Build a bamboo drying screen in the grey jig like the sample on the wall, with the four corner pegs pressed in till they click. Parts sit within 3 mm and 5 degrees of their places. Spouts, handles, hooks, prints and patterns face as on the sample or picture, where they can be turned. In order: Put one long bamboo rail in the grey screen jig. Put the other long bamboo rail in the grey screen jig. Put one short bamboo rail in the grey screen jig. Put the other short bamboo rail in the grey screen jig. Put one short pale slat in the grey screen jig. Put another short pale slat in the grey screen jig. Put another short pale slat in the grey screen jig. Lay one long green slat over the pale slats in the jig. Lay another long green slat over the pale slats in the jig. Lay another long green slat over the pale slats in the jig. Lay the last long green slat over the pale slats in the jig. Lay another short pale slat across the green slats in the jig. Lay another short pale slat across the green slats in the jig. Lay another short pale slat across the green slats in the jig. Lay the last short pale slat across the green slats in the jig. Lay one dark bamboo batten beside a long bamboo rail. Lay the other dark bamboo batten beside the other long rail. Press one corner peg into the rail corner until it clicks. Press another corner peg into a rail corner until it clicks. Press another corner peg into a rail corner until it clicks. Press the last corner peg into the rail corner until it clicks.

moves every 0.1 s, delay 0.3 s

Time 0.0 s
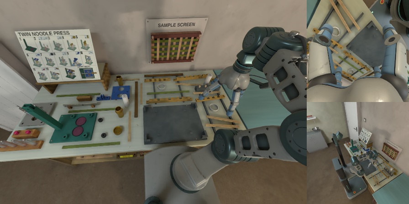C555 R579609337500600500400500493160t500407658i593500658m500593658r407500658e574549265

hold
Ri503500499r497500499
Ri511500495r489500495
Ri518500490r482500490
Ri523500486r477500486
Ri515500490r485500490
Ri514500490r486500490
Ri509500492r491500492
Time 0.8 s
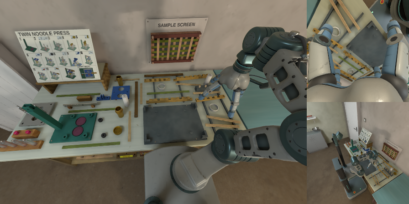C555 R579609337500600500400500493160t500407658i609500649m500593658r391500649e574549265

hold
Rt500501500m500499500
R500499500t500512500i501500499m500488500r499500499
hold
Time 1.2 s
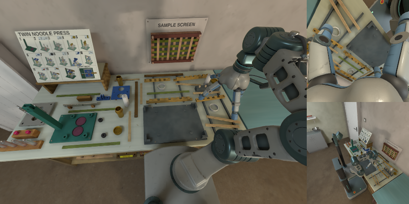C555 R579609337500600500400500493160t500407658i623500639m500593658r377500639e574549265

R500498500t500511499m500489499
R500499500t500510499m500490499
Rt500511500m500489500
Rt500513500m500488500
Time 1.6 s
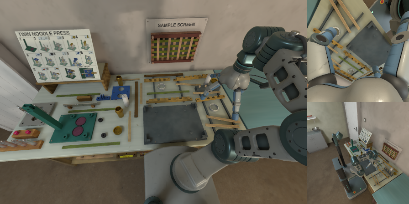C555 R579609337500600500400500493143t500419658i624500638m500582658r376500638e573549265

Rt500513500m500488500
Rt500512500m500488500
Rt500512500m500488500
Rt500512500m500488500
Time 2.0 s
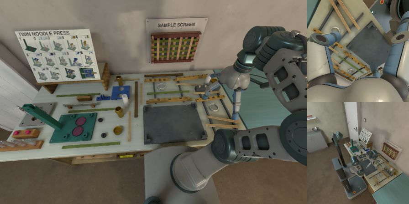C555 R579609337500600500400500493115t500434657i624500638m500568658r376500638e573549265

R500498500t500512500m500488500
R500492500t500512500m500488500e500493500
R500484500t500512500m500488500e500484500
R500479500t500512500m500488500e500478500
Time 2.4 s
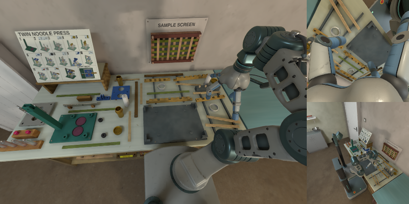C555 R579608337500600500400500493086t500449657i624500638m500555658r376500638e573549265

R500479500t500512500m500488500e500478500
R500482500t500512500m500487500e500480500
R500489500t500505500m500487500e500487500
Rt500505500m500494500
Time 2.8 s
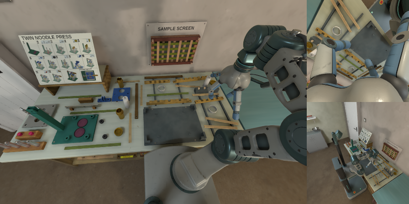C555 R579608337500600500400500493057t500464658i624500638m500541658r376500638e573549265

Rm500494500
Rt500505499i499500501m500494498r501500501
Rt500511496i496500504m500484494r504500504
Rt500500501i500500499m500499500r500500499
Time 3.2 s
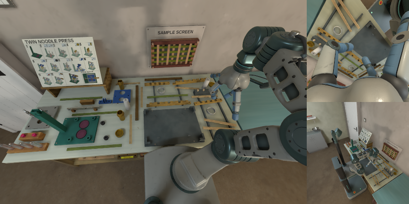C555 R579609337500600500400500493039t500472658i624500638m500530658r376500638e573549265

Rt500497501i501500499r499500499 B497500500
B491500500
B487500500
hold
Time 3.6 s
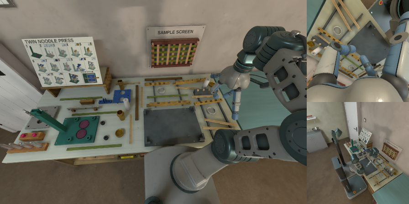C555 R579609336500600500400500493029t500475657i623500639m500524656r377500639e573549264

hold
hold
hold
hold
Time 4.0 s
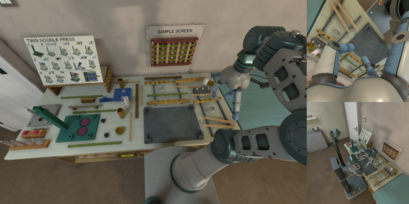C555 R579608337500600500400500493034t500473657i624500638m500526657r376500638e573549265

hold
hold
hold
R499488506500502500500t500503500m500498500
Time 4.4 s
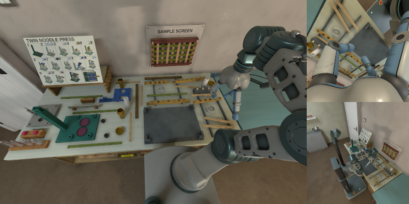C555 R579609337500600500400500493034t500473657i624500638m500526657r376500638e573549265

R498478515500505500500t500505498i498500501m500491497r502500501
R495481530500511500500t500502500i500500499m500498500r500500499
R491491542500516500500t500507497i498500502m500489495r502500502
R482504545500518500500t500498501i501500499m500502501r499500499
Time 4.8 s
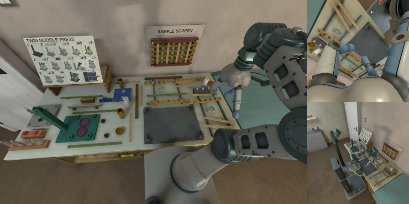C555 R579604340500600500400500496029t500476657i623500639m500524657r377500639e573548268

R474514540500519500500t500498501
R468520534500519500500i501500499r499500499
R465524530501518500500t500499501
R462527528501518500500
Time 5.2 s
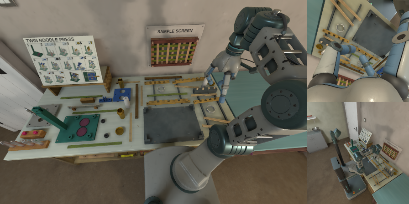C555 R572604357500600500402500522025t500477657i623500639m500521656r377500639e571547285

R461528527501518500500
R461529527501518501500
R462528527501517501500
R462528526500517500500
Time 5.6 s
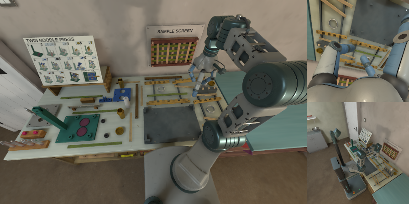C555 R556615369501600500412501547028t500476658i624500638m500523657r376500638e565547298

R462528526500518500500
R462528527501518500500
R462528526501518501500
R462528527501518501500e478511533
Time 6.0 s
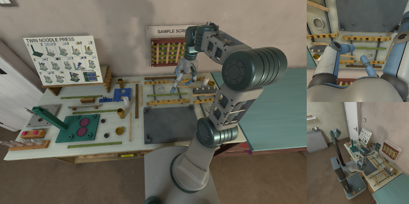C555 R540627381501600499427501569028t500476658i624500638m500523657r376500638e557548312

R462528526501518500500e477514533
R464529523501518500500
R465529518501518500500
R470529510501518501500
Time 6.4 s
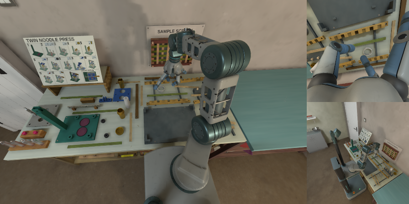C555 R524639392500600499448501586028t500476658i624500638m500523657r376500638e547553327

R478530499501518501500
R488530482501518500500
R496530470501517500500
R500527471501513500500
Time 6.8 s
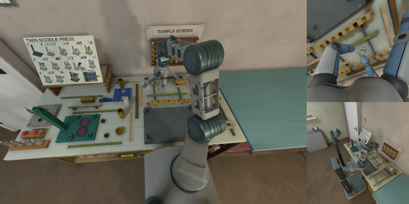C555 R512652397500600499473501596028t500476658i624500638m500523657r376500638e538558336

R502524480500508501500
R501515490
R501505497
hold
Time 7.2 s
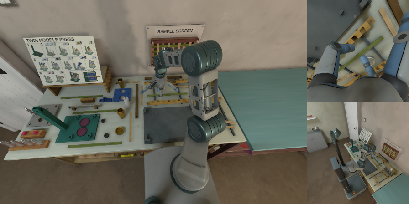C555 R510664386500600500492500600028t500476658i624500638m500523657r376500638e537557334

hold
R515505499t500497500m500504501
R531510498
R541513497
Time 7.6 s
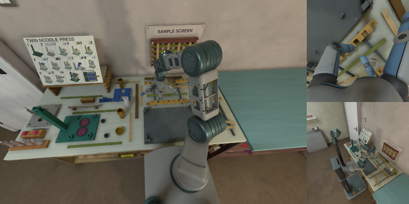C555 R511665385500600500493500600028t500476658i624500638m500523657r376500638e537557334

R542514497
R537518496
R530522497
R517522499
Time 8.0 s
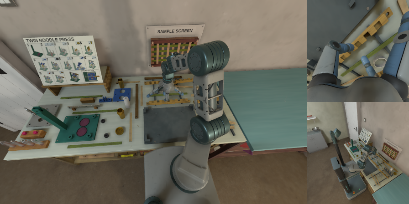C555 R526670384500600500493500600035t500473658i624500638m500527658r376500638e545557334

R506518500
R501510499
hold
R500500500
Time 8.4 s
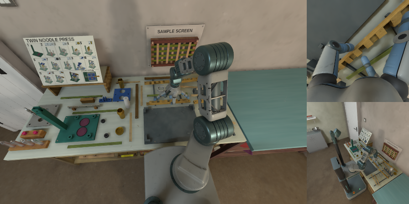C555 R534679383500600500493500600035t500473658i624500638m500527658r376500638e548560337

hold
Rt500505500m500494500
hold
Rt500505500m500494500
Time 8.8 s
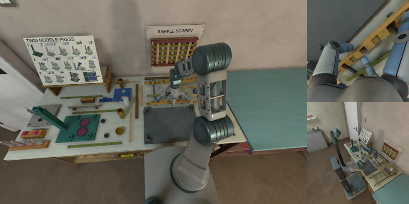C555 R534680383500600500493500600035t500473658i624500638m500527658r376500638e548560338

Rt500506500m500494500
Rt500505500m500494500
Rt500500499m500494500
Rt500505497m500492496
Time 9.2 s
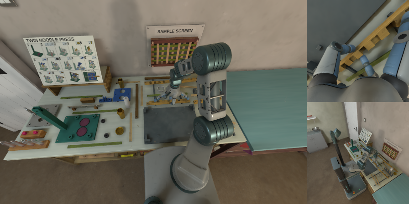C555 R534680383500600500493500600023t500479658i624500638m500520658r376500638e548560338

Rt500515492i496500504m500479487r504500504
Rt500524487i493500506m500469478r507500506
Rt500525485m500466475
Rt500523486i493500505r507500505
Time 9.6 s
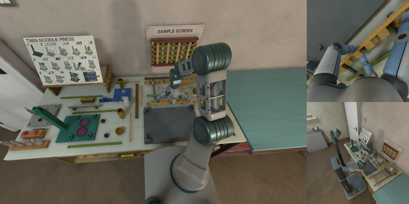C555 R534680383500600500493500600017t500481657i623500639m500517658r377500639e548560338

Ri493500505r507500505
hold
Ri493500505r507500505
hold
R500498499
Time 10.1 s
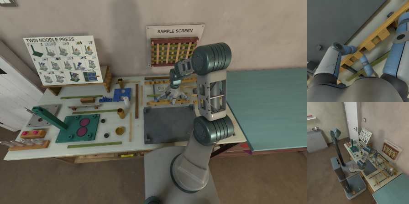C555 R534680383500600500493500600016t500482656i619500642m500517657r380500641e548560338

R500486495
R499473488
R498468474
R496470461500501500500
R496475453
R496480449
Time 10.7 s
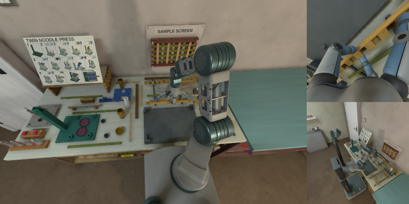C555 R534673380500600500493500600016t500482656i619500642m500517657r380500641e549555329

R497487447e519490457
R497491446499499500500e524494460
R498490446e528496460
R497486447e530498460
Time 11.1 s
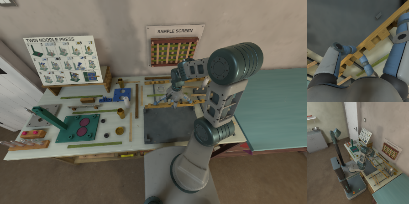C555 R532663360500600501494499600016t500482656i619500642m500517657r380500641e556548309

R497483449
R498483452
R498488460e522500473
R498492469e513500479
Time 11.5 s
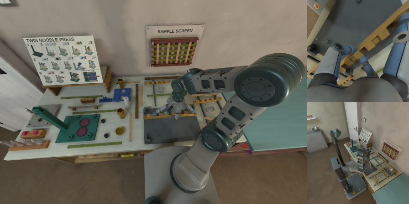C555 R531658337500600501493499600016t500482656i619500642m500517657r380500641e568547292

R498495480
R498498494
hold
hold
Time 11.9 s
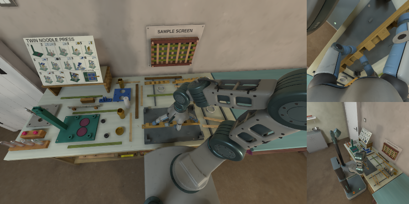C554 R530653322500600501493499600016t500482656i619500642m500517657r380500641e575547283

R507510495
R514522491t500522487i493500505m500465474e494500494
R518529488e490501493
R517530488e488503496
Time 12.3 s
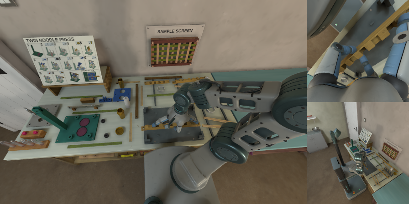C555 R530653321500600500493500600016t500482656i619500642m500517657r380500641e575547283

R511529493500500501500e487504502
R506525496e486505507
R503514498e491503505
Re497501501
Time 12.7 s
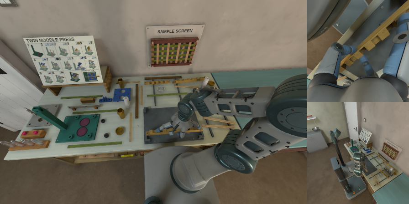C555 R537666317500600500493500600016t500482656i619500642m500517657r380500641e570548282

R500500500
hold
hold
R500500501500500499500
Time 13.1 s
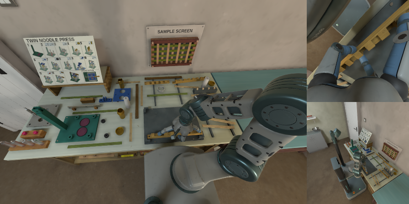C555 R538671316499600500493500600016t500482656i619500642m500517657r380500641e567549283

R500500502500500497500
R500502501e495503500
R500504500e495504499
R499503499
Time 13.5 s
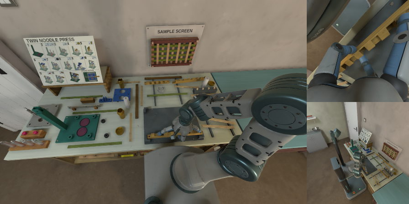C555 R538672316501600500493500600016t500482656i619500642m500517657r380500641e566549284

R496502500
R497503500500500501500
R499504499500500503500
R501507499
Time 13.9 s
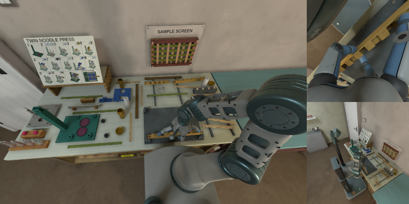C555 R537673316502600500493500600016t500482656i619500642m500517657r380500641e565550284

R502508499
R502509499
R501508498
R501508499
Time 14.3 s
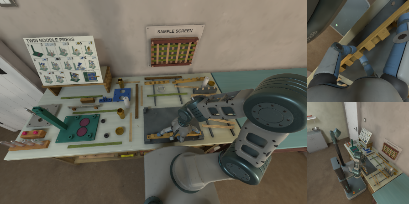C555 R537676316499600500493500600016t500482656i619500642m500517657r380500641e564550286

R501509499
R501507500
R501505501
hold
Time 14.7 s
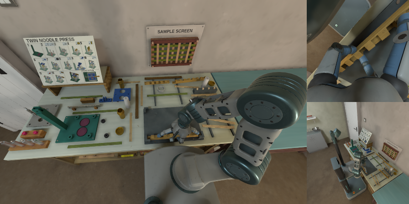C555 R537680316499600500493500600016t500482656i619500642m500517657r380500641e562552288

hold
Rt500517491i495500504m500472482r505500504
Rt500506497i498500501m500490495r502500501
Rt500499500i499500500m500501500r501500500
Rt500497500i499500500m500503500r500500501
Rt500497500i500500501m500504500r501500501
R500502501i499500501r501500501
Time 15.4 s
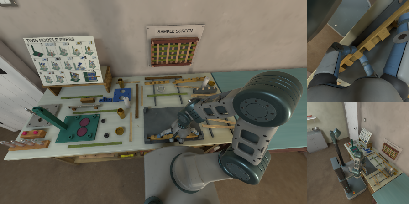C554 R537680316500600500493500600018t500481657i619500641m500518657r379500640e561552289

Rr500500499
Rt500501500i498500502r502500501
Ri498500502r503500502
Ri497500503r503500503
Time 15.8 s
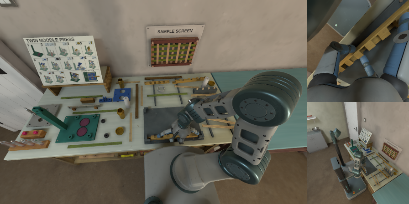C555 R537681316499600500493500600025t500478657i621500640m500522657r378500639e561552289

Rr503500503
hold
R500498500i497500502r504500504
R500485501t500501499r505500504
R501472504
R506472522501499500500r501500500
R511479542502499501500t500499501i503500498m500501500r496500497
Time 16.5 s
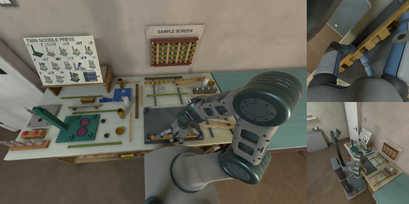C555 R538680316499600500493500600024t500478657i619500642m500522658r379500641e563551287

R513485554502499501500t500498501i504500497m500502500
R514488555502499500500t500498501r497500498
R514490554502499500500i504500497r497500498
R514490555502498500500e501508523
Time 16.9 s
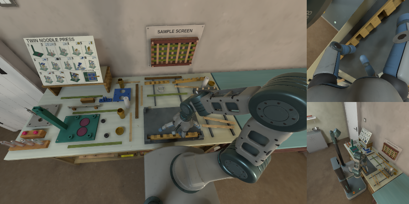C555 R541669328498600502492498600024t500479657i619500642m500522658r380500641e568550288

R514490555502498500500t500499500
R514490554502499500500
R514490555503499501500
R514490555
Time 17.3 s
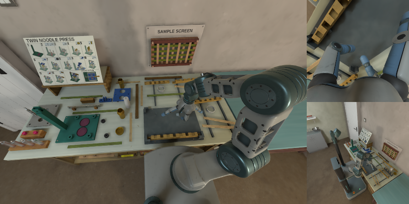C555 R547664351498600504489496599027t500477657i624500638m500524658r376500638e568553299

R514490554503499500500
R513491555503499500500
R513491554502499500500
R514490554502499500500
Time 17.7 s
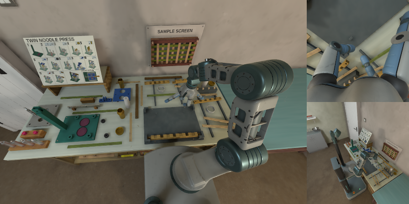C554 R553660374496600506488493599028t500476657i624500638m500524658r376500638e569557313

R514490555503499501500e503519534
R514490555503499501500e503522535
R514490554503498500500e501523537
R513491555e499525539
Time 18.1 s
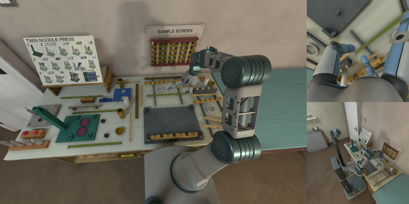C555 R559656397496600508486491599028t500476657i624500638m500524658r376500638e570564328

R513492555503499500500
R514497554503499501500
R512511546503498501500
R509526536503499500500
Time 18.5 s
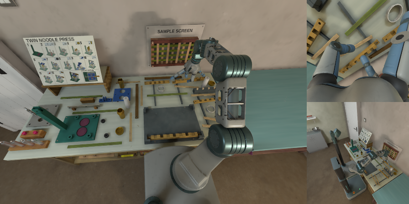C555 R565652421495599511484489598028t500476657i624500638m500524658r376500638e570575345

R504533521503499500500
R501531509
R501519502
hold
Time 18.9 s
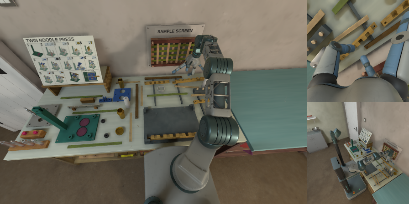C555 R569658438493599513482486597028t500476657i624500638m500524658r376500638e570589358

R500500500
hold
R502502501t500497500m500503500
R511510503501501500500
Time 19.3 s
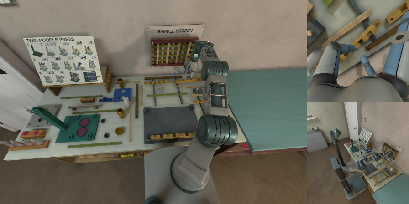C555 R570665439493599514481484597028t500476657i624500638m500524658r376500638e570590359

R520520505t500497500m500503500
R523527507
R518530507
R509526505
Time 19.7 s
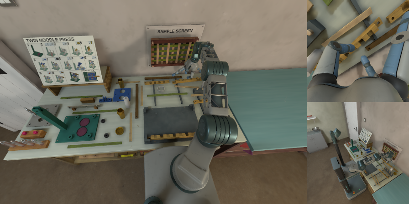C555 R573668440493599515482484597033t500474657i624500638m500526658r376500638e572593360

R503519503e501516502
R500509502
R500503501
hold
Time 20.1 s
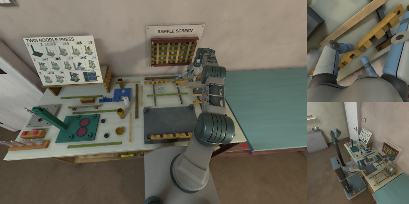C555 R579679442493599515482484597035t500473657i624500638m500527658r376500638e573602362

hold
Rt500504500m500495500
hold
Rt500504500m500495500
Rt500504500m500495500
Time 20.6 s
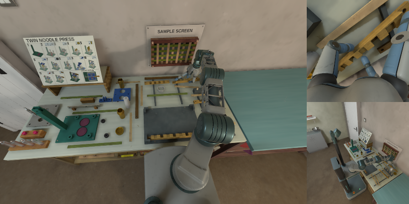C555 R579681443493599516482484597035t500473657i624500638m500527658r376500638e573603363

Rt500504500m500495500
Rt500505500m500495500
Rt500502500m500494500
Rt500504498m500492496
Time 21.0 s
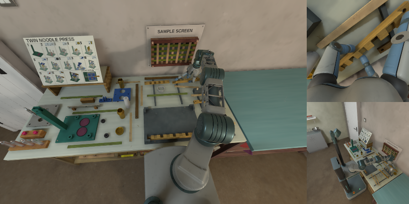C555 R579681443493599516482483597023t500478657i624500638m500521658r376500638e573603363

Rt500513492i497500503m500478487r503500503
Rt500522487i493500506m500467477r506500506
Rt500523486m500467476r507500506
Rt500523486i493500506r508500506
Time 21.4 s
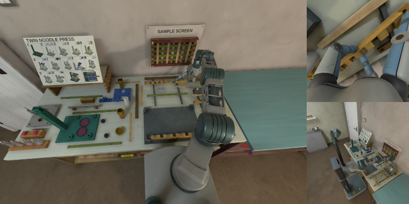C555 R579681443493599516482484597018t500480657i624500639m500517657r377500639e573603363

Ri493500505m500467477r508500506
Rt500523487r507500505
Ri493500505r507500505
R500494498500499500500
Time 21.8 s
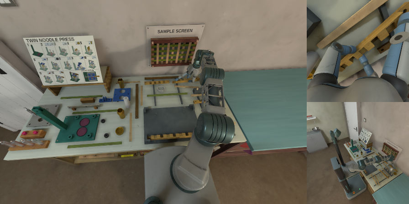C555 R579681443493599516482484597016t500481656i620500642m500516657r380500642e573603363

R499484494500497499500
R497480489500492498500
R493485485500485498500
R491492484500482497500
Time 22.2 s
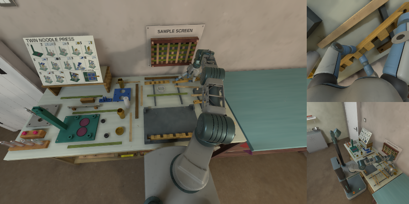C555 R579678441494599515480484597016t500481656i620500642m500516657r381500642e573600361

R490494483500481497500
R489494483499480497500
R490495483499480497500
R490496483499481497500
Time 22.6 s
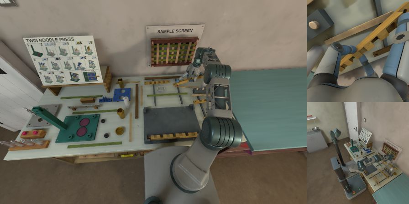C555 R575674435494599514457484589016t500481656i620500642m500516657r381500642e574592356

R490495482500481498500e500491487
R490495483500481498500e500493488
R491496483499481497500
R490496483499481497500
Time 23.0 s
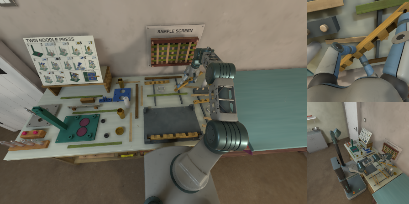C555 R571671428494599512433487573016t500481656i620500642m500516657r381500642e573587350

R489496483499481498500
R490496483499481498500
R490497483499480498500
R490497483499480498500
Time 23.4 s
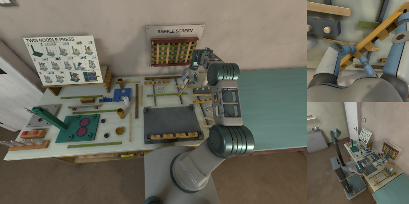C555 R567670421495599510414491551016t500481656i620500642m500516657r381500642e572584345

R490497482499481498500
R490496482499481498500
R490497483499481498500
R490497483499481499500e498496489
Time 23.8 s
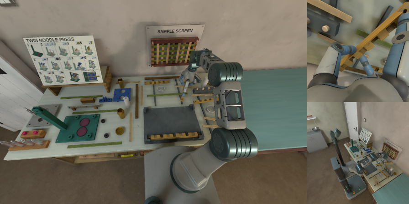C555 R562669413495600508403494524016t500481656i620500642m500516657r381500642e571580340

R490498483499481499500
R490497483499481499500
R489498483499481499500
R490498483499480499500
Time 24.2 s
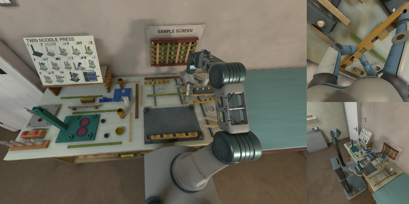C555 R558668406496600505400496495016t500481656i620500642m500516657r381500642e569577335

R490498483499480499500
R490498482499481499500
R490498483499481499500
R490498483499481499500
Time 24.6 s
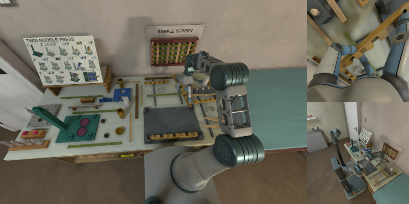C555 R554667398496600503406497466016t500481656i620500642m500516657r381500642e568574331

R490499483499481499500
R490499482498481499500
R489499482498481500500e497497490
R489499483499480500500e498498490
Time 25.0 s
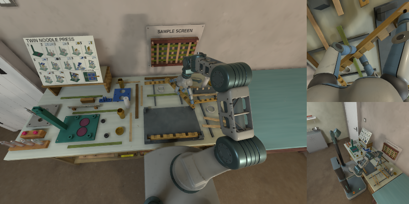C555 R549667391497600501419498441016t500481656i620500642m500516657r381500642e566571327

R490499482499480500500
R490499483499481500500
R490500483498481500500
R490501483498481500500
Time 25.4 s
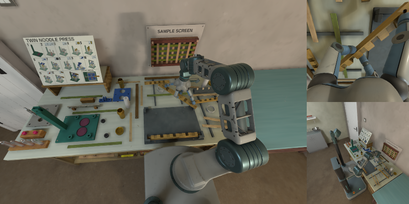C555 R545666384498600498440497420016t500481656i620500642m500516657r381500642e564569322

R490501483499481500500
R489500483499481500500
R490500482498481500500
R490501483498481501500
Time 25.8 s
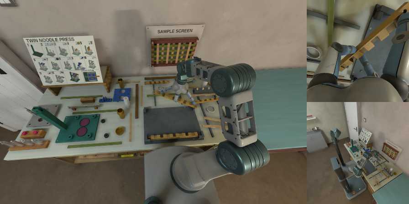C555 R540667376499600496465496407016t500481656i620500642m500516657r381500642e562567319

R490502483499481501500
R491505484499482501500
R493509487499486500500
R496508492499491500500e497503498
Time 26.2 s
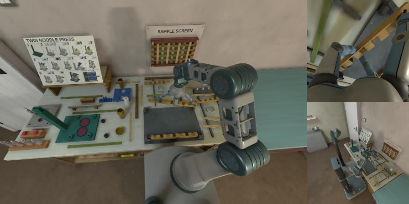C555 R536667369500600494493494400016t500481656i620500642m500516657r381500642e560565316

R498504496e499504497
hold
hold
hold
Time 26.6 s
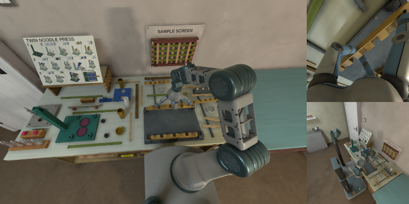C555 R534670365501600493508493401016t500481656i620500642m500516657r381500642e559566315

R499501500498500502500
R499502500497499503500
R499504501497499502500
R500505500499500501500
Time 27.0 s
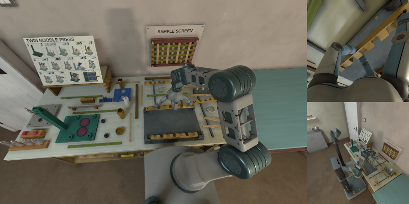C554 R534671365500600492507492401016t500481656i620500642m500516657r381500642e559566315

R502504500
R504503500r507500505
R503504500500500500500
R502505500500500499500
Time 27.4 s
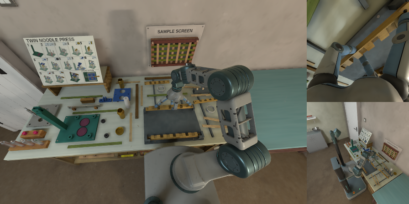C554 R534672365499599490508490401016t500481656i620500641m500516657r382500643e559567317

R501508501
R500510501
R500512502
R500514502i493500505m500467476r507500505
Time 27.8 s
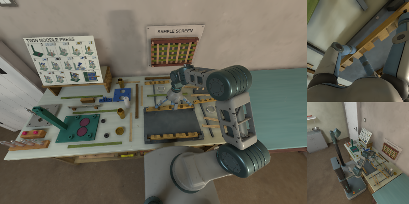C554 R534673365502599490508490401016t500481656i621500641m500516657r383500644e558568318

R500515503t500522487i493500505m500466476r507500505
R501516502i493500506r507500505
R501515501i492500507r507500505
R501516501
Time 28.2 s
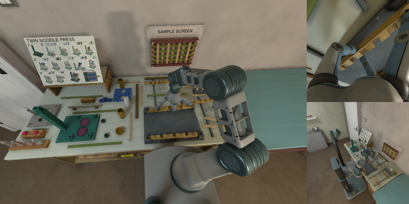C554 R534676366505599491507490401016t500482656i626500636m500517657r386500646e556569319

R501516500i492500507
hold
R501514499i492500508
hold
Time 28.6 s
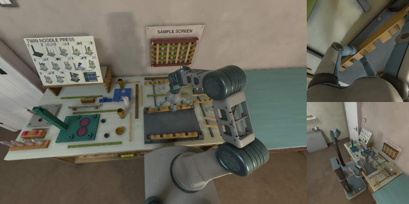C554 R534677366503600491507491401015t500484655i629500633m500518657r386500646e556570320

R501513499
R501506499499500501500i493500508m500464475
R500500500500500499500
R499499499500501499500
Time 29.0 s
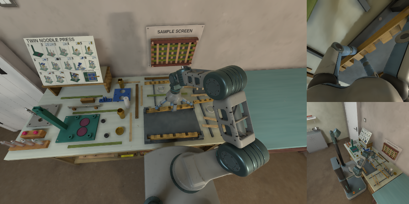C554 R534677366501600491508491401015t500484654i631500630m500519658r387500647e557570320

R498500497
R499503497500501502500
R501506499499500504500
R502506502499500504500
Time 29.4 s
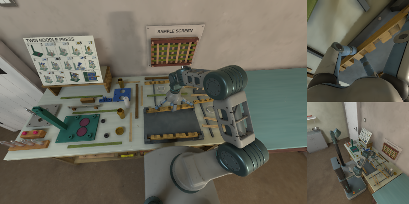C555 R533676365503600491507491401016t500484655i630500632m500519658r387500647e557569319

R501506503499499503500
R500506502499499503500i493500507r507500505
R501506501499499503500
R501505500499500502500
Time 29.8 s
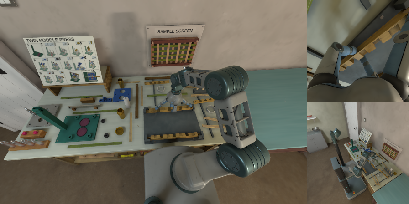C555 R533679365497599490507490401016t500484655i630500632m500519658r387500647e559570320

R500504499500500501500
R500503499i494500506
R500502499500499500500
hold
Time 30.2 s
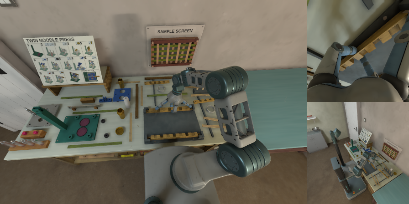C555 R534681365493599489508489401016t500484655i630500632m500518658r387500648e560571321

R500501500i493500507r506500504
Rt500515492i496500504m500472483r504500503
Rt500505497i498500502m500490495r501500501
Rt500499500i501500500m500501500r501500500
Rt500497500m500503500r499500499
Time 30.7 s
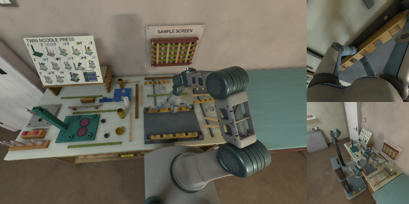C555 R534681365493599489508489401016t500483655i630500632m500519658r387500648e560571321

hold
hold
hold
Rt500502500
hold
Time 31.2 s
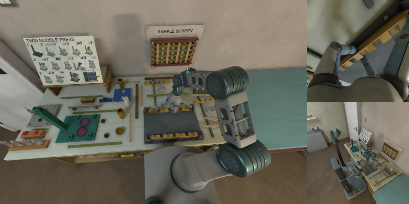C555 R534681365493599489508489401022t500481655i631500631m500522658r386500646e560571321

hold
R500499501r501500501
R500489504500503499500
R499480508500507499500
R497481511500512499500i499500501r502500501
R495489513500516498500m500499499e498503503
R495494515500519498500t500498501i498500502m500501500r496500497
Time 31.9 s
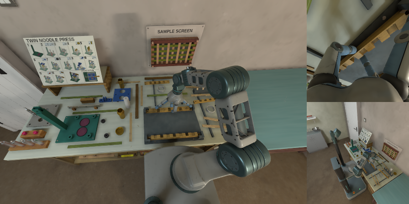C555 R534677367493599489503489401021t500482655i631500631m500523658r386500647e561570320

R495495514500520498500t500496502i496500504m500501500r492500494
R495495514500520499500t500496502i496500504r491500493
R494494515500519499500t500497501i496500504r493500494
R495494515500519499500t500498501
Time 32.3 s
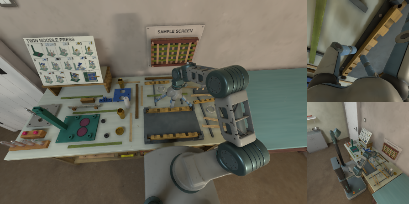C555 R532673373493599491476489403023t500480656i629500633m500523658r384500645e560571322

R494495514500519498500i498500502r497500497
R495495514500520498500
R494495515500519499500
R495496515501519499500r499500499
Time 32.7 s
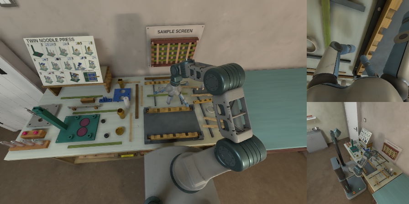C555 R529671379493599493449490414027t500477658i625500637m500523658r377500639e559571326

R495496515500519499500
R494495515500520499500
R495496515500520500500
R495496515501519500500
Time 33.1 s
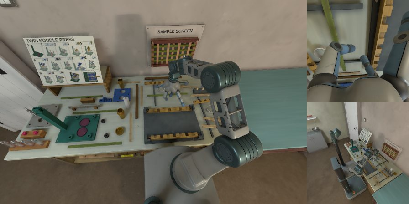C555 R527669385493600495427491432027t500477658i624500638m500523658r376500638e557572329

R494496514500519500500e497505507
R494497515500519499500e495505508
R495497515500519499500e495504508
R495496515500520500500e496504509
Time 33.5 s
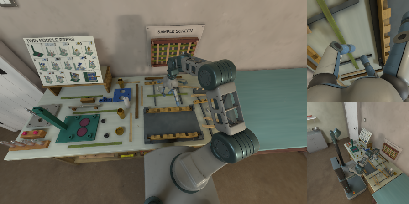C555 R525667392492600497410492456027t500477658i624500638m500523658r376500638e556573333

R494497515500520500500
R494497515500519500500
R494497515500519500500
R495497515500519501500
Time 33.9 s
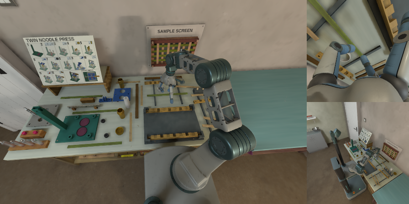C555 R522665398492600499402492484027t500477658i624500638m500523658r376500638e553575337

R495497515500519501500
R494498515500520501500
R494498516500520500500
R494498515500519500500
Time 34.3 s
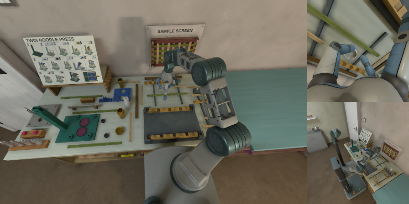C555 R520664405491600501401491513027t500477658i624500638m500523658r376500638e552576341

R494498515500519501500
R495498515500519501500
R495498515500519501500
R494498515500520501500
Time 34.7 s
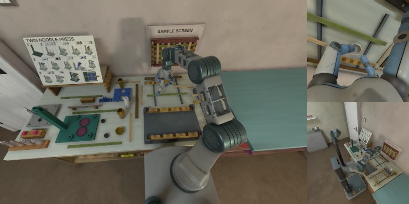C555 R518663411491600503409491541027t500477658i624500638m500523658r376500638e549577345

R494499515500520501500e494507509
R495500516500519501500e495510509
R495499516500519502500
R495499515500519502500
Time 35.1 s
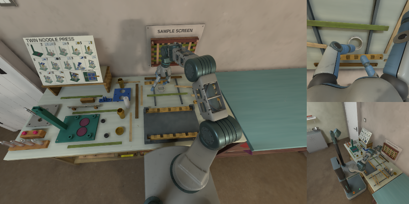C555 R515662418491599505425490566027t500477658i624500638m500523658r376500638e546580350

R494499515500519502500
R494500515500519502500
R494501515500519502500
R494501516500519502500
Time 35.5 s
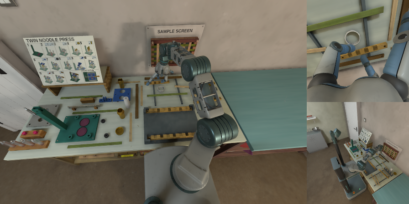C555 R513662425490599507447489584027t500477658i624500638m500523658r376500638e544583354

R494503515500519502500
R495508513500516501500
R495510510500511501500
R497508506500506501500
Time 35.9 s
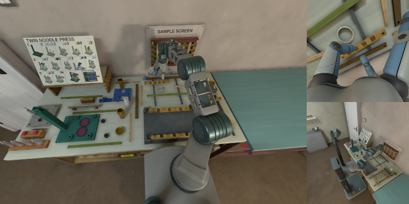C555 R511663431490599509473488596027t500477658i624500638m500523658r376500638e540585358

hold
hold
hold
R499513502t500496500m500504500
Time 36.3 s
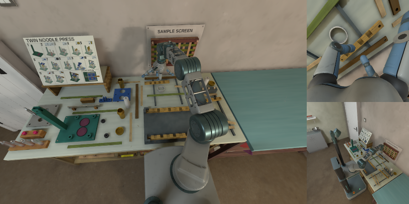C555 R509666434490599510484489598027t500477658i624500638m500523658r376500638e538588360

R499525504
R498531505
R498529504
R498523502e498516504
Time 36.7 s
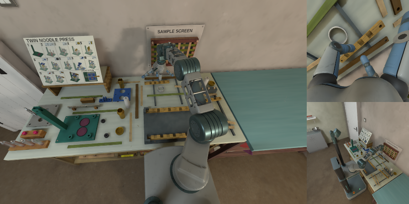C555 R509671435490599510484489598032t500474658i624500638m500525658r376500638e537591362

R499516501
R500508501501501500500
hold
hold
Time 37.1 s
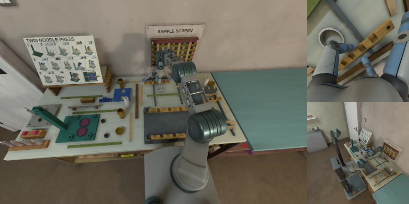C555 R509681436490599510484489598035t500473658i624500638m500527658r376500638e536597364

hold
Rt500506500m500494500
hold
Rt500506500m500494500
Rt500506500m500494500
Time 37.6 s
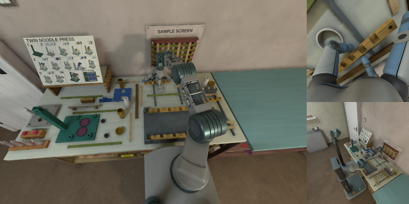C555 R508682436490599511484488598033t500474658i624500638m500526658r376500638e536597364

Rt500506500m500494500
Rt500501500m500497500
Rt500507496i498500502m500488494r501500501
Rt500514491i494500505m500477486r504500504
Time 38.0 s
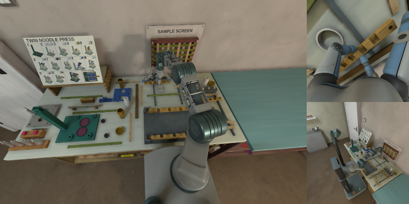C555 R508682436490599511484488598020t500481658i624500638m500520659r376500638e536597364

Rt500520488i493500506m500469480r507500506
Ri493500505m500471481r507500506
Ri493500505r507500506
Ri493500505r507500505
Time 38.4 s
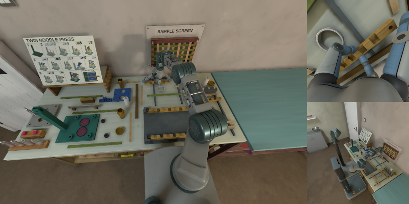C555 R508682436490599511484488598016t500482657i620500642m500518657r379500641e536597364

Ri493500505r507500505
Rt500518491i507500494r493500494
Ri510500491r490500492
Ri510500491r490500491
Ri507500494m500472482r495500495
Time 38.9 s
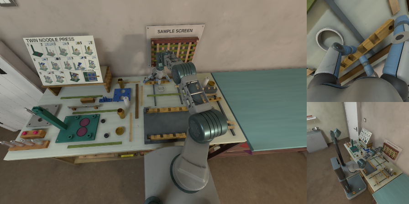C555 R508682436490599511484488598016t500482657i614500646m500518657r385500646e536597364

Rr499500500
hold
Rr502500502
hold
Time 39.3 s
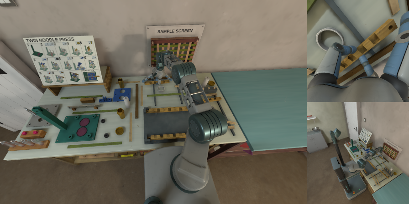C555 R508682436490599511484488598016t500482657i624500638m500517657r376500638e536597364

hold
hold
R500488495500498500500
R500478488500495499500
R498479475500490498500
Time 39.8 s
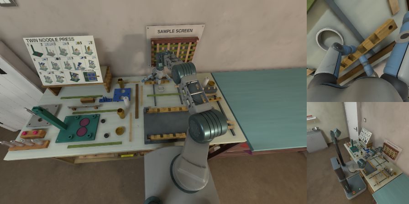C555 R508682436490599511484488598016t500482657i626500636m500517657r378500640e536597364

R495487463500485498500
R493491458500482498500
R493491457500481498500
R492492457500481498500
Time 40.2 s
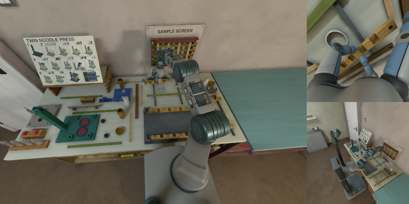C555 R508675429491599510474488596016t500482657i626500636m500517657r378500640e539587356

R492493457500481498500e505483472
R493494457499482498500
R493495457499482498500
R492495457499482498500
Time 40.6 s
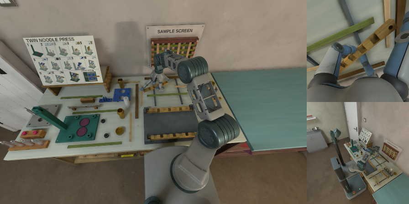C555 R504672410491599509448488585016t500482657i626500636m500517657r378500640e541578344

R492495457500481498500
R493496457500481498500
R493497457499482498500
R493498456499482498500
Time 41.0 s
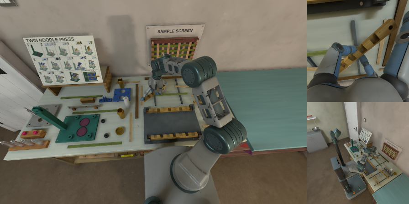C555 R501669392492599507427490568016t500482657i626500636m500517657r378500640e541570333

R492498457499481498500
R493498457499481498500
R492499457499482499500e502492477
R493500457499482499500
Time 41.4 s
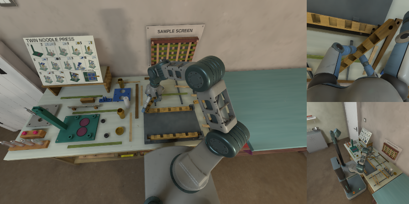C555 R498668373493600505411492545016t500482657i626500636m500517657r378500640e542564322

R493501456499482499500
R492502457499481499500
R493504459499482499500
R494507466499486499500
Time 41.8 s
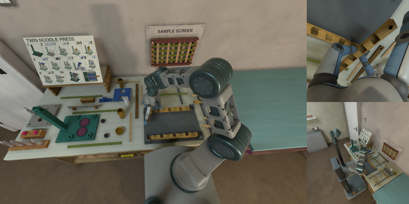C554 R495668355494600503402494519016t500482657i626500636m500517657r378500640e542560313

R495511476499490499500
R497508488500494500500
R500503496
hold
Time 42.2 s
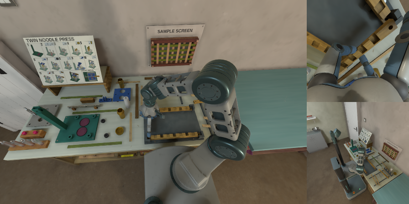C555 R492670339495600501400495496016t500482657i626500636m500517657r378500640e540559308

hold
R498500501500501500500
R497501502501501500500
R498503502
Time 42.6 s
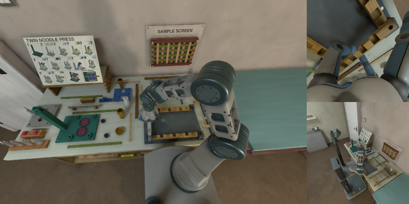C555 R491672337495600501400495492016t500482657i626500636m500517657r378500640e540559308

R499504500501500500500
R500503498
R500501496
R501501497498500500500
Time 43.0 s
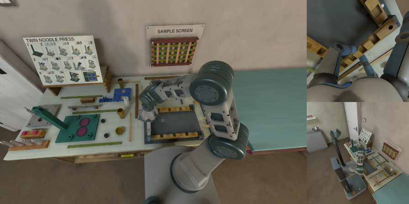C555 R491673338495600502400495493016t500482657i626500636m500517657r378500640e539559308

R500502500497500500500
R499503500
R497502500499500500500
R498502501
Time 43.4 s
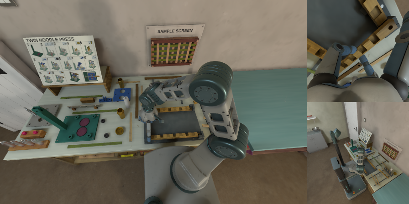C555 R491674337495600500400495493016t500482657i626500636m500517657r378500640e539560309

R499504501
R499507501
R500509500
R500509500
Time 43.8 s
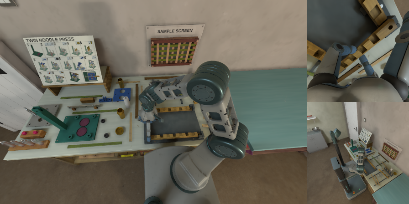C555 R490675337495600499400495493016t500482657i626500636m500517657r378500640e538560310

R500507500e498507499
R500504501e499506499
Re500501500
hold
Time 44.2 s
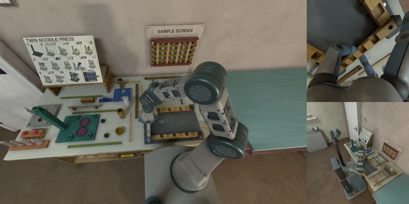C555 R490678337495600499400495493016t500481657i626500636m500517657r378500640e536562310

R500500500
Rt500514493m500479487
Rt500505498m500492496
Rt500499500m500501500
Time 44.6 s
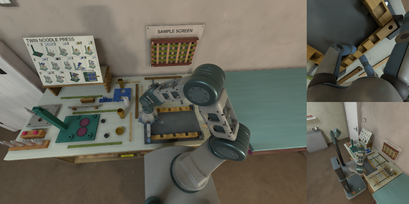C555 R490679337495600499400495493016t500481657i626500636m500517657r377500639e536563310

Rt500497500m500503500
Rt500496500m500504500
hold
hold
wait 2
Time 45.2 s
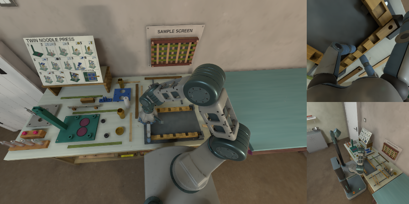C555 R490679337495600499400495493024t500477658i626500636m500521657r377500639e536563310

hold
Rr499500500
hold
R500498500
R501486500499501500500
R504473502499503500500
R519474509500509500500i499500501m500501500
R536483516500515499500i499500502r499500499
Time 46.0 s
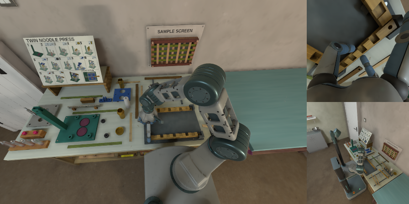C555 R491677337495600499400495494026t500476658i626500636m500522657r377500639e538562310

R546490521499518499500m500501500
R548493523499518499500
R548494523499517499500i499500501
R548495523499517499500
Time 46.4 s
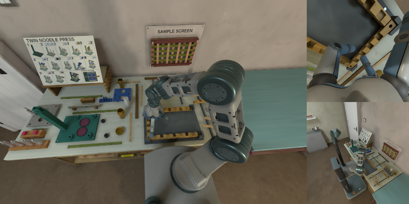C555 R503669343495600499401495512027t500476658i625500637m500523657r376500639e548557307

R549495523499517499500e522502499
R549495522500517499500
R549494522500517499500
R548494523500518499500
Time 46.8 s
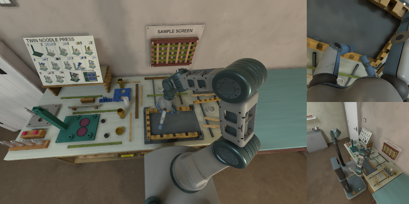C555 R524666353496600499407497537027t500476658i625500638m500523657r376500638e558556307

R548495523500518499500
R548495523500517499500
R548495522499517499500
R548495523500517499500
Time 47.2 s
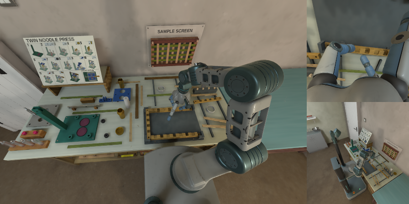C555 R545664362496600499420498560027t500476658i624500638m500523657r376500638e566556307

R548495523500517498500
R548494523500517498500e516508510
R547495523500517499500e518512510
R548495522500517499500e518511512
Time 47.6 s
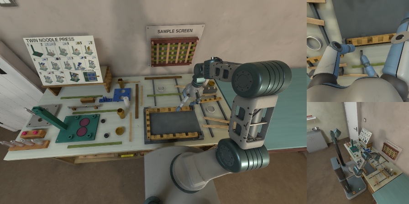C554 R566662372498600499437499578027t500476658i624500638m500523657r376500638e574558312

R549495522500517499500
R547496523501518499500
R547498522501518499500
R543501520500517499500
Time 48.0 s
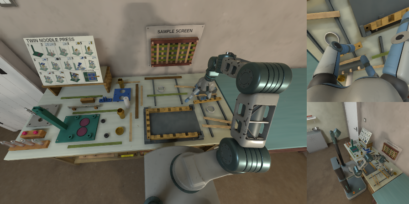C555 R586659381498600499459500591027t500476658i624500638m500523657r376500638e582563317

R528512514500512499500
R511521506501507499500
R501516501501503499500
hold
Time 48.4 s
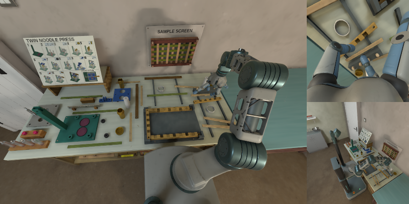C555 R603661389499600499481501598027t500476658i624500638m500523657r376500638e588568324

hold
hold
R501512496t500497499m500503500
R502525493
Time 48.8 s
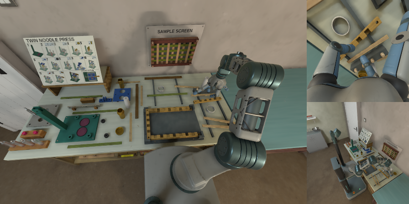C555 R604665389499600500484500599027t500476658i624500638m500523657r376500638e589570326

R502532492500500499500t500498500m500503500
R501530495e502512503
R500524497
R500516499
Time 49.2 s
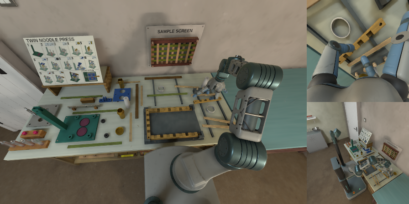C555 R604673387500600500484500599033t500474657i624500638m500526657r376500638e589572327

R500508500
R500503500
hold
hold
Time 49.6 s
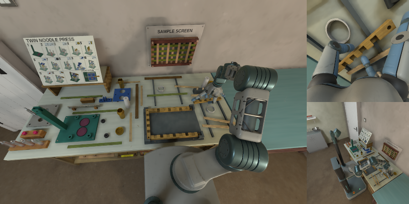C555 R604681386500600500484500599033t500474658i624500638m500526657r376500638e590576328

Rt500505500m500496500
hold
Rt500505500m500496500
Rt500505500m500495500
Rt500505500
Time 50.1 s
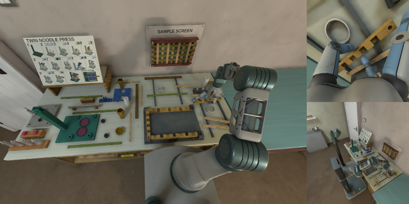C555 R604681386500600500484500599027t500477658i624500638m500524657r376500638e590576328

Rt500505500m500495500
Rt500503498m500496498
Rt500510494i497500503m500484491r502500502
Rt500517490i494500506m500474484r506500505
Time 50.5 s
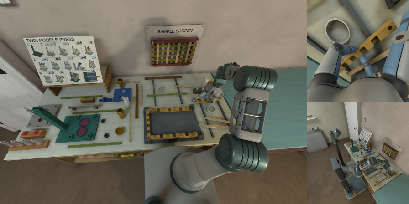C555 R604681386500600500484500599020t500482658i624500638m500521658r376500638e590576328

Rt500519489i493500506m500471482r507500506
Rt500518490i493500506m500472483r507500506
Ri493500505r507500505
Ri493500505r507500505
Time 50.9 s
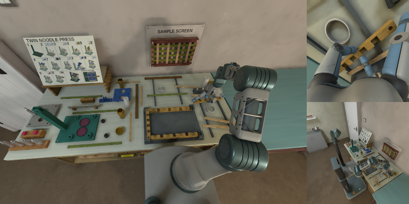C555 R604681386500600500484500599016t500483656i620500642m500519657r381500642e590576328

Ri493500505r507500505
Ri493500505r507500505
Rt500516492i507500494r493500494
Ri510500492r490500492
Ri510500491r490500491
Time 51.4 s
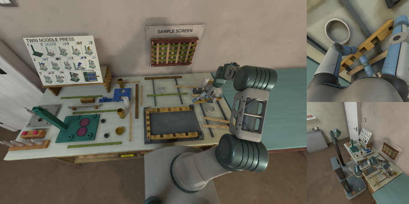C555 R604681386500600500484500599016t500483656i614500646m500519657r387500647e590576328

Rt500517491i510500491r490500491
Ri504500496r495500496
Rr498500498
Ri499500501r501500501
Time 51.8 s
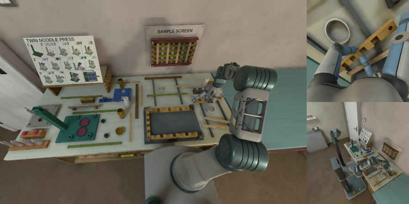C555 R604681386500600500484500599016t500483657i625500638m500518656r376500639e590576328

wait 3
R498488498500498500500
R496477495500495500500
R493476490500490500500
R489481485500485500500
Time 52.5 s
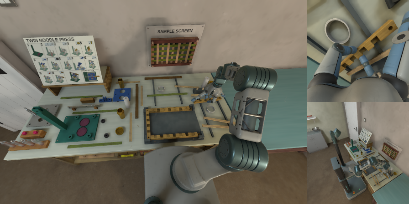C555 R604681386500600500484500599016t500483657i626500637m500518656r375500638e590574327

R487484484500482500500
R486485483500481500500
R486487483499481500500
R487489482499481500500
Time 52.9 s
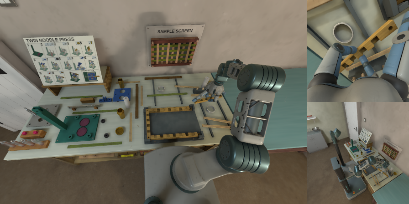C555 R601672382501600501467500594016t500483657i626500637m500518656r375500638e587567320

R486492482500482501500
R485494481500482501500
R485497480499482500500
R485499480499481500500
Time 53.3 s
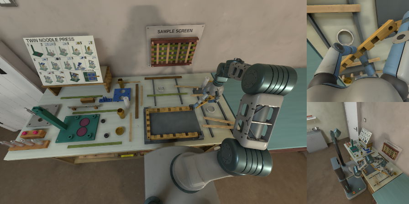C555 R595666374501600501442500581016t500483657i626500637m500518656r375500638e585562312

R485501480500481500500
R484502480500482500500e494495483
R484503480500482500500e495498483
R484503480499482500500e494496485
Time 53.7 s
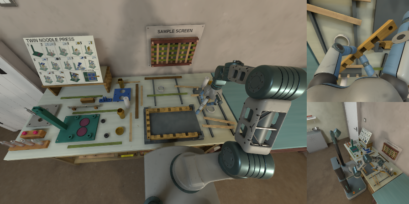C555 R588665366500600501422500562016t500483657i626500637m500518656r375500638e582558306

R484503479499482500500
R484504480500481501500
R484502479500481501500
R484502479500482500500
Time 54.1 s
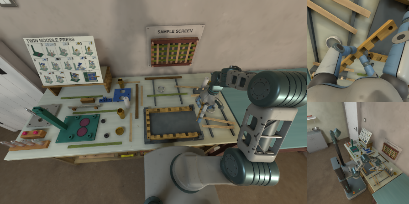C554 R582667357500600501408500539016t500483657i626500637m500518656r375500638e579557300

R484504480500482500500
R485505480499483500500
R488508483499486500500
R491510489500489500500
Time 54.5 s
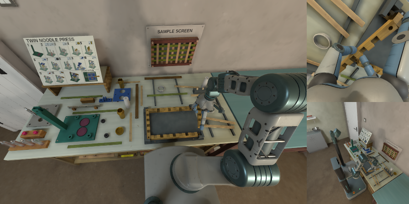C555 R575668349500600501401500512016t500483657i626500637m500518656r375500638e577554294

R495507494
hold
hold
R500500500500500500500
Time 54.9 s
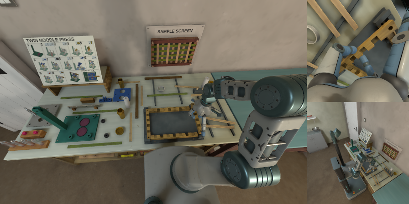C555 R570672342500600501400500493016t500483657i626500637m500518656r375500638e575554293

hold
R500501501501499500500
R500503503502499500500
R500504502
R500504500502500500500
R500503498
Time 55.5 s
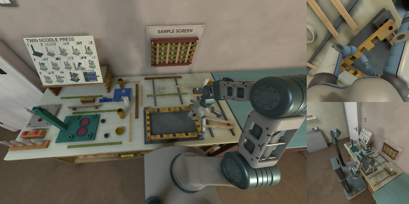C555 R570672343500600502400500492016t500483657i626500637m500518656r375500638e575554293

R500501497500500500500
R500501498498500500500
R501502499496500500500
R502502501
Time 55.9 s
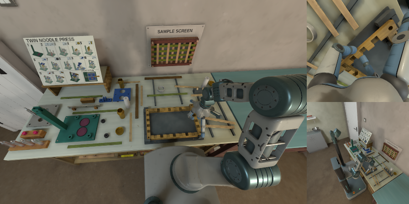C555 R570674343500600504400500492016t500483657i626500637m500518656r375500638e575554293

R502502501
R501503501
R501504501
R501507501
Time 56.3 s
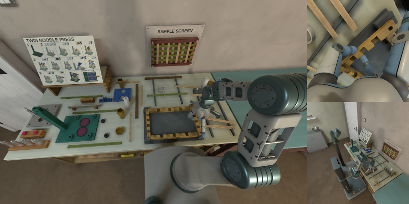C555 R570674342500600500400500492016t500483657i626500637m500518656r375500638e575555295

R500508501
R500509500
R500507500
R500504500
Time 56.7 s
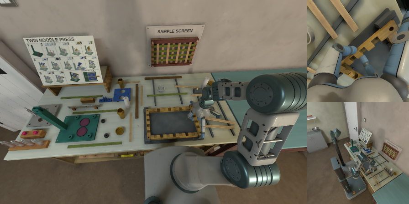C555 R570677343500600500400500492016t500483657i626500637m500519657r375500638e575556297

hold
hold
Rt500509496m500485493
Rt500501500m500500499
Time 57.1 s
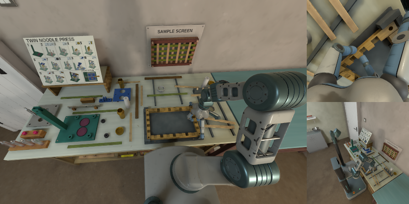C555 R570679343500600500400500492016t500483657i626500637m500519657r375500638e575557299

Rt500498500m500502500
Rt500497500m500503500
R499501500
hold
Rt500498500
Rt500498500
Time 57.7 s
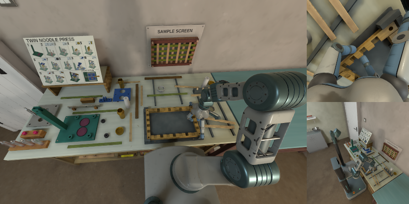C555 R570679343500600500400500492023t500480657i626500637m500522657r375500638e575557299

Rt500498500i499500501
Rm500501500
Rt500499500
hold
R502493500500502500500
R504482501500505500500
R508478501500510500500
R512484501500515500500
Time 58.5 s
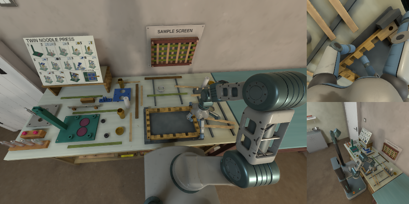C555 R570679342500600500400500492027t500477657i625500637m500523657r375500638e575556298

R514490501500518500500
R515492501500519500500
R515492502500519500500
R515493502500519500500
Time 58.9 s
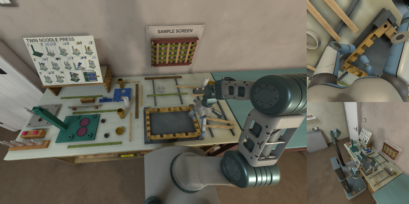C555 R574672343500600500400500509027t500477657i625500638m500523657r375500638e577554293

R516493502500520500500e505501495
R516493501500520500500e506501495
R516494501499519500500e506501496
R515494502500519500500
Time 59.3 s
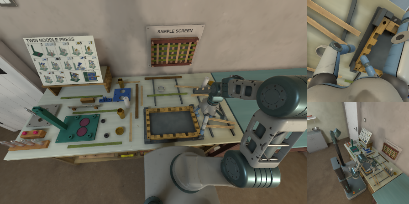C555 R580668343500600500407500537027t500477657i625500638m500523657r375500638e580553291

R516495502500519500500
R516495502500519499500
R516496501500519499500
R516496501500519500500
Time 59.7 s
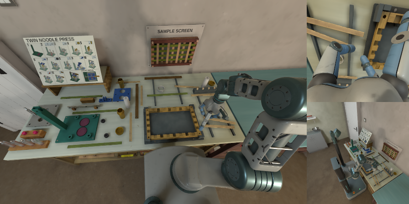C555 R587665344500600500422500562027t500477657i625500638m500523657r375500638e582553289

R517495502500519500500
R517496502500519500500
R516497502500519500500
R517497501500520500500
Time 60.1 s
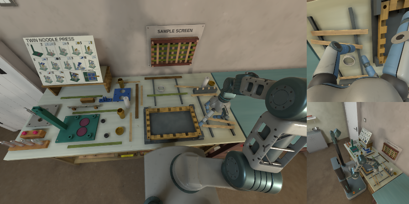C555 R594663345500600500443500582027t500477657i625500638m500523657r375500638e584553289

R517498502500520500500
R517498502500519500500
R517498502500519500500
R517499501500519500500
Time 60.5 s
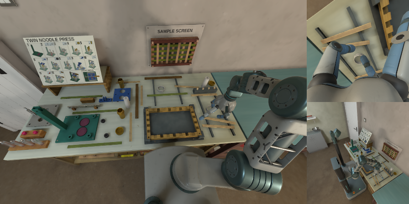C555 R601662345500600500469500595027t500477657i625500638m500523657r375500638e587554289

R517501501500519499500e506504501
R517502502500519499500e507506502
R515505501500517500500
R511510501500513500500
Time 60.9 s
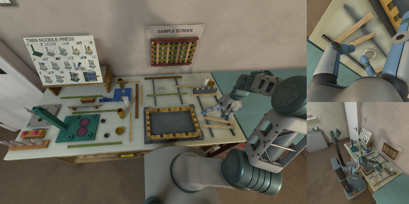C555 R609662346500600500497500600027t500477657i625500638m500523657r375500638e589555290

R507511501500508500500
hold
hold
hold
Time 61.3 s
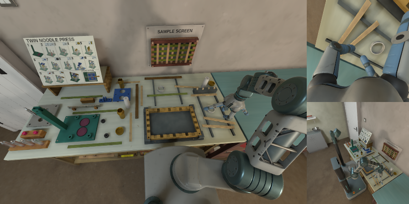C555 R614665346500600500519500598027t500477657i625500638m500523657r375500638e592558293

hold
R498512496500501500500t500501499i499500501m500498499r501500501
R497525493t500507497i497500503m500489495r503500502
R497531493t500502499i499500501m500497499r501500501
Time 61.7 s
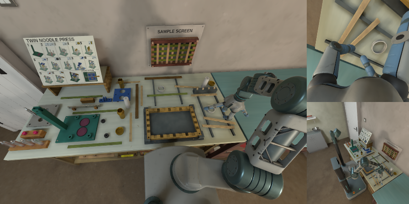C555 R615666346500600500521500598027t500477657i625500638m500523657r375500638e592558293

R497529495t500507497i498500502m500488495r503500503
R498524497t500512494i495500504m500482490r507500506
R499517499t500515492i493500506m500478487r507500506
R500508500t500494503i502500498m500507504r497500497
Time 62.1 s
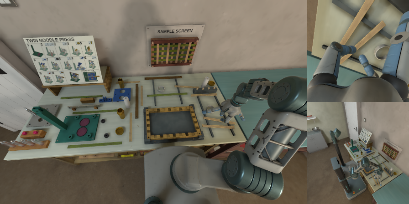C555 R614677344500600500522500598016t500481655i623500639m500516654r377500639e594561297

R500502500t500492505i497500502m500510507r501500501
Rt500490505i505500495m500513508r494500495
Rt500502500i501500499m500498500r500500499
Rt500501502i505500496m500501503r496500496
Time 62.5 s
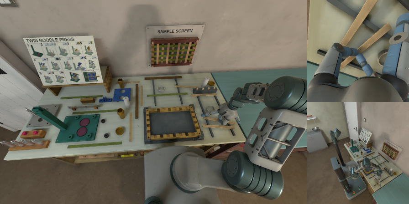C555 R613682344500600500522500598008t500484655i620500642m500511653r380500642e595563299

R500500500
Rt500501502m500500503
Rt500504500m500497501
Rt500505500m500495500
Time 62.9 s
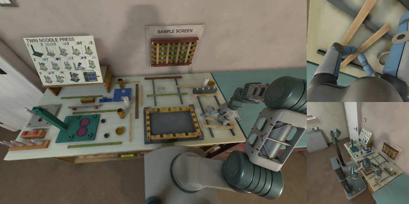C555 R613682344500600500522500598012t500483657i623500639m500514656r377500639e595563299

Rt500505500m500501500
Rt500504498i499500501m500492496r501500501
Rt500504497i497500502m500491495r503500503
Rt500505497i496500503m500490496r504500504
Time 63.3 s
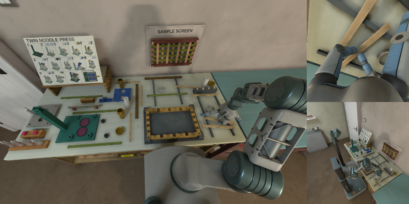C555 R614682344500600500522500598007t500487658i624500638m500513658r376500638e595563299

Ri495500504m500493497r505500505
Rt500504498i494500505m500492496r507500505
Rt500505498m500491496r504500503
Rt500506497i494500505m500490495r503500503
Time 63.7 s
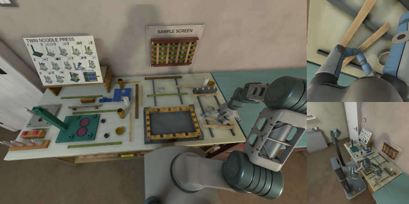C555 R614681344500600500522500598000t500490656i620500641m500508656r380500642e595563299

Ri504500496m500490494r496500497
Ri505500496r496500496
Rr497500497
Ri506500494r497500497
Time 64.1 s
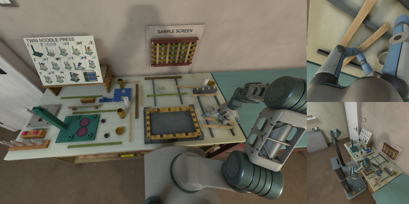C555 R614681344500600500522500598000t500490656i615500646m500507656r383500645e595563299

Rr497500497
Ri505500495r496500497
Rr496500496
hold
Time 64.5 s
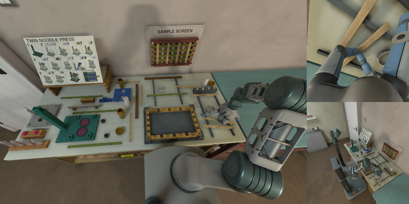C555 R614681344500600500522500598000t500490656i623500639m500508656r379500641e595563299

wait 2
R497490499500501500500
R492479499500503500500
R477475499500509500500
R462478499500514500500
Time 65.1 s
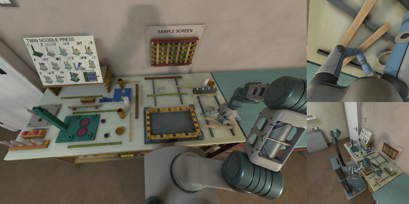C555 R613681344500600500522500598000t500490656i625500637m500507656r375500637e594562298

R453481498500517500500e477487485
R451483497500518500500e478490485
R451486496500518500500
R450490497500518501500
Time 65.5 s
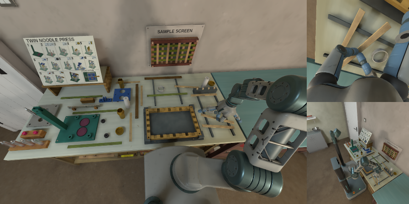C555 R602671343500600500536500593000t500490656i625500637m500507656r375500637e586556292

R450494498499518501500
R449497497499518501500
R449500497500518501500
R449502497500518500500
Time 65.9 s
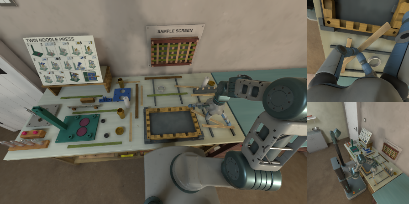C555 R581666342501600500560499580000t500490656i625500637m500507656r375500637e578552288

R449504497500518500500
R448505498500518501500e481504509
R448505497500518501500e480506509
R448504496500519501500
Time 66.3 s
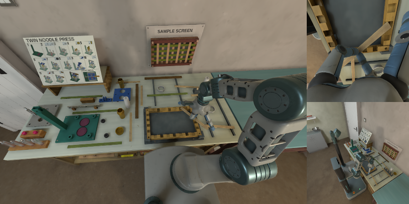C555 R559666341501600500579499562000t500490656i625500637m500507656r375500637e571551291

R448505497500518501500
R448504498500518501500
R449504497500518500500
R451505497500517500500
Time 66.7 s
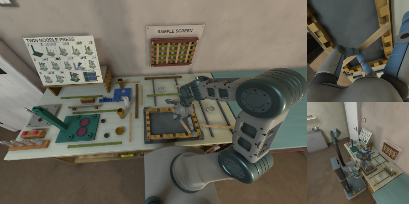C555 R537668340501600500592499538000t500490656i625500637m500507656r375500637e562553296

R461509498500514501500
R473511498500510501500
R486508499
hold
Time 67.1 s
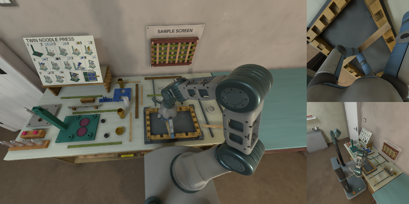C555 R516670339501600499599499514000t500490656i625500637m500507656r375500637e552557302

hold
hold
hold
R499502501501501500500
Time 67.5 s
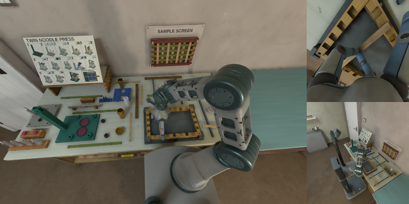C555 R510673338501600499600500508000t500490656i625500637m500507656r375500637e549558303

R499504501
R500504501
hold
R502501500
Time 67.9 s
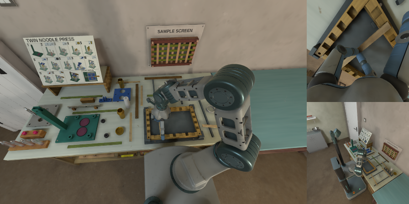C555 R510674339500600500600500507000t500490656i625500637m500507656r375500637e548558304

R502501500
R501502500
R500502500
R499503500e499504498
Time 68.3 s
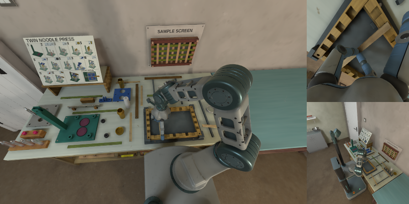C555 R511675339500600500600500507000t500490656i625500637m500507656r375500637e548559304

R499505500
R500508500
R500509500
R501507500
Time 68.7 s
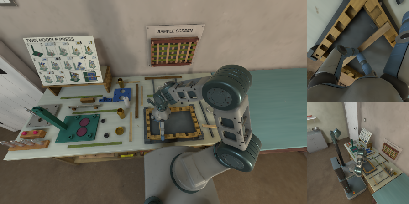C555 R511676339500600500600500507000t500490656i625500637m500507656r375500637e548560304

hold
R500500500
hold
Rt500505498m500492496r498500498
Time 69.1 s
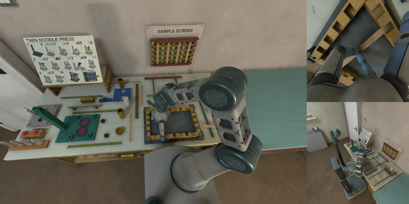C555 R511679339500600500600500507000t500490656i625500637m500507656r375500637e547561305

Rt500502499m500497498r499500499
Rt500499500i499500500m500501500r501500500
Rt500496500i499500500m500503500r501500501
Rt500494500i501500499m500505500
Rt500496501i503500498m500507501
Rt500497501m500506501
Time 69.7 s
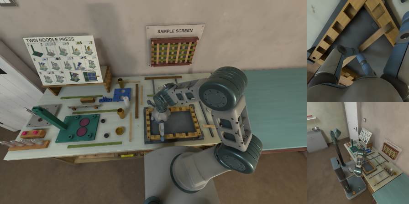C555 R511679339500600500600500507000t500490656i623500638m500508656r375500637e547561305

Rt500498501i501500500m500505501r501500501
Rm500503501
hold
Rt500499500
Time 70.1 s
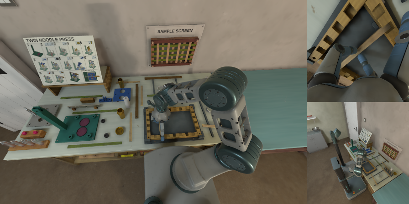C555 R511679339500600500600500507011t500484657i624500637m500515657r375500637e547561305

Rm500501500
R499498500
R496488500
R490477499
R476474498e497491499
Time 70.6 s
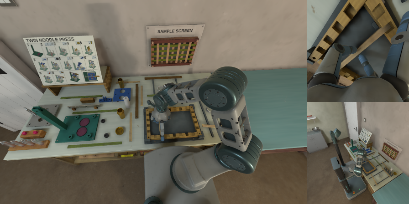C555 R511679339500600500600500507015t500483657i624500638m500517657r376500638e547561305

R462478497500499500500e487495504
R453483496
R452486495500499500500
R451490496
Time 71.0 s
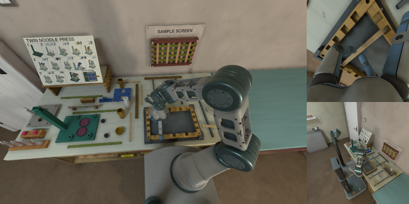C554 R503670338500600501600500507016t500483657i624500638m500517657r376500638e545558304

R451493496500499500500
R450497495
R453501496500499501500
R464509497
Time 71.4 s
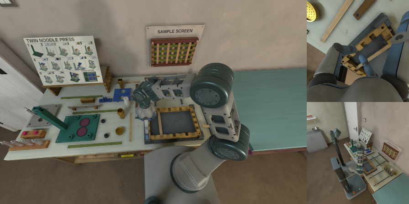C555 R483665337500600501600500508016t500483657i624500638m500517657r376500638e534561308

R478514498
R490510499
hold
R500500500
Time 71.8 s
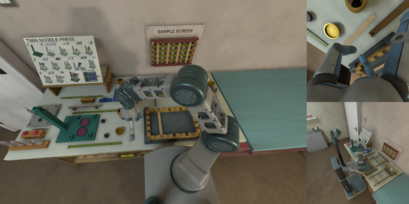C555 R466667335500600500600500510016t500483657i624500638m500517657r376500638e523566311

hold
R500502500t500498500m500502500
R496512501
R493524502e486517505
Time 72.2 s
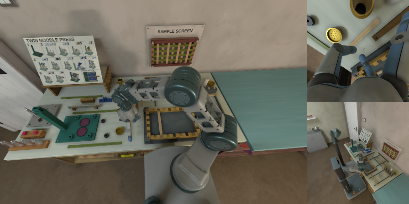C555 R464668335500600500600500509016t500483657i624500638m500517657r376500638e522567312

R492531502499499500500
R495530501
R497524500500500500500
R499517500
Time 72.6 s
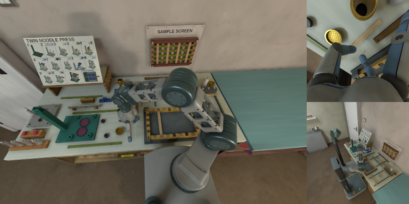C555 R462675336500600500600500510019t500481657i624500638m500519657r376500638e518572313

R500508500
hold
hold
Rt500504500m500496500
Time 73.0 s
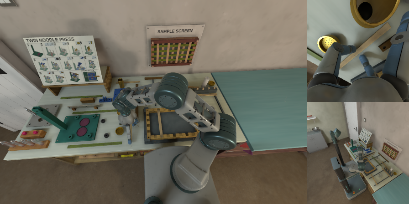C555 R461684336500600500599500510019t500481657i624500638m500519657r376500638e514576315

hold
Rt500504500m500496500
Rt500505500m500496500
Rm500496500
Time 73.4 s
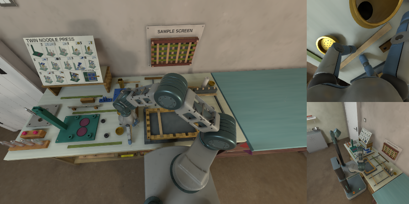C555 R461684336500600500599500510014t500483657i624500638m500517657r376500638e514575315

Rt500505500m500496500
Rt500502499m500496498
Rt500504497i498500502m500493496r502500502
Rt500506497i496500503m500491496r504500503
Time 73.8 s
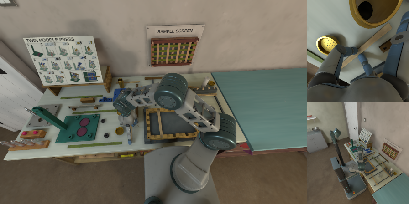C555 R461684336500600500599500510007t500488658i624500638m500513658r376500638e514575315

Ri495500504m500492496r505500504
Rt500505498i495500505m500492496r506500505
Rt500505497i493500505m500491495r507500505
Rt500506497i493500505m500490495r507500505
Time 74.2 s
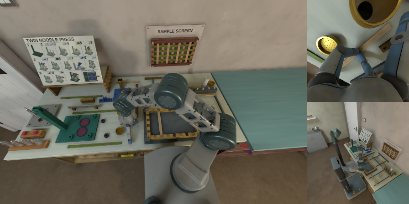C555 R461684336500600500599500510000t500491656i621500641m500509656r379500641e514575315

Ri503500497m500489494r496500496
Ri507500495r492500494
Ri508500494r492500493
Ri506500495r493500494
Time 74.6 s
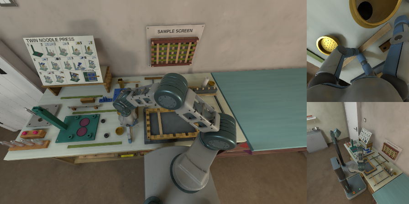C555 R461684336500600500600500510000t500491656i615500646m500509656r385500645e514575315

Ri503500497r496500496
Ri503500497r497500497
Ri503500497
hold
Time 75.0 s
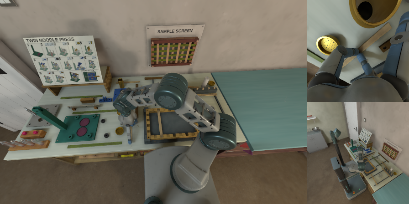C555 R461684336500600500600500510000t500491656i623500639m500509656r376500637e514575315

hold
hold
R502489500
R507477501
R520470502
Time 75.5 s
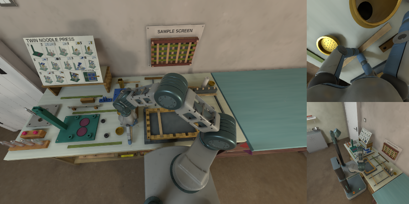C555 R461684336500600500600500510000t500491656i626500636m500509656r374500636e514575315

R534470502
R543472503
R547476503500501500500
R549485503
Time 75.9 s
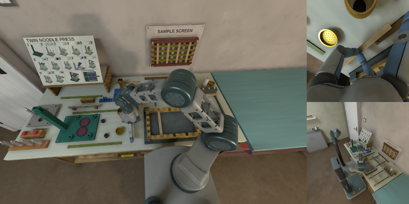C555 R469673336500600500599500510000t500491656i626500636m500509656r374500636e524567312

R552493503
R552501504e531492488
R552505504e528495488
R552507504500501499500
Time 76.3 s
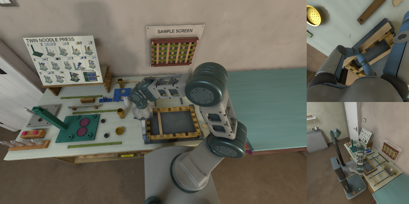C555 R490666337499600500600501509000t500491656i626500636m500509656r374500636e540559307

R552507504
R552506504
R550505503
R540509502
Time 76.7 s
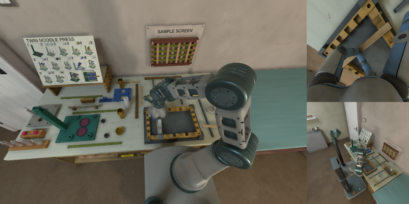C555 R512669339500600500600500509000t500491656i626500636m500509656r374500636e551556302

R528511502
R514508501
R505503501
hold
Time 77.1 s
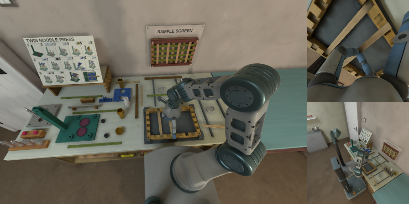C555 R529672340500600500600500509000t500491656i626500636m500509656r374500636e559555300

hold
hold
hold
R498502499499501500500
R497504499
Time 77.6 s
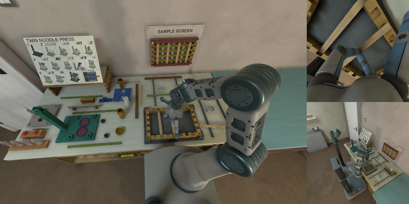C555 R530673340500600500600500508000t500491656i626500636m500509656r374500636e559555300

hold
R500502500
hold
R501502500
R502501500
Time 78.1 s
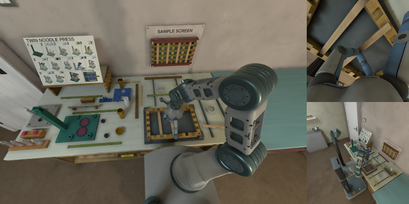C555 R530674340500600499600500507000t500491656i626500636m500509656r374500636e558556301

R502502500
hold
R499502500
R499503500
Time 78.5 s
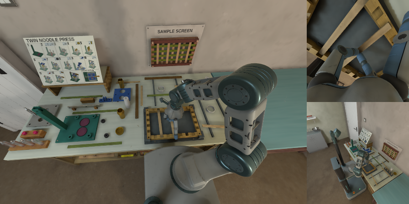C555 R530675340500600499600500507000t500491656i626500636m500509656r374500636e558556302

R499505500
R500508500
R500509500
R500506500
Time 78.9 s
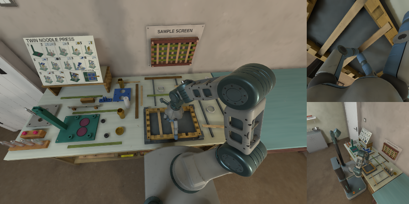C555 R530676340500600499600500507000t500491656i626500636m500509656r374500636e557556302

hold
hold
Rt500503498i501500499m500495497
Rt500501500i501500500m500501500
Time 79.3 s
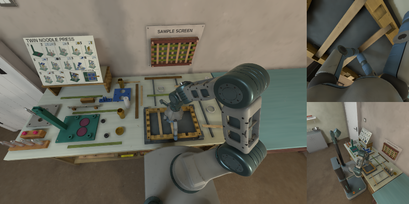C555 R530679340500600499600500508000t500491656i626500636m500509656r374500636e556557304

Rt500498500m500502500
Rt500495500m500505500
Rt500494500i499500501
hold
Rt500496501i498500502m500503501r501500501
Rm500503501
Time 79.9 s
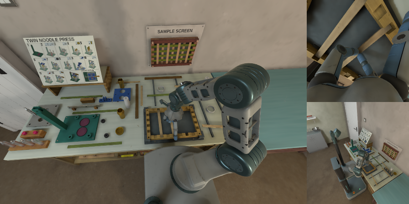C555 R530679340500600499600500507006t500487656i627500636m500513656r374500636e556557304

Rm500503501
Rt500499501i499500501r501500501
Rt500499501
Rm500501501
R503493500500499500500
R508481500500496500500
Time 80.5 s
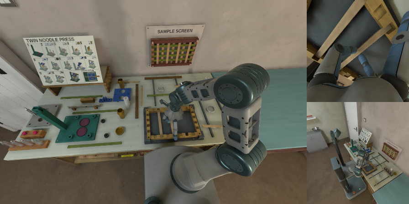C555 R530679340500600499600500507014t500483657i625500638m500517657r376500637e556557304

R518477499500491500500
R528482498500485500500
R535488498500482500500
R537489498500481500500
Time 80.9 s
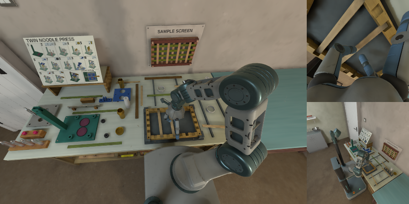C555 R534673340500600500599500514016t500483658i624500638m500518658r376500638e561554300

R537490498500481499500
R537491497500480499500
R537492498500480499500
R538492498500481500500
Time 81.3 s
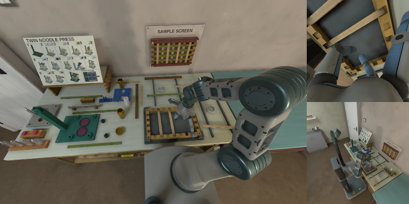C555 R549668339500600500591500540016t500483658i624500638m500518658r376500638e569551292

R538493498499481500500
R538494497499480499500
R537495498500480499500
R538495498500481500500
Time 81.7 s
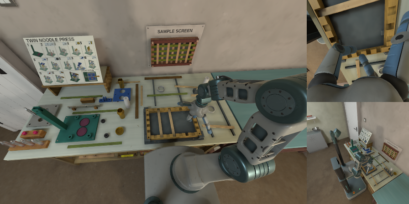C555 R565664338500600500576500565016t500483658i624500638m500518658r376500638e575549286

R538496498500481500500
R538497498500480499500
R538497498500480499500
R538498498500481499500e510504495
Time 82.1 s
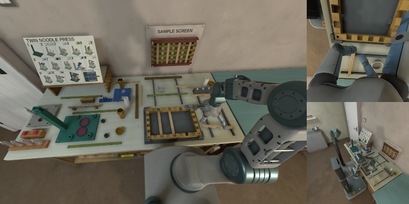C555 R581662336500600500554501584016t500483658i624500638m500518658r376500638e579549283

R539500498500481500500
R538501497500481500500
R534505499500483499500
R526511499500486499500
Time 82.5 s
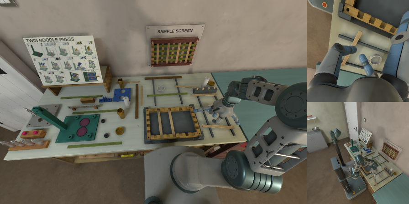C554 R597662336500600500528500596016t500483658i624500638m500518658r376500638e584551282

R516511499501491499500
hold
R501501499
hold
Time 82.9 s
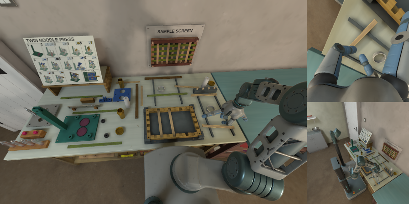C555 R609665335500600500508500600016t500483658i624500638m500518658r376500638e588553284

hold
R498513498499500501500t500498500m500502500
R497525495
R497531495
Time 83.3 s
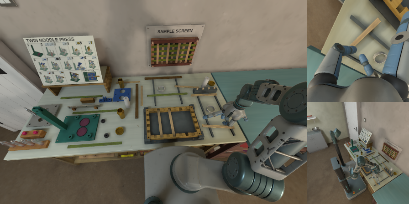C555 R609665335501600500507499600016t500483658i624500638m500518658r376500638e589553284

R498529496
R499524497
R500517499
R500508500
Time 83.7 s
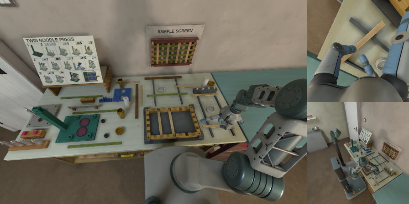C555 R608677333500600499507501600019t500481658i624500638m500519658r376500638e591556290

hold
R500500500
hold
Rt500506500m500494500
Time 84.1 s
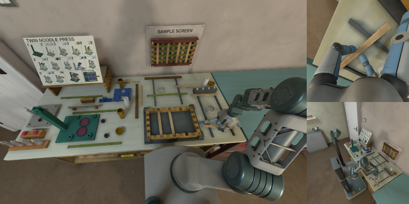C555 R608682332500600500507500600019t500481658i624500638m500519658r376500638e592558293

hold
Rt500506500m500494500
Rt500504500
Rt500506497i499500501m500491495r501500501
Ri497500503r502500502
Rt500507496i496500504m500489495r503500503
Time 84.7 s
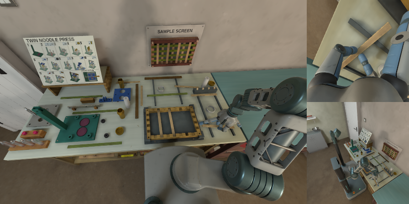C555 R608682332500600500507500600010t500486658i624500638m500515658r376500638e592558293

Rr504500503
Rt500504499i496500503m500493498r505500504
Rt500505498i497500503m500492496r505500504
Rt500506497i496500503m500491495
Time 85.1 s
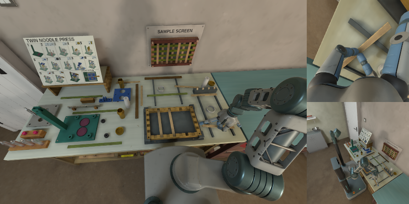C555 R608681332500600500507500600000t500491656i621500641m500509655r378500640e592558293

Ri503500497r493500494
Ri503500497
hold
Ri505500495r496500496
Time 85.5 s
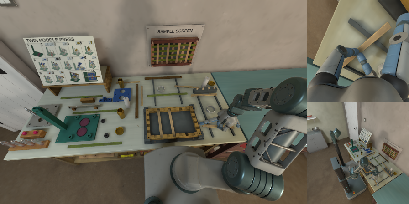C555 R608681332500600500507500600000t500491656i617500644m500508656r383500644e592558293

Ri505500495
Ri505500495
hold
hold
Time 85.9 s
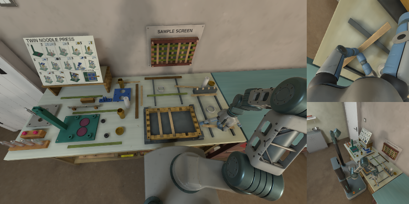C555 R608681332500600500507500600000t500491656i622500639m500508656r375500636e592558293

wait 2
R497489500500502500500
R494477501500505500500
R486475502499511500500
R479480503499516500500e487492487
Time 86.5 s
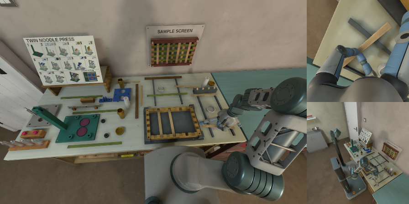C555 R608680332500600500508500600000t500491656i624500637m500508656r375500636e591557291

R475483504500519500500
R474484503500520500500
R474487504500519501500
R474490505500519501500
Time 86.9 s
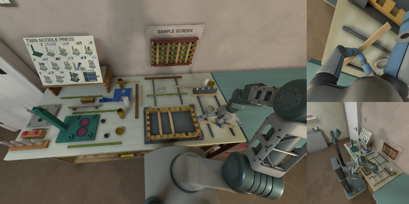C555 R600671334500600500529500596000t500491656i624500637m500508656r375500636e586553286

R473493504500520500500
R472496504500520500500
R471500504500519501500
R471502504500519501500
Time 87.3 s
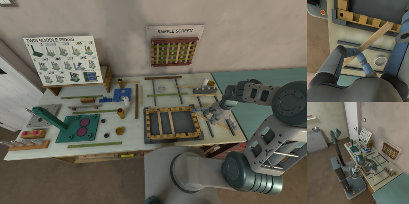C554 R589666336500600500556500583000t500491656i624500637m500508656r375500636e582551284

R471504504500520500500
R471505505500520500500
R471505505500520501500
R470504504500520501500
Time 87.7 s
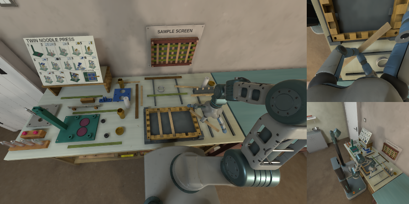C555 R576667337500600500577500564000t500491656i624500637m500508656r375500636e578550286

R470504504500520500500
R470504505500519500500
R470505505500519501500e489505509
R471506504500519501500
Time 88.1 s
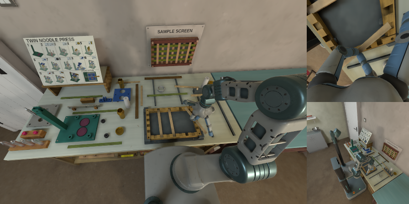C555 R564669339500600500592500538000t500491656i624500637m500508656r375500636e574551291

R476508502500516500500
R483511503500512500500
R491508502
hold
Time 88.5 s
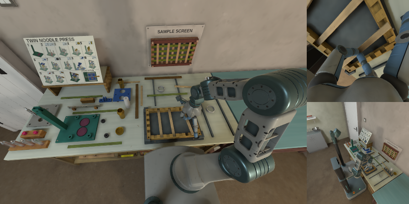C555 R552671341500600500599500513000t500491656i624500637m500508656r375500636e569553296

hold
hold
R500503499
R499505499
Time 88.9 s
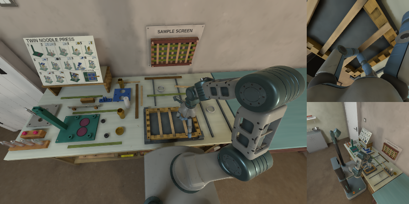C555 R550673341500600500600500507000t500491656i624500637m500508656r375500636e567554298

R500504500501501500500
R501502500
R502501500500500500500
R502501500
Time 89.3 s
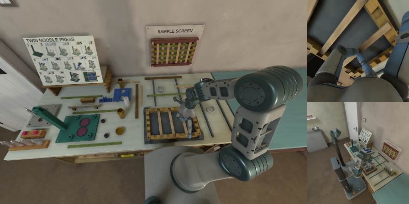C555 R550675341499600500600501507000t500491656i624500637m500508656r375500636e567554298

R501502500
R500502500
R499503500
R499505500
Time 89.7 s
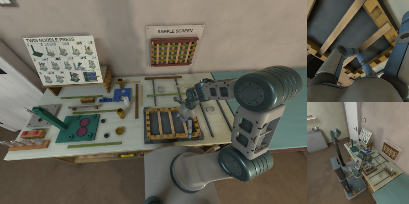C555 R550675341499600500600501507000t500491656i624500637m500508656r375500636e567554299

R500508500
R500510500
hold
R500502500
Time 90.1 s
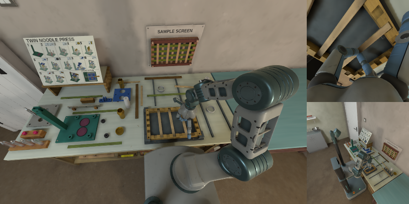C555 R550678341499600500600501507000t500491656i624500637m500508656r375500636e566555300

hold
hold
Rt500503499i501500499m500495498
Rt500501500i501500500m500501500r501500500
Rt500498500i501500500m500502500r501500500
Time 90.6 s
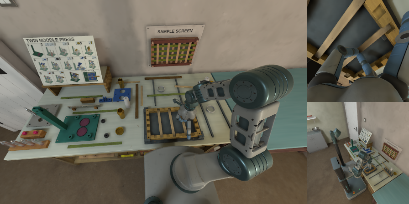C555 R550679341499600500600501507000t500491656i625500637m500508656r375500637e566556301

Rt500495500i499500500m500505500r499500499
Rt500494500i500500499m500505500
Ri499500500
hold
Rt500498501i501500499m500502501r499500500
Rt500498501i501500500m500503501
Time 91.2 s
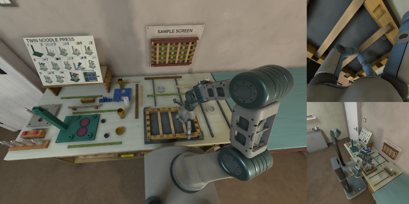C555 R550679341499600500600501507007t500486656i624500638m500513656r377500638e566556301

Rt500498501
Rr501500501
hold
R499493502500498500500
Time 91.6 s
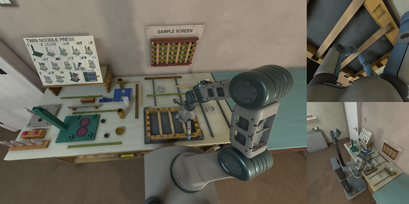C555 R550679341499600500600501507012t500484657i624500638m500515657r375500637e566556301

R497482506500496500500
R493477513500491500500m500501500
R488482520500485500500
R485488525500482500500
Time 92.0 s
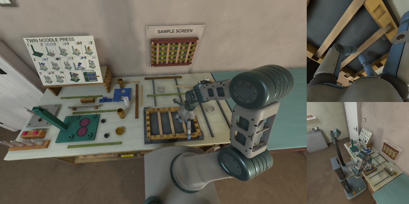C555 R550677342499600500600501509014t500483657i624500638m500517657r376500638e567554300

R484491526500481500500
R485491526500480500500
R485491526500480500500
R484492527500481500500
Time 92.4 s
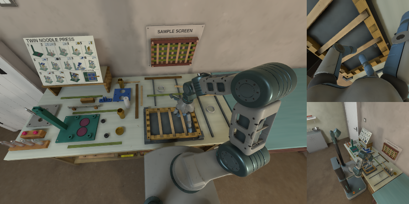C555 R545670350499600500595501530015t500483657i624500638m500517657r376500638e565554304

R484493527501481500500
R484494526501481500500
R484494526500481500500
R484495527500481500500
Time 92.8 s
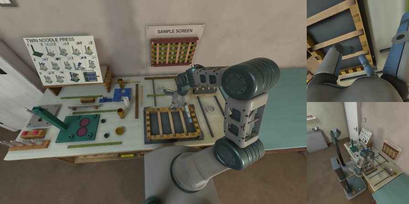C555 R538666362499600500582501557015t500483657i624500638m500517657r376500638e561556311

R484495527501481500500e491511516
R484495526501481500500e490510516
R485496526500480500500e489510520
R484497528500480500500
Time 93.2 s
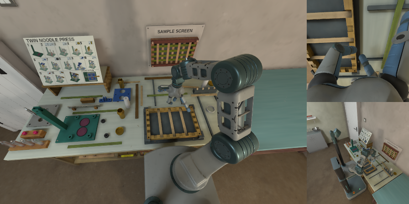C555 R532664373499600499563501578015t500483657i624500638m500517657r376500638e557560319

R484498527501481500500
R484498526501481500500
R484499527500481499500
R484500528500481500500
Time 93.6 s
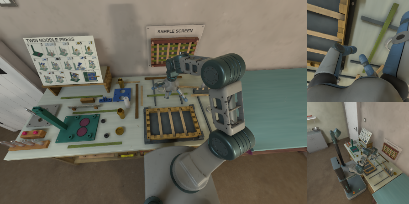C555 R525662385499600499538501593015t500483657i624500638m500517657r376500638e552564328

R483502527501481500500
R486505524501483500500
R489510519501487500500
R493511512501492500500
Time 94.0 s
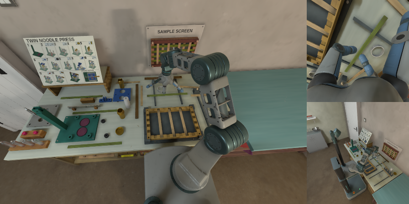C555 R518662396500600499510501599015t500483657i624500638m500517657r376500638e546570338

hold
hold
hold
R501500500500500500500
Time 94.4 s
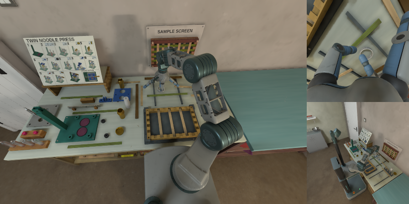C555 R514666403500600500493500600015t500483657i624500638m500517657r376500638e543574343

hold
R500500500
R503506499t500497500m500502500
R510518497
R514527497t500498500
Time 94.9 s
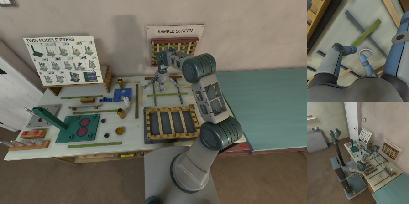C555 R514666403500600500493500600015t500483657i624500638m500517657r376500638e543574343

R512530497e505512503
R507528498e503514503
R504521499
R501513500
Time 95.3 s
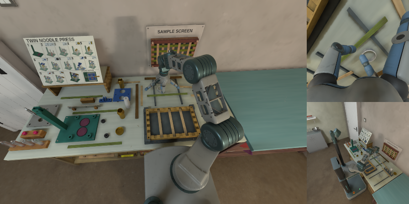C555 R518674402500600500493500600020t500481657i624500638m500519657r376500638e544577344

hold
hold
hold
hold
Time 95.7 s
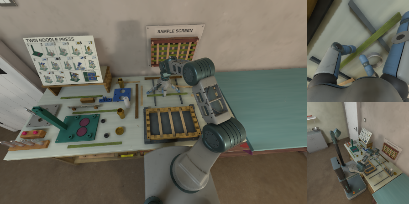C555 R520682402500600500493500600020t500481657i624500638m500519657r376500638e545580345

Rt500505500m500496500
hold
Rt500505500
Rt500505500m500496500
Rt500505500m500496500
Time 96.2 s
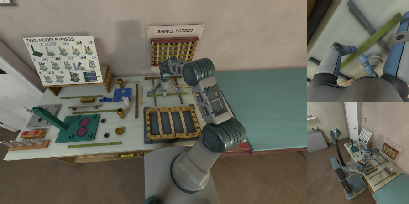C555 R520681402500600500493500600014t500484657i624500638m500517657r376500638e545580345

Rt500505500m500496500
Rt500503498m500496498r501500501
Rt500504497i496500503m500494496r504500503
Rt500506497i495500505m500491496r505500504
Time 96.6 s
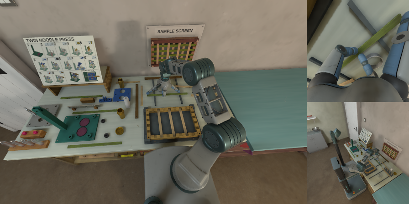C555 R520681402500600500493500600006t500489658i624500638m500514657r376500638e545580345

Rt500506498i493500506m500492497r506500505
Rt500505498i493500505m500491496r506500505
Rt500506497i495500504m500490495r506500505
Ri495500504m500489494r507500505
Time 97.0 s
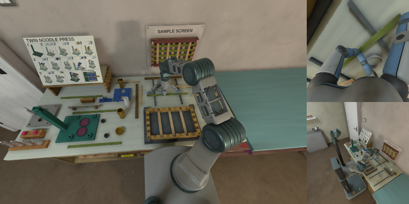C555 R520681402500600500493500600000t500492656i619500642m500510656r381500642e545580345

R500495499t500507496i493500505m500488493r507500505
R501485496t500508495i496500503m500487492r506500504
R501477486t500509495m500486492r506500504
R501477469t500510494i498500501m500485491r505500503
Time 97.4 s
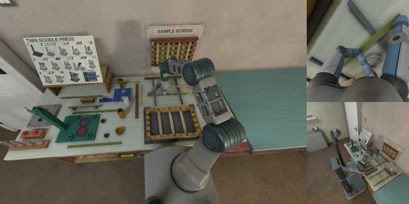C555 R520681402500600500493500600000t500492656i612500648m500510656r388500648e545579344

R501481457m500483490r505500503
R502486451t500511493i497500502m500482489r504500502
R502490450t500512493i495500503m500481488r504500502
R502494449i494500503r505500502
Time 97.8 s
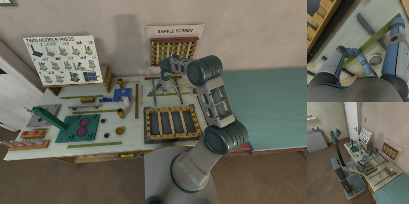C555 R520672391500600501493499600000t500493656i609500650m500510656r394500652e548570334

R501497449i496500502r505500502
R501501449i496500502r504500502e508488467
R501507456i495500502
R502512467
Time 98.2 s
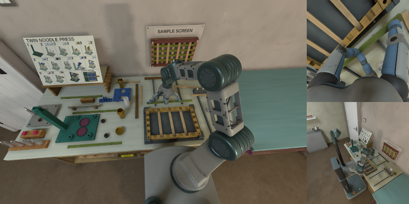C555 R520669369500600501493499600000t500493656i603500653m500510656r400500654e551561319

R501512482
R500506493
hold
R500500500i499500501r501500500
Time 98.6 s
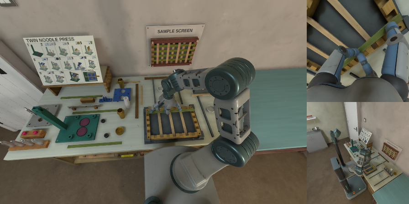C555 R521673355500600501493499600000t500493656i598500655m500510656r402500655e552559312

hold
R500501499
R499503498
R499504498500500499500
R500503499
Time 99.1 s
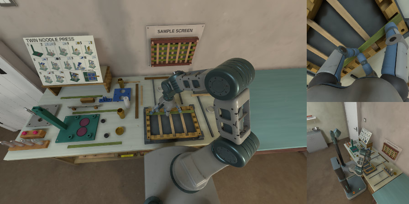C555 R521673354500600500493500600000t500493656i598500656m500510656r403500656e552559312

R500502501
hold
R499501502
hold
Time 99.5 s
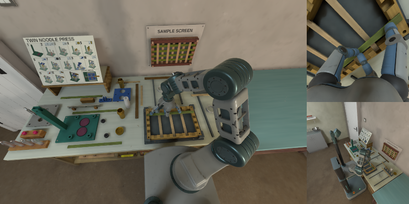C555 R521675354501600500493500600000t500493656i597500656m500510656r403500655e551559312

R500502501
R500502499
R500504499
R500506500
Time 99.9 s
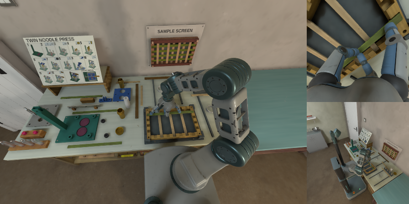C555 R520675354501600500493500600000t500493656i597500656m500510656r403500655e551560313

R500506500
R500503500
hold
hold
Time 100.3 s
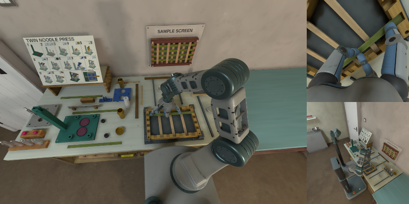C555 R520677354501600500493500600000t500493656i597500656m500510656r403500655e550560314

hold
Rt500507495i505500497m500487492r493500497
Rt500497499i511500494m500498498r483500491
Rt500491501i522500486m500507501r479500487
Rt500490502m500509502r481500487
R500500500i514500490r487500490
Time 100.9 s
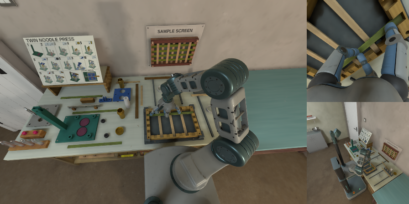C555 R520677354501600500493500600000t500492656i600500655m500510656r400500654e550560314

Rt500497501i509500493m500504501
hold
hold
Rr499500499
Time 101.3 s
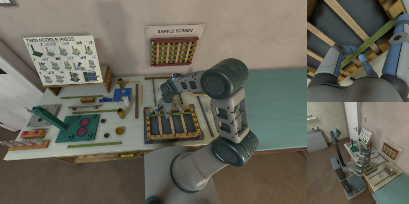C555 R520677354501600500493500600016t500482657i620500642m500517657r378500640e550560314

R499498500
R494488498
R486479494
R471481488
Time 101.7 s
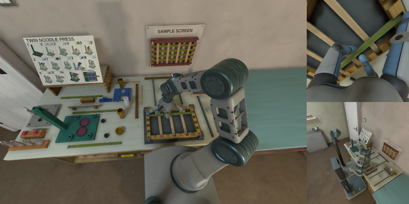C555 R520677354501600500493500600017t500482658i624500638m500518657r376500638e550560314

R458488483
R451492481
R449492480
R450493479e475506498
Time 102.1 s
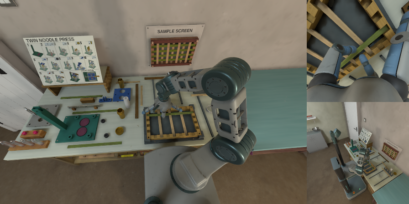C555 R509670350501600500493500600017t500482658i624500638m500518657r376500638e547558311

R450494479
R450494479
R450495480
R450496480
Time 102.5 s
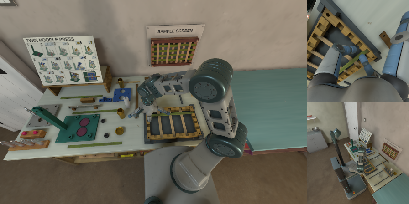C554 R488667341501600500493500600017t500482658i624500638m500518657r376500638e536560310

R450496480
R450496480
R450497480500500501500e468513499
R450497480e467516498
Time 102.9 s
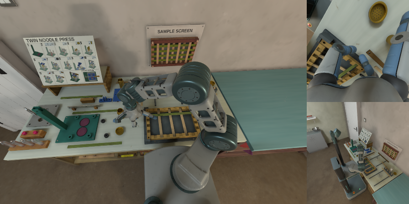C555 R466665333501600500493500600017t500482658i624500638m500518657r376500638e523563311

R450498480
R449498480
R449499480
R450500480
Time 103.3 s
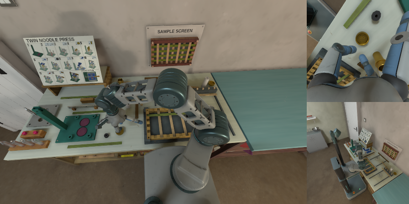C555 R445664324501600500493500600017t500482658i624500638m500518657r376500638e508569311

R450500480
R450501480
R450502479
R450503479e458523491
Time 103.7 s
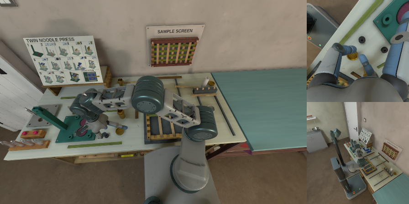C555 R423664316501600500493500600017t500482658i624500638m500518657r376500638e491576310

R453504481
R463509485500500501500
R475513490
R488509496
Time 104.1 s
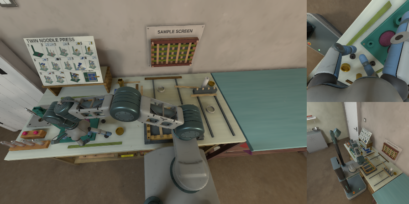C555 R402666307501600500493500600017t500482658i624500638m500518657r376500638e472586306

R497503499
hold
hold
R512506501t500498500m500502500
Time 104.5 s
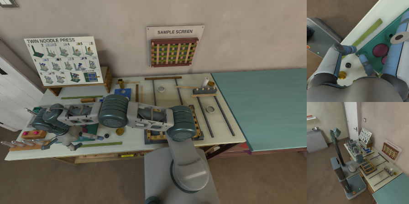C555 R395670304501600500493500600017t500482658i624500638m500518657r376500638e466590304

R524513501
R532517501t500499500
R532519500
R526522500
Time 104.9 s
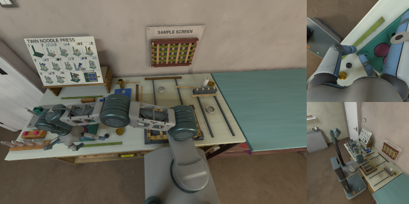C555 R400672305500600500493500600019t500481658i624500638m500519657r376500638e470589305

R518523500
R509521500
R504516500
R501508500
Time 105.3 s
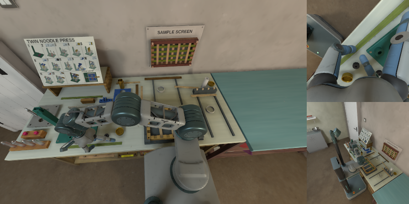C555 R411681305500600500493500600020t500481658i624500638m500520657r376500638e477588305

hold
hold
hold
Rt500505500m500495500
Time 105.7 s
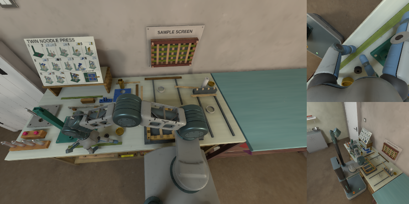C555 R412686305500600500493500600020t500481658i624500638m500520657r376500638e477590305

hold
Rt500505500m500495500
Rt500506500m500495500
Rt500505500m500495500
Rt500501499m500499499
Rt500504497i499500501m500493496r501500501
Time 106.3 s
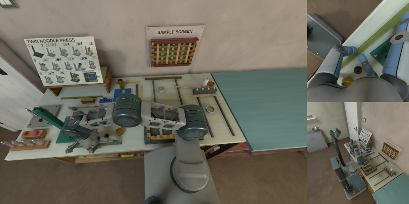C555 R412686305500600500493500600009t500487658i624500638m500515658r376500638e477590305

Rt500507496i497500503m500490495r503500503
Rt500507497i495500504m500490495r505500504
Rt500506498i495500504m500492496r505500504
Ri495500504m500490495r505500504
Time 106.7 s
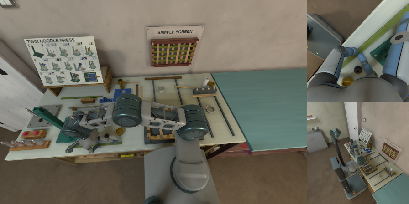C555 R412686305500600500493500600000t500491656i623500639m500509655r377500639e477590305

Rt500507497i493500505m500489495r507500505
Rt500507496i493500505m500488493r507500505
R501495501t500508495i493500505m500487492r507500505
R504484502t500509495i493500505m500486492r507500505
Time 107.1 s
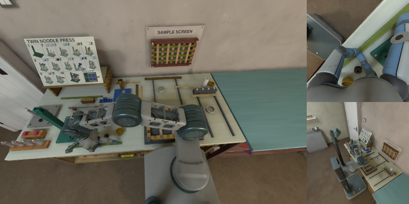C555 R412685305500600500493500600000t500492656i617500644m500509656r383500644e477590305

R514476505i493500504m500484491r507500505e518485502
R531476510t500510494i494500504m500483490r506500504e532481503
R543479515t500511493i494500503m500482489
R547480516t500512493i494500503m500481488
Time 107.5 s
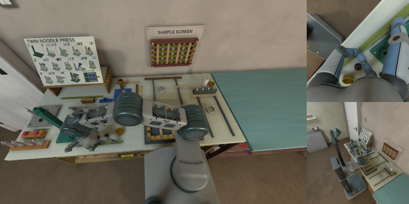C555 R414680306500600500493500600000t500492656i608500650m500509656r392500650e481586305

R547483516t500513492m500480487r502500501
R547484516i496500502r503500501
R549487517
R549490517i497500502r504500502
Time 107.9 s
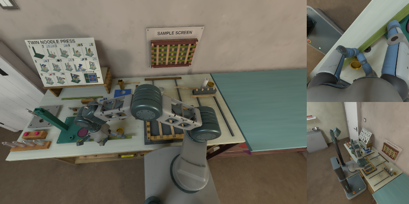C555 R433673312500600500493500600000t500492656i601500654m500509656r396500653e499577307

R550494517r505500502e541484499
R550497517
R550500518
R550502518
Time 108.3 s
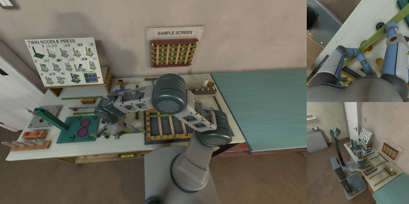C554 R454668319499600500493500600000t500492656i598500656m500509656r400500655e516567306

R550504517
R550504517
R550504518
R550504518
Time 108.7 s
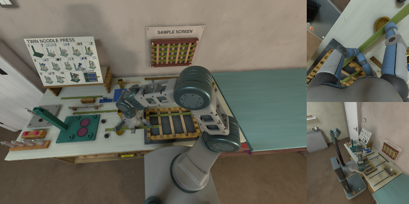C555 R476668326500600500493500600000t500492656i598500656m500509656r403500656e530561306

R550504517
R550504517
R550503517e526497495
R550502518
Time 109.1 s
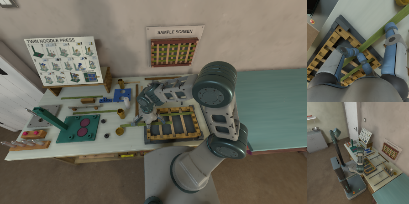C555 R497670333500600500493500600000t500492656i598500656m500509656r403500656e543557305

R550502517
R549502517
R543505515
R533509511
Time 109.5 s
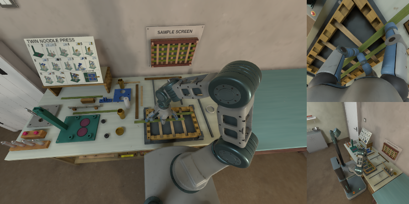C555 R518671341500600500493500600000t500492656i598500656m500509656r403500656e554555303

R519510507
R508505503
hold
hold
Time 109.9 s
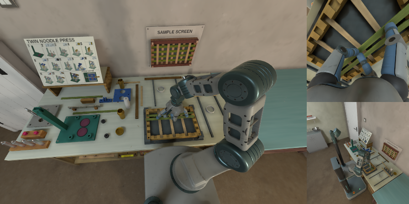C555 R533674345500600500493500600000t500492656i598500656m500509656r403500656e559555305

hold
hold
R500502498
R500504497
R500504498
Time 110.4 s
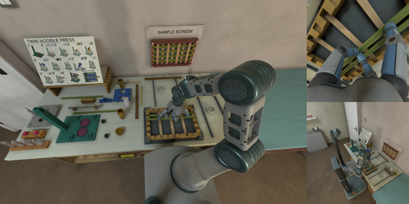C555 R533674346500600500493500600000t500492656i598500656m500509656r403500656e559555305

hold
R500501500
R500501501
R500502502
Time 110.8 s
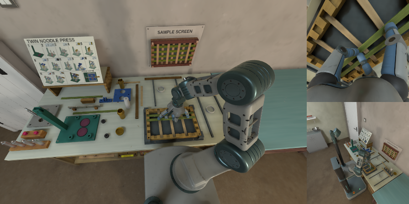C555 R533676345500600500493500600000t500492656i598500656m500509656r403500656e558556305

hold
R500501500
R500502499
R500505499
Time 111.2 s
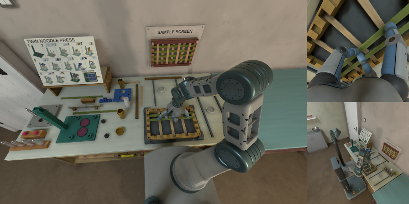C555 R533676345500600500493500600000t500492656i598500656m500509656r403500656e558556306

R500507500
R500505500
R500502500
hold
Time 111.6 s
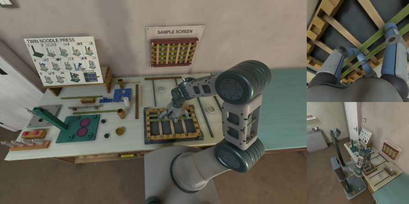C555 R533678345500600500493500600000t500492656i598500656m500509656r403500656e557557307

hold
Rt500511494i502500499m500483489r497500499
Rt500503497i512500493m500493495r487500493
Rt500494501i517500490m500504500r484500491
Rt500491501i522500485m500508501r481500487
Rt500490502m500510502r483500488
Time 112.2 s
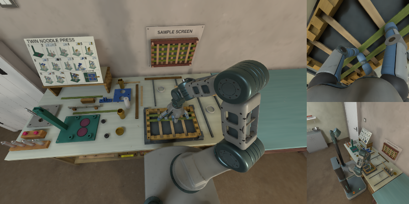C555 R533679345500600500493500600000t500492656i599500656m500509656r401500655e557557307

Ri511500491m500507502
Rt500498501m500503501
Rt500501500r498500498
hold
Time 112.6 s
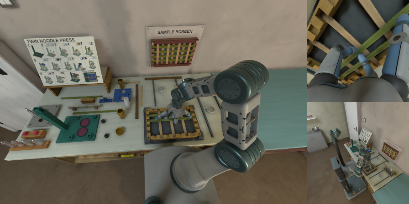C555 R533679345500600500493500600015t500483657i620500641m500516657r380500641e557557307

hold
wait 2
R497493501
R491480501
R478474502
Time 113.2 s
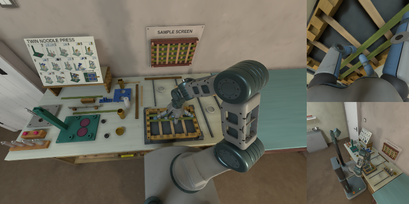C555 R533679345500600500493500600016t500483658i624500638m500518658r376500638e557557307

R462476504
R450481506e481503505
R447482506
R448482506
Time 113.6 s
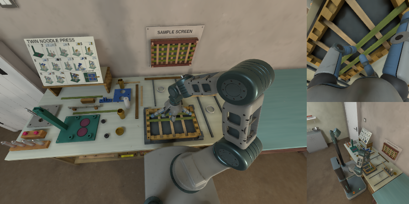C554 R524670346500600500493500600016t500483658i624500638m500518658r376500638e556555305

R447483507
R446484507
R446486505
R446487506
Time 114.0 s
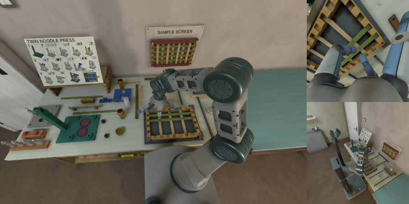C555 R502662349501600500493500600016t500483658i624500638m500518658r376500638e546557309

R446488506
R445489506e466515513
R445491506
R445492506
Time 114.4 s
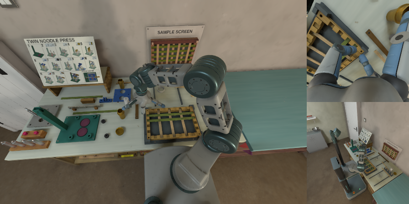C555 R479656352501600500494500600016t500483658i624500638m500518658r376500638e533560316

R445493507
R445494507
R445496506
R444500506
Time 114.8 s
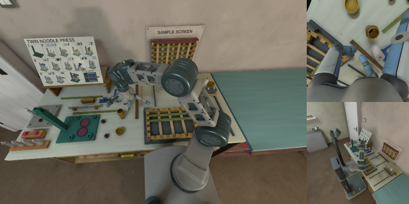C555 R455653355501600500493501600016t500483658i624500638m500518658r376500638e516567322

R444504506
R445507506
R446511506e453529506
R447515506
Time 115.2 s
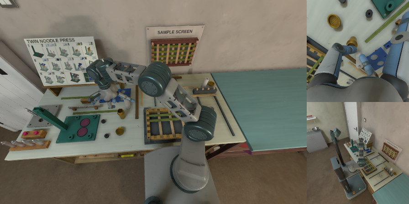C555 R431652357501600499494501600016t500483658i624500638m500518658r376500638e495575328

R447518506
R448520506
R449521506
R457521505e452540492
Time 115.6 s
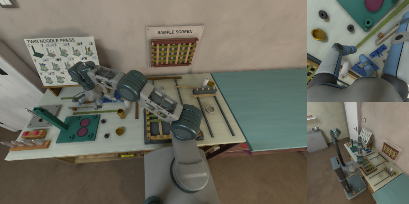C555 R409658360501600499494501600016t500483658i624500638m500518658r376500638e473588331

R468523504
R481519503
R491510502
hold
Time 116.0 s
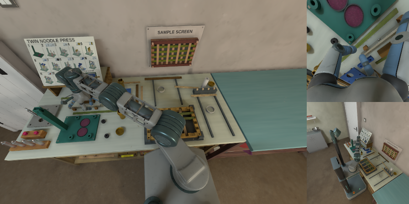C555 R391667362501600499493501600016t500483658i624500638m500518658r376500638e454603328

hold
hold
R512506503t500498500m500502500e517482508
R526512506e529471515
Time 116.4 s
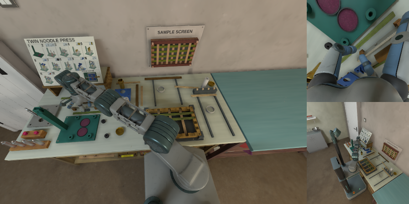C555 R389670362500600500493500600016t500483658i624500638m500518658r376500638e451606326

R537515509
R535518506
R529522504
R522523504
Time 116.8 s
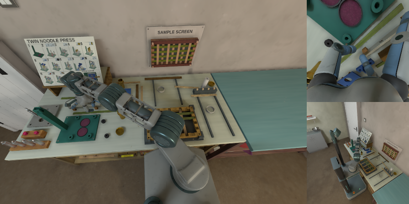C555 R397674365500600500493500600020t500481658i624500638m500519658r376500638e460598330

R512521502
R504517500
R500509500
R500503501
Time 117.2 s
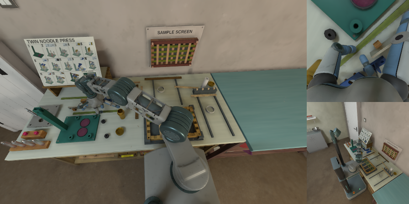C555 R407683366500600500493500600020t500481658i624500638m500520658r376500638e467596333

hold
hold
Rt500505500m500495500
hold
Rt500505500m500495500
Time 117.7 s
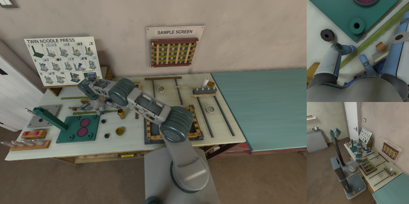C555 R407686366500600500493500600020t500481658i624500638m500520658r376500638e467598334

Rt500506500m500495500
Rt500505500m500495500
Rt500501499m500499499
Rt500505496i499500501m500492495r501500501
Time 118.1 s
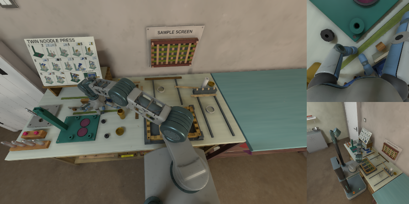C555 R407686366500600500493500600009t500487658i624500638m500515658r376500638e467598334

Rt500507497i497500503m500489495r503500503
Rt500507497i495500504m500489495r505500504
Rt500506498i495500504m500491496r505500504
Rt500506497i495500504m500490495r505500504
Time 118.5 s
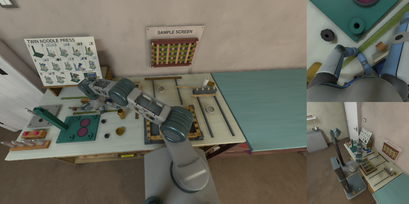C555 R407686366500600500493500600000t500491656i623500639m500509655r377500639e467598334

Rt500507496i493500505m500489494r507500505
Rt500508496i493500505m500488493r507500505
R501499500t500509495i493500505m500486492r507500505
R501488500i493500505r507500505
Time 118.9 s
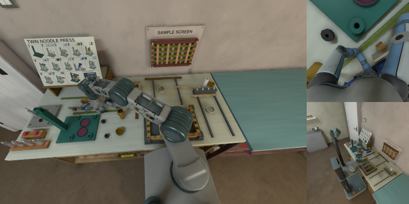C555 R407686366500600500493500600000t500492656i617500644m500509656r383500644e467598334

R501474500t500510494i493500504m500484490r507500505e506490498
R502458500t500511494i493500504m500483490r507500504
R505449499500501500500t500512493i494500503m500482489
R513447497i494500503m500481488
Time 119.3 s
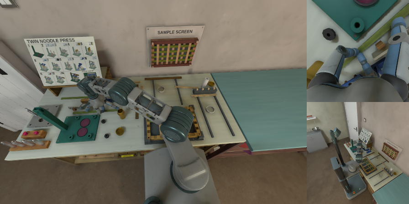C554 R407680366500600500493500600000t500492656i608500650m500509656r392500650e468594333

R524454494500501500500t500513492i495500503m500480487r505500502
R537467492
R548481488499501500500i497500502r505500502
R554492486
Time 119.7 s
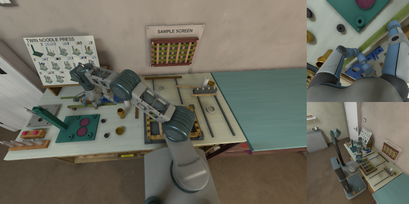C555 R413658365500600501495499600000t500492656i601500654m500509656r397500653e476581331

R555498486e549477492
R555502486
R555503486
R555502486
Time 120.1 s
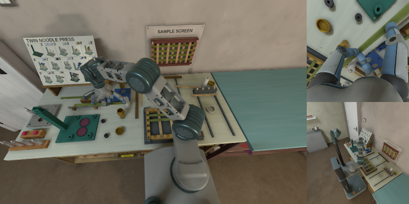C555 R434653359499600500495500600000t500492656i599500656m500509656r402500655e496568328

R555502486500501499500
R555502487
R555502487
R555502488
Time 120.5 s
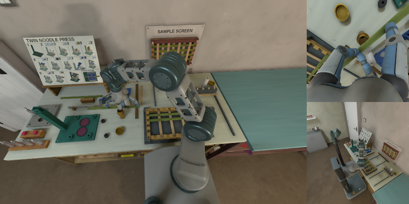C555 R457654353499600501496499600000t500492656i598500656m500509656r402500655e516559322

R555502488
R555503488
R555505489
R555507490
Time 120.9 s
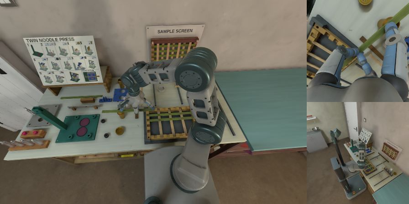C555 R480655348499600501496499600000t500492656i598500656m500509656r402500655e534553315

R554509490
R554510490499499499500
R554512491
R554514492
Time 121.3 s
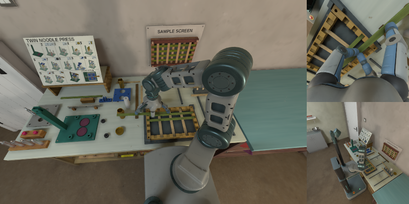C555 R504658343499600501496499600000t500492656i598500656m500509656r402500655e549549307

R553516493500499500500
R553516493e522503483
R551517493e519506484
R540518493e511507491
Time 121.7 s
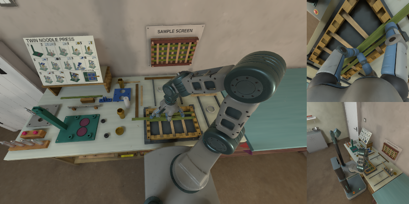C555 R527664339500600500494500600000t500492656i598500656m500509656r402500655e560548301

R527518496500499500500e505507500
R513512499e502504502
R505504500
hold
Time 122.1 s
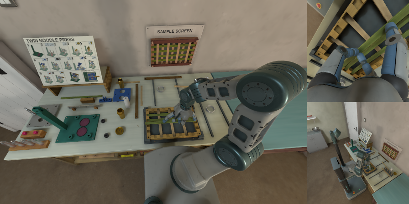C555 R544672337499600500493500600000t500492656i598500656m500509656r402500655e566551297

hold
R500502498500501499500
R500504497
R500504498
hold
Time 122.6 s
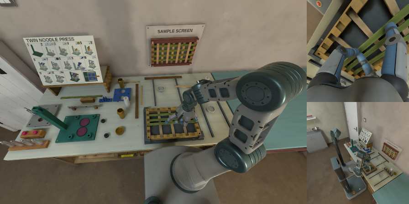C555 R545673336500600500493500600000t500492656i598500656m500509656r402500655e566551297

R500501500
R500501501
R500502502
hold
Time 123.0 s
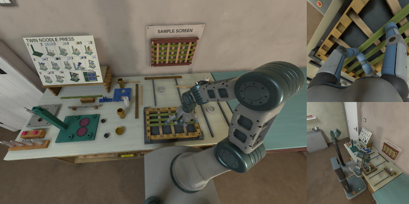C555 R545674336500600500494500600000t500492656i598500656m500509656r402500655e565551298

R499501500
R500502499
R500505499
R500507500
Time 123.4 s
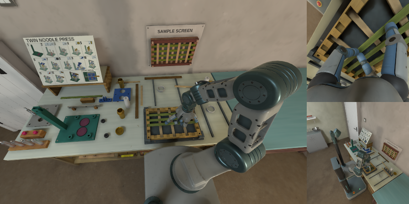C555 R545675336500600500494500600000t500492656i598500656m500509656r402500655e565551299

R500506500
hold
hold
Rt500512493i499500500r500500501
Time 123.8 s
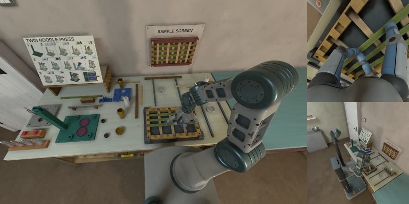C555 R545677336500600500494500600000t500492656i598500656m500509656r402500655e564552300

Rt500507495i506500497m500487491r494500497
Rt500498499i515500491m500499498r486500492
Rt500492501i519500488m500507501r481500488
Rt500491502i517500488m500510502r480500487
Ri514500489r486500489
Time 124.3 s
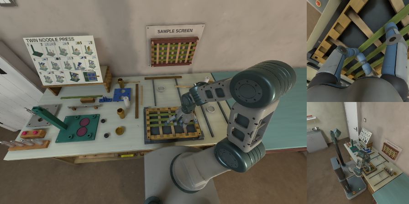C555 R545677336500600500494500600000t500491656i601500654m500509656r400500654e564552300

Rm500504501r491500493
hold
hold
hold
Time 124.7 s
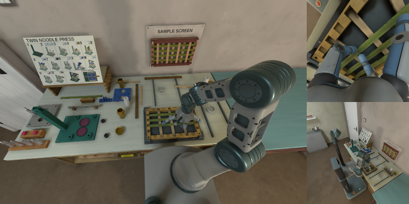C555 R545677336500600500494500600016t500483658i621500641m500517657r378500640e564552300

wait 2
R500498500
R500487500
R500475500
R500464500
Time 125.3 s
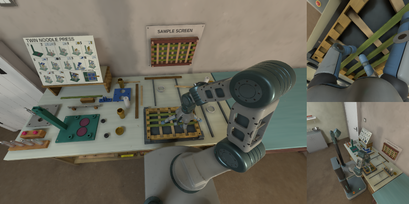C555 R545677336500600500494500600016t500482658i624500638m500518657r376500638e564552300

R500457500
R500454500
R500456501
R500464501
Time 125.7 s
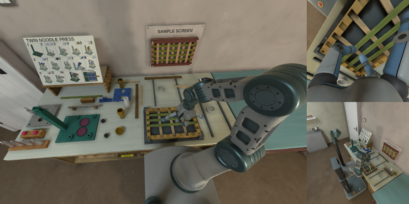C555 R545663336500600500494500600016t500482658i624500638m500518657r376500638e570548289

R500473500
R500485500
hold
hold
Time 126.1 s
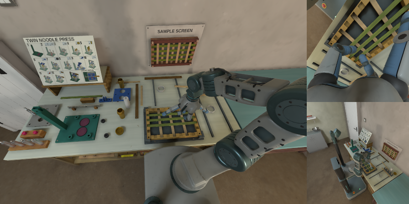C555 R545647336500600500494500600016t500482658i624500638m500518657r376500638e575547280

hold
hold
B494500500
B482500500
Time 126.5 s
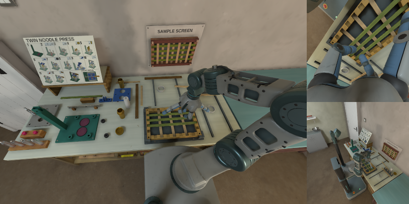C555 R545646336500600500494500600016t500482658i624500638m500518657r376500638e575547280

R500499498 B470500500
B459500500
B451500500
B444500500
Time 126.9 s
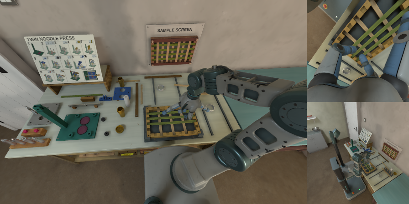C555 R545646336500600500494500600016t500482658i624500638m500518657r376500638e575547280

B439500500
B437500501
B438500501
B441500500
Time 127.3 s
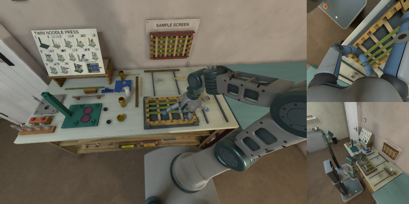C555 R545646336500600500494500600016t500482658i624500638m500518657r376500638e575547280

B447500500
B454500500
B464500500
B475500500
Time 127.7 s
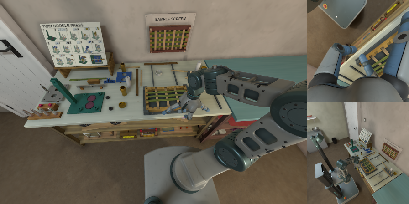C554 R545646336500600500494500600016t500482658i624500638m500518657r376500638e575547280

B488500500
B497500502
B501500509
B501500518
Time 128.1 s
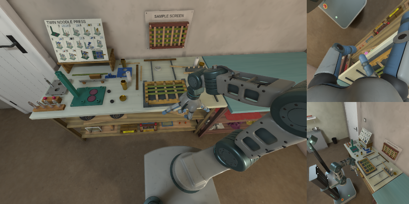C554 R545646336500600500494500600016t500482658i624500638m500518657r376500638e575547280

B500500527
B500500535
R499500500 B500500543
B500500550
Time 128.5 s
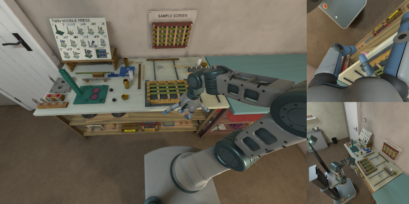C555 R545646336500600500494500600016t500482658i624500638m500518657r376500638e575547280

B500500556
B500500562
B500500567
B500500571
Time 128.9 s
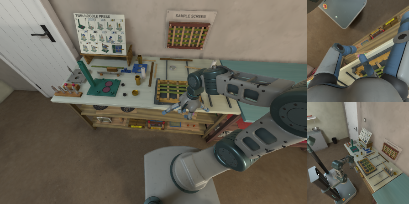C555 R545646336500600500494500600016t500482658i624500638m500518657r376500638e575547280

B500500575
B500500578
B500500580
B500500581
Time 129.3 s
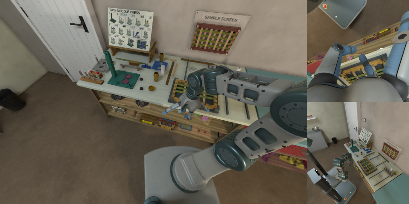C555 R545646336500600500494500600016t500482658i624500638m500518657r376500638e575547280

B500500581
B500500580
B500500578
B500500575
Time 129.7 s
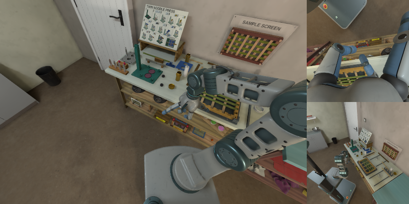C555 R545646336500600500494500600016t500482658i624500638m500518657r376500638e575547280

B500500571
B500500566
B500500560
B500500554
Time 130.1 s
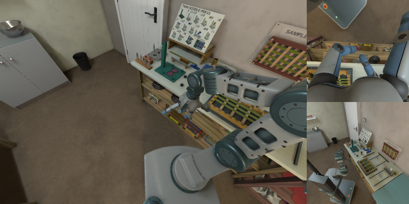C555 R545646336500600500494500600016t500482658i624500638m500518657r376500638e575547280

B500500547
B500500540
B500500532
B500500524
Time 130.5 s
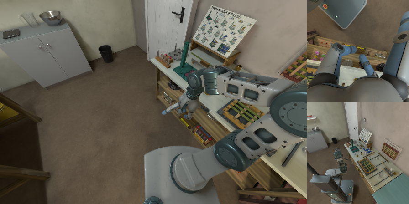C555 R545646336500600500494500600016t500482658i624500638m500518657r376500638e575547280

B500500515
R501500500 B500500506
B504500501
B513500499
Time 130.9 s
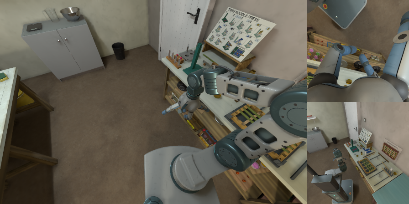C555 R545646336500600500494500600016t500482658i624500638m500518657r376500638e575547280

B525500499
B536500499
B544500499
B552500499
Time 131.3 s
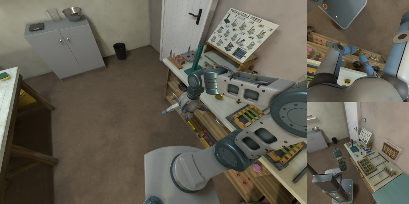C554 R545646336500600500494500600016t500482658i624500638m500518657r376500638e575547280

B558500500
B562500500
B564500500
B565500499
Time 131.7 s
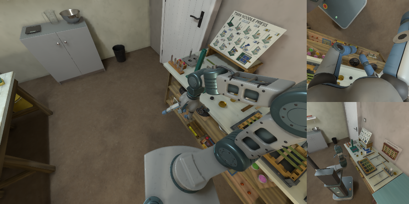C555 R545646336500600500494500600016t500482658i624500638m500518657r376500638e575547280

B563500499
B559500500
B553500500
B546500500
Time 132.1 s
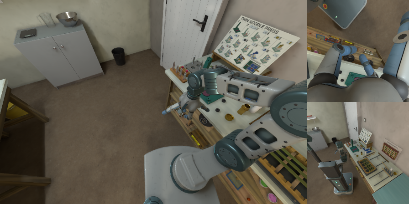C555 R545646336500600500494500600016t500482658i624500638m500518657r376500638e575547280

B538500500
B528500500
B517500500
B506500499
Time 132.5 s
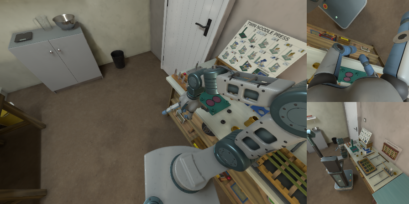C555 R545646336500600500494500600016t500482658i624500638m500518657r376500638e575547280

B501500495
B501500487
B503500478
B504500469
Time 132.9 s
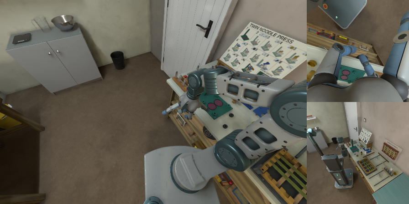C554 R545646336500600500494500600016t500482658i624500638m500518657r376500638e575547280

B506500462
R501500500 B507500455
B508500448
B509500442
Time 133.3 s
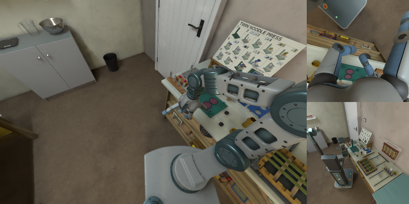C554 R545646336500600500494500600016t500482658i624500638m500518657r376500638e575547280

B510499436
B510499431
B511499427
B511499425
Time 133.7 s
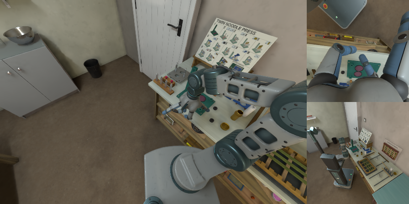C555 R545646336500600500494500600016t500482658i624500638m500518657r376500638e575547280

B512499422
B512499420
B512499419
B512499419
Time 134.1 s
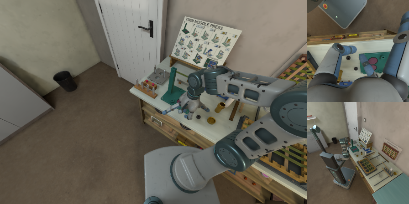C555 R545646336500600500494500600016t500482658i624500638m500518657r376500638e575547280

B512499420
B512499422
B512499425
B511499429
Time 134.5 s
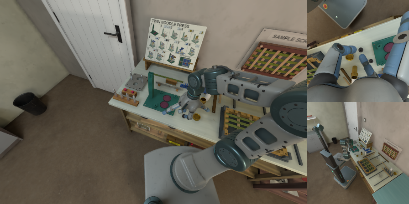C555 R545646336500600500494500600016t500482658i624500638m500518657r376500638e575547280

B510499434
B509499439
B508499445
B507499452
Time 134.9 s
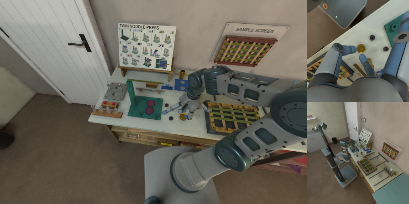C555 R545646336500600500494500600016t500482658i624500638m500518657r376500638e575547280

B506499459
B505499466
B504499473
B503500482
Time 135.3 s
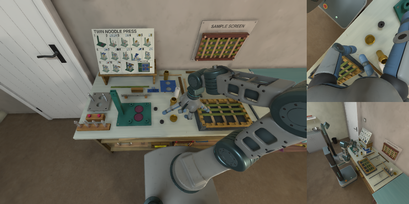C555 R545646336500600500494500600016t500482658i624500638m500518657r376500638e575547280

B502500490
R499500500
hold
hold
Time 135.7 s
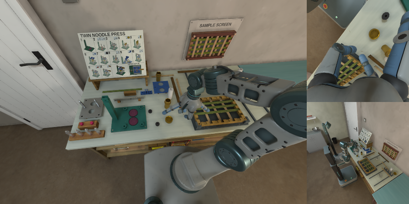C555 R545646336500600500494500600016t500482658i624500638m500518657r376500638e575547280

hold
B504500500
B515500500
B528500500
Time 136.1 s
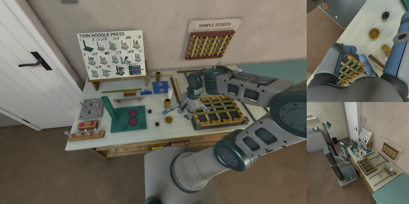C555 R545646336500600500494500600016t500482658i624500638m500518657r376500638e575547280

B534500502
B529500502
B516500502
hold
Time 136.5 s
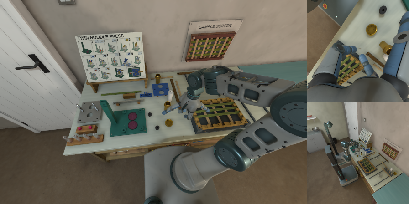C555 R545646336500600500494500600016t500482658i624500638m500518657r376500638e575547280

hold
hold
hold
hold
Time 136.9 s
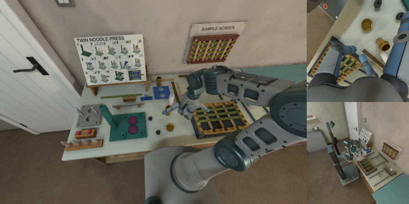C554 R545646336500600500494500600016t500482658i624500638m500518657r376500638e575547280

R485497510500496500500t500498500m500502500 B500500500
R469494521500492500500
R457493528500489500500
R455492529500488500500
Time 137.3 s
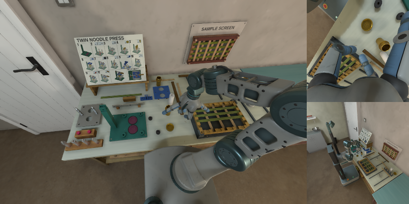C554 R543646338500600500492500600017t500482658i624500638m500518657r376500638e574547282

R453492530500488500500
R452493531500488501500
R451496529499488502500
R451498527499488503500
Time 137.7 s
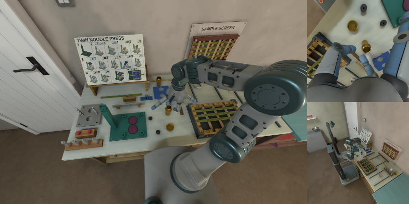C555 R524642350500600500475500597020t500480658i624500638m500519657r376500638e564548297

R449502525498487505500
R449506522498487507500
R449509520497488509500
R448512518496488510500
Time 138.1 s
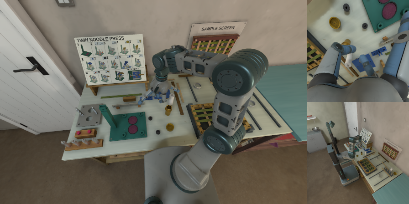C555 R503641362497600497458502591020t500480658i624500638m500519657r376500638e550552313

R448515516496488512500e474522535
R448517514496488513500
R450517512496489513500
R449517510497489513500
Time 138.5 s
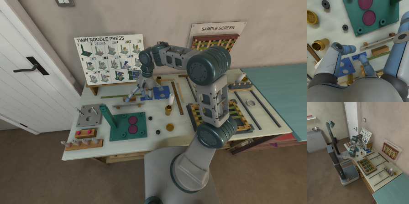C555 R481646369485598489442500581020t500480658i624500638m500519657r376500638e538559328

R449516507498489512500
R451515504498489512500
R452515501499490511500
R452514499500491511500
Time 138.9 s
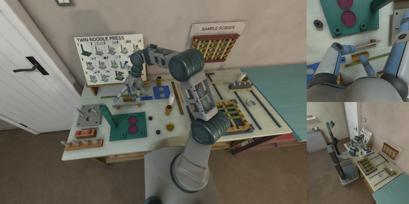C555 R459653374471594481430492571020t500480658i624500638m500519657r376500638e525569341

R453512496500491510500e473524513
R455512494501491509500
R456513493501492508500
R457511491501492508500
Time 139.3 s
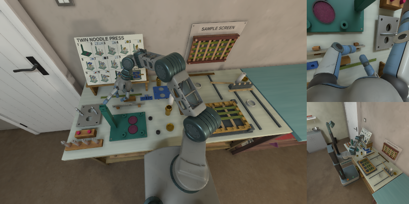C555 R438659373461589475422482560020t500480658i624500638m500519657r376500638e513579349

R462510492501493507500
R470507494502495506500
R484504497501497504500
R495501499
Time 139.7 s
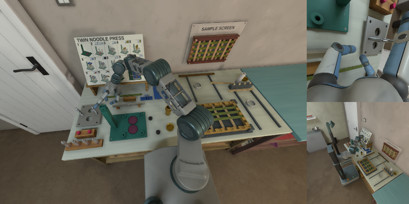C555 R420664370455584471417473550020t500480658i624500638m500519657r376500638e501587351

hold
hold
R499506509
R497512519501501500500
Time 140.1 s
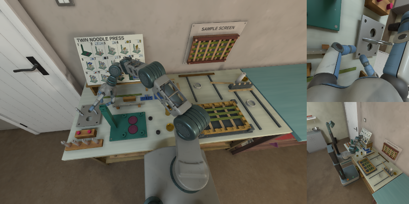C555 R416665369453583470417470547020t500480658i624500638m500519657r376500638e498589352

R496515523
R496514521
R497514515
R498514507
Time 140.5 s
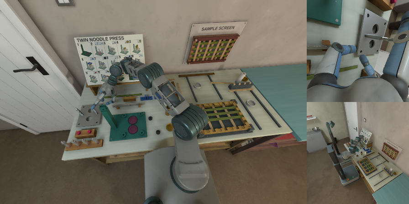C555 R415669375453583471417470547020t500480658i624500638m500519657r376500638e496594355

R500509498
R501504492
R502501489e507495494
R502499489e507495494
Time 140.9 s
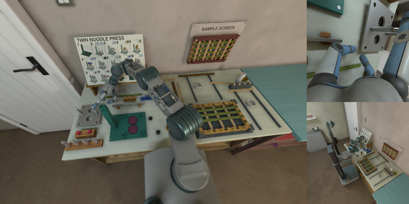C555 R414674379453583471417470547020t500480658i624500638m500519657r376500638e493599357

R502499489e506495494
R502500488
R501500488
R501499489
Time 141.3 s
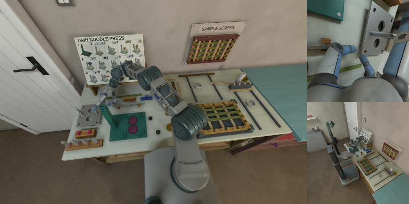C555 R415674374453583472417469547020t500480658i624500638m500519657r376500638e496597355

R501496492
R501491496
R500483499
R500478499
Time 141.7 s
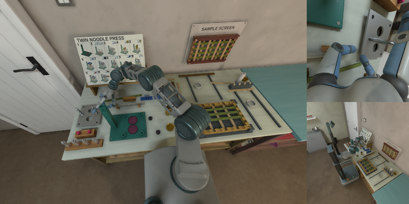C555 R415674370453583472417469547020t500480658i624500638m500519657r376500638e497594352

R500483500
hold
hold
hold
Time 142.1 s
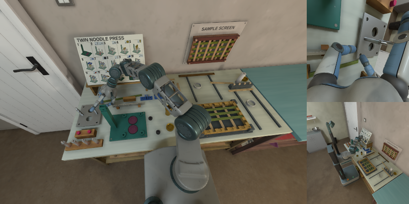C555 R415666369453583472417469547020t500480658i624500638m500519657r376500638e498590351

R509499508500505497500
R517498516500509495500
R521497519501512493500
R519498518502514491500
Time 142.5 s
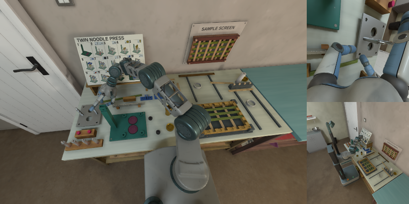C555 R416666371453584473418471550020t500480658i624500638m500519657r376500638e499589351

R515499515503515491500
R512500514503515491500
R509501511504514490500
R506502509505514490500
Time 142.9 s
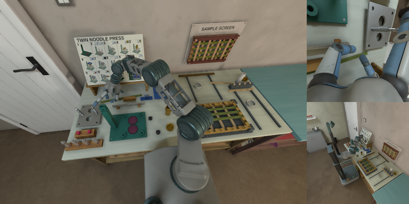C555 R424666378459590483427478564020t500480658i624500638m500519657r376500638e503585349

R504502507505514491500e494497488
R503502507505515491500
R502503506506515491500
R500504504507514491500
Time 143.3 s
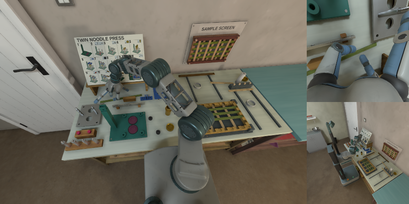C555 R428667383469595496439484578020t500480658i624500638m500519657r376500638e502582345

R499504503507514492500
R497504502508514492500
R497504502508514492500
R496504501508513493500
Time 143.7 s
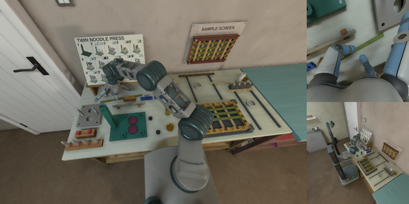C555 R428668386482598509455483588020t500480658i624500638m500519657r376500638e496581340

R497503502507511495500
R498503501506508496500
hold
hold
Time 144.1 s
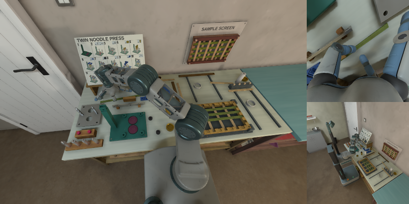C555 R428670387494597522470478593020t500480658i624500638m500519657r376500638e488583335

hold
hold
R500510502500501500500
R501519505499502501500
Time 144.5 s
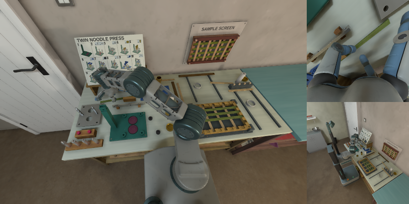C555 R428670387497597525473475593020t500480658i624500638m500519657r376500638e485583334

R501522507499502501500
R500518508499502501500
R499515508498502501500
R499513508498502502500
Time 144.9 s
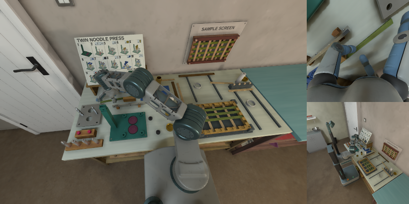C555 R428677389497597524475476594020t500480658i624500638m500519657r376500638e485586335

R500512507
R500510505500501501500
R500506502
R500502501
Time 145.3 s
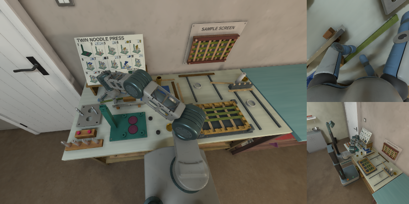C555 R428683392496597522478478595020t500480658i624500638m500519657r376500638e483591339

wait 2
Rt500504500m500495500
hold
Rt500504500m500495500
R500500500t500504500m500495500
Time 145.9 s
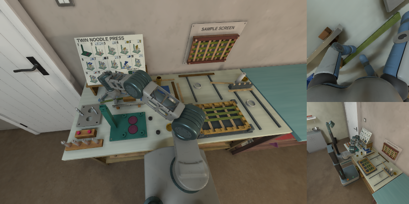C554 R427684393495597522479478595019t500481657i624500638m500519657r376500638e483592339

Rt500504500m500495500
Rt500504500m500495500
Rt500504500m500495500
Rt500504500m500495500
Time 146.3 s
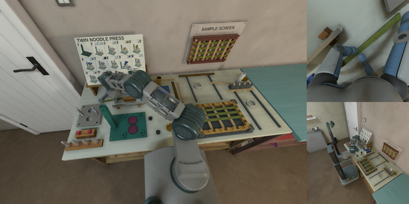C555 R427684393496597522479478595007t500487657i624500638m500513657r376500638e483592339

Rt500499500m500498499
R500501500t500503498i498500502m500492495r502500501
R500502500i496500504r503500503
Rt500504498i495500504m500492496r505500504
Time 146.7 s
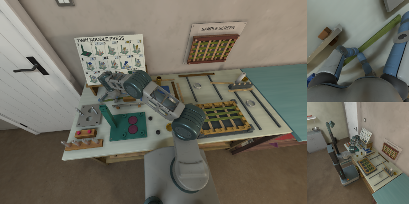C555 R427684393495597522479477595000t500491657i624500638m500510659r376500638e483591339

Rt500505498i494500505m500492496r506500505
Rt500505497i495500504m500491495r507500505
Rt500506497i493500505m500490494r507500505
Rt500507497i493500505m500489494r506500505
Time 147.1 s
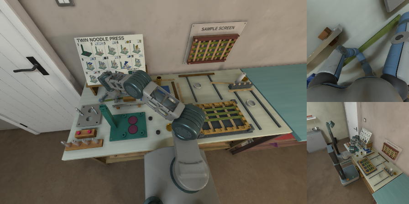C555 R427684393495597522479477595000t500492656i620500642m500507656r379500641e483592339

Rt500507496i494500504m500488493r505500504
Ri494500504m500487492r506500504
Rt500508495i495500503m500486491r504500502
Rt500506496i498500501m500488493r501500500
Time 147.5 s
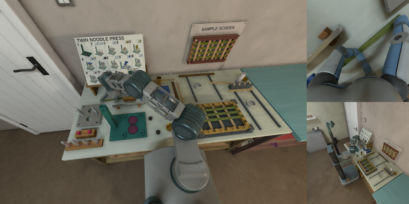C555 R427684393495597522479477595000t500492656i612500647m500507656r387500647e483592339

Rt500499499i506500496m500498497r493500495
Rt500491501i512500491m500509500r487500490
Rt500489502i513500491m500513502r486500490
Ri510500492
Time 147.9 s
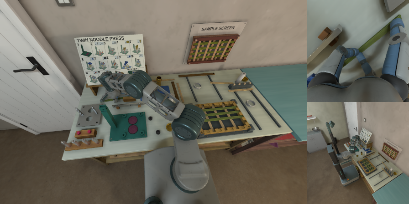C555 R427684393495597522479477595000t500492656i608500650m500506656r391500649e483592339

Rt500494502i507500494
Rt500495501
Rt500495501
Rt500495502
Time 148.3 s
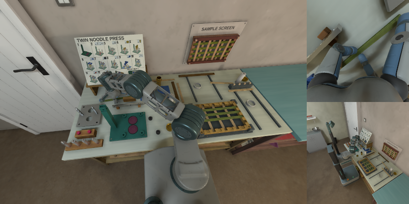C555 R427684393495597522479477595015t500484657i622500640m500518657r377500639e483592339

Rt500495502
hold
R501500499t500495502
R501499499
hold
R500500500
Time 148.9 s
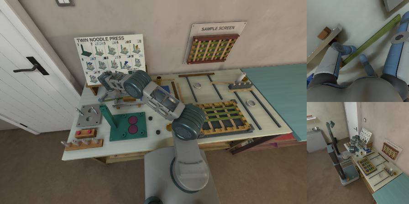C555 R427684393495597522479477595019t500481657i624500638m500519658r376500638e483591339

hold
Rt500498501
Rt500505500m500494500
R500501500
Rt500506500m500494500
Rt500506500m500494500
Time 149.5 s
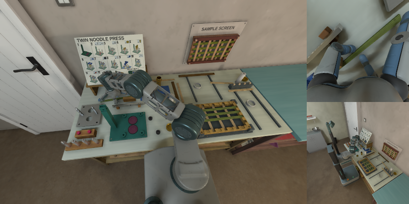C555 R428683393496597522479478595021t500479658i624500638m500519658r376500638e483591339

Rt500506500m500494500
Rt500506500m500494500
R500500500t500506499m500495499
Rt500503499m500496498
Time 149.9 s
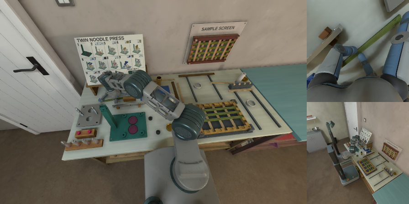C555 R428684393496597522479478595006t500487658i624500638m500512658r376500638e483591339

Rt500507496i498500502m500489494r502500502
R500501500t500507496i496500504m500488494r504500504
Rt500508496i494500505m500488494r505500505
R500501500t500508496i495500505m500487493r505500504
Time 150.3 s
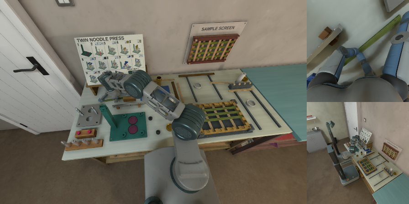C555 R428684393495597522479477595000t500491658i624500638m500508658r376500638e483591339

Rt500509495i495500504m500486492r505500504
Ri494500505m500485491r504500503
Rt500510494m500484490r506500505
Rt500511494i496500503m500483489r507500505
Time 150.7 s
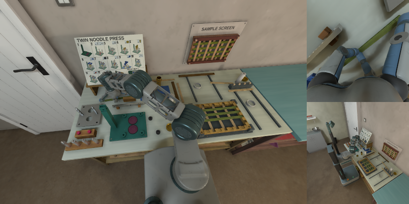C555 R427684393495597522479477595000t500492657i618500643m500506657r382500643e483591339

Rt500511493m500482488
Rt500512493m500481488r503500502
Rt500513492i497500502m500480487r504500502
Rt500511494i499500501m500483489r501500501
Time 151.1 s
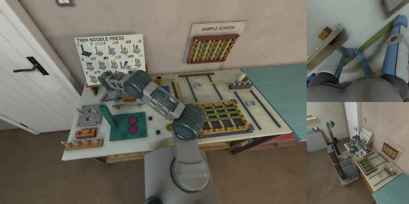C555 R427684393495597522479477595000t500493657i613500648m500506657r388500648e483591339

Rt500502497i505500496m500495494r494500496
Rt500491500i509500493m500508499r488500491
Rt500488501m500513501
Ri506500495m500512502
Ri506500495r494500495
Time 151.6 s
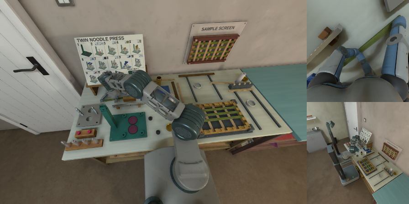C555 R428684393496597522479477595000t500491656i615500646m500508656r386500647e483592339

Rt500496501r495500495
hold
Rt500496501r498500498
Ri501500499
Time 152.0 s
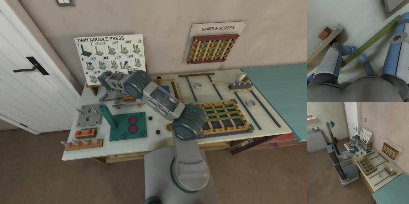C555 R427684393495597522479477595017t500482657i622500640m500519658r378500640e483592339

hold
Rt500496502
R500500500
hold
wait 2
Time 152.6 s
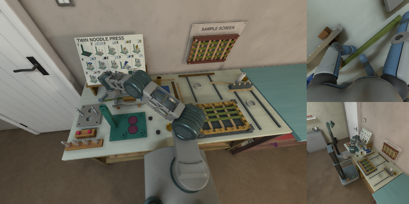C555 R427684393495597522479477595020t500481657i624500638m500519658r376500638e483591339

Rt500504501m500495500
Rt500504500
R500502500t500505500m500495500
Rt500506500m500494500
Rt500505500m500494500
Rt500505500m500494500
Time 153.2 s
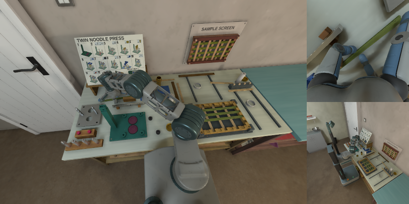C555 R427684393496597522479478595013t500484658i624500638m500516658r376500638e483591339

Rt500505500m500499500
Rt500501500m500497499
Rt500504497i499500501m500491495r503500502
Ri497500502r505500505
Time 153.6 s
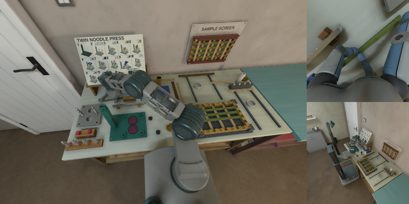C555 R427684393495597522479477595001t500490658i624500638m500511658r376500638e483591339

Ri496500503r506500505
Rt500504498i496500504m500491496r505500504
R500501500t500505498i494500505m500490495r505500504
Rt500506497i493500505m500489494r506500505
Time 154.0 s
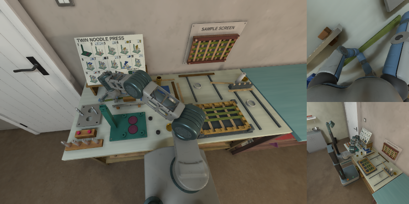C555 R427684393495597522479477595000t500493656i622500640m500508657r379500641e483592339

Rm500488494r506500505
Rt500507496i494500504m500487492
Rt500508496i495500504m500486492r501500500
Rt500508495i495500503m500485491r498500499
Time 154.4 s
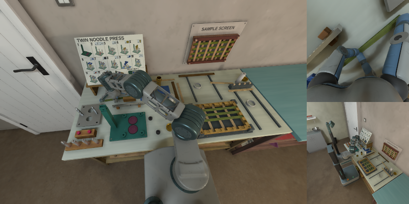C555 R427684393495597522479477595000t500493656i615500645m500507657r385500646e483592339

Rt500509495i494500504m500484490r500500499
Rt500510494i494500503m500483489r504500503
Ri494500503m500482489
Rt500508495i498500501m500485490r502500501
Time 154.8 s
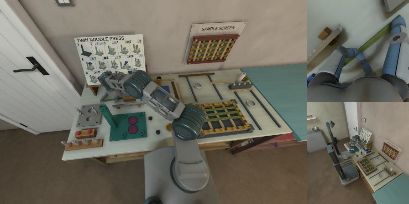C555 R427684393495597522479477595000t500493656i609500649m500507657r387500647e483592339

Rt500500498i508500495m500496495r494500496
Rt500491501i513500491m500508500r492500494
R500501500t500488502i518500487m500512501r489500491
hold
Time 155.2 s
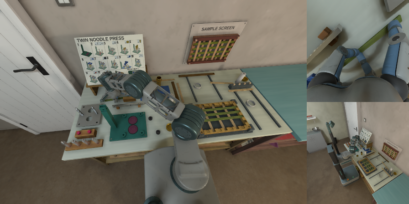C555 R427684393495597522479477595000t500493656i604500652m500507656r391500650e483592339

Rt500493502r494500495
Rt500494502m500503501r495500496
Ri502500498
Rt500494502
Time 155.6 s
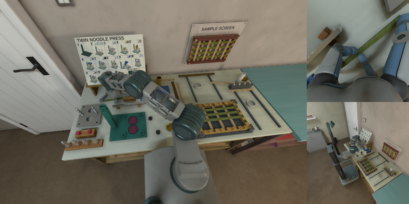C555 R427684393495597522479477595014t500484656i621500640m500517657r380500642e483592339

hold
R498497497t500494502
R493489492
R488482487500499501500e498493492
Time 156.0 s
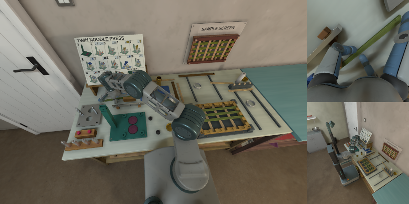C555 R427684393495597522479477595018t500482657i624500638m500519658r376500638e483592339

R484479485499497503500t500502500e501493493
R482481486498495506500t500503499
R478484486496492510500t500503499
R477487487495490512500
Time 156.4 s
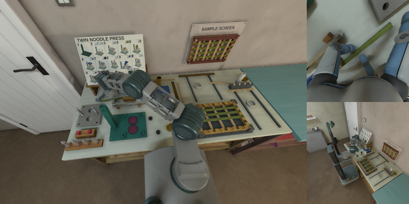C555 R423678388493597521478478595023t500477658i624500638m500519658r376500638e483589337

R476489489495489514500
R476490492495489515500
R476492495494490516500
R477494499494491516500
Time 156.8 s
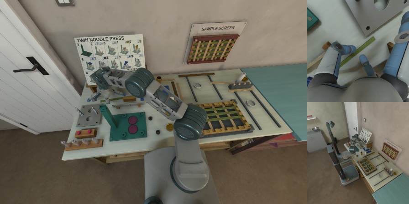C555 R413672383475596514469478592020t500480658i624500638m500519658r376500638e487587338

R478496502495491517500
R479497503496492516500
R480498504496493516500
R484502503496494513500
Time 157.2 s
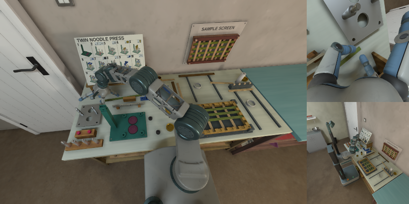C555 R402669381454589503461477589020t500480658i624500638m500519658r376500638e490590343

R492509502498497508500
R498511499499499504500
R500506494
R501501492
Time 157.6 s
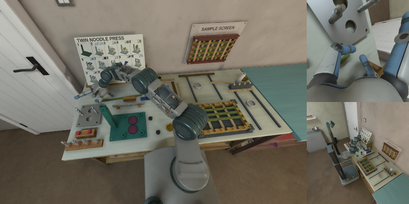C555 R395670382439579495458474587020t500480658i624500638m500519658r376500638e490596348

R502500491e505500495
R503500491e505498495
R503500491e503497496
R501499493
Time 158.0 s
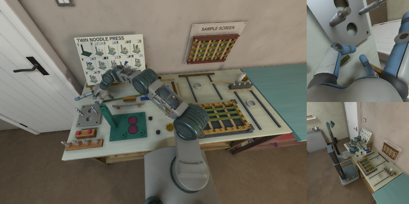C555 R395671379438578494458473587020t500480658i624500638m500519658r376500638e491596347

hold
hold
hold
R505494502500501497500
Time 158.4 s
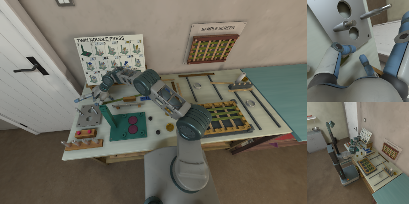C555 R396671376438578494459473587020t500480658i624500638m500519658r376500638e492595346

R510489504500502494500
R518489506501504489500
R525495507501506485500
R528498506502507482500
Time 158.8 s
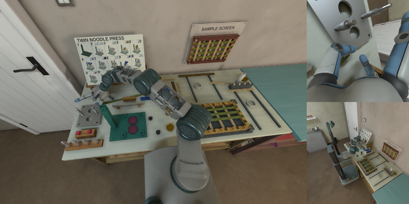C555 R398669377441581495459475588020t500480658i624500638m500519658r376500638e493593345

R529499506503507482500
R529500506503507482500
R528501507503508482500
R528502507504508481500
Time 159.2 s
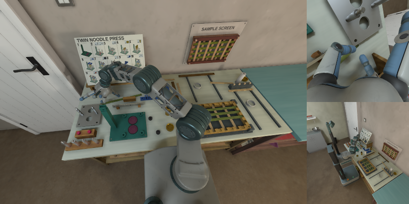C555 R410668380461592502462482591020t500480658i624500638m500519658r376500638e493587342

R527502507504507482500
R522502505504506485500
R517502505503505489500
R509502503502503493500
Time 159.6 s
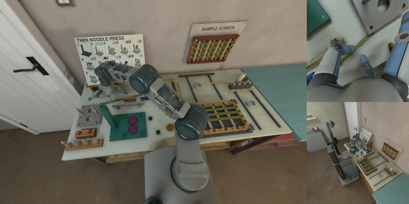C555 R422669384486599509468487594020t500480658i624500638m500519658r376500638e489584339

R504501501
hold
hold
R500509504
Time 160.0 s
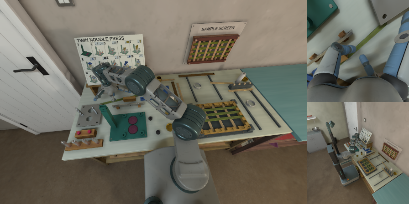C555 R427669385497599512471487595020t500480658i624500638m500519658r376500638e486584337

R501519508499500500500
R501523509
R501521508499500500500e497518508
R500517507499500500500
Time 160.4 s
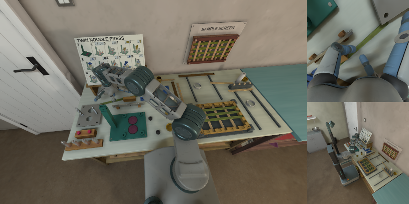C555 R428673387497599512471488595020t500480658i624500638m500519658r376500638e485587339

R501515507
R501513505
R501511503
R500507502
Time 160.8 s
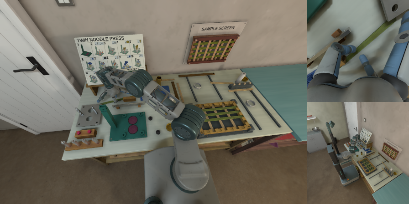C555 R428681390498599510471490595020t500480658i624500638m500519658r376500638e484593342

R500503501
hold
R500500500499500500500
hold
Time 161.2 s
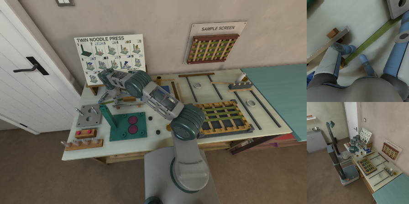C555 R428684391498599510471489595020t500480657i624500638m500519658r376500638e483595342

hold
Rt500505500m500495500
hold
Rt500505500m500495500
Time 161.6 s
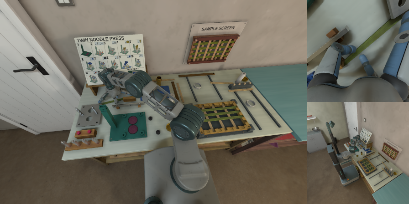C555 R428684391498600509471490595020t500480657i624500638m500519658r376500638e483595343

Rt500505500m500495500
Rt500505500m500495500
Rt500505500m500495500
Rt500499500m500494500
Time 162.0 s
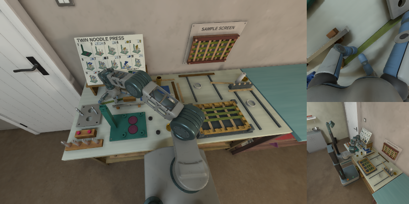C555 R428684391498600509471490595008t500486658i624500638m500514658r376500638e483595343

Rt500501499m500498499
Rt500507497i499500501m500490495r501500501
Rt500514493i497500503m500483489r505500504
R501501500t500515491i494500505m500478485r507500506
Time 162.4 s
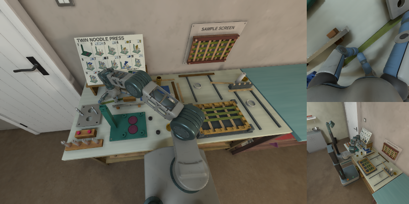C555 R428684391497600510471490595001t500488658i624500638m500509658r376500638e483595343

Rt500514492i493500505r507500506
Ri493500505r507500505
Ri493500505r507500505
Ri494500504r507500505
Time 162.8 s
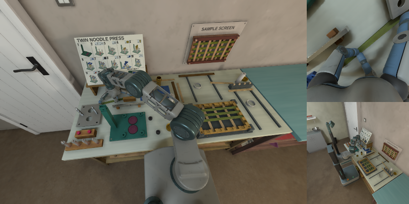C555 R428684391497600510471490595000t500492656i619500642m500509658r382500643e483595343

Rt500513492r506500504
Rt500507495i501500500m500485490r499500500
Rt500497499i508500495m500499496r491500493
Rt500489501m500509500r488500490
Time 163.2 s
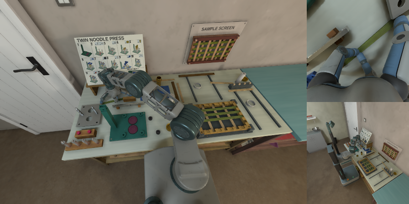C555 R428684391497600510471490595000t500492656i612500647m500509658r390500649e483595343

Rt500488502i509500493m500511501r492500493
Rt500488502i506500495m500511502r494500494
Rt500496501m500505501r496500496
hold
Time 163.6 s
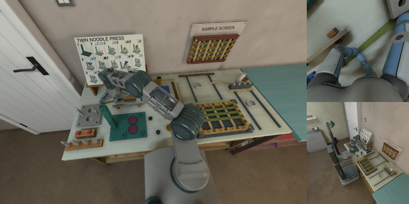C555 R428684391498600509471490595012t500484657i620500642m500515657r380500642e483595343

hold
hold
hold
Rt500501500
R500500500
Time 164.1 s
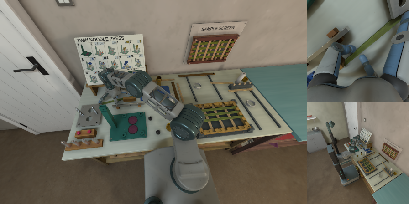C555 R428684391498600509471490595020t500481658i624500638m500520657r376500638e483595343

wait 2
Rt500505500m500495500
hold
Rt500505500m500495500
Rt500505500m500495500
Rt500505500m500495500
Rt500505500m500495500
Rt500500499m500494500
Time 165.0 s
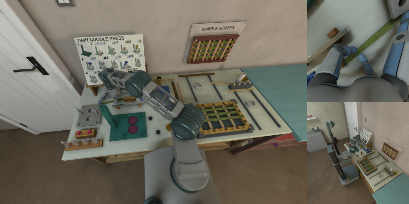C555 R428684391498600509471490595010t500486658i624500638m500515658r376500638e483595343

R500500500m500494500
Rt500505498m500495497r500500501
Rt500511495i496500504m500488491r503500503
Rt500516492i493500506m500481486r507500506
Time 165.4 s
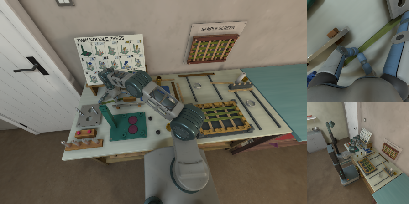C555 R428684391497600510471490595001t500489657i624500638m500509658r376500638e483595343

Rm500479486
Rt500514492i493500505m500478486r507500505
Ri493500505r507500505
Ri493500505r507500505
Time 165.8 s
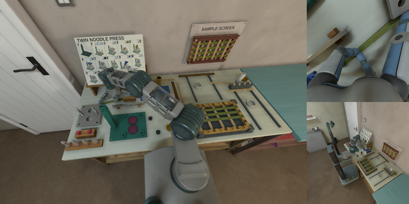C555 R428684390498600509471490595000t500492656i619500642m500509657r380500642e483595343

Ri493500505r507500505
Ri493500505r507500505
Rt500511493i497500502m500481487r504500502
Rt500502497i506500496m500492493r495500496
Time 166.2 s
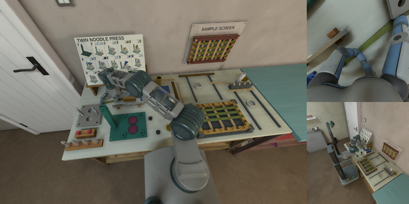C555 R428684391498600509471490595000t500493656i612500648m500509658r388500647e483595343

Rt500492500i514500489m500505498r486500490
Rt500488502i516500488m500510501
Rt500488502m500512502r490500493
Rt500494501m500508502r495500495
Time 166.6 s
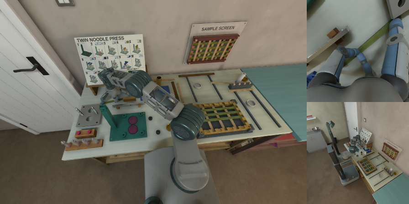C555 R428684391498600509471490595000t500492656i610500649m500509656r390500648e483595343

hold
hold
hold
hold
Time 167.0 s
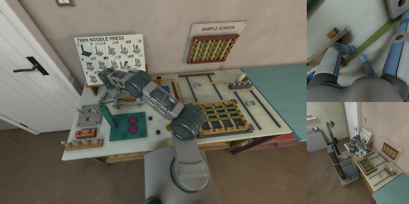C555 R428684391498600509471490595021t500480657i624500638m500520657r377500639e483595343

R500500500
R500501500
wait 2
Rt500504500m500495500
hold
Rt500504500m500495500
Rt500504500m500495500
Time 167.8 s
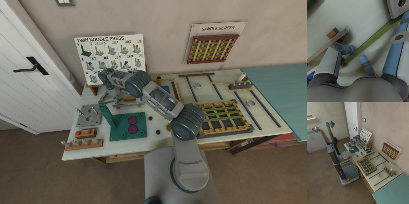C555 R428684391498600509471490595019t500481657i624500638m500519658r376500639e483595343

Rt500504500m500495500
Rt500505500m500495500
Rt500499500m500495500
Rt500499500m500494500
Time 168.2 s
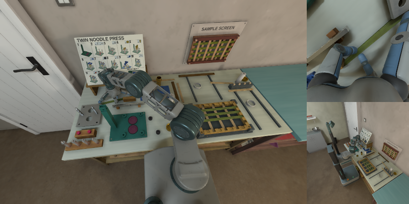C555 R428684391498600509471490595008t500486657i624500638m500513658r376500639e483595343

Rt500503499m500496498
Rt500507497i498500502m500492495r501500501
Rt500507497i497500503r503500503
Rt500506497i496500504m500492495r504500504
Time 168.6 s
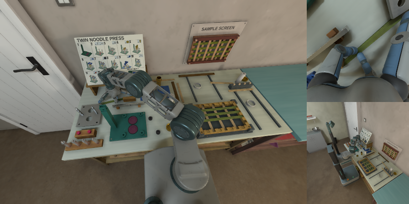C555 R428684391497599510471490595002t500487657i624500638m500508658r376500639e483595343

Rt500505498i495500504m500491495r505500504
Rt500506498i496500504m500489494r504500503
Rt500506497i496500503m500488493r504500503
R500500500t500507496i495500504m500487492r507500505
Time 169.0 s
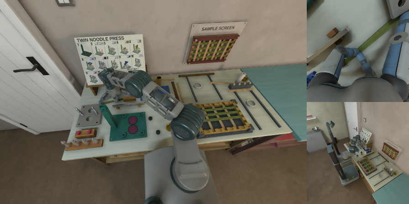C555 R428684391497600510471490595000t500491656i620500642m500508657r380500642e483595343

R500496500t500508496m500486492r507500505
R500492499i494500504m500484491r507500505
R500493499t500509495i496500503m500483490r507500505
Rt500510494i496500503m500482489r507500504
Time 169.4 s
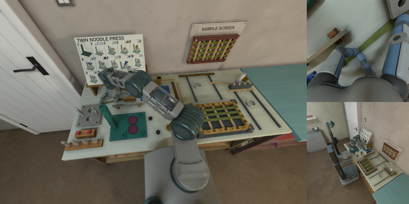C555 R428683390498600509471490595000t500491656i615500646m500508657r387500647e483594343

Rt500511494i495500503m500481488
Rt500511493i497500502m500480487r504500502
R501499500501500500500t500512493m500479486r505500503
R504498501502500501500i497500502r505500503
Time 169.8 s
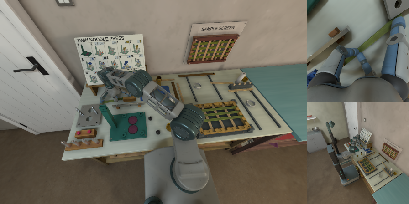C555 R428682390497600509471490595000t500491656i610500650m500508657r395500652e484593342

R507495502503501501500
R507491503503501501500
R504489501503501501500
R503487500503500501500
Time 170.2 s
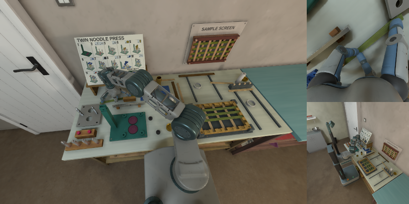C555 R430681391497599512472487595000t500491656i606500652m500508657r400500655e485592342

R503485499503500501500
R505484496r502500500
R506484491
R511483486499500499500
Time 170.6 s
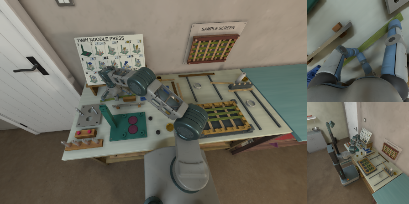C555 R431676391495599517472483595000t500491656i605500653m500508657r400500655e488587340

R515482483498501499500
R521483480497502499500
R527483477496502499500
R532483475496503499500
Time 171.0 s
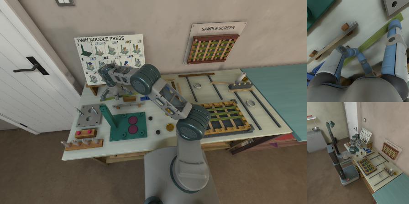C555 R435668386496599516473483595000t500491656i605500653m500508657r402500655e494580336

R534483474496503499500
R534484474496504499500
R535484474495504499500e532483487
R535484474495504499500
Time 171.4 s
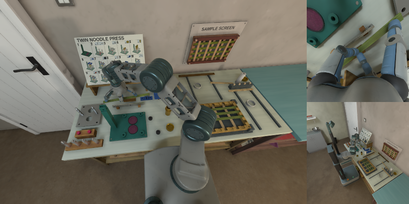C555 R448661375497599512476488596000t500491656i605500653m500508657r402500655e506570330

R537485474495503498500
R537486475496503498500
R538487476496503499500
R541489477497503499500
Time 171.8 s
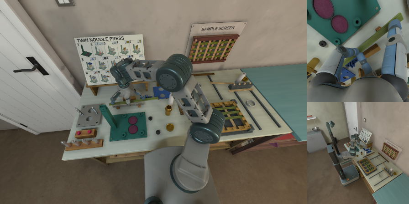C555 R463655364499600506482494598000t500491656i605500653m500508657r402500655e520563324

R543491477497502499500
R544494478497502499500
R545495480498502499500
R546497481
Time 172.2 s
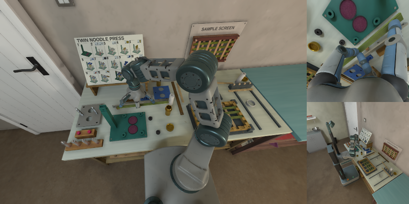C555 R480650354500600502485498599000t500491656i605500653m500508657r402500655e535555315

R547499482
R548500482499501499500
R548500483
R548500484
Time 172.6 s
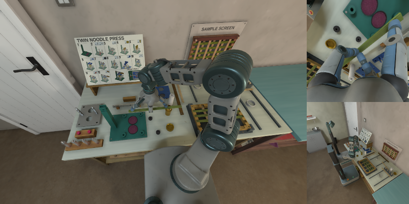C555 R499649345500600501487499599000t500491656i605500653m500508657r402500655e550550306

R549500485
R549501487500501500500
R550502489
R550503491
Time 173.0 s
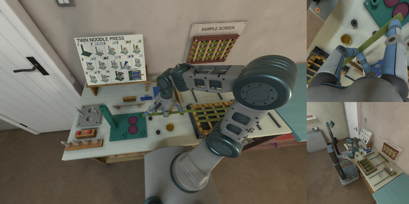C555 R520649338500600501488499599000t500491656i605500653m500508657r402500655e564547294

R550503493
R551504496499501499500
R551505498
R551505499
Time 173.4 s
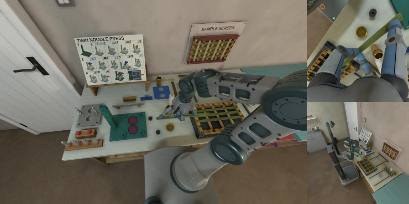C555 R541650334499600501489499599000t500491656i605500653m500508657r402500655e575547282

R551505500
R550506500
R550507501
R549509501501500499500
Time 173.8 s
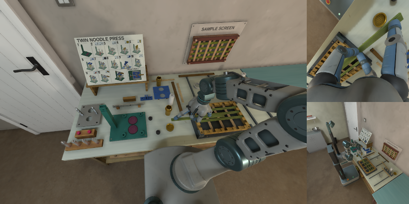C555 R563652333500600500489500599000t500491656i605500653m500508657r402500655e577547275

R548512501
R545516501501500499500e510505510
R543519502502500499500
R540523502
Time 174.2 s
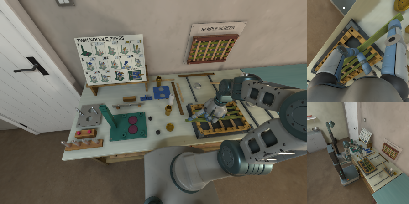C555 R584656333500600500489499599000t500491656i605500653m500508657r402500655e579547276

R535526503503500500500
R527528503
R518525501
R508515502
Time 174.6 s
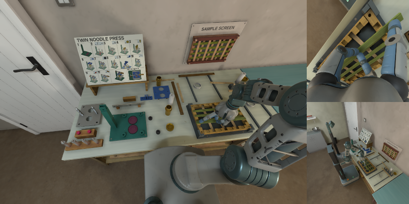C555 R601666334499600503489497599000t500491656i605500653m500508657r402500655e585550283

R502505501
R500500500501500499500
hold
hold
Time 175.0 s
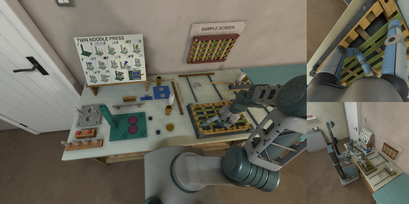C555 R606673334499600504489496599000t500491656i605500653m500508657r402500655e589552288

R499502498
R499504497
R499504497
R499503499
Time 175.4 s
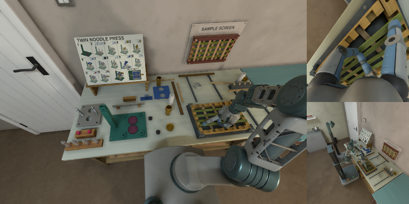C555 R606673334500600505489496599000t500491656i605500653m500508657r402500655e589552288

hold
R500501501
R500501502
R500502502
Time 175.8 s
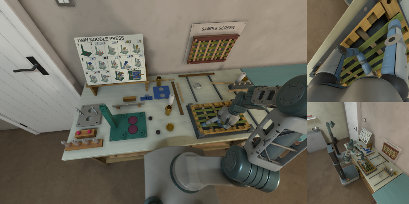C555 R606674333500600504489496599000t500491656i605500653m500508657r402500655e589553289

R500502500
R500502499
R500504499
R499507500
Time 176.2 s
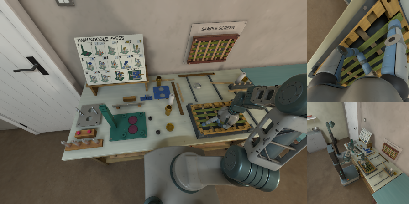C555 R606675334500600504489496599000t500491656i605500653m500508657r402500655e589553290

hold
R500502500
hold
hold
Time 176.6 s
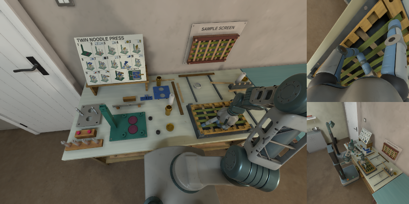C555 R606677334500600504489496599000t500491656i605500653m500508657r402500655e590554291

Rt500511494i502500499m500481488r498500499
Rt500503497i509500494m500492494r487500494
Rt500494500i514500490m500504499r478500487
Rt500491501m500509500
Rt500491502i507500495m500511501r485500488
Rt500495502i506500495m500507502r493500494
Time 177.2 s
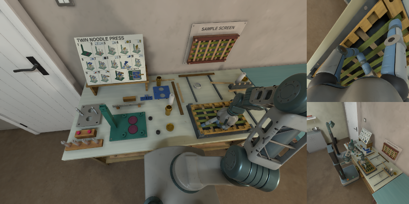C555 R606677334500600504489496599000t500491656i610500650m500508657r395500652e590554291

Ri505500495r495500495
Ri505500495
Rt500501500
hold
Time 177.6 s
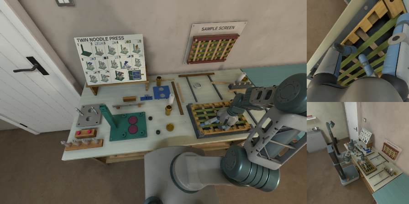C555 R606677334500600504489496599016t500482658i620500642m500517657r378500640e590554291

hold
hold
R498494503
R495484508500501500500
R488482519500503500500
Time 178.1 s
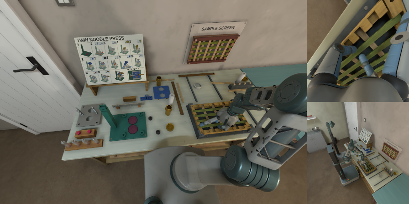C555 R606677334500600504489496599016t500483658i624500638m500518658r376500638e590554291

R480491533499506500500
R474499544499508500500
R472501547499507501500
R473498546500506501500
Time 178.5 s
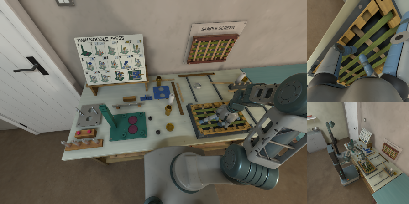C554 R602672339500600504492496600016t500483658i624500638m500518658r376500638e587553294

R473496546500504500500e488508530
R473495546501503500500e488510529
R473494546501502500500e487510529
R473492546501502500500
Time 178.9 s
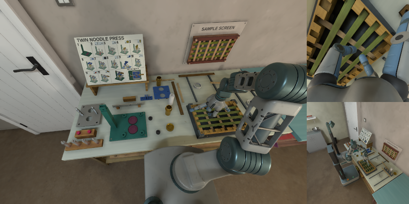C555 R591671359500600503502497600016t500483658i624500638m500518658r376500638e582556308

R473491546
R473491545501501500500
R474491545501501500500
R473490545501501500500
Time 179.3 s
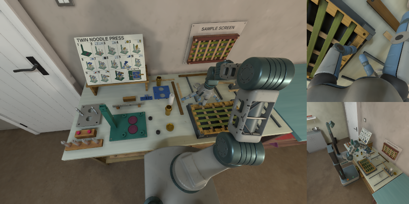C555 R580668379500600504506496600016t500483658i624500638m500518658r376500638e576560321

R473490545501502500500
R472490545501502500500
R472490545502502500500
R471490544502502501500
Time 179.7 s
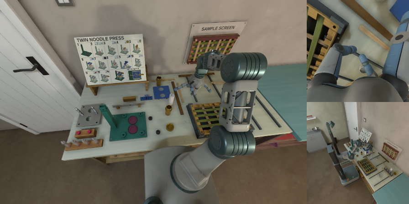C555 R568664398500600504507496600016t500483658i624500638m500518658r376500638e569565334

R469492542502502501500
R467495541502500500500e478524528
R464498539501497499500
R462501537501495499500
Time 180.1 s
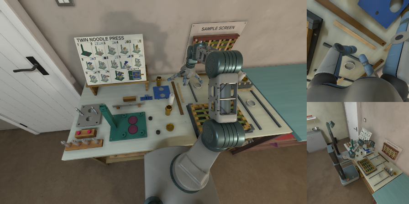C555 R556660417499600505511495599016t500483658i624500638m500518658r376500638e560572347

R459505535502492500500
R457509532502491500500
R458511529502490499500
R462515525501490499500
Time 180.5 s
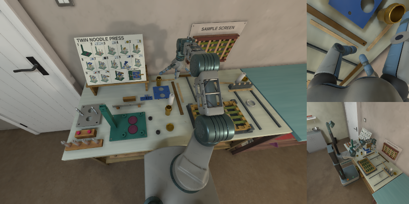C555 R541660433500600506506494600016t500483658i624500638m500518658r376500638e548584360

R473517519501493499500
R486515512501496500500
R495507505
R499501502501500500500
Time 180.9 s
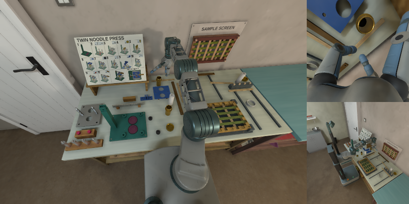C555 R524665445499600507492493599016t500483658i624500638m500518658r376500638e534600369

hold
hold
R500513499t500498500m500502500
R501525498
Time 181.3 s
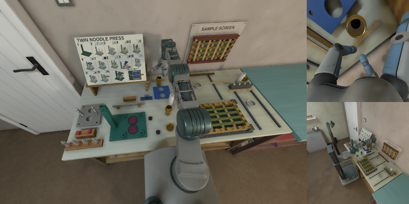C555 R522668447499600508489492599016t500483658i624500638m500518658r376500638e532603370

R501531499
R500529501
R499524501
R500517501
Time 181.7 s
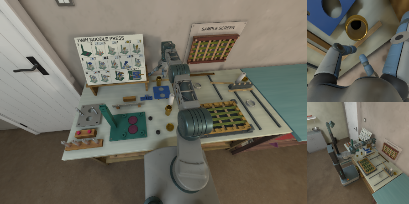C555 R522675446499600508490492599019t500481658i624500638m500519658r376500638e533605370

R501508501
hold
hold
Rt500505500m500494500
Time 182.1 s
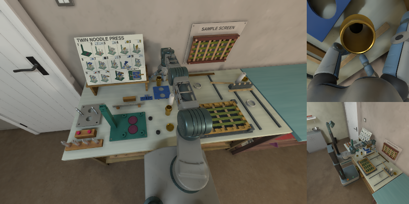C555 R522684447499600508490492599019t500481658i624500638m500520658r376500638e532609371

hold
Rt500506500m500494500
Rt500506500m500494500
Rt500506500m500494500
Rt500503498m500495497r500500501
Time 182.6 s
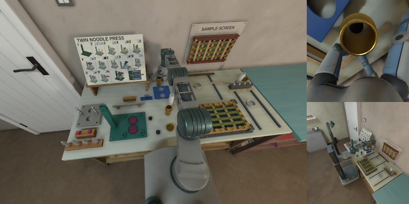C555 R522684447499600508490492599011t500485658i624500638m500515658r376500638e532609371

Rt500504496i498500502m500493495r502500502
Rt500507497i496500503m500490495r504500504
Rt500507498i495500504m500489496r507500506
Rt500506498i495500505m500489495r507500506
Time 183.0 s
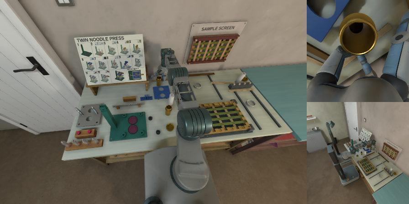C555 R522684447499600508490492599001t500490657i624500638m500510657r376500638e532609371

Rt500507496i493500505m500487493r506500505
Ri494500505r504500503
Rt500502498i498500501m500492495r501500500
Rt500494500i505500496m500502498r495500495
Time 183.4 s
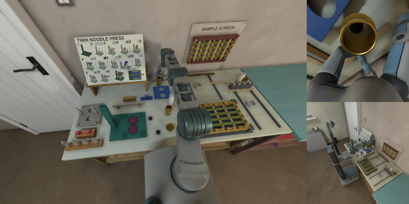C555 R522684447499600508490492599000t500493657i619500643m500509658r383500644e532609371

Rt500489501i509500492m500509500r491500492
Rt500488502i508500493m500511501r492500494
Rt500491502r495500496
Rt500497501
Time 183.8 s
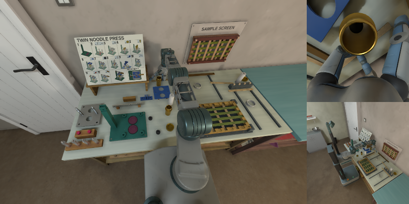C555 R522684447499600508490492599000t500490656i617500644m500509656r383500643e532609371

Rm500501500
Rt500499500
hold
hold
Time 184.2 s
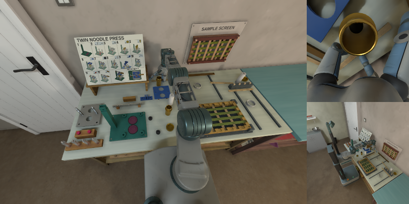C555 R522684447499600508490492599020t500480657i623500638m500519658r376500638e532609371

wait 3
Rt500505500m500495500
hold
Rt500505500m500495500
Rt500505500m500495500
Rt500505500m500495500
Rt500505500m500495500
Rt500503498i500500501m500495497
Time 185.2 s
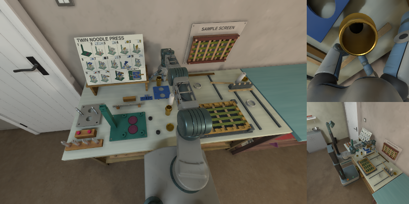C555 R522684447499600508490492599010t500485657i623500638m500515658r376500638e532609371

Rt500504497i498500502m500493496r503500502
Rt500506497i496500504m500490495r504500504
Rt500506498i493500506r506500505
Rt500506498i493500505m500489495r507500505
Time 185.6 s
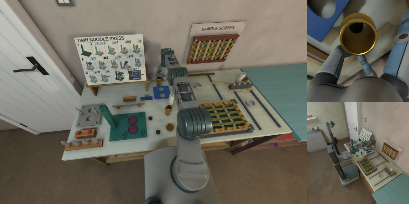C555 R522684447499600508490492599001t500490657i624500638m500510657r376500638e532609371

Rt500506497i495500504m500488493r506500505
Rt500507496i494500505m500486492r507500505
R500498500i493500505r507500505
R500494499t500508496i494500504m500484491
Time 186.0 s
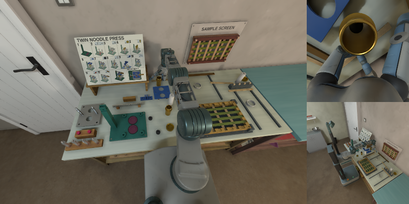C555 R522684447499600508490492599000t500492656i617500644m500509657r383500644e532609371

R500492499t500509495i498500501m500483490r506500504
R500495499t500510494i496500502m500482489r506500504
Ri495500503m500481488r506500503
Rt500512493i493500504m500480487r505500503
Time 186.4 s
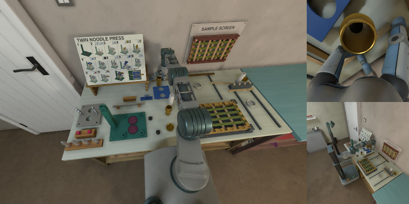C555 R522682447499600508490492599000t500492656i610500649m500509657r390500649e533607370

Ri493500504m500479486r504500502
R501492500t500513492i494500503r505500503e502499500
R503479500500501500500i495500503e504492498
R509466500500506500500e505484497
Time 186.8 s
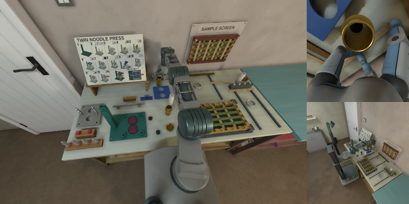C555 R522682446499600508490492599000t500492656i605500652m500509657r396500653e533607370

R517457500499512500500e505483498
R524454498499516501500e511482499
R527457494499518501500
R528467484499519501500
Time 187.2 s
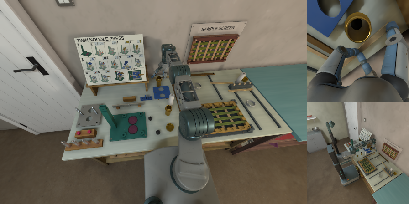C555 R524671447500600508495492600000t500492656i599500655m500509657r401500655e534602370

R527479472499519501500
R528492461498518501500
R527503454498517501500
R524510450499516501500
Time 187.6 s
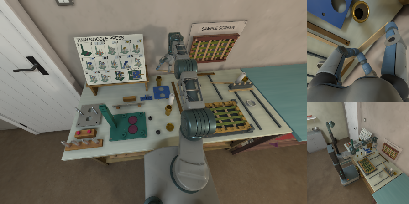C555 R536655442500600507522493597000t500492656i599500656m500509657r401500655e544587364

R523512449499516500500
R523513449498517500500e522477465
R523513450498517501500
R525512450498517501500
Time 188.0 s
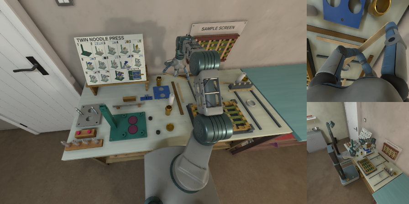C555 R547657423501600507546494589000t500492656i599500656m500509657r401500655e555570348

R524510450498517501500
R524510450498518500500
R525509450499519500500
R525508450499519500500
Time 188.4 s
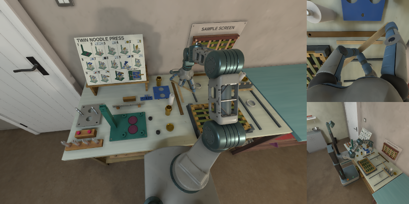C555 R556662402502600505567495574000t500492656i599500656m500509657r401500655e563562333

R525507450499519500500
R525507450498519500500
R525507450498519500500
R524506451499518500500e515493467
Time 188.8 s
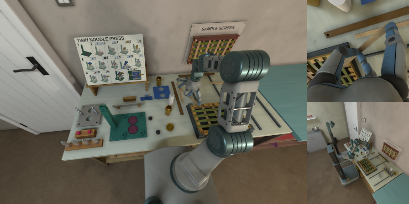C555 R567666380503600503585496553000t500492656i599500656m500509657r401500655e570556319

R523506450499518500500
R521508455499516500500
R515512468499512500500
R509511481499508500500
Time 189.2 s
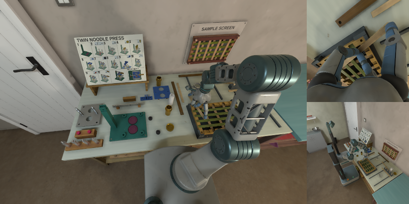C555 R577669359504600502596496527000t500492656i599500656m500509657r401500655e576552305

R504506491
hold
hold
hold
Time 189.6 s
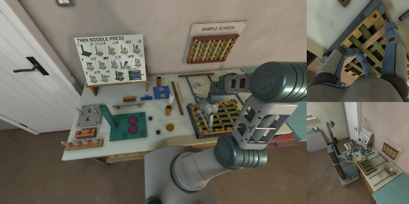C555 R583673346503600500599497512000t500492656i599500656m500509657r401500655e578552301

hold
R499502500
R499504500
R500504500501500500500
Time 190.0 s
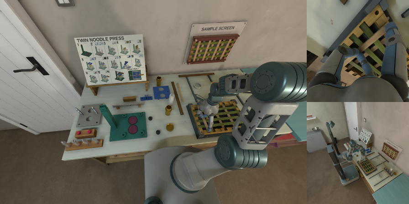C555 R583673346504600500599497512000t500492656i599500656m500509657r401500655e578552301

hold
R501501499
R501502500
hold
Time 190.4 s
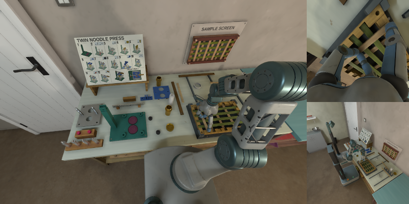C555 R583674346504600501599496512000t500492656i599500656m500509657r401500655e578552302

R501501500
R500502500
R500503500
R500503500
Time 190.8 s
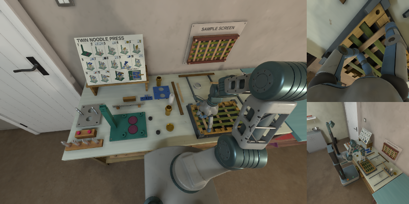C555 R583675346503600501599496512000t500492656i599500656m500509657r401500655e578552302

R500501500
hold
hold
Rt500511494i503500498m500481488r498500499
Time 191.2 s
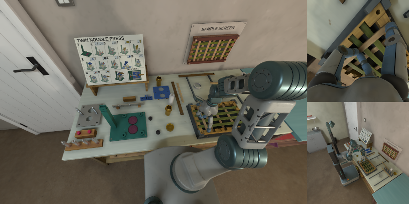C555 R583676346504600501599496512000t500492656i599500656m500509657r401500655e578552303

Rt500503497i512500493m500492494r488500493
Rt500494500i518500488m500504499r485500491
Rt500491501i517500489m500509500r480500486
Rt500491502i514500490m500510502r484500487
Ri510500492m500507502r490500491
Rt500499501r495500495
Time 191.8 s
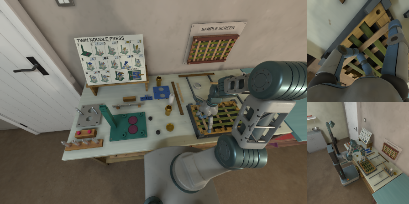C555 R583676346504600501599496512001t500489656i611500648m500509655r390500649e578552303

hold
Rr499500500
hold
hold
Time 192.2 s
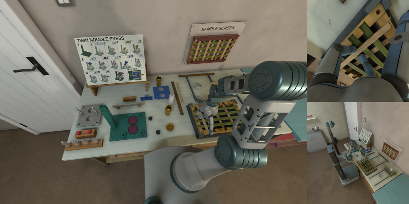C555 R583676346504600501599496512016t500482658i623500639m500518658r377500638e578552303

hold
R499494502
R497482505
R493477516
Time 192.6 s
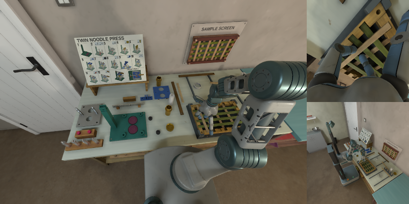C555 R583676346504600501599496512016t500483658i624500639m500518658r376500638e578552303

R488480531
R484487543499500501500
R482490547
R482491547500501501500
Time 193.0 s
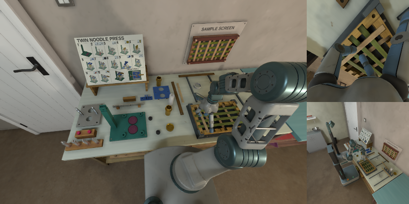C554 R581669351503600501599496512016t500483658i624500639m500518658r376500638e576551303

R482492547
R482494547
R482496547e489515532
R482498547501500501500
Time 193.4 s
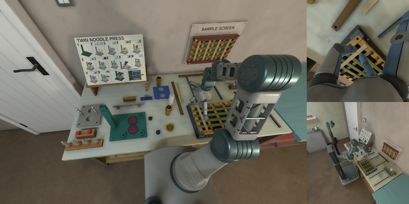C555 R574664371502600500599498511016t500483658i624500639m500518658r376500638e572554316

R482499547
R482502547
R482505546500500500500
R485508539
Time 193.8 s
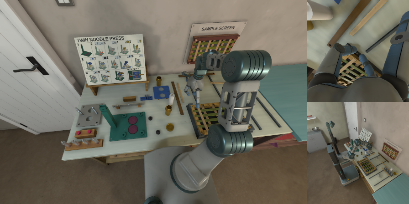C555 R566663391501600500599499511016t500483658i624500639m500518658r376500638e568561331

R489513528501501501500
R494512515
R499506506501500500500
R500501501
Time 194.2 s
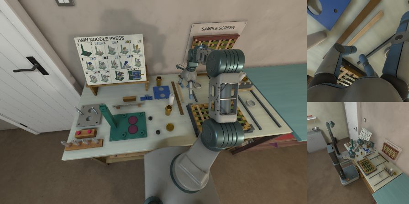C555 R560665408501600499599499510016t500483658i624500638m500518658r376500638e562570345

hold
hold
R496513500t500499500
R493525500
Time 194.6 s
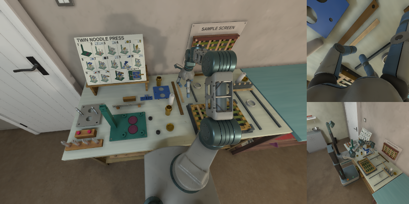C555 R559668411500600500599500510016t500483658i624500638m500518658r376500638e562571346

R492532499
R495530499
R498524499e500513506
R500517500
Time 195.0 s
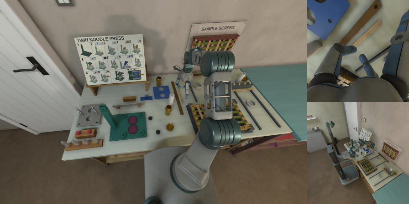C555 R557675411500600500599500510017t500482658i624500638m500518658r376500638e560574349

R500508500
hold
R500500500
hold
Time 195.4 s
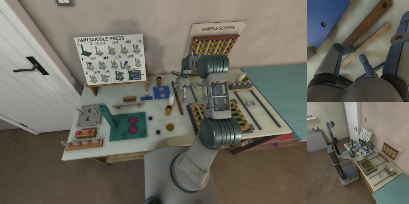C555 R556684411500600500600500510017t500482658i624500638m500518658r376500638e560578351

hold
hold
Rt500506500m500495500
hold
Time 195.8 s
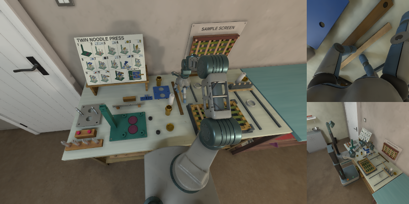C555 R556684411500600500599500510017t500482658i624500638m500518658r376500638e560578351

Rt500506500m500495500
Rt500502499m500499499
Rt500506496i499500501m500492495r501500501
R500501500i498500502r502500502
Rt500505498i497500503m500492497r503500503
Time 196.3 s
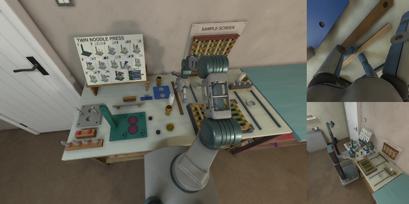C555 R556684411500600500599500510008t500487658i624500638m500514658r376500638e560578351

Rt500503499i496500503m500494498r504500503
Rt500504499i496500503m500493497r504500503
Rt500504498i496500504m500492496r504500504
Rt500505497i493500505m500491495r507500505
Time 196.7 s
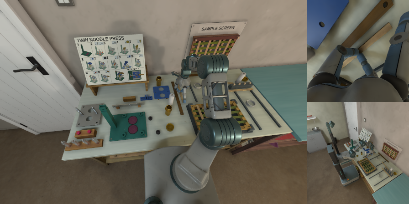C555 R556684411500600500600500510000t500492656i621500641m500510656r379500641e560578351

R501495500t500506496i493500505m500490494r507500505
R503484499t500507496m500489493
R513475497i494500504m500488493r506500504
R529474493t500508496i493500505m500486492r507500504
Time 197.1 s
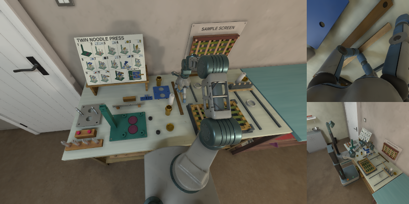C555 R556683411500600500599500510000t500492656i614500647m500509656r386500647e560578351

R540479485t500509495i493500504m500485491r507500504
R541485475t500510494i495500503m500484490r506500504
R536489466t500511494i496500502m500483490r505500503
R533492461t500511493i495500502m500482489r505500503
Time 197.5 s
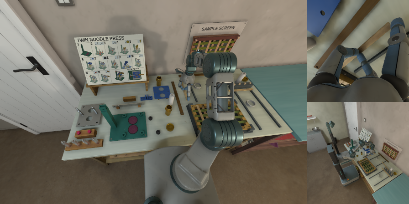C555 R566674408500600501600500510000t500492656i607500651m500509655r393500651e566572345

R531494459
R530496457i495500502r504500502e520486466
R527498455499499500500
R526499454
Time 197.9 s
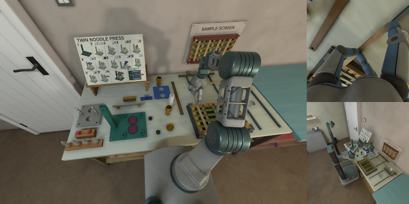C555 R581670392500600501599500510000t500492656i601500654m500509656r399500654e575564332

R524499454
R523500453500500500500
R522501453
R521502453
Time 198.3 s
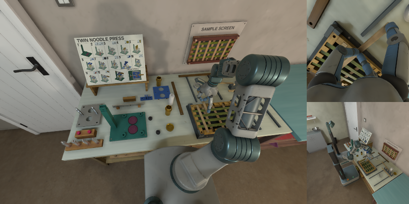C555 R592670372500600501599500511000t500492655i598500655m500509656r401500655e582558317

R518505459
R514509470
R509510482499499500500
hold
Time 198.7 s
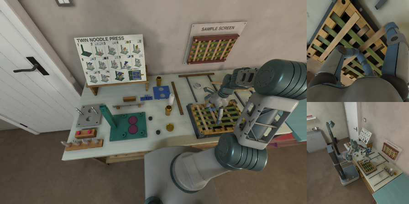C554 R601671353500600501599500511000t500492655i598500655m500509656r401500655e586554304

hold
hold
hold
R498502500
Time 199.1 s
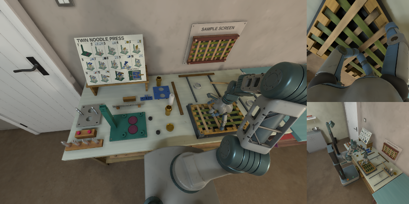C555 R603673348500600501599500512000t500492655i598500655m500509656r401500655e587554302

R497504499499501500500
R498504499
R501503500
hold
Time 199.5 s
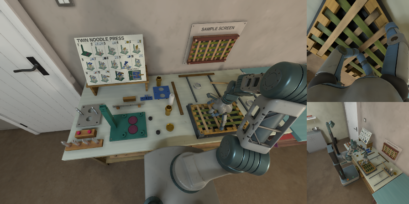C555 R602674348500600500599500511000t500492655i598500655m500509656r401500655e587554303

R501501500
R501501500
R501502500
R500503501
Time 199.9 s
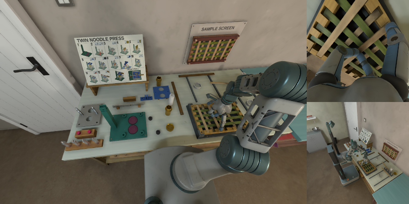C555 R603675348500600499599500511000t500492655i598500655m500509656r401500655e588555304

R499503500
hold
hold
R500500500
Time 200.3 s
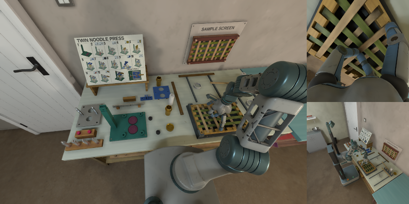C555 R603676348500600499599500511000t500492655i598500655m500509656r401500655e588555305

hold
Ri499500501r501500500
Rt500506496i506500497m500488492r494500497
Rt500498500i517500491m500499498r485500491
Rt500491502i521500487m500507501r480500488
Rt500491502i519500487m500509502r483500488
Ri510500492m500509503r487500489
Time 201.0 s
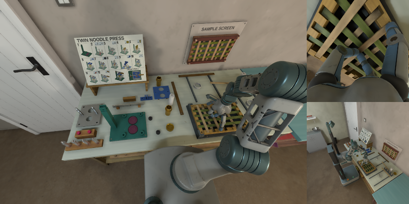C555 R603676348500600500599500511000t500491655i604500653m500509655r396500653e588555305

Ri507500494m500504502
hold
hold
hold
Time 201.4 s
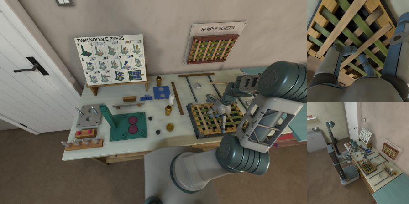C555 R603676348500600499599500511016t500482657i622500640m500518657r378500640e588555305

R500499500
R500493500
R500487500
R500485500
R500488500
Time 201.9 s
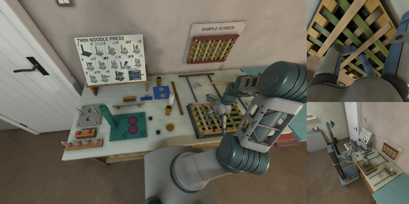C555 R603675348500600499599500511017t500482657i624500638m500518658r376500638e588555304

R500493500
hold
hold
hold
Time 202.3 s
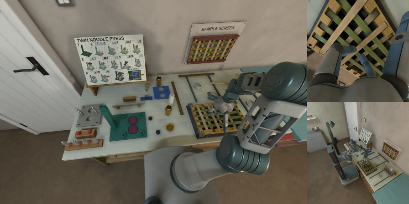C555 R603670348500600500599500511016t500482657i624500638m500518658r376500638e586553301

B497500500
B488500500
B476500500
B464500500
R500499499 B454500500
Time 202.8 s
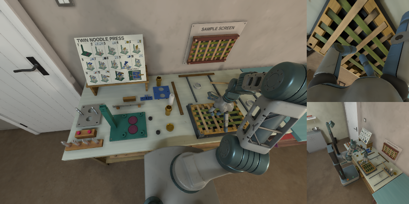C555 R603670348500600499599500511016t500482657i624500638m500518658r376500638e587553299

B446500500
B441500500
B438500500
B438500500
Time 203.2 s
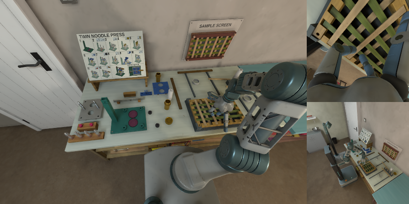C555 R603670348500600499599500511016t500482657i624500638m500518658r376500638e587553297

B440500500
B445500500
B453500500
B463500500
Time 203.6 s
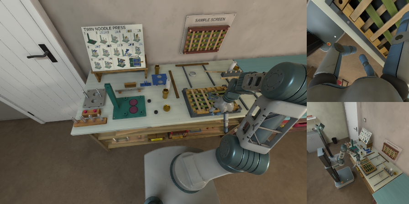C554 R603670348500600500599500511016t500482657i624500638m500518658r376500638e587553298

B474500501
B486500501
R500500501500500500500 B496500498
B500500492
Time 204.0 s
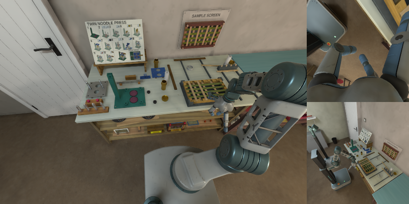C554 R603670348500600500599500511016t500482657i624500638m500518658r376500638e586553300

B501500483
R500500499 B500500473
B500500465
B500500458
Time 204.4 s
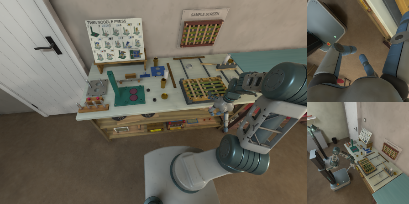C555 R603670348500600500599500511016t500482657i624500638m500518658r376500638e587553300

R501500499 B500500451
B500500444
B500500438
B500500433
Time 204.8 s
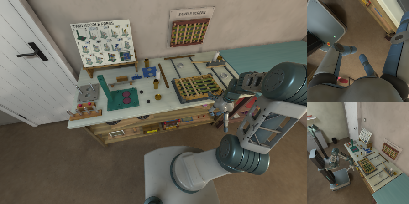C555 R603670348500600500599500511016t500482657i624500638m500518658r376500638e588553300

B500500429
B500500425
B500500422
B500500420
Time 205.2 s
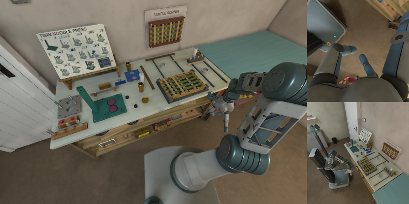C555 R603670348500600500599500511016t500482657i624500638m500518658r376500638e588553299

B500500419
B500500419
B500500421
B500500423
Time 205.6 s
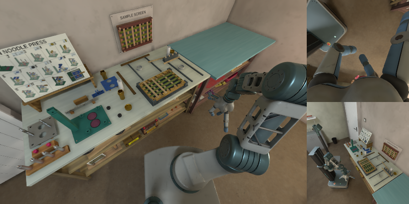C555 R603670348500600500599500511016t500482657i624500638m500518658r376500638e588553299

B500500425
B500500429
B500500434
B500500440
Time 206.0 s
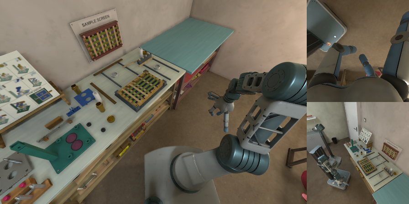C555 R603670348500600500599500511016t500482657i624500638m500518658r376500638e588553299

B500500447
B500500454
B500500461
B500500468
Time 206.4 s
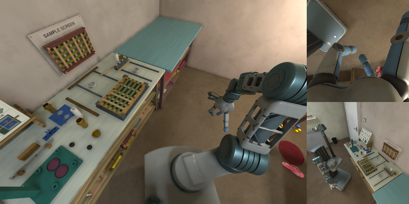C555 R603670348500600500599500511016t500482657i624500638m500518658r376500638e587553300

B500500477
R499500501 B500500486
B501500494
B505500499
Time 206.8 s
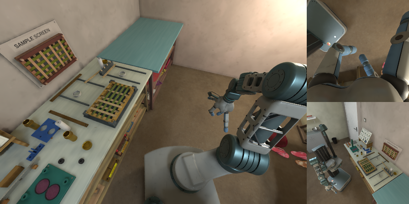C555 R603670348500600500599500511016t500482657i624500638m500518658r376500638e587553300

B514500500
B525500500
B535500500
B544500500
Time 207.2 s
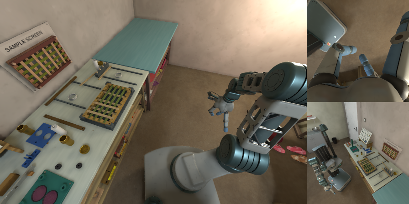C554 R603670348500600500599500511016t500482657i624500638m500518658r376500638e586553302

B552500500
B558500499
B563500499
B565500499
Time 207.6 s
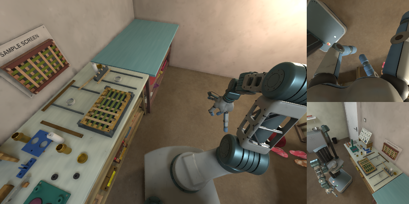C554 R603670348500600500599500511016t500482657i624500638m500518658r376500638e586553304

B565500499
B564500499
B561500499
B556500499
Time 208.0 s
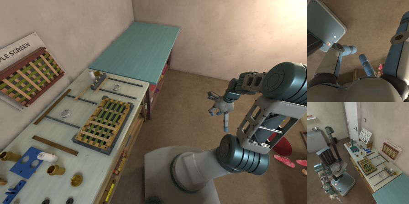C555 R603670348500600500599500511016t500482657i624500638m500518658r376500638e586553304

B549500499
B541500499
B532500499
B522500499
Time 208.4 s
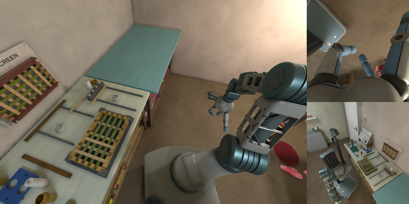C555 R603670348500600500599500511016t500482657i624500638m500518658r376500638e586553303

B511500500
B503500502
B501500509
B502500518
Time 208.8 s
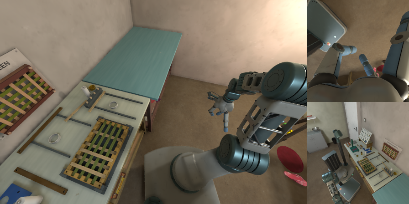C555 R603670348500600499599500511016t500482657i624500638m500518658r376500638e586553301

B504500528
R499500501 B505500535
B506500542
B507500549
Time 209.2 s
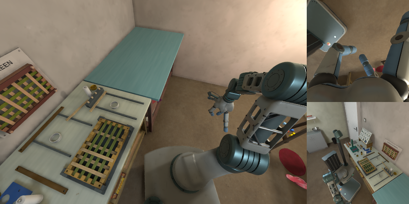C555 R603670348500600500599500511016t500482657i624500638m500518658r376500638e586553302

R499500500 B509500555
B510501561
B510501567
B511501571
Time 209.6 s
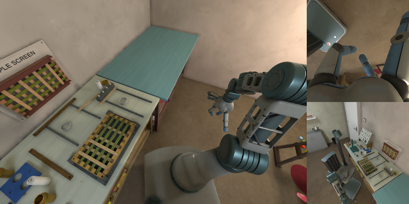C555 R602670348500600500599500511016t500482657i624500638m500518658r376500638e585553303

B512501574
B512501577
B512501580
R499499500 B512501581
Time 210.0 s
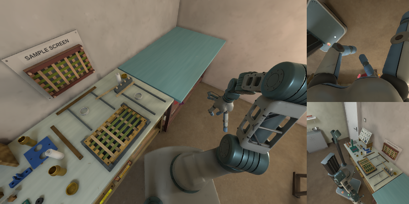C554 R602670348500600500599500511016t500482657i624500638m500518658r376500638e585553303

B513501581
B513501580
B512501578
B511501576
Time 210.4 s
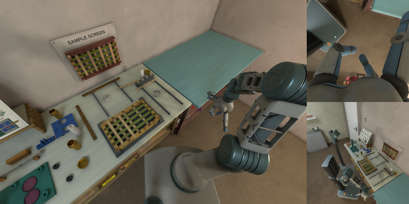C555 R602670348500600500599500511016t500482657i624500638m500518658r376500638e584553303

B511501573
B511501568
B510501563
R501500500 B509501557
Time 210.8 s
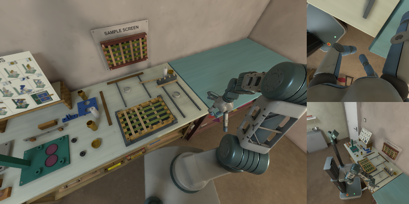C555 R602670348500600500599500511016t500482657i624500638m500518658r376500638e585553303

B508501551
B507501544
R500500499 B505501536
B504501529
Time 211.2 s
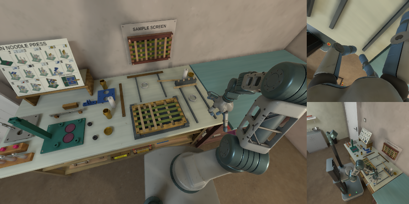C555 R602670348500600500599500511016t500482657i624500638m500518658r376500638e585553302

B503501521
R501500500 B502501513
Re502502496
hold
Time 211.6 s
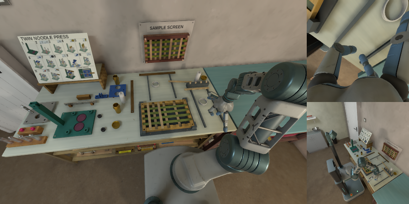C555 R602670348500600500599500511016t500482657i624500638m500518658r376500638e586553301

hold
hold
hold
hold
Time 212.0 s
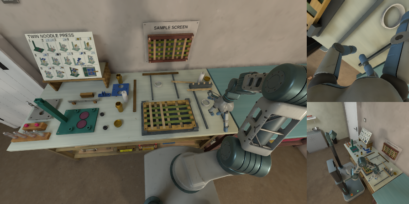C554 R603670348500600500599500511016t500482657i624500638m500518658r376500638e587553300

B502500500
B511500500
B525500499
B535500496
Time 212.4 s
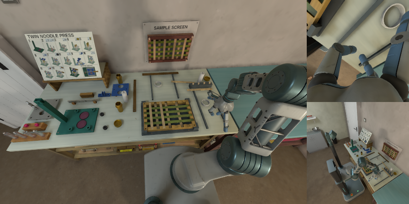C555 R603670348500600500599500511016t500482657i624500638m500518658r376500638e587553300

B534500494
B522499494
hold
hold
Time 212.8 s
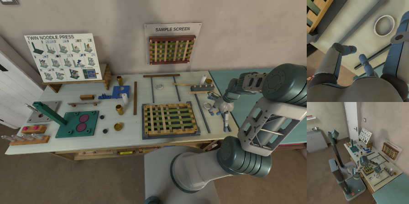C555 R603670348500600500599500511016t500482657i624500638m500518658r376500638e587553301

hold
hold
hold
hold
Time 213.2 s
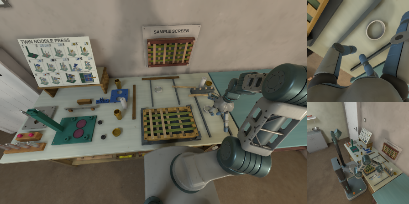C554 R603670348500600500599500511016t500482657i624500638m500518658r376500638e587553300

hold
hold
hold
R498489504499499500500t500498500m500502499 B500500500
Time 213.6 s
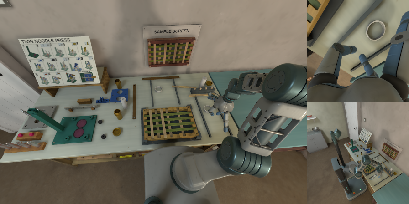C555 R603670348500600500599500511016t500482657i624500638m500518658r376500638e587553300

R494480509498498499500
R486483522495495498500
R478493534492492498500
R475502542491491497500
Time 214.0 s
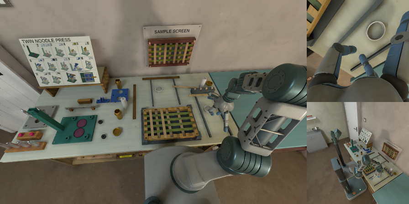C555 R602667349500600499599500512018t500481657i624500638m500518658r376500638e585552299

R474506542491491497500
R475511539491491498500
R477515536491492498500
R484519525493494498500
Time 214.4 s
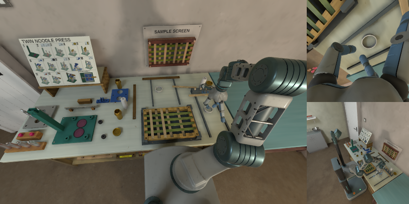C555 R593665363504599488597498523020t500480657i624500638m500520657r376500638e579557317

R491519513496496499500
R497512504
R500504501
hold
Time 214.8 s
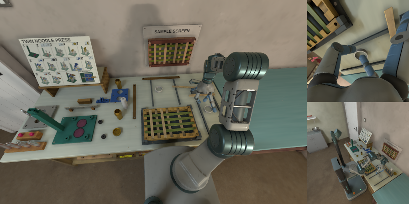C555 R586671375508597477594500533020t500480657i624500638m500520657r376500638e574566334

hold
R500510499501500500500
R500519498
R500518496
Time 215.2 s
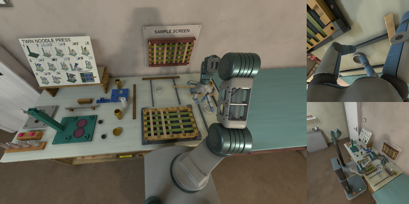C555 R585673376509597477594500534020t500480657i624500638m500520657r376500638e573566335

R500510494
R501504492
R501501490e504500491
R501500489e503497490
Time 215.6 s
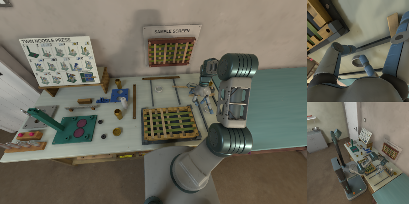C555 R585679375509597477594500534020t500480657i624500638m500520657r376500638e574568336

R501500488e502496492
R500500489
R501500489
R501500489
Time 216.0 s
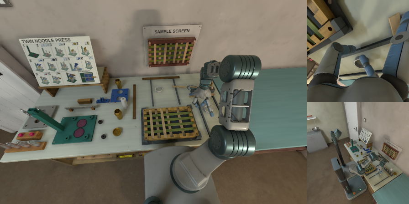C554 R585680371509597478594499534020t500480657i624500638m500520657r376500638e575567333

R500499490
R500497492
R501494495
R501486499
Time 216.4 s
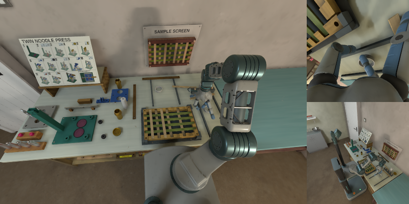C555 R586680366509597478594499534020t500480657i624500638m500520657r376500638e575565330

R500480500
R500485500
R500494500
hold
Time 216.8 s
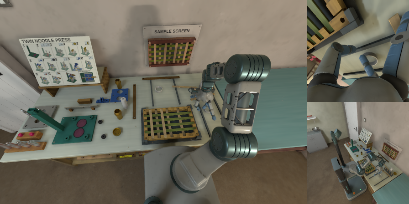C555 R586676365509597478594500534020t500480657i624500638m500520657r376500638e575562327

hold
R500489504500497501500
R500479509501493502500
R502481512501488503500
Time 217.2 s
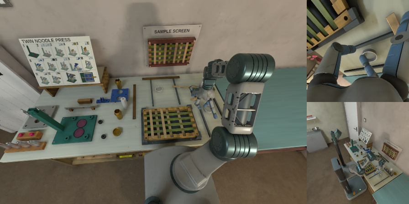C555 R586673365509597477594500534020t500480657i624500638m500520657r376500638e575562326

R504489513501484504500
R505494514501482505500
R505494513501482505500
R505494513502482504500
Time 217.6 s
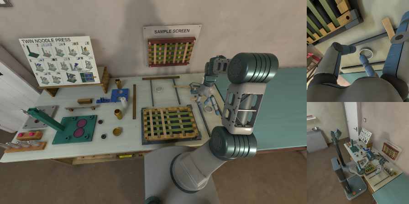C554 R587666369508598480589502546020t500480657i624500638m500520657r376500638e575560325

R505495514502482504500
R505496513502482504500
R505496513502482504500
R505496514502482503500
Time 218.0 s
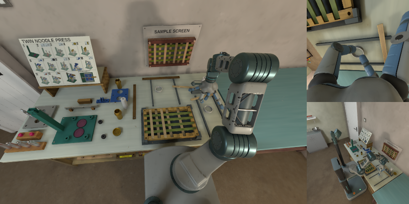C555 R588664375506598484573507568020t500480657i624500638m500520657r376500638e577561325

R505497514502482503500
R505497514502482503500
R506497514502482503500
R505498514503481503500
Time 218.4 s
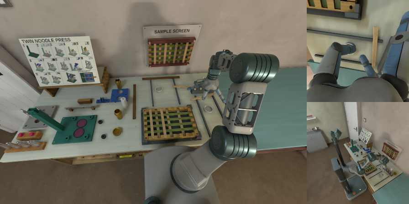C555 R591662381505599488552508585020t500480657i624500638m500520657r376500638e578562327

R505499514503481503500
R506498514503482502500
R505499514502482502500e506509504
R505500514502482502500
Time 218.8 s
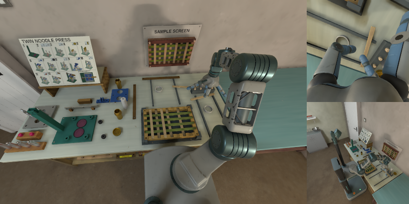C555 R593661386503600492526507596020t500480657i624500638m500520657r376500638e580564329

R506501514503482502500
R505502515503482501500
R505504514503482501500
R504509511503485501500
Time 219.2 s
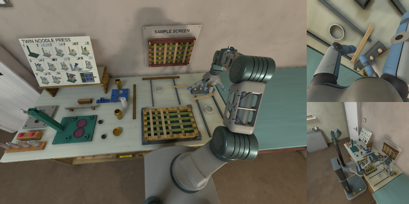C555 R595661393501600496499504600020t500480657i624500638m500520657r376500638e582567331

R503512507502490501500
R502508504501495500500
hold
R500500500
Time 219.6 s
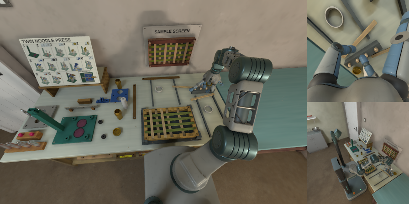C555 R597664398500600500475500597020t500480657i624500638m500520657r376500638e584570334

hold
R500502500
R501512497
R502524494
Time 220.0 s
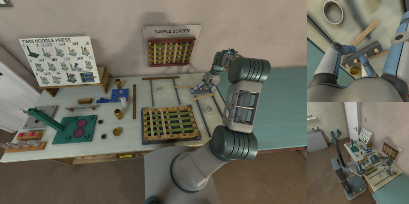C555 R598665399500600500472500596020t500480657i624500638m500520657r376500638e584571334

R502530493
R501530495
R500524497
R500517499
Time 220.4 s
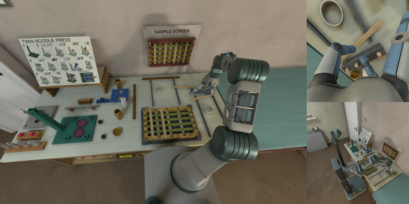C555 R598674397500600500472500596020t500480657i624500638m500520657r376500638e585573335

R500508500
R500502500
R500500500
hold
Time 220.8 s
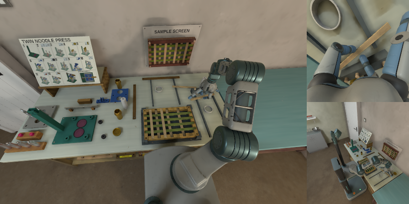C555 R598682396500600500472500596020t500480657i624500638m500520657r376500638e586576337

Rt500505500m500496500
hold
Rt500505500
Rt500505500m500496500
Rt500505500m500496500
Rt500505500m500496500
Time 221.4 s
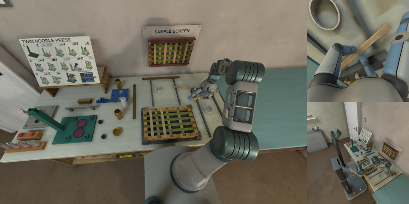C555 R598682396500600500472500596013t500484657i624500638m500517657r376500638e586576337

Rt500503498m500496498
Rt500504497i498500502m500493496r502500502
Rt500506497i497500503m500491496r503500503
Ri495500504m500492497r504500504
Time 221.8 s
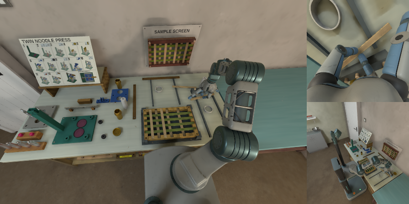C555 R598681396500600500472500596006t500489658i624500638m500514658r376500638e586576337

Rt500505499i495500504m500493497r504500504
Rt500505497i495500504m500491495r504500503
R500501500t500506497i493500505m500490495r504500503
R500499500500499500500t500506496i493500505m500489494r504500503
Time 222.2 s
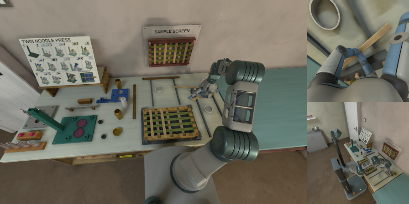C555 R598681396500600500472500596000t500492656i620500642m500510656r379500641e586576337

R498489498500498500500t500507496i493500505m500488493r507500505
R494478494500496500500t500508495i493500505m500487492r507500505
R485475486500490500500t500509495i493500505m500486491r507500505
R476478479500484500500t500510494i494500503m500485490r506500504
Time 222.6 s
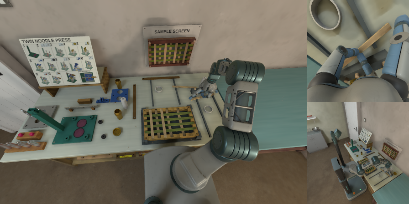C555 R598681396500600500472500596000t500492656i613500647m500510656r384500645e585575336

R472481475500481500500m500483490r505500503
R471483473499481500500t500511493i497500501m500482489
R471487473499481500500t500512493i495500503m500481488r504500502e490486475
R471491474499481501500i495500503r505500502
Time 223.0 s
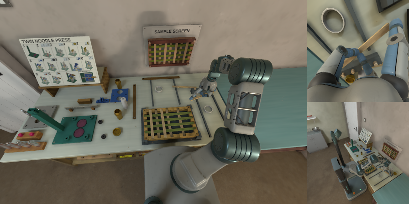C555 R591671390500600501456499590000t500492656i605500652m500510656r392500651e581566327

R471494473499481501500
R470497473499481500500i497500501r505500503
R469500472499481500500
R469502472500481501500
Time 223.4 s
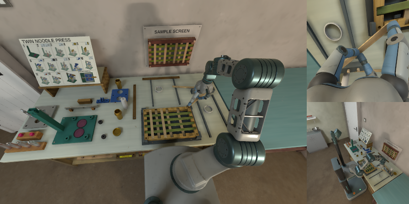C554 R578666378500600501432499574000t500493656i600500655m500510656r398500653e577560317

R469504472500482501500
R469505472499482500500
R469505472499481500500
R469504472500481500500
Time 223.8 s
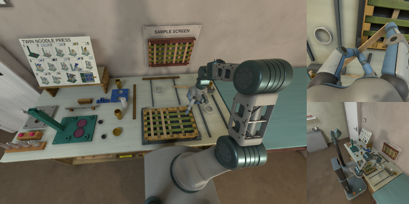C555 R565666366500600501414499552000t500493656i598500655m500510656r401500656e572556309

R469504471500481500500
R469504472499481500500
R469504472499481501500
R471505473500482501500
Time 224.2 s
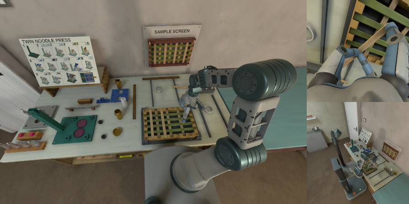C555 R552668354500600501404500526000t500493656i598500655m500510656r401500656e567553304

R476508478500485500500
R482511484499489500500
R490508492
R497503497500498501500
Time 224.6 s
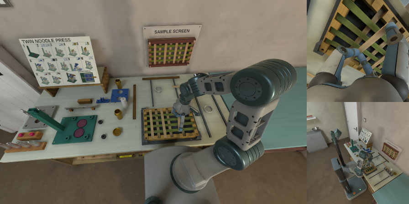C554 R539671343500600501400500499000t500493656i598500655m500510656r402500656e563552301

hold
R501500500500500500500
hold
R502502500e501503498
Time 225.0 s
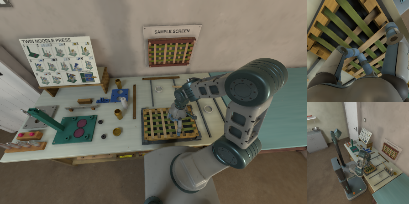C555 R536673340499600500400499492000t500493656i598500655m500510656r402500656e561552302

R503503500
R503503499
hold
R500502500
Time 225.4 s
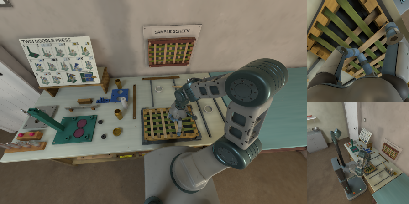C555 R536674340500600500400500492000t500493656i598500655m500510656r402500656e561553301

R499502500
hold
R498501500
hold
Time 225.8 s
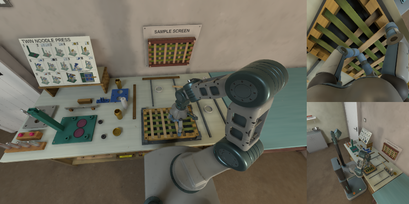C555 R537675340500600500400500492000t500493656i598500655m500510656r402500656e561553302

R500501500
R501502500
R501503500
hold
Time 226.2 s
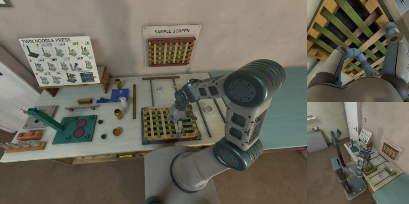C555 R536675340500600500400500492000t500493656i598500655m500510656r401500656e561553302

R500501500
hold
hold
Rr499500499
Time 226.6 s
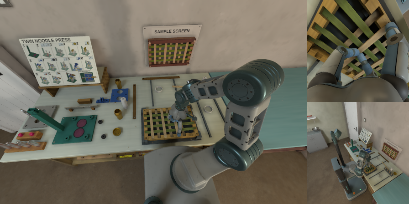C555 R536676340499600500400499492000t500493656i598500655m500510656r401500656e560553303

Rt500507495i506500497m500487492r493500496
Rt500497499i514500492m500498498r482500489
Rt500491501i519500488m500507501r481500487
Rt500490502i516500490m500508502r483500487
Ri511500492m500508502r489500491
Rt500497501i508500494m500504501r493500494
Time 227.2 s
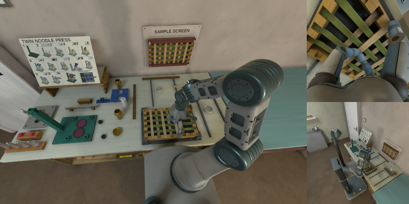C555 R536676340499600500400499492001t500490655i609500649m500510655r387500648e560553303

Ri506500495
hold
hold
R500498500
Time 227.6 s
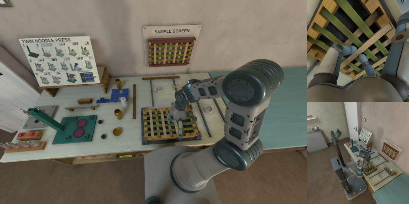C555 R536676340499600500400499492016t500482657i622500640m500518657r377500638e560553303

R501488505500503500500
R503479511500507500500
R506480522500512501500
R509487530499516501500
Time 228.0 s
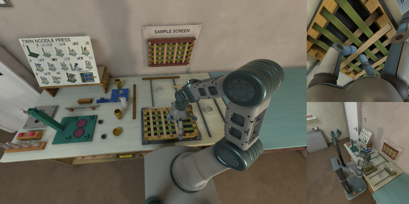C555 R537674340500600500400500493017t500482657i624500638m500518657r376500638e561553302

R510492534499518500500
R509493534500519500500
R509493534500519500500
R510493535500519501500
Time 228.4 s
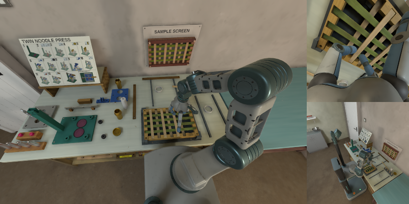C555 R540668351499600499401499515017t500482657i624500638m500518657r376500638e564553304

R510494535500519501500
R510495535500519500500
R509496535500519500500
R509496535500518501500
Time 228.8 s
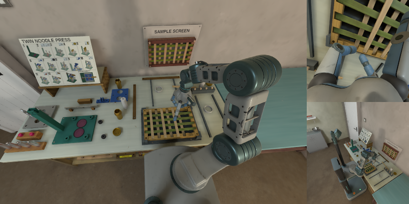C555 R544665366497600499409498542017t500482657i624500638m500518657r376500638e564555313

R510496535500518501500e503511520
R510496535500519500500e502513521
R510497534500519500500
R509498535500519501500
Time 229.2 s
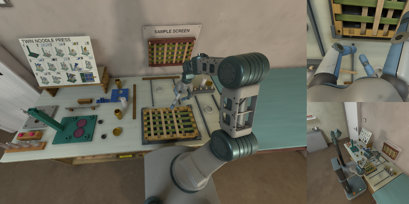C555 R548663381496600499424498565017t500482657i624500638m500518657r376500638e565559322

R509498535500519501500
R509499535500518500500
R510499535500518500500
R510500535499519501500
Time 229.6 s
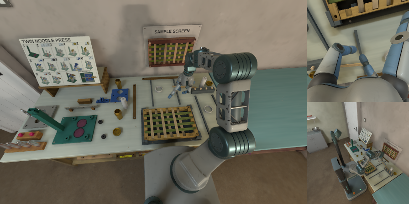C555 R552662396495600499446498584017t500482657i624500638m500518657r376500638e566565332

R510501535499519501500
R509501535500519500500
R509502535500518500500
R509504533500518500500
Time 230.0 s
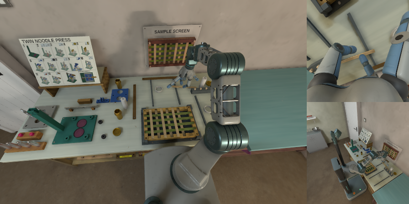C555 R557662411494600499471499596017t500482657i624500638m500518657r376500638e566572344

R507510527500515500500
R504513520500510500500
R502509510500505500500
hold
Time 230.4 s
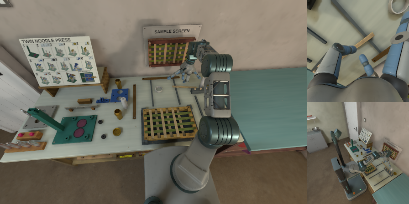C555 R560664424494600500497500600017t500482657i624500638m500518657r376500638e565581355

hold
hold
R499513497t500498500m500502500
R498525494
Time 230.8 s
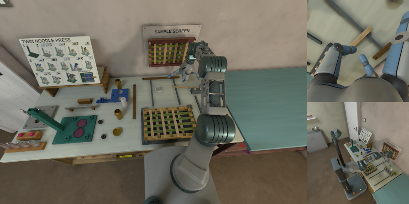C554 R561666427494600500501500600017t500482657i624500638m500518657r376500638e564584358

R498531493e503511498
R498530495e502512500
R499524497
R499517499
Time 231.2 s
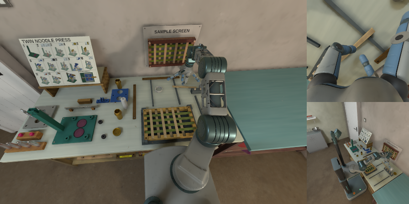C555 R560675425494600500501500600020t500480657i624500638m500519657r376500638e565586357

R500509500
hold
hold
hold
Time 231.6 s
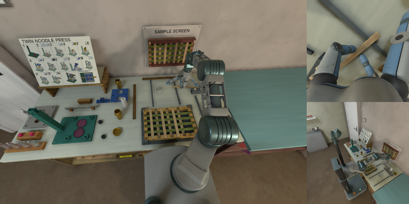C555 R560682424494600500501501600020t500480657i624500638m500520657r376500638e565589358

Rt500505500m500495500
R500499500
Rt500505500m500495500
Rt500505500m500495500
Rt500505500m500495500
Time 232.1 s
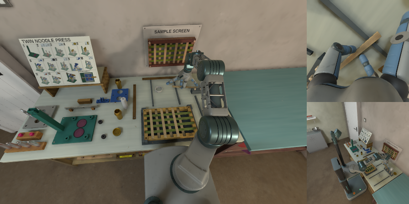C555 R560682424494600500501500600014t500484657i624500638m500517657r376500638e565589358

Rt500501500m500497500
Rt500504497i499500501m500492496r502500502
Rt500507497i497500503m500491495r504500504
Rt500507497i496500504m500490495r506500505
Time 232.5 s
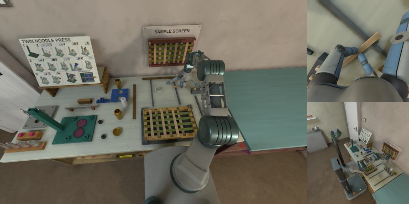C555 R560682425494600500501500600006t500488658i624500638m500513658r376500638e565589358

Rt500505498i495500504r507500506
Rt500505497i496500504m500491495
Rt500506497i496500503m500490495r507500505
Ri494500504m500489494
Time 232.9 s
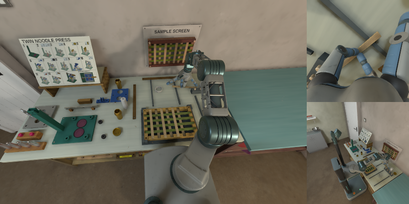C555 R560682425494600500501500600000t500491656i620500642m500509656r381500643e565589358

R500493500500501500500t500508496i495500504m500488493r505500503
R501481500500502500500i493500505m500487492r506500504
R501468500500506500500t500509495i493500505m500485491r507500504
R500460499499512500500t500510494i496500502m500484490r507500504
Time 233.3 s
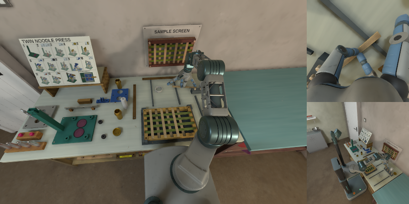C555 R560681424494600500502500600000t500491656i614500646m500509656r388500648e565588358

R499460496499517499500t500511494i497500502m500483490r506500503
R499467489499519499500t500511493i496500502m500482489r505500503
R499477480499519499500t500512493i494500504m500481488r504500503
R499485473498519500500r504500502
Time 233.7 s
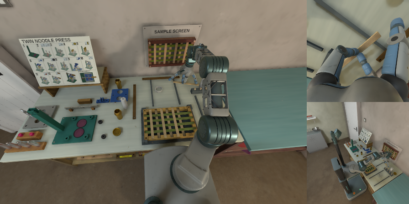C555 R560666424494600500518501598000t500491656i608500650m500509656r396500652e564580354

R498492467498519500500i495500503r504500502
R498498462499518499500i498500501
R497502459499518499500
R497504457499519499500e504482469
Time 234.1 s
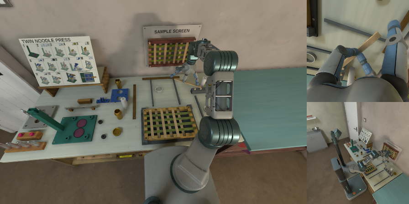C555 R559659413495600500545502589000t500492656i603500654m500509656r401500655e565569345

R497505456499519499500
R498505454499519500500i499500500r501500500
R497505455499518500500
R497506455498518500500i498500501
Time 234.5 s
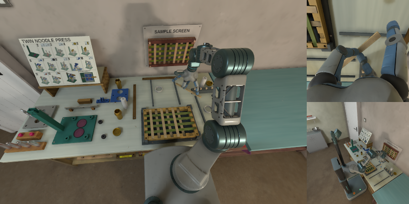C555 R558660395497600501568501574000t500492656i602500654m500509656r402500655e566561331

R497506455498519499500i497500501
R497506456499519499500
R497505456499519499500
R497506456499519500500
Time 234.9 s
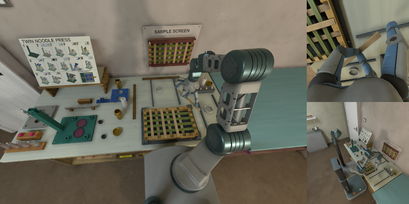C555 R557663376498600501585501552000t500492656i600500655m500509656r403500656e566554319

R497507457499519500500
R498508459499518499500
R498513468499516499500e504500485
R499520482500511500500e502506501
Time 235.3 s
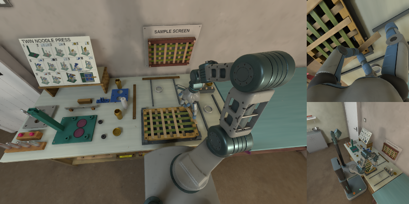C555 R555665357499600501596501526000t500492656i598500655m500509656r403500656e567550307

R500519493500506500500e499506508
R499510499
hold
hold
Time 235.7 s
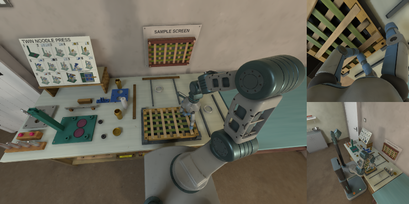C555 R555673348500600501600500509000t500492656i598500655m500509656r403500656e567551305

hold
R500502501499501500500
R499504501
R499504501
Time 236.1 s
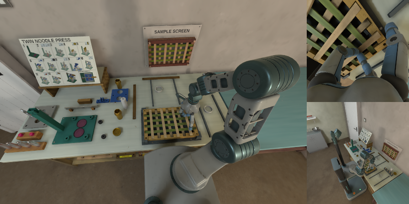C555 R555673348500600501600500509000t500492656i598500655m500509656r403500656e567551305

R500502501
R502501500
R502501500
R501502500
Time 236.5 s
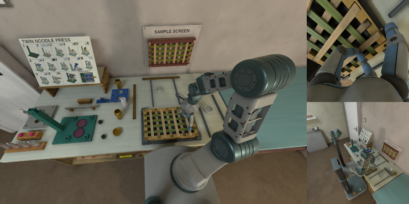C555 R555675349500600500600500508000t500492656i598500655m500509656r403500656e567552307

hold
R500502500
R500503500
hold
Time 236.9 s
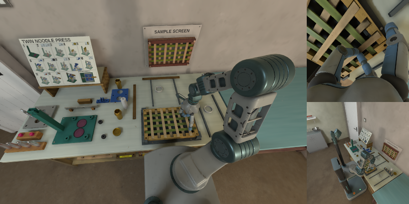C555 R555675349500600500600500508000t500491656i598500655m500509656r403500656e567552308

R500501500
hold
hold
Rt500510494i502500499m500483489r497500499
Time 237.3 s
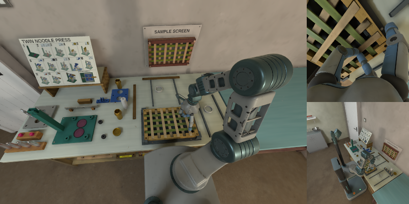C555 R555676349500600500600500508000t500491656i598500655m500509656r403500656e567552308

Rt500503497i511500494m500493495r487500493
Rt500494501i517500490m500504500r484500491
Rt500491501i521500487m500509501r481500487
Rt500491502i517500487m500510502r483500488
Rt500495501m500507502
Rt500499501
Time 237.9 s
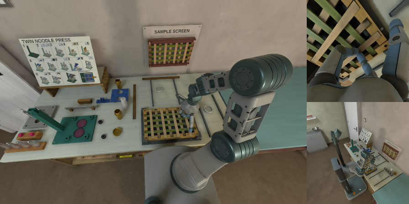C555 R555676349500600500600500508005t500487656i613500647m500511656r388500647e567552308

Rr498500498
Ri501500499
hold
hold
hold
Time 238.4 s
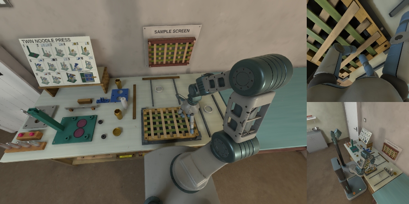C555 R555676349500600500600500508016t500482658i624500639m500518658r376500638e567552308

R499494503
R497483508500499500500
R493479520499497500500
R488485536499496500500
R485493548498495499500
R484496551498494499500
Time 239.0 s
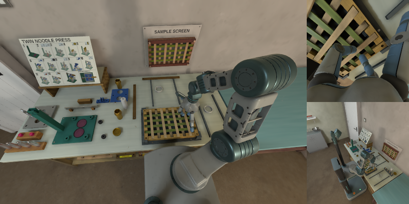C554 R554670353500600500599500510016t500482658i624500638m500518658r376500638e567551307

R484497550498494499500
R484499550499494499500
R484500550499494500500
R484501550499494500500
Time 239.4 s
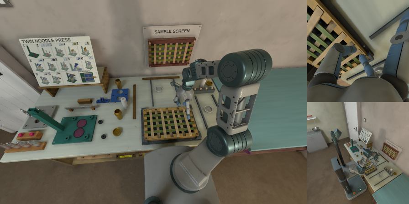C555 R547668373501600496598500518016t500482658i624500638m500518658r376500638e561556323

R484502550499494499500
R484503550499494499500e483528537
R484504550499494500500
R485505550499494500500
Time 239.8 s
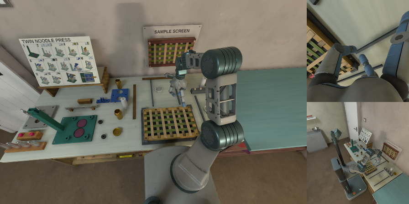C555 R541668394502600493596500527016t500482658i624500638m500518658r376500638e554565339

R483507550499494500500
R483509550499494500500
R487512542500495500500
R491516530500496499500
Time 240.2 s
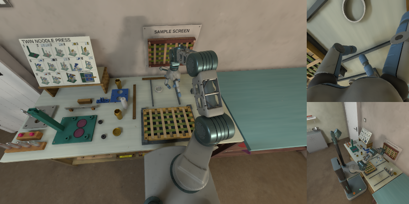C555 R534670415503599490593501536016t500482658i624500638m500518658r376500638e546579356

R495513517
R498507508
hold
hold
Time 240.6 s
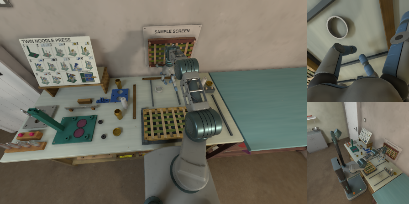C555 R530676428504599488591501541016t500482658i624500638m500518658r376500638e538595366

hold
R500509499501500500500t500495500m500505500
R500518498501499500500
R500519497501499501500
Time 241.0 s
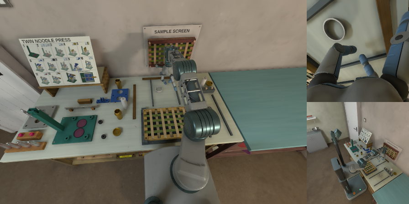C555 R530677429504599489591500541016t500482658i624500638m500518658r376500638e538595367

R500513495
R501506492
R501502489
R501500487i501500499e507491492
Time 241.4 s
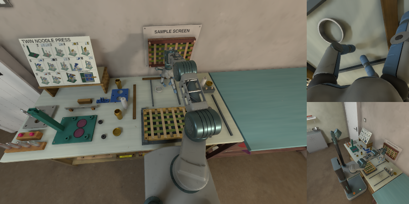C555 R530683428504599491591501542026t500478658i624500638m500522658r376500638e539596366

R501499487i500500499
R501499487i499500500
R500500487i499500500
R501500486
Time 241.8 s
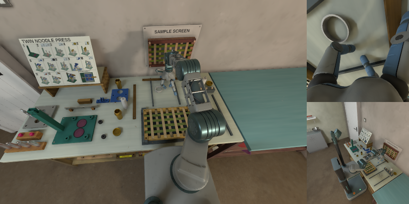C555 R531684423504600491591500542026t500477658i625500638m500523658r376500638e541592363

R501500486i499500501
R502499487i501500500
R501500487
R501500487
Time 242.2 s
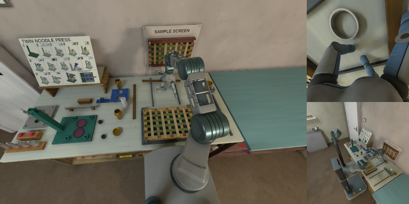C555 R531684417504600491591500542026t500477658i623500638m500523658r376500638e543587360

R501499488
R501496491
R500492495
R500485498
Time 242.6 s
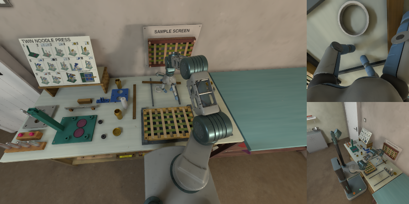C555 R531684412504600491591500542026t500477658i625500637m500523658r376500638e544583357

R500479500
R500484500
hold
hold
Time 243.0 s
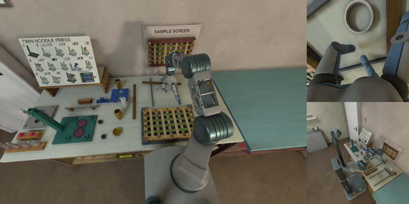C555 R531678410504600491591501542026t500477658i624500638m500523658r376500638e545579354

hold
R497488503500497500500
R494477506500494500500
R489478508501488501500
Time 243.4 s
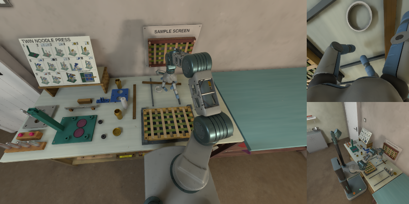C555 R531676410504600491591501542026t500477658i624500638m500523658r376500638e545578354

R485485509501484502500
R484490510501482502500
R484491510501481502500
R483491510501481502500
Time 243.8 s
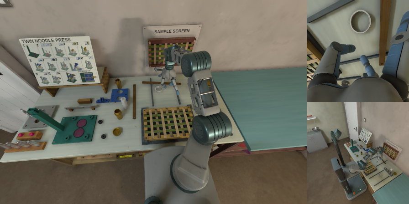C555 R527668414503600492583501555026t500477658i624500638m500523658r376500638e542577354

R483492510501482502500
R482493511501482502500e492509505
R483494511501482501500
R483495511502481501500
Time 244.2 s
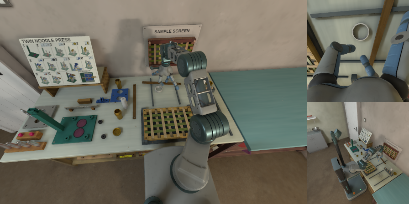C555 R520664418502600494565503576026t500477658i624500638m500523658r376500638e538578356

R481496510502481501500
R482496511502482502500
R482497511501482502500
R482499511501482501500
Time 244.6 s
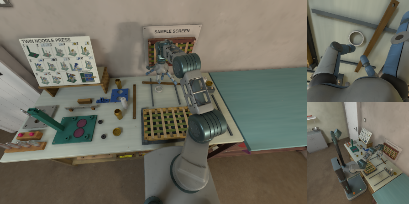C555 R512662423502600497541502591026t500477658i624500638m500523658r376500638e534582358

R482502511502482501500
R486507509502486501500
R491511506501490500500
R495509503501495500500
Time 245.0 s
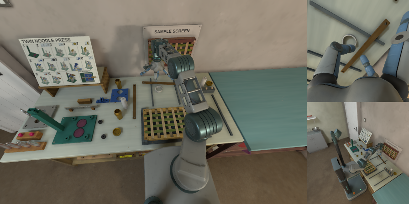C555 R505662428500600499515501599026t500477658i624500638m500523658r376500638e529586361

hold
hold
R500499500
R501501501
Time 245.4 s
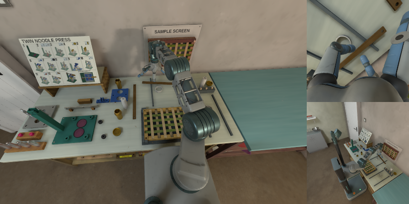C555 R502665429500600500506500600026t500477658i624500638m500523658r376500638e527589362

R511506504
R523512508
R530517511
R531520511
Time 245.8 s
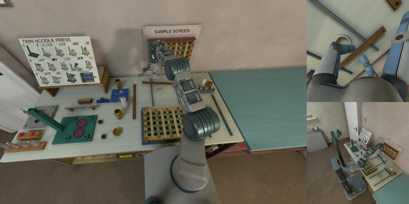C555 R504666430500600501506499600026t500477658i624500638m500523658r376500638e528589363

R525522509
R518524506500501500500e510517505
R508521503
R503516501
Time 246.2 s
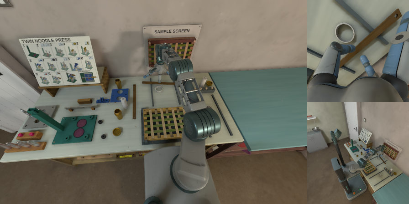C555 R516674434500600500506500600026t500477658i624500638m500523658r376500638e533594365

R500508500
hold
hold
Rt500506500m500495500
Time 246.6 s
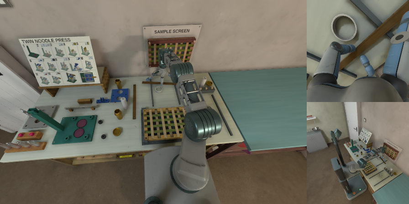C555 R518681435500600500507500600026t500477658i624500638m500523658r376500638e535599367

hold
Rt500506500m500495500
Rt500506500m500495500
Rt500502499m500498499
Rt500506496i498500502m500491495r501500501
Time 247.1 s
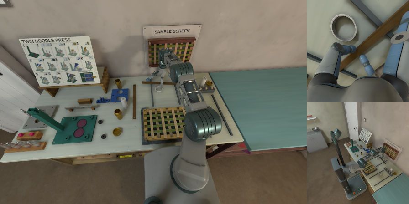C555 R518681435500600500507500600018t500482658i624500638m500519658r376500638e535599367

R500501500i497500503r503500502
Rt500506498i496500503m500491497r504500503
Rt500504499i497500503m500494498r504500504
Rt500504499i496500503m500493497r505500504
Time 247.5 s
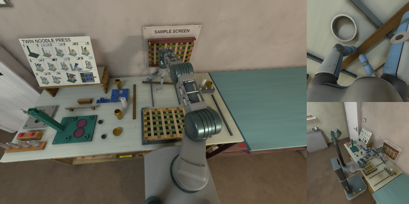C555 R518681435500600500507500600009t500487656i623500639m500515656r376500639e535599367

Rt500505498i494500505m500492496r506500505
R500500499m500491495
R500490496t500506497i494500504m500489495r506500504
R501480491m500488494r505500504
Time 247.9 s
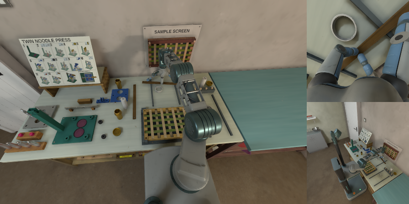C555 R518681435500600500507500600004t500489656i619500643m500513656r382500643e535599367

R502480475500499500500t500508496i497500502m500487493r505500503
R504488457500498500500t500508495i495500503m500486492r505500503
R505492447500498500500t500509495i494500504m500485491r502500501
R506493446499498500500t500510494i494500504m500484490r504500502
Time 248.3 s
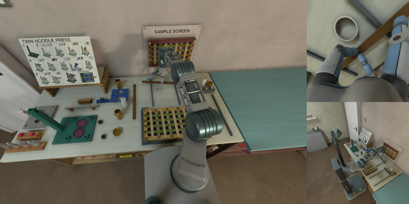C555 R518676432500600501507499600004t500489656i612500647m500512656r388500648e537591362

R505494446499498500500t500511494i495500503m500483490r504500502e516473464
R505494446499498500500i496500502m500482489r505500503
R505493445499498500500t500512493i496500502m500481488r504500502
R504494446499498500500t500513492i497500502m500480487r504500502
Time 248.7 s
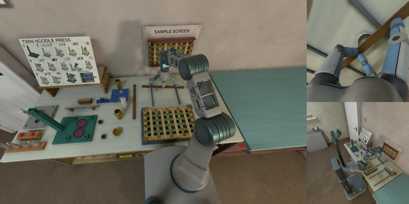C555 R520673411500600501504499600004t500489656i607500651m500512656r393500650e544575346

R504495447499498500500i497500502m500479486r504500502
R505495447t500514491i497500502m500477485r503500502
R505496446498498500500
R504496446498498500500i498500501r503500502
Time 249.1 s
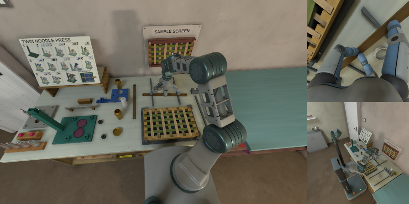C555 R522670387500600501501499600004t500489656i602500653m500512656r398500653e549564330

R504496447499498500500
R505497447499498500500
R505498446499498500500
R505498446499498500500i498500500r501500500
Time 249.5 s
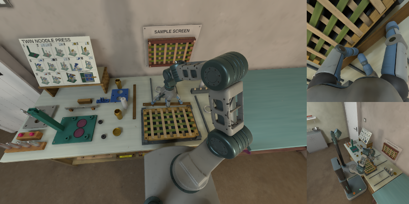C555 R524668365500600501499499600004t500489656i600500655m500512656r401500655e554556315

R505498446499498500500e514491464
R505499447499498500500
R505501447499498500500
R504504450499498500500
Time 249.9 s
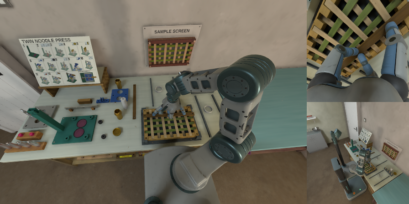C555 R526667342500600501496499600004t500489656i598500655m500512656r402500656e559551299

R504509460
R503511472499499500500
R501508486e498502495
R500503495
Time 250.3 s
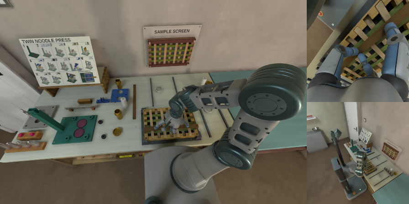C555 R528669320500600501493499600004t500489656i597500655m500512656r403500656e564549289

hold
hold
hold
hold
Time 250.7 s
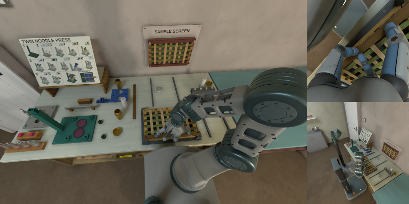C554 R528671314500600500492500600004t500489656i597500655m500512656r403500656e563549288

R500503500
R500505500
R500506500
R500505500
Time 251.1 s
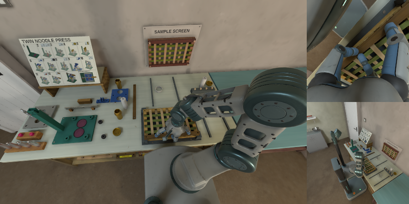C555 R528671314500600500492500600004t500489656i597500655m500512656r403500656e563549288

R500503499
R500501498
R500500497
hold
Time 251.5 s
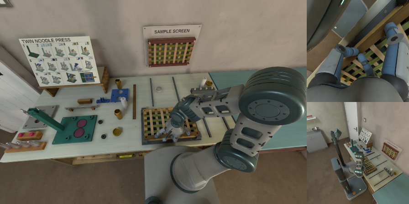C555 R528674314500600500492500600004t500489656i597500655m500512656r403500656e561550289

R500500498
hold
R500500499
R500501500
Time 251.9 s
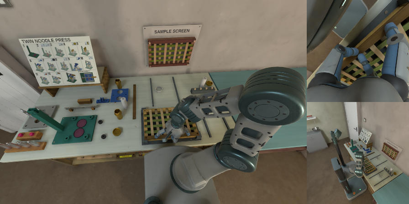C555 R528674314500600500492500600004t500490655i597500655m500513656r403500656e561549289

hold
hold
Rt500512493i503500499m500479486r497500499
Rt500503497i513500494m500490493r488500493
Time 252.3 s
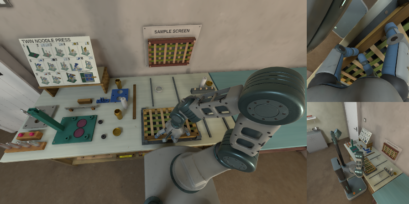C555 R528674314500600500492500600004t500490655i597500655m500513656r403500656e561550289

Rt500493501i522500487m500503499r481500489
Rt500490502i518500489m500508501r485500490
Rt500489503i515500488m500509502r486500490
Rt500494502i508500493r489500491
Rt500498501i506500495m500502501
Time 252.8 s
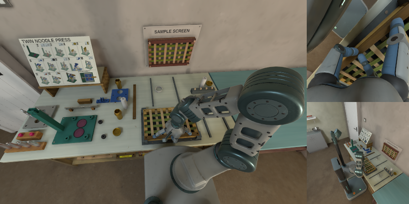C555 R528674314500600500492500600011t500485656i615500646m500515655r387500647e561550289

hold
hold
hold
R498493503500502500500
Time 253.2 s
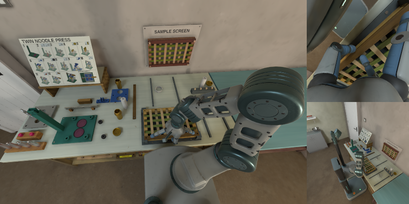C555 R528674314500600500492500600023t500479658i624500638m500521657r376500639e561550289

R494482509500504500500
R487478518500509500500
R479485530500515500500
R473491538500518500500
R471494540500519500500
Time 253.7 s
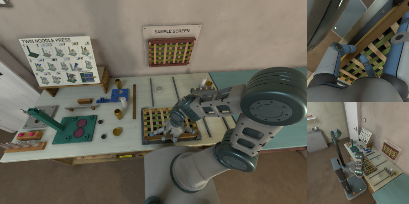C554 R526669316500600500497500600022t500479658i624500638m500521657r376500638e563549288

R472494540500519500500
R472494540500520500500
R472495540501520500500
R471496540501519500500
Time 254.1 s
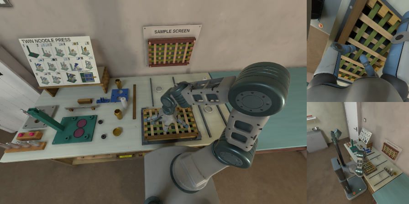C555 R515665332500600500523500597022t500479658i624500638m500521657r376500638e555552299

R471497540501519500500e479514525
R472498540501519501500e479516526
R473498540501519501500e479516527
R472498540500519500500
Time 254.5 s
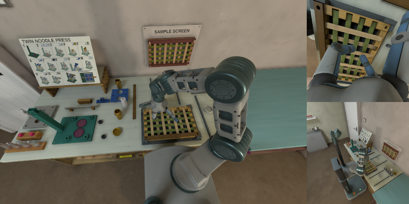C555 R503663349500600500550500587022t500479658i624500638m500521657r376500638e545557311

R471499540500520500500
R471499540501520500500
R472500540501519500500
R472501540501519501500
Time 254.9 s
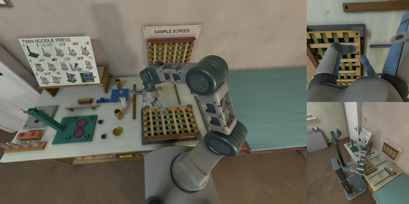C555 R491662366500600499573500569022t500479658i624500638m500521657r376500638e536564324

R471502540501519501500
R471502540501519500500
R471503540501519500500
R472504540501519500500e471529527
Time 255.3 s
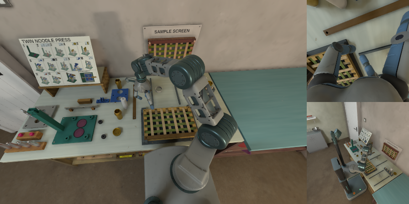C555 R480662384500600499589500545022t500479658i624500638m500521657r376500638e524572337

R476508535501517500500e472527524
R481513526501513500500e478523517
R488513516501508501500
R496506507
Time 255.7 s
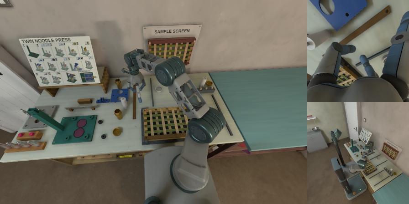C555 R468664401500600499598500518022t500479658i624500638m500521657r376500638e512584349

R500501502
hold
hold
R498512493t500499500m500502500
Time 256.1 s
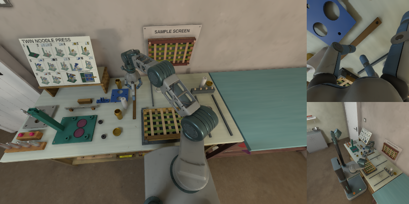C555 R463668407500600500600500508022t500479658i624500638m500521657r376500638e508588352

R496524486
R495530486
R496530490t500499500
R498525494
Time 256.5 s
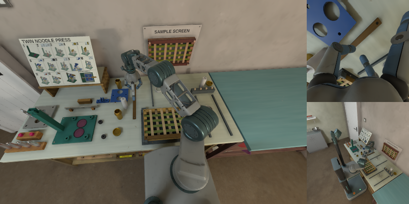C555 R463671405500600500600500508024t500479658i624500638m500521657r376500638e508589351

R500518498
R500509499
R500503500
hold
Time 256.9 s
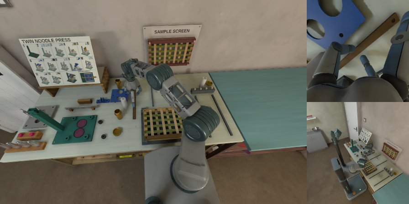C555 R461683401500600500600500508026t500477658i624500638m500522657r376500638e506592351

hold
hold
Rt500506500m500495500
hold
Rt500506500m500495500
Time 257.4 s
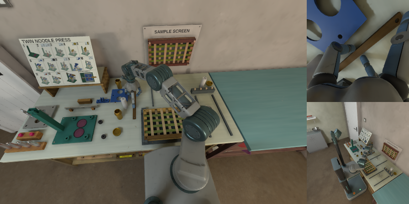C555 R461684401500600500600500508026t500477658i624500638m500522657r376500638e506592351

Rt500506500m500495500
Rt500504498i499500501m500494497r501500500
Rt500505496i497500502m500491495r502500502
Rt500507497i496500503m500489495r505500504
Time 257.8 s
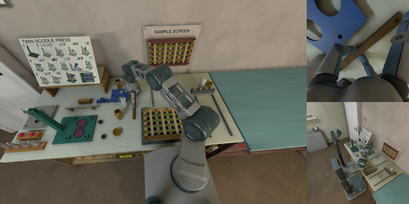C555 R461684401500600500600500508016t500483658i624500638m500519658r376500638e506592351

Ri496500504r505500504
Rt500504499i495500504m500494498r506500505
Rt500504498i495500504m500493497r505500504
Ri495500504m500492496r505500504
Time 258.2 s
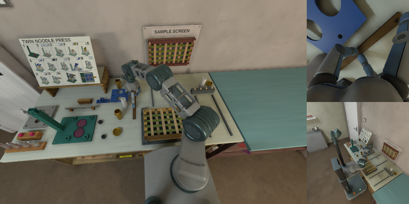C555 R461684401500600500600500508004t500489656i621500641m500513655r380500642e506592351

R500500500t500505497i494500504m500490495r505500504
R500490500500499499500t500506497i494500504m500489495r505500503
R500477500500497499500i495500504m500488494r504500503
R500468500500491500500t500508496i496500503m500487493r504500502
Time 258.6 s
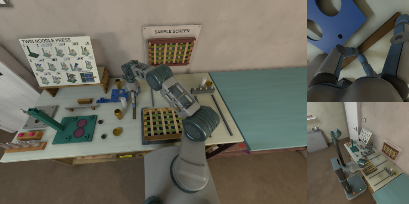C555 R461684401500600500600500508004t500489656i615500646m500512656r386500646e506592351

R502466499500486500500i496500503m500486492r504500502e507486494
R506471496500483500500t500509495i498500501m500485491r504500502e510487493
R511479492500482500500t500510494i498500501m500484490r503500502e513487492
R517486488500481500500t500511494i498500501m500483490r503500502e517486490
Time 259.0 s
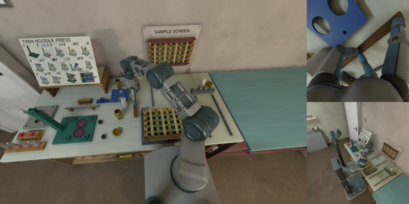C555 R462672401500600500598500520004t500489656i609500650m500512656r391500650e508587349

R520491486500481500500t500512493i496500502m500482489r503500502
R523494484499482499500i495500503m500481488r504500502
R524496483499482499500t500513492i495500503m500480487r504500502
R526498482499482500500t500514492i495500502m500479486r504500502
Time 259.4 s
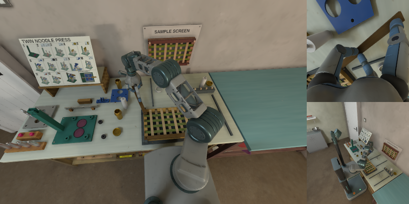C555 R468665396500600501589500546004t500489656i607500651m500512656r395500652e515580344

R527499481500482500500t500515491i496500502m500478485r504500502
R528499480500482499500
R527500480499481499500i497500502m500477485r503500502
R528500481499482500500
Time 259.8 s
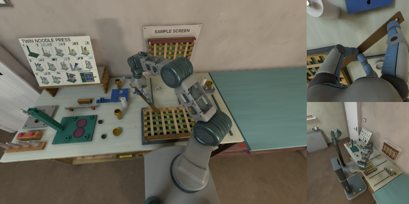C555 R479664389500600501573499568004t500489656i601500654m500512656r399500654e524574338

R528500481499482500500
R528500480499482499500
R527501480499482499500
R527501480500482500500
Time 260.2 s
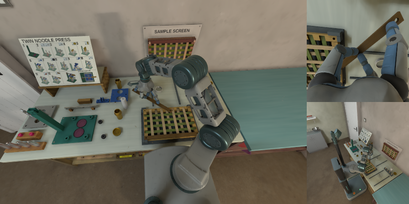C555 R490664380500600501552499585004t500489656i600500655m500512656r402500656e533568331

R528500480500482500500
R528500481499482499500
R526502482499482499500e518494482
R525503482499482499500
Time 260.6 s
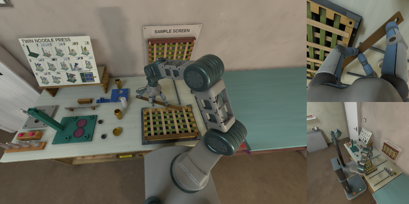C555 R502664372500600501527499596004t500489656i600500655m500512656r402500656e542563323

R523505483499482500500
R515513490499486500500
R506519497500492499500
R501514499500496499500
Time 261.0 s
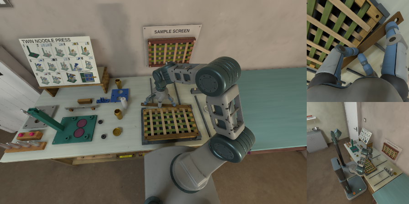C554 R513666364501600500500500600004t500489656i600500655m500512656r402500656e549561316

R500506499
hold
hold
R499502500500501500500
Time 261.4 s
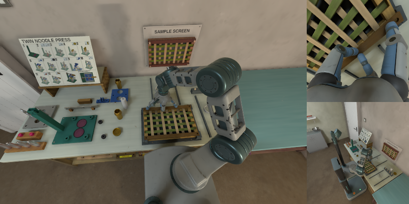C555 R514672363501600500492500600004t500489656i599500655m500512656r402500656e548562317

R498504500
R499505500
R500504500
R500503501
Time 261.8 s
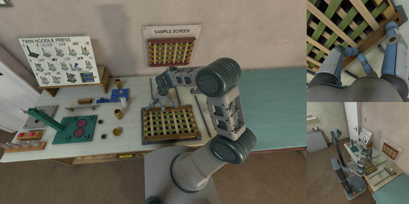C555 R514673363501600500493500600004t500489656i599500655m500512656r402500656e548562318

R500501502
R499500503
hold
hold
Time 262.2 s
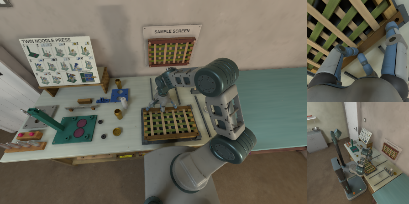C555 R514674363501600500493500600004t500489656i599500655m500512656r402500656e547563318

hold
R500500502
R500501501
hold
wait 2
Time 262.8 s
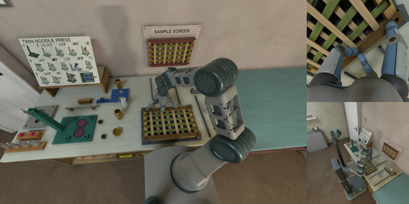C555 R514674363501600500492500600004t500489656i599500655m500512656r402500656e547563319

Rt500513492i501500499m500480487r498500499
Rt500504497i505500497m500491494r488500493
Rt500494500i514500492m500504500r483500490
Rt500491502i515500491m500509502r478500485
Rt500491502i514500490m500511503r486500490
Ri511500492m500507502r490500492
Rt500499500i510500491r495500495
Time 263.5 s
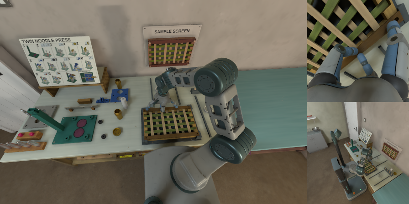C555 R514674363501600500493500600006t500486656i608500651m500512655r390500649e547563319

hold
hold
hold
R501493497
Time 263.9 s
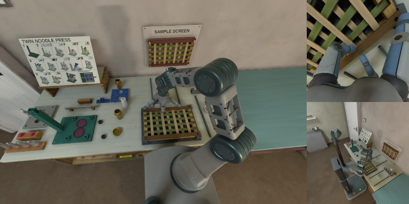C555 R514674363501600500493500600022t500479657i622500640m500521657r377500639e547563319

R503481493
R506475487
R509478481
R509486483
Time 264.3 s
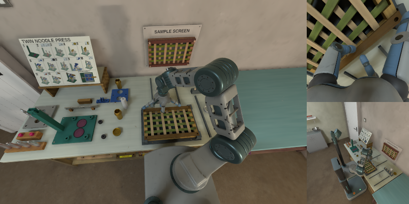C555 R514672362501600500493500600022t500480657i624500638m500521657r376500638e549561316

R505494491
hold
hold
hold
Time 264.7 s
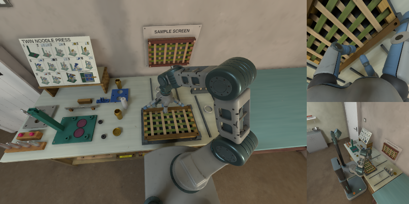C554 R517664356501600501493499600022t500480657i624500638m500521657r376500638e553557310

Rt500496501i499500501m500504501r501500501
Rt500479506i492500507m500521506r508500507
Rt500453507i481500514m500547507r519500514
Rt500440500i474500516m500562500r526500516
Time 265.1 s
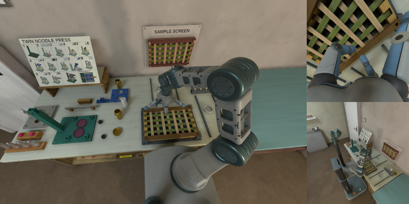C555 R518664356501600500493500600023t500479657i624500638m500521658r376500638e553557310

Rt500449494i477500513m500554494r523500513
Ri485500507
Rr507500503
hold
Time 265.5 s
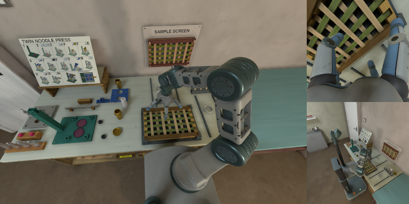C555 R518664356501600500493500600141t500418661i601500654m500578662r400500654e553557310

hold
R505488504t500511500i487500501m500488500r512500501
R512478511m500488500r512500500
R525480521t500510500i488500500m500489500r511500500
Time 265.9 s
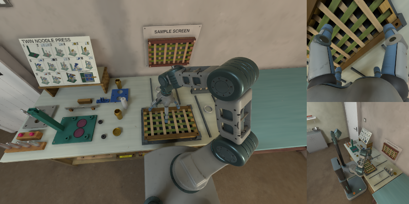C555 R518664356501600500493500600160t500407658i594500657m500593657r406500657e553557310

R535489530t500510499i490500499m500490499r510500499
R541494535t500510499i490500499m500489499r511500499
R542496536t500510500i489500500m500489500r511500500
R541497536t500512500i488500500m500488500r512500500e513510516
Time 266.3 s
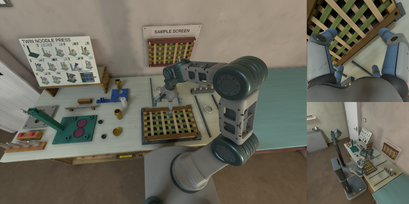C555 R527657364501600500493500600139t500421658i579500658m500579658r420500658e558555310

R541498536t500512500i488500500m500487500r512500500e513512517
R542499536t500511500i489500500m500488500r512500500
R541500536500500501500t500512500i488500500m500488500r512500500
R541502536t500512500i488500500m500488500r512500500
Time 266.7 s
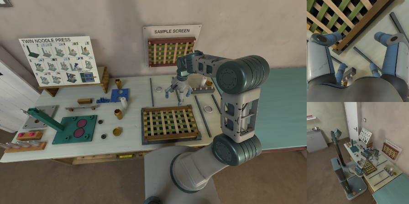C555 R545655379501600500492500600110t500436658i565500658m500565658r434500658e564559317

R542503536t500512500i488500500m500488500r512500500
R541504535t500512500i488500500m500488500r512500500
R540506535t500512500i488500500m500488500r512500500
R540508535t500513500i488500500m500488500r512500500
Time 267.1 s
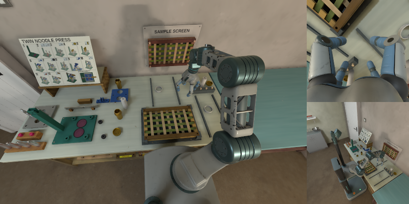C555 R563656395500600499492501600082t500450658i552500658m500551658r448500658e570565328

R538510534t500513500i487500500m500488500r513500500
R530513527t500513500i487500500m500488500r513500500
R520516518t500513500i487500500m500488500r513500500e508522515
R509511508t500506500i487500500m500487500r513500500e504513507
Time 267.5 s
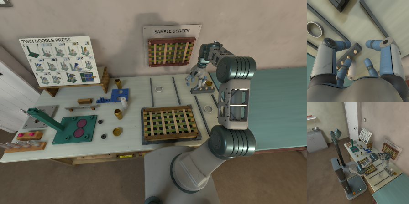C555 R580659409499600499492501600052t500466658i538500658m500537658r462500658e576574340

Rt500506500i494500500m500494500r506500500
Ri494500500m500494500r506500500
Rt500507497i492500496m500493496r508500496
R500502499t500502499i497500499m500498499r503500499
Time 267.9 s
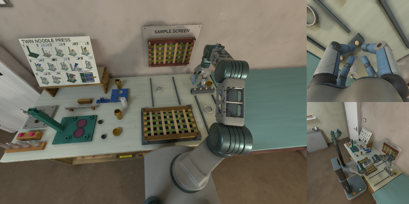C555 R585664414500600499492501600027t500477658i524500658m500524658r476500658e578580345

R498510496t500499500m500499500
R496519493501500500500r498500502
R497523493i501500501m500501501r499500501
R498522495i501500501
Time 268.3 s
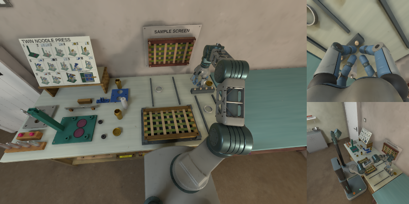C555 R585665413500600500492500600019t500481657i519500656m500520656r481500656e578580344

R499518498
R499513500
R500506500
R500502500
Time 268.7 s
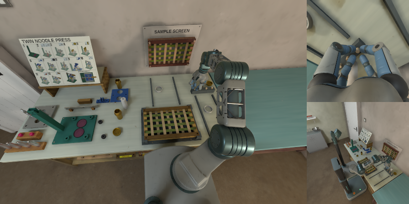C555 R584674411500600500492500600022t500480657i521500657m500520657r480500657e578582344

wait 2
Rt500504500i495500500m500496500r505500500
hold
Rt500505500i495500500m500496500r505500500
Rt500505500i495500500m500496500r505500500
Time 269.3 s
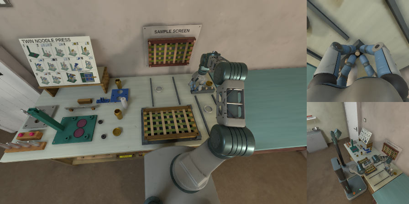C555 R584676411500600501492499600021t500480657i520500657m500520657r480500657e578582345

Rt500499500i495500500m500496500r505500500
Ri500500499m500496500r500500499
Rt500502499i497500499m500499500r502500499
Rt500512495i485500492m500487492r515500492
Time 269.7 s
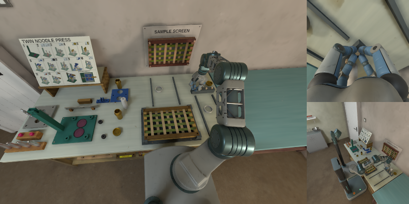C554 R584675411500600500492499600012t500484658i515500658m500515657r485500658e578582345

Rt500520489i472500483m500475483r527500483
Rt500524486i465500475m500467476r535500475
Rm500469477
Rt500522487r533500476
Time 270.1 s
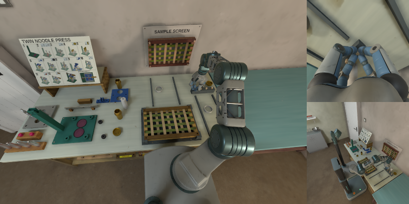C555 R584676411500600501492499600008t500486657i514500657m500513656r486500657e578582345

hold
hold
R500490500
R500479499
R498472499
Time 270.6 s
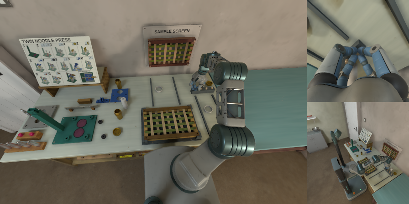C555 R584676411500600501492499600007t500486657i513500657m500512656r487500657e578582345

R495471495
R483477483
R471484469e491477471
R464490461e489477467
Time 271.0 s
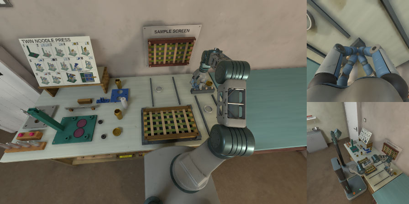C555 R584667411500600501492499600007t500486657i513500657m500512656r487500657e577577342

R462492459e488478467
R461494459i466501475m500470479r533501476
R461494458
R461495458
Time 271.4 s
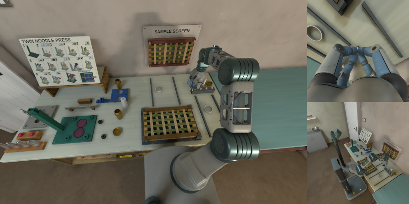C555 R571661398500600501493499600007t500486657i513500657m500512656r487500657e572567328

R460496459
R461497459
R461497459
R461498459
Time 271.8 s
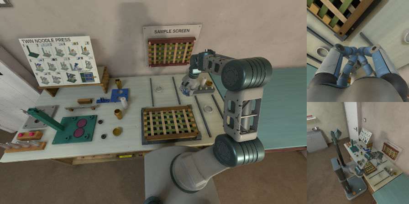C555 R554658380500600501493499600007t500486657i513500657m500512656r487500657e567559315

R461498459i466501475r533501476
R461499459i466501475r533501476
R461499459i466501475r533501476
R461499459i466501475r533501476e491497482
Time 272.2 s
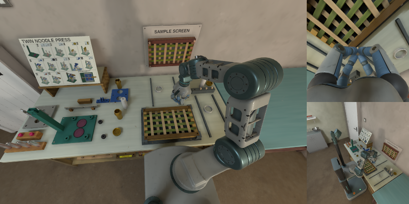C555 R538657363500600501493499600007t500486657i513500657m500512656r487500657e563554305

R460500459i466501475r533501476
R461501458i466502475r533502476
R461501459i466502475r534502476
R461502459i466502475r534502476e488496499
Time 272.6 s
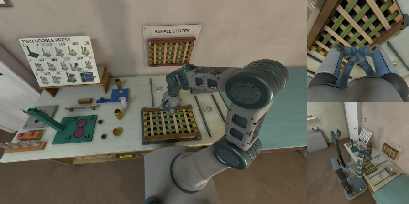C555 R521657345500600501493499600007t500486657i513500657m500512656r487500657e559552297

R461503459i466502475r534502476e485495506
R461504460i466502474r533502475e481496509
R463505461i466502474r534502475e478498508
R471510469i466502474r534502475e476500508
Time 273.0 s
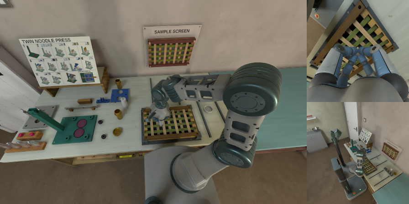C554 R504658328500600501492499600007t500486657i513500657m500512656r487500657e553550297

R480514479i466502475m500471480r534502476e478502506
R490510490i466502475r534502476
R497504496i466502475r534502476
Ri466502475r534502475
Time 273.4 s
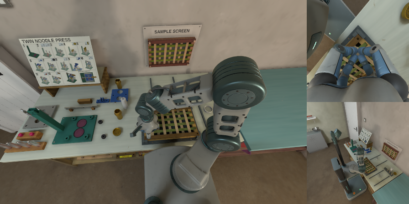C555 R490661313500600501492499600007t500486657i513500657m500512656r487500657e543550300

Ri466502475r534502475
Ri466502475r534502475
Ri466502474r534502475
R501501500i466502474r534502475
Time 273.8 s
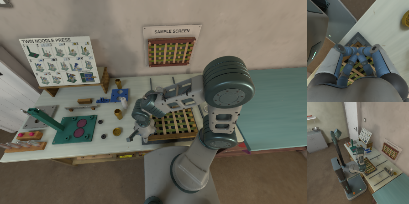C555 R489663311500600501492499600007t500486656i513500657m500513656r487500657e542551300

R500504500i466502474r534502475
R500506500i466502474r534503475
R500506500499500500500i466503474r534503475
R501506500i466503474r534503474
R500506501i466503474r534503474
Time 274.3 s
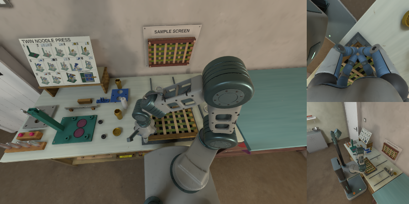C555 R489664311500600501492499600007t500486656i513500657m500513656r487500657e541551300

R500505500i466503475r534503475
R500502500i466503474r534503475
Ri465503474r534503475
Ri465503474r534503475
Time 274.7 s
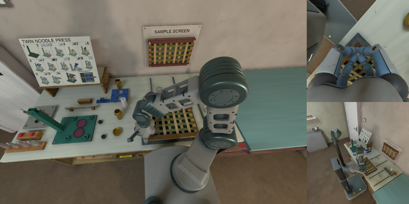C555 R489667311500600500492500600007t500486656i513500657m500513656r487500657e540552301

Ri466503475r534503475
R500503500i466503474r534503475
R500507500i465503474r534503475
R500510500i465503474r534503475
R500512500i466503474m500472481r534503475
R501513500i466503474r534503475
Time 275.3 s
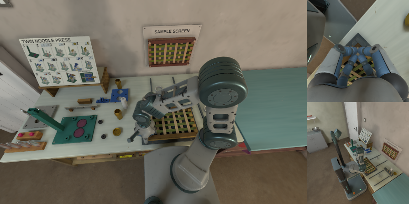C555 R489668311500600500492500600007t500486656i513500657m500513656r487500657e539552301

R501513500i466503474r534503475
R501512500i466503474r534503475
Ri466503474r534503475
Ri466503474r534503475
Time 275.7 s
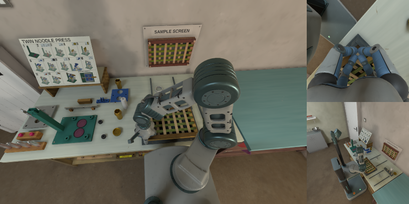C555 R488672311500600500492500600007t500486656i513500657m500513656r487500657e536553302

Ri466503474r534503475
Rt500521487i466503474r534503475
R501503500t500511494i481502489m500485492r519502489
R500501500t500500501i501500500m500501500r501500500
R500500500t500498500i502500500m500502500r498500500
hold
R500498500
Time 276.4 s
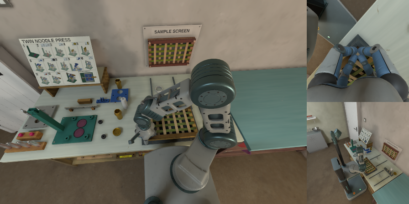C555 R488673311500600500492500600009t500486657i514500657m500513657r486500657e535554302

R501492500
R501490500
R500494500i500500499r499500500
Ri501500500m500501500
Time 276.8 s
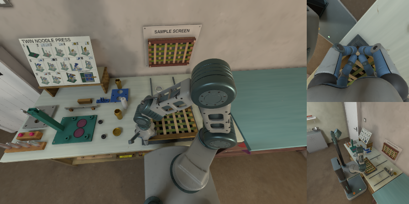C555 R489672311500600500492500600012t500484657i516500657m500515657r485500657e536553301

Rt500499501m500502501r498500501
hold
Rt500503501i496500501m500497501r504500501
Rt500505500r505500500
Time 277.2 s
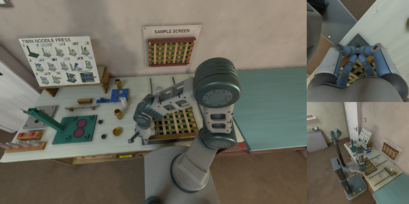C555 R489670311500600500492500600014t500483657i516500657m500516657r483500658e537553301

Rt500505500i496500500m500495500r506500500
Rt500506500i494500500m500495500r506500500
Rt500505500i494500500m500495500r506500500
Rt500506499m500494499r506500499
Rt500504498i496500498m500496498r505500497
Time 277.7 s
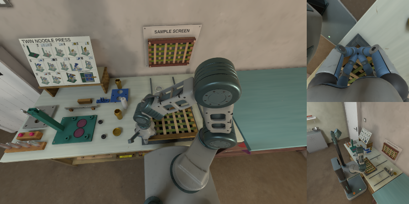C555 R489670311500600500492500600005t500488658i512500658m500513658r488500658e537553301

Rt500507497i492500496m500492496r510500495
Rt500509495i488500493m500488494r513500493
R500502500t500510495i487500493m500487494r514500493
R500505500t500510495i486500493m500487493r515500492
R500507500
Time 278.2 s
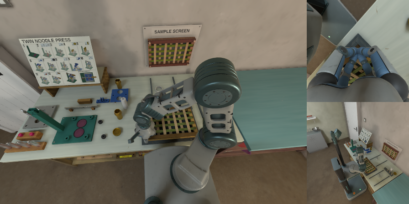C555 R489670311500600500492500600002t500490659i511500659m500511658r489500659e537553301

R500510500t500508496i489500495m500490495r512500494
R501513500
R501514500
R501514500
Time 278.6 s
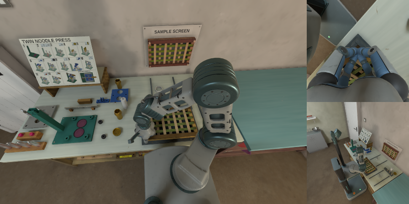C554 R488672312500600500492500600001t500490658i510500658m500510658r490500659e536553302

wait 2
R501500500t500504498i494500497m500495497r506500497
R503488503t500500501i499500500m500499500r500500501
R515482514500499500500t500494499i506500499m500506499r493500499
R529481527500498500500t500490499i510500499m500510499r490500499
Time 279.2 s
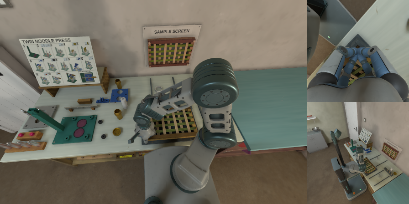C554 R488671312499600500492500600001t500490658i511500659m500511658r490500659e536553302

R538487535500498500500m500508499r492500498
R539491538500497500500
R540493539500497499500
R541493539501497499500
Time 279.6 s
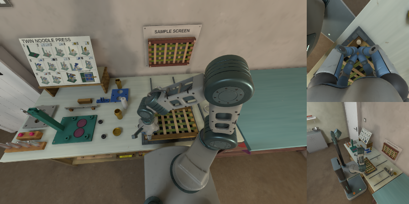C555 R497665319499600500491500600016t500483658i517500658m500517658r483500658e548550301

R541494539501497500500
R541495539500497500500
R541496540500497499500i499500500
R540496540501497499500
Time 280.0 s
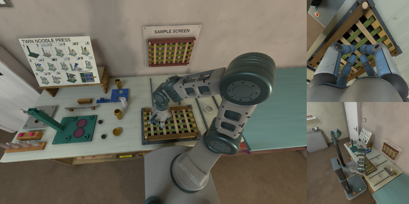C555 R514662335499600500486500599022t500479658i521500658m500520658r480500658e557549301

R541497539
R541497539501498500500
R541498540500497500500
R541498540500497499500
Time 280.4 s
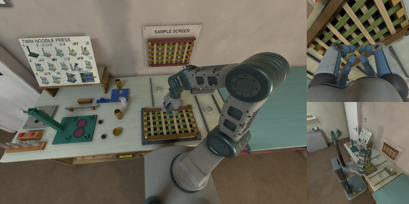C555 R532660352499600500482500598022t500479658i520500658m500520658r479500658e562550305

R541498539501497499500
R540498539501497500500e513513521
R541499539501497500500
R541500540501497499500
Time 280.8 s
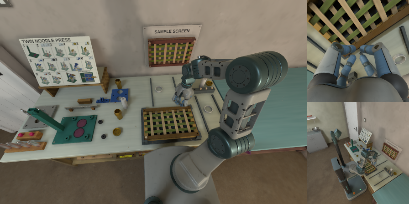C555 R549659369499600499478501598022t500479658i520500658m500520658r479500658e566553313

R540501540501497499500
R540501540500497499500
R541502539501498500500
R540502540501498500500
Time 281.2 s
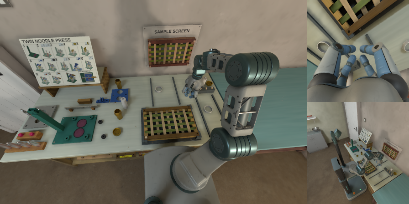C555 R567658386499600500473500596022t500479658i520500658m500521658r479500658e572559324

R540503540501497499500
R538504538501497499500
R530510530
R521514521501499500500
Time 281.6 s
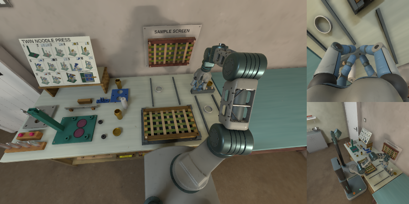C555 R585659402499600499470500595022t500479658i520500658m500521658r479500658e578569338

R510510511
hold
hold
R499500500500500499500
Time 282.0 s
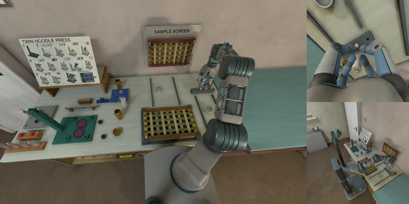C555 R597663413499600499467500594022t500479658i520500658m500521658r479500658e582578346

hold
hold
R498510497
R498520494
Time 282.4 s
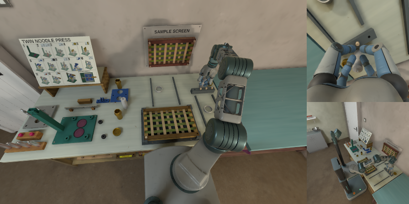C555 R597664414500600500467500594022t500479658i520500658m500521658r479500658e581578346

R498524495500499500500
R498522497e502508500
R499517498e502507500
R500512499e501505501
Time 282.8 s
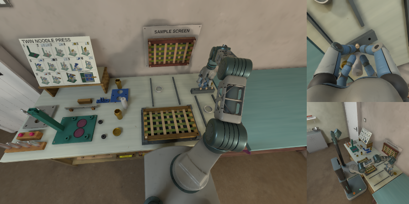C555 R596669412500600500467500594022t500479658i520500658m500521658r479500658e581579347

R500506500e501503500
hold
Ri501500500
hold
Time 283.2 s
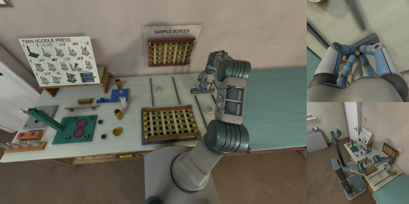C555 R596676412500600500466500594022t500479658i520500658m500521658r479500658e582582347

Rt500506500i495500500m500494500r505500500
hold
Rt500506500i494500500m500494500r505500500
Rt500501499i494500500m500499499r506500500
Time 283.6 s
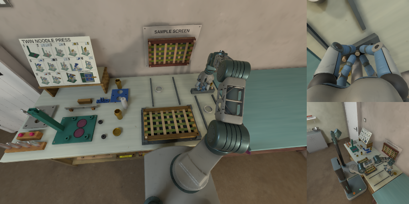C555 R596676412500600500466500594020t500480658i520500658m500520658r480500658e582582347

Ri494500500r506500500
Rt500508496i493500496m500489495r507500496
Rt500509496i491500494m500487494r509500494
Rt500509497i490500494m500488495r510500494
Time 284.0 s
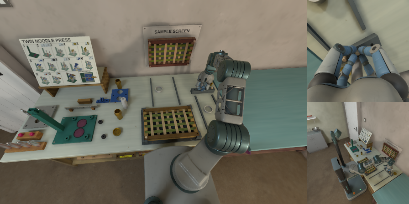C555 R596675412500600500466500594016t500483658i514500659m500518658r485500659e582582347

Ri488500494m500489495r511500494
Rt500508496i487500493m500488494r512500493
Rt500509496m500487494r513500493
R500499500t500510495i485500492m500486493r515500492
R500491500i484500491m500485492
R500480500t500511494i483500490m500483491r516500491
R499473499t500512494i482500490m500482490r517500490
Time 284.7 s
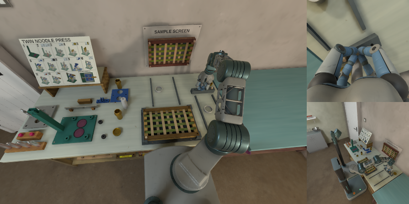C555 R596676412500600500466500594008t500487657i513500657m500514657r486500657e582582347

R498472494t500513493i481500489m500481489r519500489
R494476479
R489482462t500514492i479500487m500479487r520500488
R486487451t500515491i478500486m500478486r521500487
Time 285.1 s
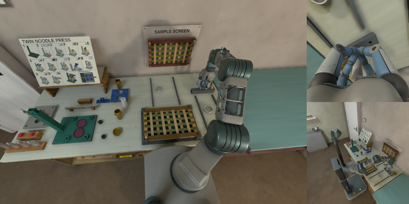C555 R595667411500600500466500594008t500487657i513500657m500513657r486500657e581577344

R485490447500500500500m500477485r522500486
R484493446t500516491i476500485m500476485r523500486
R484494446t500517490i475500484m500475484r524500485
R484495447i474500483m500474483r525500484
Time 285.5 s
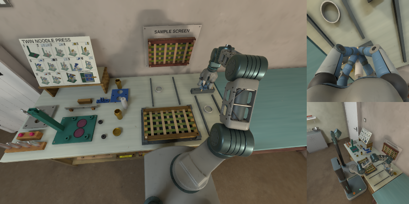C555 R591660395500600501466500594007t500487657i513500657m500513657r486500657e580563327

R484496447t500518489m500473482r526500483e498484455
R484497446i473500481m500472481r527500482
R485498446t500520488i472500480m500471480r528500481
R484499447i471500480m500470479r529500481
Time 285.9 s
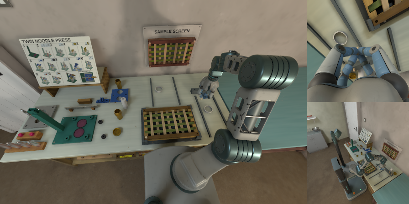C555 R584658372501600501466499594007t500487656i513500657m500513657r486500657e578554308

R484501447t500521487i470500479m500469478r530500480
R484502446i469500478m500468477r531500479
R484503446t500522486i468500477m500467476r531500478
R484504447
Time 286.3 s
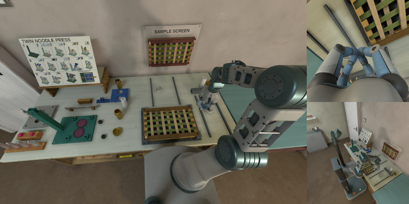C555 R577657350501600501466499594006t500487656i512500657m500513657r487500657e577548288

R485506450t500518488m500472479r528500479
R488511460e500501473
R492514473t500499503i499500502m500500503r500500502e495501487
R494511485
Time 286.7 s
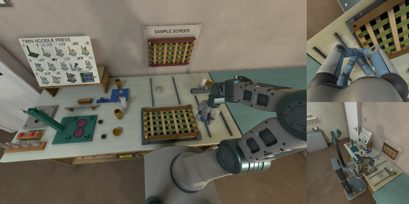C555 R570658327501600501466499594000t500491655i509500655m500509655r490500655e578547270

Rt500501502m500499502r501500502
Rt500505500i494500500m500494500r505500500
Rt500506499i494500499r507500499
Rt500505497i491500496m500492496r508500496
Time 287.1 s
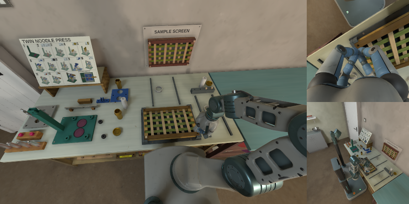C555 R567663317501600501466500594004t500488658i512500658m500511658r488500658e577547266

Rt500507497i490500495m500490495r509500496
Ri490500495r509500495
R506499507t500505498i493500496m500493496r507500496
R515498519t500497499i501500498m500501498r499500498
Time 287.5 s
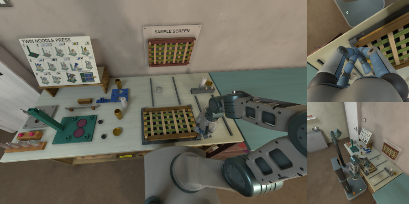C555 R567663317500600500466500594002t500490659i511500660m500510659r489500659e577547266

R522498528t500489498i510500498m500510498r491500498
R525498532t500488499i511500498m500512499r489500499
R525498532
R525498533m500505500r495500500
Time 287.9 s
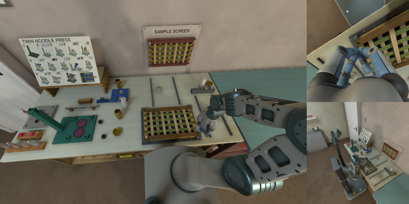C555 R571662322500600500466500594004t500488658i512500659m500512658r487500658e577548272

R525498532
R526497533
R526497532
R525498532
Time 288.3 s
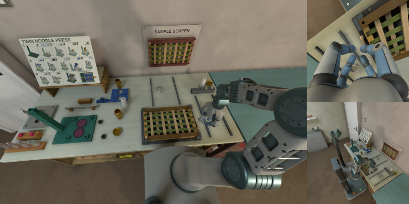C555 R582661336500600500466500594026t500477658i522500657m500522658r478500658e580550283

R521498527e508510519
R515498520
R509499511
hold
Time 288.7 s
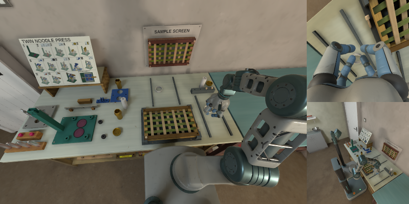C555 R593660350500600500466500594026t500477658i523500657m500522658r477500657e584553293

hold
hold
R500500500
Rt500498500i503500500m500503500
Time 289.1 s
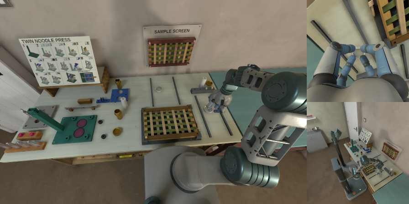C555 R596660354500600500466500594026t500477658i523500657m500522658r477500657e585555295

Rt500492500i506500499m500506500
Ri514500504m500507500
Ri514500504m500506500
Ri514500503
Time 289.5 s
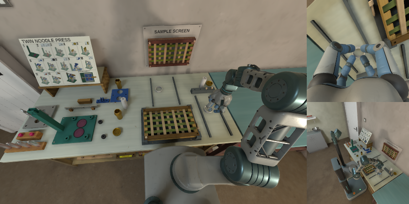C555 R596660354500600500466500594031t500475658i525500657m500524658r477500657e585555295

Ri515500502
Ri515500502
Ri515500501
Ri515500501
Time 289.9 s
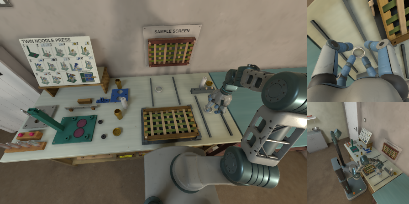C555 R596660354500600500466500594042t500469658i541500661m500530658r477500657e585555295

Ri515500500
Ri515500499
Ri515500499
Ri515500498
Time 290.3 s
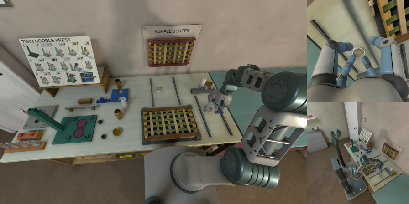C555 R596660354500600500466500594042t500469658i559500663m500530658r477500657e585555295

Ri515500497r503500500
Ri515500496r511500496
Ri515500496r513500494
Ri515500495r513500494
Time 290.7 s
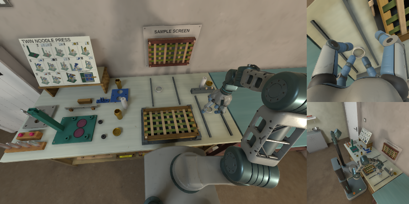C555 R596660354500600500466500594042t500469658i577500661m500530658r478500657e585555295

Ri514500495r513500493
Ri514500494r512500493
Ri514500493r512500492
Ri514500493r511500492
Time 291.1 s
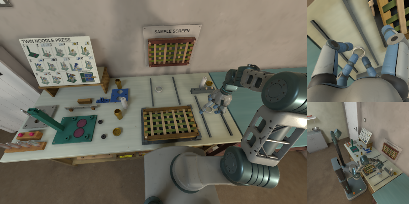C555 R596660354500600500466500594042t500469658i594500656m500530658r493500651e585555295

Ri513500492r511500491
Ri513500491r510500491
Ri512500491r510500490
Ri509500493r509500490
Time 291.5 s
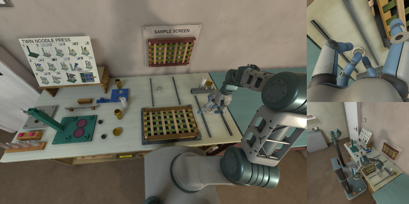C555 R596660354500600500466500594042t500469658i610500648m500530658r506500642e585555295

Ri506500495r509500490
Rt500502500i505500496m500498500r508500490
Rt500511500m500494501r506500491
Ri503500497r503500493
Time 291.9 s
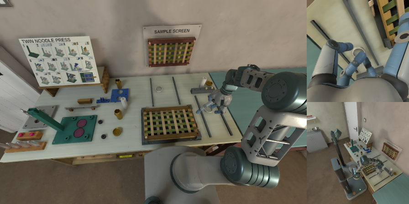C555 R596660354500600500466500594042t500469658i622500639m500530658r518500630e585555295

Rm500493500r502500495
Ri501500499m500494499r501500495
Rr501500495
Rr501500495
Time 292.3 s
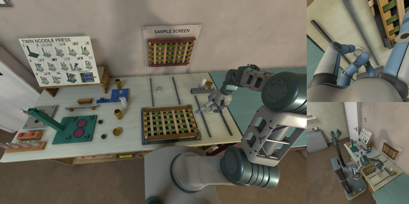C555 R596660354500600500466500594026t500480658i624500638m500525658r523500621e585555295

Rr501500495
Rr501500495
Rr500500495
Rr500500495
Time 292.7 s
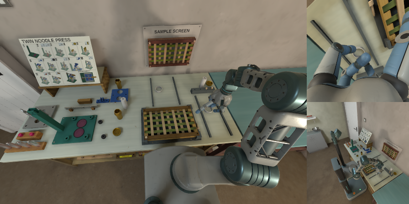C555 R596660354500600500466500594021t500480658i625500637m500521658r524500616e585555295

Rr500500495
Rr500500495
Rr500500498
R498500498500497501500r500500498
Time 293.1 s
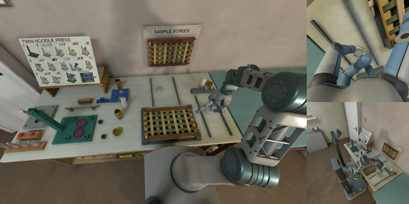C555 R596660354500600500466500594021t500480658i625500637m500521658r525500609e585555295

R496500494500492502500r500500498
R494500490500487502500
R492501488500484503500r500500498
R491502487500482503500r500500498
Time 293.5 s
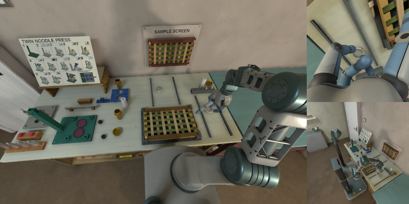C555 R596660353499600500461499592021t500480658i625500637m500521658r525500606e585554294

R492502487500482504500r500500498
R492502487501483504500r500500498
R492503488501483503500r500500498
R492504488501482503500r500500498
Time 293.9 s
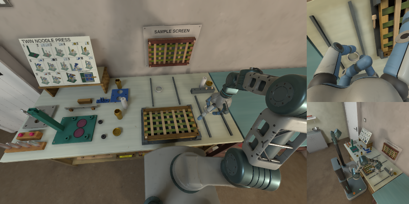C555 R592661347494600500440497580021t500480658i625500637m500521658r524500604e585553290

R491504488501482504500r500500498
R492504488501483504500r500500498
R492505488502483503500r500500498
R492506488502483503500r500500498
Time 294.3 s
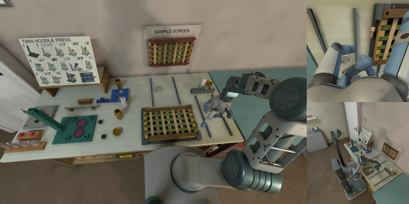C555 R588662342490599499421492561021t500480658i625500637m500521658r524500602e585553287

R492506488502483504500
R493506489502483504500r499500498
R493507488502483503500
R492507488503483503500
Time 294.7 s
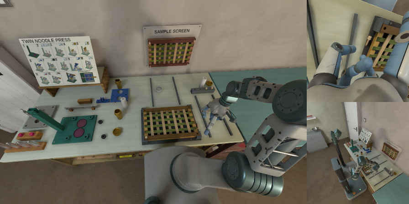C555 R585665337485599499409486539021t500480658i625500637m500521658r524500600e585552285

R493507489503483504500r500500499
R494506491502485503500
R495506493502488502500
R497504495502493502500
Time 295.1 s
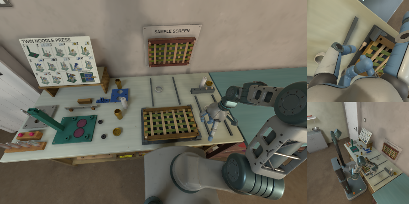C554 R581668332480598499403481514021t500480658i625500637m500521658r523500599e585553284

R499501497
hold
hold
R499501500e500504499
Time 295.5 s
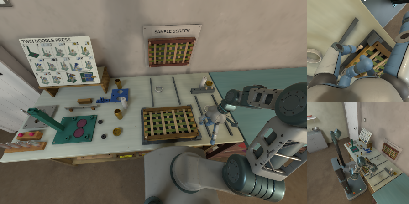C555 R580669330478598499403478502021t500480658i625500637m500521658r524500598e586553283

R499507500499499503500
R497514499500499506500
R497518499500499507500
R497517499500499507500
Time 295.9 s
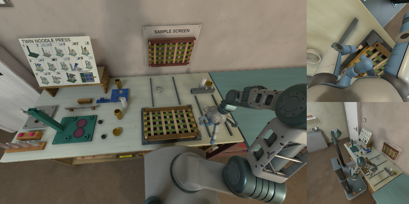C554 R580670330476597498403476502021t500480658i625500637m500521658r524500598e587554284

R498514499500499505500
R499512499500500503500
R499508499
R501505500
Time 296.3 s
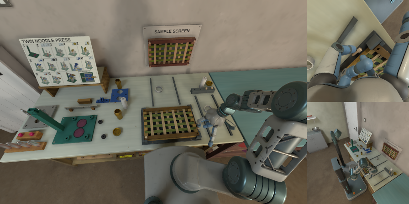C555 R578677329467594497405467501021t500480658i625500637m500521657r524500598e591558290

R502503500
R503501501
R504500500
R504500500
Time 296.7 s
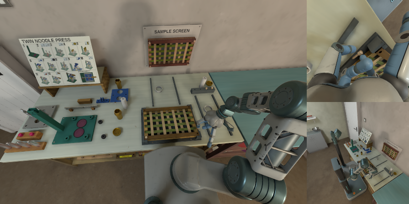C555 R578680329466594497406466501021t500480658i625500637m500521657r524500598e592560292

R503501500
R503501501
hold
hold
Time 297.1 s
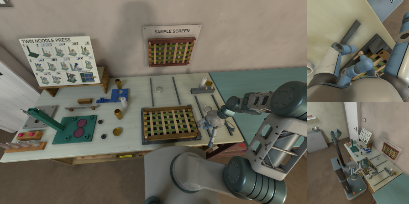C555 R580680329466594497406466501021t500480658i625500637m500521657r524500598e593560292

hold
hold
hold
hold
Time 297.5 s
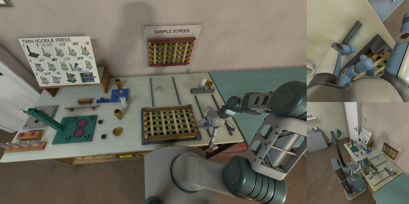C555 R580680330466594497406466501021t500480658i625500637m500521657r524500598e593560292

hold
hold
hold
R500498499501496496500
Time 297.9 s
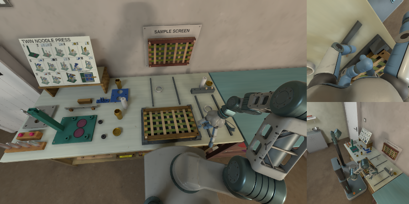C555 R580680330466594497406466501021t500480658i625500637m500521657r524500598e593560292

R500495499503493492500
R500495500504489491500
R501497502504487491500
R503499504504485492500
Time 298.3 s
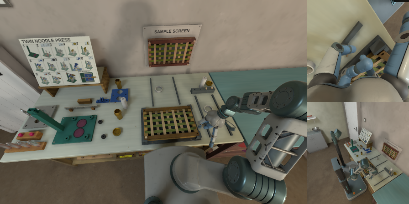C555 R580679329472596498404472495021t500480658i625500637m500521657r524500598e590559290

R503500505503484493500
R504501505503483493500
R504501505503483493500
R503501504503484493500
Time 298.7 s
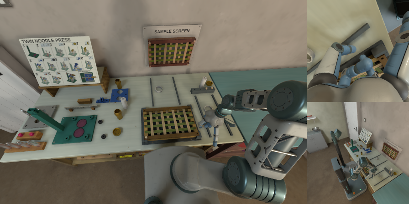C554 R582679331483599498405484474021t500480658i625500636m500521657r524500598e586557290

R503501505502485494500
R502501504501488495500
R502500502501492497500
R501500501
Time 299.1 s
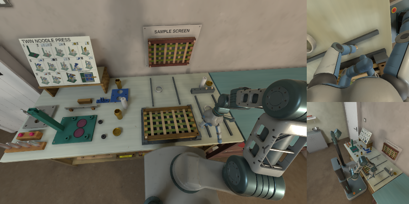C555 R584679333493600499413494451021t500480658i625500636m500521657r524500598e583556291

R500500500500499499500
hold
hold
R500503501
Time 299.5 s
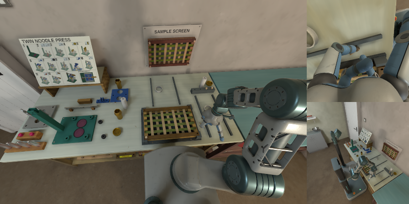C555 R584680333496600500417497445021t500480658i625500636m500521657r524500598e582556291

R499505501500501500500
R498505500500504500500
R497503498500506500500e498503497
R496502498500507500500
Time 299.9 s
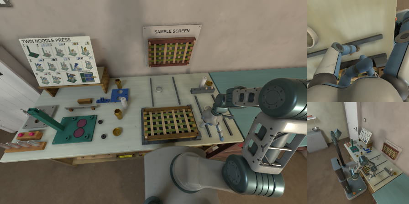C555 R584681334497600500416497445021t500480658i625500636m500521657r524500598e582556292

R496502498500507500500
R497503499500506500500
R497503499500505500500
R497502498500505500500
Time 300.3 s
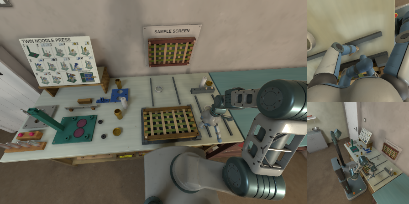C555 R583682333497600500412497453021t500480658i625500636m500521657r524500598e582557292

R497503498499504499500
R497505498499503499500t500499499
R497506498499502499500
R498504498500502500500t500498500
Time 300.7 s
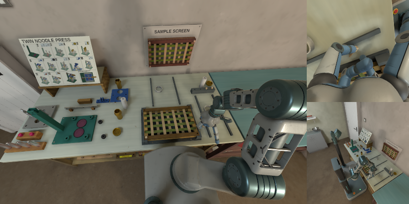C554 R582682333497600500408498460021t500480658i625500636m500521657r524500598e581557292

R499503499
Rt500499502
Rt500502501
R499502498t500504501
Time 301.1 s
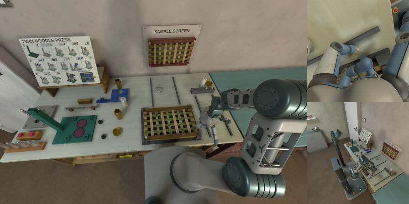C554 R581683333498600500407499463022t500479656i625500636m500521657r524500598e580558293

Rt500502500
Rt500499500
hold
Rt500504501m500497500
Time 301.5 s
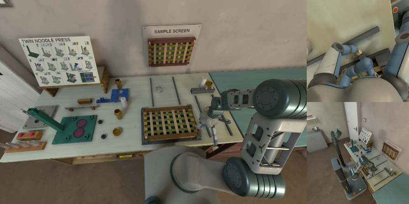C555 R581684332498600500407498462019t500482658i625500636m500520657r524500598e580558293

Rt500504501
hold
Rt500505499m500497500
Rm500497500
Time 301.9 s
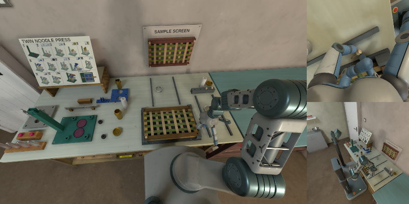C555 R581684332498600500407498462016t500483659i625500636m500518657r524500598e580558293

hold
Rt500502499m500497500
Rt500503499
Rt500504498
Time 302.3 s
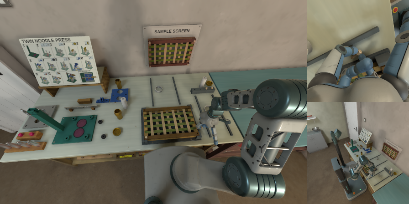C555 R581684332498600500407498462010t500487658i625500636m500516658r524500598e580558293

Rm500497500
Rm500497500
Rm500497500
Rm500496499
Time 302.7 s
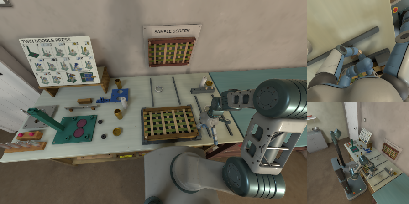C555 R581684332498600500407498462008t500489657i625500636m500516659r524500598e580558293

R500500500
R500497500
R500492500
R500487500t500498501m500495498
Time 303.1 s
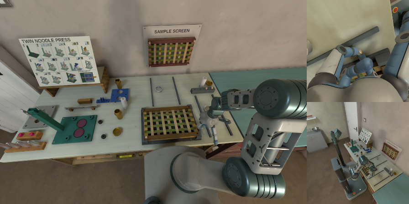C555 R581684332498600500407498462008t500489657i625500636m500516660r524500598e580558293

R500483500m500496498
R500480500m500498499
R500478500
R500479500
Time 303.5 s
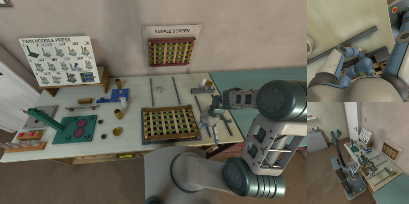C555 R581679332498600500407498462004t500489657i625500636m500512658r524500598e580555289

R500482500
R500489500
hold
hold
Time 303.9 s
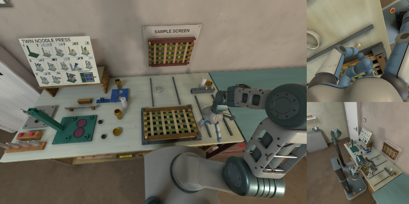C555 R581670332498600500407498462004t500488658i625500636m500511658r524500598e580552283

Rt500498500m500503500
Rt500496500
hold
Rt500496499m500503500
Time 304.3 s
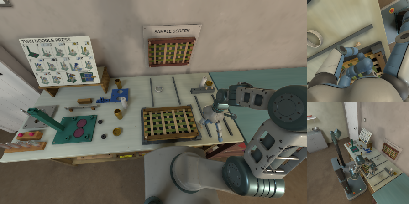C555 R581669332498600500407498462005t500488658i625500636m500511658r524500598e580552282

Rt500496500m500503500
Rt500496500
Rm500503500
Rm500503500
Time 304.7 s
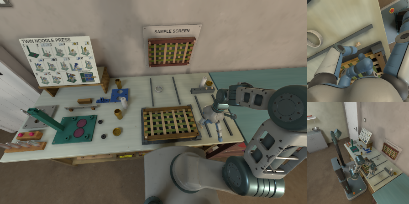C555 R581669332498600500407498462013t500483657i625500636m500515657r524500598e580552282

hold
Rm500503500
Rm500502500
hold
hold
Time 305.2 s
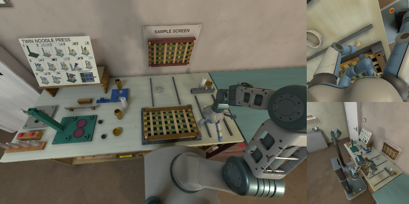C555 R581669332498600500407498462020t500480657i625500636m500520657r524500598e580552282

R500509500500498500500
R500519500500497499500
R500524499500497499500
R499523499500497500500
R499520499500498500500
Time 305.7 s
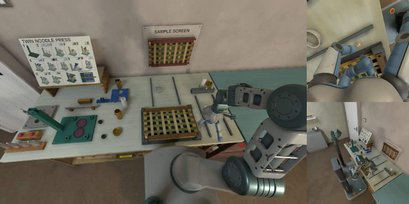C555 R581673332498600500408498460021t500480657i625500636m500520658r524500598e580553285

R500516500
R500513499
R500510499500499500500
hold
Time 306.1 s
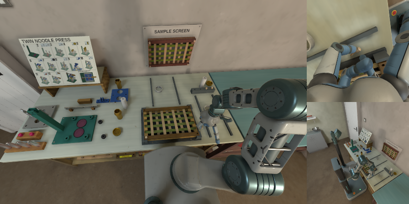C555 R581682332499600500409499458021t500480657i625500636m500520658r524500598e580556292

hold
hold
Rt500502501
Rm500498500
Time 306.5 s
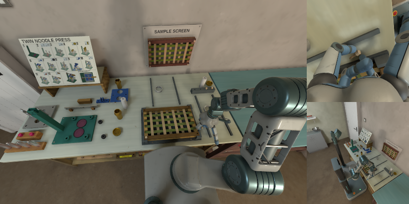C555 R581684332499600500410499457020t500480657i625500636m500519657r524500598e580557294

Rt500502500
Rt500502500
Rt500502500
Rt500502500
Rt500503500
Rt500503500
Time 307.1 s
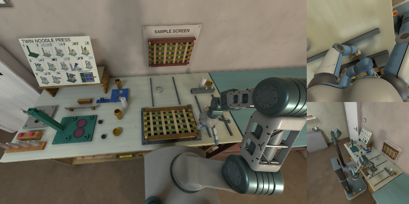C555 R581684332499600500410499457016t500483658i625500636m500518657r524500598e580557294

Rt500504499
Rt500504499
Rt500505498
Rt500505498
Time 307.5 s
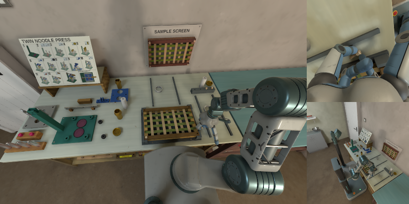C555 R581684332499600500410499457012t500486658i625500636m500517657r524500598e580557294

Rt500505498
R500499500t500505498
R500498500t500505498
R500496500t500505498
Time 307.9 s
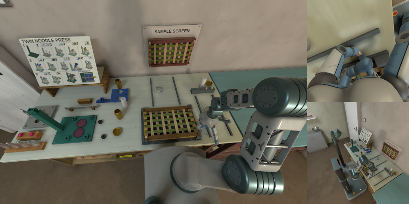C555 R581684332499600500410499457009t500490657i625500636m500519658r524500598e580557294

R500495500t500505498
R500493500
R500493500
hold
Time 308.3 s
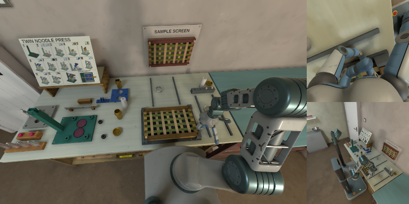C555 R581683332499600500410499457008t500493656i625500636m500521658r524500598e580557293

hold
R500500500
hold
R500498500
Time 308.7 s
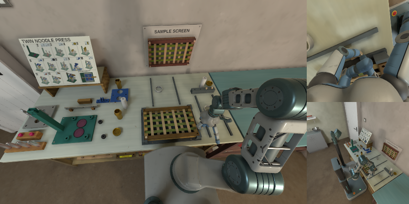C555 R581681332499600500410499457008t500495656i625500636m500522659r524500598e580556292

R500490500
R500482500500501500500
R500477500501502501500
R500477500501504502500
R501483500502509505500
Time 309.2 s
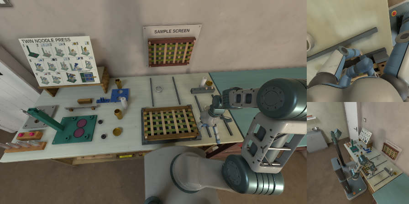C555 R581678332499600500410499457008t500495656i625500636m500522659r524500598e580554288

R501490500502513508500
R502495500502516509500e507502489
R502497500503517510500e509502489
R502498499502517511500
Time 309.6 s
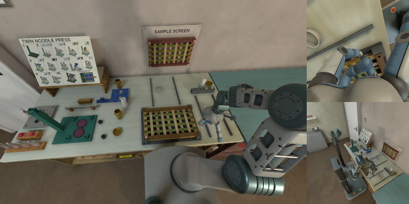C555 R581670332494600503406495466008t500495656i625500636m500522659r524500598e582551281

R502498499502516511500
R502498500501516511500
R501498499500516511500
R502498499500516511500
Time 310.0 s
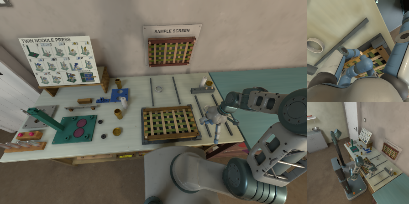C555 R581668332481598509402482489008t500495656i625500636m500522659r524500598e585552278

R501498500500515512500
R501498500499515512500
R502499500498515512500
R502499500498515513500
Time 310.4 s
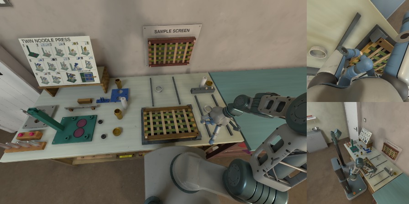C555 R582667332468594516407466512008t500495656i625500636m500522659r524500598e590553277

R502498499497515513500
R501498499496514513500e515508499
R501498499496513513500
R501499499496513513500
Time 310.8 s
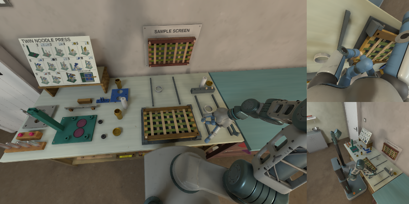C555 R582666332456587522419451533008t500495656i625500636m500522659r524500598e596555277

R502499500496513514500
R501498501496513514500
R501498500495513514500
R501499499494512514500
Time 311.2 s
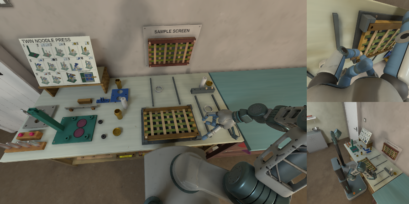C555 R582666331445579526438440551008t500495656i625500636m500522659r524500598e603560277

R502499499494511515500
R502499500493511515500
R501499500493511515500
R501499500493510515500
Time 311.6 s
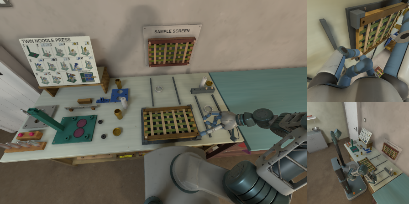C555 R582665331435569532463434565008t500495656i625500636m500522659r524500598e611564278

R501499499493509515500
R501499500492509515500
R501499500491509515500
R501498499491508516500
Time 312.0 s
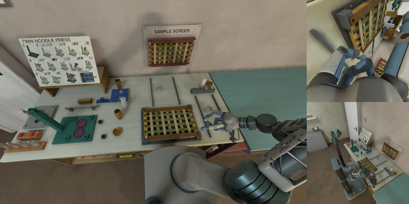C555 R583664332426557536488436576008t500495656i625500636m500522659r524500598e619570280

R501499499492507516500
R501499500491507516500
R501499500491506516500
R501499500491505516500
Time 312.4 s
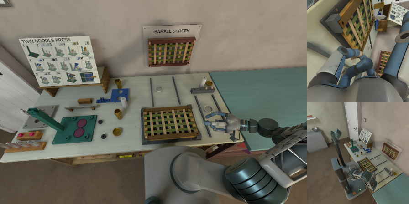C555 R583663331419544540512446584008t500495656i625500636m500522659r524500598e627578281

R501499500490505516500
R500499500490505516500
R500499500490504515500
R501499500492503513500
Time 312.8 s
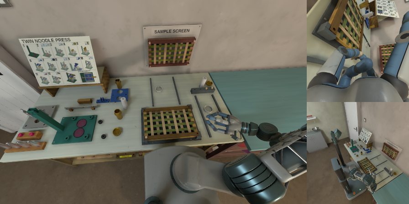C555 R583662331414529542530463588008t500495656i625500636m500522659r524500598e634587282

R501499500494502511500
R500499500495501508500
R500500500497501505500
R500500500498501504500e505504502
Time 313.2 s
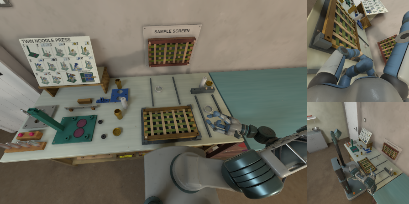C555 R584661331412517544541483590008t500495656i625500636m500522659r524500598e638595282

R500500500498501504500
hold
hold
hold
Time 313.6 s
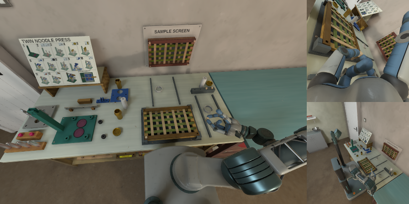C554 R584661331411511544543490590008t500495656i625500636m500522659r524500598e640597283

R500500500
R499500499
R494501493
R489502487
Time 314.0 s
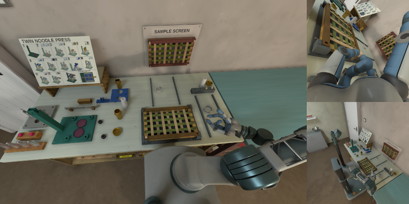C555 R584661331411511544543491590008t500495656i625500636m500522659r524500598e640597283

R487502483
R486502483
R486503483
R486503483500499500500
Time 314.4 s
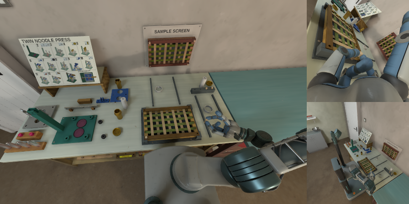C555 R580661327411511545544491589008t500495656i625500636m500522659r524500598e640596280

R486502483
R486502483
R487504484
R489505486e503500494
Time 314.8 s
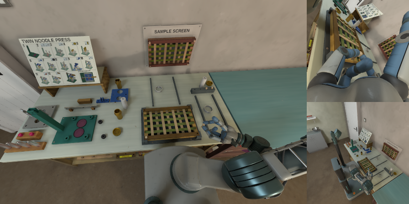C555 R574662320411510544543491590008t500495656i625500636m500522659r524500598e640596275

R493508492
R497509497
R500507499
hold
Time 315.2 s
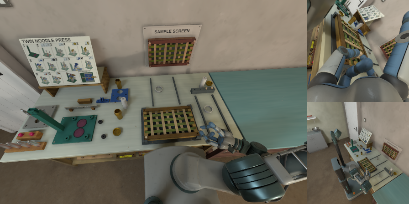C555 R569665314411510544543491590008t500495656i625500636m500522659r524500598e641597271

hold
hold
R500501501
R500503502
R500504501
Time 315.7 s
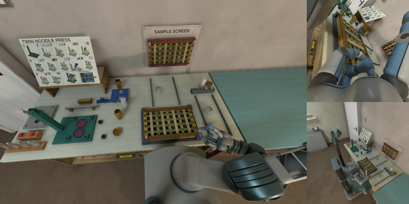C555 R569667314411511544543491590008t500495656i625500636m500522659r524500598e641598272

R500504500
R500504500
R500504500
hold
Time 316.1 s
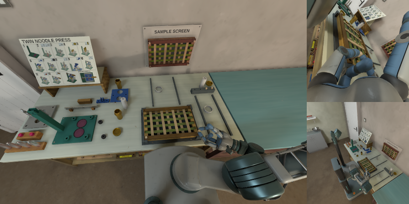C555 R569668314411511544543491590008t500495656i625500636m500522659r524500598e641600272

R500501500
hold
hold
R499500501
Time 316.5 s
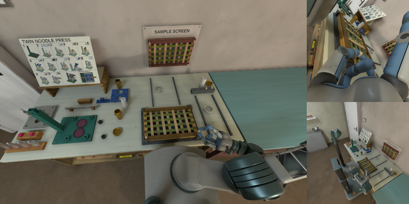C555 R569669314411511544543491590008t500495656i625500636m500522659r524500598e642601272

R499501501
R499502501
R500503500t500499500
R500504500
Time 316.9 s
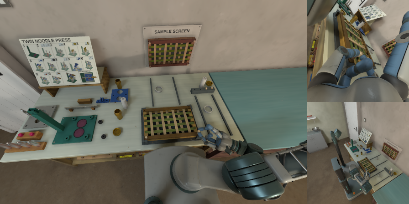C555 R569670315411511544543491590004t500496655i625500636m500519658r524500598e642601272

R500505500
R500506500
R500506500
R500504500
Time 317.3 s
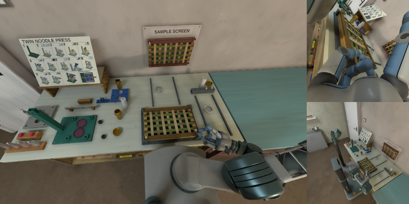C555 R569671315411510544543491590003t500496655i625500636m500518657r524500598e642603273

hold
hold
hold
R505497497
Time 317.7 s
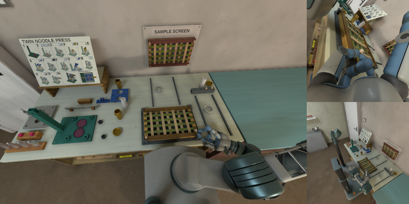C555 R569673315411511544543491590003t500495655i625500636m500518657r524500598e642605273

R510493495
R512490495499500497500
R509489497499500492500
R502489499499499487500
R498489501498498483500
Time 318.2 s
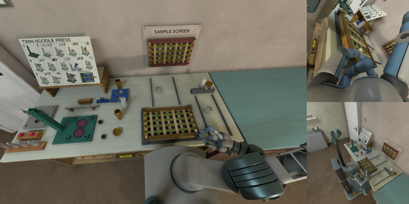C555 R573671313411512544543491590003t500495655i625500636m500518657r524500598e642600270

R496488503498498481500
R495488503498498480500
R495489503497497481500e455452501
R495489503497496481500e449457497
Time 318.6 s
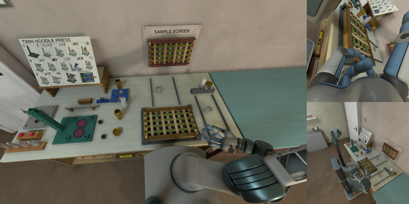C555 R573666313416534542538484591003t500495655i625500636m500518657r524500598e633580272

R495488503497496481500e446461493
R496489504497496481500e446465489
R496489504497496481500e446471484
R495488503496496482500e448476480
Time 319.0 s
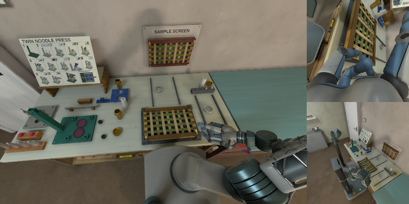C555 R571662314427558535528479594003t500495655i625500636m500518657r524500598e612561271

R495488504496495482500e453482478
R495489504496495482500e459487477
R495490504495494482500e466490477
R494490503495494482500e473494479
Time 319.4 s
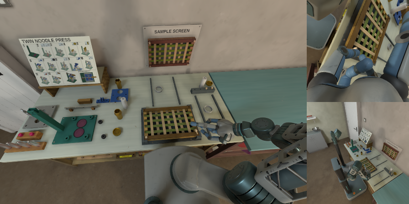C555 R570658316444578527516478596003t500495655i625500636m500518657r524500598e591550263

R494489504495494482500e480496482
R494490504494493482500e486498487
R495490504493493482500
R494490503493494482500
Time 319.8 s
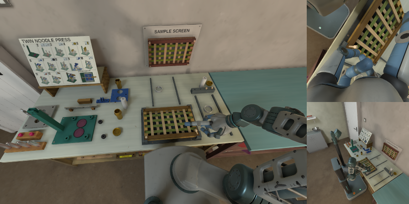C555 R568654317465592517503482598003t500495655i625500636m500518657r524500598e578547255

R494491505493494483500
R494494504493494485500
R496503502495495489500
R498510501497497493500
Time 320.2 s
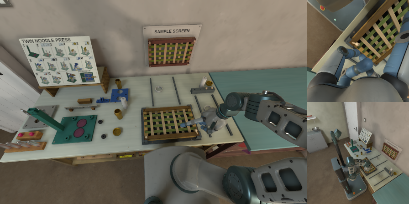C555 R566650318489599505490493599003t500495655i625500636m500518657r524500598e577547254

R499509500
hold
R500501500
hold
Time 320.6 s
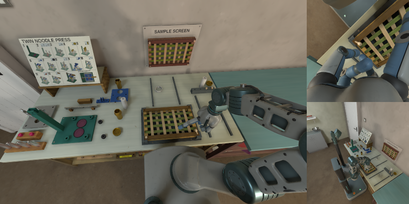C555 R566652319500600500485500599003t500495655i625500636m500518657r524500598e577547260

Rt500498500m500502500r499500504
hold
Rt500498500
Rt500498500m500502500r499500504
Rt500498500r499500504
Rt500498500m500502500r499500504
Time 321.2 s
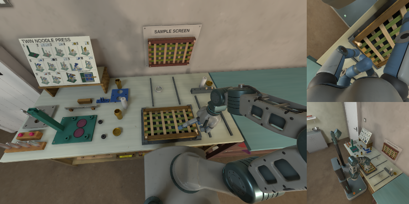C555 R566653319500600500485500599007t500494655i625500636m500519657r523500602e577547260

Rt500498500m500502500r499500504
Rt500498500r498500504
Rt500498500m500502500r498500504
Rt500498500r498500504
Rt500498500m500502500r498500504
Rt500498500r498500504
Rt500498500m500502500r498500504
Rt500482502i467500520m500515500r480500527
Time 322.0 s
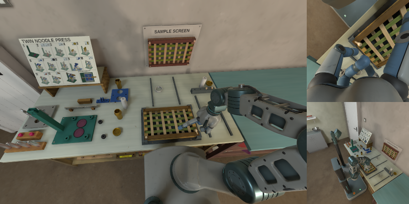C555 R566653319500600500485500599016t500489655i625500636m500523657r519500611e577547260

Rt500463503i432500522m500522500r434500544
Rt500457503i448500518m500530501r425500540
Rt500456501i478500504m500536500r425500521
Rt500466501i511500499m500540500r442500505
Rt500468500i522500499m500539499r457500500
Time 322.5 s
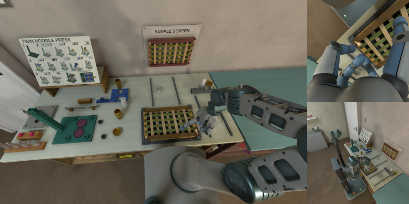C555 R566653319500600500485500599057t500462658i584500658m500539658r486500647e577547260

hold
hold
Rt500494499m500505499r496500499
Rt500502499i494500500m500494500r505500500
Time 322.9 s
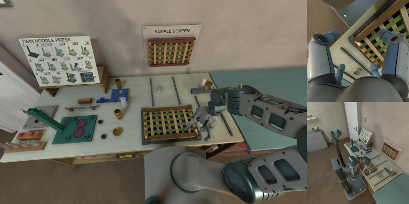C555 R566653319500600500485500599149t500416659i587500658m500584659r414500659e577547260

Rt500510499i488500500m500488500r512500500
Ri488500500m500488500
Rt500510499i489500499m500489499r510500499
Rt500511500i489500500m500489500r510500499
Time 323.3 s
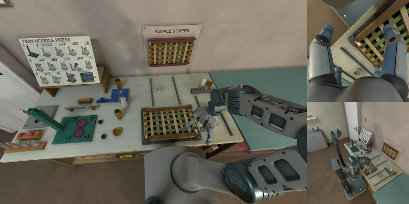C555 R566653319500600500485500599159t500411658i590500658m500589658r410500658e577547260

Rt500512500i489500500m500489500r510500500
Rt500512500i488500500m500488500r511500500
Rt500512500i489500500m500489500r511500500
Rt500512500i489500500m500489500r511500500
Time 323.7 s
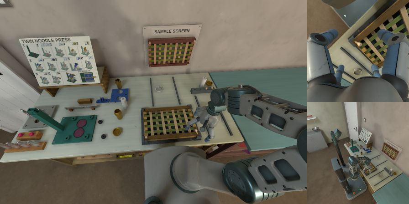C555 R566653319500600500485500599130t500426658i575500658m500575658r424500658e577547260

Rt500512500i488500500m500488500r511500500
Rt500512500i488500500m500489500r511500500
Rt500512500i488500500m500488500r511500500
Rt500512500i488500500m500488500r512500500
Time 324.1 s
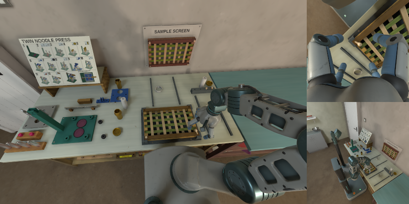C555 R566653319500600500485500599102t500441658i562500658m500562658r436500658e577547260

Rt500512500i488500500m500488500r512500500
Rt500512500i487500500m500487500r512500500
Rt500512500i487500500m500487500r513500500
Rt500513500i487500500m500487500r513500500
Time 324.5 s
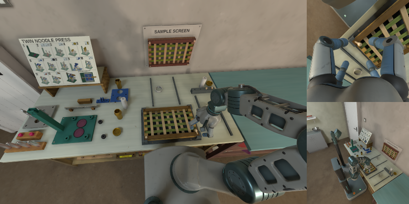C555 R566653319500600500485500599073t500456658i548500658m500548658r449500658e577547260

Rt500512500i487500500m500487500r513500500
Rt500506500i488500500m500488500r513500500
Rt500504500i494500500m500494500r508500500
Ri495500500m500495500r506500500
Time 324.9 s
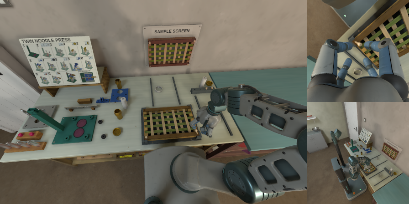C555 R566653319500600500485500599042t500471658i533500658m500533658r464500658e577547260

Rt500503499i496500498m500496498r504500498
Rt500501500i498500500m500498500r504500500
Rr502500500
hold
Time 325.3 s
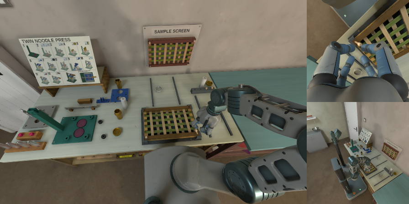C555 R566653319500600500485500599028t500477658i524500658m500524658r475500658e577547260

hold
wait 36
R499511501
R497522502
R497527502500500499500
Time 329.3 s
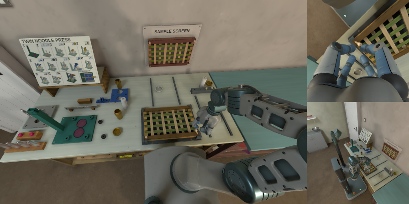C555 R566653319500600500485500599026t500478658i523500658m500522658r477500658e577547260

R497525501
R498520500
R499516500
R500513500
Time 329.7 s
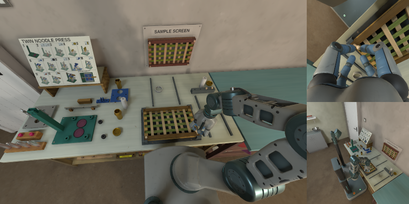C555 R565661319501600500485500599026t500478658i523500658m500522658r477500658e576547266

R500511500
R500507500
R500502500
hold
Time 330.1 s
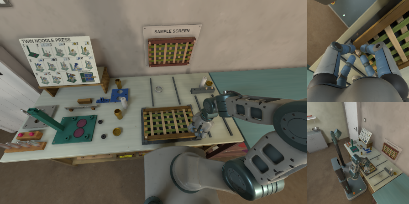C555 R564669319501600500485500599026t500478658i523500658m500522658r477500658e574549274

hold
Rt500501499i499500499m500498499r502500499
Rt500506497i490500496m500490496r509500496
Rt500503500i496500500m500497500r504500500
Rt500507497i488500495m500488495r511500495
Rt500514493i479500488m500479488r521500488
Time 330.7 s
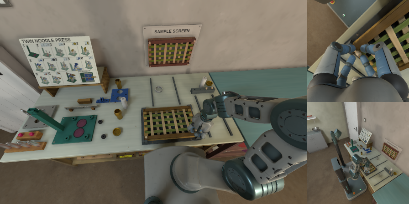C555 R564669319501600500485500599024t500478657i522500657m500522658r478500657e574549274

Rt500502499i496500498m500496498r503500498
R501500500t500496502i505500502m500505502r495500502
R502501498t500499501i501500501m500500501r501500500
R502500498t500505498i493500497m500492497r509500496
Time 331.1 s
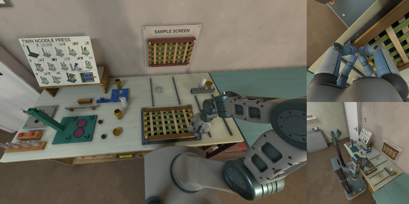C555 R564669320501600500485500599008t500485655i512500654m500512654r486500654e574549274

R503499497t500508495i487500493m500487493r514500493
R504498497t500505498i491500496m500492496r508500496
R504499497t500502499i495500498m500495497r506500497
R504500497t500498501i501500500m500500501r500500501
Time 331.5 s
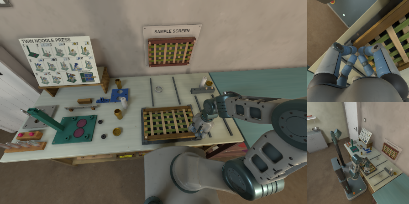C555 R565669319501600500485500599009t500484655i513500655m500513655r486500655e575549273

R504500496t500498501i500500501
R504500496m500499500
R503500498t500496503i507500504m500507503r494500503
R502500499i508500504
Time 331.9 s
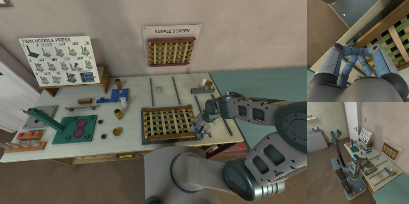C555 R567668318501600500485500599007t500486654i511500654m500512654r488500654e575548271

Rt500497502i509500503
Ri505500501
Ri501500500
hold
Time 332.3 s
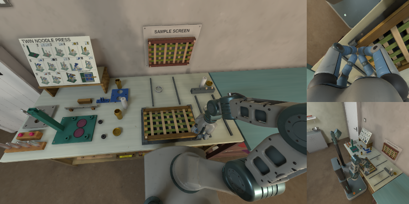C555 R568668317501600500485500599016t500482657i517500657m500517657r483500657e575548270

hold
R500501500i499500500
R499503500
R499504501
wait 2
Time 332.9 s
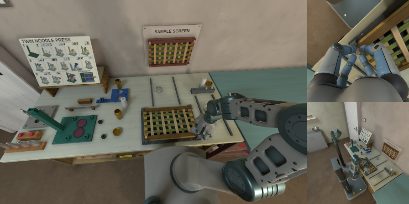C555 R568668317501600500485500599018t500481657i519500658m500518658r482500657e575548271

hold
Rt500505500i494500500m500495500r504500500
R500501500
Rt500505500i494500500m500495500r504500500
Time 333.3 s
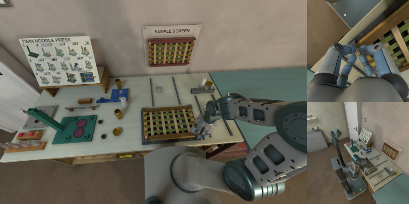C555 R568669317501600500485500599018t500481657i519500658m500518658r482500657e575549272

Rt500501500i499500500m500499500r505500501
Rt500505497i492500496m500492496r507500497
Rt500514492i478500487m500478487r520500488
Rt500520487i469500479m500469479r529500479
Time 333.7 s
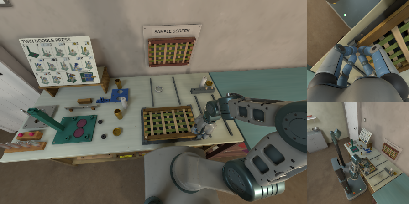C555 R568669317501600500485500599011t500485658i515500659m500515658r485500658e575549272

Rt500516491i475500484m500475484r523500484
hold
hold
hold
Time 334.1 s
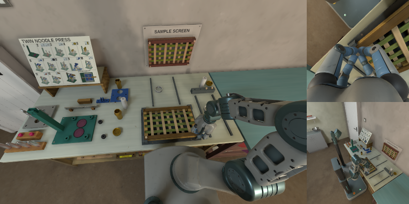C555 R568670317501600500485500599007t500487656i513500657m500514657r487500657e575549272

hold
R500502500e497502499
R500505500e496504501
R500508499t500516491i474500483m500474483r524500484e496504503
R500509500t500518489i471500480m500471480r527500481e497504505
R501510500t500520488i468500478m500469478r530500479
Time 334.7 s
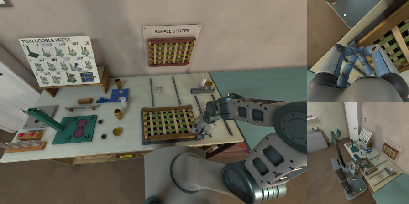C554 R568670317501600500485500599007t500487657i513500657m500513657r487500657e574549272

R500510500t500521487i467500476m500467476r531500477
R500508500
hold
hold
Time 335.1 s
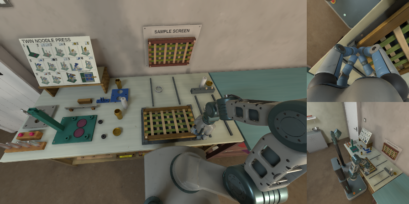C555 R567673317501600500485500599007t500487656i513500657m500513657r487500656e574551274

R501502500t500511494i482500490m500482490r517500490
R501501500t500501500i500500501m500501500r500500501
R500500500t500498500i502500500m500502500r498500500
R500499500
R500495500
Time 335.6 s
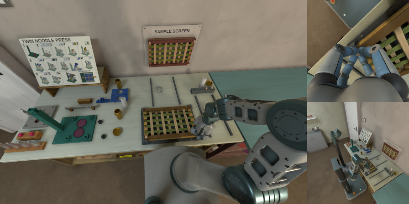C555 R568673317501600500485500599008t500487656i513500657m500514657r486500657e574551274

R500490499i500500499r500500499
R500492500
R500497500t500499500i501500500m500501500
Rt500498501i502500500r499500501
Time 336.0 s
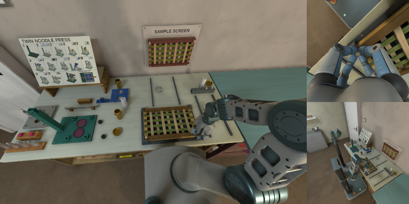C555 R568672317501600500485500599012t500485657i516500657m500516657r484500657e574550272

hold
Rt500503501i496500500m500496500r503500501
Rt500504500i496500500
Rt500505500m500495500r504500500
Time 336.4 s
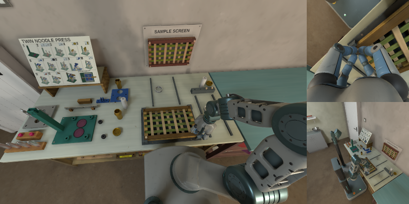C555 R568670317501600500485500599014t500484657i517500657m500517657r484500657e574550271

Rt500505500i496500500m500495500r505500500
Rt500505500i496500500m500495500r505500500
Rt500506500i495500500m500495500r505500500
Ri494500500m500494499r507500499
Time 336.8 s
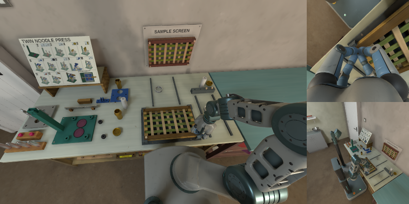C555 R568670317501600500485500599005t500488658i513500657m500512658r487500658e574550271

Ri493500499m500498499
Rt500508495i490500494m500489494r511500494
R500502500t500510495i488500494m500487494r513500494
R500504500t500510495r513500493
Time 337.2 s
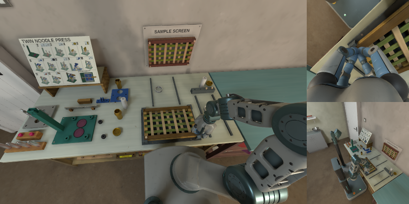C555 R568670317501600500485500599003t500490660i511500660m500511659r489500660e574550271

R500507500
R500510500
R500512500i489500494
R500514500
R500514500
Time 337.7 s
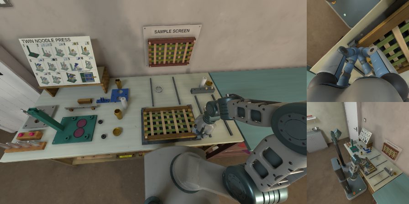C554 R568671318501600500485500599001t500490659i511500659m500510659r489500659e574550273

Rr512500494
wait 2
R500501500t500505498i494500497m500494497r506500497
R502488503t500500501i500500501m500500501r501500500
R509481517500499500500t500496500i504500500m500504500r497500500
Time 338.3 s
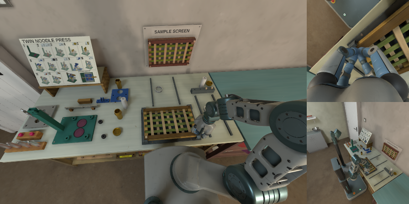C554 R568671318501600501485500599001t500490659i511500659m500510659r489500659e574550273

R517479533500498500500t500488499i510500499m500511499r490500499
R523485544500497500500t500490498i508500498m500509498r491500498
R526490549500497500500t500494498r494500498
R527492550500497500500i502500499
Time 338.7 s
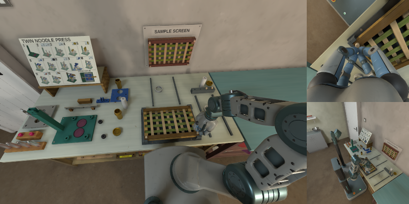C554 R571665324501600500484500599010t500485659i515500659m500514659r485500659e576549273

R526493550500497500500
R526494550e510514535
R526495550501498499500e510517535
R527496550501497499500
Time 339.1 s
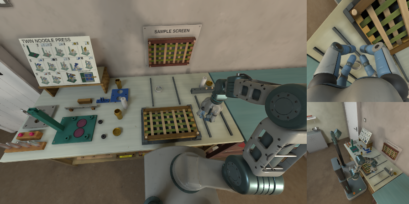C555 R582661345500600499479501598022t500480657i521500657m500521658r480500657e580553287

R527497550501497499500
R526498551501497500500
R526497551501497500500
R526498550501498499500
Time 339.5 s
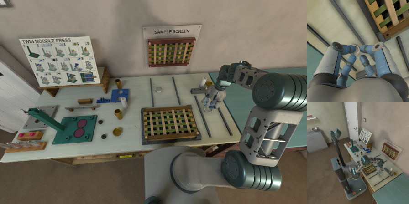C555 R594660366500600499476501597022t500480657i521500657m500521658r480500657e585560304

R526500550501498499500
R526501551501497499500
R526502551501497499500
R525503551501497499500e507539546
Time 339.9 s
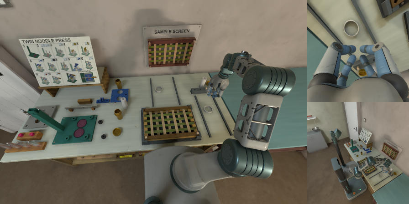C555 R605659388500600500472500596022t500480657i521500657m500521658r480500657e590569322

R524505548
R520510538501498499500
R513514527
R506510514
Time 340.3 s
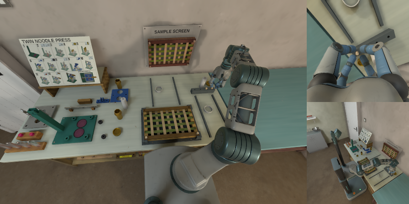C555 R616659408500600500468500595022t500480657i521500657m500521658r480500657e593585341

R502504505
hold
hold
hold
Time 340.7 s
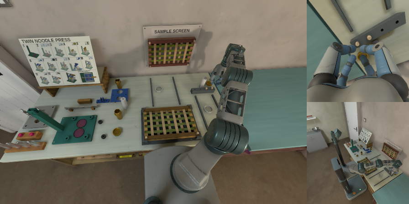C555 R620663416500600500467500594022t500480657i521500657m500521658r480500657e593593349

hold
R500510497500500501500
R499520495
R499525494
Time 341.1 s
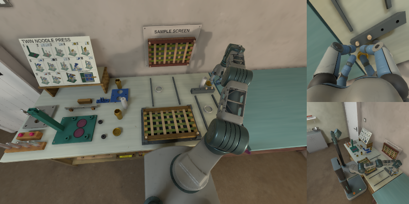C555 R620663416501600500467500594022t500480657i521500657m500521658r480500657e593593349

R498522496
R499518498
R499512500
R500506500
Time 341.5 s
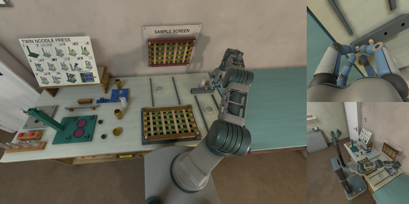C555 R620672414500600500467500594022t500480657i521500657m500521658r480500657e594594347

R500502500
hold
hold
Rt500505500i495500500m500494499r505500500
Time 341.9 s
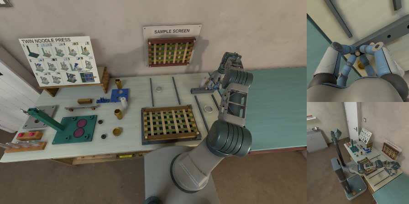C555 R619676414500600500467500594022t500480657i521500657m500521658r480500657e594595348

hold
Rt500505500m500494500
Rt500500499i495500500m500499500r505500500
Ri495500500r505500500
Rt500500499i498500500m500500499r502500500
Rt500507497i492500495m500489495r508500495
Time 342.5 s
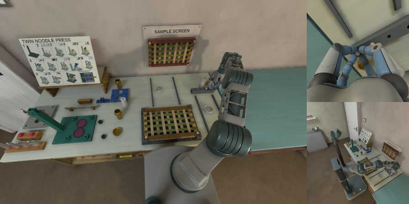C554 R620675414500600500467500594017t500482658i516500657m500518659r484500657e594595348

Rt500508497i491500494m500488494r509500494
Rt500508497i490500494m500488495r510500494
Ri489500494m500490495r511500494
Rt500506498i488500494m500488495r512500494
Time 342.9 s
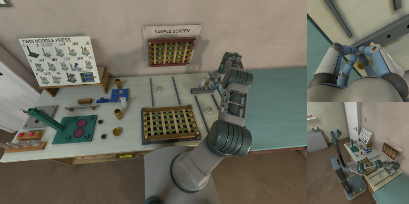C555 R619676414500600500467500594010t500485656i514500657m500514656r486500657e594595348

Rt500507497i487500493m500487494r513500493
Rt500508496i486500492m500486493r514500492
Rt500509495i484500491m500485491r516500491
hold
R500495500t500510495i482500490m500483490r518500490
R500485500t500511494i481500489m500482489r519500489
R499476500m500481489
R498471499t500512494i479500488m500480488r521500488
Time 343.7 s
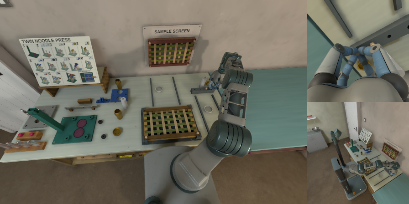C555 R619675413500600500467500594008t500486656i514500657m500513656r486500657e594595347

R491471493t500513493i478500487m500479487r522500487e497482490
R479471483i477500486m500477486r523500486e494473479
R470472475t500514492i476500485m500476485r524500485
R464474471
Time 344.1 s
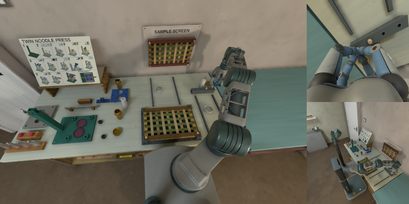C555 R618664412500600500467500594007t500487656i514500657m500513656r487500657e593589345

R461476469t500516491i475500483m500475483r525500483
R461476468i474500482m500474482r526500482
R460477469t500517490i473500482m500473482r527500482
R459479470t500518489i472500481m500472481r528500481
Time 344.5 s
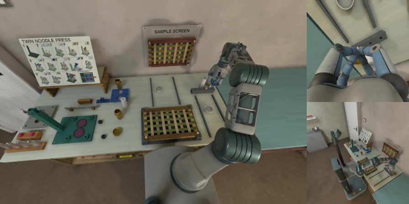C555 R604653401501600501467499594007t500487656i513500657m500513656r487500657e587574332

R457482470i471500480m500471480r529500480
R455486471t500519488i470500479m500470479r530500479e485483472
R453490473i469500478m500469478r531500478e485487476
R451495474e485490478
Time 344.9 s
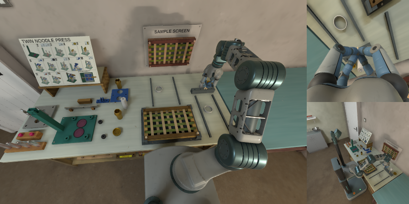C555 R586644388501600501467499594007t500487655i513500656m500513656r487500656e580562318

R450500476
R450504477
R450506479
R449507480
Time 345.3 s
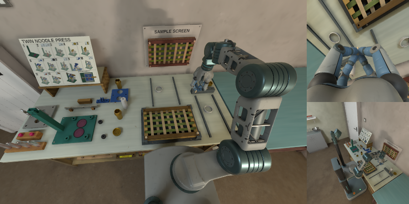C554 R566641378500600501467499594007t500487655i513500656m500513656r487500656e574557308

R448508481
R449509482
R449510484
R448511486
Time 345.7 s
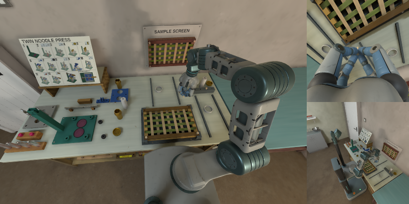C555 R544645369500600501467500594007t500487655i513500656m500513656r487500656e567555305

R448512488e477508508
R447512491
R448513494
R447514497
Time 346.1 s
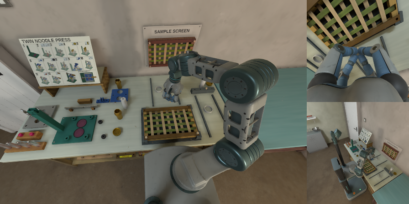C555 R522649363500600500467500594007t500487655i513500656m500513656r487500656e558556306

R448515498
R448515498
R455517499t500519488i469501478m500468477r531501478
R468520499
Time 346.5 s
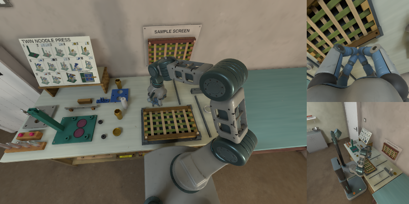C555 R500655361500600500467500594007t500487655i513500656m500513656r487500656e545561313

R483516500e487511506
R493508500e496509500
Re500503499
hold
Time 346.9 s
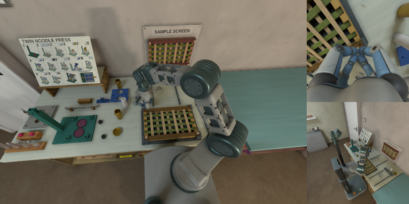C555 R485662361500600500467500594006t500487655i513500656m500513656r487500656e535566319

hold
R500502500
R500504500
R500506501
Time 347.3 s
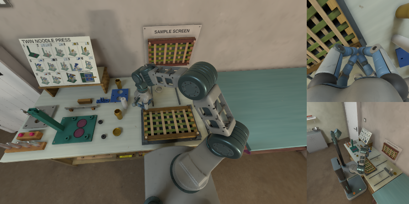C555 R485663361500600500467500594006t500487655i513500656m500513656r487500656e535567319

R500506501
R500506500
R500506500
hold
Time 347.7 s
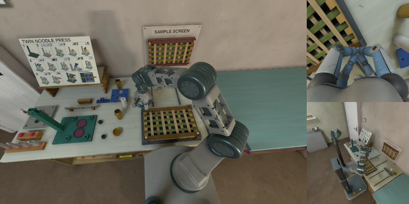C555 R485665361500600500467500594006t500487655i513500656m500513656r487500656e534568319

Ri469501478r531501478
Ri469501479r531501479
Ri469501479r531501479
R500501500i469501479r531501479
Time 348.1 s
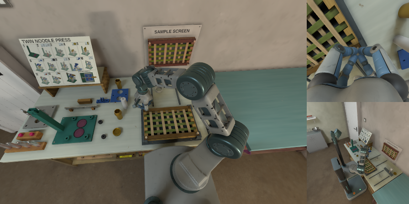C555 R485667361500600500467500594006t500487655i513500656m500513656r487500656e534568320

R500505500i469501478m500468476r531501478
R500510500i469501478r531501478
R500512500i469501478r531501478
R501513500i469501478r531501478
R501513500i469501478r531501478
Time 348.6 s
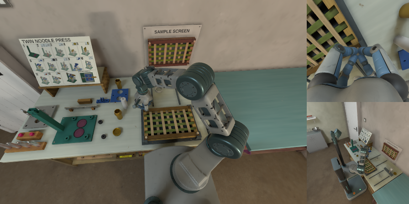C555 R484669361500600500467500594006t500487655i513500657m500513656r487500657e533569320

R501514500i469501478r531501478
R501513499i470501478r531501478
R501508500i470501478r531501478
Ri470501478r531501478
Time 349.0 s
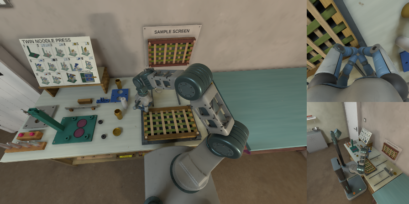C554 R484673361500600500467499594007t500487655i513500656m500513656r487500657e532571321

Ri470501479r531501478
Rt500515491i476501485m500475483r524501484
R500502500t500505498i492500496m500491496r509500496
R500500500t500499500i501500500m500501500r499500500
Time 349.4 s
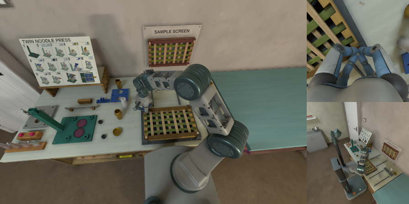C554 R484674361500600500467500594006t500487655i513500656m500513656r487500657e532571321

hold
R500499500
R500494500
R500490500
R501492500
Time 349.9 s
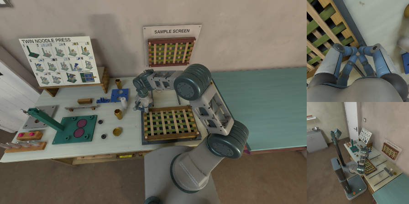C555 R484673361500600500467500594011t500485656i515500657m500515657r485500657e532571321

Rt500499501i501500500m500501500r498500500
R500499501t500498502i502500501m500502501
Rm500503501
Rt500503501i496500501m500498501r504500501
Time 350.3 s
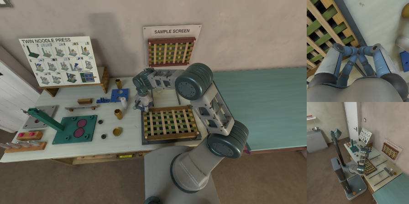C555 R485670361500600500467500594009t500486655i515500657m500514656r486500657e533569320

Rm500497501r504500501
Rt500505500i495500500m500496500r504500500
Rt500505500i494500500m500495500r506500500
Rt500505500i494500500m500495500r506500500
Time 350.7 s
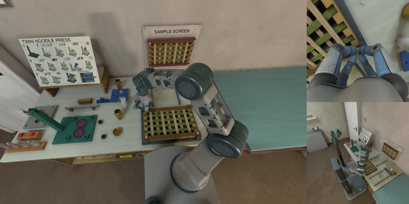C555 R485670361500600500467500594010t500486657i514500658m500515657r485500657e533569320

Rt500506500i494500499m500495500
Rt500506499m500493499r506500499
Rt500506497i491500496m500493497r508500496
Rt500507496i490500495m500492496r510500495
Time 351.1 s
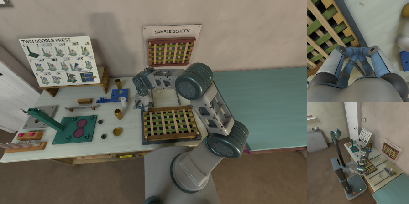C555 R485670361500600500467500594004t500489659i511500659m500512659r489500659e533569320

R500502500m500492496
R500503500t500507497m500492496
R500506500
R500509500t500510495i485500493m500487493r514500493
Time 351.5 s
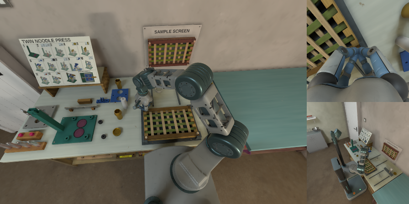C555 R485671361500600500467500594002t500490659i511500659m500511659r489500659e533569321

R500512500i486500493m500488494r513500493
R501514500
R501515500t500509496
Rr513500494
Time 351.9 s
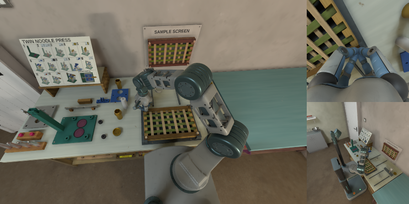C554 R484672362499600501467499594001t500490659i510500659m500511659r490500659e532570321

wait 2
R501502500t500505498i493500497m500494497r507500497
R504490500t500501500i499500500m500499500r500500499
R518482501500502500500t500495499i505500499m500505499r495500499
R535479501500505500500t500489498i511500498m500510499r489500498e527486487
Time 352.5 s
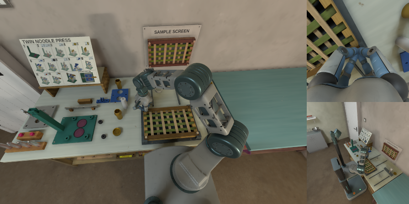C554 R484671362499600501467499594002t500490659i510500659m500511659r489500659e532570321

R547485501500508500500t500491498i509500498r491500498e531488485
R551490501500509500500m500506499r494500499e532489484
R553492503500509500500
R553493505499508500500
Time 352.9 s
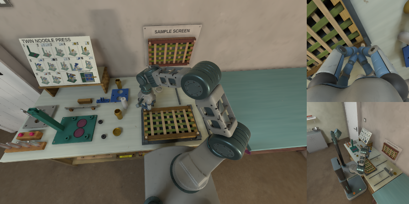C555 R494664361500600500471499596015t500483658i517500658m500517658r483500658e542564316

R553494508499508499500
R552495510500509499500
R552496513500509500500
R552496516500509500500
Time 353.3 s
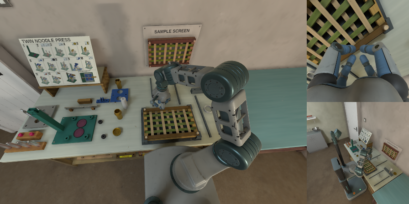C555 R517661363499600500484500599023t500479657i521500658m500521657r479500658e555560311

R551497519500509499500
R549497520500509499500
R549498521500509500500
R550498522500509500500e519509510
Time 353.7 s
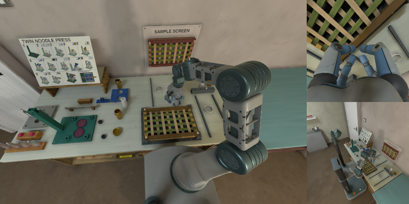C555 R539659368499600500497500600023t500479657i521500658m500521657r479500658e564559310

R549498524500508499500e518513511
R547499525500508499500e517513514
R546500527500509500500e517510520
R545501529500509500500e517513522
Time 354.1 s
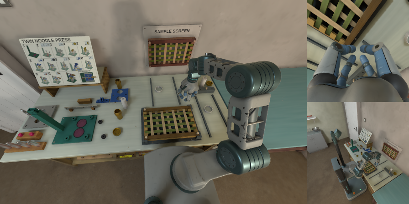C555 R560658377499600500510500599023t500479657i521500658m500521657r479500658e572562314

R544501531501509499500
R543501532501509499500
R541502534500509500500
R541503535500508500500
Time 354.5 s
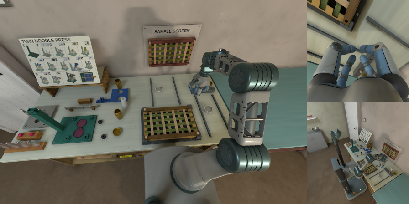C555 R580658389499600500522501597023t500479657i521500658m500521657r479500658e580568323

R541503535501508499500
R538504533501508499500
R529510526501507499500
R520514518501505499500
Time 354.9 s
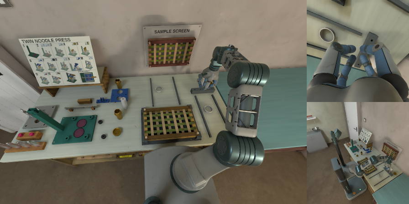C555 R598659403499600499535501594023t500479657i521500658m500521657r479500658e586577337

R510509509
R503503503
hold
hold
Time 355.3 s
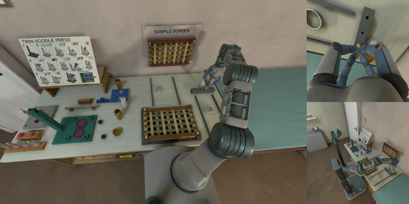C555 R609663413500600500543500590023t500479657i521500658m500521657r479500658e589586345

R497511499
R494521499e500509500
R494525499
R497522499500500500500
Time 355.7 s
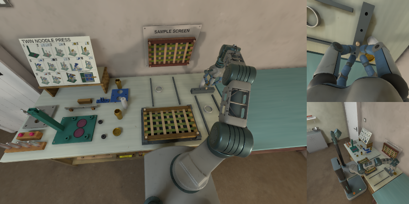C555 R610664413500600501543499590023t500479657i521500658m500521657r479500658e589586345

R499517499
R500512500
R500506500
R500502500
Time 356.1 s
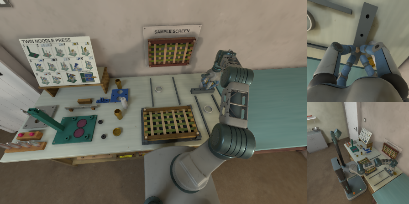C555 R608674413500600500543500590023t500479657i521500658m500521657r479500658e589590346

Rr501500500
hold
Rt500505500i494500500m500495500r506500500
hold
Rt500505500m500495500r506500500
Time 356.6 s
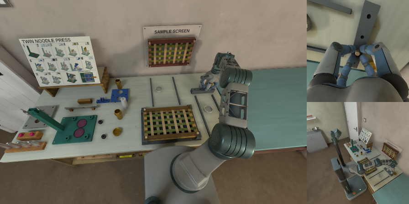C555 R608676413500600500543500590023t500479657i521500658m500521657r479500658e589591346

Rt500505500i494500500m500495500r506500500
Rt500505500i494500500m500495500r503500500
Rt500501499i498500499m500499499r502500499
Rt500509494i486500491m500486492r515500491
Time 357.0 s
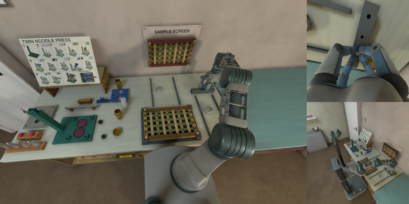C554 R608676413500600500543500590012t500485658i516500658m500516658r485500658e589591346

Rt500517489i474500482m500474483r528500482
Rt500523486i465500475m500466476r535500475
Ri466500476
Rm500468477
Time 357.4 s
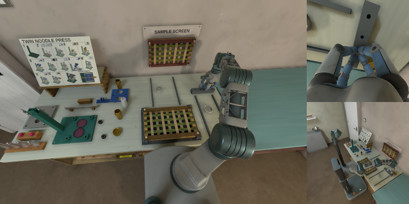C555 R608676413500600500543500590008t500486657i514500657m500514657r486500657e589591346

Rt500521487
hold
R499499500
R499491500
R500481500
R500474499
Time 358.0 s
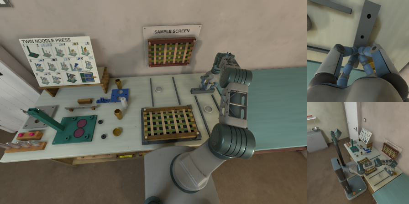C555 R608676413500600500543500590007t500487656i513500657m500514657r487500657e589591346

R498472497
R491469490
R483467482
R476467474e492472471
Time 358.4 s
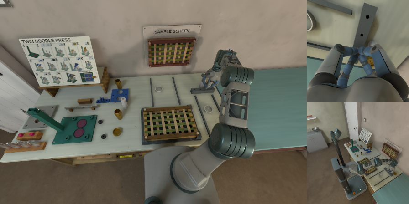C555 R608668413500600500543500590007t500487656i513500657m500514657r487500657e589586344

R471472470
R467482466
R465492463
R464503462
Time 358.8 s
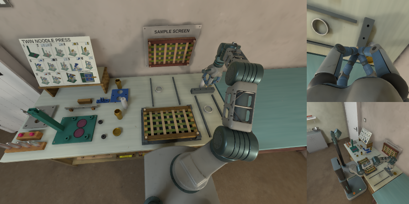C555 R600654404500600501543499590007t500487656i513500657m500514657r487500657e585574332

R465511463
R465514463
R465513463
R465512463
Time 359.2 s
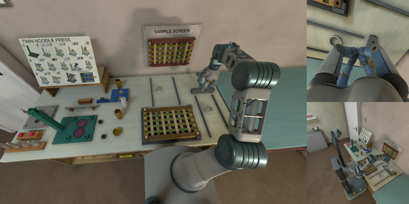C554 R585652389501600501543499590007t500487656i513500657m500514657r487500657e579564319

R467512465
R474514472
R483515482
R492510492
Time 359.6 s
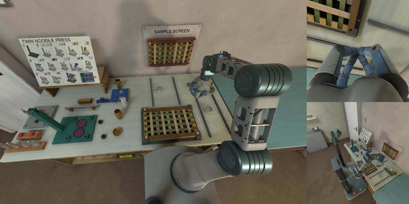C555 R570658374501600501543499590007t500487656i513500657m500514657r487500657e574559308

hold
R500500499
hold
Re500503498
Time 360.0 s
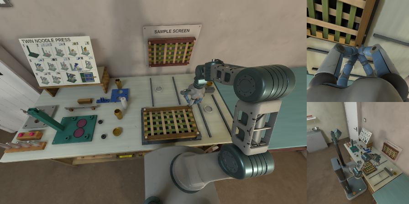C555 R563663367500600500543500590007t500487656i513500657m500513657r487500657e573558307

R501503501
R501505502
R501507503
R501507502
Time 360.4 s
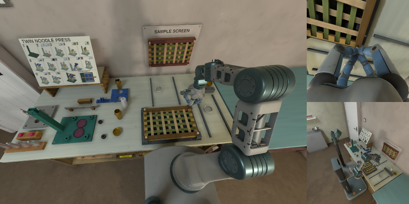C555 R564663367500600500543500590007t500487656i513500657m500514657r487500657e573559306

R500506500
R500506500
hold
hold
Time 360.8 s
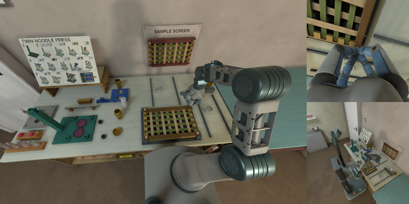C555 R564665368500600500543500590007t500487656i513500657m500514657r487500657e573560308

hold
R500504499
R499507499
R499509499
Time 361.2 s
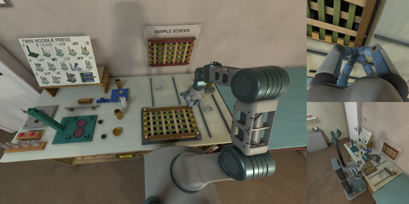C555 R564667368500600500543500590007t500487656i513500657m500514657r487500657e573560309

R499509500
R500510499t500520488m500467476
R500510499
R500511499
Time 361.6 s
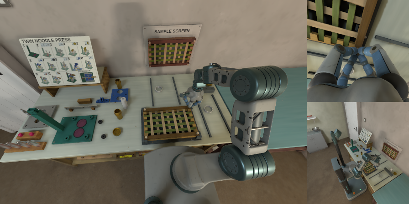C554 R564670367500600500543500590007t500487656i513500657m500514657r487500657e572561310

R500513499
R500510499
hold
hold
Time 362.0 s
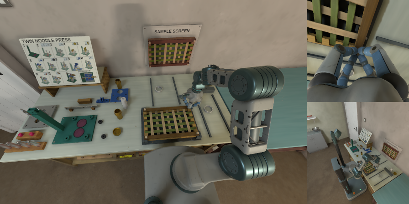C554 R564673367500600500543500590007t500487656i513500657m500513657r487500657e572562311

R500503500t500510495i482500490m500482490r518500490
R500501500t500499500i499500500m500499500r499500500
Rt500498500i502500500m500502500r498500500
R500500499
R500495499m500501499
R500490500
R500492500
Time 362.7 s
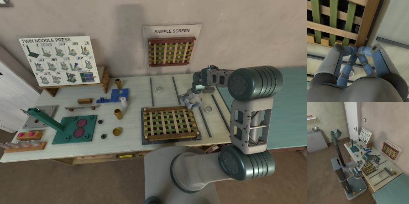C555 R563673367500600500543500590012t500484657i515500658m500515657r484500658e572562311

R500497500t500499500i501500500r498500500
Rm500501501
Rt500498501
Rt500503501i495500500m500497501r505500500
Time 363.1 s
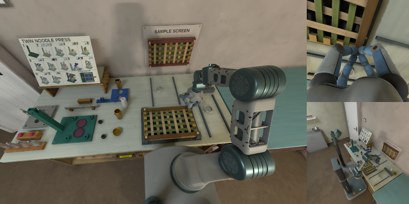C555 R564670367500600500543500590012t500485657i516500657m500516656r484500657e572561310

Ri495500500m500496500r505500500
Rt500505500i495500500m500495500r505500500
Rt500505500i495500500m500495500r505500500
Rt500505500i495500500m500495500r505500500
Rt500506500i494500500m500494500r506500500
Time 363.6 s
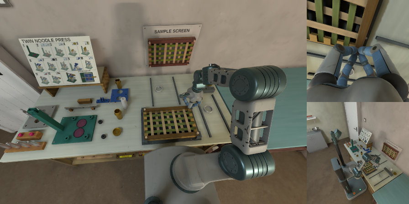C555 R564670367500600500543500590008t500486658i513500657m500514657r487500657e572561310

Rt500503499i497500499m500497499r503500499
Rt500507497i492500496m500492496r508500496
Rt500510495i487500493m500488493r512500493
R500501500i487500493m500487493r513500493
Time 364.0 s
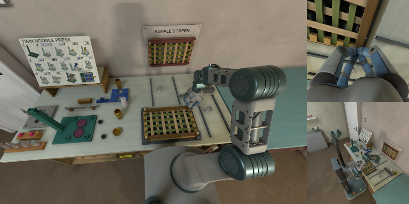C555 R563670367500600500543500590004t500489659i511500659m500512659r489500659e572561310

R500503500t500510495i486500493m500486493r514500493
R500506500t500509495i488500494m500488494r512500494
R500509500t500508496m500489495r511500495
R500512500
R501514500
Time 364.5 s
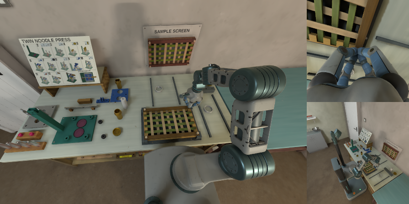C554 R563671367500600500543500590001t500490659i510500659m500511658r490500658e572562310

R501515500
hold
hold
R501503500t500504498i494500497m500494497r506500497
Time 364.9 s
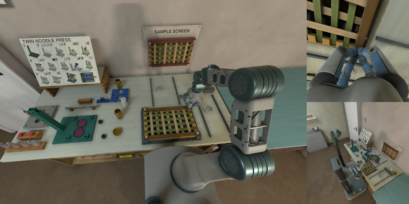C554 R564671368500600501543499590002t500490659i510500659m500511659r490500658e572562312

R500491499t500501500i500500501m500499500r501500500
R499477496t500495500i506500500m500505500r495500500
R498463492t500484499i516500499m500516499r484500499
R497457488t500476498i526500498m500526498r474500498e502487472
R497456485t500477499i524500499m500524499r476500499
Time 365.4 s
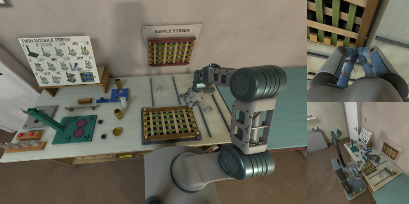C555 R563667366500600500543500590006t500488659i512500660m500513659r488500659e572559308

R496457483
R495460484
R496467486
R498475488
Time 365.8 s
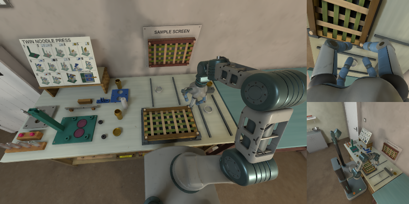C554 R562649361500600501543499590056t500462658i537500658m500537658r463500658e573554296

R499487494
R499496499
hold
R500500500
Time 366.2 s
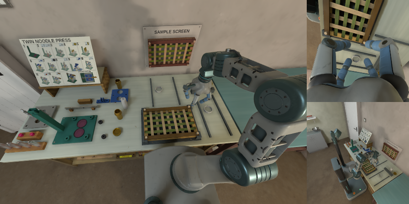C554 R561638356500600501543499590060t500461658i540500658m500540658r460500658e574551288

hold
hold
hold
hold
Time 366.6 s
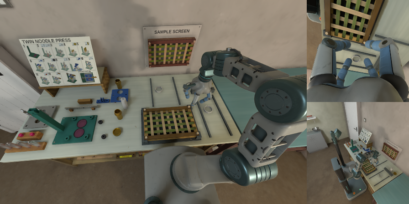C555 R561638356500600500543500590060t500461658i540500658m500540658r460500658e574551288

hold
hold
hold
hold
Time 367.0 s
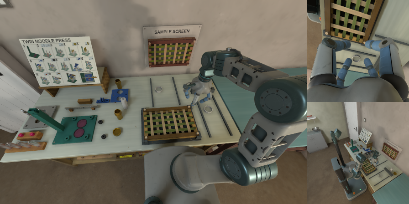C555 R561638356500600500543500590060t500461658i540500658m500540658r460500658e574551288

hold
hold
hold
hold
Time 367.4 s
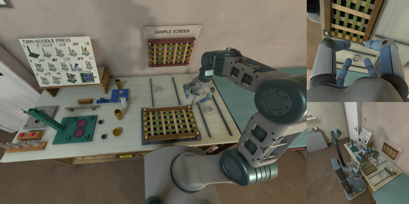C555 R561638356500600500543500590060t500461658i540500658m500540658r460500658e574551288

done
